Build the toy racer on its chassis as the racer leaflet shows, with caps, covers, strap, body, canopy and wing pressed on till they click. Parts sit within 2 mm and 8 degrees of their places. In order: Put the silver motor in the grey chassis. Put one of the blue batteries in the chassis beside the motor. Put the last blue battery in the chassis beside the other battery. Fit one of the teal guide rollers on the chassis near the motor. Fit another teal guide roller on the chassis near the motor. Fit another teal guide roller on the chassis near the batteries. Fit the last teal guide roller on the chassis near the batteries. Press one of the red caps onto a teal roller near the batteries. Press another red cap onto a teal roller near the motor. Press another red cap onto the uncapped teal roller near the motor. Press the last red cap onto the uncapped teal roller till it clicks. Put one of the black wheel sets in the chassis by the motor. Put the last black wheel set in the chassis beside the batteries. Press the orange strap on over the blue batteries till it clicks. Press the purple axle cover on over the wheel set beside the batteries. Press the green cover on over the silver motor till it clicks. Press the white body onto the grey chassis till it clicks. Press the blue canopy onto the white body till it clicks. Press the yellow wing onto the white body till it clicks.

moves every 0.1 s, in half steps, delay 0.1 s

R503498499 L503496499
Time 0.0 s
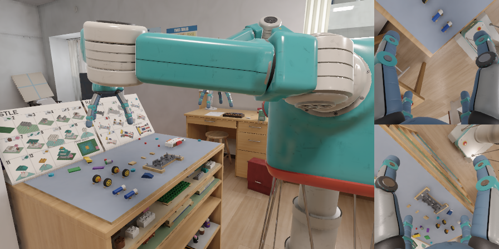C513 R532534496501600500453500412126t500427623i572500623m500572623r428500623e594454523 L446531408500600500548500588126t500573623i573500623m500427623r427500623e475492344

R501494498 L501492498
R501482498e502498508 L501482498e500486500
R501468498e503490514 L501470498e501472498
R503458499e503482514 L503456499e500460500
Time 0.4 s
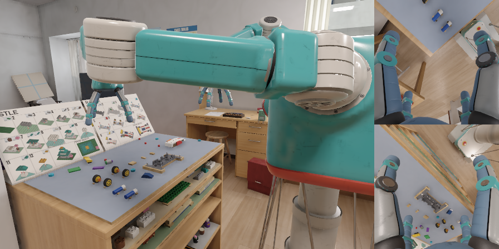C513 R532532496501600500453500412126t500427623i572500623m500572623r428500623e594454523 L446529408500600500548500588126t500573623i573500623m500427623r427500623e475490344

R503448499e504478512 L503448499e502456501
R503448499e503474509 L503448499e502456501
R503454499e502472508 L503454499e500458500
R501456498e500472507 L501456498e500458500
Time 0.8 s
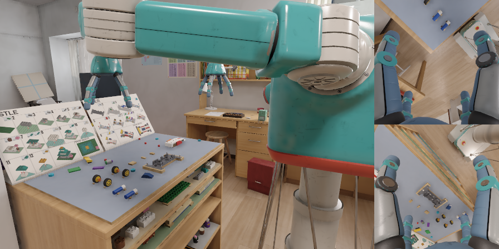C513 R533521496501600500453500412126t500427623i572500623m500572623r428500623e595449526 L446518408500600500548500588126t500573623i573500623m500427623r427500623e475481344

R501460498e498472506 L501460498e500460500
R501460498e500472507 L503460499e500462500
R503456499e500472507 L503456499e500460500
R503454499e500472507 L503452499e500458500
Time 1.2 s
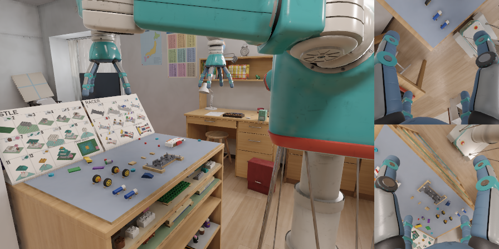C513 R532511496501600500453500412126t500427623i572500623m500572623r428500623e595441528 L446509408500600500548500588126t500573623i573500623m500427623r427500623e475470344

R501456498e500472507 L501454498e500458500
R501458498e500474507 L501458498e500460500
R501458498e499478509 L501460498e500462500
R503462499e498482511 L503462499e500462500
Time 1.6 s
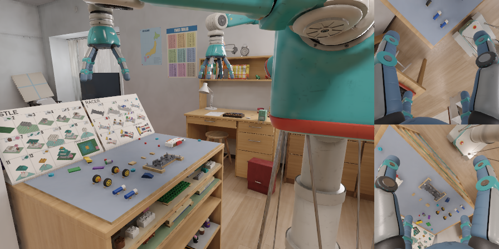C513 R532504496501600500453500412126t500427623i572500623m500572623r428500623e595436529 L446501408500600500548500588126t500573623i573500623m500427623r427500623e475463344

R503474499e498488511 L503472499e498468499
R504488498e496504509
L501496498
hold
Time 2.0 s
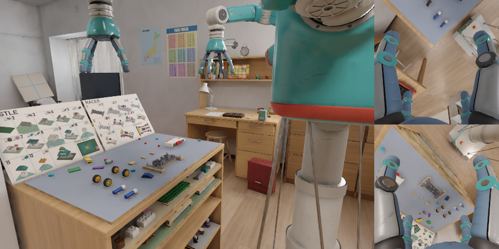C513 R533499496501600500453500412126t500427623i572500623m500572623r428500623e594434531 L446497408500600500548500588126t500573623i573500623m500427623r427500623e475456344

hold
R501494498
R501496498 L503496499
R501506498 L511508498
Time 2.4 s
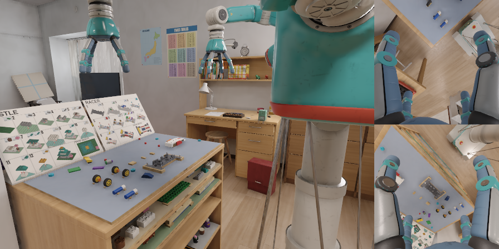C513 R532499496501600500453500412126t500427623i572500623m500572623r428500623e594435531 L446497408500600500548500588126t500573623i573500623m500427623r427500623e475457344

R501522498 L522522496
R503548499 L552550491
R503572499 L587576486
R503586499 L616592482
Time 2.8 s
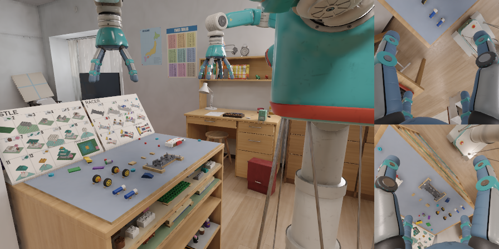C513 R532510496501600500453500412126t500427623i572500623m500572623r428500623e592439532 L457508407500600499548501588126t500573623i573500623m500427623r427500623e475462338

R501590498 L632594480
R503590499 L639594480
R503588499 L636594481
R503588499e477544499 L627592484
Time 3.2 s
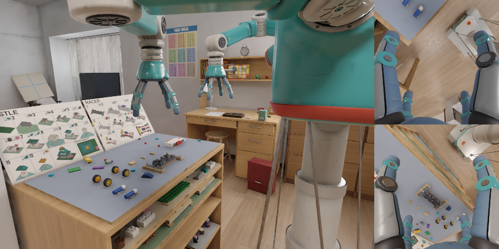C513 R533530496501600500453500412126t500427623i572500623m500572623r428500623e588449533 L485529403499600499548501588126t500573623i573500623m500427623r427500623e476474332

R501584498e478540497 L609588485
R501562498 L576566488
R501536498 L541540494
R503516499 L517516497
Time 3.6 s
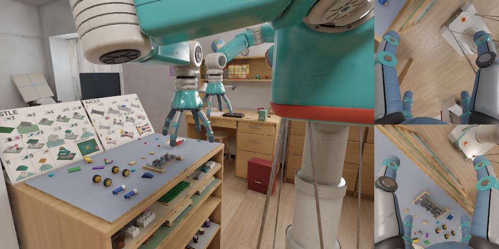C513 R532543496501600499453500412126t500427623i572500623m500572623r428500623e585456533 L502543401500600499548501588126t500573623i573500623m500427623r427500623e477483334

hold
hold
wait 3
R503494499 L503496499
R503492499
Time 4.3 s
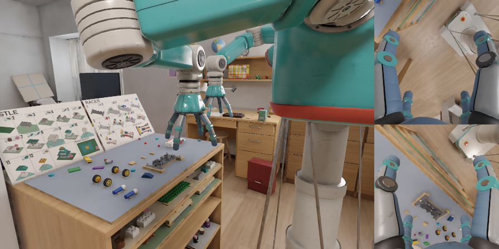C513 R533545496501600500453500412126t500427623i572500623m500572623r428500623e584457533 L503545401500600499548501588126t500573623i573500623m500427623r427500623e477485334

L503496499
L501496498
R501498498
hold
B501500503
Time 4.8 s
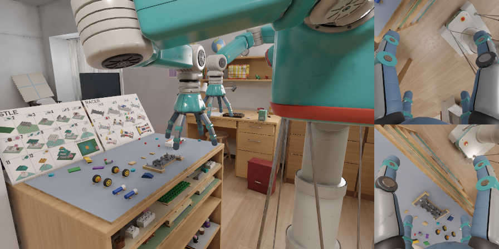C513 R533544496501600500453500412126t500427623i572500623m500572623r428500623e584457533 L503544400500600499548501588126t500573623i573500623m500427623r427500623e477484334

B502500508
B503500516
B504500524
B506501531
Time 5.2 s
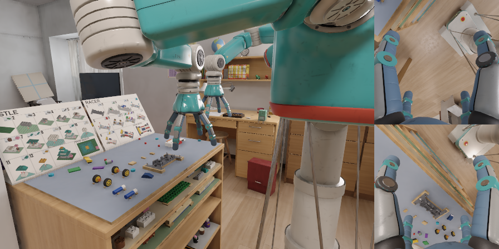C513 R530544495501600500454500411126t500427623i572500623m500572623r428500623e581457533 L502544399500600499546501589126t500573623i573500623m500427623r427500623e478484332

R501496498 B507503536
B509504540
L498498499 B510505544
R498498499 B511506547
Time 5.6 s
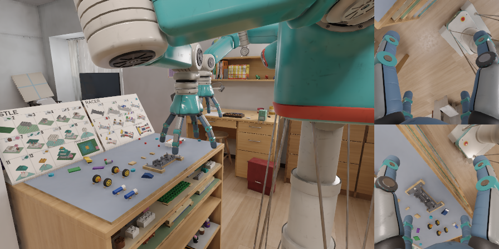C513 R515544489501600500467500406126t500427623i572500623m500572623r428500623e557457533 L500544390500600499534501594126t500573623i573500623m500427623r427500623e486484318

B512508549
B514510551
R498500499 B515512554
B516514556
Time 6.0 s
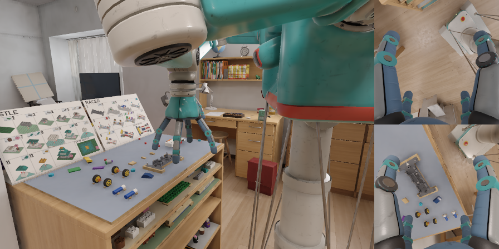C513 R498544478501600500482500402126t500427623i572500623m500572623r428500623e535457529 L499544378500600499518501598126t500573623i573500623m500427623r427500623e495484307

B517516557
B518519556
B520521557
B521523560
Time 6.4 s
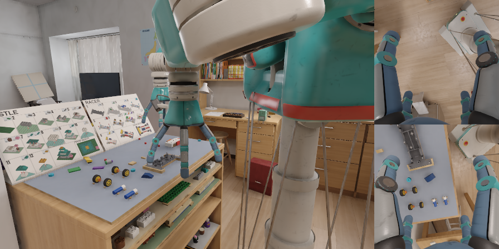C513 R474544456501600500508500400126t500427623i572500623m500572623r428500623e493457512 L501544359500600499492501600126t500573623i573500623m500427623r427500623e517484288

R498498499 L499500497 B522525563
B522527564
B521530563
R501498498 B521532562
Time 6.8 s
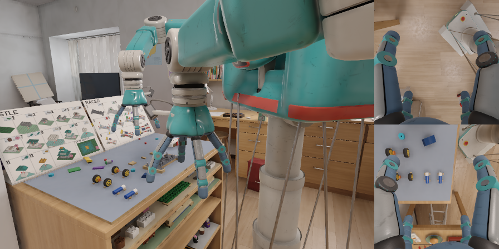C513 R457544432501600500529500404126t500427623i572500623m500572623r428500623e467457495 L504544344500600499471501596126t500573623i573500623m500427623r427500623e533484279

B521535561
B520537560
B519539559
B518542556
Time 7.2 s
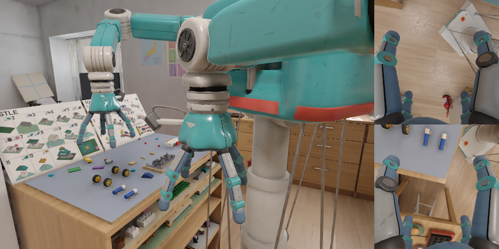C513 R444544402501600500552500415126t500427623i572500623m500572623r428500623e438457465 L511544328500600500448501586126t500573623i573500623m500427623r427500623e555484272

B517544553
B516546550
B515549546
B514551542
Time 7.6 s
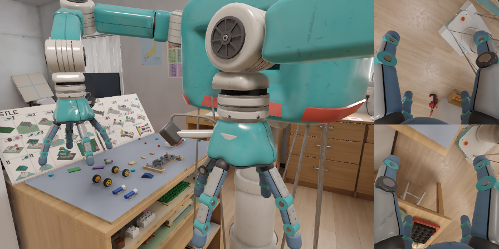C513 R438544368501600500572500430126t500427623i572500623m500572623r428500623e415457424 L522544314501600500429501570126t500573623i573500623m500427623r427500623e581484271

B512553537
B511555532
B509557526
B507559521
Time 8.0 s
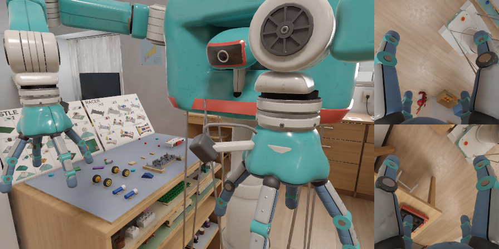C513 R439544345500600501582500443126t500427623i572500623m500572623r428500623e407457397 L530544305501600500418501557126t500573623i573500623m500427623r427500623e595484273

B506560515
B504562508
R501496503 L500496500 B502563502
L501496503 B501564496
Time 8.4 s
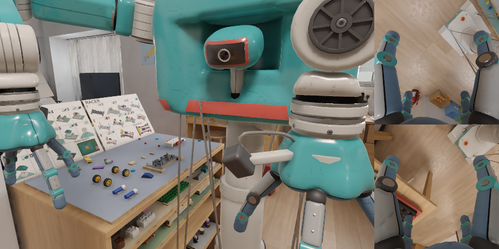C513 R440545330500600501588500452126t500427623i572500623m500572623r428500623e404457381 L536545300501600500412501548126t500573623i573500623m500427623r427500623e603484275

B500565489
hold
hold
hold
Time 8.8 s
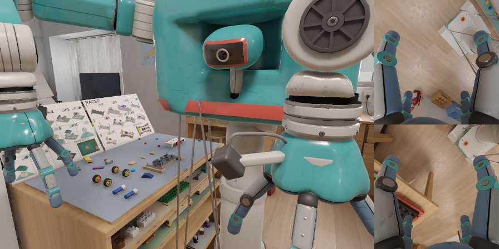C513 R438544336500600501585500447126t500427623i572500623m500572623r428500623e404457390 L531544301501600500415501553126t500573623i573500623m500427623r427500623e597484272

hold
hold
hold
hold
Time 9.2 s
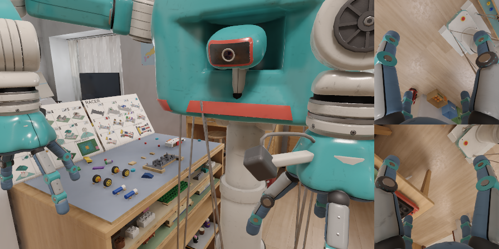C513 R443544328500600501589500455126t500427623i572500623m500572623r428500623e404457379 L539545300501600500411501546126t500573623i573500623m500427623r427500623e605484277

hold
hold
hold
R501500496 L501500496 B500500494
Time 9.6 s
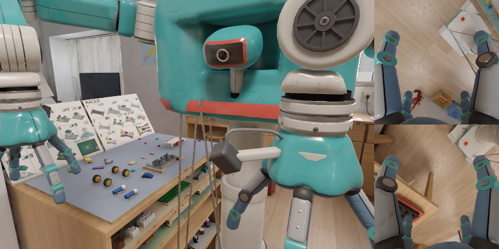C513 R440544335500600500586500449126t500427623i572500623m500572623r428500623e405457387 L534544302501600500414501551126t500573623i573500623m500427623r427500623e599484273

R492500504500502500500i504500498r496500498 L491498499500502500500
R490498522498504499500i512500494r488500494 L483494508498504499500
R492496519i512500494r488500494
R503496499500500500500i519500488r481500488 L506498499500500500500
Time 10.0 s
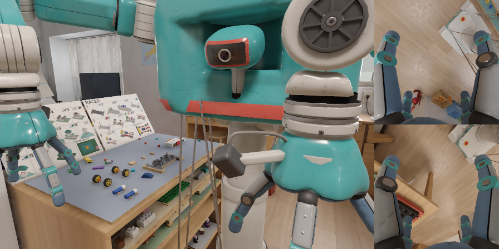C513 R439544336501600500585500447126t500427623i576500622m500572623r424500622e405457389 L532544301501600500415501553126t500573623i573500623m500427623r427500623e598484272

R507496490500498500500i515500489r485500489 L511500498500498500500
R504498493500498500500i511500492r489500492 L508498503500498500500
R501498498500498500500i506500495r494500495 L504496505500498500500
hold
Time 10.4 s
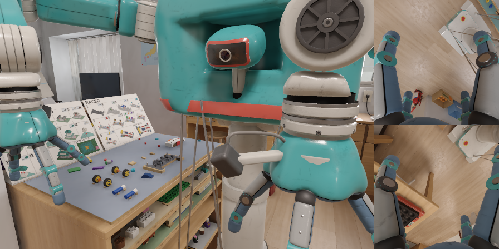C513 R439544336501600500585500448126t500427623i595500610m500572623r405500610e405457389 L533544301501600500415501553126t500573623i573500623m500427623r427500623e598484272

R507496497 L506498499
Ri501500499r499500499 B493498500
B482498501
B470498502
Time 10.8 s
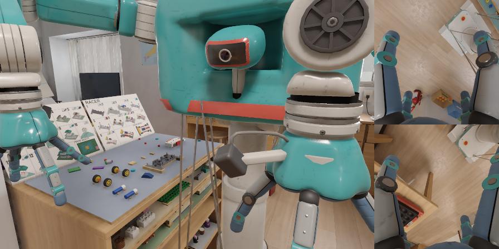C513 R440545336501600501585500448126t500427623i595500610m500572623r405500610e407457392 L534545302501600500415501552126t500573623i573500623m500427623r427500623e601484275

B459498501
B450498500
B443499500
B438499500
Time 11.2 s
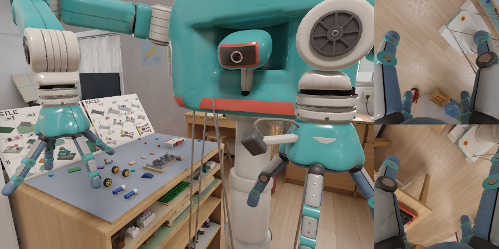C513 R449544350501600501586500449126t500427623i595500610m500572623r405500610e414457403 L544544316501600500414501551126t500573623i573500623m500427623r427500623e609484288

B436499501
B438499501
B443499501
B450499501
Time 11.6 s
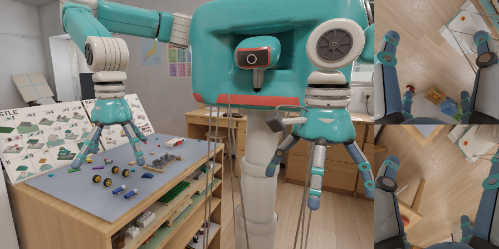C513 R464544373501600500586500450126t500427623i595500610m500572623r405500610e428457425 L558544340501600500414501551126t500573623i573500623m500427623r427500623e623484312

B458500501
B470500500
B483500499
hold
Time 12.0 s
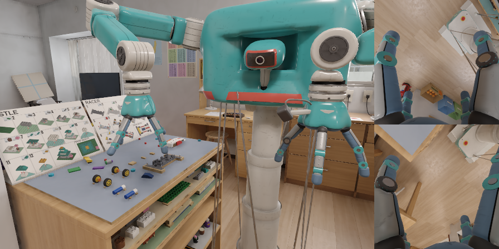C513 R473544388500600500587500450126t500427623i595500610m500572623r405500610e437457440 L568544356501600499414501550126t500573623i573500623m500427623r427500623e633484328

hold
hold
hold
hold
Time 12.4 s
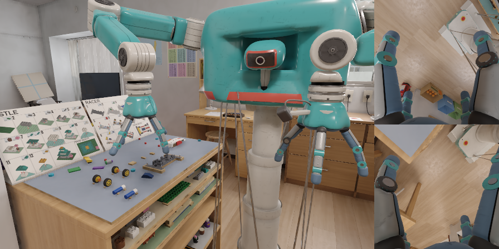C513 R473544389501600501586500450126t500427623i595500610m500572623r405500610e438457442 L567545356501600500414501551126t500573623i573500623m500427623r427500623e633484329

hold
hold
hold
hold
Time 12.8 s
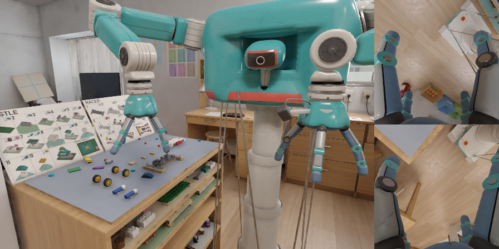C513 R473544389501600501586500450126t500427623i595500610m500572623r405500610e438457442 L568544356501600500414501551126t500573623i573500623m500427623r427500623e633484329

hold
B500500500
R507500500499498497500
R516500501498496492500
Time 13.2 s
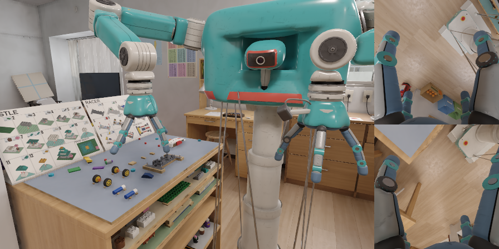C513 R473544389501600500586500450126t500427623i595500610m500572623r405500610e438457442 L568544356501600500414501551126t500573623i573500623m500427623r427500623e633484329

R529500503498494484500
R540502501497492476500
R552502499496490471500
R562498498492490466500
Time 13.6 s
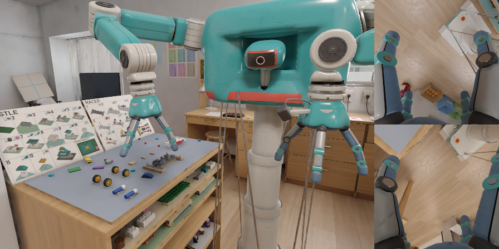C513 R479545389512599499588489454126t500427623i595500610m500572623r405500610e437459443 L568544356501600500414501551126t500573623i573500623m500427623r427500623e633484329

R570492497486490459500
R573484492483490454500
R574474487478490451500
R571464481472494449500
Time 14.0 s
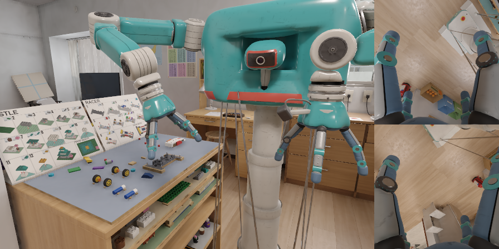C513 R494544388540591493584460463126t500427623i595500610m500572623r405500610e436466446 L568544356501600500414501551126t500573623i573500623m500427623r427500623e633484329

R563454475467498449500
R551442467463504448500
R534434460457512449500
R510430456454522454500e497556551
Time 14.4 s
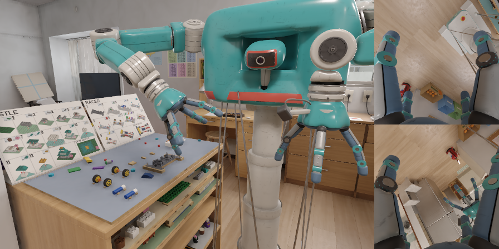C513 R510532380574561471558421481126t500427623i595500610m500572623r405500610e434481455 L568544356501600500414501551126t500573623i573500623m500427623r427500623e633484329

R485428454452530460500e499552555
R458430452452540467500e503554560
R428440456455550477500e506554567
R399452463460558485500e509552572
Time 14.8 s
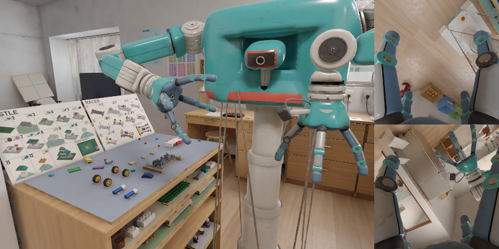C513 R506518370576528441534406499126t500427623i595500610m500572623r405500610e434489464 L568544356501600500414501551126t500573623i573500623m500427623r427500623e633484329

R376468476470564491500e513548574
R357488493481570499500
R347508512493572507500e519538578
R342528533504570515500e523532581
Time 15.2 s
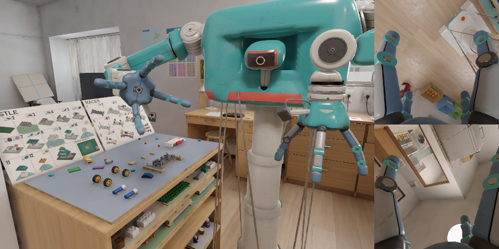C513 R479511363541507409529405506126t500427623i595500610m500572623r405500610e436498480 L568544356501600500414501551126t500573623i573500623m500427623r427500623e633484329

R343550558519566518500e526524580
R350562579529562517500e529518582
R367572601541554518500e530512581
R384578617551544518500e531506579
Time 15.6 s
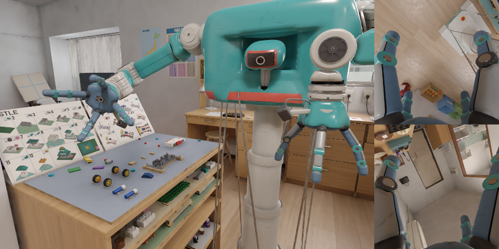C513 R440523377486524404538412473126t500427623i595500610m500572623r405500610e443503502 L568544356501600500414501551126t500573623i573500623m500427623r427500623e633484329

R406580632558534515500e532500575
R428576642560526512500e531492572
R449570647562516505500e532488567
R469560646560508500500e531484562
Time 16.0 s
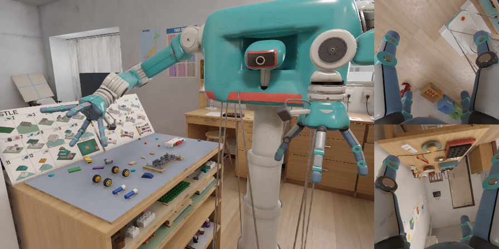C513 R422539402463554424535433435126t500427623i595500610m500572623r405500610e448502515 L568544356501600500414501551126t500573623i573500623m500427623r427500623e633484329

R486548642559500494500e530478556
R500536635556494492500e528476551
R513524627551488489500e526474547
R521516618547484484500e524472543
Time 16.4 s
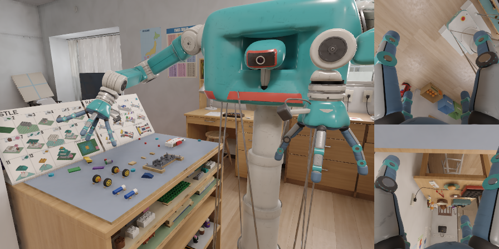C513 R418550434464582455534466412126t500427623i595500610m500572623r405500610e454497528 L568544356501600500414501551126t500573623i573500623m500427623r427500623e633484329

R526508607541482482500e521470536
R530500595537482481500e519472532
R532494585531480482500e516474526
R531490572527480482500e515474525
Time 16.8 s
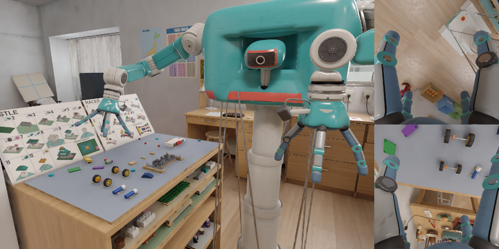C513 R424553458480596480543490410126t500427623i595500610m500572623r405500610e459491536 L568544356501600500414501551126t500573623i573500623m500427623r427500623e633484329

R529488561521482483500e510476517
R526486551516486484500e510476517
R524486540513488487500e508482513
R519488530510490490500e506490506
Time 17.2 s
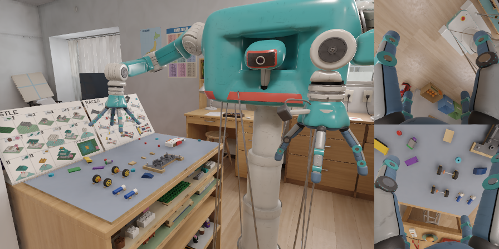C513 R431551474495600496555499416126t500427623i595500610m500572623r405500610e463485541 L568544356501600500414501551126t500573623i573500623m500427623r427500623e633484329

R513492521506492492500
R505494513503496495500
hold
hold
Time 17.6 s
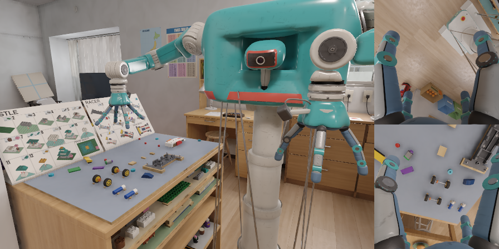C513 R433550477500600500559500419126t500427623i595500610m500572623r405500610e463483542 L568544356501600500414501551126t500573623i573500623m500427623r427500623e633484329

hold
hold
hold
R500500500
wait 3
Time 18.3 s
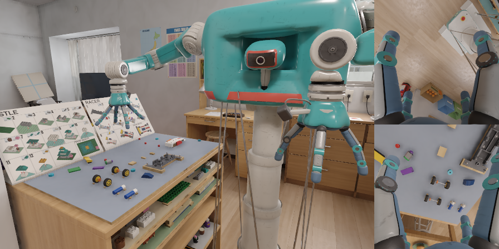C513 R433550477500600500559500419126t500427623i595500610m500572623r405500610e463484542 L568544356501600500414501551126t500573623i573500623m500427623r427500623e633484329

R499508502t500509500i501500499m500492500r499500499
R492524504t500512500m500488500
R481548511t500511500m500489500
R469570518t500509499m500490499
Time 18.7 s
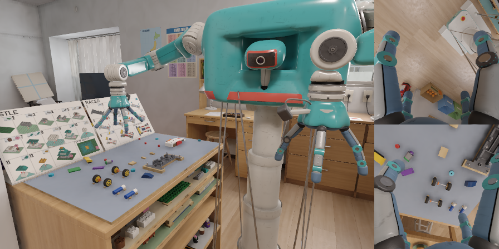C513 R431556478500600500559500419110t500438623i595500610m500562624r405500610e463486541 L568544356501600500414501551126t500573623i573500623m500427623r427500623e633484329

R459582521t500507500m500489500
R454584525t500506500m500489500
R452584525502500501500t500505500m500488500
R452584525t500506500m500489500
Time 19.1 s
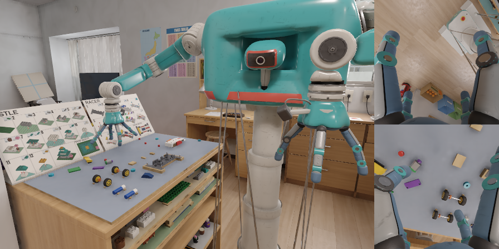C513 R422572483500600500559500419093t500445623i594500610m500552623r405500610e462492538 L568544356501600500414501551126t500573623i573500623m500427623r427500623e633484329

R457584524t500507500m500489500
R465578520t500508500m500488500
R479556513t500508500m500488500
R489530505t500508500m500488500
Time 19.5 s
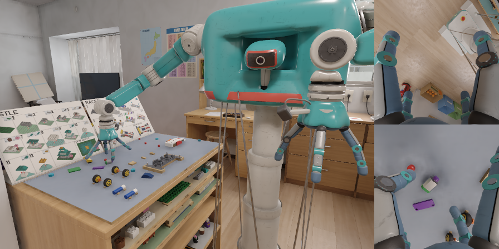C513 R413590487500600500559500419072t500453623i594500610m500539623r405500610e461503532 L568544356501600500414501551126t500573623i573500623m500427623r427500623e633484329

R496510502t500509500m500487500
Rt500512500m500489500
R502498501t500512500m500494500
Rt500513500m500496500
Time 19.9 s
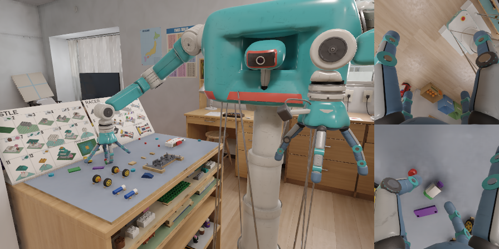C513 R413592488500600500558500419044t500467623i594500610m500525624r405500610e461505530 L568544356501600500414501551126t500573623i573500623m500427623r427500623e633484329

Rt500502500m500496499
Rt500509496i500500499m500483493r500500499
R499498502t500504500i502500498m500499500r498500498
R492496502498498499500t500509498i501500499m500492497r499500499
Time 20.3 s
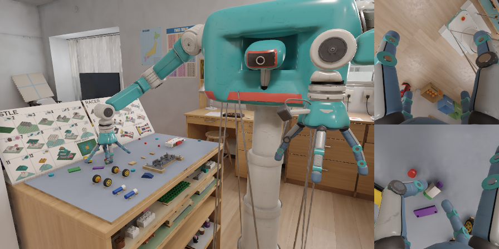C513 R413592488500600500558500419028t500475622i594500611m500516621r406500611e461505530 L568544356501600500414501551126t500573623i573500623m500427623r427500623e633484329

R486496503t500512496i499500500m500488494r501500500
R489504502t500499500i503500497m500503501r497500497
R496512502t500496502m500509503
R502512501i502500498r498500498
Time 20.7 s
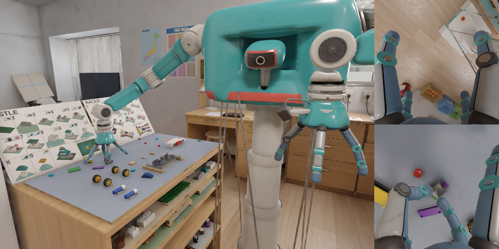C513 R410594488500600500559500419022t500480621i592500613m500515621r408500612e460506528 L568544356501600500414501551126t500573623i573500623m500427623r427500623e633484329

R500508500t500501502i505500496m500500503r495500496
R500504500t500504501m500497501
Rt500505500
Rt500506500m500494500
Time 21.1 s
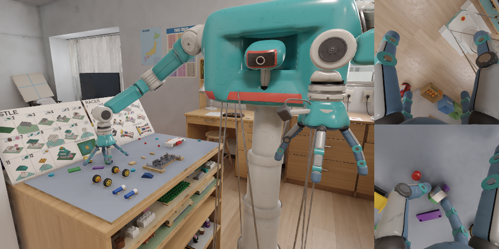C513 R410595488500600500559500419023t500481623i594500610m500517623r406500610e460507527 L568544356501600500414501551126t500573623i573500623m500427623r427500623e633484329

Rt500506500m500495500
Rt500505500m500495500r499500499
Rt500502499m500496498
Rt500505497i499500501m500491495r501500501
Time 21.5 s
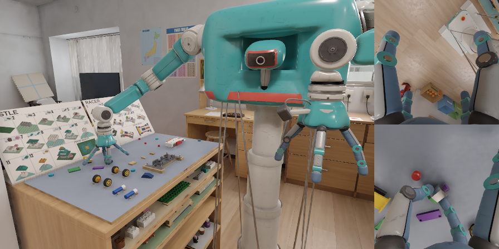C513 R410595488500600500559500419017t500485624i596500609m500515624r404500609e460507528 L568544356501600500414501551126t500573623i573500623m500427623r427500623e633484329

Rt500508495i496500503m500486492r504500503
Rt500510494i493500506r506500505
Rt500510495m500486493r506500505
Ri495500504r505500504
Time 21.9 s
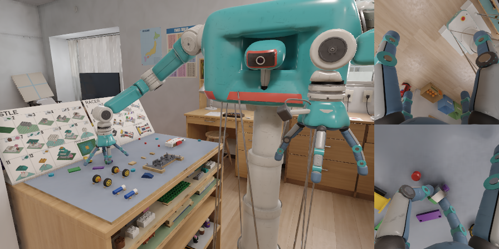C513 R411595488500600500559500419015t500485623i591500613m500513623r409500613e460507528 L568544356501600500414501551126t500573623i573500623m500427623r427500623e633484329

R504486501500496500500i495500504r505500504
R513472499500488500500r504500503
R531456497498470499500
R552450494497452498500
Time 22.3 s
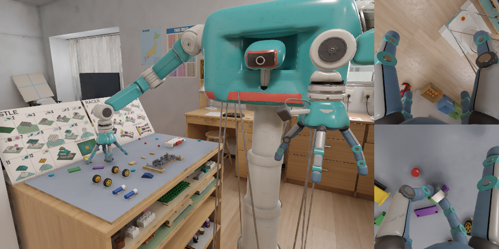C513 R412592487500600500564500424015t500485623i586500617m500513623r414500617e460505529 L568544356501600500414501551126t500573623i573500623m500427623r427500623e633484329

R571464492498436496500
R583482488496426495500e513470528
R587494486497422493500
R587498486497422493500
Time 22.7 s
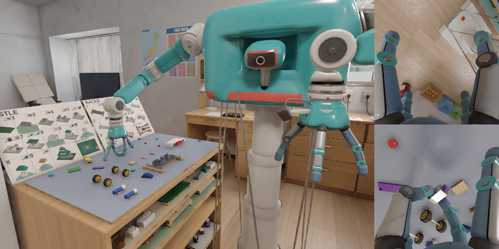C513 R429586485504600499593496464015t500485623i586500617m500513623r415500617e462496536 L568544356501600500414501551126t500573623i573500623m500427623r427500623e633484329

R588498487499422494500
R588498487499420494500
R587498486502420494500
R587498486502422494500i499500501r501500500e491500492
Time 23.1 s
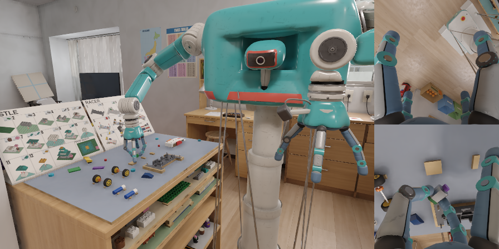C513 R450586482508600503595491530015t500485623i586500617m500513623r415500617e461491538 L568544356501600500414501551126t500573623i573500623m500427623r427500623e633484329

R588498487502422494500e493510488
R586498488503424495500e491516484
R576500488503432495500r504500502e491522482
R563504489502444497500r506500503e497528483
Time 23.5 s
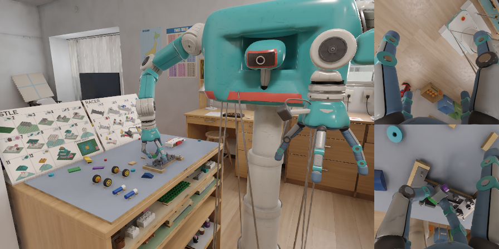C513 R466586480508599509569487572015t500485623i584500618m500513623r416500618e459493536 L568544356501600500414501551126t500573623i573500623m500427623r427500623e633484329

R541510494501464498500
R521512497501482498500r505500502
R509508501r504500502
hold
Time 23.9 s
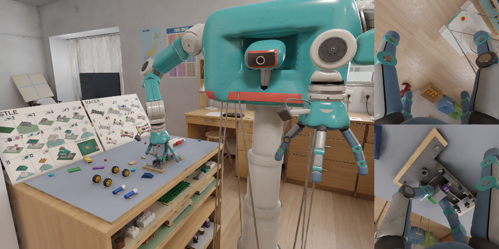C513 R474588479507599513549486586015t500485623i584500618m500513623r423500621e459498533 L568544356501600500414501551126t500573623i573500623m500427623r427500623e633484329

R500498500500500500500
hold
hold
R497498501501498503500
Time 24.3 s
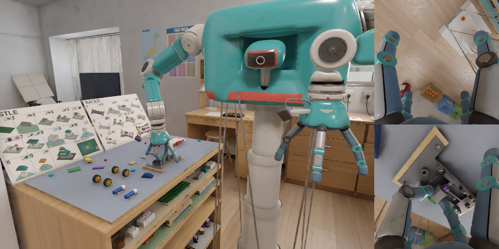C513 R474588479507599513549485586015t500485623i584500618m500513623r424500622e459498533 L568544356501600500414501551126t500573623i573500623m500427623r427500623e633484329

R493498500502496504500
R493502500502498504500
R494506501
R499508502
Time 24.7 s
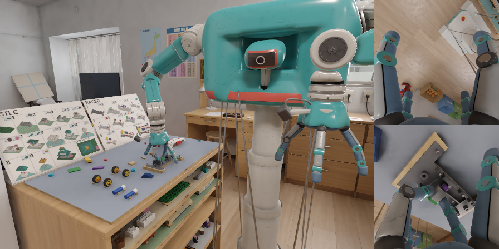C513 R473589479505599514548486586015t500485623i584500618m500514623r425500622e459499532 L568544356501600500414501551126t500573623i573500623m500427623r427500623e633484329

R502508501
R500496500
R500492500
hold
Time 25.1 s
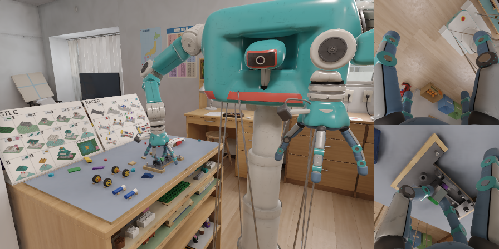C513 R472589478504599514548486586015t500485623i584500618m500514623r425500622e459499532 L568544356501600500414501551126t500573623i573500623m500427623r427500623e633484329

hold
R502498501
hold
R502496501
R502494501
R502494501502500504500
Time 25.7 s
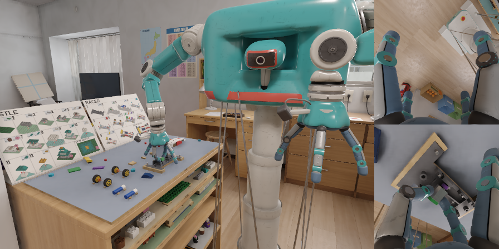C513 R473589479505599514548486586015t500485623i584500618m500514623r425500622e459499532 L568544356501600500414501551126t500573623i573500623m500427623r427500623e633484329

R503496499509502511500
R505498496513504516500
R503498495515506520500
R504500498513504516500
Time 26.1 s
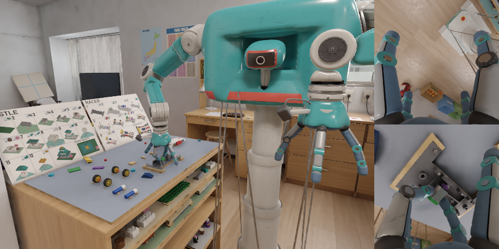C513 R473589478494597522552484584015t500485623i584500618m500514623r425500622e461505529 L568544356501600500414501551126t500573623i573500623m500427623r427500623e633484329

R503502499506502509500
R500506500
R499508502
R500496500
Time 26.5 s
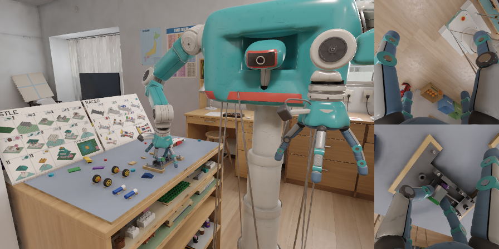C513 R473590478491596525554484583015t500486623i584500618m500514623r425500622e461508528 L568544356501600500414501551126t500573623i573500623m500427623r427500623e633484329

hold
hold
hold
hold
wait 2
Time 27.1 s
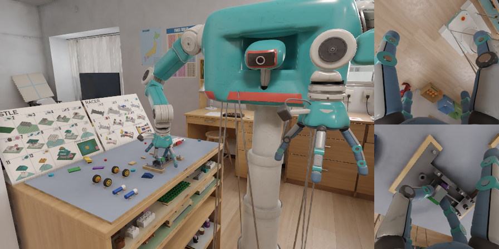C513 R473589478491596525554484583015t500485623i584500618m500514623r425500622e461508528 L568544356501600500414501551126t500573623i573500623m500427623r427500623e633484329

R501494503
R499490502
R498490503
R496490502
R495494504
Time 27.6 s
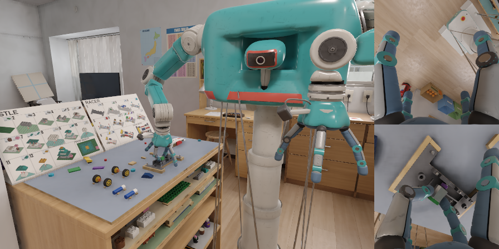C513 R473588478491596525554484583015t500485623i584500618m500514623r425500622e461507528 L568544356501600500414501551126t500573623i573500623m500427623r427500623e633484329

R493496503
R495500504499500497500
R496502502496500495500
R498502503492498490500
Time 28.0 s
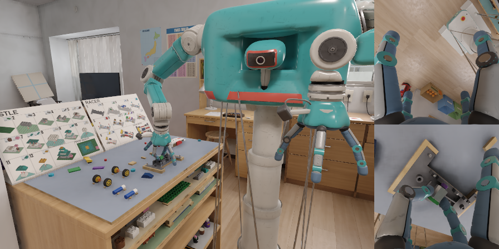C513 R472587479492596525554483583015t500485623i584500618m500514623r425500622e460505529 L568544356501600500414501551126t500573623i573500623m500427623r427500623e633484329

R499502502487498487500
R499504502486498485500
R499504502488498485500
R499504502492498487500
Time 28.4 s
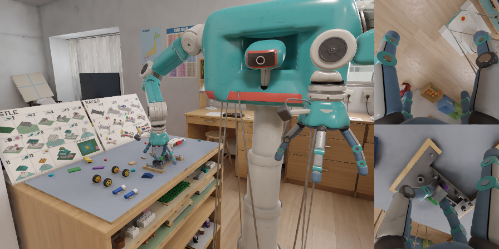C513 R472589479501599516551485585015t500485623i584500618m500514623r425500622e458499531 L568544356501600500414501551126t500573623i573500623m500427623r427500623e633484329

R501502498492498490500
R502500501
hold
R502496501
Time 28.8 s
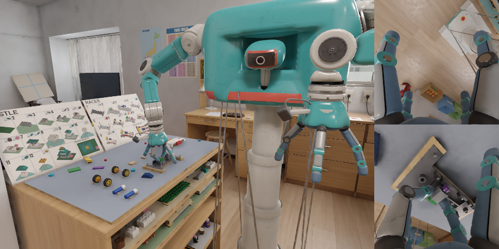C513 R472589479507599512549486586015t500485623i584500618m500514623r425500622e458497532 L568544356501600500414501551126t500573623i573500623m500427623r427500623e633484329

R503494499
R504492498
R506492499
hold
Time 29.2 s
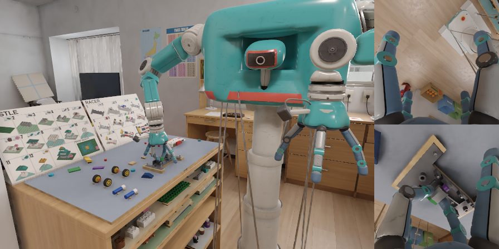C513 R472589479507599512549486586015t500485623i584500618m500514623r425500622e458497532 L568544356501600500414501551126t500573623i573500623m500427623r427500623e633484329

hold
R500498500
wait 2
R501498498505498503500
R501498498512498508500
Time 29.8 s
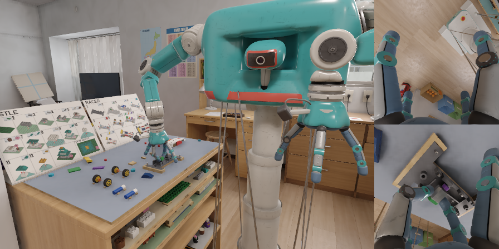C513 R473588479506599514548485586015t500485623i584500618m500514623r425500622e458497531 L568544356501600500414501551126t500573623i573500623m500427623r427500623e633484329

R502498497512498511500
R504498498510496514500
R503498499505498513500
R502500501
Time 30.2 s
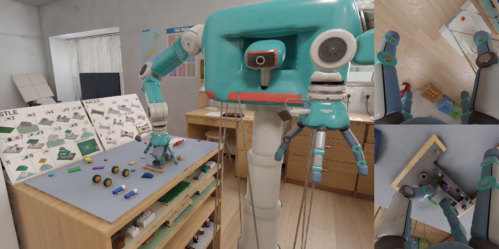C513 R473588478498598521548483586015t500485623i584500618m500514623r425500622e458502529 L568544356501600500414501551126t500573623i573500623m500427623r427500623e633484329

R502502501501500503500
hold
R500500500
R500500500
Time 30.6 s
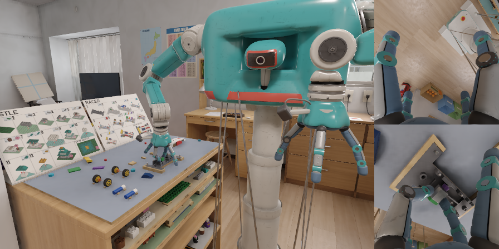C513 R473589478495598521549484586015t500485623i584500618m500514623r425500622e459503529 L568544356501600500414501551126t500573623i573500623m500427623r427500623e633484329

R500502500
hold
R500502500e508506503
R500498500e500500500
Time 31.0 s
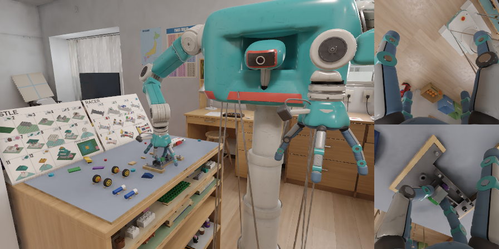C513 R473589478495598521549484586015t500485623i584500618m500514623r425500622e459504529 L568544356501600500414501551126t500573623i573500623m500427623r427500623e633484329

R502496501
hold
hold
hold
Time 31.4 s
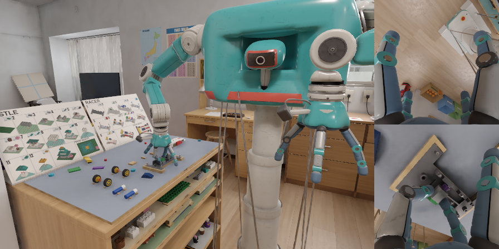C513 R473589478495598521549484586015t500485623i584500618m500514623r425500622e459504529 L568544356501600500414501551126t500573623i573500623m500427623r427500623e633484329

hold
hold
R500500500
hold
R502502501
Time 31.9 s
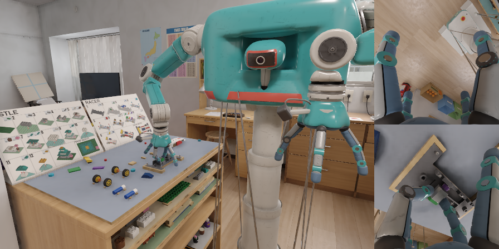C513 R473589478495598521549484586015t500485623i584500618m500514623r425500622e459504529 L568544356501600500414501551126t500573623i573500623m500427623r427500623e633484329

R502504501
R502504501
R500504500
R502506501
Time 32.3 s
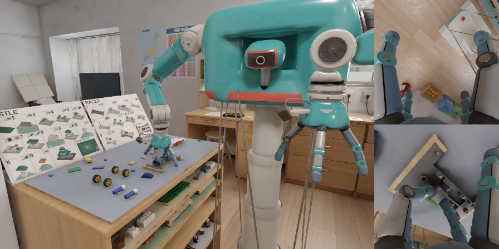C513 R473591478495598521549484586015t500485623i584500618m500514623r425500622e459505529 L568544356501600500414501551126t500573623i573500623m500427623r427500623e633484329

R502506501
R502506501
R500504500
R500498500
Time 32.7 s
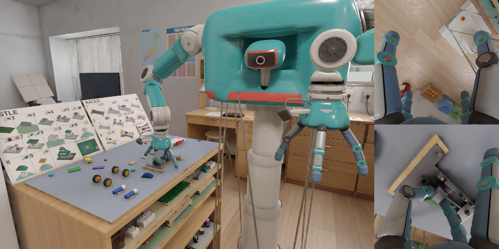C513 R473592478495598521549484586015t500486623i584500618m500514623r425500622e460505528 L568544356501600500414501551126t500573623i573500623m500427623r427500623e633484329

hold
hold
R502498501
hold
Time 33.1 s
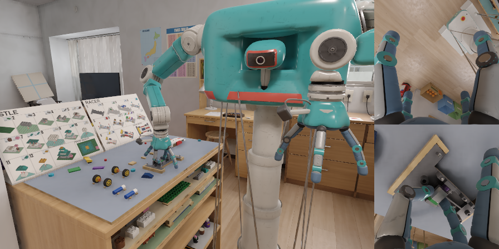C513 R473592478495598521549484586015t500486623i584500618m500514623r425500622e459505528 L568544356501600500414501551126t500573623i573500623m500427623r427500623e633484329

hold
R501496503t500508496m500486493
Rt500503498m500494497
Rt500499500m500501500
R500498500t500498500m500502500
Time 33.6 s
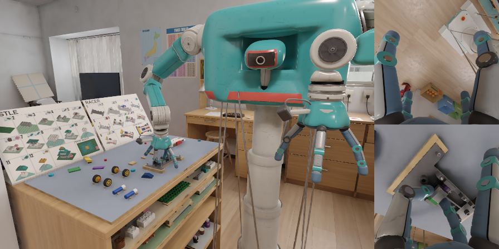C513 R473592478496598521549484586016t500485623i584500618m500514623r425500622e459505528 L568544356501600500414501551126t500573623i573500623m500427623r427500623e633484329

Rt500498500m500503500
Rt500498500
hold
Ri504500497m500502500r492500496
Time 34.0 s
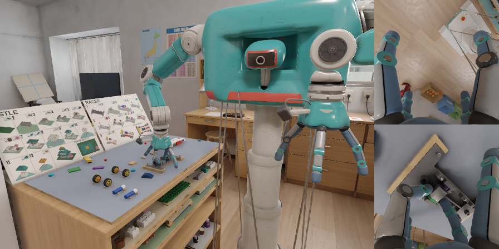C513 R473592478495598521549484586021t500482623i584500618m500517623r425500622e459505528 L568544356501600500414501551126t500573623i573500623m500427623r427500623e633484329

R500496500i508500494r487500493
R500484500i509500493r484500490
R500472500r487500491
R500466500i506500495
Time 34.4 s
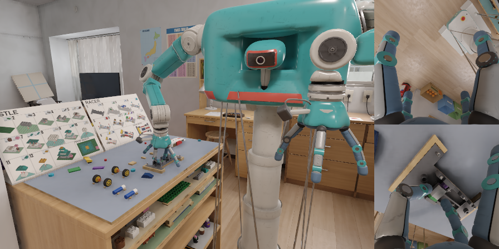C513 R473590478495598521549484586023t500482623i591500613m500518624r412500615e459504528 L568544356501600500414501551126t500573623i573500623m500427623r427500623e633484329

R498466496t500496500m500504500r494500495
R487478479497500501500t500488500m500512500
R473490458494500501500t500482500m500518500
R459498429493500500500t500485500i501500499e485528461
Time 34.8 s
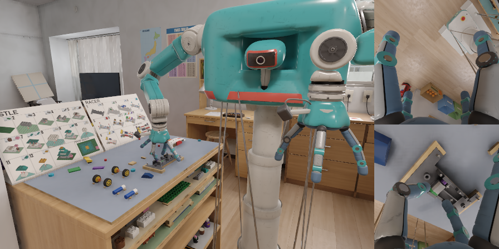C513 R471584475495598520549485586036t500475623i596500609m500524624r405500609e456501528 L568544356501600500414501551126t500573623i573500623m500427623r427500623e633484329

R446498405490500500500e483538447
R439496394490500500500e479538435
R436496391490500500500e479536428
R435498389487500501500e481534424
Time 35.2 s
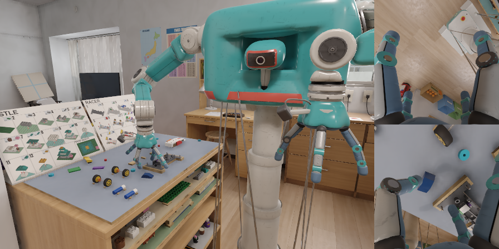C513 R457584451495599512549492587060t500463623i596500608m500537624r404500609e451510513 L568544356501600500414501551126t500573623i573500623m500427623r427500623e633484329

R439502391487500501500e484532424
R445516403490500500500e492532427
R455528421492500502500
R472528449
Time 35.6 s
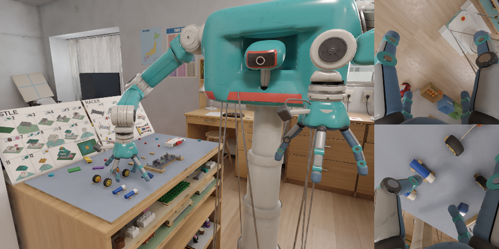C513 R446587432495600506549498587060t500463623i596500608m500537624r404500609e449515501 L568544356501600500414501551126t500573623i573500623m500427623r427500623e633484329

R485518475496500502500
R496508492497500501500
hold
hold
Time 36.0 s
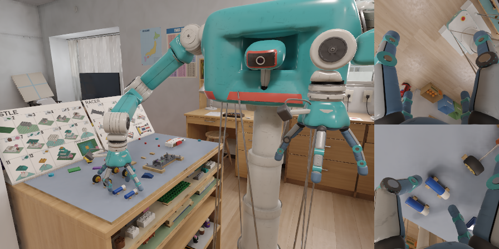C513 R443591427494600503549500587060t500463623i596500608m500537624r404500609e449518494 L568544356501600500414501551126t500573623i573500623m500427623r427500623e633484329

hold
R497500505
R496504507
R497508505
R499512502
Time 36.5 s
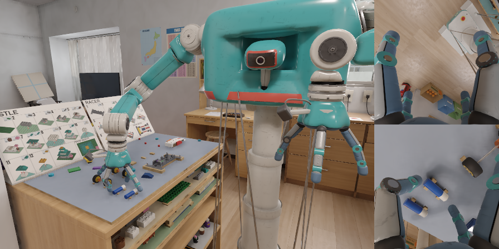C513 R442592427494600503549500587060t500463623i596500608m500537624r404500609e449518494 L568544356501600500414501551126t500573623i573500623m500427623r427500623e633484329

R499512502
R499508502t500504500m500495500
R502504501t500505500m500494500
R503502499t500505500
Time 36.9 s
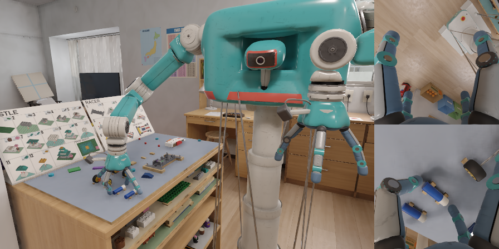C513 R442595427494600503549500587055t500466623i596500608m500534624r404500609e450519494 L568544356501600500414501551126t500573623i573500623m500427623r427500623e633484329

Rt500505500m500494500
Rt500505500m500494500
Rt500505500m500494500
Rt500503499m500495498
Rt500507497i497500503m500488495r503500503
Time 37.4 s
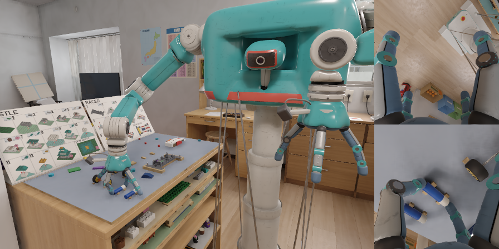C513 R442595427494600503549500587047t500470624i596500608m500530624r404500609e450519494 L568544356501600500414501551126t500573623i573500623m500427623r427500623e633484329

Rt500511496i495500504m500482493r505500504
Rt500512496i495500504r505500504
Rt500512496i495500504m500483494r505500504
R499496502i495500504r505500504
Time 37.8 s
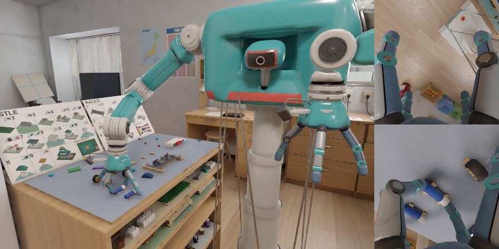C513 R442595427494600503549500587044t500471623i592500612m500528623r408500612e450519494 L568544356501600500414501551126t500573623i573500623m500427623r427500623e633484329

R499484502i495500504r505500504
R501470503i494500504r506500504
R506450506499500502500i494500504r505500503
R510438517
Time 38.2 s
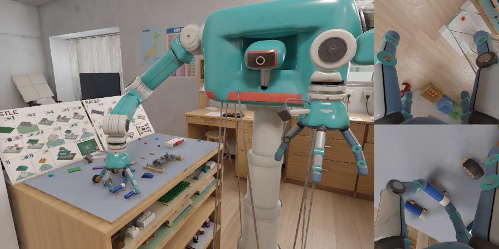C513 R442592427494600503549500587044t500471623i587500616m500528623r413500616e449518494 L568544356501600500414501551126t500573623i573500623m500427623r427500623e633484329

R525454541497500501500i495500503r504500502e501476552
R541478569493502500500r504500502
R554494595492500502500r505500502
R562498607491500503500
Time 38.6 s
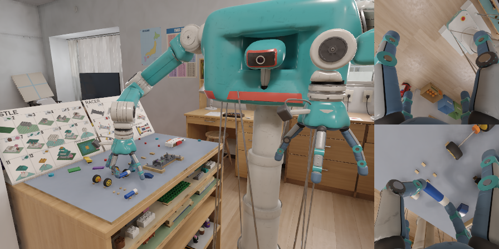C513 R447583436493600500549503587044t500471623i582500619m500528623r418500619e449512505 L568544356501600500414501551126t500573623i573500623m500427623r427500623e633484329

R566500613489500502500i498500501r504500502e539450611
R568500614489500502500e545442608
R569498616489500502500e549432599
R567498615489500502500e557428591
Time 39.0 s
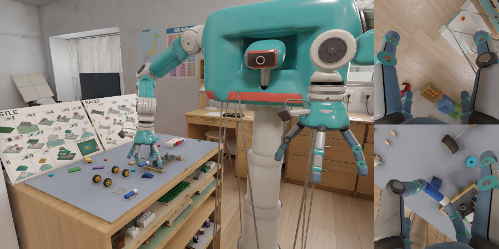C513 R463583462491599491549512586044t500471623i579500620m500528623r423500621e459497534 L568544356501600500414501551126t500573623i573500623m500427623r427500623e633484329

R566500610492500502500e560434579
R561502599492500502500e560442565
R543508572e552466545
R527514545497500501500
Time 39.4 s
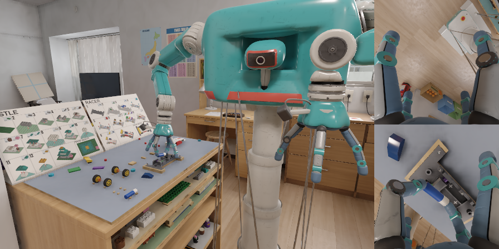C513 R475583482490598485549518585044t500471623i579500621m500528623r424500622e469486546 L568544356501600500414501551126t500573623i573500623m500427623r427500623e633484329

R511516522
R504516508
R500510500
hold
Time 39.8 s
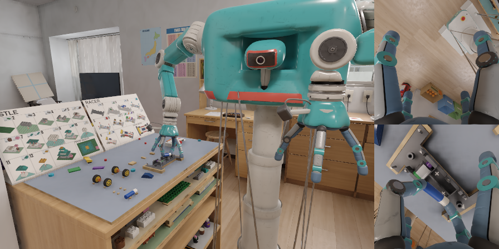C513 R479587488490598483549520585044t500471623i579500621m500528623r424500622e475486549 L568544356501600500414501551126t500573623i573500623m500427623r427500623e633484329

hold
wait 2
R499500497498500499500
R499504497
R501506498
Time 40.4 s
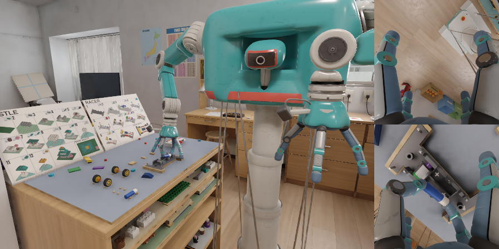C513 R478588487490598483549520585044t500471623i579500621m500528623r424500622e475487549 L568544356501600500414501551126t500573623i573500623m500427623r427500623e633484329

R500506500
R501506503
R502506501
R500506500
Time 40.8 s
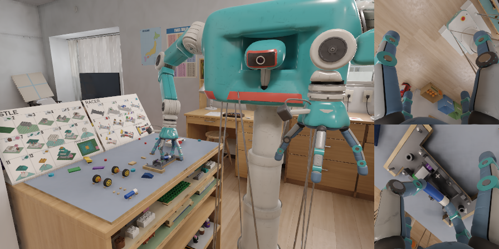C513 R478590487490598483549520585044t500471623i579500621m500528623r424500622e475488549 L568544356501600500414501551126t500573623i573500623m500427623r427500623e633484329

R500504500
R500498500
hold
hold
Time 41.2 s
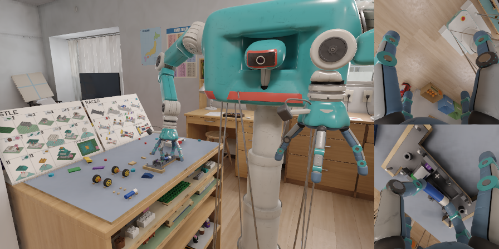C513 R478590487490598483549520585044t500471623i579500621m500528623r424500622e475489548 L568544356501600500414501551126t500573623i573500623m500427623r427500623e633484329

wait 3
Ri499500500m500485495r501500500
R502498501t500506498m500493498
R501498503t500499500i501500500m500500501r499500500
Rt500498500i501500500m500502500r499500500
Rt500497500m500503500
R502498501t500497500m500503499
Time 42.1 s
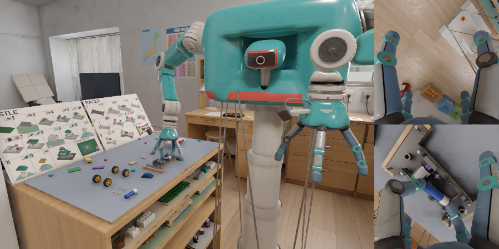C513 R478590487490598483549520585048t500469623i580500621m500530623r423500622e475489549 L568544356501600500414501551126t500573623i573500623m500427623r427500623e633484329

hold
Ri505500497m500503500r494500497
Ri508500495r489500493
R500496500i509500494r486500491
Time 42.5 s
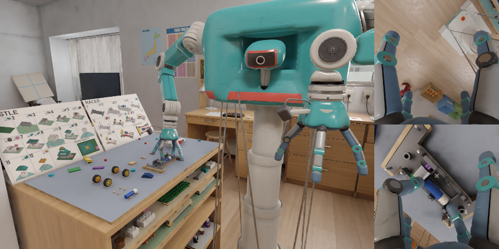C513 R479590487490598483549520585052t500466623i580500620m500532623r423500621e475489549 L568544356501600500414501551126t500573623i573500623m500427623r427500623e633484329

R500486500i509500494r487500491
R500474500i508500494
R500468500i508500494r493500495
R498468496t500497500m500504500
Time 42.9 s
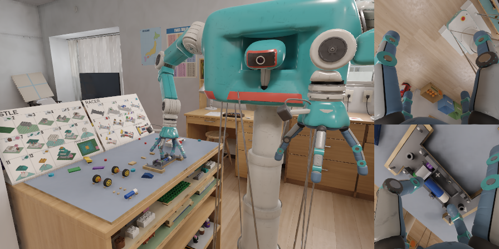C513 R479587487490598483549520585054t500466623i592500612m500534623r407500612e474485549 L568544356501600500414501551126t500573623i573500623m500427623r427500623e633484329

R490478479501500498500
R484492456t500497500i503500497m500503500r499500499
R474498424505500496500e461554457
R465498399508500496500e452574439
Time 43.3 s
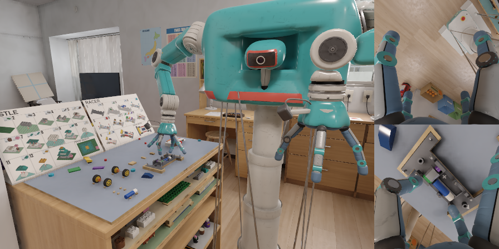C513 R477583482491598483549519585060t500464623i594500610m500537623r404500609e470486546 L568544356501600500414501551126t500573623i573500623m500427623r427500623e633484329

R459496385508500496500i503500497e448582419
R458496380509500494500r498500498e449582408
R458496377509498494500e456578398
R458496377509498494500e461572389
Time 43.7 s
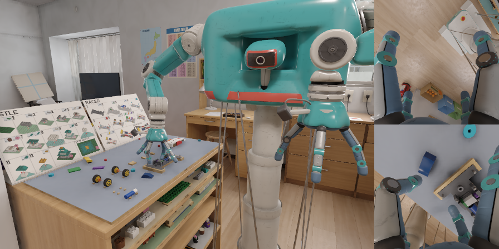C513 R467584456495599491550511586060t500463623i594500611m500537623r405500610e457506524 L568544356501600500414501551126t500573623i573500623m500427623r427500623e633484329

R458500377508498496500e468562384
R460506381508500496500e477554381
R464518393508500496500e487546390
R470530412505500496500
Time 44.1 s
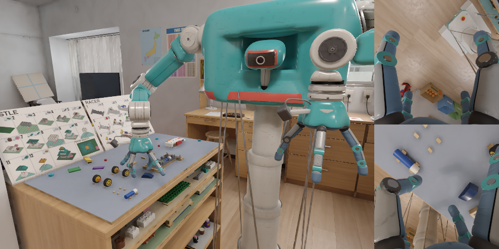C513 R458585430499600497549503587060t500463623i594500611m500537623r405500610e452518499 L568544356501600500414501551126t500573623i573500623m500427623r427500623e633484329

R481530446503500499500
R491518474
R498508492
hold
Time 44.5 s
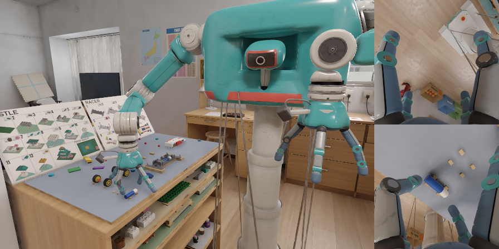C513 R454591420500600500549500587060t500463623i594500611m500537623r405500610e452522490 L568544356501600500414501551126t500573623i573500623m500427623r427500623e633484329

R499498502500500500500
hold
hold
R499500504
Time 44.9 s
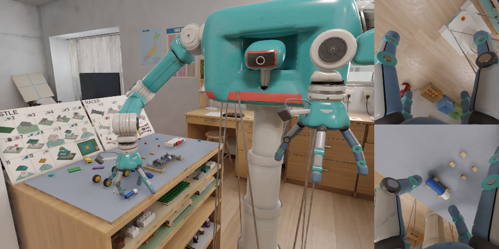C513 R454591420500600500549500587060t500463623i594500611m500537623r405500610e452522490 L568544356501600500414501551126t500573623i573500623m500427623r427500623e633484329

R497504505
R497510505
R501512503
R502512501
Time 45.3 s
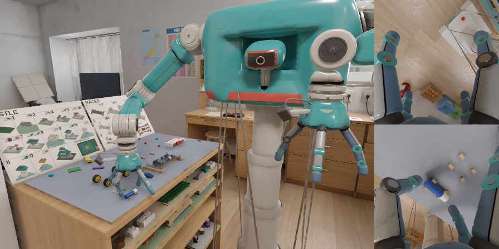C513 R454592420500600500549500587060t500463623i594500611m500537623r405500610e452522490 L568544356501600500414501551126t500573623i573500623m500427623r427500623e633484329

R502508501t500504500i502500498m500496500r499500499
R500504500t500505500m500495500
Rt500505500
Rt500505500m500495500r498500498
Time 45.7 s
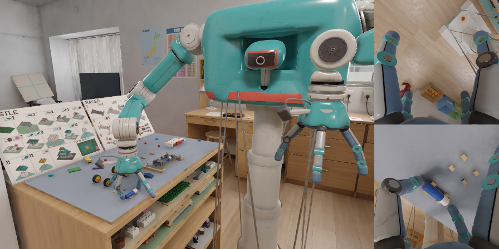C513 R454595421500600500549500587055t500466623i593500611m500535623r406500610e453523490 L568544356501600500414501551126t500573623i573500623m500427623r427500623e633484329

R502498501t500505500i503500497m500495500
Rt500505500m500495500
Rt500501500m500499500
Rt500505498i502500498m500493498r499500499
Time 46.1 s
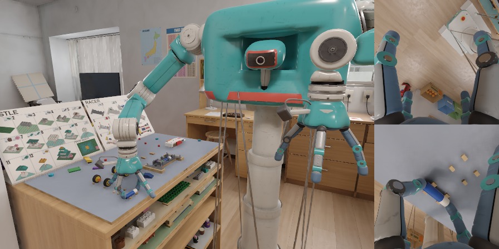C513 R454595420500600500549500587047t500470623i593500611m500531623r406500610e453523490 L568544356501600500414501551126t500573623i573500623m500427623r427500623e633484329

Rt500509496i499500500m500486495r501500501
Rt500512496i497500502m500483494r504500503
Ri496500503r506500504
R499496502i497500502m500484494r506500505
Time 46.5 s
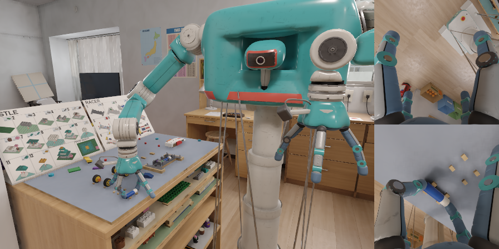C513 R454595420500600500549500587044t500472623i589500615m500529623r409500613e453523490 L568544356501600500414501551126t500573623i573500623m500427623r427500623e633484329

R501486503t500511496i498500501r506500504
R502472504500504500500r506500504
R504452512501518498500i501500499
R506438526501532498500i502500499r505500503
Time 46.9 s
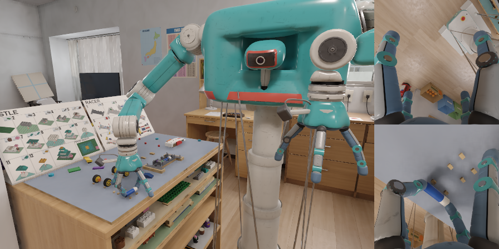C513 R454592421500600500550500586044t500472623i583500619m500529623r415500617e452522491 L568544356501600500414501551126t500573623i573500623m500427623r427500623e633484329

R511452541504552498500e510496543
R516476554504568498500r504500502e526508551
R518490558502576497500e533512558
R519496561503578495500e539512560
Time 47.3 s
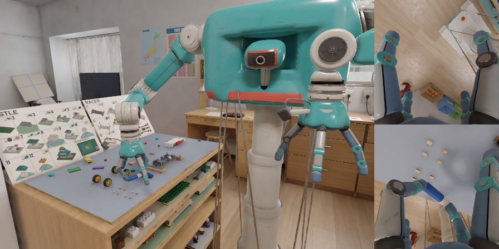C513 R457583430502600501582498557044t500472623i584500618m500529623r420500620e456521503 L568544356501600500414501551126t500573623i573500623m500427623r427500623e633484329

R519498561503578495500r503500501e545512562
R519498561502580497500e549510562
R518498563501580496500e556508564
R518500563499580494500r502500501e563506564
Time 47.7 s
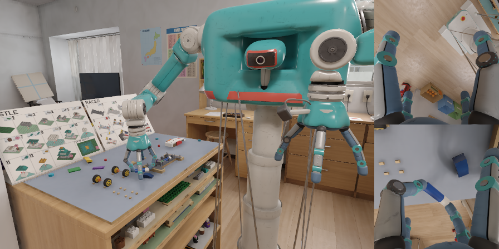C513 R460583442506600500599494509044t500472623i584500618m500529623r423500621e463523513 L568544356501600500414501551126t500573623i573500623m500427623r427500623e633484329

R518500563499580494500e569504561
R519498561501578496500e576502559
R519498561498578496500e583500556
R519498561498580496500e591498552
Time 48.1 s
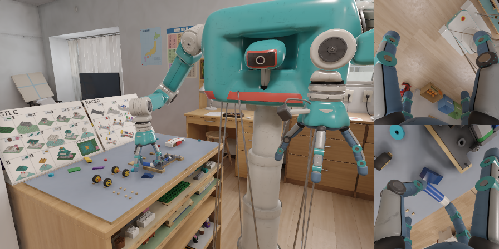C513 R464583457509599494583490445044t500472623i584500618m500529623r425500622e483524530 L568544356501600500414501551126t500573623i573500623m500427623r427500623e633484329

R519498561498580496500e598496544
R519498561497578498500e604494539
R519500561497578498500e610492531
R520500559497578498500
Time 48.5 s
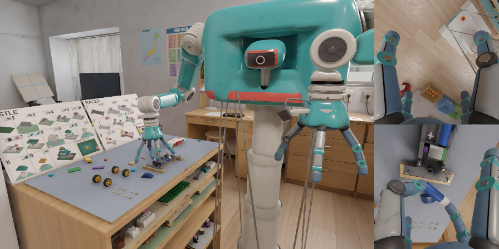C513 R468583468506599488544487411044t500472623i584500618m500529623r425500622e499523537 L568544356501600500414501551126t500573623i573500623m500427623r427500623e633484329

R522498561497578501500
R520498559497578501500
R518498556497572501500e606488490
R515500549496564502500
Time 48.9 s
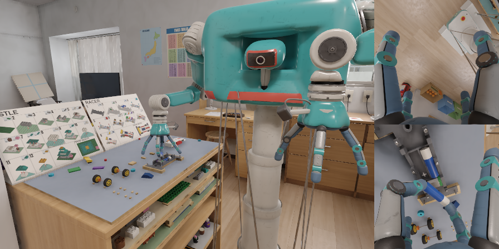C513 R472583483497599483480483404044t500472623i584500618m500529623r425500622e529519540 L568544356501600500414501551126t500573623i573500623m500427623r427500623e633484329

R513508535497546501500
R508514520500526500500
R503516509500512500500
R501516503
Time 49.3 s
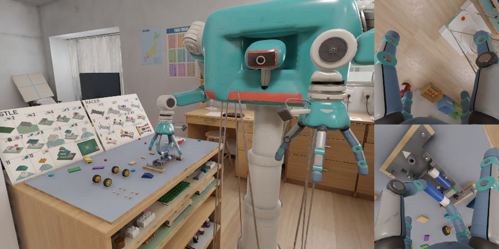C513 R474585489491598484453482414044t500472623i584500618m500529623r425500622e538518537 L568544356501600500414501551126t500573623i573500623m500427623r427500623e633484329

hold
hold
hold
R500500500499500502500
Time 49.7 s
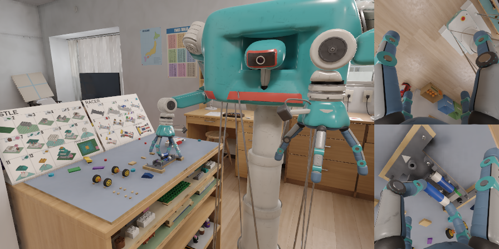C513 R474587490491598484452481414044t500472623i584500618m500529623r425500622e538519536 L568544356501600500414501551126t500573623i573500623m500427623r427500623e633484329

R501504503498502503500
R499506504
R501506503499500502500
R500506500
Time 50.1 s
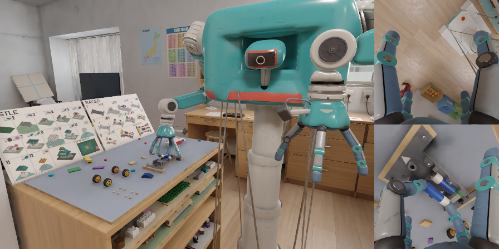C513 R474588490489598482451480415044t500472623i584500618m500529623r425500622e539518536 L568544356501600500414501551126t500573623i573500623m500427623r427500623e633484329

R500506500
R500506500
R500506500
R500504500
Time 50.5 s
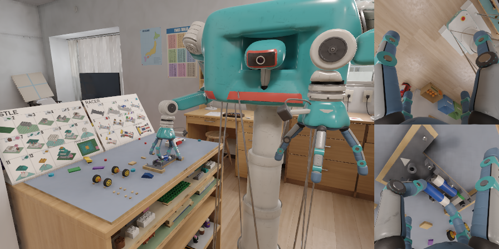C513 R474590490489598482452479415044t500472623i584500618m500529623r425500622e539519535 L568544356501600500414501551126t500573623i573500623m500427623r427500623e633484329

hold
hold
R502498501t500508497m500488496
R502498504t500503499m500496499
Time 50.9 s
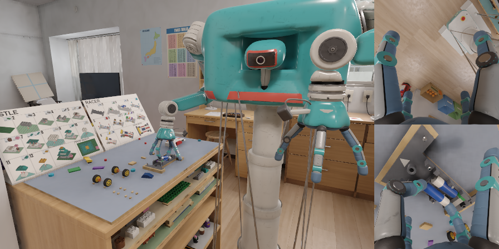C513 R474590490489598482452479415044t500472623i584500618m500529623r425500622e539519535 L568544356501600500414501551126t500573623i573500623m500427623r427500623e633484329

Rt500499500m500501500
Rt500497500m500502500
Rt500496500m500502500
hold
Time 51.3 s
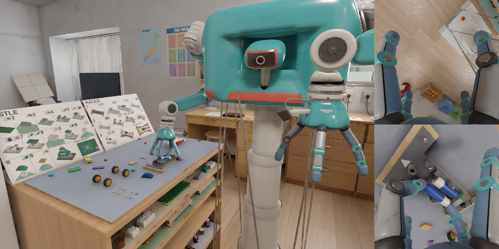C513 R474590490489598482452479415049t500470623i584500618m500532623r425500622e540519536 L568544356501600500414501551126t500573623i573500623m500427623r427500623e633484329

hold
R500498500
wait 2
R502498501t500496500i502500499m500504500r496500498
Rt500495500i505500496r488500494
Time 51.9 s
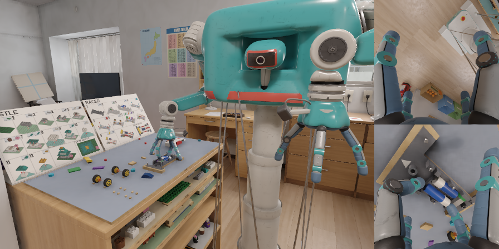C513 R474590490489598482452479415053t500467623i585500618m500534623r424500622e540519536 L568544356501600500414501551126t500573623i573500623m500427623r427500623e633484329

Ri507500494r488500494
Ri506500496m500502500r489500493
Rr493500495
Ri509500492m500501500
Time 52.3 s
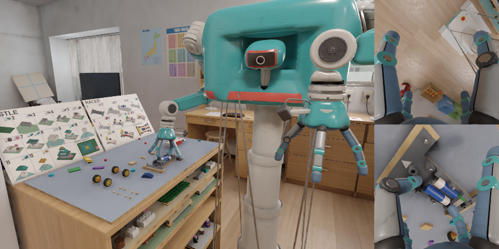C513 R474590490489598482452479415060t500463623i588500615m500537623r412500616e540519536 L568544356501600500414501551126t500573623i573500623m500427623r427500623e633484329

R498496499t500499501i507500494r495500496
hold
R498496499r497500497
R498494499r497500497
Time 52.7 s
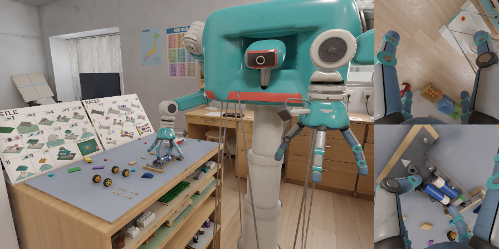C513 R474590490489598482452479415062t500462623i596500609m500537623r409500613e540519536 L568544356501600500414501551126t500573623i573500623m500427623r427500623e633484329

R500492500
R500494500r497500497
hold
hold
R501494503509500494500
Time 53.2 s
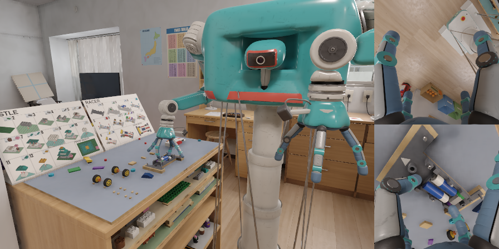C513 R474589490489598482452479415062t500462624i596500609m500537623r410500614e539519536 L568544356501600500414501551126t500573623i573500623m500427623r427500623e633484329

R502492504517500490500
R502492504521500487500
R501496506521500487500
R502498504514500490500
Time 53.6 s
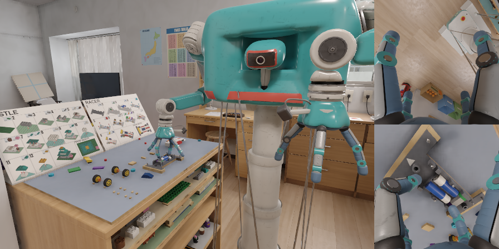C513 R474588491495600492450491414062t500462624i596500609m500537623r410500614e535521535 L568544356501600500414501551126t500573623i573500623m500427623r427500623e633484329

R503500502508500496500
R503502502
R501502503
R501500503
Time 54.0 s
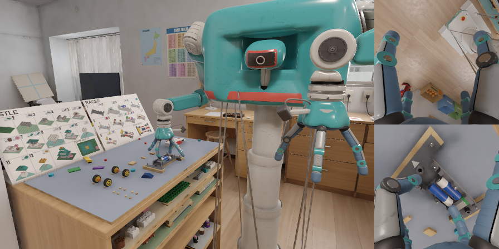C513 R475589492499600500450500413062t500462624i596500609m500538623r410500614e532523535 L568544356501600500414501551126t500573623i573500623m500427623r427500623e633484329

hold
R502496501
R500492500
R498486499
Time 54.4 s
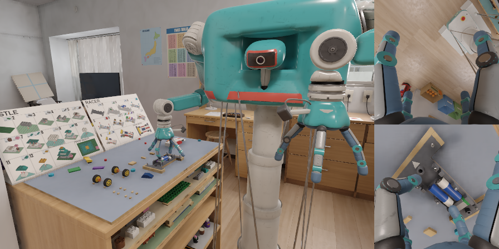C513 R475588492499600500450499413063t500462624i596500609m500538623r410500614e532523535 L568544356501600500414501551126t500573623i573500623m500427623r427500623e633484329

R497484498e499504497
hold
R501496498
hold
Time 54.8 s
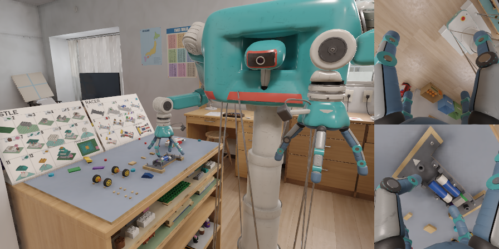C513 R475587491499600500450499413063t500462624i596500609m500538623r410500614e532523535 L568544356501600500414501551126t500573623i573500623m500427623r427500623e633484329

hold
R500504500
R499510497
R499510497
R501506498
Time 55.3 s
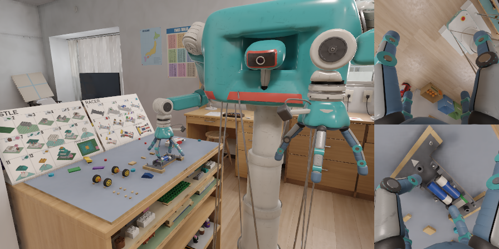C513 R475588491499600500450500413063t500462624i596500609m500538623r410500614e532524534 L568544356501600500414501551126t500573623i573500623m500427623r427500623e633484329

R502502501
R502500504
R501500506
R501498506
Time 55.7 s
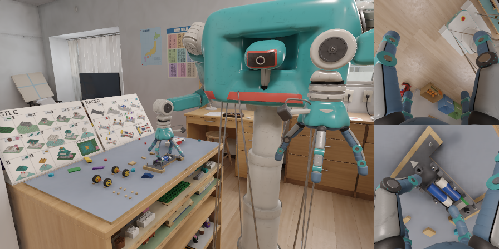C513 R475589491499600500450499413063t500462624i596500609m500538623r410500614e532524534 L568544356501600500414501551126t500573623i573500623m500427623r427500623e633484329

R502498504
R502500504
hold
Rm500498500
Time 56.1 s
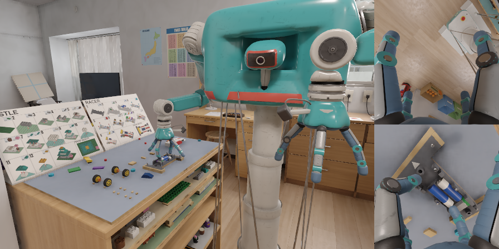C513 R475589492499600500450499413064t500462624i596500609m500539623r410500614e533523535 L568544356501600500414501551126t500573623i573500623m500427623r427500623e633484329

R502498501501500498500
R500494500
R498488499m500497500
R498486499m500497500
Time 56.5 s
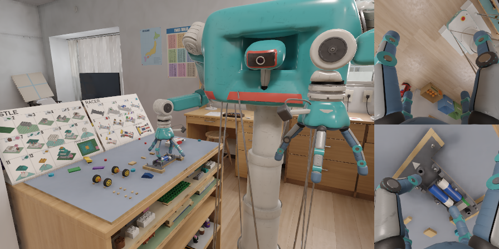C513 R475588492500600500450500413063t500462624i596500609m500538623r410500614e532523535 L568544356501600500414501551126t500573623i573500623m500427623r427500623e633484329

R500488500m500499500
R500494500
Rm500501500
hold
R500496500
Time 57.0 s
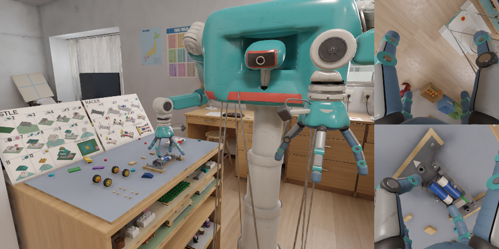C513 R475587492500600500450500413062t500462624i596500609m500537623r410500614e532523535 L568544356501600500414501551126t500573623i573500623m500427623r427500623e633484329

R500488500
R500478500
R502474501
R502474501
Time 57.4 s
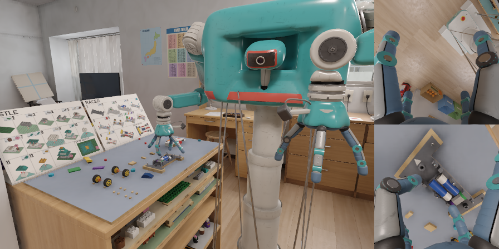C513 R475584492500600500450500413062t500462624i596500609m500538623r410500614e532523535 L568544356501600500414501551126t500573623i573500623m500427623r427500623e633484329

R500484500
hold
hold
hold
Rt500499500i499500500m500502500r497500497
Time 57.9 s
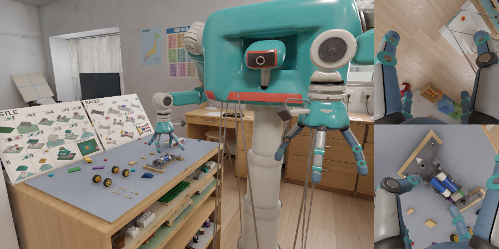C513 R475582492500600500450500413062t500462624i596500609m500538623r410500614e532522536 L568544356501600500414501551126t500573623i573500623m500427623r427500623e633484329

Rt500490502i494500505m500510502r502500501
Rt500478503i486500510m500523503r509500506
Rt500473501i480500513m500530501r514500508
Rt500477498i482500511m500526498r513500506
Rt500484497i488500506r508500503
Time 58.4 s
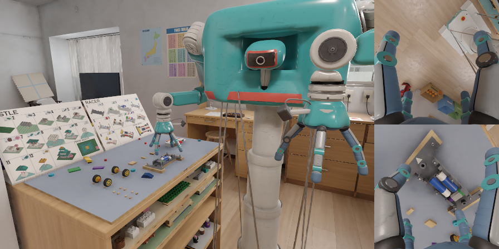C513 R475582492500600500450500413110t500439626i582500619m500562626r423500622e531522536 L568544356501600500414501551126t500573623i573500623m500427623r427500623e633484329

Rr502500500
Rr498500498
Rr497500497
R497498498r496500497
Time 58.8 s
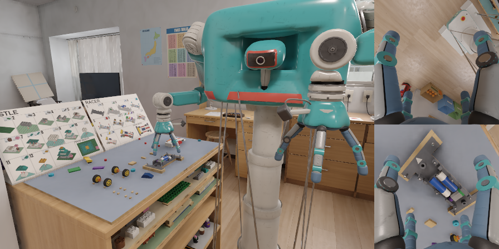C513 R475582492500600500450500413126t500427624i573500623m500572624r431500626e531522536 L568544356501600500414501551126t500573623i573500623m500427623r427500623e633484329

R490498493500502500500
R472498481500506500500t500509500i491500500m500492500r506500498
R448498460500512500500t500512500i488500500m500489500r510500499
R424502441500518500500t500511499i488500500m500489499r510500499
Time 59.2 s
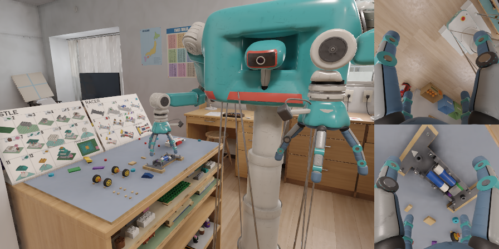C513 R471582489500600500447500415123t500431624i568500624m500568624r432500624e528524535 L568544356501600500414501551126t500573623i573500623m500427623r427500623e633484329

R407512427500522500500t500508499i489500499m500491499r510500499e408566426
R405528426500522500500t500506500i489500500m500490500r511500500e412558416
R416544431500520500500t500506500i488500500m500488500r512500500
R437544450500516500500t500506500i488500500m500488500r512500500
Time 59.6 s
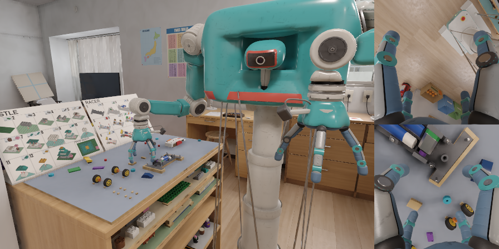C513 R451587473500600500435500424100t500442623i554500623m500556623r445500623e510537520 L568544356501600500414501551126t500573623i573500623m500427623r427500623e633484329

R464530471500510500500t500507500i488500500m500489500r512500500
R485516490t500507500i488500500m500488500r512500500
Rt500508500i488500500m500488500r512500500
R500498500t500508500i488500500m500488500r512500500
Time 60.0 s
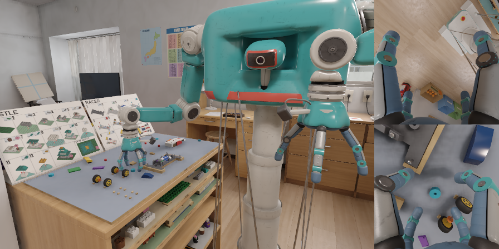C513 R444593468501600500430500429076t500451623i539500623m500540623r460500623e502541511 L568544356501600500414501551126t500573623i573500623m500427623r427500623e633484329

Rt500509500i488500500m500488500r512500500
Rt500511500i488500500m500487500r512500500
Rt500512500i488500500m500487500r512500500
Rt500512500i495500500m500492500r508500500
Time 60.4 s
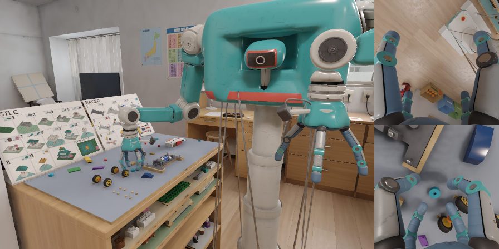C513 R444593468500600500430500429053t500462623i528500623m500528624r472500623e502541511 L568544356501600500414501551126t500573623i573500623m500427623r427500623e633484329

R502498501t500513500i494500500m500494500r506500500
Rt500513500i496500500m500496500r504500500
Rt500503499i493500498m500493498r506500498
Rt500503500i498500500m500498500r502500500
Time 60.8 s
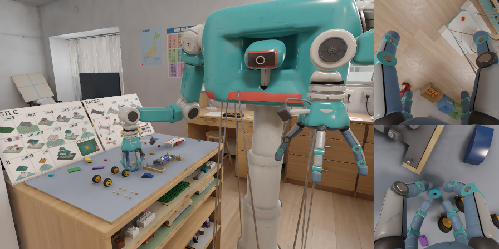C513 R444593468500600500430500429029t500477623i520500623m500520623r480500623e502541511 L568544356501600500414501551126t500573623i573500623m500427623r427500623e633484329

R499498502t500503499i497500499m500496499r503500499
R497502505t500508498i493500497m500493497r507500497
R496504507501500503500t500501500i501500500m500501500r499500500
R498508503t500501501
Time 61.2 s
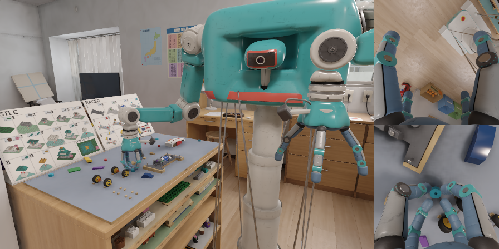C513 R444593468500600500430500429020t500481622i516500622m500515622r484500621e502541511 L568544356501600500414501551126t500573623i573500623m500427623r427500623e633484329

R500508500t500499501
R500506500
R502504501t500505500i496500501m500496501r503500501
R502502501i496500500m500496500
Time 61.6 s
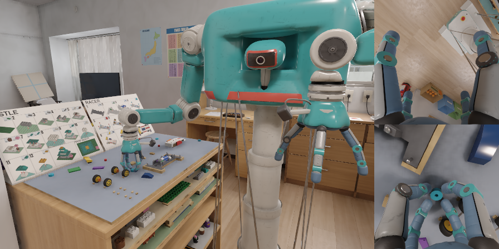C513 R443595468499600500430499429024t500481623i519500623m500519623r481500623e502541511 L568544356501600500414501551126t500573623i573500623m500427623r427500623e633484329

Rt500505500i495500500m500495500r504500500
R499500502t500505500i495500500m500494500r506500500
Rt500505500i495500500m500495500r506500500
Rt500500499i495500500m500499500
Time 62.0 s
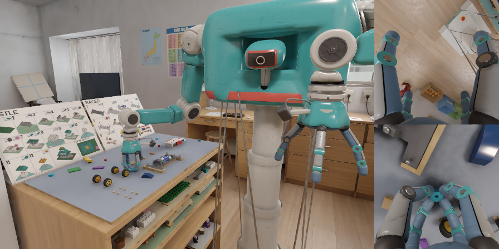C513 R443596468499600500430499429015t500486624i514500624m500514624r485500624e502541511 L568544356501600500414501551126t500573623i573500623m500427623r427500623e633484329

Rt500503498i496500498m500496498r504500498
Rt500505497i493500496m500492496r507500496
Ri494500496r506500496
hold
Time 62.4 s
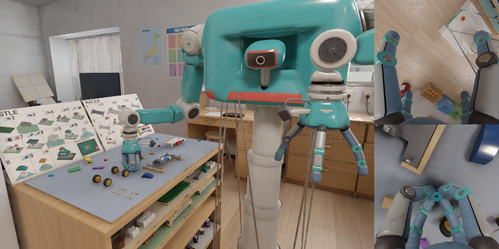C513 R443596469499600500430499429014t500486623i513500623m500514624r486500624e502541511 L568544356501600500414501551126t500573623i573500623m500427623r427500623e633484329

hold
R503488502
R509476504498498499500
R524460511500490500500
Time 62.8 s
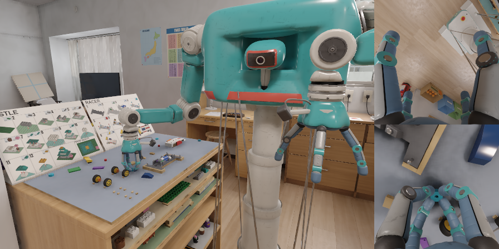C513 R444593469499600500430499428014t500487623i513500623m500514623r486500623e502541512 L568544356501600500414501551126t500573623i573500623m500427623r427500623e633484329

R540454520501480498500
R555466525499472497500
R560486526498470499500
R544500520500476500500
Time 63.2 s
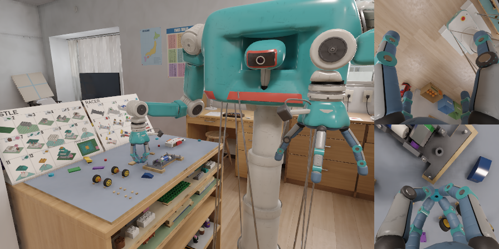C513 R453587473500600500443500418014t500487623i513500623m500514623r486500623e506538519 L568544356501600500414501551126t500573623i573500623m500427623r427500623e633484329

R525506512500486500500
hold
hold
R500498500
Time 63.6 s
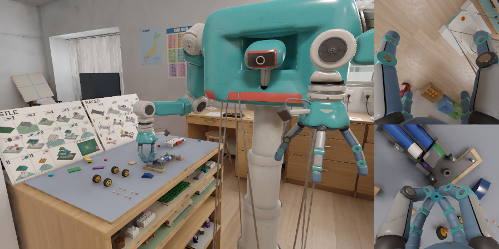C513 R458588475500600500450500413014t500487623i513500623m500514623r486500623e511535524 L568544356501600500414501551126t500573623i573500623m500427623r427500623e633484329

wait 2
R499502502
R497506505499498502500
R498506503
R499506502501500503500
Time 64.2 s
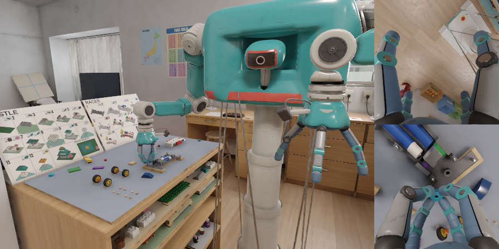C513 R458589476500600499451499413014t500487623i513500623m500514623r486500623e511535524 L568544356501600500414501551126t500573623i573500623m500427623r427500623e633484329

R500506500
R500508500
R500508500
R500506500
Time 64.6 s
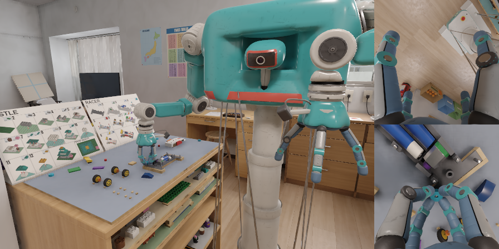C513 R457591475499600500451499413014t500487623i513500623m500514623r486500623e512535524 L568544356501600500414501551126t500573623i573500623m500427623r427500623e633484329

R500506500
R500506500
hold
R500498500
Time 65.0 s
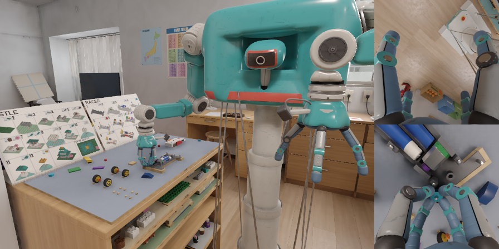C513 R457593475499600500451499413013t500486623i513500623m500513623r486500623e512535524 L568544356501600500414501551126t500573623i573500623m500427623r427500623e633484329

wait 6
R501498503
hold
hold
R500498500
Rt500503498i496500498m500494497r504500498
Rt500501499i499500499m500498499r501500499
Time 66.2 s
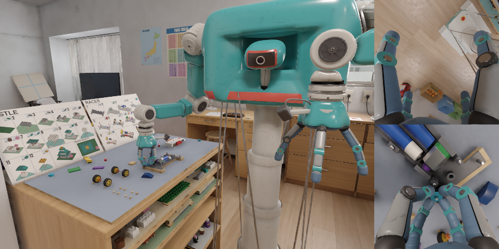C513 R457593475499600500451499413014t500486623i513500623m500513623r486500623e512535524 L568544356501600500414501551126t500573623i573500623m500427623r427500623e633484329

R502496501t500499500i501500500m500501500r499500500
Rt500498500i502500500m500502500r498500500
Rt500497500i503500500m500503500r497500500
Rt500496500i504500500m500504500r496500500
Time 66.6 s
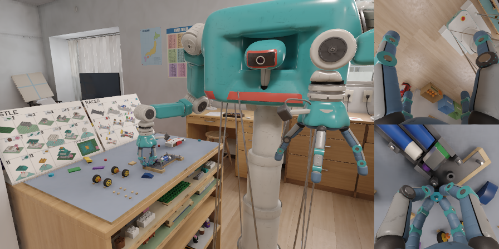C513 R458592475499600500451499413017t500485623i515500623m500515624r484500623e512535524 L568544356501600500414501551126t500573623i573500623m500427623r427500623e633484329

Ri503500500m500504500r497500500
R500490500
R500480500m500501500
R499462502
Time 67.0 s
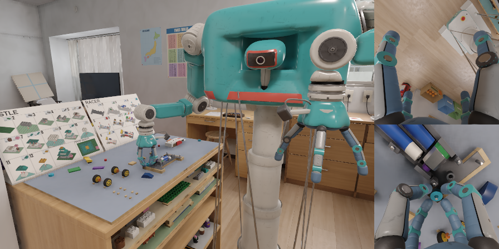C513 R458591475499600500451499413024t500481623i518500623m500519624r481500623e512535524 L568544356501600500414501551126t500573623i573500623m500427623r427500623e633484329

R499450502
R500456500
R500472500
R499486502
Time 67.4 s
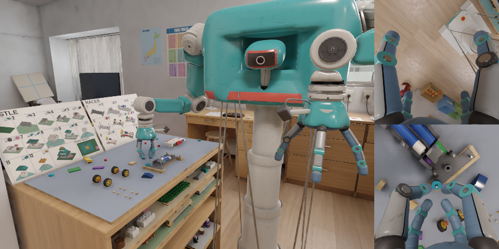C513 R457583475498600500451499413024t500481623i518500623m500519624r481500623e510534526 L568544356501600500414501551126t500573623i573500623m500427623r427500623e633484329

hold
hold
hold
B504500500
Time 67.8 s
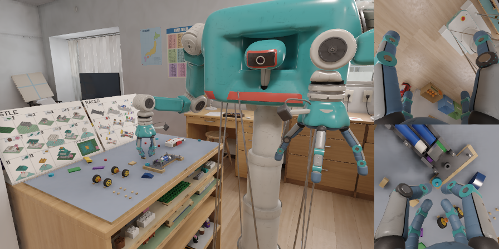C513 R457582476499600500451499413024t500481623i518500623m500519624r481500623e510534526 L568544356501600500414501551126t500573623i573500623m500427623r427500623e633484329

B514500500
R499498497 B528500501
B541500502
B551500502
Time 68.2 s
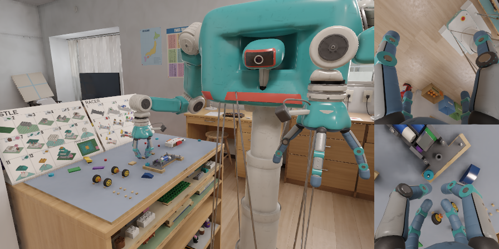C513 R453582469498600499451499413024t500481623i518500623m500519624r481500623e507534520 L564544350501600499414501551126t500573623i573500623m500427623r427500623e630484323

B556500503
B555500504
B551501504
B542501503
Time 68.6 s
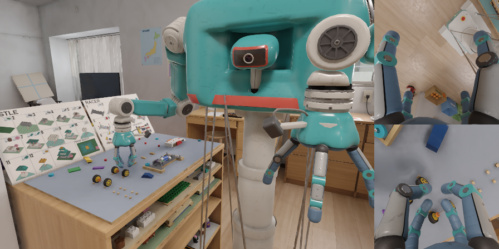C513 R441582447499600500451499413024t500481623i518500623m500519624r481500623e495534500 L552545328501600500414501550126t500573623i573500623m500427623r427500623e619484304

B529501500
B514501498
hold
hold
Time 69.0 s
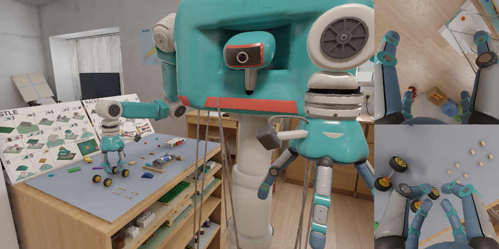C513 R436582437499600500452499412024t500481623i518500623m500519624r481500623e488534488 L548544320501600500413501550126t500573623i573500623m500427623r427500623e614484293

hold
hold
hold
hold
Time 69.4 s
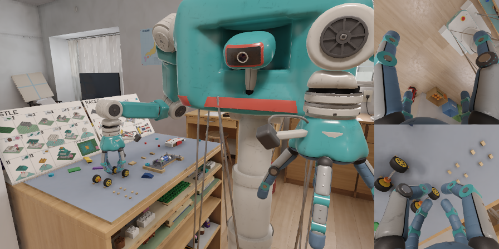C513 R436582437499600500452499412024t500481623i518500623m500519624r481500623e488534488 L547545319501600500413501550126t500573623i573500623m500427623r427500623e613484293

hold
hold
hold
R494498501 B500500500
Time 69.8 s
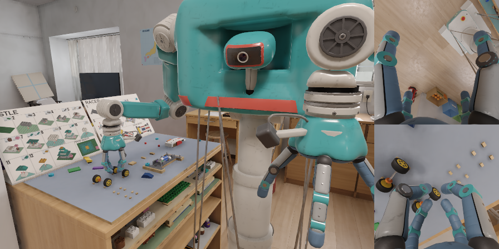C513 R436582438499600500452499412024t500481623i518500623m500519624r481500623e488534488 L548544320501600500413501550126t500573623i573500623m500427623r427500623e613484293

R484498506t500499500i501500500m500501500
R458498512
R431498521
R406498528
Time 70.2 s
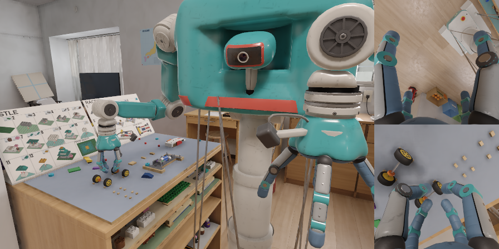C513 R429582440499600500452499412026t500480623i519500623m500519624r481500623e485534488 L548544320501600500413501550126t500573623i573500623m500427623r427500623e613484293

R391498530
R384498532
R383498534500502500500
R383498534e417482473
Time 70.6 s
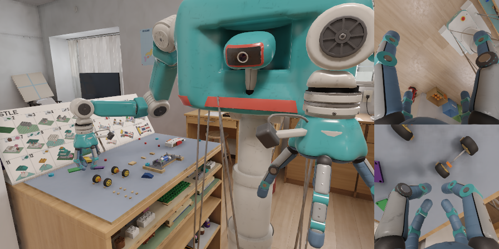C513 R402582447499600500451499413026t500480623i519500623m500520624r481500623e464530486 L547544320501600500413501550126t500573623i573500623m500427623r427500623e613484293

R381500533500500500500e416480467
R384512532
R388526533
R403540529
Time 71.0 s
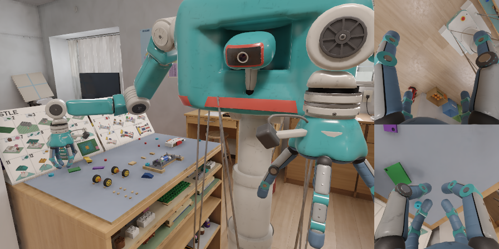C513 R377585454500600499451499413026t500480623i519500623m500520624r481500623e445525478 L547544320501600500413501550126t500573623i573500623m500427623r427500623e613484293

R421546524501502498500
R451536515
R477522509502500501500
R494510506
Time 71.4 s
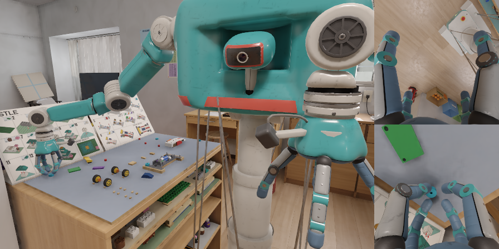C513 R364592457500600500451500413026t500480623i519500623m500520624r481500623e434520467 L547544320501600500413501550126t500573623i573500623m500427623r427500623e613484293

R499502504
hold
hold
R498500503
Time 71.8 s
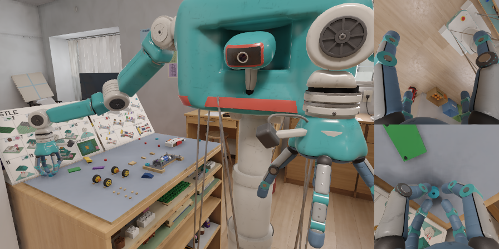C513 R364593458500600500451500413026t500480623i519500623m500520624r481500623e433520467 L547544320501600500413501550126t500573623i573500623m500427623r427500623e613484293

R497504508
R498508506
R501510503t500504500i496500500m500495500r504500500
R500508500t500505500m500494500r505500500
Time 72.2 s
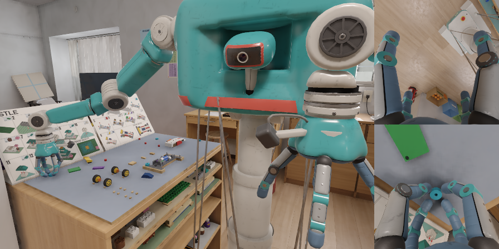C513 R363595459500600500451500413025t500481623i519500623m500519624r481500623e432520465 L547544320501600500413501550126t500573623i573500623m500427623r427500623e613484293

Rt500505500i495500500r505500500
Rt500505500i495500500m500494500r505500500
Rt500505500i495500500m500493499r505500500
Ri499500500m500493499r501500500
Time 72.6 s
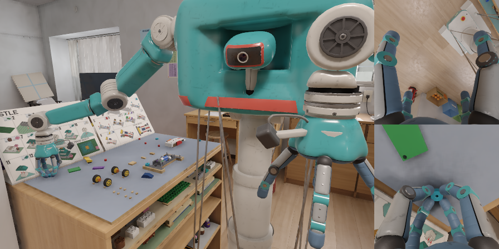C513 R363595458500600500451500413015t500486624i515500624m500515625r486500624e432520465 L548544320501600500413501550126t500573623i573500623m500427623r427500623e613484293

Rt500502498i497500498m500495497r504500498
Rt500505497i493500496m500491495r508500496
R502502504
Rm500492497r507500497
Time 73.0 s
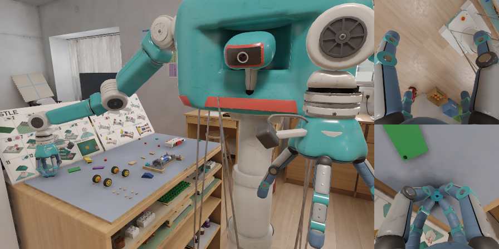C513 R363595459500600500451500413014t500487623i514500623m500514624r487500623e432520465 L547544320501600500413501550126t500573623i573500623m500427623r427500623e613484293

Rt500504498m500493497
R502498501
R503488502
R508474503
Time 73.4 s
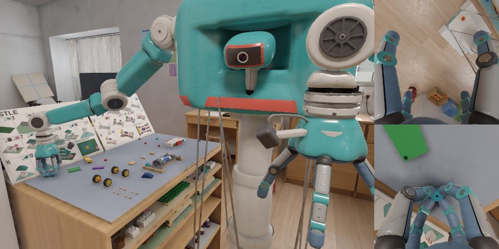C513 R363595459500600500451500413014t500487623i514500623m500514624r487500623e432520465 L547544320501600500413501550126t500573623i573500623m500427623r427500623e613484293

R525452502
R550440505
R579454508
R603474509
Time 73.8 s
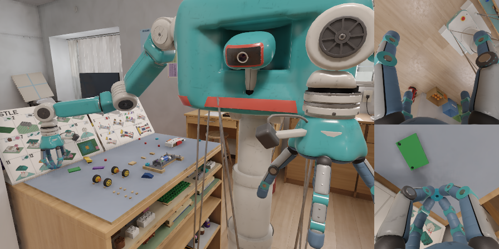C513 R371585459500600500451500413014t500487623i514500623m500514624r487500623e439522474 L547544320501600500413501550126t500573623i573500623m500427623r427500623e613484293

R618488507
R623494508e607524553
R624496509
R623496508
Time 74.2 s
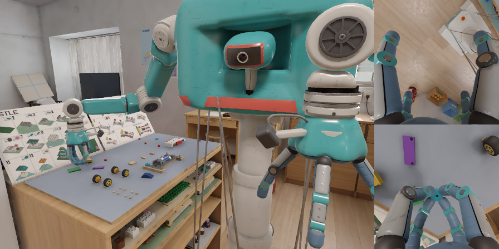C513 R400584461500600500451500413014t500487623i514500623m500514624r487500623e466528491 L547544320501600500413501550126t500573623i573500623m500427623r427500623e613484293

R623498508
R623498508
R624498506
R625498508e615482515
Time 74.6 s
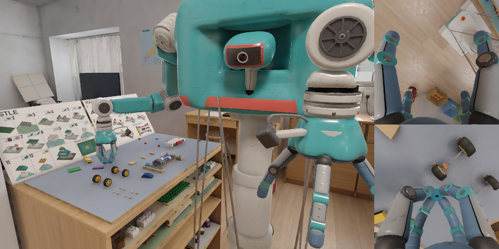C513 R424584463500600500451500413014t500487623i514500623m500514624r487500623e484527497 L547544320501600500413501550126t500573623i573500623m500427623r427500623e613484293

R624498509
R623496508
R623498508
R620500509
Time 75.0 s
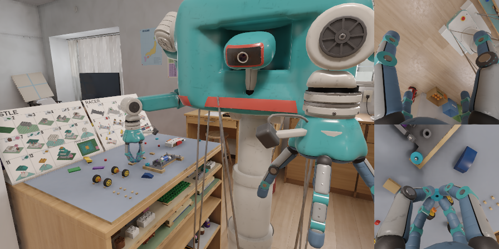C513 R451583465500600500451500413014t500487623i514500623m500514624r487500623e510521500 L548544320501600500413501550126t500573623i573500623m500427623r427500623e613484293

R606508507e602450482
R586516505e582460476
R555520504
R529516503
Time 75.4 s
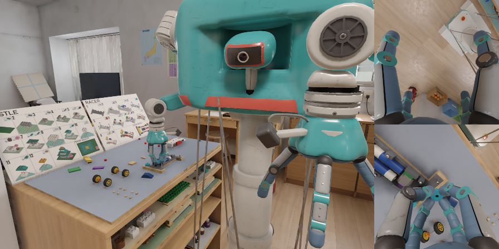C513 R473586466500600500451500413014t500487623i514500623m500514624r487500623e534509496 L548544320501600500413501550126t500573623i573500623m500427623r427500623e613484293

R511508502
hold
hold
hold
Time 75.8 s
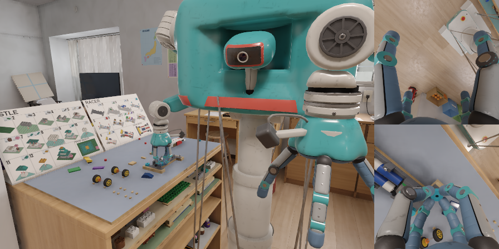C513 R474588466500600500451500413014t500487623i514500623m500514624r487500623e535509496 L548544320501600500413501550126t500573623i573500623m500427623r427500623e613484293

R497500501
R493502500498502499500
R492504502t500505498i494499498r507499496
R496506502
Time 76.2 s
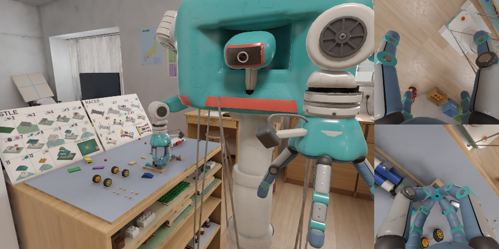C513 R473589466501600499450500413014t500487623i514500623m500514624r487500623e534509496 L548544320501600500413501550126t500573623i573500623m500427623r427500623e613484293

R500508500
R501508498
R500508500
R500508500i493499497r506499498
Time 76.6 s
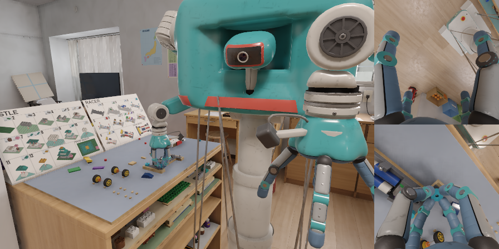C513 R473591466501600499450500413014t500487623i514500624m500514624r487500623e533510496 L548544320501600500413501550126t500573623i573500623m500427623r427500623e613484293

R500508500
R500508500
R500506500i494499497r507499497
hold
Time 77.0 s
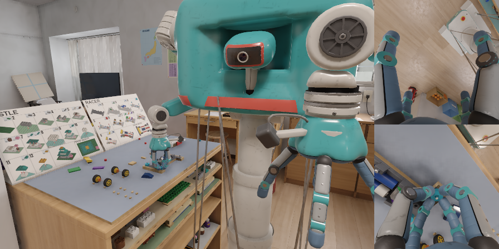C513 R473592466501600499450500413014t500487623i514500623m500514624r487500623e533511495 L548544320501600500413501550126t500573623i573500623m500427623r427500623e613484293

R500498500
hold
hold
hold
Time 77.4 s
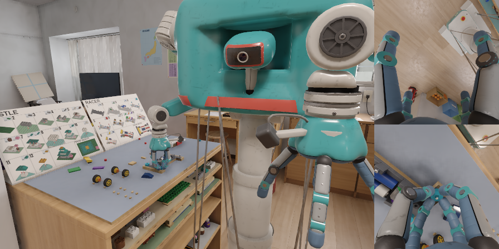C513 R473592466501600499450500413014t500487623i514500623m500514624r487500623e533511495 L548544320501600500413501550126t500573623i573500623m500427623r427500623e613484293

hold
hold
hold
hold
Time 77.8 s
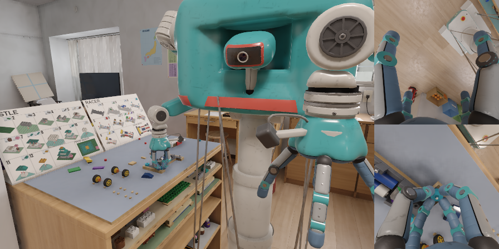C513 R473592466501600499450500413014t500487623i514500623m500514624r487500623e533511495 L548544320501600500413501550126t500573623i573500623m500427623r427500623e613484293

Ri494499497m501494497r506499497
Ri494499497r506499497
Ri494499497r506499497
Ri494499497r506499497
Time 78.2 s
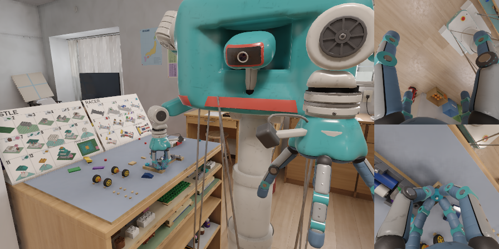C513 R473592466501600499450500413014t500487623i514500623m500514624r487500623e533511495 L548544320501600500413501550126t500573623i573500623m500427623r427500623e613484293

Ri494499497r506499497
Rt500503499i496499499m500496499r504499499
R500496500t500501500i499500500m500499500r501500500
Rt500499500i501500500m500501500r499500500
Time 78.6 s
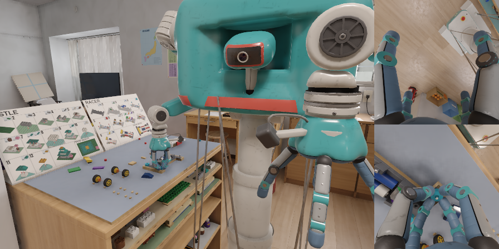C513 R473592466501600499450500413014t500487624i514500623m500514624r486500623e533511495 L548544320501600500413501550126t500573623i573500623m500427623r427500623e613484293

Rt500497500i503500500m500503500r498500500
Rt500496499i504500499m500504499r496500499
Rt500496500i504500500m500504500r496500500
R500496500t500497500i502500500m500503500
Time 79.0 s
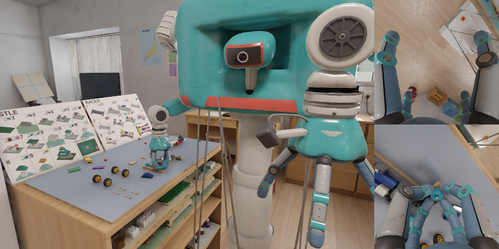C513 R473592466501600499450500413022t500483623i518500623m500518624r483500623e533511495 L548544320501600500413501550126t500573623i573500623m500427623r427500623e613484293

R501490503r498500500
R501486503
R500484500
R500486500
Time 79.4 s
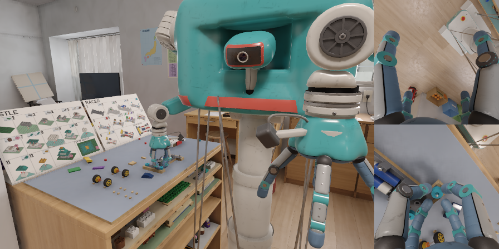C513 R473590466501600499450500413025t500481624i518500623m500519624r482500623e533510496 L548544320501600500413501550126t500573623i573500623m500427623r427500623e613484293

Rm500500499
hold
hold
hold
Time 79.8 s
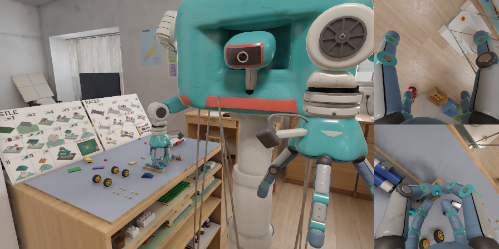C513 R473589466501600499450500413024t500481624i518500623m500519623r481500623e533510496 L548544320501600500413501550126t500573623i573500623m500427623r427500623e613484293

R498498496 B498500500
R496498492 B496500500
R495498489 B494500500
R493498486 B492500500
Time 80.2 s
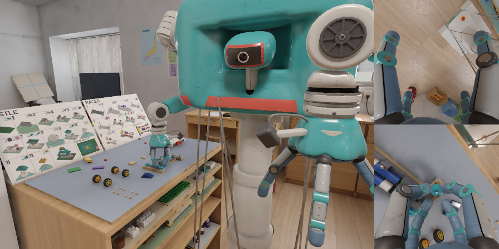C513 R473589466501600499450500413025t500481624i518500623m500519623r481500623e533511497 L548544321501600500413501550126t500573623i573500623m500427623r427500623e614484294

R490498483 B490500500
R487498479 B488500500
R487498477 B487500500
R485498475 B486500500
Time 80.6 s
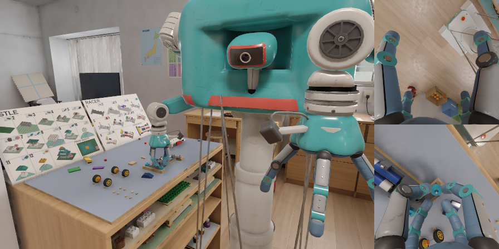C513 R473589466501600499450500413025t500481624i518500623m500519623r481500623e533514499 L550544325501600500413501550126t500573623i573500623m500427623r427500623e616484297

R486498474 B485500500
R485498473 B484500500
R485498473 B484500501
R485498475 B485500501
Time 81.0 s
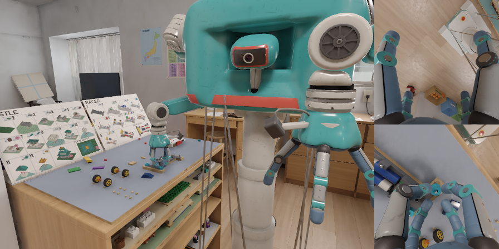C513 R473589466501600499450500413025t500481624i518500623m500519623r481500623e532519503 L554544331501600500413501550126t500573623i573500623m500427623r427500623e619484303

R486498474500498500500 B485500501
R486498474 B486500501
R487498479 B488500501
R490498483 B490500501
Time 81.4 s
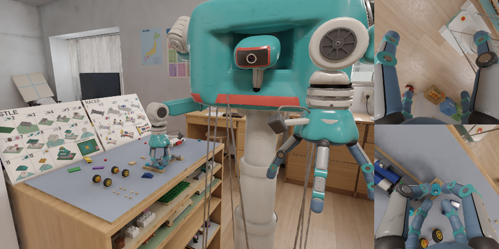C513 R473589466501600499451500413025t500481624i518500623m500519623r481500623e531523506 L557544336501600500413501550126t500573623i573500623m500427623r427500623e622484309

R491498484 B492500501
R493498488 B493500501
R497498493
L502498501 B498500501
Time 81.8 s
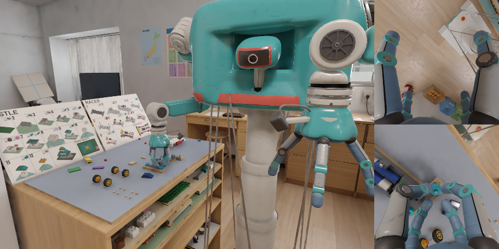C513 R473589466501600499451500413025t500481624i518500623m500519623r481500623e530526508 L558544339501600500413501550126t500573623i573500623m500427623r427500623e624484312

hold
hold
hold
R501498503
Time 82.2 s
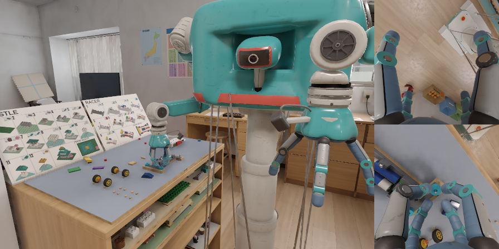C513 R473589466501600499451500413025t500481624i518500623m500519623r481500623e530526508 L559544339501600500413501550126t500573623i573500623m500427623r427500623e624484312

hold
hold
hold
R502484501
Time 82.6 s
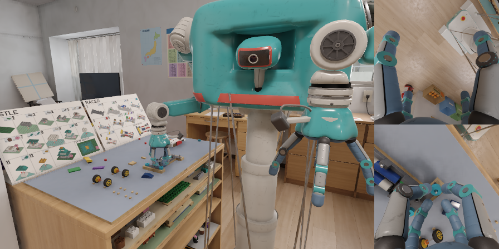C513 R473589466501600499451500413025t500481624i518500623m500519623r481500623e531526508 L559544339501600500413501550126t500573623i573500623m500427623r427500623e624484313

R502468501
R501462503500502500500
R501466503
R502480501
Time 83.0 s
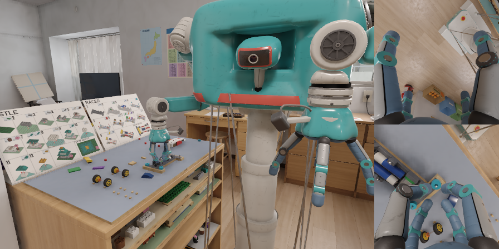C513 R473583466501600499450500413025t500481624i518500623m500519623r481500623e531525509 L559544339501600500413501550126t500573623i573500623m500427623r427500623e624484313

R500492500
hold
hold
B497500500
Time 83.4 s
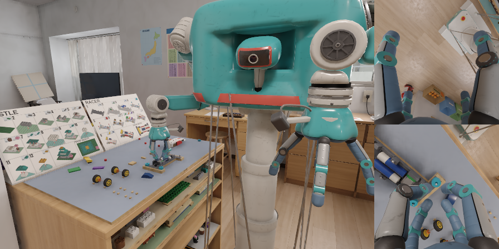C513 R473582466501600499450500413025t500481624i518500623m500519623r481500623e531525510 L559544339501600500413501550126t500573623i573500623m500427623r427500623e624484312

B487500500
B474500500
B461500500
B451500500
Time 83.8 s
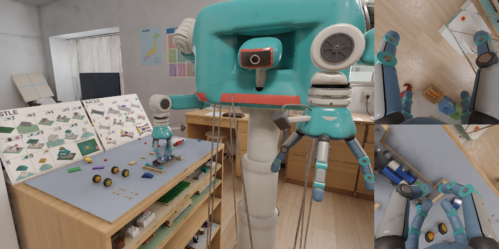C513 R478582475501600500450500413025t500481624i518500623m500519623r481500623e536525519 L564545348501600500413501550126t500573623i573500623m500427623r427500623e630484322

B444500500
B440500501
B439500501
B442500501
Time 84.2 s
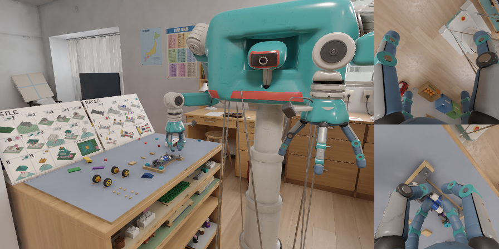C513 R489582494501600499450500413025t500481624i518500623m500519623r481500623e545525535 L575544367501600500413501550126t500573623i573500623m500427623r427500623e639484338

B449500501
B458500501
B470500501
B483500501
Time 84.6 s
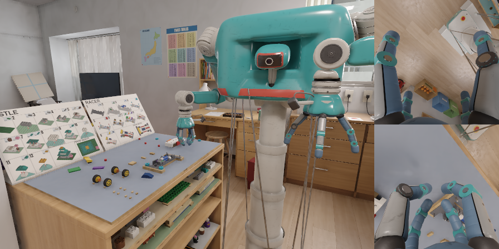C513 R499582513500600499450499413025t500481624i518500623m500519623r481500623e556525554 L585544386501600499413501550126t500573623i573500623m500427623r427500623e650484357

hold
hold
hold
hold
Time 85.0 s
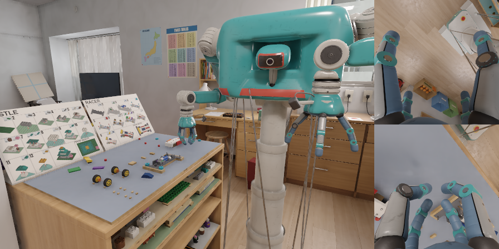C513 R500582514501600499450500413025t500481624i518500623m500519623r481500623e558525558 L586545387501600500413501549126t500573623i573500623m500427623r427500623e652484361

hold
hold
hold
R501498506500504500500
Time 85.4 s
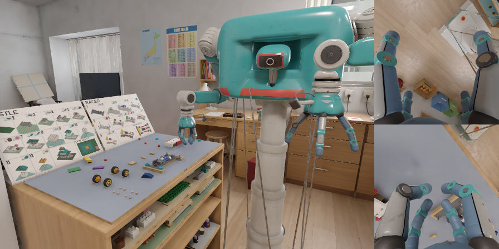C513 R500582514501600499450500413025t500481624i518500623m500519623r481500623e558525558 L586544388501600500413501549126t500573623i573500623m500427623r427500623e652484361

R504498512500506500500
Re484482530
R501498503e455472556
R498498503e437468564
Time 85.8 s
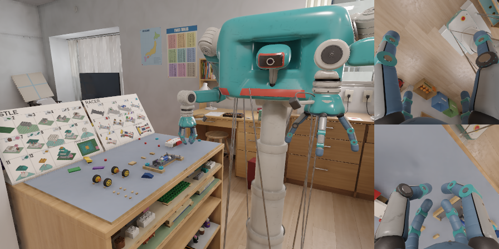C513 R501582516500600499448500414025t500481624i518500623m500519623r481500623e557523560 L586544387501600500413501549126t500573623i573500623m500427623r427500623e652484361

Re434466559
Re428464553
Re424462548
R499498502500500500500e422460541
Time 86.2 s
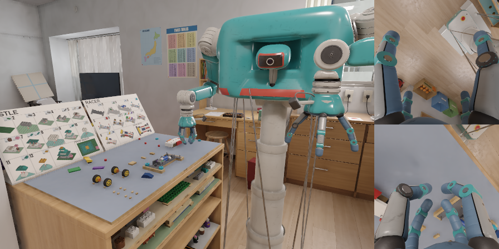C513 R501582516501600499448500414025t500481624i518500623m500519623r481500623e543516573 L586544387501600500413501549126t500573623i573500623m500427623r427500623e652484361

Re418460532
Re417460526
Re416460518
Re416460511
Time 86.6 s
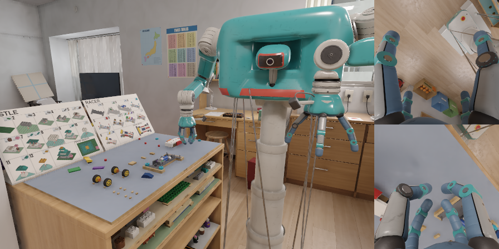C513 R501582516501600499448500414025t500481624i518500623m500519623r481500623e525507580 L586544387501600500413501549126t500573623i573500623m500427623r427500623e652484361

R499498502e414460502
Re413458497
R498498499499500502500e416462489
Re420464482
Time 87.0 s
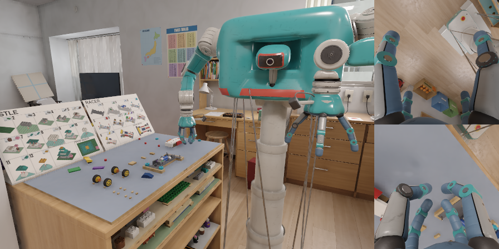C513 R501582516501600499448500414025t500481624i518500623m500519623r481500623e506498582 L586544387501600500413501549126t500573623i573500623m500427623r427500623e652484361

Re422466476
Re427468472
Re430470467
R499496502500500500500e434470462
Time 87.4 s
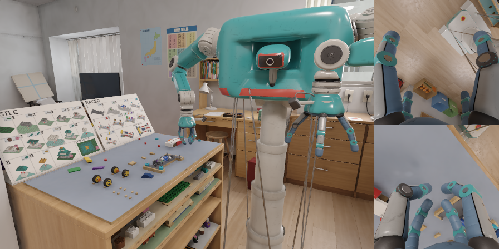C513 R501582516501600499448499414025t500481624i518500623m500519623r481500623e486489575 L586544387501600500413501549126t500573623i573500623m500427623r427500623e652484361

Re441474462
R500498500e444480457
Re450482459
Re458484462
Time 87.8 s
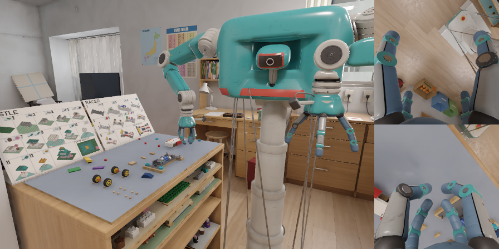C513 R501582516501600499448499415025t500481624i518500623m500519623r481500623e476485569 L586544387501600500413501549126t500573623i573500623m500427623r427500623e652484361

Re461486461
Re464488461
Ri501500500r499500500e468490462
R505498521500510500500
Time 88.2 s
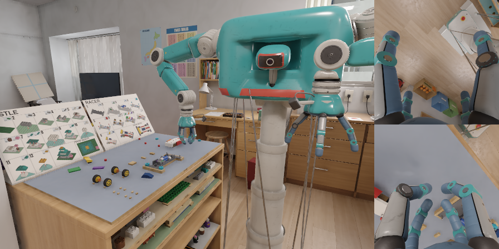C513 R501582516501600499448500415025t500481624i518500623m500519623r481500623e466481559 L586544387501600500413501549126t500573623i573500623m500427623r427500623e652484361

R514498551500526500500e508480510
R524498582502542501500
R531498603500554500500
R534498615500560500500e537460545
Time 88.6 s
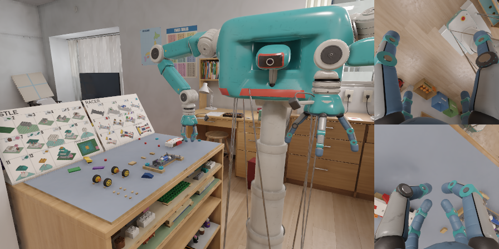C513 R505582531501600499426500433025t500481624i519500623m500519623r481500623e470475564 L586544387501600500413501549126t500573623i573500623m500427623r427500623e652484361

R534498617500562500500e536464539
R535508616499562502500e535482534
R536522614502562501500e531502529
R533534602500556500500e541520532
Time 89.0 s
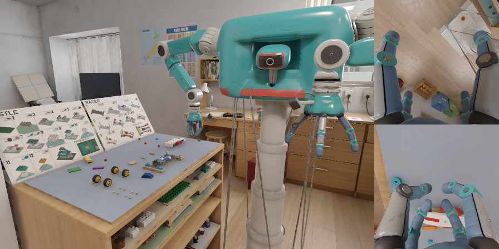C513 R513584556500600500404500473025t500481624i519500623m500519623r481500623e477470572 L586544387501600500413501549126t500573623i573500623m500427623r427500623e652484361

R527544586500548500500e551524539
R519540561500534500500
R511524534500518500500
R504512512500508500500
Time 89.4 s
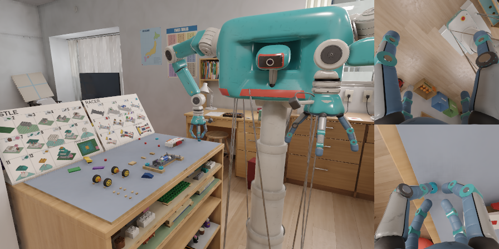C513 R517592570500600500400500497025t500481624i519500623m500519623r481500623e485474578 L586544388501600500413501549126t500573623i573500623m500427623r427500623e652484361

R501502503
hold
hold
hold
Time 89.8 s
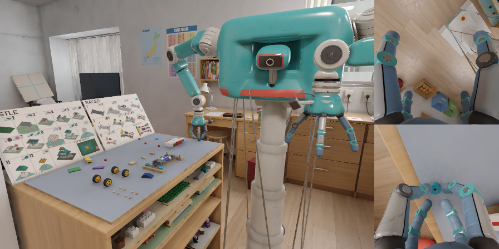C513 R517593570500600500400500500025t500481624i519500623m500519623r481500623e487475579 L586544387501600500413501549126t500573623i573500623m500427623r427500623e652484361

R504500498
R508504496502498501500
R508508496
R504510498
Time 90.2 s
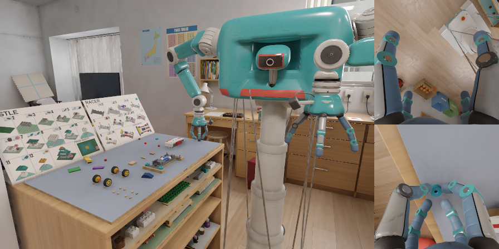C513 R518594570500600501400500499025t500481624i519500623m500519623r481500623e487476579 L586544387501600500413501549126t500573623i573500623m500427623r427500623e652484361

R500508500
R499506502t500505500i496500500m500496500r504500500
R502504501t500506500i495500500r505500500
R502502501t500506500i495500500m500496500r505500500
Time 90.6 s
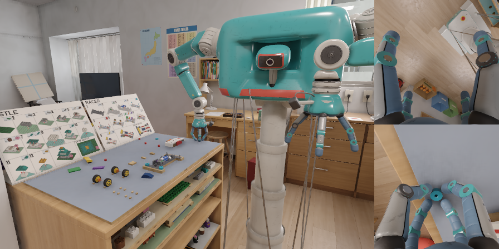C513 R518596570500600501400500499019t500484624i517500623m500517623r483500623e488478579 L586544387501600500413501549126t500573623i573500623m500427623r427500623e652484361

Rt500506500i494500500m500495500r505500500
Ri494500500m500499500r505500500
Rt500502499i498500499r502500499
Rt500506497i493500497m500493497r506500497
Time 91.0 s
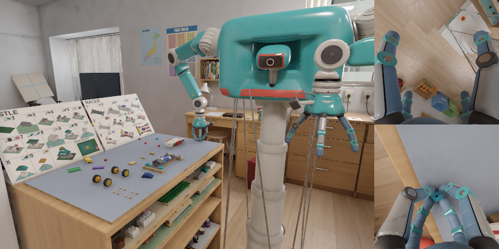C513 R519596570500600501400500499016t500487625i515500624m500516624r485500624e488478579 L586544387501600500413501549126t500573623i573500623m500427623r427500623e652484361

Rt500506496i493500496m500492496r507500496
Rr506500497
hold
Rm500494497
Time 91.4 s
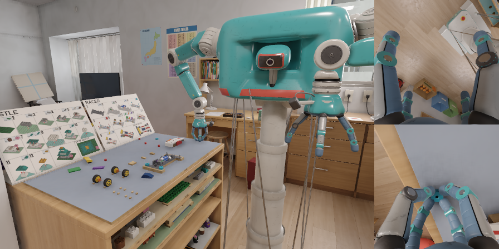C513 R519596570500600500400500499014t500487623i514500623m500515623r486500623e488478579 L586544387501600500413501549126t500573623i573500623m500427623r427500623e652484361

R497498501
R497486498
R494472494500502500500
R482450476500508500500
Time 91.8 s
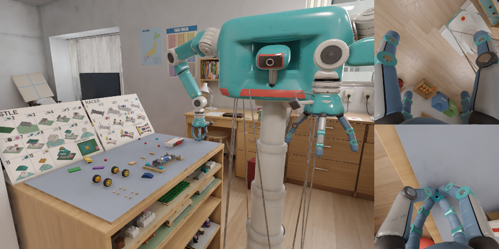C513 R518594570500600500400500499014t500488623i514500623m500515623r486500623e488477579 L586544388501600500413501549126t500573623i573500623m500427623r427500623e652484361

R466438453499512502500
R448454426500518500500e440468457
R432478404500524500500e437490447
R426492392498526499500e442502446
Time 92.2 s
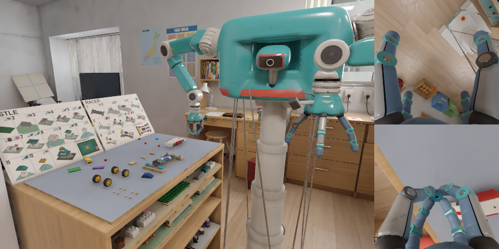C513 R510584557500600501400500510014t500488623i514500623m500515623r486500623e479469573 L586544387501600500413501549126t500573623i573500623m500427623r427500623e652484361

R426496392497526501500e450504449
R426498392499526502500e456508454
R428498393500526500500t500504498
R426498392498526499500
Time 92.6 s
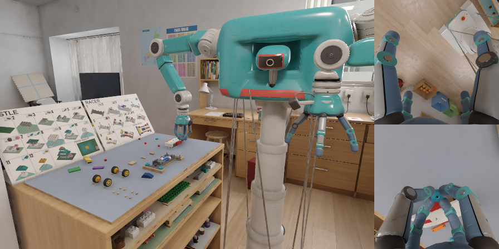C513 R491584531499600500405499531014t500487623i514500623m500515623r486500623e465470560 L586544387501600500413501549126t500573623i573500623m500427623r427500623e652485361

R426498395498526499500
R436504406500524500500
R449512422500520500500
R467516449500512500500
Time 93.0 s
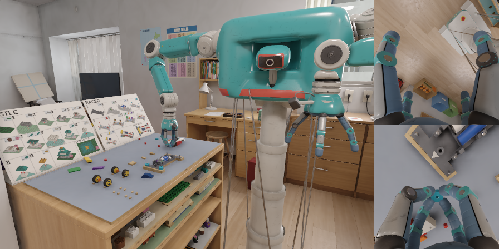C513 R478585512499600500411500546014t500487623i514500623m500515623r486500623e462474554 L586544387501600500413501549126t500573623i573500623m500427623r427500623e652484361

R484516474500506500500
R496510492
R500502500
hold
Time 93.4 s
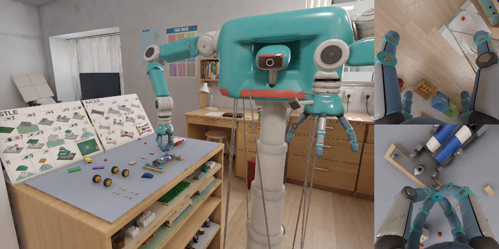C513 R475588507499600500413499549014t500487623i514500623m500515623r486500623e461480552 L586544387501600500413501549126t500573623i573500623m500427623r427500623e652484361

hold
hold
hold
R501498503
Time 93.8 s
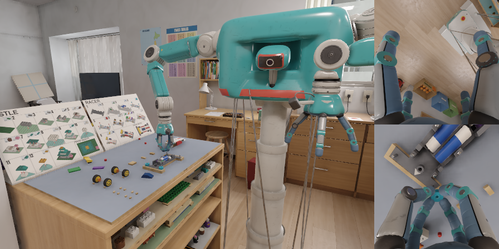C513 R475588507499600500413499549014t500487623i514500623m500515623r486500623e461480552 L586544387501600500413501549126t500573623i573500623m500427623r427500623e652484361

hold
hold
hold
R503498499
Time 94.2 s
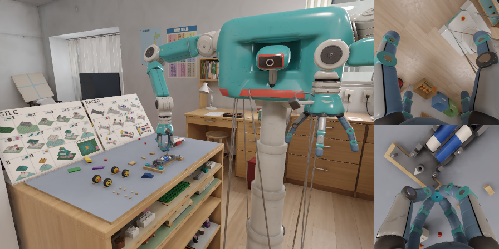C513 R475588507499600500413499549014t500487623i514500623m500515623r486500623e461480552 L586544387501600500413501549126t500573623i573500623m500427623r427500623e652484361

R507500497501502498500i493501497r506501497
R509502497502502497500
R509504497
R506504499
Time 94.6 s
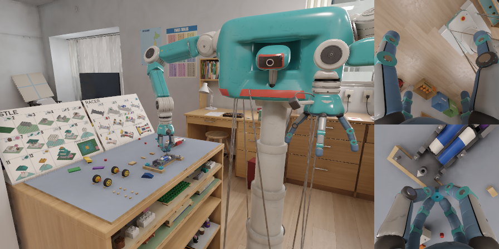C513 R476589506501600501413500550014t500487623i514500623m500515623r486500623e461481552 L586544387501600500413501549126t500573623i573500623m500427623r427500623e652484361

R502506501
R500508500
R500508500
R500508500
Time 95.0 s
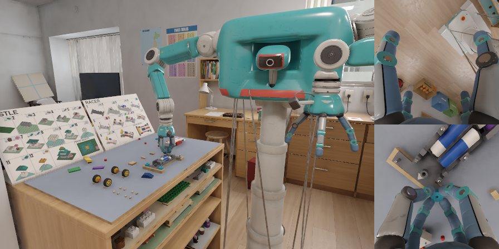C513 R477591506501600501413500550014t500487623i514500623m500515623r486500623e462484552 L586544387501600500413501549126t500573623i573500623m500427623r427500623e652484361

R502506501
R502506501
R502506501
hold
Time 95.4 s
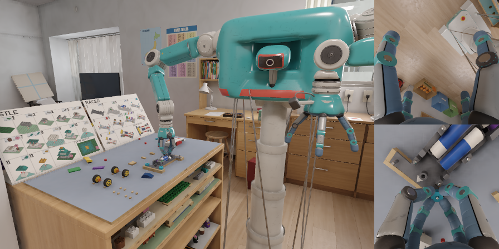C513 R477593506501600501413500550014t500487623i514500623m500515623r486500623e462486552 L586544387501600500413501549126t500573623i573500623m500427623r427500623e652484361

hold
Rt500503499i494501497m500495498r506501498
Rt500501500i497500499m500498499r503500499
Rt500499500i501500500m500501500r499500500
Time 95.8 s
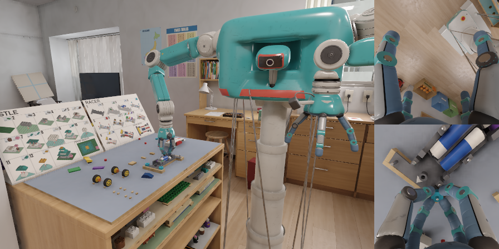C513 R477593506501600501413500550015t500487623i514500623m500515623r486500623e462486552 L586544387501600500413501549126t500573623i573500623m500427623r427500623e652484361

Rt500498500i502500500m500502500r498500500
R499498502t500497500i503500500m500503500r497500500
R499496502t500496500i504500500m500504500r496500500
R500484500i503500500m500503500r497500500
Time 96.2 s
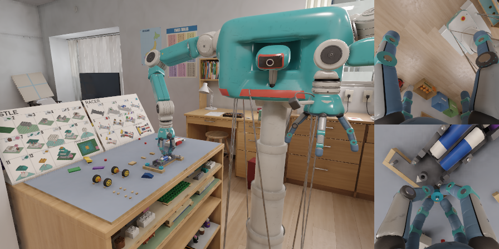C513 R477593506501600501413500550019t500485624i516500623m500518623r484500623e462486552 L586544387501600500413501549126t500573623i573500623m500427623r427500623e652484361

R501470503502502501500t500497500m500500499e490470493
R498458511502510501500m500499500
R493456522500524500500t500498500i501500500m500499500r499500500
R486472542498546499500m500500501
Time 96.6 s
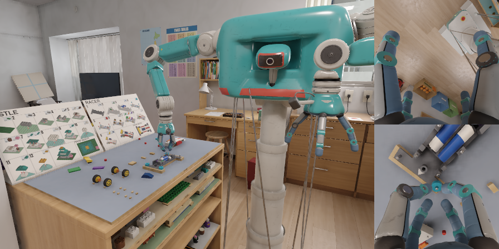C513 R476586508500600502416499555024t500481624i519500623m500519623r482500623e461480552 L586544387501600500413501549126t500573623i573500623m500427623r427500623e652484361

R481488560499562502500
R482496563499566502500e515468525
R484498556500562500500e524480533 Le500500500
R485498555500560500500e539494553 Le500504500
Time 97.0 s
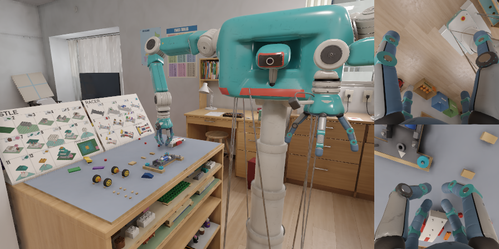C513 R472584521501600501453500588025t500480624i519500624m500519624r481500623e464469557 L586544387501600500413501549126t500573623i573500623m500427623r427500623e652484361

R482498558500564500500e559506574
R482498565499568502500e578514584
R479498570501572503500e589524582
R477498576502580501500e603532579
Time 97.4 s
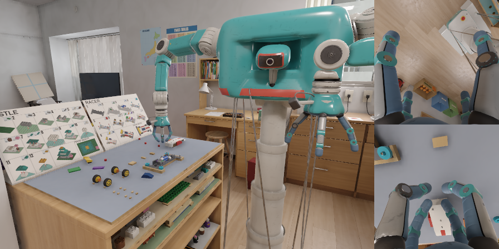C513 R469584532501600500494500600025t500480624i519500624m500519624r481500623e474470569 L586544387501600500413501549126t500573623i573500623m500427623r427500623e652484361

R477498576500584500500e619546573
R477498576499582502500e634570559
R477498574501582503500e644600537
R477498574502584501500e645628507
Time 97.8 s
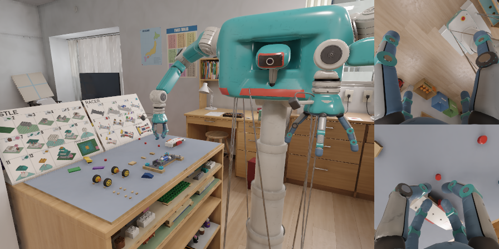C513 R462583550500600500560500580025t500480624i519500624m500519624r481500623e507486586 L586544387501600500413501549126t500573623i573500623m500427623r427500623e652484361

R478500572500584500500e632652466
R480500573500584500500e603662427
R480504573500582500500e558656397
R480510573501582498500e511638380
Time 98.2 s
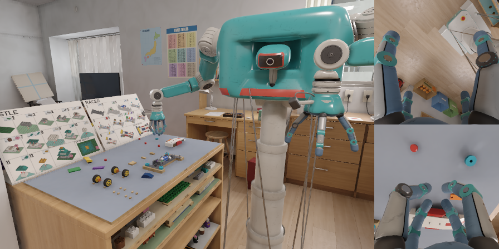C513 R457583565499600500593501536025t500480624i519500624m500519624r481500623e526510579 L586544387501600500413501549126t500573623i573500623m500427623r427500623e652484361

R482528565501578498500e473608383
R482544555503568499500e451576401
R485542540503546499500e452544431
R490528522503526499500e467520463
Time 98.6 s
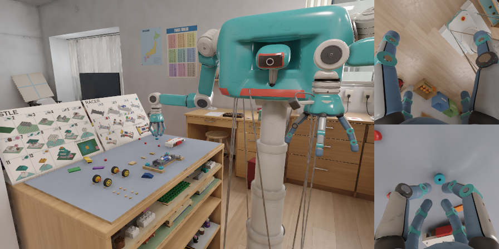C513 R454591579500600499598499480025t500480624i519500624m500519624r481500623e521536552 L586544387501600500413501549126t500573623i573500623m500427623r427500623e652484361

R490510510e484506484
R495500504503502502500
R496496502502500501500
hold
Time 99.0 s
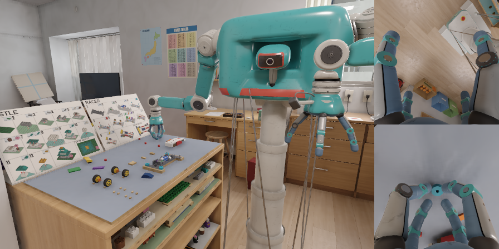C513 R453593581500600500597500475025t500480624i519500624m500519624r481500623e519537550 L586544387501600500413501549126t500573623i573500623m500427623r427500623e652484361

hold
R499500502
R498500506e493504493
R498506506500502500500e489506488
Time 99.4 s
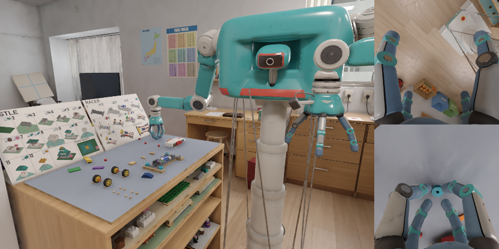C513 R453593581500600500597500475025t500480624i519500624m500519624r481500623e519537550 L586544387501600500413501549126t500573623i573500623m500427623r427500623e652484361

R499510502t500503500i497500500m500497500r502500500e490506486
R498510499t500506500i494500500m500494500r505500500e492506487
Rr505500500e493506488
Rt500506500i494500500m500494500r505500500
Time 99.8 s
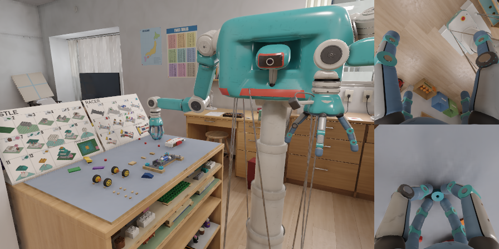C513 R452595582500600500597500474019t500484624i517500624m500516624r483500623e517538548 L586544387501600500413501549126t500573623i573500623m500427623r427500623e652484361

Rt500506499i494500499m500494499r506500499
Rt500501499i493500499m500498499r506500500
Rt500504498i495500497m500494497r504500498
Rt500506497i492500496m500491495r507500496
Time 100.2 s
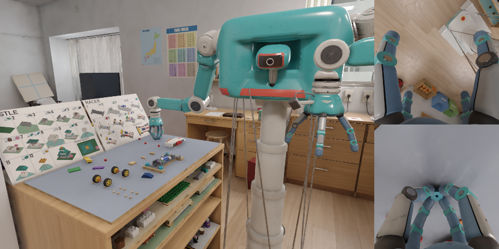C513 R452595582500600501597500474015t500486624i514500624m500514624r486500624e516538547 L586544387501600500413501549126t500573623i573500623m500427623r427500623e652484361

Rm500491496
hold
Rm500492497r506500497
hold
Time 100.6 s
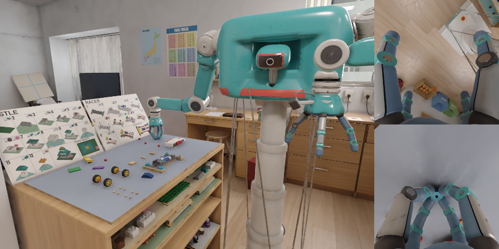C513 R452595582500600500597500474014t500486624i514500624m500513624r486500623e516538547 L586544387501600500413501549126t500573623i573500623m500427623r427500623e652484361

R502492497500496500500e500504490
R506480492500490500500e500508483
R510458478500476500500e515510486
R518440459500458500500
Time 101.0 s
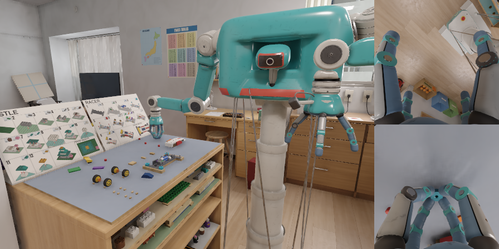C513 R454591579500600500599500483013t500487624i514500624m500513624r486500623e518540544 L586544387501600500413501549126t500573623i573500623m500427623r427500623e652484361

R529448443500440500500
R535472430497428501500
R538490422497424501500e564496505
R538496422497422501500e563492511
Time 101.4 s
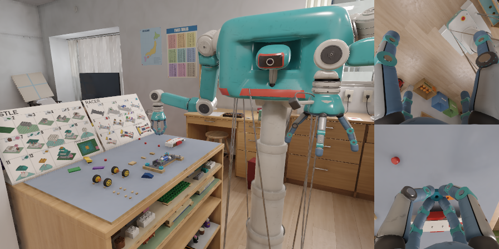C513 R460584567500600500597500526013t500487624i514500624m500513624r486500623e526541543 L586544387501600500413501549126t500573623i573500623m500427623r427500623e652484361

R538496422497422501500e556492506
R537498421497422501500e548492504
R537498421500420500500
R538498422500420500500
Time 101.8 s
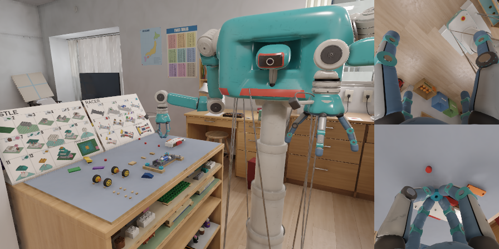C513 R468584549500600500565500576013t500487624i514500624m500513624r486500623e539539545 L586544387501600500413501549126t500573623i573500623m500427623r427500623e652484361

R538496422497422501500
R538498422497422501500
R537498421497422501500
R537496421498420499500e510486521
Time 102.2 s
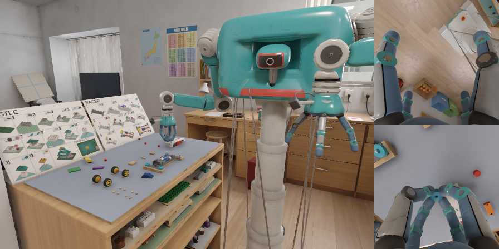C513 R476584532500600500511500599013t500487624i514500624m500513624r486500623e546537546 L586544387501600500413501549126t500573623i573500623m500427623r427500623e652484361

R537496421500420500500e500488524
R538498422500422500500e493492522
R538498422498422499500
R537496421497422501500
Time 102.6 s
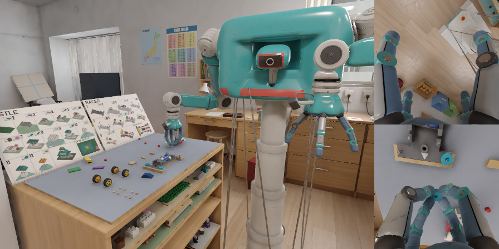C513 R485584514500600501453500588013t500487624i514500624m500513624r486500623e547534550 L586544387501600500413501549126t500573623i573500623m500427623r427500623e652485361

R534504429497428501500
R529514440498438499500
R521518459500458500500
R510516478500478500500
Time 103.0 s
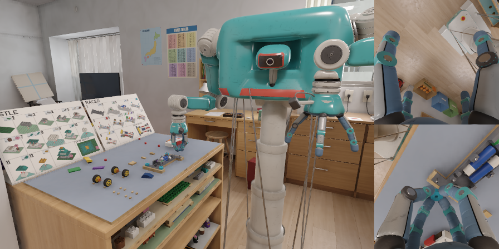C513 R491586500500600500416500554013t500487624i514500624m500513624r486500623e541535552 L586544387501600500413501549126t500573623i573500623m500427623r427500623e652484361

R504510491
R501502498500498500500
hold
hold
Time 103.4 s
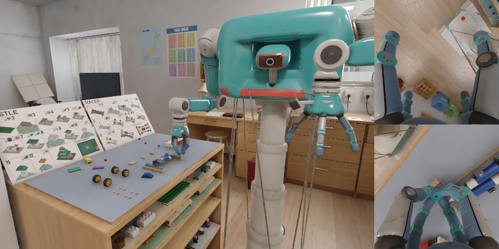C513 R492588498500600500413500549013t500487624i514500624m500513624r486500623e539535552 L586544387501600500413501549126t500573623i573500623m500427623r427500623e652484361

hold
R498500499502502501500
R494502498508502503500
R494506498
R497508501
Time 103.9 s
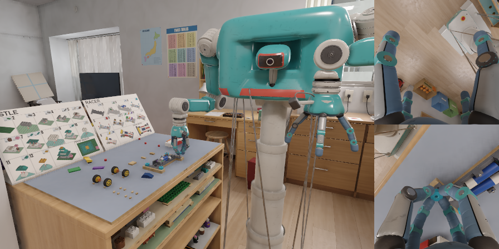C513 R492588497499600503413498550013t500487624i514500624m500513624r486500623e539536551 L586544387501600500413501549126t500573623i573500623m500427623r427500623e652484361

R500508500
R502508501
R500508500
R500506500
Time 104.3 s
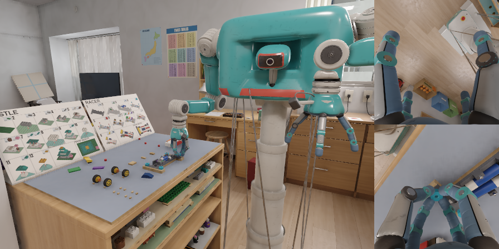C513 R491591497499600504413497550013t500487624i514500624m500513624r486500623e538536550 L586544387501600500413501549126t500573623i573500623m500427623r427500623e652484361

R500506500
R500508500
hold
R500498500
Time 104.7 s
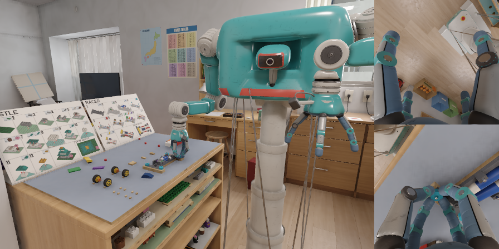C513 R491593497499600504413497550013t500486624i513500624m500513624r486500623e538536550 L586544387501600500413501549126t500573623i573500623m500427623r427500623e652484361

hold
R502498501
hold
hold
hold
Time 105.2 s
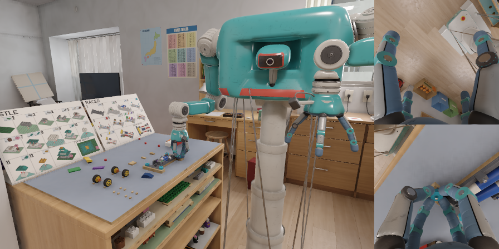C513 R491592497499600504413497550013t500487624i513500624m500513624r486500623e539536550 L586544387501600500413501549126t500573623i573500623m500427623r427500623e652484361

Rt500505498i494500497
R500496500t500502499i497500499m500497499r503500499
Rt500499500i501500500m500501500r499500500
Rt500498500i502500500m500502500r498500500
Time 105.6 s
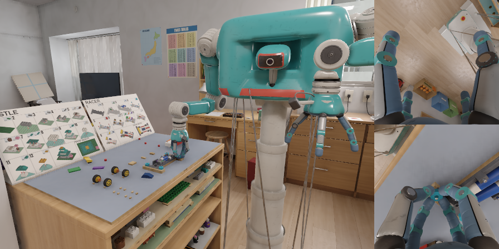C513 R491592497499600504413497550014t500486624i514500624m500514624r486500623e539536550 L586544387501600500413501549126t500573623i573500623m500427623r427500623e652484361

Rt500497500i503500500m500503500r497500500
R499496502t500496500i504500500m500504500r496500500
R499484502i504500500m500504500
R502472501t500498499i503500499m500503499
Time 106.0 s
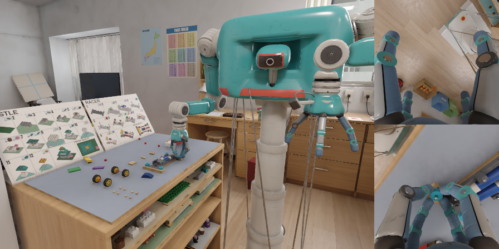C513 R491592497499600504413497550020t500483624i516500624m500516624r483500623e539536550 L586544387501600500413501549126t500573623i573500623m500427623r427500623e652484361

R501466503
R496468507501502498500t500502499i498500499m500498499r502500499
R485480526501508498500r503500500
R469492549500516500500t500502500
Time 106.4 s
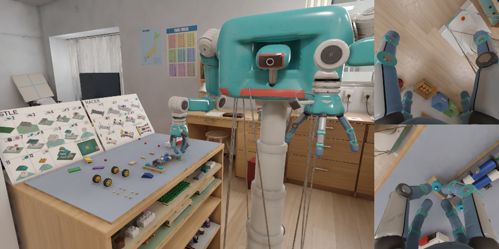C513 R490585498499600504414497551023t500482623i518500623m500518623r482500623e538536551 L586544387501600500413501549126t500573623i573500623m500427623r427500623e652484361

R453498580497524501500r501500500
R440500602497530501500
R432498611498534499500
R431498613498534499500
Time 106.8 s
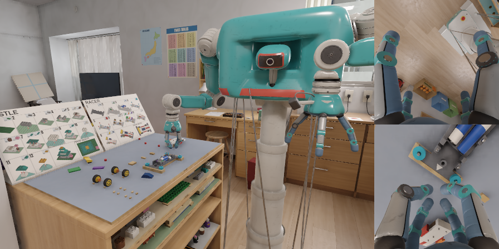C513 R481585514500600503423498564020t500483623i517500623m500517623r484500623e539533556 L586544387501600500413501549126t500573623i573500623m500427623r427500623e652484361

R431500613497534501500
R434504608499532502500
R447520589499526502500
R461532565499520502500
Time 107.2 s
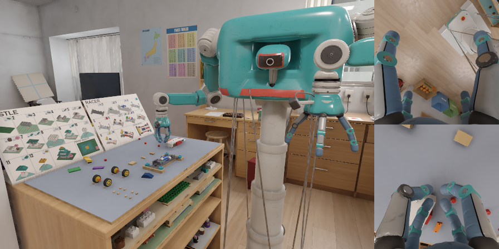C513 R466586538501600501441500581020t500484623i517500623m500517623r484500623e534529561 L586544387501600500413501549126t500573623i573500623m500427623r427500623e652484361

R478530536500512500500
R491520513
R498510503
hold
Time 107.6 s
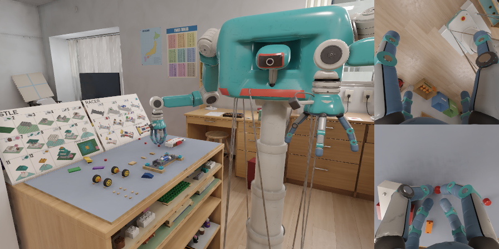C513 R460592547501600500450500586020t500484623i517500623m500517623r484500623e531530561 L586544387501600500413501549126t500573623i573500623m500427623r427500623e652484361

hold
R503498499
hold
R500502500499500502500
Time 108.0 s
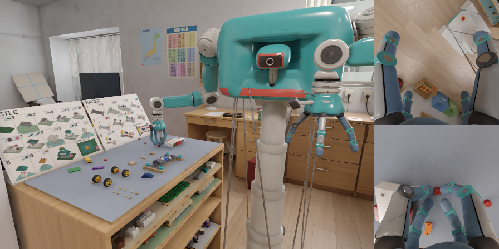C513 R461592547501600501449500586020t500484623i517500623m500517623r484500623e531530561 L586544387501600500413501549126t500573623i573500623m500427623r427500623e652484361

R499504502
R499508502
R500510500
R500508500
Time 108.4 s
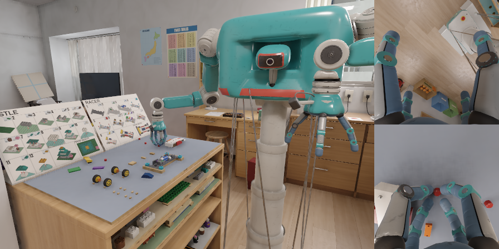C513 R460594547500600500449500586020t500484623i517500623m500517623r484500623e531530561 L586544387501600500413501549126t500573623i573500623m500427623r427500623e652484361

R500506500t500504500i497500500m500496500r504500500
Rt500505500i496500500m500495500r505500500
R502502501r505500500
Rt500505500i496500500m500495500r505500500
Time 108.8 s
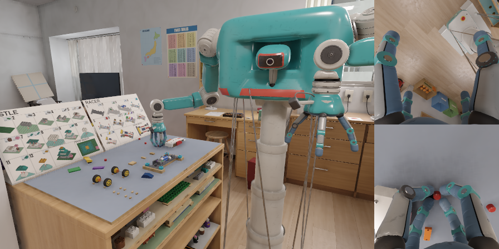C513 R460595547500600500449500586013t500487623i514500623m500514623r486500623e531531560 L586544387501600500413501549126t500573623i573500623m500427623r427500623e652484361

Rt500505500i496500500m500495500r506500500
R500500500t500505500i496500501m500495500
Rt500499499i495500500m500500499r507500499
Rt500504497i495500497m500494496r507500496
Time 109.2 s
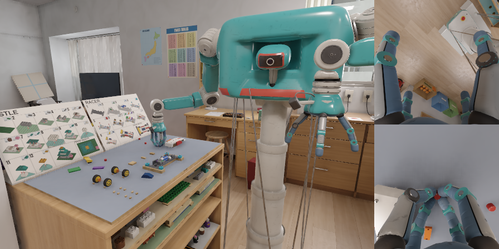C513 R460595547500600500449500586009t500490624i512500624m500512624r488500625e531530560 L586544387501600500413501549126t500573623i573500623m500427623r427500623e652484361

Rt500505497m500493496
hold
hold
R499488497
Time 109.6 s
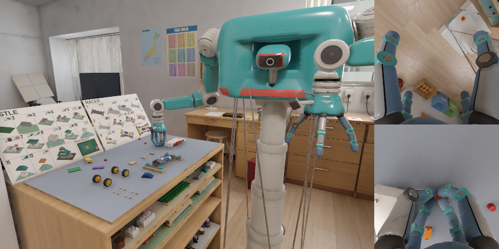C513 R461595547500600500449500586008t500490623i511500623m500512623r489500624e531530560 L586544387501600500413501549126t500573623i573500623m500427623r427500623e652484361

R502474494t500504498
R508460477500492500500e505490513
R517456454500482500500
R526468426500472500500
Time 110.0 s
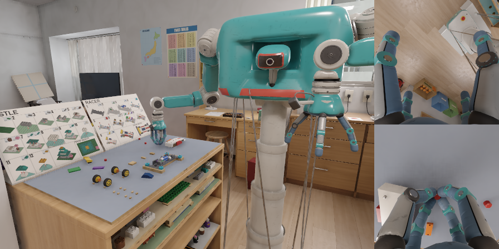C513 R461591545500600500447500585008t500490623i511500623m500512623r489500624e531529562 L586544387501600500413501549126t500573623i573500623m500427623r427500623e652484361

R535486403500464500500
R539496389500460500500
R540498387499458502500
R537496399498462499500
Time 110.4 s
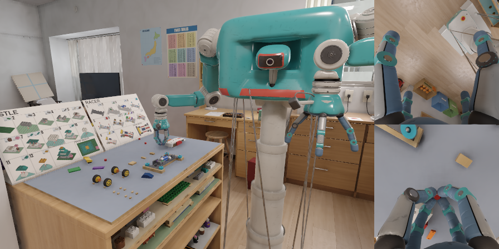C513 R469587522499600501425499566008t500490623i511500623m500512623r489500624e532532558 L586544387501600500413501549126t500573623i573500623m500427623r427500623e652484361

R529498421498470499500
R518502449500480500500
R511506473500490500500
R504504491
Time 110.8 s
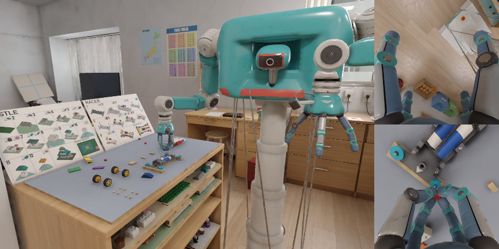C513 R475587507499600500414499551008t500490623i511500623m500512623r489500624e529535555 L586544387501600500413501549126t500573623i573500623m500427623r427500623e652484361

hold
hold
hold
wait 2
R502500504
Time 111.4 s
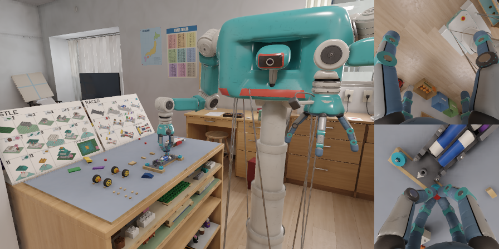C513 R475588506500600500413500550008t500490623i511500623m500512623r489500624e529535554 L586544387501600500413501549126t500573623i573500623m500427623r427500623e652484361

R504504505498500499500
R502506504
R501506503
R502504501
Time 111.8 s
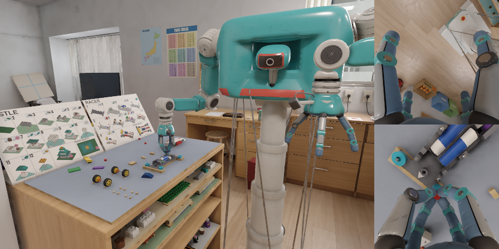C513 R475589507500600500413500550008t500490623i511500623m500512623r489500624e530535554 L586544387501600500413501549126t500573623i573500623m500427623r427500623e652484361

R502504501
R500504500
hold
hold
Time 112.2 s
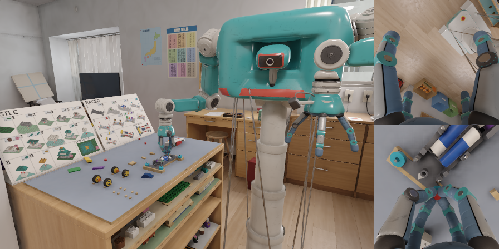C513 R475590507500600500413500550008t500490623i511500623m500512623r489500623e530535554 L586544387501600500413501549126t500573623i573500623m500427623r427500623e652484361

Rt500503498i496500498m500496498r504500498
Rt500501499i499500499m500498499r501500499
Rt500499500i501500500m500501500r499500500
Rt500498500i502500500m500502500r498500500
R500498500t500497500i504500500m500504500r497500500
R500496500t500497500r497500500
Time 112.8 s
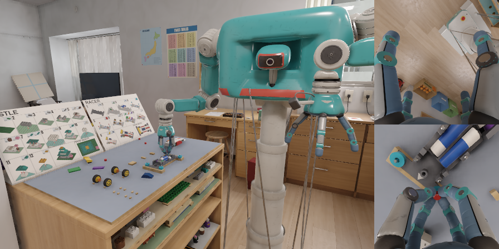C513 R475590507500600500413500550010t500489623i512500623m500513623r488500624e530535554 L586544387501600500413501549126t500573623i573500623m500427623r427500623e652485361

R500492500t500497500i502500500m500502500r497500500
R499488502
R499486502r499500500
R499486502t500504500i497500501m500495500r505500500
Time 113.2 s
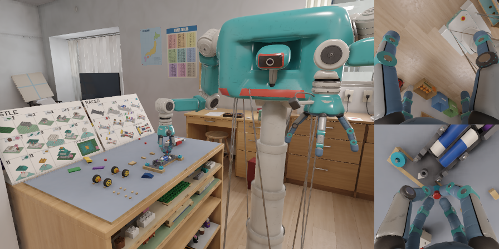C513 R475589507500600500413500550017t500485623i515500623m500516623r485500623e530535554 L586544387501600500413501549126t500573623i573500623m500427623r427500623e652484361

R500490500t500505500i496500501
R502494501t500505500m500494500r506500500
Rt500505500i494500500m500494500r506500500
R500500500t500505500i494500500m500494500r506500500
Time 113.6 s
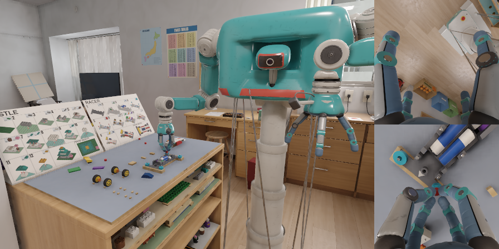C513 R475587507500600500413500550007t500490623i512500624m500511624r490500624e530535555 L586544387501600500413501549126t500573623i573500623m500427623r427500623e652484361

R500504500t500505500i494500499m500494499r506500499
R500506500t500505500i493500499m500494499r506500499
R502510501t500504498i494500497m500493497r507500497
R502516501t500507496i489500494m500489494r512500494
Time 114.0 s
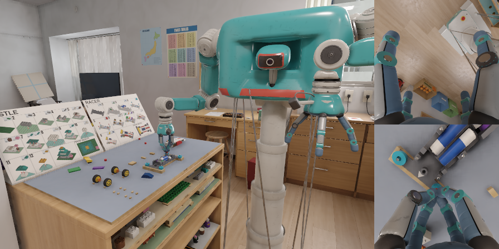C513 R475588507500600500413500550001t500493625i508500625m500508625r492500625e530535554 L586544387501600500413501549126t500573623i573500623m500427623r427500623e652484361

R502522501r512500493
R500524500
R502524501t500506496
hold
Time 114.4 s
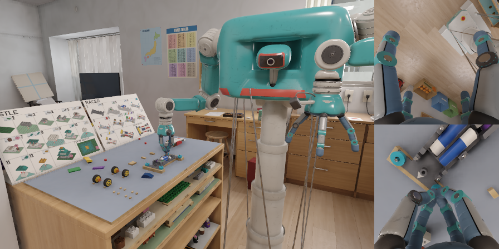C513 R475589507499600500413500550000t500494623i508500624m500507624r493500624e530535554 L587544387501600500413501549126t500573623i573500623m500427623r427500623e652484361

hold
hold
R502512501
R502500501501500498500
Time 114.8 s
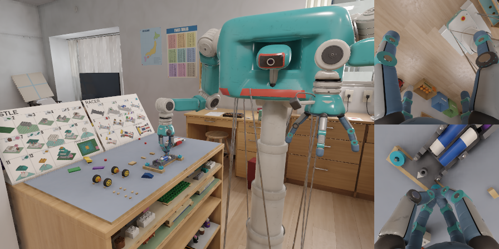C513 R475589507499600499413500550000t500494623i508500624m500507624r493500624e530535554 L587544387501600500413501549126t500573623i573500623m500427623r427500623e652485361

R501492503
R498484506500498500500
R488480521500492500500
R473484540500484500500i490500494m500490494
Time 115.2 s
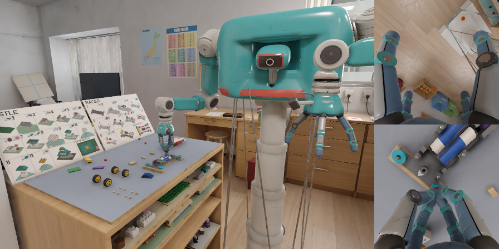C513 R475587507500600500413500549000t500494623i507500624m500506624r493500624e530535555 L586544387501600500413501549126t500573623i573500623m500427623r427500623e652485361

R455494566500472500500t500503498i494500496m500494496r507500496
R442498586498464499500t500496499i503500498m500503498r498500498
R436498599498460499500t500491500i508500500m500509500r491500499
R434498601500458500500t500491500i508500500m500509500
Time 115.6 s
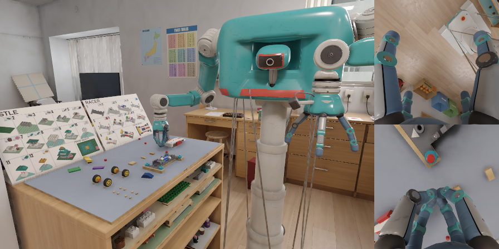C513 R466586520500600500405500532001t500493623i508500623m500507623r493500624e524528564 L586544387501600500413501549126t500573623i573500623m500427623r427500623e652484361

R433498602500456500500
R433498599499456502500
R434502598499458502500
R440508592500460500500
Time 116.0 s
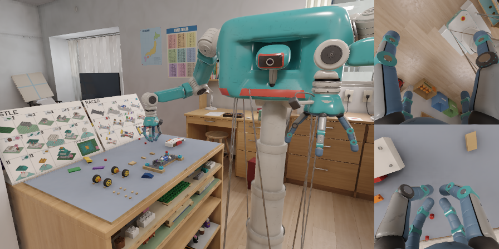C513 R450586544500600500400500496018t500484623i515500623m500516623r485500623e513515574 L586544387501600500413501549126t500573623i573500623m500427623r427500623e652484361

R453522572500468500500
R466532550500476500500
R482528527
R493518510502496501500
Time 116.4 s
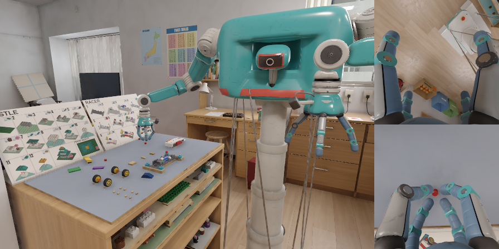C513 R440591559501600500403501475019t500484623i516500623m500516623r484500623e506513573 L586544387501600500413501549126t500573623i573500623m500427623r427500623e652484361

R501508503502498501500
hold
hold
hold
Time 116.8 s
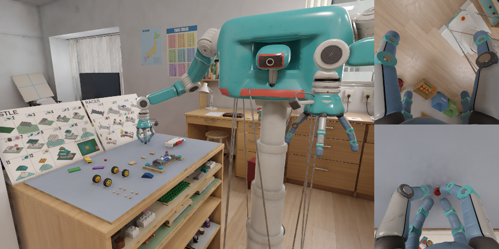C513 R440593559501600500404501474019t500484623i516500623m500516623r484500623e506514573 L586544387501600500413501549126t500573623i573500623m500427623r427500623e652484361

hold
R501498498
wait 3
R498500499
R498500499499500502500
R497504501
R500508500
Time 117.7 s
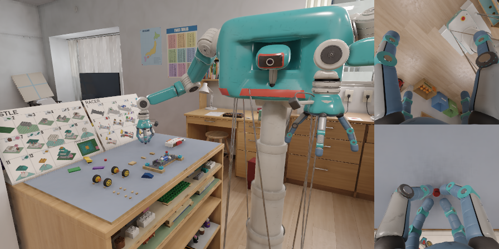C513 R440593559500600500403500474019t500484623i516500623m500516623r484500623e506514572 L586544387501600500413501549126t500573623i573500623m500427623r427500623e652484361

R502508501
R502506501t500503500i496500500m500496500r504500500
R500504500t500504500i495500500m500495500
R500502500t500504500r505500500
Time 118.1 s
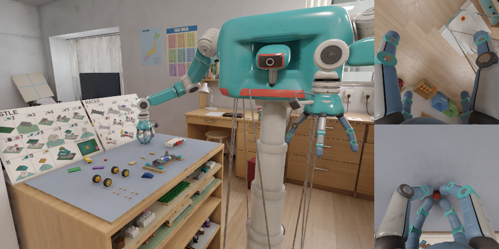C513 R440595559500600500404500474018t500484623i516500623m500516623r485500623e506515572 L586544387501600500413501549126t500573623i573500623m500427623r427500623e652484361

Rt500504500i495500500m500495500r505500500
Rt500504500i495500500m500494500r505500500
Rt500504501i499500500r501500500
Rt500499500i500500499m500493499r500500499
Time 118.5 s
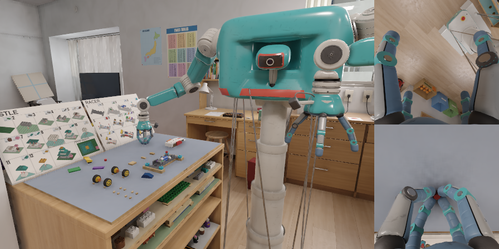C513 R439595559499600500404499474010t500488623i511500624m500512624r489500624e505515572 L586544387501600500413501549126t500573623i573500623m500427623r427500623e652484361

Rt500503498i494500497m500494497r506500497
Rt500504497i492500496m500493496r508500496
Ri492500497r508500497
Rr507500497
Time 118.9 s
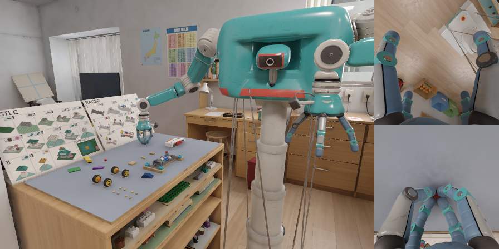C513 R439595558499600500404499474009t500489623i511500623m500511624r489500623e505515572 L586544387501600500413501549126t500573623i573500623m500427623r427500623e652485361

R503500502
R503490499
R503474495500498500500
R504452476500492500500
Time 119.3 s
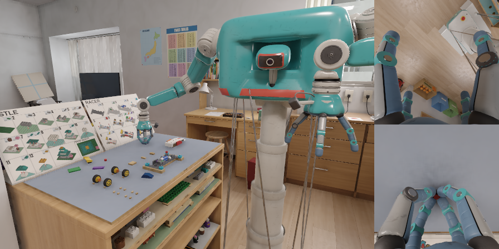C513 R440594558500600500404500474008t500489623i511500624m500511624r489500624e506514573 L586544387501600500413501549126t500573623i573500623m500427623r427500623e652485361

R511438452498486499500
R518452420498478499500
R522476396500472500500
R524490383500468500500
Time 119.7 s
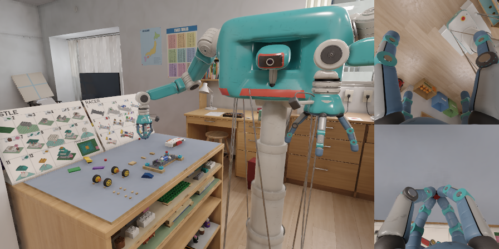C513 R442585548500600499407500464008t500489623i511500624m500511624r489500624e506511575 L586544387501600500413501549126t500573623i573500623m500427623r427500623e652484361

R525496377500468500500
R528498376498466499500
R527496378498466499500
R527496378500466500500
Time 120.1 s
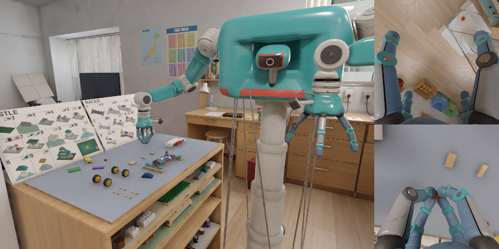C513 R448584519500600500420500440008t500489623i511500624m500511624r489500624e498517567 L586544387501600500413501549126t500573623i573500623m500427623r427500623e652484361

R527498378500468500500
R527498378498468499500
R526498380498466499500
R523504395500470500500i493499497r506499497
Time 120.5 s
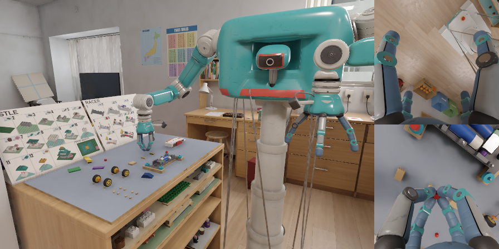C513 R454584495500600500435500424008t500489623i511500624m500511624r489500624e491522557 L586544387501600500413501549126t500573623i573500623m500427623r427500623e652484361

R519512414500476500500
R514516444500486500500i493499497m500495497r506499497
R508514474500492500500i493499497r506499498
R504508493i493499497r506499498
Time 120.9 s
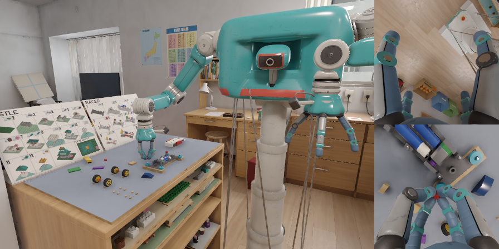C513 R458587477500600500449500414008t500489623i511500624m500511624r489500624e485527543 L586544387501600500413501549126t500573623i573500623m500427623r427500623e652484361

Rt500505498i493499497m500495498r506499497
R500498500i493499497r507499497
Ri493499497r507499497
Rt500504498i493499497r507499497
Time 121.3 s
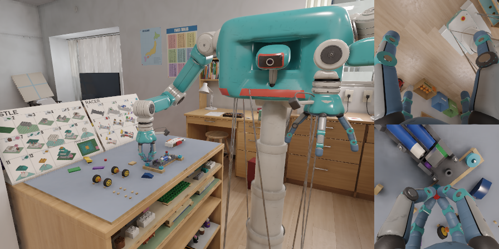C513 R458588475500600500451500413008t500489623i511500624m500511624r489500624e485528542 L586544387501600500413501549126t500573623i573500623m500427623r427500623e652484361

R497500501i493499497r507499497
R496504499i493499497r507499497
R497506501i493499497r507499497
R499504502i493499496r507499497
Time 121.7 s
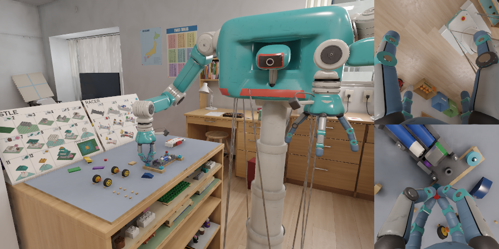C513 R457588475500600500451500413008t500489623i511500624m500511624r489500624e484528542 L586544387501600500413501549126t500573623i573500623m500427623r427500623e652484361

R501504503i493499496r507499497
R502504501i493499496r507499497
Ri493499497r507499497
R500500500i493499497r507499497
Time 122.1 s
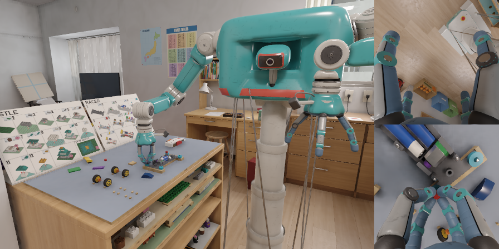C513 R457590475500600500451500413008t500489623i510500624m500511624r489500624e485528541 L586544387501600500413501549126t500573623i573500623m500427623r427500623e652484361

Ri493499497r507499497
Ri493499497r507499497
Rt500503498i495499497m500496498r505499497
Rt500501499i498500499m500499499r502500499
R500500500t500499500i501500500m500501500r499500500
Rt500498500i502500500m500502500r498500500
R502498501t500497500i503500500m500504500r496500500
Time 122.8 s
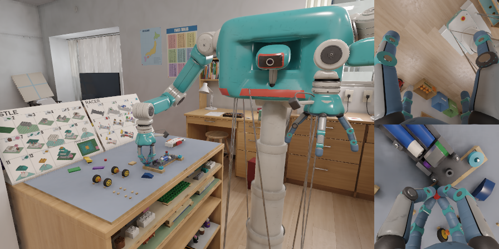C513 R457590475500600500451500413010t500488623i512500624m500512624r488500624e485528541 L586544387501600500413501549126t500573623i573500623m500427623r427500623e652484361

R502496501t500496500i504500500m500504500r496500500
R499494502t500498500i504500500r496500500
R499490502i502500500r498500500
R502488501499502502500
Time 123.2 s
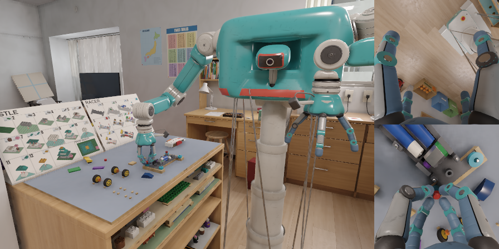C513 R457590475500600500451500413017t500485623i515500624m500515624r485500624e485528541 L586544387501600500413501549126t500573623i573500623m500427623r427500623e652485361

R502488501i500500499m500500499r500500499
R502488501t500504500i494500499m500494499r506500499
R500488500t500505500r507500499
Rt500505500m500495500r506500500
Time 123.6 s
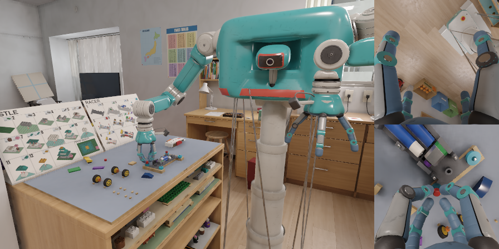C513 R458588475500600500450500413016t500486623i515500623m500515623r485500623e485528542 L586544387501600500413501549126t500573623i573500623m500427623r427500623e652484361

Rt500505500i495500500m500495500r505500500
R502500501t500505500i495500500m500495500r505500500
R501504503t500505500i495500500m500495500r506500500
R501508503t500506500i494500500m500494500r506500500
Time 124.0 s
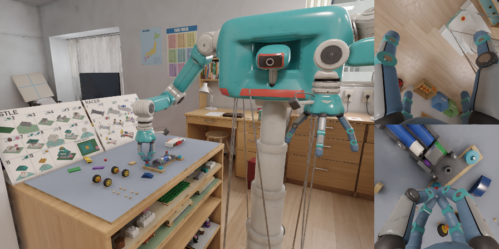C513 R457587475500600500450500413004t500492624i509500623m500509623r491500624e485528542 L586544387501600500413501549126t500573623i573500623m500427623r427500623e652484361

R502512501t500503498i496500498m500496498r505500498
R501514498t500508495i489500494m500489494r512500493
R502520501
R502524501r511500494
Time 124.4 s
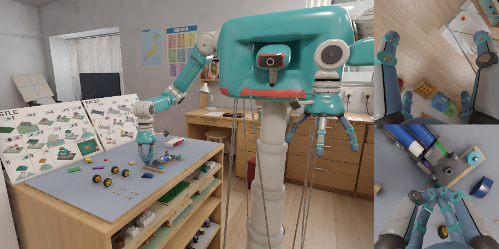C513 R457589475499600500450499413001t500493624i507500624m500507624r493500624e485528542 L587544387501600500413501549126t500573623i573500623m500427623r427500623e652484361

Rr511500494
hold
hold
R501512503
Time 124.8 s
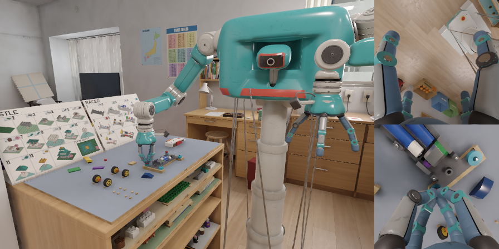C513 R457589475499600499450499413000t500493623i507500624m500507623r493500624e485528542 L587544388501600500413501549126t500573623i573500623m500427623r427500623e652485361

R501502503
R501492503
R494484506
R475484512i489500494r511500494
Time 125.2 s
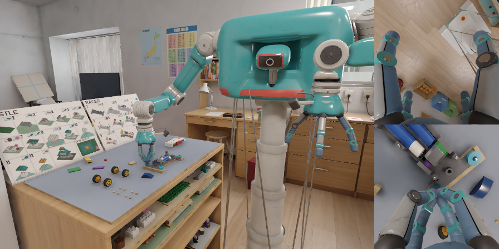C513 R457588476500600500450500413000t500493623i507500624m500507624r493500624e485528542 L586544387501600500413501549126t500573623i573500623m500427623r427500623e652485361

R455488520
R427494530t500503498i494500496m500495496r506500496
R403498540t500496499i503500498m500503498r497500498
R390500544t500491500i509500500m500509500r491500500
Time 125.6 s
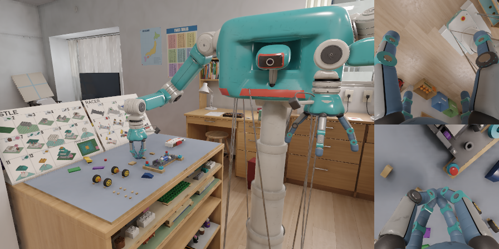C513 R445587481500600500450500413001t500493623i507500623m500507623r493500624e481524543 L586544387501600500413501549126t500573623i573500623m500427623r427500623e652484361

R388500547501498498500r491500500
R387500546i507500501m500507501
R389504546500500500500t500497500
R403520540
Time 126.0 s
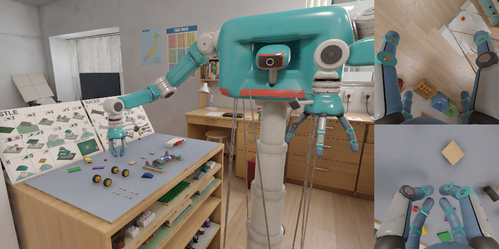C513 R420587490501600500451501413017t500485623i515500623m500515623r485500623e473518539 L586544387501600500413501549126t500573623i573500623m500427623r427500623e652484361

R423532535500500500500
R451530522
R475518512
R493508507
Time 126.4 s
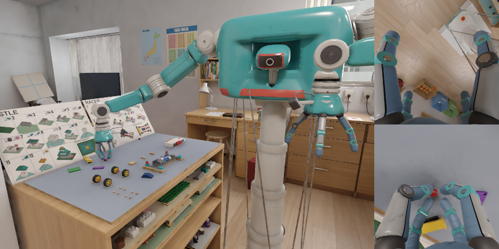C513 R405593497501600500451500413019t500484623i516500623m500516623r484500623e466516527 L586544387501600500413501549126t500573623i573500623m500427623r427500623e652484361

hold
hold
hold
R500496500
R500496500499500502500
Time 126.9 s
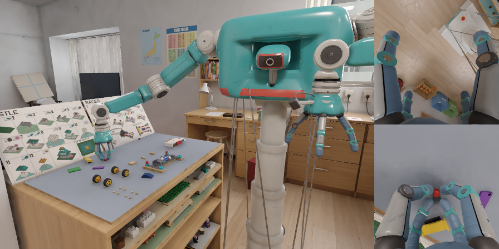C513 R405594497501600500451501413019t500484623i516500623m500516623r484500623e466516527 L586544387501600500413501549126t500573623i573500623m500427623r427500623e652484361

R500502500
R500508500
R500508500
R500506500t500504500i495500500m500496500r505500500
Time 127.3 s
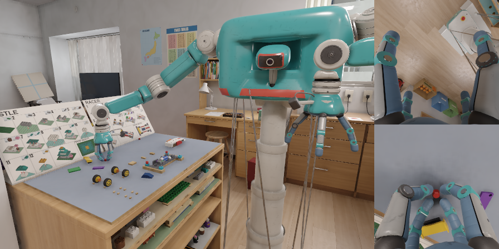C513 R405595497500600500451500413019t500484623i516500623m500516623r484500623e466517527 L586544387501600500413501549126t500573623i573500623m500427623r427500623e652484361

R502502501t500505500m500495500r506500500
R502500501t500505500i494500500m500495500
Rt500505500i494500500m500494500r506500500
Rt500505500i494500500m500494500r507500499
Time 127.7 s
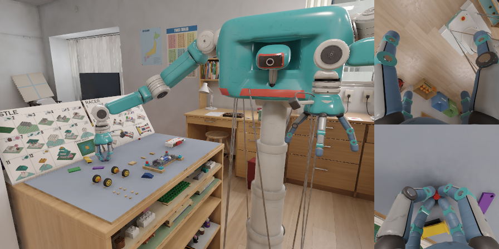C513 R404595497500600500451500413010t500489623i511500624m500512624r487500624e466517526 L586544387501600500413501549126t500573623i573500623m500427623r427500623e652484361

Rt500500499i498500499m500499499r507500499
Rt500503497i494500496m500494496r507500496
Rt500504497i493500495m500493495r508500495
Ri493500497m500494497
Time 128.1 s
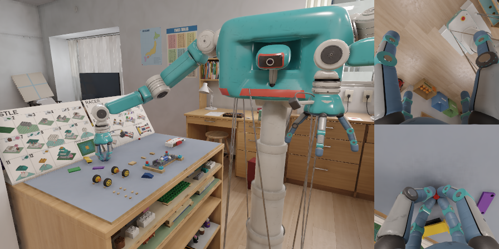C513 R404595497500600500451500413008t500489623i510500623m500511623r488500624e466517526 L586544387501600500413501549126t500573623i573500623m500427623r427500623e652485361

hold
Ri494500498r507500497
R502500501i494500497
R502498501
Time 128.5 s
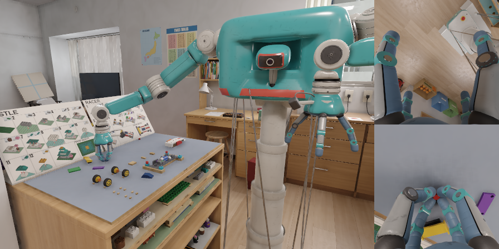C513 R404596497500600500451500413008t500489623i510500624m500511623r488500624e466517526 L586544387501600500413501549126t500573623i573500623m500427623r427500623e652485361

R504488501
R508472498
R527450489
R552440480
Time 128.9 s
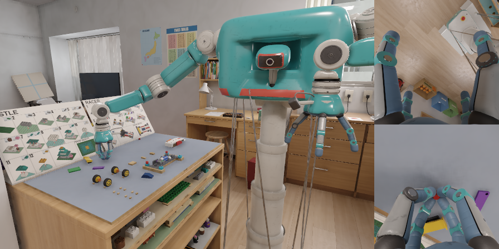C513 R407590496500600500451500413008t500489623i510500624m500511623r488500624e467516531 L586544387501600500413501549126t500573623i573500623m500427623r427500623e652484361

R580454467
R602478456
R617492449e543530526
R619496445
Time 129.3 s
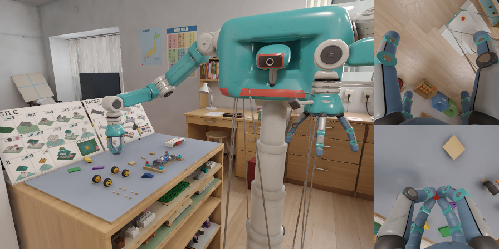C513 R428584487500600500451500413008t500489623i510500624m500511623r488500624e474519541 L586544387501600500413501549126t500573623i573500623m500427623r427500623e652484361

R621496446500500500500
R620496448
R618498447
R615498448
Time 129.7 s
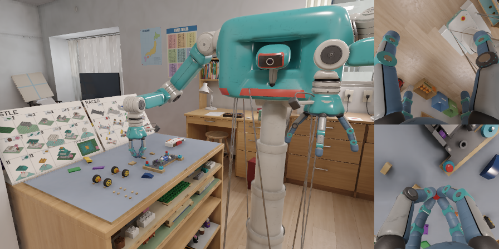C513 R451584477500600500450500413008t500489623i510500624m500511623r488500624e480524542 L586544387501600500413501549126t500573623i573500623m500427623r427500623e652484361

R605504452
R589510461
R557514476
R529514489
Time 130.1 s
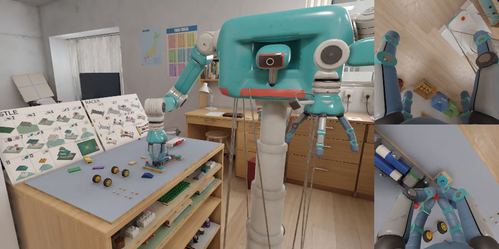C513 R472586467500600500450500413008t500489623i510500624m500511623r488500624e487531538 L586544387501600500413501549126t500573623i573500623m500427623r427500623e652484361

R511510495
hold
hold
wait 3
R499498504
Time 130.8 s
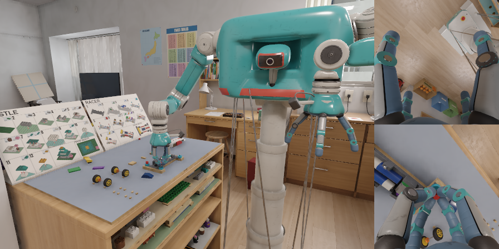C513 R474588466500600500450500413008t500489623i510500624m500511623r488500624e489533537 L586544387501600500413501549126t500573623i573500623m500427623r427500623e652484361

hold
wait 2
R500498500
R498502499
R499504497502500501500
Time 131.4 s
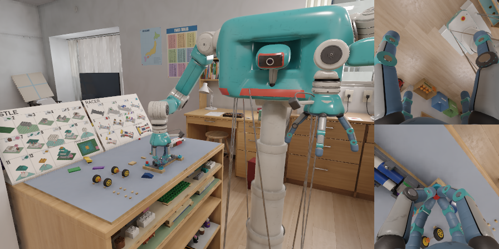C513 R474588466500600500450500413008t500489623i510500624m500511623r488500624e489533537 L586544387501600500413501549126t500573623i573500623m500427623r427500623e652484361

R501506498
R502506501
R501504503
R501502503
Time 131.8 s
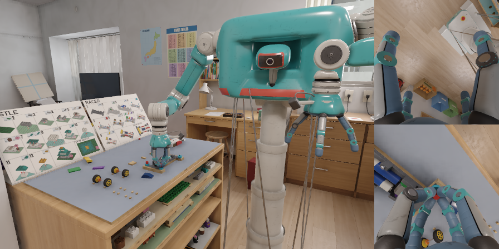C513 R474590466500600501450500413008t500489623i510500624m500511623r488500624e489533536 L586544387501600500413501549126t500573623i573500623m500427623r427500623e652484361

Rt500503499r507499497
R500500500i493499496r507499497
hold
hold
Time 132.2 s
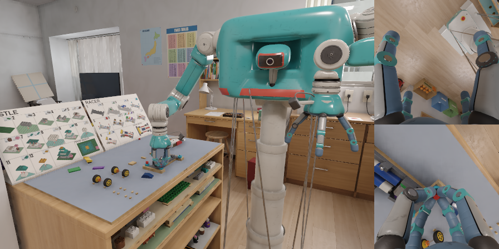C513 R474590466500600501450500413008t500489623i510500624m500511623r489500624e489533536 L586544387501600500413501549126t500573623i573500623m500427623r427500623e652484361

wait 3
R501498498
hold
R502498501
hold
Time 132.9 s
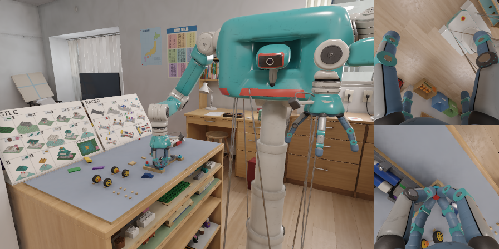C513 R474590466500600501450500413008t500489623i510500623m500511623r488500624e489533536 L586544387501600500413501549126t500573623i573500623m500427623r427500623e652484361

Rt500503499i495499498m500496499r505499498
Rt500501499i498500499m500499499r502500499
R500500500t500499500i501500500m500501500r499500500
Rt500497500i502500500m500502500r498500500
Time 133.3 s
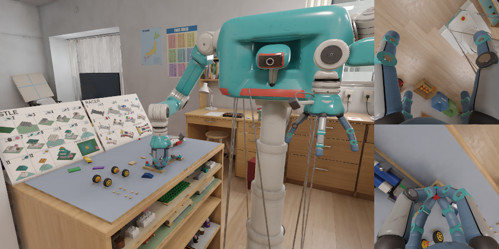C513 R474590466500600501450500413010t500488623i511500624m500512623r487500624e489533536 L586544387501600500413501549126t500573623i573500623m500427623r427500623e652484361

R500498500t500496500i503500500m500503500r496500500
R500496500i503500500m500503500
R502494501i503500500
R501490503
R499486504498500499500r500500499
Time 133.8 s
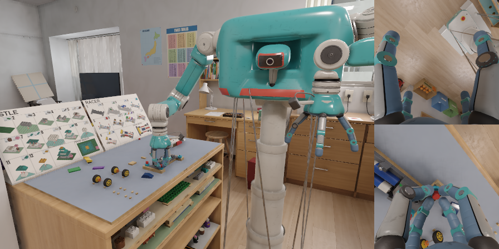C513 R474590466500600500450500413016t500485623i514500623m500515623r484500624e489533536 L586544387501600500413501549126t500573623i573500623m500427623r427500623e652484361

R499486502
R501486503t500505500i495500500m500495500r506500499
Ri494500500m500494500
R500494500t500505500
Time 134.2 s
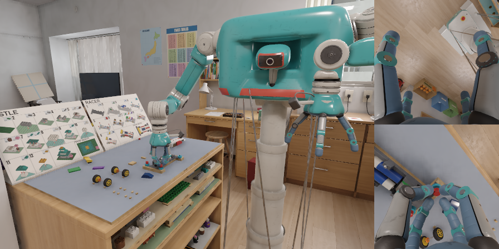C513 R474588466500600500450500413016t500485623i514500624m500514624r485500623e488533537 L586544387501600500413501549126t500573623i573500623m500427623r427500623e652484361

R500498500t500505500i494500500m500494500r505500500
R500500500t500505500i494500499m500494499r505500500
R502504501t500505500i494500499m500494499r505500500
R502506501t500506500m500494499r506500500
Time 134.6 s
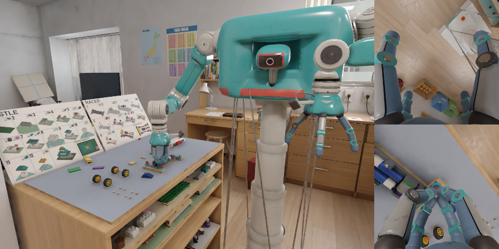C513 R473587466500600500450500413003t500492624i508500624m500508624r491500624e488533537 L586544387501600500413501549126t500573623i573500623m500427623r427500623e652484361

R501510503t500504498i493500497m500494497r505500497
R501514503t500506497i491500496m500491496r508500496
R501520503t500508495i487500493m500488493r511500493
R501522503
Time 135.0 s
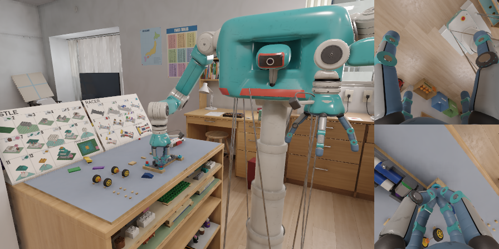C513 R473589466500600499450499413001t500493624i507500625m500507624r492500624e489533537 L586544387501600500413501549126t500573623i573500623m500427623r427500623e652484361

R501522503
hold
hold
R501510503
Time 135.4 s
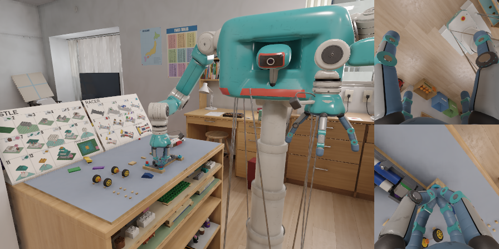C513 R473589466500600499450499413000t500493624i507500624m500507624r493500624e489533536 L587544388501600500413501549126t500573623i573500623m500427623r427500623e652484361

R502500504
R501488506
R497476512500502500500
R488472533500508500500i487500493m500488493r511500494
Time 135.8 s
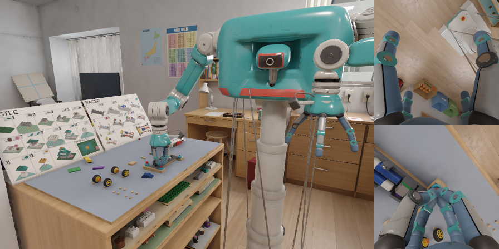C513 R473588467500600500450500413000t500494624i507500624m500506624r493500623e488532538 L586544387501600500413501549126t500573623i573500623m500427623r427500623e652484361

R477478559500516500500t500508495m500487493r512500494
R463488591500524500500t500504497i492500495m500493496r507500496
R454494611500530500500t500496498i502500497m500502498r498500498e530466583
R450498623500532500500t500491500i509500499m500509500r492500500e538462583
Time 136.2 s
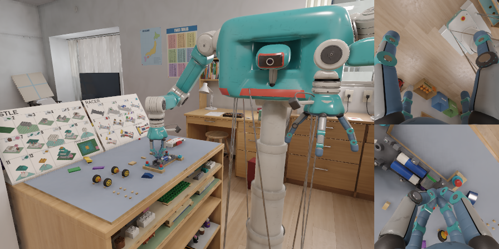C513 R467584482500600500439500421000t500493624i507500624m500507624r493500624e492526552 L586544387501600500413501549126t500573623i573500623m500427623r427500623e652484361

R451498626500532500500t500491500m500509500r491500500e538460576
R449498625502532501500i507500501
R448498627502534501500m500504500
R448498627500534500500i502500500
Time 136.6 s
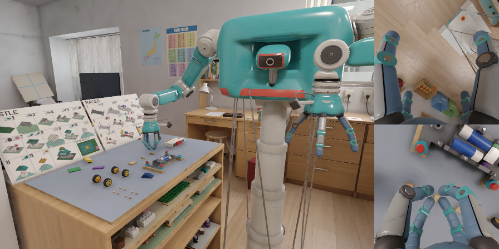C513 R456584508500600500421500438017t500484623i515500623m500515623r485500623e500517567 L586544387501600500413501549126t500573623i573500623m500427623r427500623e652484361

R451498626500532500500
R451500626502532501500
R449500625502532501500
R449498625500532500500
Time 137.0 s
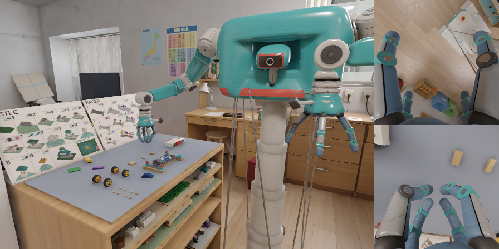C513 R445584536500600500409500459019t500484623i516500623m500516623r484500623e504511574 L586544387501600500413501549126t500573623i573500623m500427623r427500623e652484361

R450498623500532500500
R452502624503534499500
R451510622503532499500
R455528610500528500500
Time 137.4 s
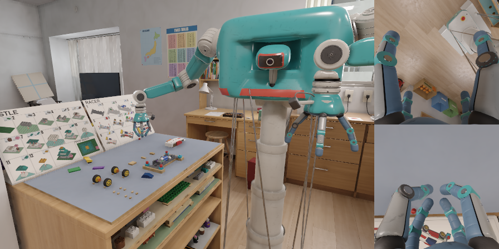C513 R435584560501600500402501480019t500484623i516500623m500516623r484500623e502509575 L586544387501600500413501549126t500573623i573500623m500427623r427500623e652484361

R463542593500526500500
R477538562502518501500
R489524531502508501500
R497510512
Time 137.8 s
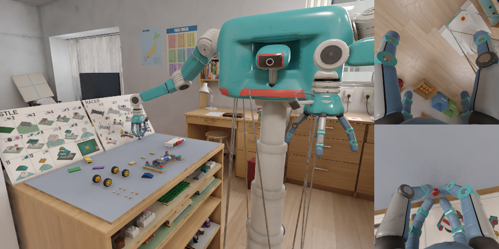C513 R427591579501600500400501498019t500484623i516500623m500516623r484500623e493510569 L586544387501600500413501549126t500573623i573500623m500427623r427500623e652484361

hold
hold
hold
R501500498
R501502496
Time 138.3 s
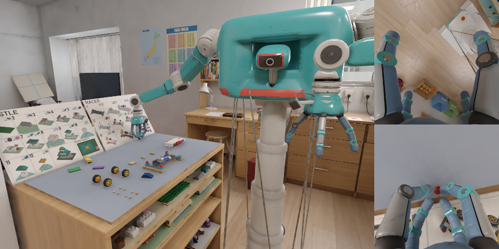C513 R426593581500600500400500499019t500484623i516500623m500516623r484500623e492511567 L586544387501600500413501549126t500573623i573500623m500427623r427500623e652484361

R501506496
R501510498
R500510500
R500506500t500504500i496500500m500496500r505500500
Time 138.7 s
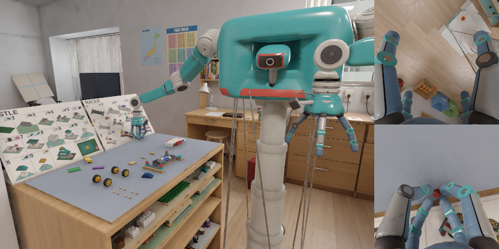C513 R426595580500600500400500499019t500484623i516500623m500516623r484500623e491512566 L586544387501600500413501549126t500573623i573500623m500427623r427500623e652484361

R500502500t500505500i495500500m500495500
Rt500505500m500495500r505500500
R500502500t500505500i495500500m500495500r506500500
Rt500505500i495500500m500494500r507500499
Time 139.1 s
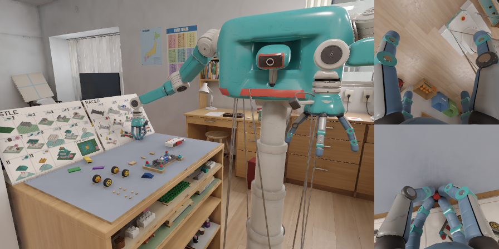C513 R426595580500600500400500499011t500488623i512500623m500512623r486500624e491512566 L586544387501600500413501549126t500573623i573500623m500427623r427500623e652484361

Rt500500499i497500500m500499500
Rt500500499i500500499r508500499
Rt500506497i493500496m500493496r506500496
hold
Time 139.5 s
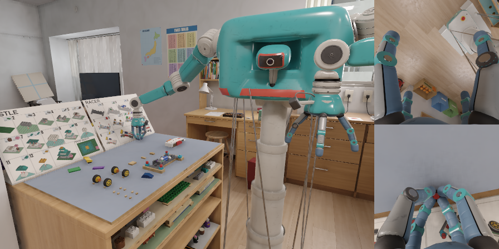C513 R426595581500600501400500499010t500488624i511500624m500511624r489500625e491512566 L586544387501600500413501549126t500573623i573500623m500427623r427500623e652484361

Rr506500496
hold
R502498497
R503488495
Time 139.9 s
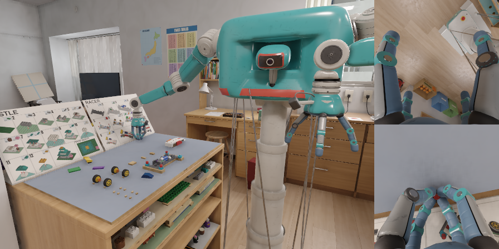C513 R426595581500600501400500499008t500490624i511500623m500511623r489500624e491512566 L586544387501600500413501549126t500573623i573500623m500427623r427500623e652484361

R504472493500502500500
R519448479500506500500
R536436457500510500500
R557454430500514500500
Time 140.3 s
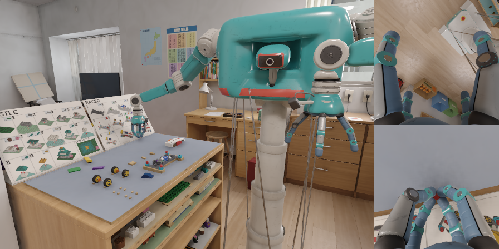C513 R429588576500600501400500502008t500490624i511500623m500511624r489500624e499509573 L586544387501600500413501549126t500573623i573500623m500427623r427500623e652484361

R571478410500516500500
R578492398498518499500
R579494394498518499500
R581496395498518499500e557532490
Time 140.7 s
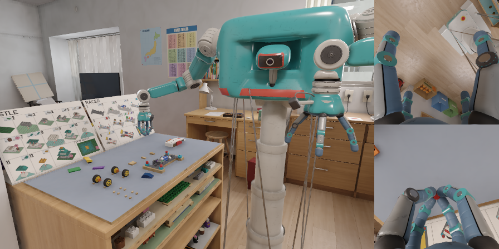C513 R442584560500600501401500513008t500490624i511500623m500511624r489500624e510510576 L586544387501600500413501549126t500573623i573500623m500427623r427500623e652484361

R581498395500518500500
R579498394500520500500
R579496394498520499500
R581496395498518499500
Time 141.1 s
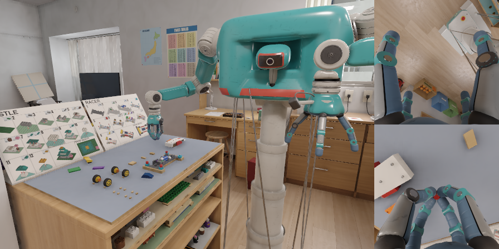C513 R462583534500600501404500528008t500490624i511500623m500511624r489500624e523519572 L586544387501600500413501549126t500573623i573500623m500427623r427500623e652484361

R581498395500518500500
R579498397500518500500
R578498398498518499500
R572504408498518499500
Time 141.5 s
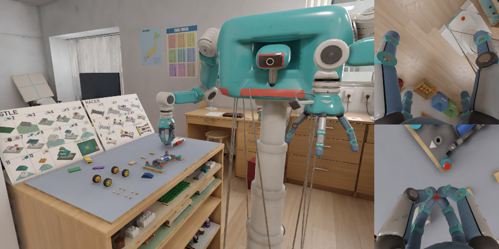C513 R480583512500600500409500541008t500490624i511500623m500511624r489500624e531529562 L586544387501600500413501549126t500573623i573500623m500427623r427500623e652484361

R562512423500514500500
R539516449500508500500
R520516475500504500500
R507510493
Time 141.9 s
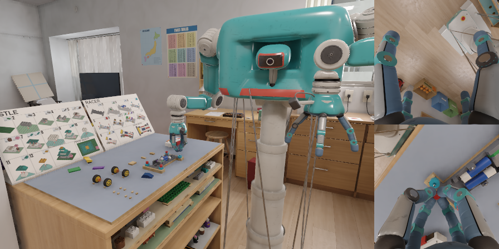C513 R491586497500600500413500549008t500490624i511500623m500511624r489500624e536534554 L586544387501600500413501549126t500573623i573500623m500427623r427500623e652484361

R503502499
hold
Rm501493497r505500498
R499500502
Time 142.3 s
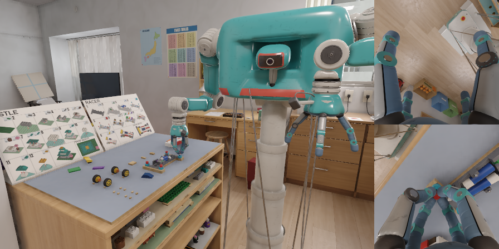C513 R491587497500600500413500550008t500490624i511500623m500511624r489500624e536535554 L586544387501600500413501549126t500573623i573500623m500427623r427500623e652484361

R499502504m501493497
R500504507m501493497
R501506506m501493496
R501508503m501493496
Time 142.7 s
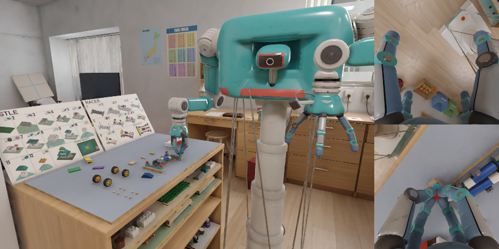C513 R491588498500600500413500550008t500490624i510500623m500511624r489500624e536534554 L586544387501600500413501549126t500573623i573500623m500427623r427500623e652484361

R500508500m501493496
R500508500m501493497
R500506500m501493497
Rm501493497
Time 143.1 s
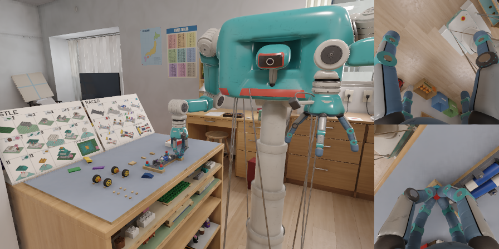C513 R491590498500600500413500550008t500490624i510500623m500511623r489500624e537534554 L586544387501600500413501549126t500573623i573500623m500427623r427500623e652484361

Rm501493497
Rm501493497
Rt500504498i495500498m501495498r504500498
Rt500501499i498500499m500498499r501500499
Rt500499500i501500500m500501500r499500500
Rt500498500i502500500m500502500r498500500
Rt500497500i504500500m500504500r497500500
Rt500496500i504500500m500504500r496500500
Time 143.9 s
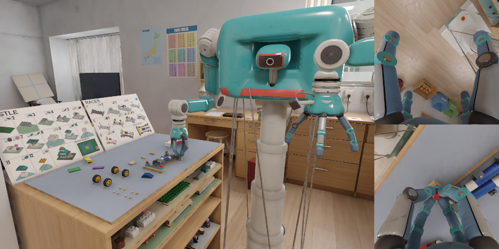C513 R491590498500600500413500550011t500488624i512500623m500512624r487500624e537534554 L586544387501600500413501549126t500573623i573500623m500427623r427500623e652484361

R500496500i503500500m500503500
R500490500m500501500r498500500
R500486500
R499486502r501500500
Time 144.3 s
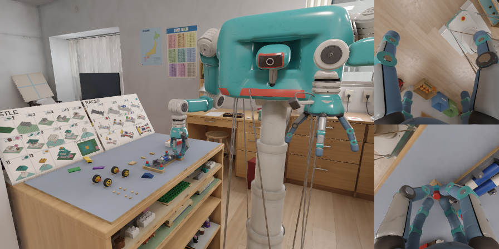C513 R491589498500600500413500550017t500485624i515500623m500515624r484500624e536534554 L586544387501600500413501549126t500573623i573500623m500427623r427500623e652484361

R501486503t500506500i495500500m500495500r506500500
R501490503503500499500i494500500m500494500
R500494500t500507499m500494499r507500499
R500498500500500500500t500507499i494500499m500493499r507500499
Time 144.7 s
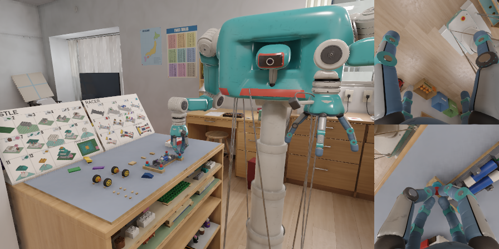C513 R491587498500600501413500550009t500489624i512500624m500512624r488500624e536534554 L586544387501600500413501549126t500573623i573500623m500427623r427500623e652484361

R500500500t500506499i494500499m500494499r506500499
R500504500t500505500i494500500m500495500r506500500
R500506500i494500499m500494499
R502510501t500505497i493500496m500494496r507500496
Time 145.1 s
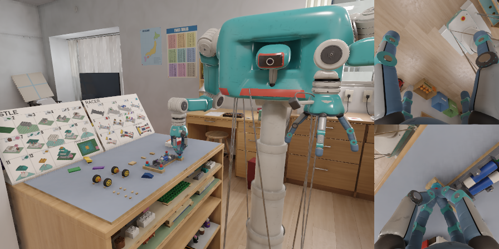C513 R491588498500600500413500550001t500493624i508500625m500508624r492500625e536534554 L586544387501600500413501549126t500573623i573500623m500427623r427500623e652484361

R502516501t500508495i489500493m500489494r512500493
R502522501
R501524503
hold
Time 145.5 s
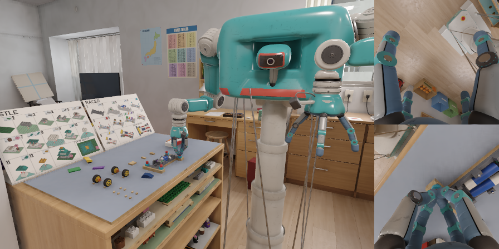C513 R491589497500600500413500550000t500494623i507500624m500507624r493500624e536534554 L587544387501600500413501549126t500573623i573500623m500427623r427500623e652484361

hold
R499524502
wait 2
R499512504
R499498504
R501486503
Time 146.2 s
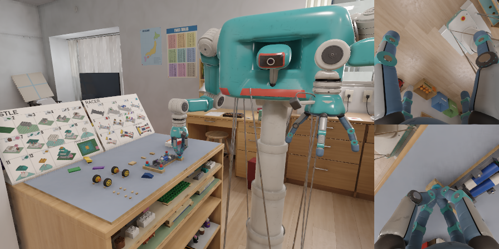C513 R491589498500600500413500550000t500494623i507500623m500507624r493500624e536535554 L587545387501600500413501549126t500573623i573500623m500427623r427500623e652485361

R501474503
R502466501t500508496i489500494m500489494r512500493
R500466500t500509495i488500493m500488493r513500492
R499478502t500510494i486500492m500487492r515500491
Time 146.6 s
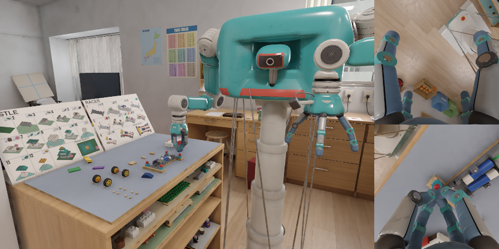C513 R491584498500600500413500550000t500494623i507500623m500506624r493500624e536534554 L586544387501600500413501549126t500573623i573500623m500427623r427500623e652484361

Rt500511494i485500491m500486491r516500491
Ri484500491m500484491r517500490
R500498500t500512493i483500490m500483490r518500489
Rt500509495i491500495m500488493r510500494
Rt500498500i502500500m500498498r499500500
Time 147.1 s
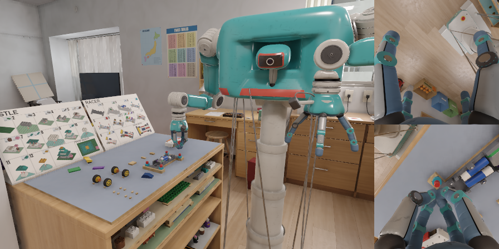C513 R491582498500600500413500550000t500495623i507500623m500506623r493500624e536534554 L586544387501600500413501549126t500573623i573500623m500427623r427500623e652484361

Rt500477506i530500506m500524506r468500507
Rt500452505i569500499m500551505r428500497
Rt500442500i577500490m500556502r418500485
Ri561500482m500550495r441500482
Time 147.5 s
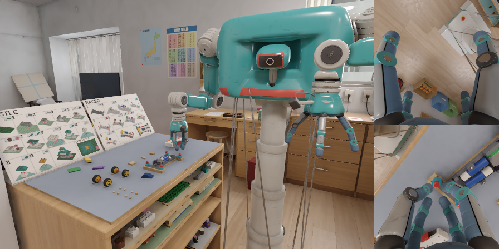C513 R491582498500600500413500550035t500475629i531500630m500523629r468500631e536534554 L586544387501600500413501549126t500573623i573500623m500427623r427500623e652484361

Rt500476495i535500480m500529493r471500484
Rt500488496
Rt500492497i509500492r492500493
Rr493500495 B501500500
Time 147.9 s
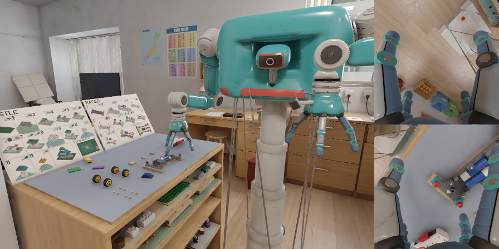C513 R491582498500600500413500550126t500431625i592500612m500570624r410500614e536534554 L586544387501600500413501549126t500573623i573500623m500427623r427500623e652484361

Rt500498499 B508500500
Rt500501500 B522500500
Ri500500501 B536500500
B546500500
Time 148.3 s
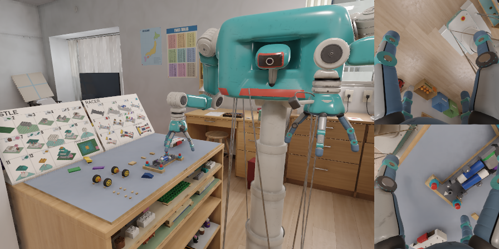C513 R489582495500600500413500550126t500427623i596500608m500572623r404500608e533534550 L585544385501600499413501549126t500573623i573500623m500427623r427500623e650484357

Ri500500501 B553500500
B556500500
B553500500
Ri501500499 B546500500
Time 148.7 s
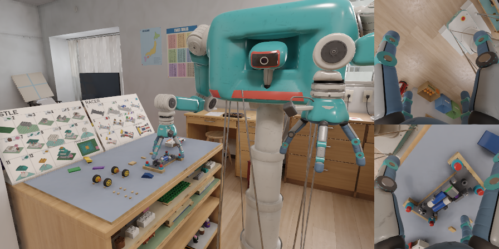C513 R478582475500600500413500550126t500428623i596500609m500572623r404500608e523534531 L573544364501600500413501549126t500573623i573500623m500427623r427500623e639484338

B535500500
B520500500
hold
hold
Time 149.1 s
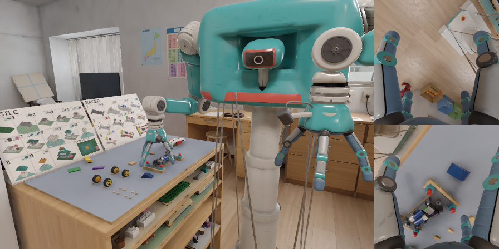C513 R470582461500600501413500550126t500428623i595500610m500572623r404500608e515534518 L565545350501600500413501549126t500573623i573500623m500427623r427500623e632484325

hold
hold
hold
hold
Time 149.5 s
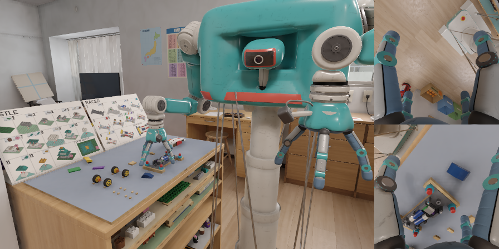C513 R470582461500600500413500550126t500428623i595500610m500572623r404500608e515534518 L566544351501600500413501549126t500573623i573500623m500427623r427500623e632484325

hold
R494498498
R480498491t500504500i501500499m500496500
R454498479501500498500t500512500m500488500
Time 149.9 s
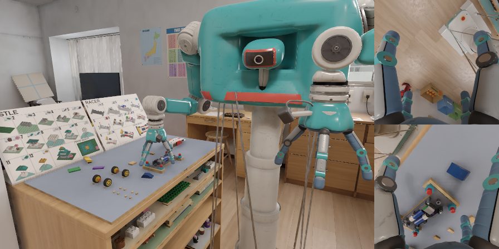C513 R470582461500600500413500550126t500428623i595500610m500572623r404500608e515535517 L566544351501600500413501549126t500573623i573500623m500427623r427500623e632484325

R426498467503500499500t500512500
R401498457504500498500t500510500m500490500
R386498452504500498500t500507500m500490500
R382496449504500498500t500505500m500489500
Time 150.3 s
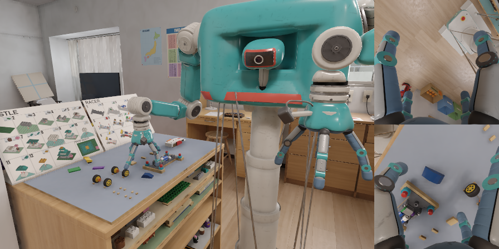C513 R452582453502600502413500550105t500441623i595500610m500560624r404500608e494541505 L566544351501600500413501549126t500573623i573500623m500427623r427500623e632484325

R385498449504500498500t500505500m500490500
R398508455t500505500m500497500
R414518463503500499500t500507500m500497500
R444522476t500503500i501500499m500489499r502500501
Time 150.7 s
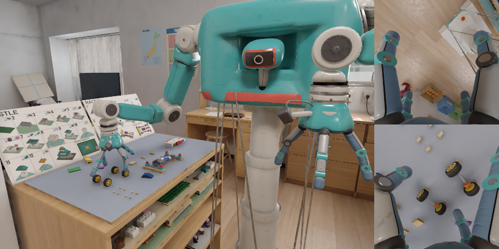C513 R428584443503600505413500550089t500447623i595500610m500550624r404500608e475540490 L566544351501600500413501549126t500573623i573500623m500427623r427500623e632484325

R472518488t500499500i502500498m500498500r501500500
R492508497t500501500r499500500
R499500502m500504500
Rr499500500
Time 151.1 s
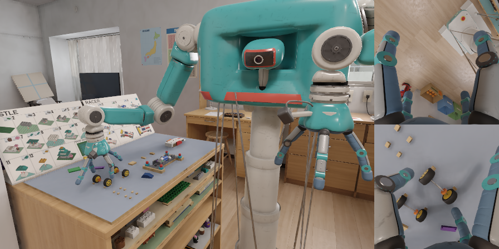C513 R422587440503600506413500550084t500449624i594500610m500546624r405500609e472539487 L566544351501600500413501549126t500573623i573500623m500427623r427500623e632484325

hold
hold
R499500502
R496504502
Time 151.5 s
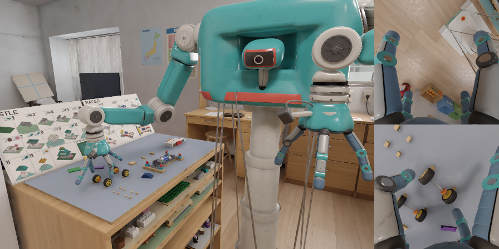C513 R422587441503600506413500550084t500451623i594500610m500548623r404500608e473539487 L566544351501600500413501549126t500573623i573500623m500427623r427500623e632484325

R496510499
R497514501
R502514501
R502512501
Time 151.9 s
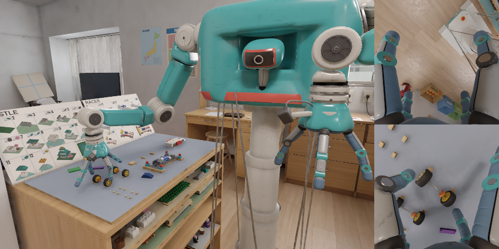C513 R421590441503600506413500550084t500451623i594500610m500548623r404500609e473539487 L566544351501600500413501549126t500573623i573500623m500427623r427500623e632484325

R502510501
R502506501t500503500m500496500
R502502501t500504500m500495500
R502502501
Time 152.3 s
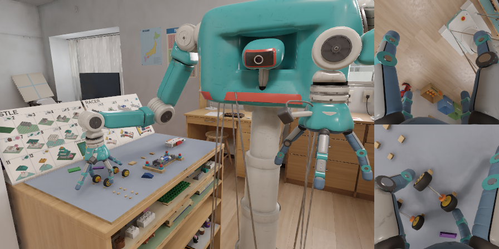C513 R422592441503600506413500550081t500452623i594500610m500547623r404500609e473539487 L566544351501600500413501549126t500573623i573500623m500427623r427500623e632484325

Rt500504500m500495500
Rt500504500m500495500
Rt500504500m500495500
Rt500505500i502500498m500495500
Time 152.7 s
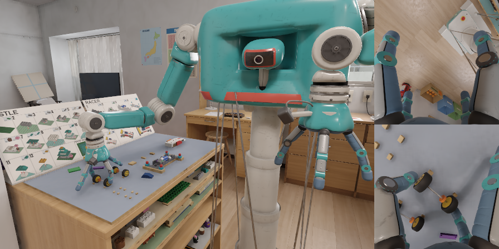C513 R422592441503600506413500550071t500457623i594500610m500542623r404500609e473539487 L566544351501600500413501549126t500573623i573500623m500427623r427500623e632484325

Rt500505500m500499500
Rt500503499m500495499
Rt500507498i499500500m500488497r502500502
Rt500511497i497500502m500480495r505500504
R499494502t500512498i495500504r507500505
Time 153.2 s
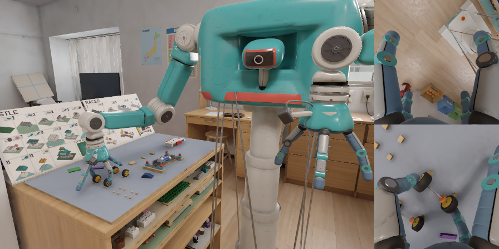C513 R422592441503600506413500550067t500459623i593500612m500540623r405500609e473539487 L566544351501600500413501549126t500573623i573500623m500427623r427500623e632484325

R501484503t500513498i496500503m500481496r506500505
R506472506i497500502m500482496r505500504
R524454518501500498500t500513497i498500501r506500504
R542444534e519498544
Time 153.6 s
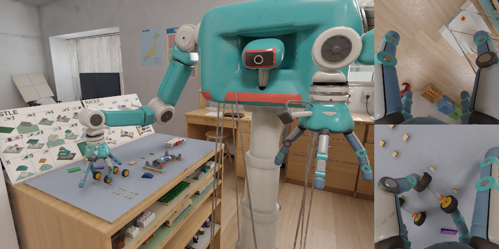C513 R423589442503600506413500550066t500460623i585500618m500539623r411500615e473539487 L566544351501600500413501549126t500573623i573500623m500427623r427500623e632484325

R568458553502500497500
R586480570504500498500i502500499r505500503
R595494577504500498500r506500503e558480600
R599496579504500498500e537452624
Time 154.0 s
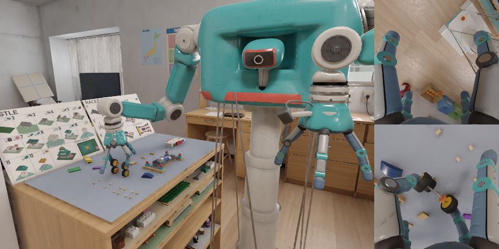C513 R438581454504600508413500550066t500460623i582500620m500539623r417500619e482539500 L566544351501600500413501549126t500573623i573500623m500427623r427500623e632484325

R600498580504500498500e542444616
R598500576505500496500r504500502e565456590
R588502567
R571506555502500497500
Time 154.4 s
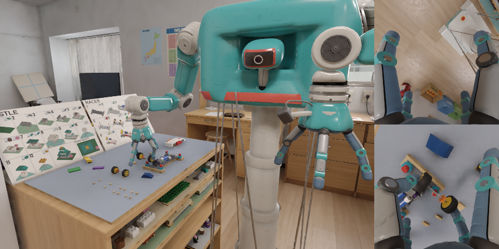C513 R460582470506599511413500550066t500460623i584500618m500539623r423500621e493529523 L566544351501600500413501549126t500573623i573500623m500427623r427500623e632484325

R546510539
R524512518
R508508506
hold
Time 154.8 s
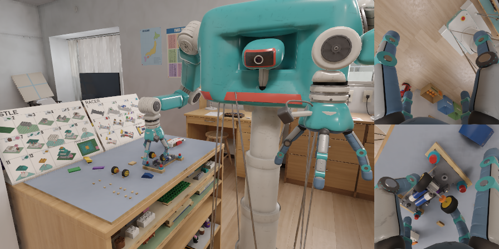C513 R469584477507599512413500549066t500460623i584500618m500539623r425500622e504525531 L566544351501600500413501549126t500573623i573500623m500427623r427500623e632484325

hold
hold
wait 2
R498498499
hold
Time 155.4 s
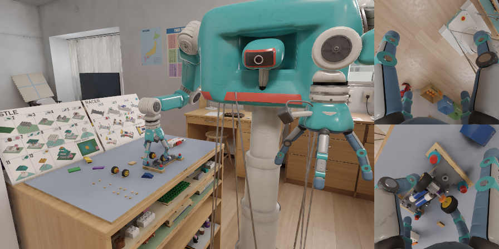C513 R468584477507599512413501549066t500460623i584500618m500539623r425500622e504525530 L566544351501600500413501549126t500573623i573500623m500427623r427500623e632484325

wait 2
R502500501
R503504499502498501500
R504506501
R502506501499500502500
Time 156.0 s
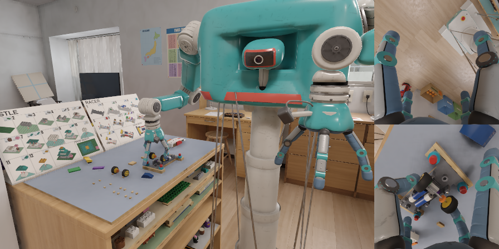C513 R469585477507599513413500549066t500460623i584500618m500539623r425500622e504525530 L566544351501600500413501549126t500573623i573500623m500427623r427500623e632484325

R502508501
R500508500
R500508500
R500508500
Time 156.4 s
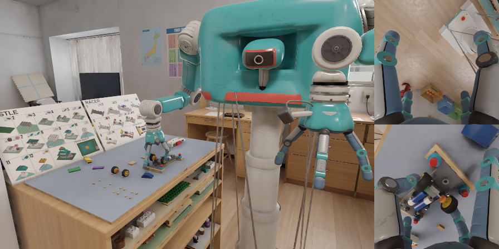C513 R469587477506599512413500549066t500460623i584500618m500539623r425500622e505525530 L566544351501600500413501549126t500573623i573500623m500427623r427500623e632484325

R500508500
R500506500
R502506501
R502508501
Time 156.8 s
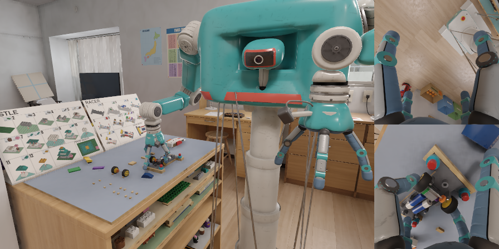C513 R469589477506599512413500549066t500460623i584500618m500539623r425500622e505526530 L566544351501600500413501549126t500573623i573500623m500427623r427500623e632484325

R500508500
R500508500
R499506502
hold
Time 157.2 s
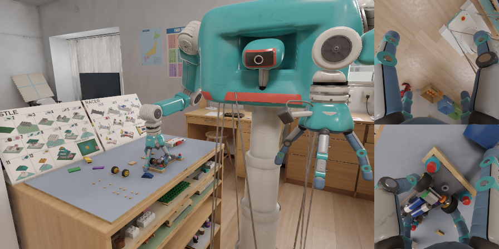C513 R469591477506599512413500549066t500460623i584500618m500539623r425500622e505526529 L566544351501600500413501549126t500573623i573500623m500427623r427500623e632484325

R500498500
hold
hold
Rt500506499m500490499
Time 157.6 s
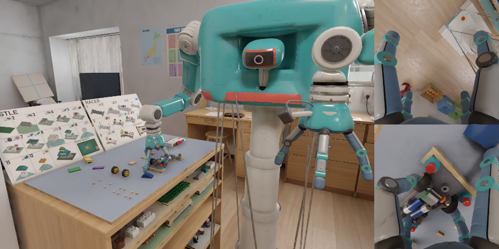C513 R469592477506599512413500549066t500460623i584500618m500539623r425500622e505526529 L566544351501600500413501549126t500573623i573500623m500427623r427500623e632484325

R500496500t500499500m500499500
Rt500498500m500501500
Rt500497500m500503500
Rt500497500m500504500
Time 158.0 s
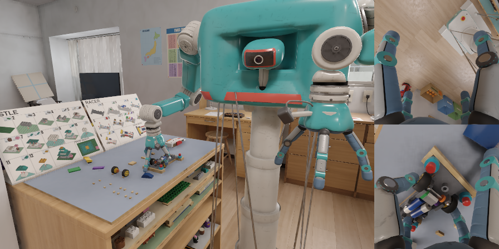C513 R469591477506599512413500549070t500457623i584500618m500541623r425500622e505526529 L566544351501600500413501549126t500573623i573500623m500427623r427500623e632484325

R502496501t500497500m500504500
R502486501i504500497r493500496
R499476502i505500496m500502500r488500494
R499470502i509500493m500502500r486500491
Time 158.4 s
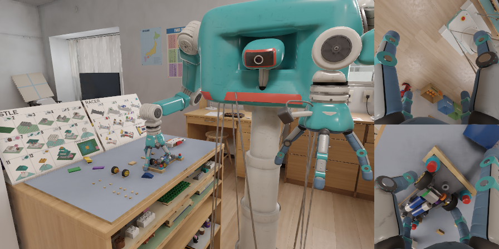C513 R469590477506599512413500549076t500455623i585500618m500544623r422500621e505526529 L566544351501600500413501549126t500573623i573500623m500427623r427500623e632484325

R497468501t500497500i509500493m500504500r489500493
R484478492499500502500i507500494r494500495
R465492484496500502500r495500496
R440498471491500503500i503500497r495500496
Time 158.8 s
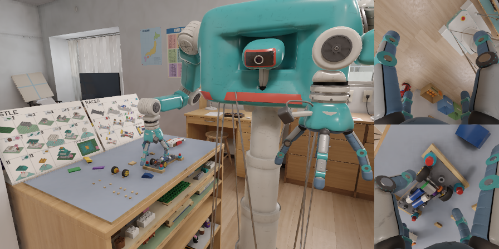C513 R466585476505599511413499549082t500452623i591500613m500547623r411500615e504525530 L566544351501600500413501549126t500573623i573500623m500427623r427500623e632484325

R418498461487500505500
R402498456484502509500e438516467
R397500452486502510500r497500497
R408500457487500508500i504500497r497500497
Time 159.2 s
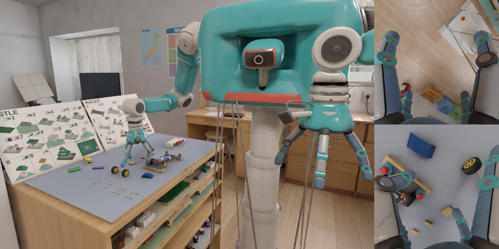C513 R445585465500600500413500550083t500452623i590500614m500548623r408500613e490530522 L566544351501600500413501549126t500573623i573500623m500427623r427500623e632484325

R427504465488500507500
R454508479492500504500r495500496
R478510490i503500497
R494506498499500502500i503500497
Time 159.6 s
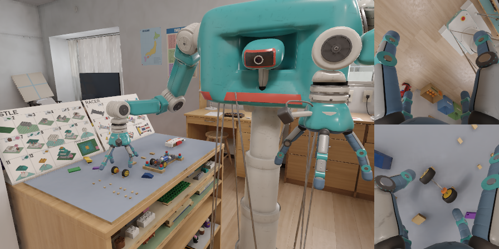C513 R433587460497600495413500550083t500452623i593500611m500548623r407500611e483531516 L566544351501600500413501549126t500573623i573500623m500427623r427500623e632484325

Ri503500497
R502498501i502500498
hold
R500498500
R498502499i502500498
R498504499499500502500i502500498
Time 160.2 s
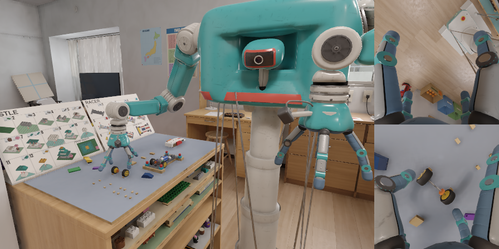C513 R433587460497600495413500550083t500452623i592500613m500548623r404500609e483532516 L566544351501600500413501549126t500573623i573500623m500427623r427500623e632484325

R501508498i502500498
R501512498
R500514500
R499512502i504500497
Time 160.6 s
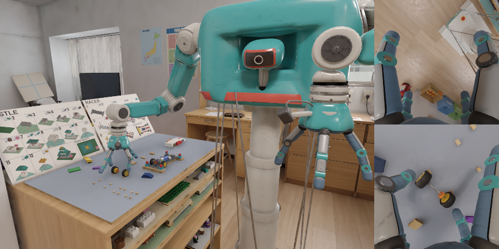C513 R433590459496600494413500550083t500452623i590500614m500548623r404500609e484532515 L566544351501600500413501549126t500573623i573500623m500427623r427500623e632484325

R502508501
R502504501t500504500i506500495m500496500
R501504503t500505500m500495500
R499502502t500505500i503500497m500495500
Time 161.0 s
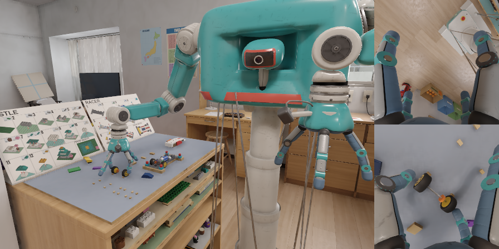C513 R433592459496600494413499550080t500453623i594500611m500547623r404500609e484533515 L566544351501600500413501549126t500573623i573500623m500427623r427500623e632484325

Rt500505500m500495500
Rt500505500m500495500
Rt500505500m500495500
Rt500505500m500495500
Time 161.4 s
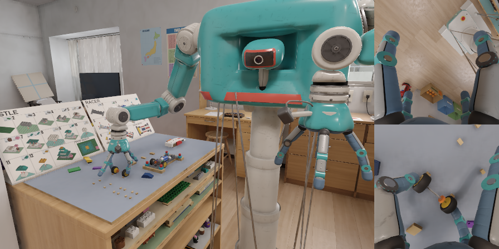C513 R433592459496600494413499550069t500459623i593500611m500542623r404500609e484533515 L566544351501600500413501549126t500573623i573500623m500427623r427500623e632484325

Rm500494499
Rt500508499i500500499m500487498r502500502
Rt500512497i497500502m500481496r505500505
Ri495500504r507500506
R502496501t500514497i496500503m500481496r506500505
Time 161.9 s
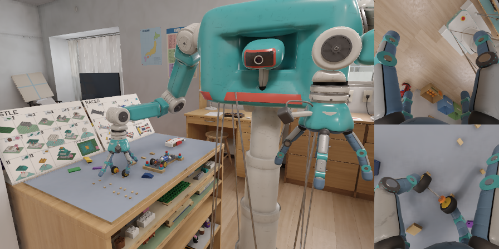C513 R433592459496600494413499550066t500460623i591500613m500540623r406500610e484533515 L566544351501600500413501549126t500573623i573500623m500427623r427500623e632484325

R502484501t500513497i497500502r505500504
R502468504r505500504
R512450511
R529442525498500499500
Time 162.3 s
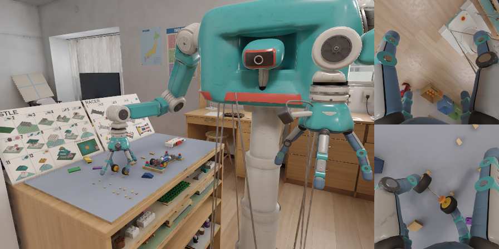C513 R433589460496600494413499550066t500461623i584500618m500540623r412500616e484532516 L566544351501600500413501549126t500573623i573500623m500427623r427500623e632484325

R558460546497500501500
R583482566496500502500
R599494579496500502500
R605498583496500502500
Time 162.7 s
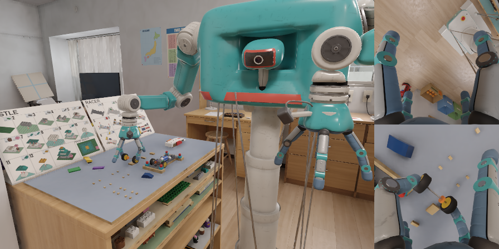C513 R447581471495600492413500549066t500461623i583500619m500540623r414500617e502524531 L566544351501600500413501549126t500573623i573500623m500427623r427500623e632484325

R605498583496500502500
R605498581496500502500e624416548
R593502573
R578508563497500501500e607444500
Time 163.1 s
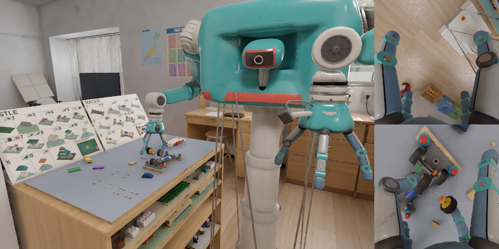C513 R467581486494599489413500549066t500461623i583500619m500540623r414500617e523512540 L566544351501600500413501549126t500573623i573500623m500427623r427500623e632484325

R551514542e592480475
R529516522e560504468
R512510508e528510480
R503504502
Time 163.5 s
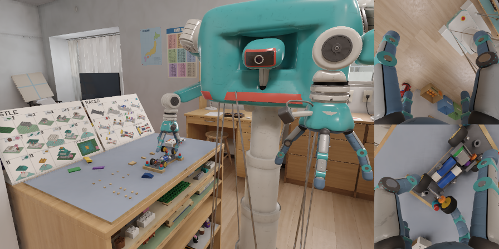C513 R480584496493599488413500549066t500461623i583500619m500540623r414500617e542506536 L566544351501600500413501549126t500573623i573500623m500427623r427500623e632484325

hold
hold
hold
R500500500
R501506498
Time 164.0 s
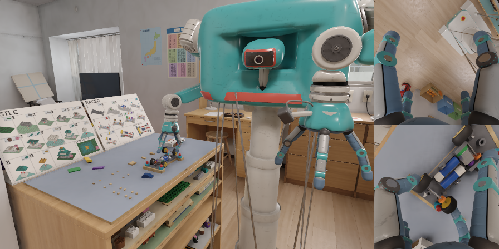C513 R480584496493599488413500549066t500461623i583500619m500540623r414500617e542506536 L566544351501600500413501549126t500573623i573500623m500427623r427500623e632484325

R501508498
R500508500
R500508500
R500510500
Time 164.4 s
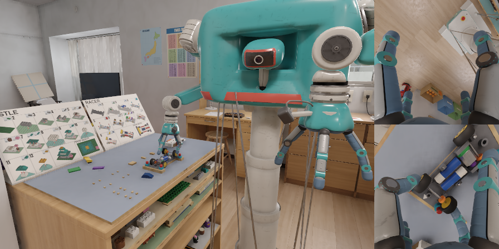C513 R480586496493599488413500549066t500461623i583500619m500540623r414500617e542507535 L566544351501600500413501549126t500573623i573500623m500427623r427500623e632484325

R500508500
R500508500
R502508501
R502508501
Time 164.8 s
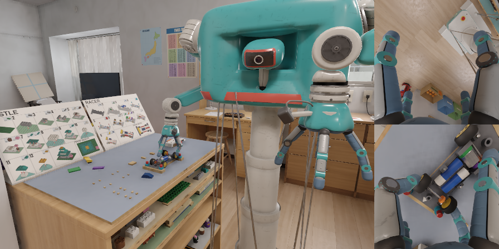C513 R480588496493599488413500549066t500461623i583500619m500540623r414500617e542508535 L566544351501600500413501549126t500573623i573500623m500427623r427500623e632484325

R500508500
R500508500
R500506500
hold
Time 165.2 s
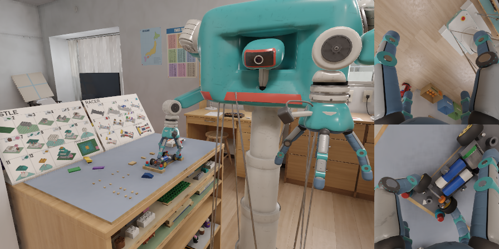C513 R480591496493599488413500549066t500461623i583500619m500540623r414500617e542509534 L566544351501600500413501549126t500573623i573500623m500427623r427500623e632484325

R500498500
hold
Rt500510498i501500499m500484497
Rt500504499m500494499
R500496500t500499500i501500500m500501500
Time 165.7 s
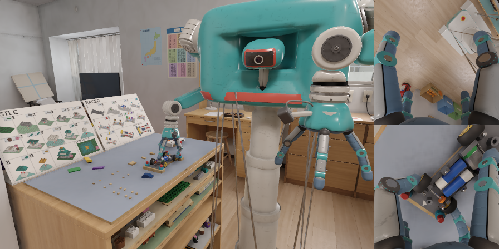C513 R480591496493599488413500549066t500461623i583500619m500540623r414500617e542509534 L566544351501600500413501549126t500573623i573500623m500427623r427500623e632484325

Rt500498500m500502500
Rt500497500m500503500
Rt500496500m500504500
Rt500496500i506500496m500504500r495500496
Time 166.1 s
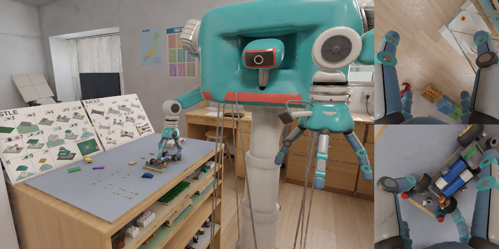C513 R480591496493599488413500549071t500458623i583500619m500543623r414500617e542509534 L566544351501600500413501549126t500573623i573500623m500427623r427500623e632484325

R500486500i509500494m500502500r494500496
R500474500i510500492m500501500r494500495
R501466503i508500494r493500494
R500466507t500504500i507500494m500497500r494500495
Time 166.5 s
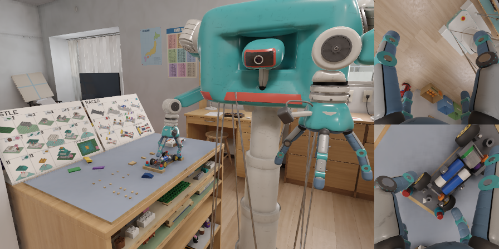C513 R480588496493599488413500549077t500455623i590500614m500545623r410500614e542508535 L566544351501600500413501549126t500573623i573500623m500427623r427500623e632484325

R497478522t500512500m500488500e517494492
R496492545500498500500t500512500i503500497e529504479
R493498578504496498500t500512500m500488500r499500499e529506479
R492500605505496496500t500512500m500488500e518502488
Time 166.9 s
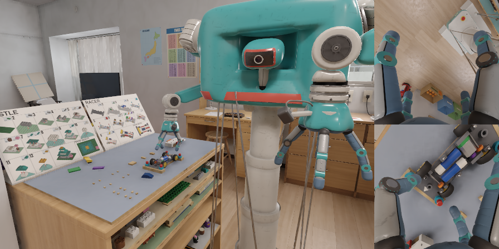C513 R479584501493599488413500549061t500463623i596500609m500538623r404500609e546507533 L566544351501600500413501549126t500573623i573500623m500427623r427500623e632484325

R489500620505494496500t500512500m500488500e506498499
R487500626504494498500t500512500m500488500e497506498
R487498626506494499500t500502499m500496499e491522489
R488500625507494497500t500506498i498500502m500490497r502500502e482538483
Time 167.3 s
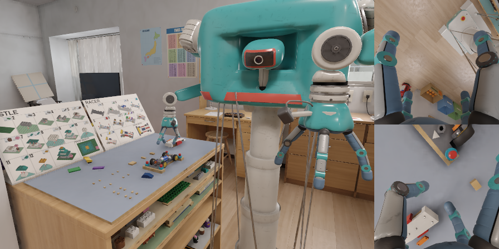C513 R477584526496600492411500545034t500477623i596500608m500525623r404500608e547507532 L566544351501600500413501549126t500573623i573500623m500427623r427500623e632484325

R490500626507494497500t500501500i501500500m500498500r499500500e468544486
R488500625507494497500t500505499i499500501m500494498r501500501e455542491
R488506618507494497500t500507497i496500503m500490496r503500502e446536497
R490514607507494497500t500499500i500500499m500500501r500500499e443520512
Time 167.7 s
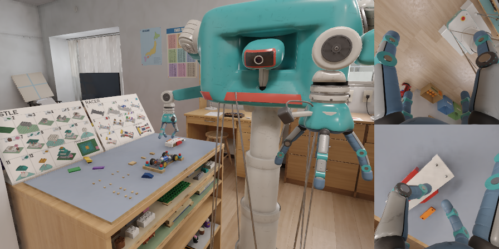C513 R474584557498600496409500541023t500482622i595500609m500519622r405500609e538517529 L566544351501600500413501549126t500573623i573500623m500427623r427500623e632484325

R493528578t500502499i501500499m500496499r499500499
R495540547t500497502i505500496m500504502r496500496
R497536522503498499500t500503499i503500497m500496498r497500498
R497522508t500498501i504500497m500501501r496500497
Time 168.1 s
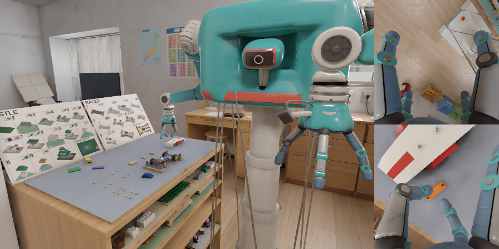C513 R473590571499600498408500539018t500484621i592500612m500515621r407500612e531518532 L566544351501600500413501549126t500573623i573500623m500427623r427500623e632484325

R500510500t500498502i503500497m500503502
Rt500497502
hold
hold
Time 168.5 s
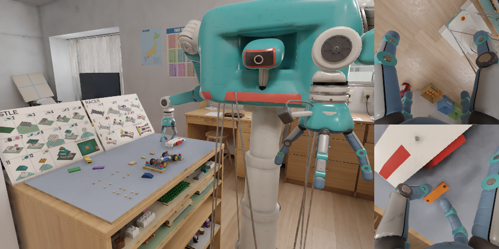C513 R472594572500600499408500539023t500481623i594500611m500518623r405500610e529519532 L566544351501600500413501549126t500573623i573500623m500427623r427500623e632484325

R501496503501502498500
hold
R501502503
R501508503t500505500m500496500
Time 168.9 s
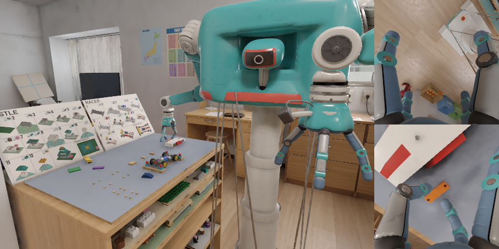C513 R472593572500600500408500539024t500481623i594500611m500518623r405500610e529519532 L566544351501600500413501549126t500573623i573500623m500427623r427500623e632484325

Rm500495500
R500502500t500505500m500495500
Rt500505500m500495500
Rt500505500m500495500
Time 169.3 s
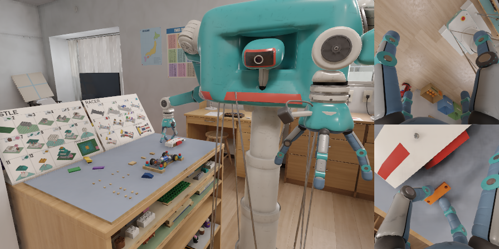C513 R472595573500600500408500539015t500486623i594500611m500514623r405500610e528520532 L566544351501600500413501549126t500573623i573500623m500427623r427500623e632484325

Rt500505500m500495500
Rt500503499m500498499
Rt500504497i502500498m500494496r499500499
Rt500506496i499500501m500490494r502500502
Rt500505497i497500502m500491495r504500503
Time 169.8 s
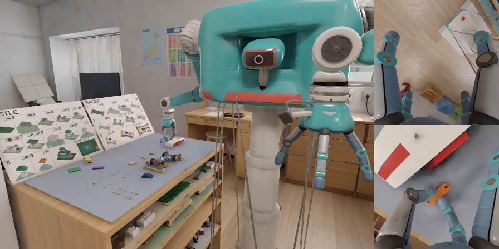C513 R472595573500600500408500539006t500491622i594500611m500511623r405500610e528520532 L566544351501600500413501549126t500573623i573500623m500427623r427500623e632484325

Rt500504498i496500503m500492496r505500504
R499496497t500504498i495500503m500492496r505500504
R501486491500496500500i494500504r505500504
R502470479502488501500i494500504r506500504
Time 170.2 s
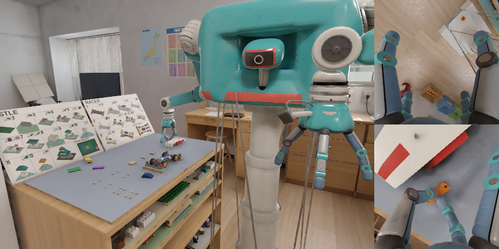C513 R472595572500600500408500539003t500492622i589500614m500508622r410500614e528520532 L566544351501600500413501549126t500573623i573500623m500427623r427500623e632484325

R501452448502474501500i494500504r504500503
R501442413500458500500i494500503e552492484
R503458389498444499500i494500503r503500502e549510463
R504482372498436499500i495500503r501500501e542518456
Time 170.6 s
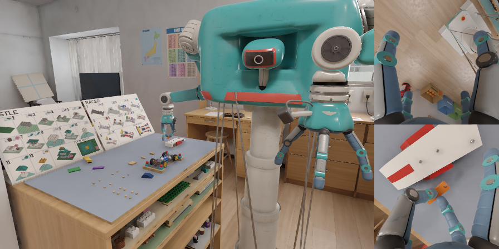C513 R473585558500600501401500516003t500492622i581500619m500508621r414500617e539519527 L566544351501600500413501549126t500573623i573500623m500427623r427500623e632484325

R501496366497434501500i495500503
R503498367499434502500
R503498367500434500500
R503498367498434499500
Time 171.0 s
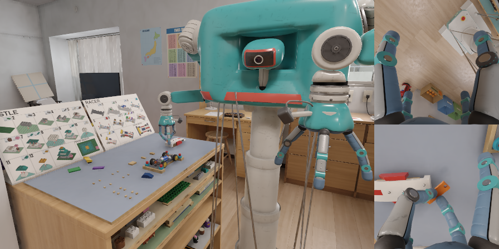C513 R474584533500600501404500473003t500492622i577500622m500508621r416500618e545520522 L566544351501600500413501549126t500573623i573500623m500427623r427500623e632484325

R503498367498432499500
R505498368498434499500e491518484
R504498380500442500500e484524484
R502500400499450502500e479522488
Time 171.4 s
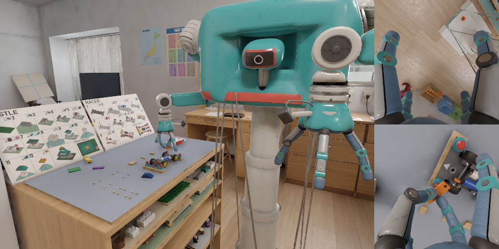C513 R475584504501600501429501430003t500492622i576500622m500508621r416500618e545523519 L566544351501600500413501549126t500573623i573500623m500427623r427500623e632484325

R500504435497466501500
R502508468498484499500
R502506489
R499502497500498500500
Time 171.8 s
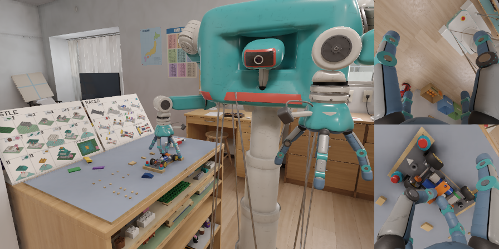C513 R475585488500600501450501414003t500492622i576500622m500508621r416500618e541526517 L566544351501600500413501549126t500573623i573500623m500427623r427500623e632484325

hold
hold
hold
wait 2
R501498503
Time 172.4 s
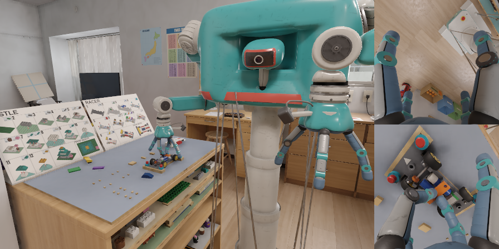C513 R475586488500600501450501413003t500492622i576500622m500508621r416500618e541526517 L566544351501600500413501549126t500573623i573500623m500427623r427500623e632484325

hold
R502498501
hold
hold
R498498499504500498500
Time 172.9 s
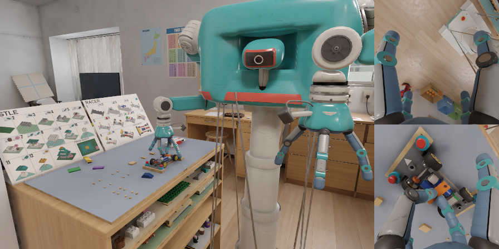C513 R475586488500600501450501413003t500492622i576500622m500508621r416500618e541526517 L566544351501600500413501549126t500573623i573500623m500427623r427500623e632484325

R497500498513500492500
R497502498514498490500
R497504498
R500506500
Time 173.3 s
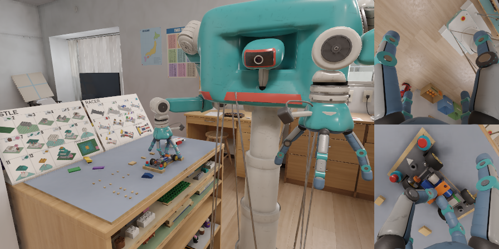C513 R475586488505600508451510413003t500492622i576500622m500508621r416500618e537529516 L566544351501600500413501549126t500573623i573500623m500427623r427500623e632484325

R502506501
R502504501
hold
hold
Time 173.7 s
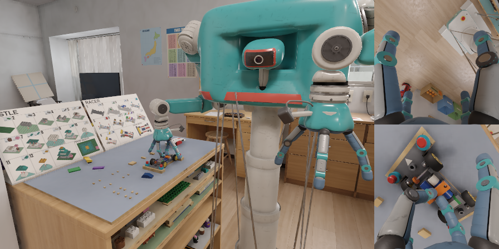C513 R475588488505600508451510413003t500492622i576500622m500508621r416500618e537529516 L566544351501600500413501549126t500573623i573500623m500427623r427500623e632484325

hold
R500502500t500507496i500500499m500490495
R502508501
R502512501
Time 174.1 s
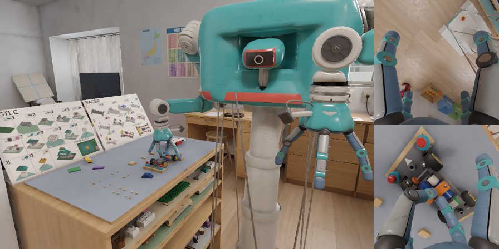C513 R475588488505600508451509413003t500491622i575500622m500507621r416500618e536529516 L566544351501600500413501549126t500573623i573500623m500427623r427500623e632484325

R502518504m500490495
R502522504
R502522504
hold
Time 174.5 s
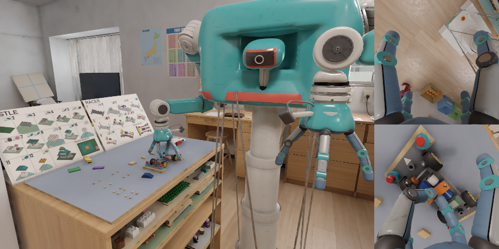C513 R475588488504600508451509413003t500491622i576500621m500507621r416500618e536529516 L566544351501600500413501549126t500573623i573500623m500427623r427500623e632484325

hold
R501502503t500507497i502500500m500492496r498500499
Rt500501499i508500496m500499499r496500497
Rt500495500i515500491m500507501r491500493
Rt500492501i512500493m500509502r492500494
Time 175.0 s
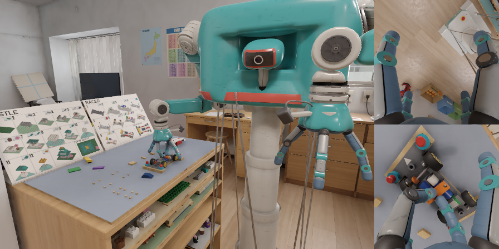C513 R475588488505600508451510413003t500491621i582500618m500508620r413500616e536529516 L566544351501600500413501549126t500573623i573500623m500427623r427500623e632484325

R502502501t500491502i511500493m500511503r493500494
R502498501t500492502i508500494m500509503r494500495
R500486500t500497501i506500495m500504501
R493476500t500501500m500501500
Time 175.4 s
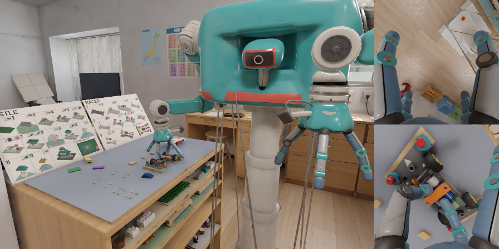C513 R475588488505600508451510413023t500482623i594500610m500518623r405500610e536529516 L566544351501600500413501549126t500573623i573500623m500427623r427500623e632484325

R472478495499494502500t500502500m500499500
R448486491497486501500t500497500m500503500
R419494488497478501500
R396498485497470501500
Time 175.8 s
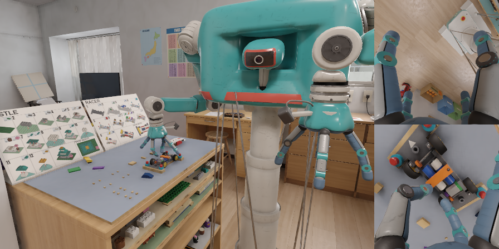C513 R467585487504600507457508410023t500482623i596500609m500518623r404500609e530531518 L566544351501600500413501549126t500573623i573500623m500427623r427500623e632484325

R383498481494468501500
R378498480494468501500e383512491
R378498480494466501500e385504485
R378500480494466501500e387496481
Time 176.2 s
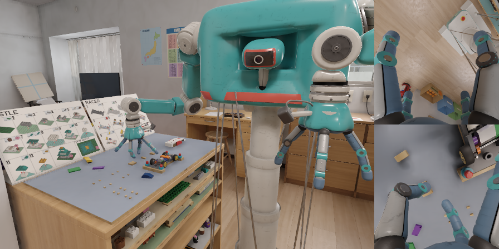C513 R441585482502600505480505402028t500479624i596500609m500521623r404500609e505535518 L566544351501600500413501549126t500573623i573500623m500427623r427500623e632484325

R378506480494466501500e390490477
R383514481494468501500e398486469
R396528483494472501500e414486463
R415538486496476502500
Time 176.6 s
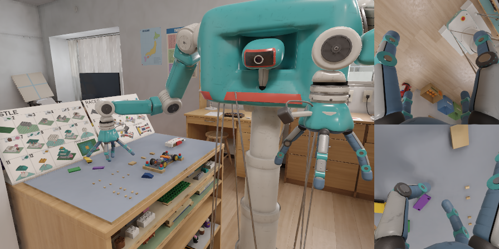C513 R413589477501600501507501400028t500479624i596500609m500521623r404500609e476532510 L566544351501600500413501549126t500573623i573500623m500427623r427500623e632484325

R447532493499484502500
R475520498500492500500
R493508500
hold
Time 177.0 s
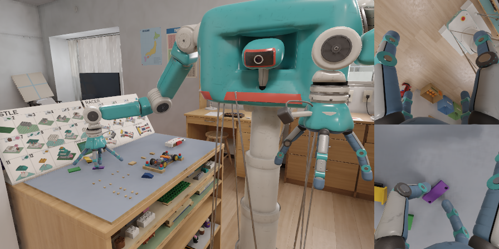C513 R405594476502600500515500401028t500479624i596500609m500521623r404500609e470531506 L566544351501600500413501549126t500573623i573500623m500427623r427500623e632484325

R502498501
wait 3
R499496502499498502500
R499496502498498503500
R499502502
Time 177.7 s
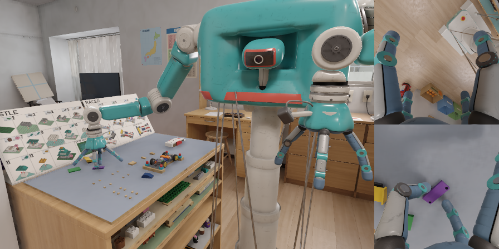C513 R405594476500600500516500401028t500479624i596500609m500521623r404500609e470531506 L566544351501600500413501549126t500573623i573500623m500427623r427500623e632484325

R500508500t500505500m500496500
R500508500t500506500m500495500
Rt500506500m500495500
Rt500506500m500494500
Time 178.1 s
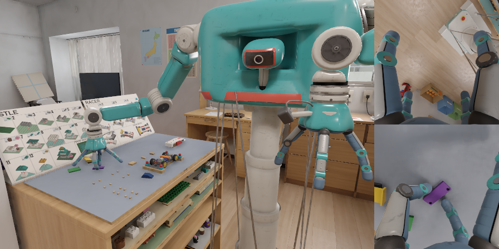C513 R404595476500600499516499401023t500482624i596500609m500519623r404500609e470531506 L566544351501600500413501549126t500573623i573500623m500427623r427500623e632484325

Rt500506500m500494500
Rt500506500m500494500
Rt500503498m500496498
Rt500505496i497500502m500491495r502500502
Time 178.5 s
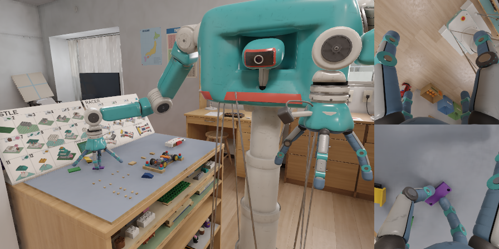C513 R404595476500600499516499401013t500488625i596500609m500515625r404500609e470531506 L566544351501600500413501549126t500573623i573500623m500427623r427500623e632484325

Rt500506496i495500504m500490494r504500504
Rt500507497i495500504m500490495r506500505
Rt500505498i495500504m500492496r506500505
R502498501t500505498i495500504m500491496r505500504
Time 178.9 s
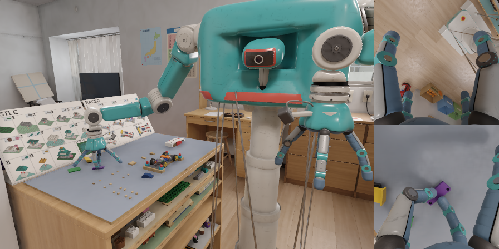C513 R404595476500600499516499401007t500491622i592500612m500511622r408500612e470531506 L566544351501600500413501549126t500573623i573500623m500427623r427500623e632484325

R506488502500494500500i494500504r505500504
R514472505500486500500i494500504r505500503
R534450511500468500500i494500504
R556440516500448500500i494500503r502500501
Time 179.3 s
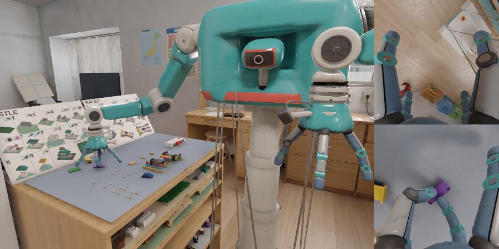C513 R406593477500600500521500402006t500491622i586500616m500510622r413500616e471530508 L566544351501600500413501549126t500573623i573500623m500427623r427500623e632484325

R575458522500430500500t500506497i494500503r505500503
R584482526498420499500i494500503r506500503e551472571
R587494525498416499500i495500503
R589496526498416499500
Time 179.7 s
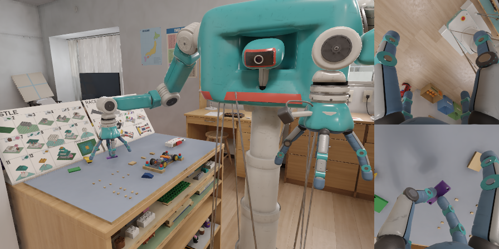C513 R421584481500600500564500423006t500491623i579500620m500510622r418500619e479525523 L566544351501600500413501549126t500573623i573500623m500427623r427500623e632484325

R589498526498416499500r504500502
R587498525500416500500e541450557
R588498523500416500500e537446552
R590498524498416499500e532440548
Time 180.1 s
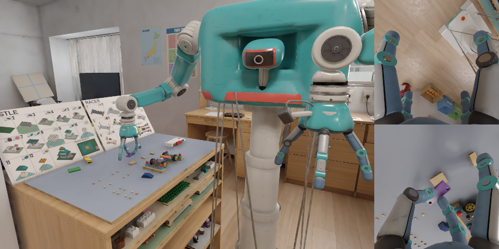C513 R440584486500600500597500477006t500491623i576500622m500510622r423500621e489515537 L566544351501600500413501549126t500573623i573500623m500427623r427500623e632484325

R589498526498416499500e526436544
R589498526500416500500e520436538
R587498525500416500500e514436533
R585498524498418499500e504436527
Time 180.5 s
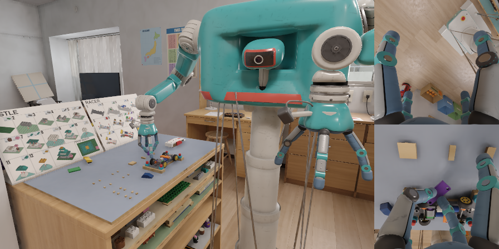C513 R460584491500600501592499539006t500491623i576500622m500510622r424500622e495501546 L566544351501600500413501549126t500573623i573500623m500427623r427500623e632484325

R578498521501426498500e470432519
R565498518500438500500e446432509
R542502514500458500500e452458499
R522506507499478497500e473488494
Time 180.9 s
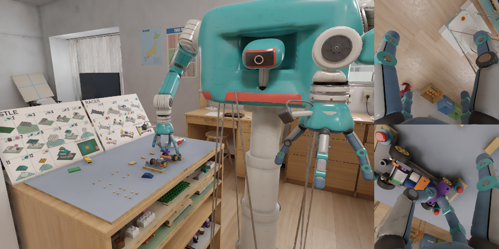C513 R478584496500600501554499584006t500491623i576500622m500510622r424500622e488485550 L566544351501600500413501549126t500573623i573500623m500427623r427500623e632484325

R509506504e488498497
R503502502500500500500e494500498
Re498502499
R498498499500500500500
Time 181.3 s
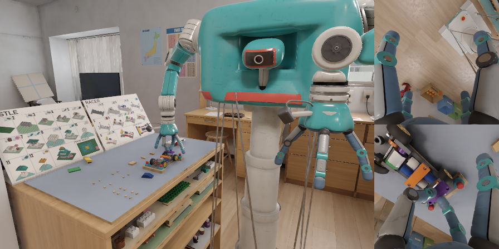C513 R480585497501600501549499587006t500491623i576500622m500510622r424500622e486484550 L566544351501600500413501549126t500573623i573500623m500427623r427500623e632484325

hold
R501498498499500504500
R505500496500498507500e506508499
R507504497e492504497
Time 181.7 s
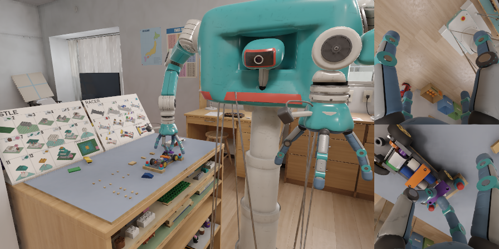C513 R480585496500600501549500587006t500491623i576500622m500510622r424500622e487485550 L566544351501600500413501549126t500573623i573500623m500427623r427500623e632484325

R503506499e485502494
R500506500e485502494
R500506500e486502495
Re488500497
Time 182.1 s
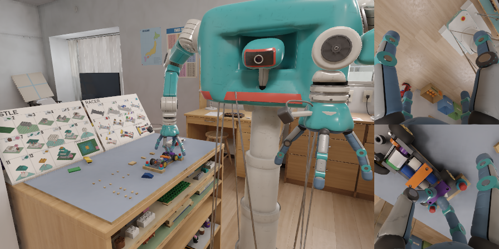C513 R480587496498600501549500587006t500491623i576500622m500510622r424500622e484485549 L566544351501600500413501549126t500573623i573500623m500427623r427500623e632484325

hold
hold
hold
hold
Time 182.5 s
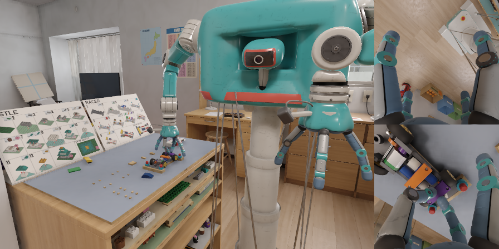C513 R480588496498600501549500587006t500491623i576500622m500510622r424500622e483485549 L566544351501600500413501549126t500573623i573500623m500427623r427500623e632484325

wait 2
Rt500507496m500490494
R500504500t500508496m500489494
R500510500
R500514500
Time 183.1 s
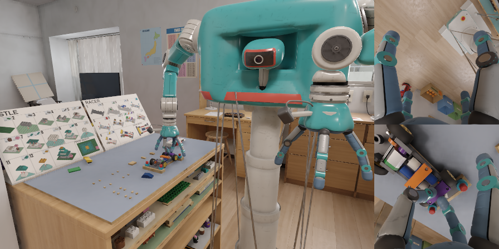C513 R480588496498600501549500587006t500491622i576500622m500511622r424500622e483486549 L566544351501600500413501549126t500573623i573500623m500427623r427500623e632484325

R499518502
R501520503
R501520503
hold
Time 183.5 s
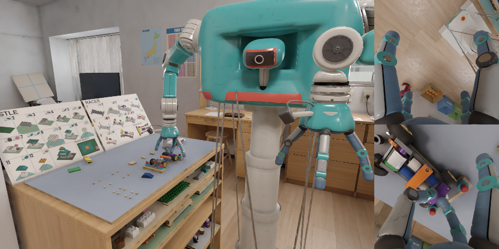C513 R480588495497600501548500588007t500492622i576500622m500512622r424500622e483486548 L566544351501600500413501549126t500573623i573500623m500427623r427500623e632484325

hold
R498500503500500500500t500505497i502500499m500489495r499500499
Rt500499499i510500495m500496498r491500495e488496497
R498500503t500492500i512500493m500504500r488500493e482494495
Rt500490501i516500489m500507501r484500490e483496493
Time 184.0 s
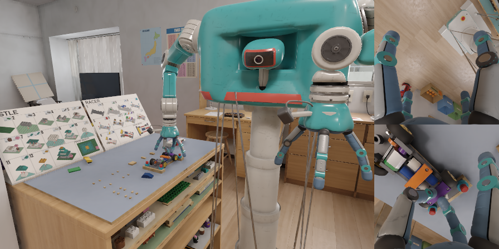C513 R480588496498600501548500588008t500490621i584500618m500511621r418500619e481485548 L566544351501600500413501549126t500573623i573500623m500427623r427500623e632484325

Rt500490502i511500491m500509502r487500491
R500494500t500495501i510500492m500506501r490500492
R500484500500502500500e482486495
R497474501500506500500i505500496e468470493
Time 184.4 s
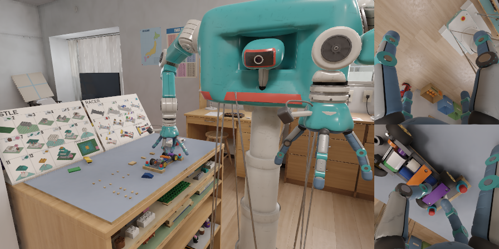C513 R480588496497600501549500587024t500481623i592500612m500519623r406500610e479485548 L566544351501600500413501549126t500573623i573500623m500427623r427500623e632484325

R488476497500520500500i503500497
R475482495500538500500t500495500m500505500
R462490491498558499500t500491500m500509500
R452496489500572500500i503500497e517520504
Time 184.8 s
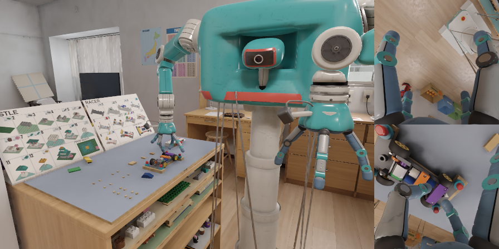C513 R476583495498600501566500575029t500479623i594500610m500521623r404500608e476480547 L566544351501600500413501549126t500573623i573500623m500427623r427500623e632484325

R446498487500580500500i502500498e524532504
R445498485500582500500e523538501
R446498487500582500500e521542497
R444498486500582500500e519546493
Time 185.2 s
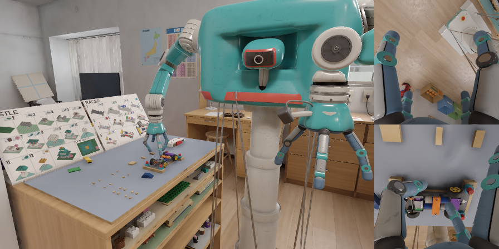C513 R463583492499600502598500518042t500472623i593500611m500528623r404500608e481488547 L566544351501600500413501549126t500573623i573500623m500427623r427500623e632484325

R444500486500582500500i502500498e517550490
R445500485500584500500e515552486
R447498486500584500500e512554482
R446498487500582500500i502500498
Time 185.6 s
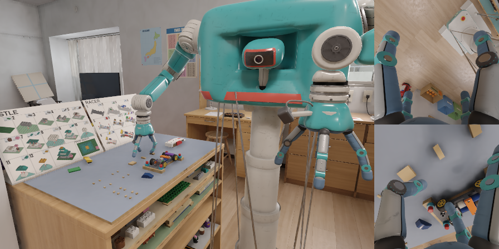C513 R451583488501600502590500456042t500472623i592500612m500528623r404500608e484499544 L566544351501600500413501549126t500573623i573500623m500427623r427500623e632484325

R446498487500582500500
R446498487502582501500i502500498
R446498487502582501500i502500498
R444498486500582500500e497552462
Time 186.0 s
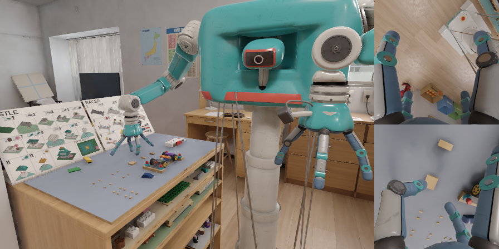C513 R439583486502600501548500412042t500472623i591500613m500528623r404500608e483510538 L566544351501600500413501549126t500573623i573500623m500427623r427500623e632484325

R445500485500582500500
R447500486502582501500
R446498487502582501500i504500497
R446498487502582501500
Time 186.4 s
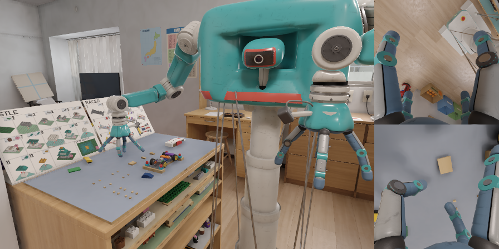C513 R428584483502600500495500400042t500472623i590500614m500528623r404500608e482518531 L566544351501600500413501549126t500573623i573500623m500427623r427500623e632484325

R447498486502584501500
R444498486502584501500i503500497
R444498486500582500500i503500497e478534444
R445498485500582500500i503500497
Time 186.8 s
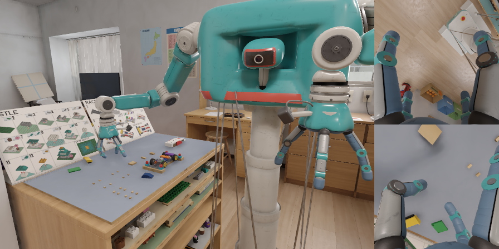C513 R414583480501600499431500427042t500472623i593500612m500528623r404500608e476527517 L566544351501600500413501549126t500573623i573500623m500427623r427500623e632484325

R447498486502582501500i502500498
R446498487503582499500
R446498487503582499500
R445498485502582501500i502500498
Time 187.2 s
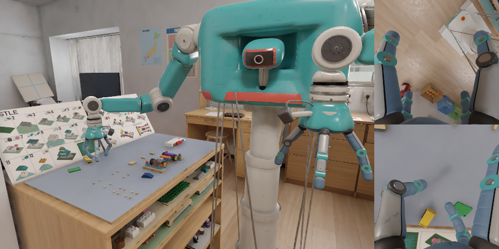C513 R404583477501600499404501474042t500472623i592500612m500528623r404500608e471530508 L566544351501600500413501549126t500573623i573500623m500427623r427500623e632484325

R445498485502582501500i502500498
R447500486503584499500i502500498
R446504487503584499500
R446510487502580501500
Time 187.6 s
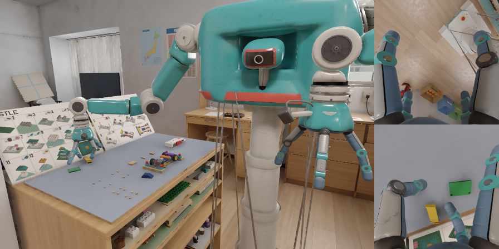C513 R392584474501600500406501535042t500472623i590500613m500528623r404500608e462531495 L566544351501600500413501549126t500573623i573500623m500427623r427500623e632484325

R450526488502572501500
R461542490502562501500
R476536493502540501500
R488522497502520501500
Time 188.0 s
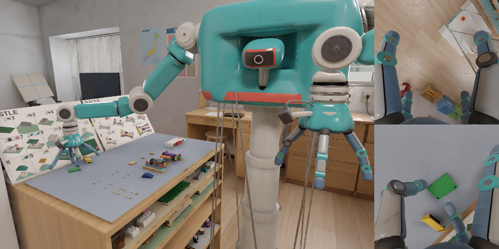C513 R381592471501600500437501578042t500472623i590500614m500528623r404500608e452526481 L566544351501600500413501549126t500573623i573500623m500427623r427500623e632484325

R494508501500508500500
hold
hold
hold
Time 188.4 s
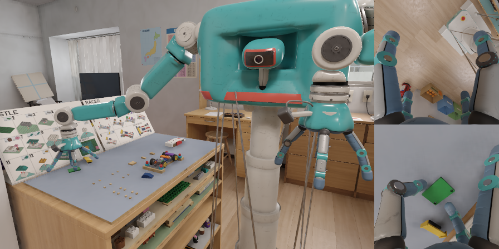C513 R380593472501600500440500580042t500472623i590500614m500528623r404500608e451525480 L566544351501600500413501549126t500573623i573500623m500427623r427500623e632484325

hold
hold
R504498501
hold
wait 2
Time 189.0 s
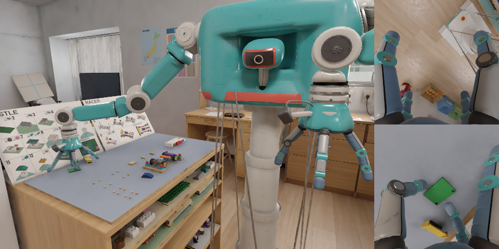C513 R381593471501600500440501580042t500472623i590500614m500528623r404500608e451526480 L566544351501600500413501549126t500573623i573500623m500427623r427500623e632484325

R495498504501502503500
R491502506
R495506504
R499508502t500504500i506500495m500496500
R502506501
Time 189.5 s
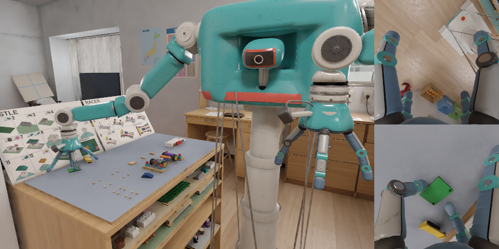C513 R380594472499600500440500580042t500472623i590500614m500528623r404500608e450525479 L566544351501600500413501549126t500573623i573500623m500427623r427500623e632484325

Rt500504500i506500495m500496500
R502500501t500504500m500496500
Rt500504500m500496500
Rt500504500m500496500
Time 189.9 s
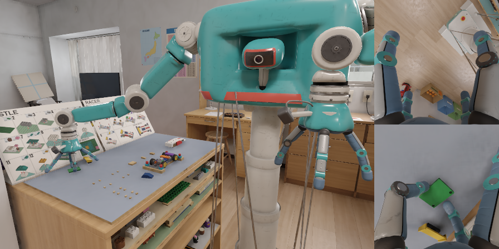C513 R380595472499600500440500580033t500477623i596500609m500523623r404500608e450525479 L566544351501600500413501549126t500573623i573500623m500427623r427500623e632484325

Rt500504500m500495500
Rt500501500m500499500
Rt500504498i499500501m500494497r501500501
Rt500505497i496500503m500492496r503500502
Rt500506497i494500505m500491496r504500503
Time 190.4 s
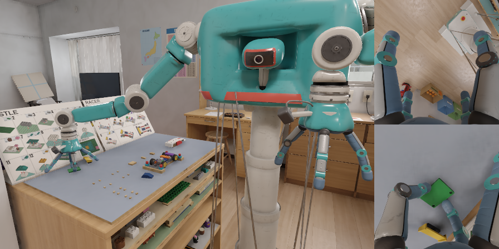C513 R380595472499600500440500580027t500480623i596500609m500520623r404500608e450525479 L566544351501600500413501549126t500573623i573500623m500427623r427500623e632484325

R502496501i494500505r504500503
R503486502500498500500t500504499i495500504m500493498r503500503
R508470503500494500500i495500504r504500503
R529450503500482500500i495500504r505500504
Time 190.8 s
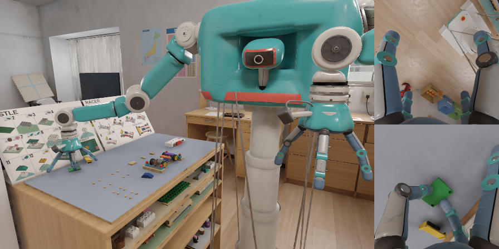C513 R380592472499600500439499579021t500482622i589500615m500517622r409500612e452526481 L566544351501600500413501549126t500573623i573500623m500427623r427500623e632484325

R557440505498464499500i495500503r505500504
R591456508498444499500t500505498i497500502r506500504
R614478510499428502500r506500504
R628492511499420502500i497500502r506500503
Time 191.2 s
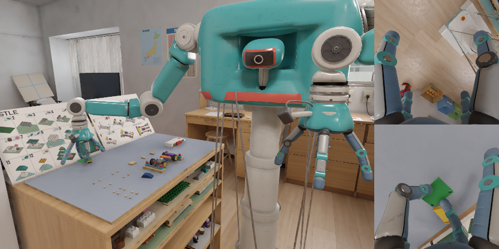C513 R398584473499600500413499550021t500482622i585500618m500517622r415500617e468535494 L566544351501600500413501549126t500573623i573500623m500427623r427500623e632484325

R630496511498418499500r506500503
R629498510498418499500i498500501r505500503
R629498510498418499500
R629496510498418499500r503500502
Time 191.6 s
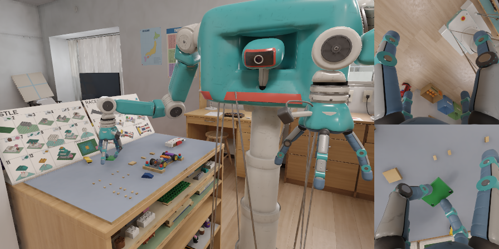C513 R423583475499600500400499498021t500482622i582500619m500517622r420500619e485537507 L566544351501600500413501549126t500573623i573500623m500427623r427500623e632484325

R630496508498418499500i499500501r504500502
R630498508498418499500
R626498510498420499500
R613498509498428499500i502500499
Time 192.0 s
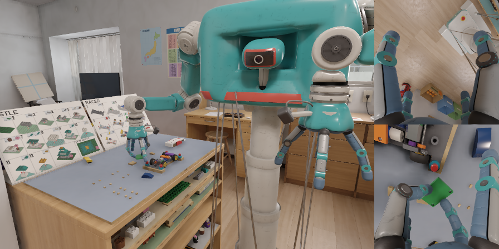C513 R455583477500600499425500434021t500482622i582500620m500517622r424500622e507527528 L566544351501600500413501549126t500573623i573500623m500427623r427500623e632484325

R594500508498440499500
R560504504500460500500
R531510501500480500500
R512508501500492500500
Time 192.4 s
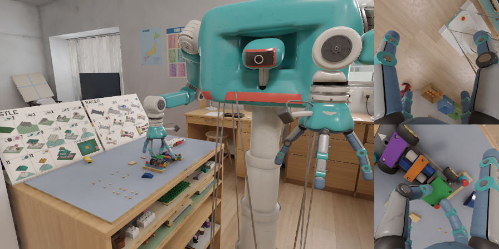C513 R470585478500600499450500414021t500482622i584500618m500517622r424500622e513520534 L566544351501600500413501549126t500573623i573500623m500427623r427500623e632484325

hold
hold
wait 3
R497498501
hold
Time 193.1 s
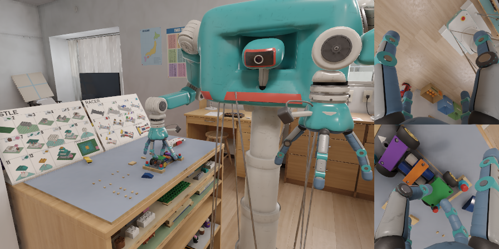C513 R470585478500600499450500413021t500482622i584500618m500517622r424500622e513520535 L566544351501600500413501549126t500573623i573500623m500427623r427500623e632484325

hold
R500498500
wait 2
R500502500500498500500
R499504497
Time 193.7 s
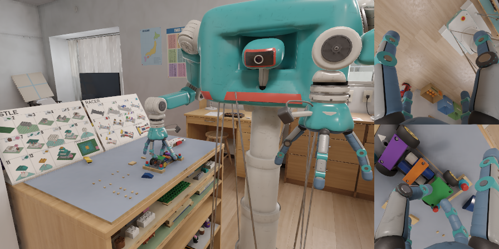C513 R470585478500600499451500413021t500482622i584500618m500517622r424500622e513520534 L566544351501600500413501549126t500573623i573500623m500427623r427500623e632484325

R499506497
R500506500
R500506500
R500506500
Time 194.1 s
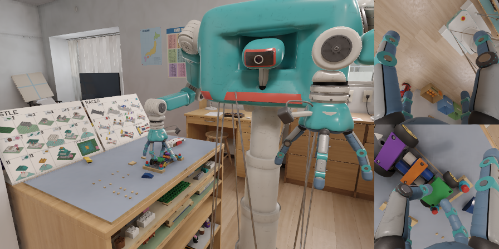C513 R469587478500600500451500413021t500482622i584500618m500517622r424500622e513521534 L566544351501600500413501549126t500573623i573500623m500427623r427500623e632484325

hold
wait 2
R500502500t500506497m500491495
R500508500t500507497m500490495
R502512501
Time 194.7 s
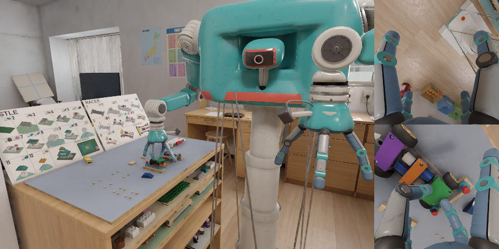C513 R469588478500600499451500413021t500482622i584500618m500517622r424500622e513521534 L566544351501600500413501549126t500573623i573500623m500427623r427500623e632484325

R502518501
R502520501
R500522500
R500524500498500499500
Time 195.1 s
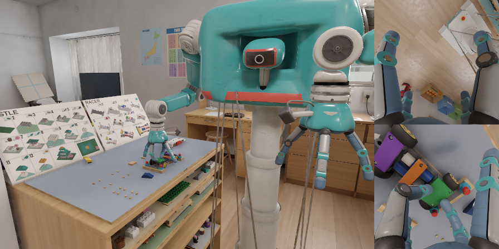C513 R469588478500600500451500413022t500482621i584500618m500517621r424500622e513521533 L566544351501600500413501549126t500573623i573500623m500427623r427500623e632484325

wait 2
R499502502i501500499
Rt500503499i504500497m500494498r495500498
R500502500t500496500i509500493m500502500r486500492
Rt500492501m500508501r485500491
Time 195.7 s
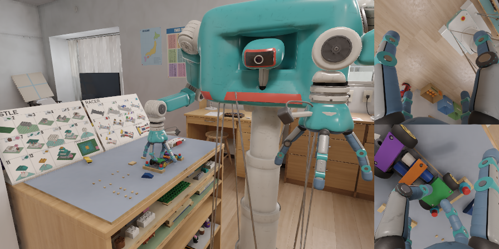C513 R469588478501600499451500413021t500482622i583500619m500517621r424500621e513521534 L566544351501600500413501549126t500573623i573500623m500427623r427500623e632484325

Rt500491502m500510502r484500489
R501498503t500490503m500509502
R502490504t500490503m500504501
R502480504
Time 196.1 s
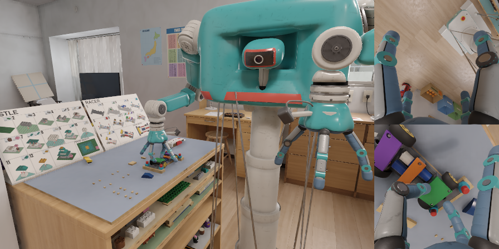C513 R469588477500600499451499413034t500477622i589500615m500525623r406500611e513521534 L566544351501600500413501549126t500573623i573500623m500427623r427500623e632484325

R502476511500506500500t500499500r499500499
R504482527500516500500t500498499m500505500
R510490557502532501500t500490499m500513500
R514496582502550501500t500487500m500515500r499500499
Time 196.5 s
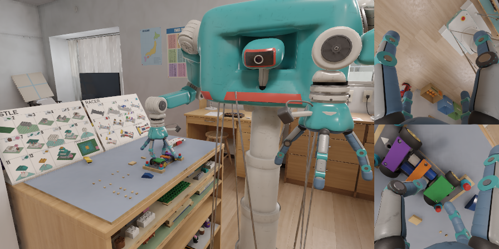C513 R470585480501600499447500415042t500471623i589500614m500527623r404500609e515519536 L566544351501600500413501549126t500573623i573500623m500427623r427500623e632484325

R519498604502562501500
R521498616502570501500t500495500e592460500
R520500620503572502500e597480474
R519500619503572502500e594512440
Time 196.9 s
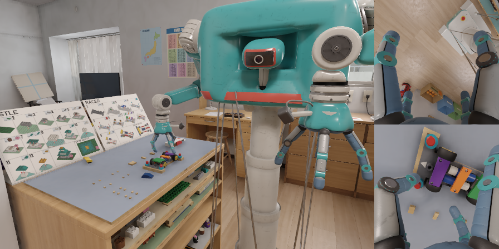C513 R473584501500600500416500446068t500459623i589500614m500540623r405500610e532510538 L566544351501600500413501549126t500573623i573500623m500427623r427500623e632484325

R520500617503572499500e575538421
R522500617504572498500e546546425
R522500617504572498500e519528457
R521502616504570498500e500516483
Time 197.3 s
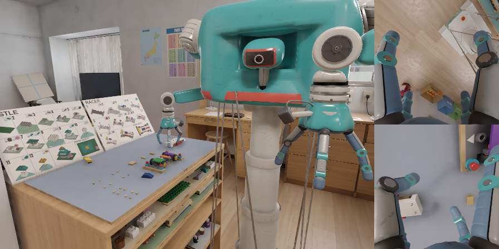C513 R477584527500600502400500498070t500458623i590500614m500541623r405500610e548515524 L566544351501600500413501549126t500573623i573500623m500427623r427500623e632484325

R517508603503560499500e489514495
R514516582503550499500
R509516552503532499500
R502514526503516499500
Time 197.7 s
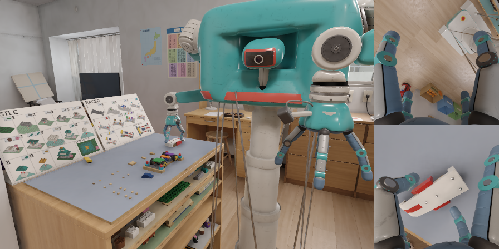C513 R482587551503600503411501546070t500458623i590500614m500541623r405500610e546519522 L566544351501600500413501549126t500573623i573500623m500427623r427500623e632484325

R499508509
hold
R500498500
hold
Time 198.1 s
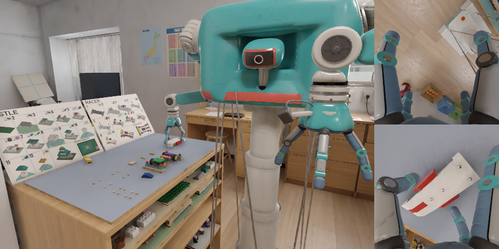C513 R482589553503600504413500549070t500458623i590500614m500541623r405500610e545519522 L566544351501600500413501549126t500573623i573500623m500427623r427500623e632484325

hold
R501496503
hold
R501504503500498500500
R502512501
R500512500
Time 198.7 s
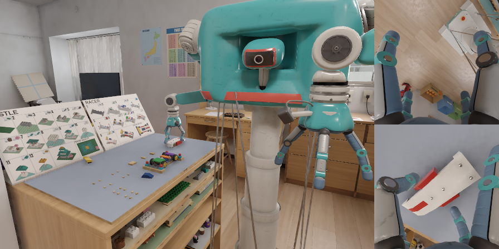C513 R482589554503600504413500548070t500458623i590500614m500541623r405500610e545519522 L566544351501600500413501549126t500573623i573500623m500427623r427500623e632484325

R500508500t500504500i507500494m500496500
R500504500t500505500m500495500
R500502500t500505500
Rt500505500m500495500
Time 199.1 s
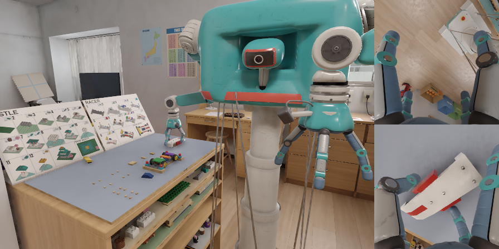C513 R482591554503600504413500548065t500461623i592500612m500539623r405500610e545520522 L566544351501600500413501549126t500573623i573500623m500427623r427500623e632484325

Rt500505500m500495500
Rt500505500m500495500
Rt500501500m500498500
Rt500509497i500500499m500486496r501500500
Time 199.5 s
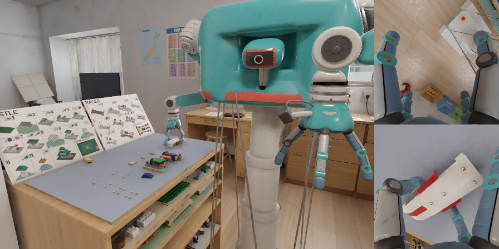C513 R482591554503600504413500548057t500466623i595500610m500536623r405500610e545520522 L566544351501600500413501549126t500573623i573500623m500427623r427500623e632484325

Rt500518493i498500502m500474490r503500502
Rt500524490i495500504m500466485r505500504
Ri494500504r505500504
Ri494500504r504500503
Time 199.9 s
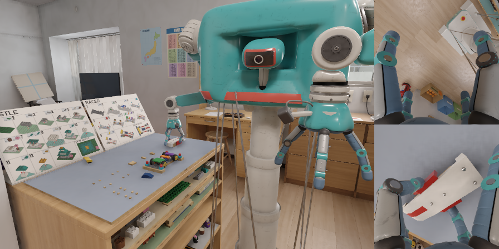C513 R482591554503600504413500548053t500467622i591500613m500534623r411500615e545520522 L566544351501600500413501549126t500573623i573500623m500427623r427500623e632484325

Ri494500504
R500490500i494500504r502500501
R500476500
R500462500i494500503m500467485
R499450497e512490501
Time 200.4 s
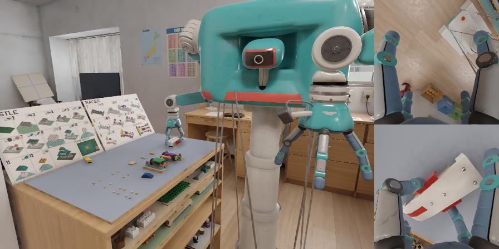C513 R482588553503600504412500548053t500468622i583500619m500534623r418500619e546518523 L566544351501600500413501549126t500573623i573500623m500427623r427500623e632484325

R496456481e510502490
R490476454i496500502r497500498
R481492424e506508487
R475498394e503502495
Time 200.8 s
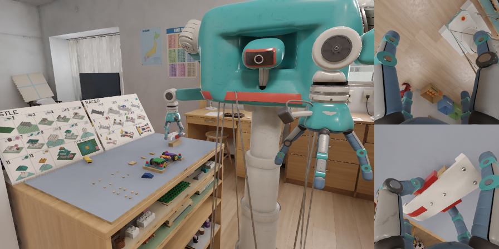C513 R481581549503600504413500548053t500468622i579500620m500534623r419500620e547519521 L566544351501600500413501549126t500573623i573500623m500427623r427500623e632484325

R470498376e494508494
R469498368e483526482
R470498366e475538473
R470498366e465544469
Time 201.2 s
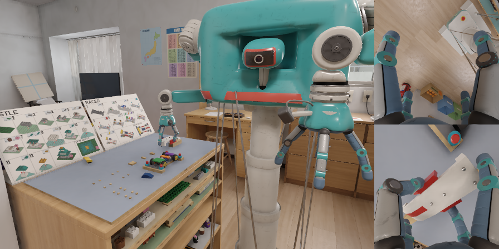C513 R474581519503600504413500549053t500468622i576500622m500534623r419500620e544524517 L566544351501600500413501549126t500573623i573500623m500427623r427500623e632484325

R471496374500500500500e459546465
R474498388
R481500417
R489504452
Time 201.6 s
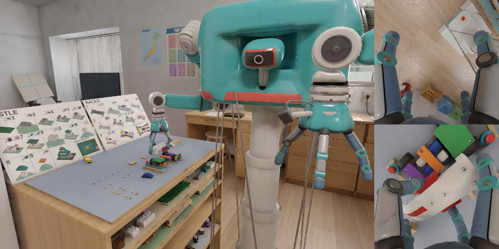C513 R468581494502600504413500549053t500468622i576500622m500534623r419500620e536533509 L566544351501600500413501549126t500573623i573500623m500427623r427500623e632484325

R496506478
hold
hold
hold
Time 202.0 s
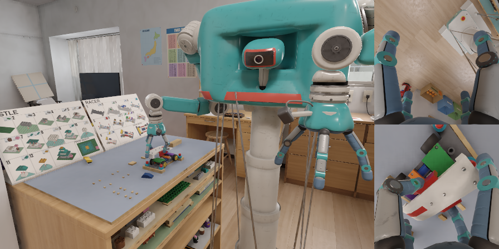C513 R467583489502600504413500549053t500468622i576500622m500534623r419500620e535534508 L566544351501600500413501549126t500573623i573500623m500427623r427500623e632484325

hold
hold
R501498503
hold
R502498501
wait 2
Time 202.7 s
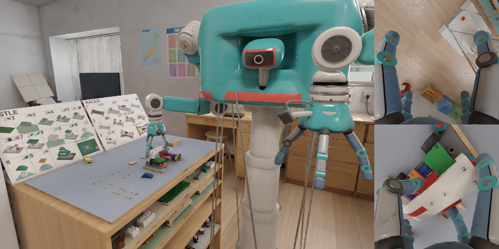C513 R468583489502600504413500549053t500468622i576500622m500534623r418500620e536534508 L566544351501600500413501549126t500573623i573500623m500427623r427500623e632484325

hold
R506498499
R509498497
R511498495
R511498495
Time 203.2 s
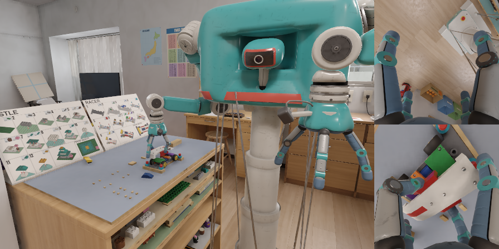C513 R469583489502600504413500549053t500468622i576500622m500534623r418500619e537534507 L566544351501600500413501549126t500573623i573500623m500427623r427500623e632484325

R511498495e504494508
R509498497e503492514
R509498497e504492512
R511498495e506492509
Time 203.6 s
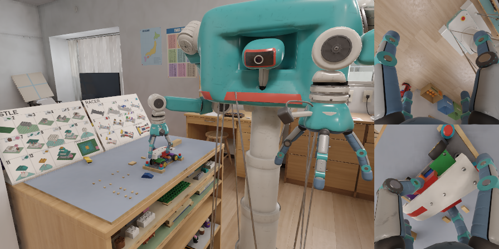C513 R471583488502600504413500549053t500468622i576500622m500534623r418500619e538532509 L566544351501600500413501549126t500573623i573500623m500427623r427500623e632484325

R511498495e504492508
R511498495e504492508
R511500498e504492508
R508502498e502494511
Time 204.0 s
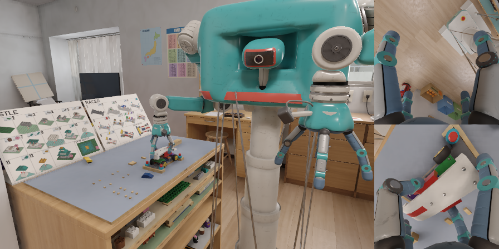C513 R474583487502600504413500549053t500468622i576500622m500534623r418500619e540531511 L566544351501600500413501549126t500573623i573500623m500427623r427500623e632484325

R503504499e495494514
R500508500e493496510
R500508500
R502508501
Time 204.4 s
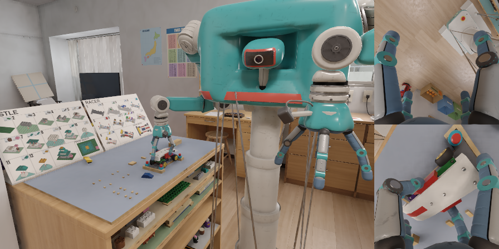C513 R474585486502600504413500549053t500468622i576500622m500534623r418500619e539530513 L566544351501600500413501549126t500573623i573500623m500427623r427500623e632484325

R502508501
R502508501
R500506500
R500506500
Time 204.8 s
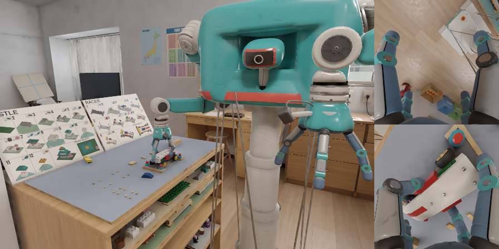C513 R474587486503600504413500549053t500468622i576500622m500534623r418500619e539530513 L566544351501600500413501549126t500573623i573500623m500427623r427500623e632484325

R500508500
R500508500
R500508500
hold
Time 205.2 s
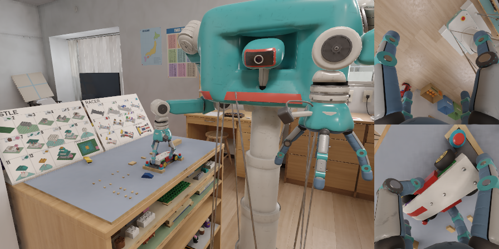C513 R474589486503600504413500549053t500468622i576500622m500534623r418500619e539530512 L566544351501600500413501549126t500573623i573500623m500427623r427500623e632484325

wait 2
R502504501t500529487m500459477
R502508501t500533483m500454471
R502514501t500534482m500454470
R502518501
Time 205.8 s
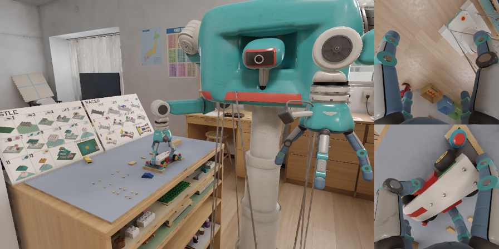C513 R474589486502600504413500549052t500468622i576500622m500534622r417500619e539530512 L566544351501600500413501549126t500573623i573500623m500427623r427500623e632484325

R502520501m500454471
R501522503
R501522503
hold
hold
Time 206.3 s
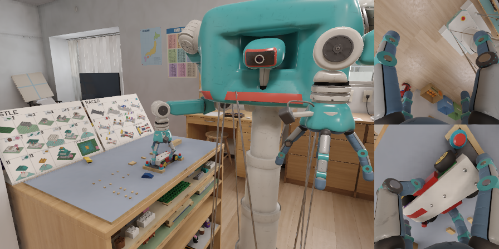C513 R474590486502600504413500549052t500468622i576500622m500534621r417500619e539530512 L566544351501600500413501549126t500573623i573500623m500427623r427500623e632484325

R499502502t500521491m500469487r499500499
R501502503t500504499m500494499r499500500
Rt500499500m500501500
R503502502t500499500m500502500r499500499
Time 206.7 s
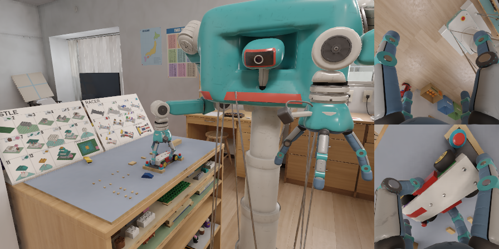C513 R474590486502600504413500549055t500466622i576500622m500535622r418500619e539530512 L566544351501600500413501549126t500573623i573500623m500427623r427500623e632484325

Rt500497500m500503500
Rr501500501
Ri501500499r499500499
R500496500t500498501i506500497m500501501r496500498
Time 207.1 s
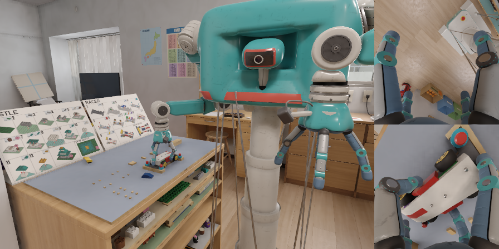C513 R474590487502600504413500549060t500464622i576500622m500537622r418500619e539530512 L566544351501600500413501549126t500573623i573500623m500427623r427500623e632484325

R500486500i508500496r495500496
R499472502t500498501i512500493m500501501r491500494
R499464502i511500493m500501500r491500493
R498462499500496500500t500503500i513500490m500496500r490500492
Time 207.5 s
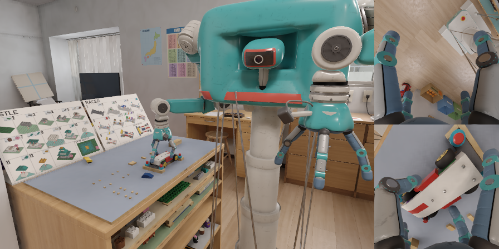C513 R474585487502600504413500549063t500462623i587500616m500539623r409500613e539530513 L566544351501600500413501549126t500573623i573500623m500427623r427500623e632484325

R497476491500484500500t500511500m500488500
R492490483500468500500t500511500
R486498471500448500500t500511500m500489500
R483498462498432499500t500504499i501500500m500494499r498500498
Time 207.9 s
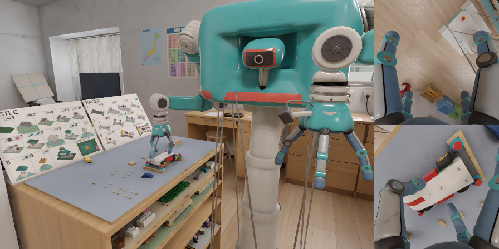C513 R473582484502600505406500533044t500471623i595500609m500529623r406500610e537530515 L566544351501600500413501549126t500573623i573500623m500427623r427500623e632484325

R481498456498424499500t500515494i498500502m500479491r501500500
R480498455498420499500t500502499i501500500m500497499r498500498
R480498455497420501500t500512495i497500502m500483492r499500499
R480498455497420501500t500495503i501500499m500507504r496500497
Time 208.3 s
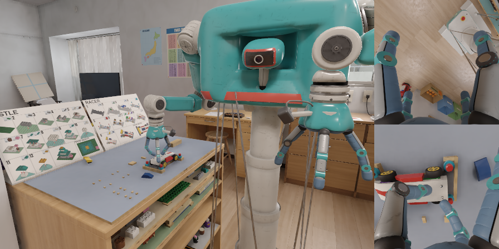C513 R469582474500600505403501476023t500481620i595500609m500517619r407500612e523530521 L566544351501600500413501549126t500573623i573500623m500427623r427500623e632484325

R480498455498420499500t500504499i499500501m500494498r498500498
R480500455498420499500t500493504i502500498m500510505r497500497
R480506455498420499500i501500499
R481514456498420499500
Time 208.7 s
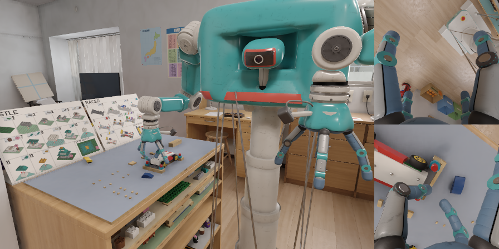C513 R464583463498600503440501420027t500479622i595500609m500519621r405500609e500529524 L566544351501600500413501549126t500573623i573500623m500427623r427500623e632484325

R484528460498428499500t500498501
R486540467498442499500
R492536480498462499500
R497522491497480501500
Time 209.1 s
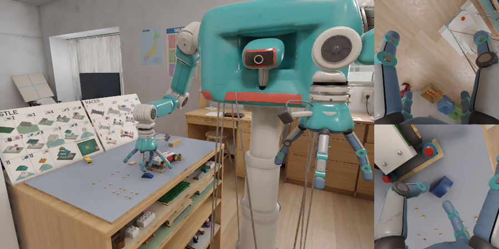C513 R461590456498600502478501403033t500477623i596500609m500523623r404500609e489529522 L566544351501600500413501549126t500573623i573500623m500427623r427500623e632484325

R499508497
hold
hold
R501498498502502501500
R502500497502504501500
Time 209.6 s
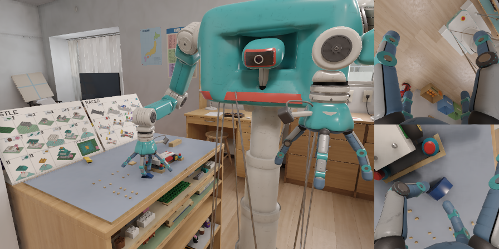C513 R461592455497600500483500401033t500477623i596500609m500523623r404500609e487529522 L566544351501600500413501549126t500573623i573500623m500427623r427500623e632484325

R501506498
R500512500
R500510500
R500506500t500505500m500497501
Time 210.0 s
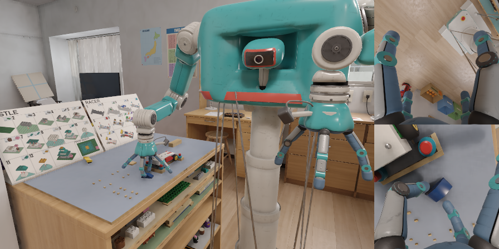C513 R461594454497600501481501402033t500477623i596500609m500523623r404500609e488530520 L566544351501600500413501549126t500573623i573500623m500427623r427500623e632484325

R502504501m500496501
Rt500505500
Rt500505500m500494500
Rt500505500m500494500
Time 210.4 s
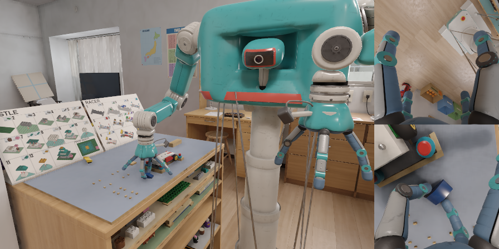C513 R461595454497600501481501402025t500482623i596500609m500520624r404500609e488530520 L566544351501600500413501549126t500573623i573500623m500427623r427500623e632484325

Rt500505500m500494500
Rt500505500m500494500
Rt500505497i499500501m500492496r501500501
Rt500510494i497500503m500484491r504500503
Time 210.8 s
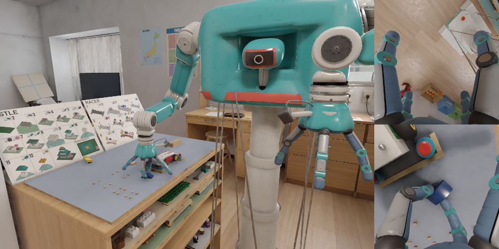C513 R461595454497600501481501402018t500485624i596500609m500516625r404500609e488530520 L566544351501600500413501549126t500573623i573500623m500427623r427500623e632484325

Rt500514491i495500504m500479486r505500504
Ri495500504m500480488r505500504
R500496500t500514492i495500504m500480488r505500504
R499486502i495500504m500480489r505500504
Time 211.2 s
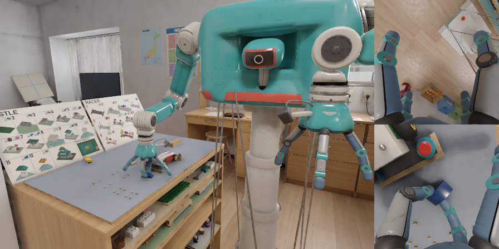C513 R461595455497600501481501402015t500486623i591500612m500515623r409500612e488530520 L566544351501600500413501549126t500573623i573500623m500427623r427500623e632484325

R501472506500496500500t500514493i494500504r506500504
R506450516500484500500i494500504r506500504
R510436528499468502500i494500504r506500504
R516448544499450502500i494500503r506500503
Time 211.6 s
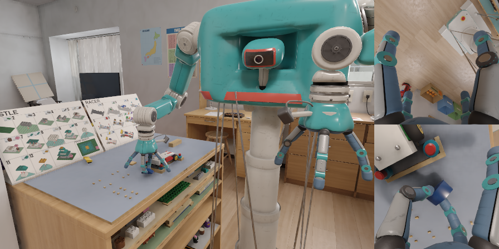C513 R462587457497600501490501401015t500486623i585500617m500515623r415500617e485525526 L566544351501600500413501549126t500573623i573500623m500427623r427500623e632484325

R524468557500434500500i494500503r506500503e483426564
R526484566500426500500i495500503r506500503e486416563
R527494567500424500500i495500503r505500503
R527498567500424500500
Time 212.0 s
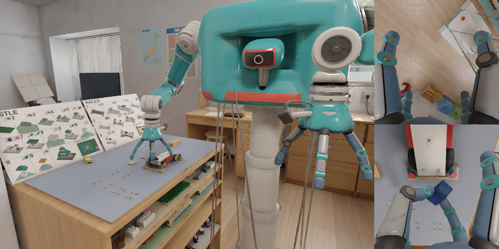C513 R466582467496600499532501405015t500486623i579500620m500515623r421500620e483512536 L566544351501600500413501549126t500573623i573500623m500427623r427500623e632484325

R526498566500424500500
R523498559500432500500
R519500547500446500500
R511502529500466500500
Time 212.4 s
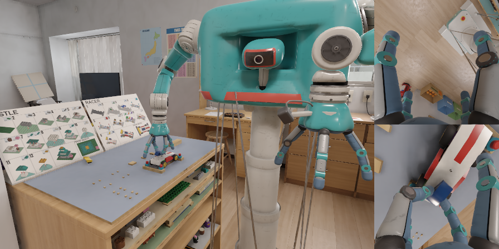C513 R472582482497600497580501440015t500486623i576500622m500515623r424500622e476489545 L566544351501600500413501549126t500573623i573500623m500427623r427500623e632484325

R506504516500482500500
R502504508
R501500503
hold
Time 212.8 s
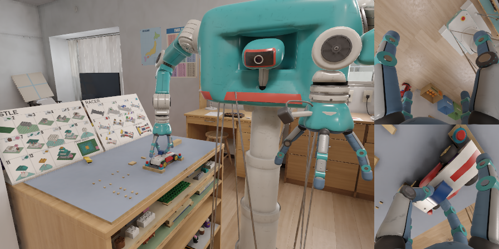C513 R473583485497600497587501450015t500486623i576500622m500515623r425500622e476487545 L566544351501600500413501549126t500573623i573500623m500427623r427500623e632484325

hold
R500498500500500500500
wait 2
R498498499
hold
R500498500
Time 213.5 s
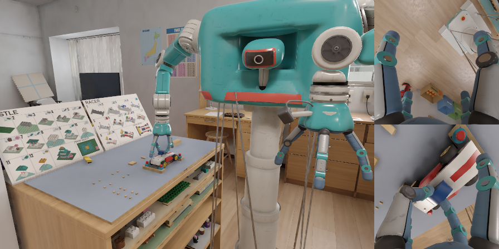C513 R473583485497600497587501450015t500486623i576500622m500515623r425500622e476487545 L566544351501600500413501549126t500573623i573500623m500427623r427500623e632484325

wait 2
R503500499
R507502500
R507504500501500503500
R504506501
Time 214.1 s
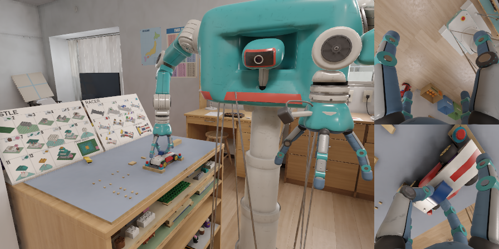C513 R474583485497600497587501450015t500486623i576500622m500515623r425500622e476488545 L566544351501600500413501549126t500573623i573500623m500427623r427500623e632484325

R502506501
R500506500
R500506500e507510500
hold
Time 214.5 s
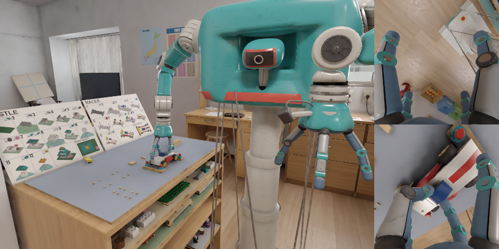C513 R474585485496600497587502450015t500486623i576500622m500515623r425500622e478490545 L566544351501600500413501549126t500573623i573500623m500427623r427500623e632484325

hold
hold
Rt500518489i501500499m500476485r499500499
R502506501t500527480i502500499m500464471r498500499
R502512501t500531474i501500499m500459461
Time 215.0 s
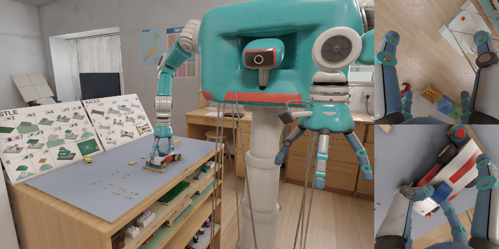C513 R474585485496600497587502450014t500487623i576500622m500514623r424500622e478490545 L566544351501600500413501549126t500573623i573500623m500427623r427500623e632484325

R502516501r499500500
R502518501i499500500r501500500
R502520501t500529476m500460461
R499520502
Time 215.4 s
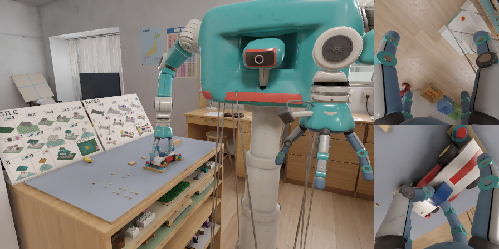C513 R474586485496600497587502451013t500487622i576500621m500513621r424500622e478491545 L566544351501600500413501549126t500573623i573500623m500427623r427500623e632484325

R499522502
hold
hold
R499500502500500500500t500518490m500476485
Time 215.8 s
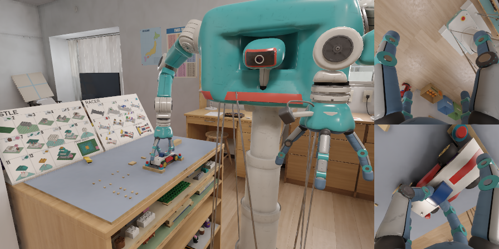C513 R474586484496600497587501451013t500486622i576500622m500512621r424500622e478491545 L566544351501600500413501549126t500573623i573500623m500427623r427500623e632484325

R498500503t500501500m500499500
R501502503502500501500t500498500m500501499
R501500503t500496500m500502499
Rt500496500m500503500
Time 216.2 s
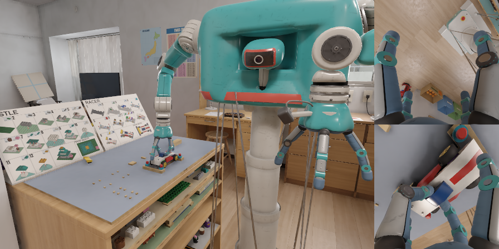C513 R474586485497600497587501451015t500485622i576500622m500514621r424500622e477490545 L566544351501600500413501549126t500573623i573500623m500427623r427500623e632484325

Rm500503500
Rt500499500
R500496500
R500486500
R499476502
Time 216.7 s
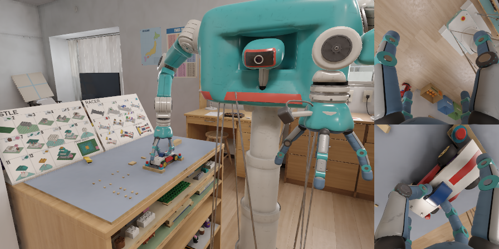C513 R474586485496600497587502451022t500482622i576500622m500517621r424500622e478490545 L566544351501600500413501549126t500573623i573500623m500427623r427500623e632484325

R494470501
R484470502500502500500t500496500i505500498m500505500r495500498
R461480505500506500500t500486501i512500493m500515502r489500494
R434492508501508498500t500479501i514500492m500522502r488500493
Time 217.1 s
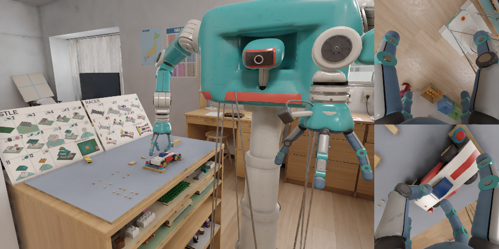C513 R473580485496600497587502450023t500481622i577500621m500517621r424500621e475485545 L566544351501600500413501549126t500573623i573500623m500427623r427500623e632484325

R406498511501512498500i513500492r489500493e456472483
R384498511501514498500i510500493r490500493e451472476
R378498512500514500500t500496500i507500495m500506500r492500494
R376496512500516500500r494500495
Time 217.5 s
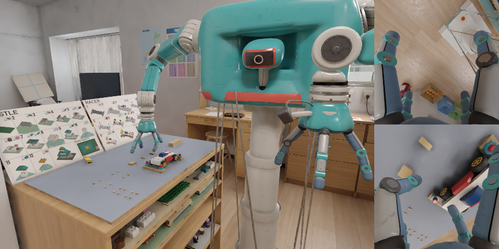C513 R450580487498600498582501442064t500461623i593500611m500538623r409500613e463477540 L566544351501600500413501549126t500573623i573500623m500427623r427500623e632484325

R376496512501516498500i502500498r496500497
R376498512501516498500e460504466
R377498514501516498500i501500499e470518470
R379500515501514498500e470532465
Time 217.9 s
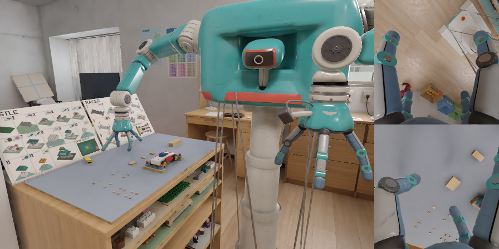C513 R426580490498600499575501434066t500460623i595500609m500540623r404500609e456476534 L566544351501600500413501549126t500573623i573500623m500427623r427500623e632484325

R379506515501514498500e470550458
R380516513501516498500
R396530511501514498500
R414542509502510501500
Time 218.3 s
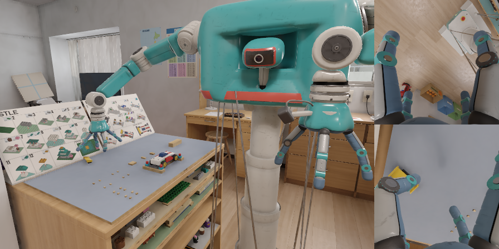C513 R397582493500600500566500425066t500460623i596500609m500540623r404500609e448490522 L566544351501600500413501549126t500573623i573500623m500427623r427500623e632484325

R445534506502506501500
R473520504502504501500
R491508503
hold
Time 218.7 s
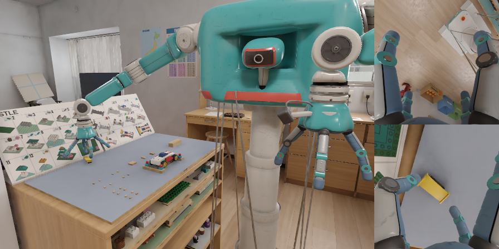C513 R386589494500600501563500422066t500460623i596500609m500540623r404500609e445499513 L566544351501600500413501549126t500573623i573500623m500427623r427500623e632484325

R501498503
hold
hold
hold
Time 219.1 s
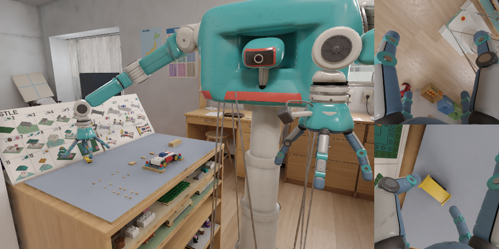C513 R386589494500600501563501422066t500460623i596500609m500540623r404500609e445499513 L566544351501600500413501549126t500573623i573500623m500427623r427500623e632484325

R502502501498500499500
R502506501
R502512501
R502516501
R502516501
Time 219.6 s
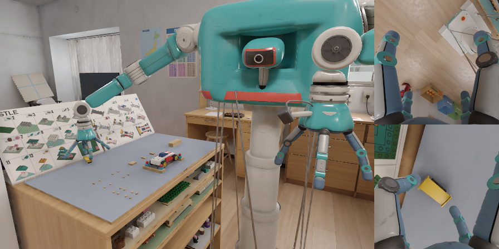C513 R387591494500600500563500422066t500460623i596500609m500540623r404500609e446501512 L566544351501600500413501549126t500573623i573500623m500427623r427500623e632484325

R500510500t500504500m500496500
R500506500t500505500m500495500
Rt500505500m500495500
Rt500505500m500495500
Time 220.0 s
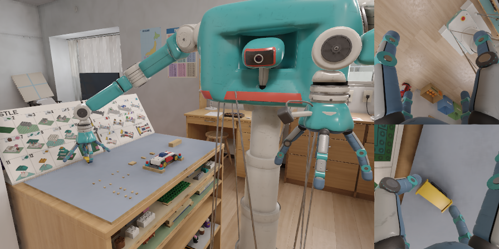C513 R386594494500600500563500422062t500463623i596500609m500538623r404500609e446502511 L566544351501600500413501549126t500573623i573500623m500427623r427500623e632484325

Rt500505500m500495500
Rt500505500m500495500
R502498501t500504499m500494499
Rt500511496i497500503m500483494r502500502
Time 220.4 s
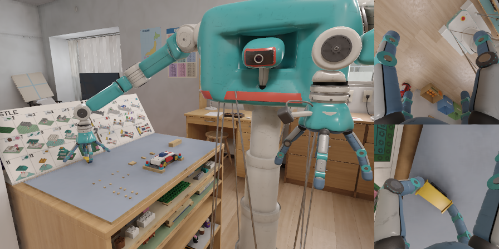C513 R386594494500600500563500422054t500467623i596500609m500534624r404500609e446502511 L566544351501600500413501549126t500573623i573500623m500427623r427500623e632484325

Rt500519492i495500504m500472488r505500504
Rt500521492m500470487r507500505
Rt500521492i495500504m500470487r506500505
R500496500i495500504r505500504
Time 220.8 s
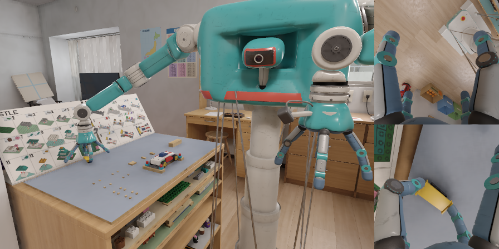C513 R387594494500600500563500422051t500469623i592500612m500532623r408500612e446502511 L566544351501600500413501549126t500573623i573500623m500427623r427500623e632484325

R502486501i495500504r506500504
R506472499499498502500i494500504
R524450497499496502500i495500504
R546434493500494500500r505500503
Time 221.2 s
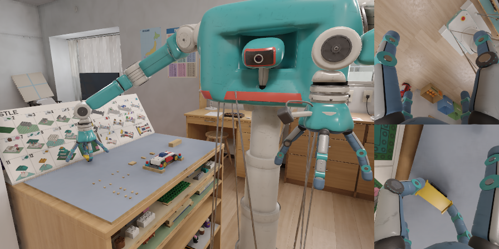C513 R387591494500600500563500422050t500469623i587500616m500532623r415500617e446500513 L566544351501600500413501549126t500573623i573500623m500427623r427500623e632484325

R576444484500490500500i496500502r506500503
R601464476500488500500i498500501
R616482472498486499500
R619494470498484499500i498500501r504500502
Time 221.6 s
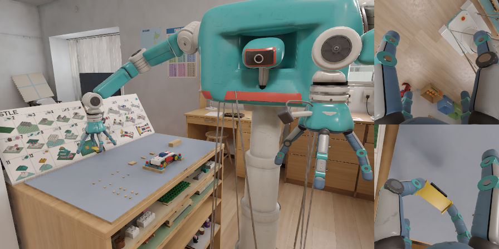C513 R402581490499600500568501427050t500469623i582500619m500532623r421500620e449485526 L566544351501600500413501549126t500573623i573500623m500427623r427500623e632484325

R621498471500484500500
R621498471500484500500
R621498471499484497500i498500501
R621500471499484497500
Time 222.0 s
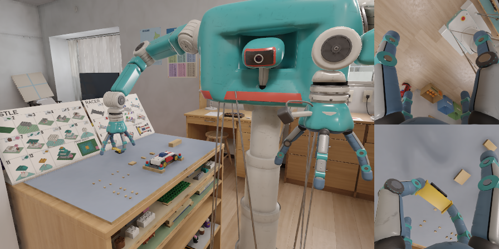C513 R429580484499600500577501436050t500469623i580500620m500532623r424500622e453478532 L566544351501600500413501549126t500573623i573500623m500427623r427500623e632484325

R621500471500484500500
R618498471500484500500i498500501e531542519
R602498475498486499500e532546514
R582500478498488499500
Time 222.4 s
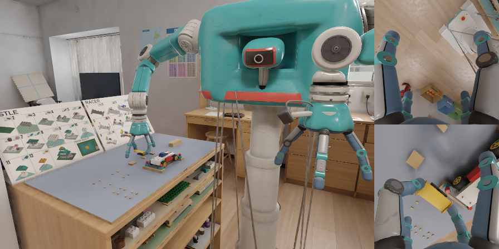C513 R458580477500600500584500446050t500469623i579500621m500532623r425500622e460485536 L566545351501600500413501549126t500573623i573500623m500427623r427500623e632484325

R552502487
R528504495501496498500
R511504498
hold
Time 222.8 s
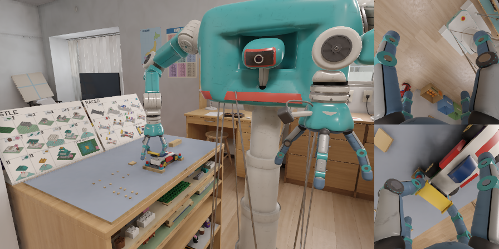C513 R467581475500600500587500450050t500469623i578500621m500532623r425500622e462490536 L566544351501600500413501549126t500573623i573500623m500427623r427500623e632484325

hold
hold
R500500500
R501502498499500502500
R501506498
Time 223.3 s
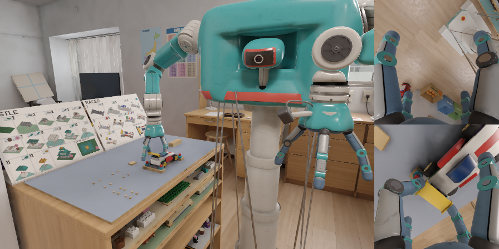C513 R468582474500600500587500451050t500469623i578500621m500532623r425500622e463491536 L566544351501600500413501549126t500573623i573500623m500427623r427500623e632484325

R502506501
R502506501
R500506500
R500506500
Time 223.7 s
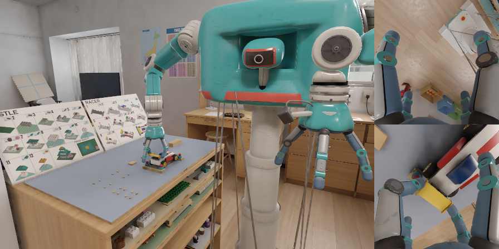C513 R468583474500600499587500451050t500469623i578500621m500532623r425500622e463492536 L566544351501600500413501549126t500573623i573500623m500427623r427500623e632484325

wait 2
Rt500524489m500465483
R499506502t500533482m500455472r499500499
R500512500t500534481i499500500m500454470
R502516501
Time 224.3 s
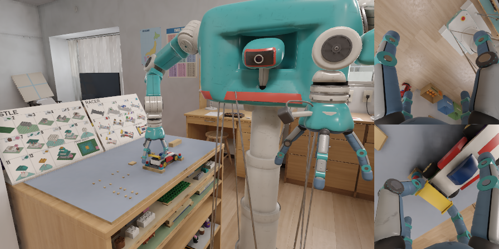C513 R468584474500600499587500451049t500470622i578500621m500532622r425500622e463493536 L566544351501600500413501549126t500573623i573500623m500427623r427500623e632484325

R502518501i499500500m500454470r501500500
R501520503
R501520503i499500501
R501520503
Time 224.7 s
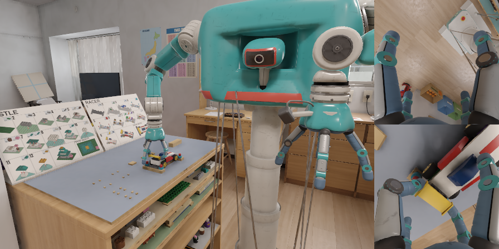C513 R468585474499600499587500451049t500469622i576500621m500532621r425500622e464494536 L566544351501600500413501549126t500573623i573500623m500427623r427500623e632484325

R499522502
hold
Rm500456473r499500500
Ri501500499
hold
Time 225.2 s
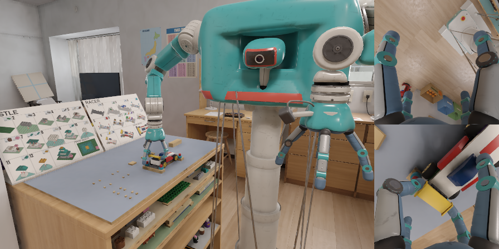C513 R468585474499600499587500451049t500469622i576500622m500531621r425500622e464494535 L566544351501600500413501549126t500573623i573500623m500427623r427500623e632484325

R497500501500500500500t500527488m500464482
R498500503t500510497i500500501m500486496
R498506503499500497500t500499500m500499500
R499504504t500498500i499500501m500501500
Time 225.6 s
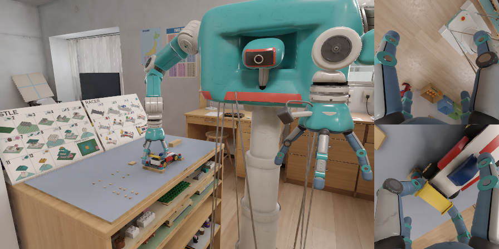C513 R468585474500600499587500451051t500468622i578500621m500533621r424500622e464493536 L566544351501600500413501549126t500573623i573500623m500427623r427500623e632484325

R501502503t500497500m500501500
hold
Rt500498500i501500499m500501500r499500499
Rt500499500
R501496503
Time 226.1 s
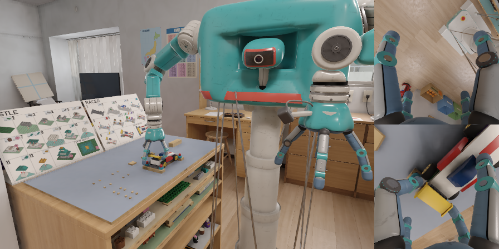C513 R468585474500600499587499451057t500465622i576500622m500535622r424500621e463493536 L566544351501600500413501549126t500573623i573500623m500427623r427500623e632484325

R500484510
R502468523
R505446547m500499500
R506430569502502501500t500497500i504500498m500501500r496500499e486372517
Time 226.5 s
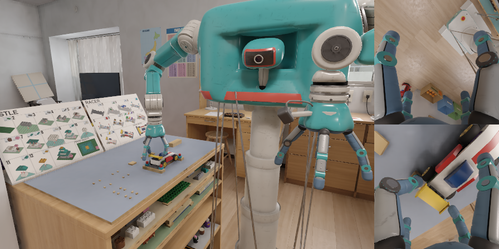C513 R468581478500600499587499451058t500465622i577500622m500536622r423500621e463489537 L566544351501600500413501549126t500573623i573500623m500427623r427500623e632484325

R508440559t500488501i511500494m500511501r489500494e483386503
R506466531500500500500t500482501i511500493m500518501r489500494e486434495
R501484513499498502500i510500494m500516501r489500493e459446468
R499486512i505500496r491500494e414430413
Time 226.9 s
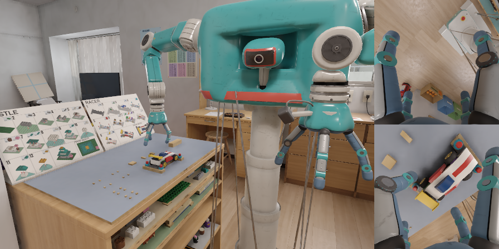C513 R470570487500600500587500450082t500452623i587500616m500547623r414500616e460467539 L566544351501600500413501549126t500573623i573500623m500427623r427500623e632484325

R500482517m500505500r492500494e404422382
R500478517i509500492r494500495e433438399
R502480518t500499500e462458428
R502482518i509500492
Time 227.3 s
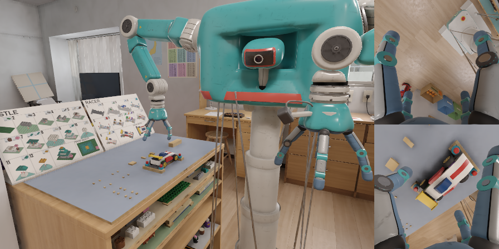C513 R470567490500600500587500451094t500446623i589500614m500554623r405500610e444453518 L566544351501600500413501549126t500573623i573500623m500427623r427500623e632484325

R504482519
R502482516i506500495
R500482514499500497500i503500497
R501486513i503500497
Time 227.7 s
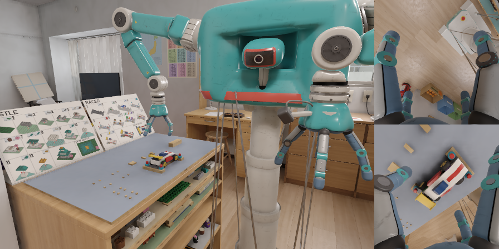C513 R471563495501600500587499451095t500446623i595500610m500554623r404500609e438445503 L566544351501600500413501549126t500573623i573500623m500427623r427500623e632484325

R502490508i502500498
Ri503500497
hold
hold
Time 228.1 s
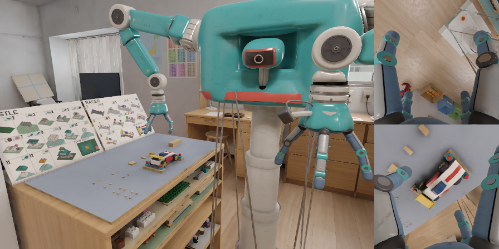C513 R471562496502600500587499451095t500446623i594500611m500554623r404500609e438444501 L566544351501600500413501549126t500573623i573500623m500427623r427500623e632484325

hold
hold
hold
hold
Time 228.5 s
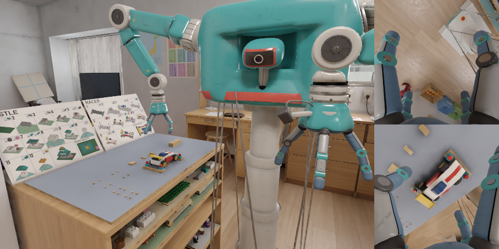C513 R471562496501600500587499451095t500446623i594500611m500554623r404500609e438444501 L566544351501600500413501549126t500573623i573500623m500427623r427500623e632484325

hold
hold
hold
hold
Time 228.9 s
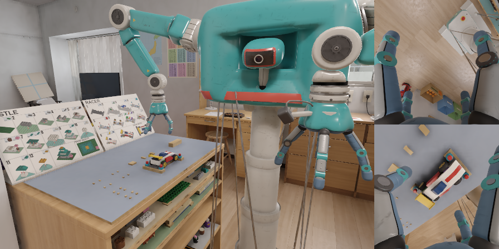C513 R471562496501600500587499451095t500446623i594500611m500554623r404500609e438444501 L566544351501600500413501549126t500573623i573500623m500427623r427500623e632484325

done
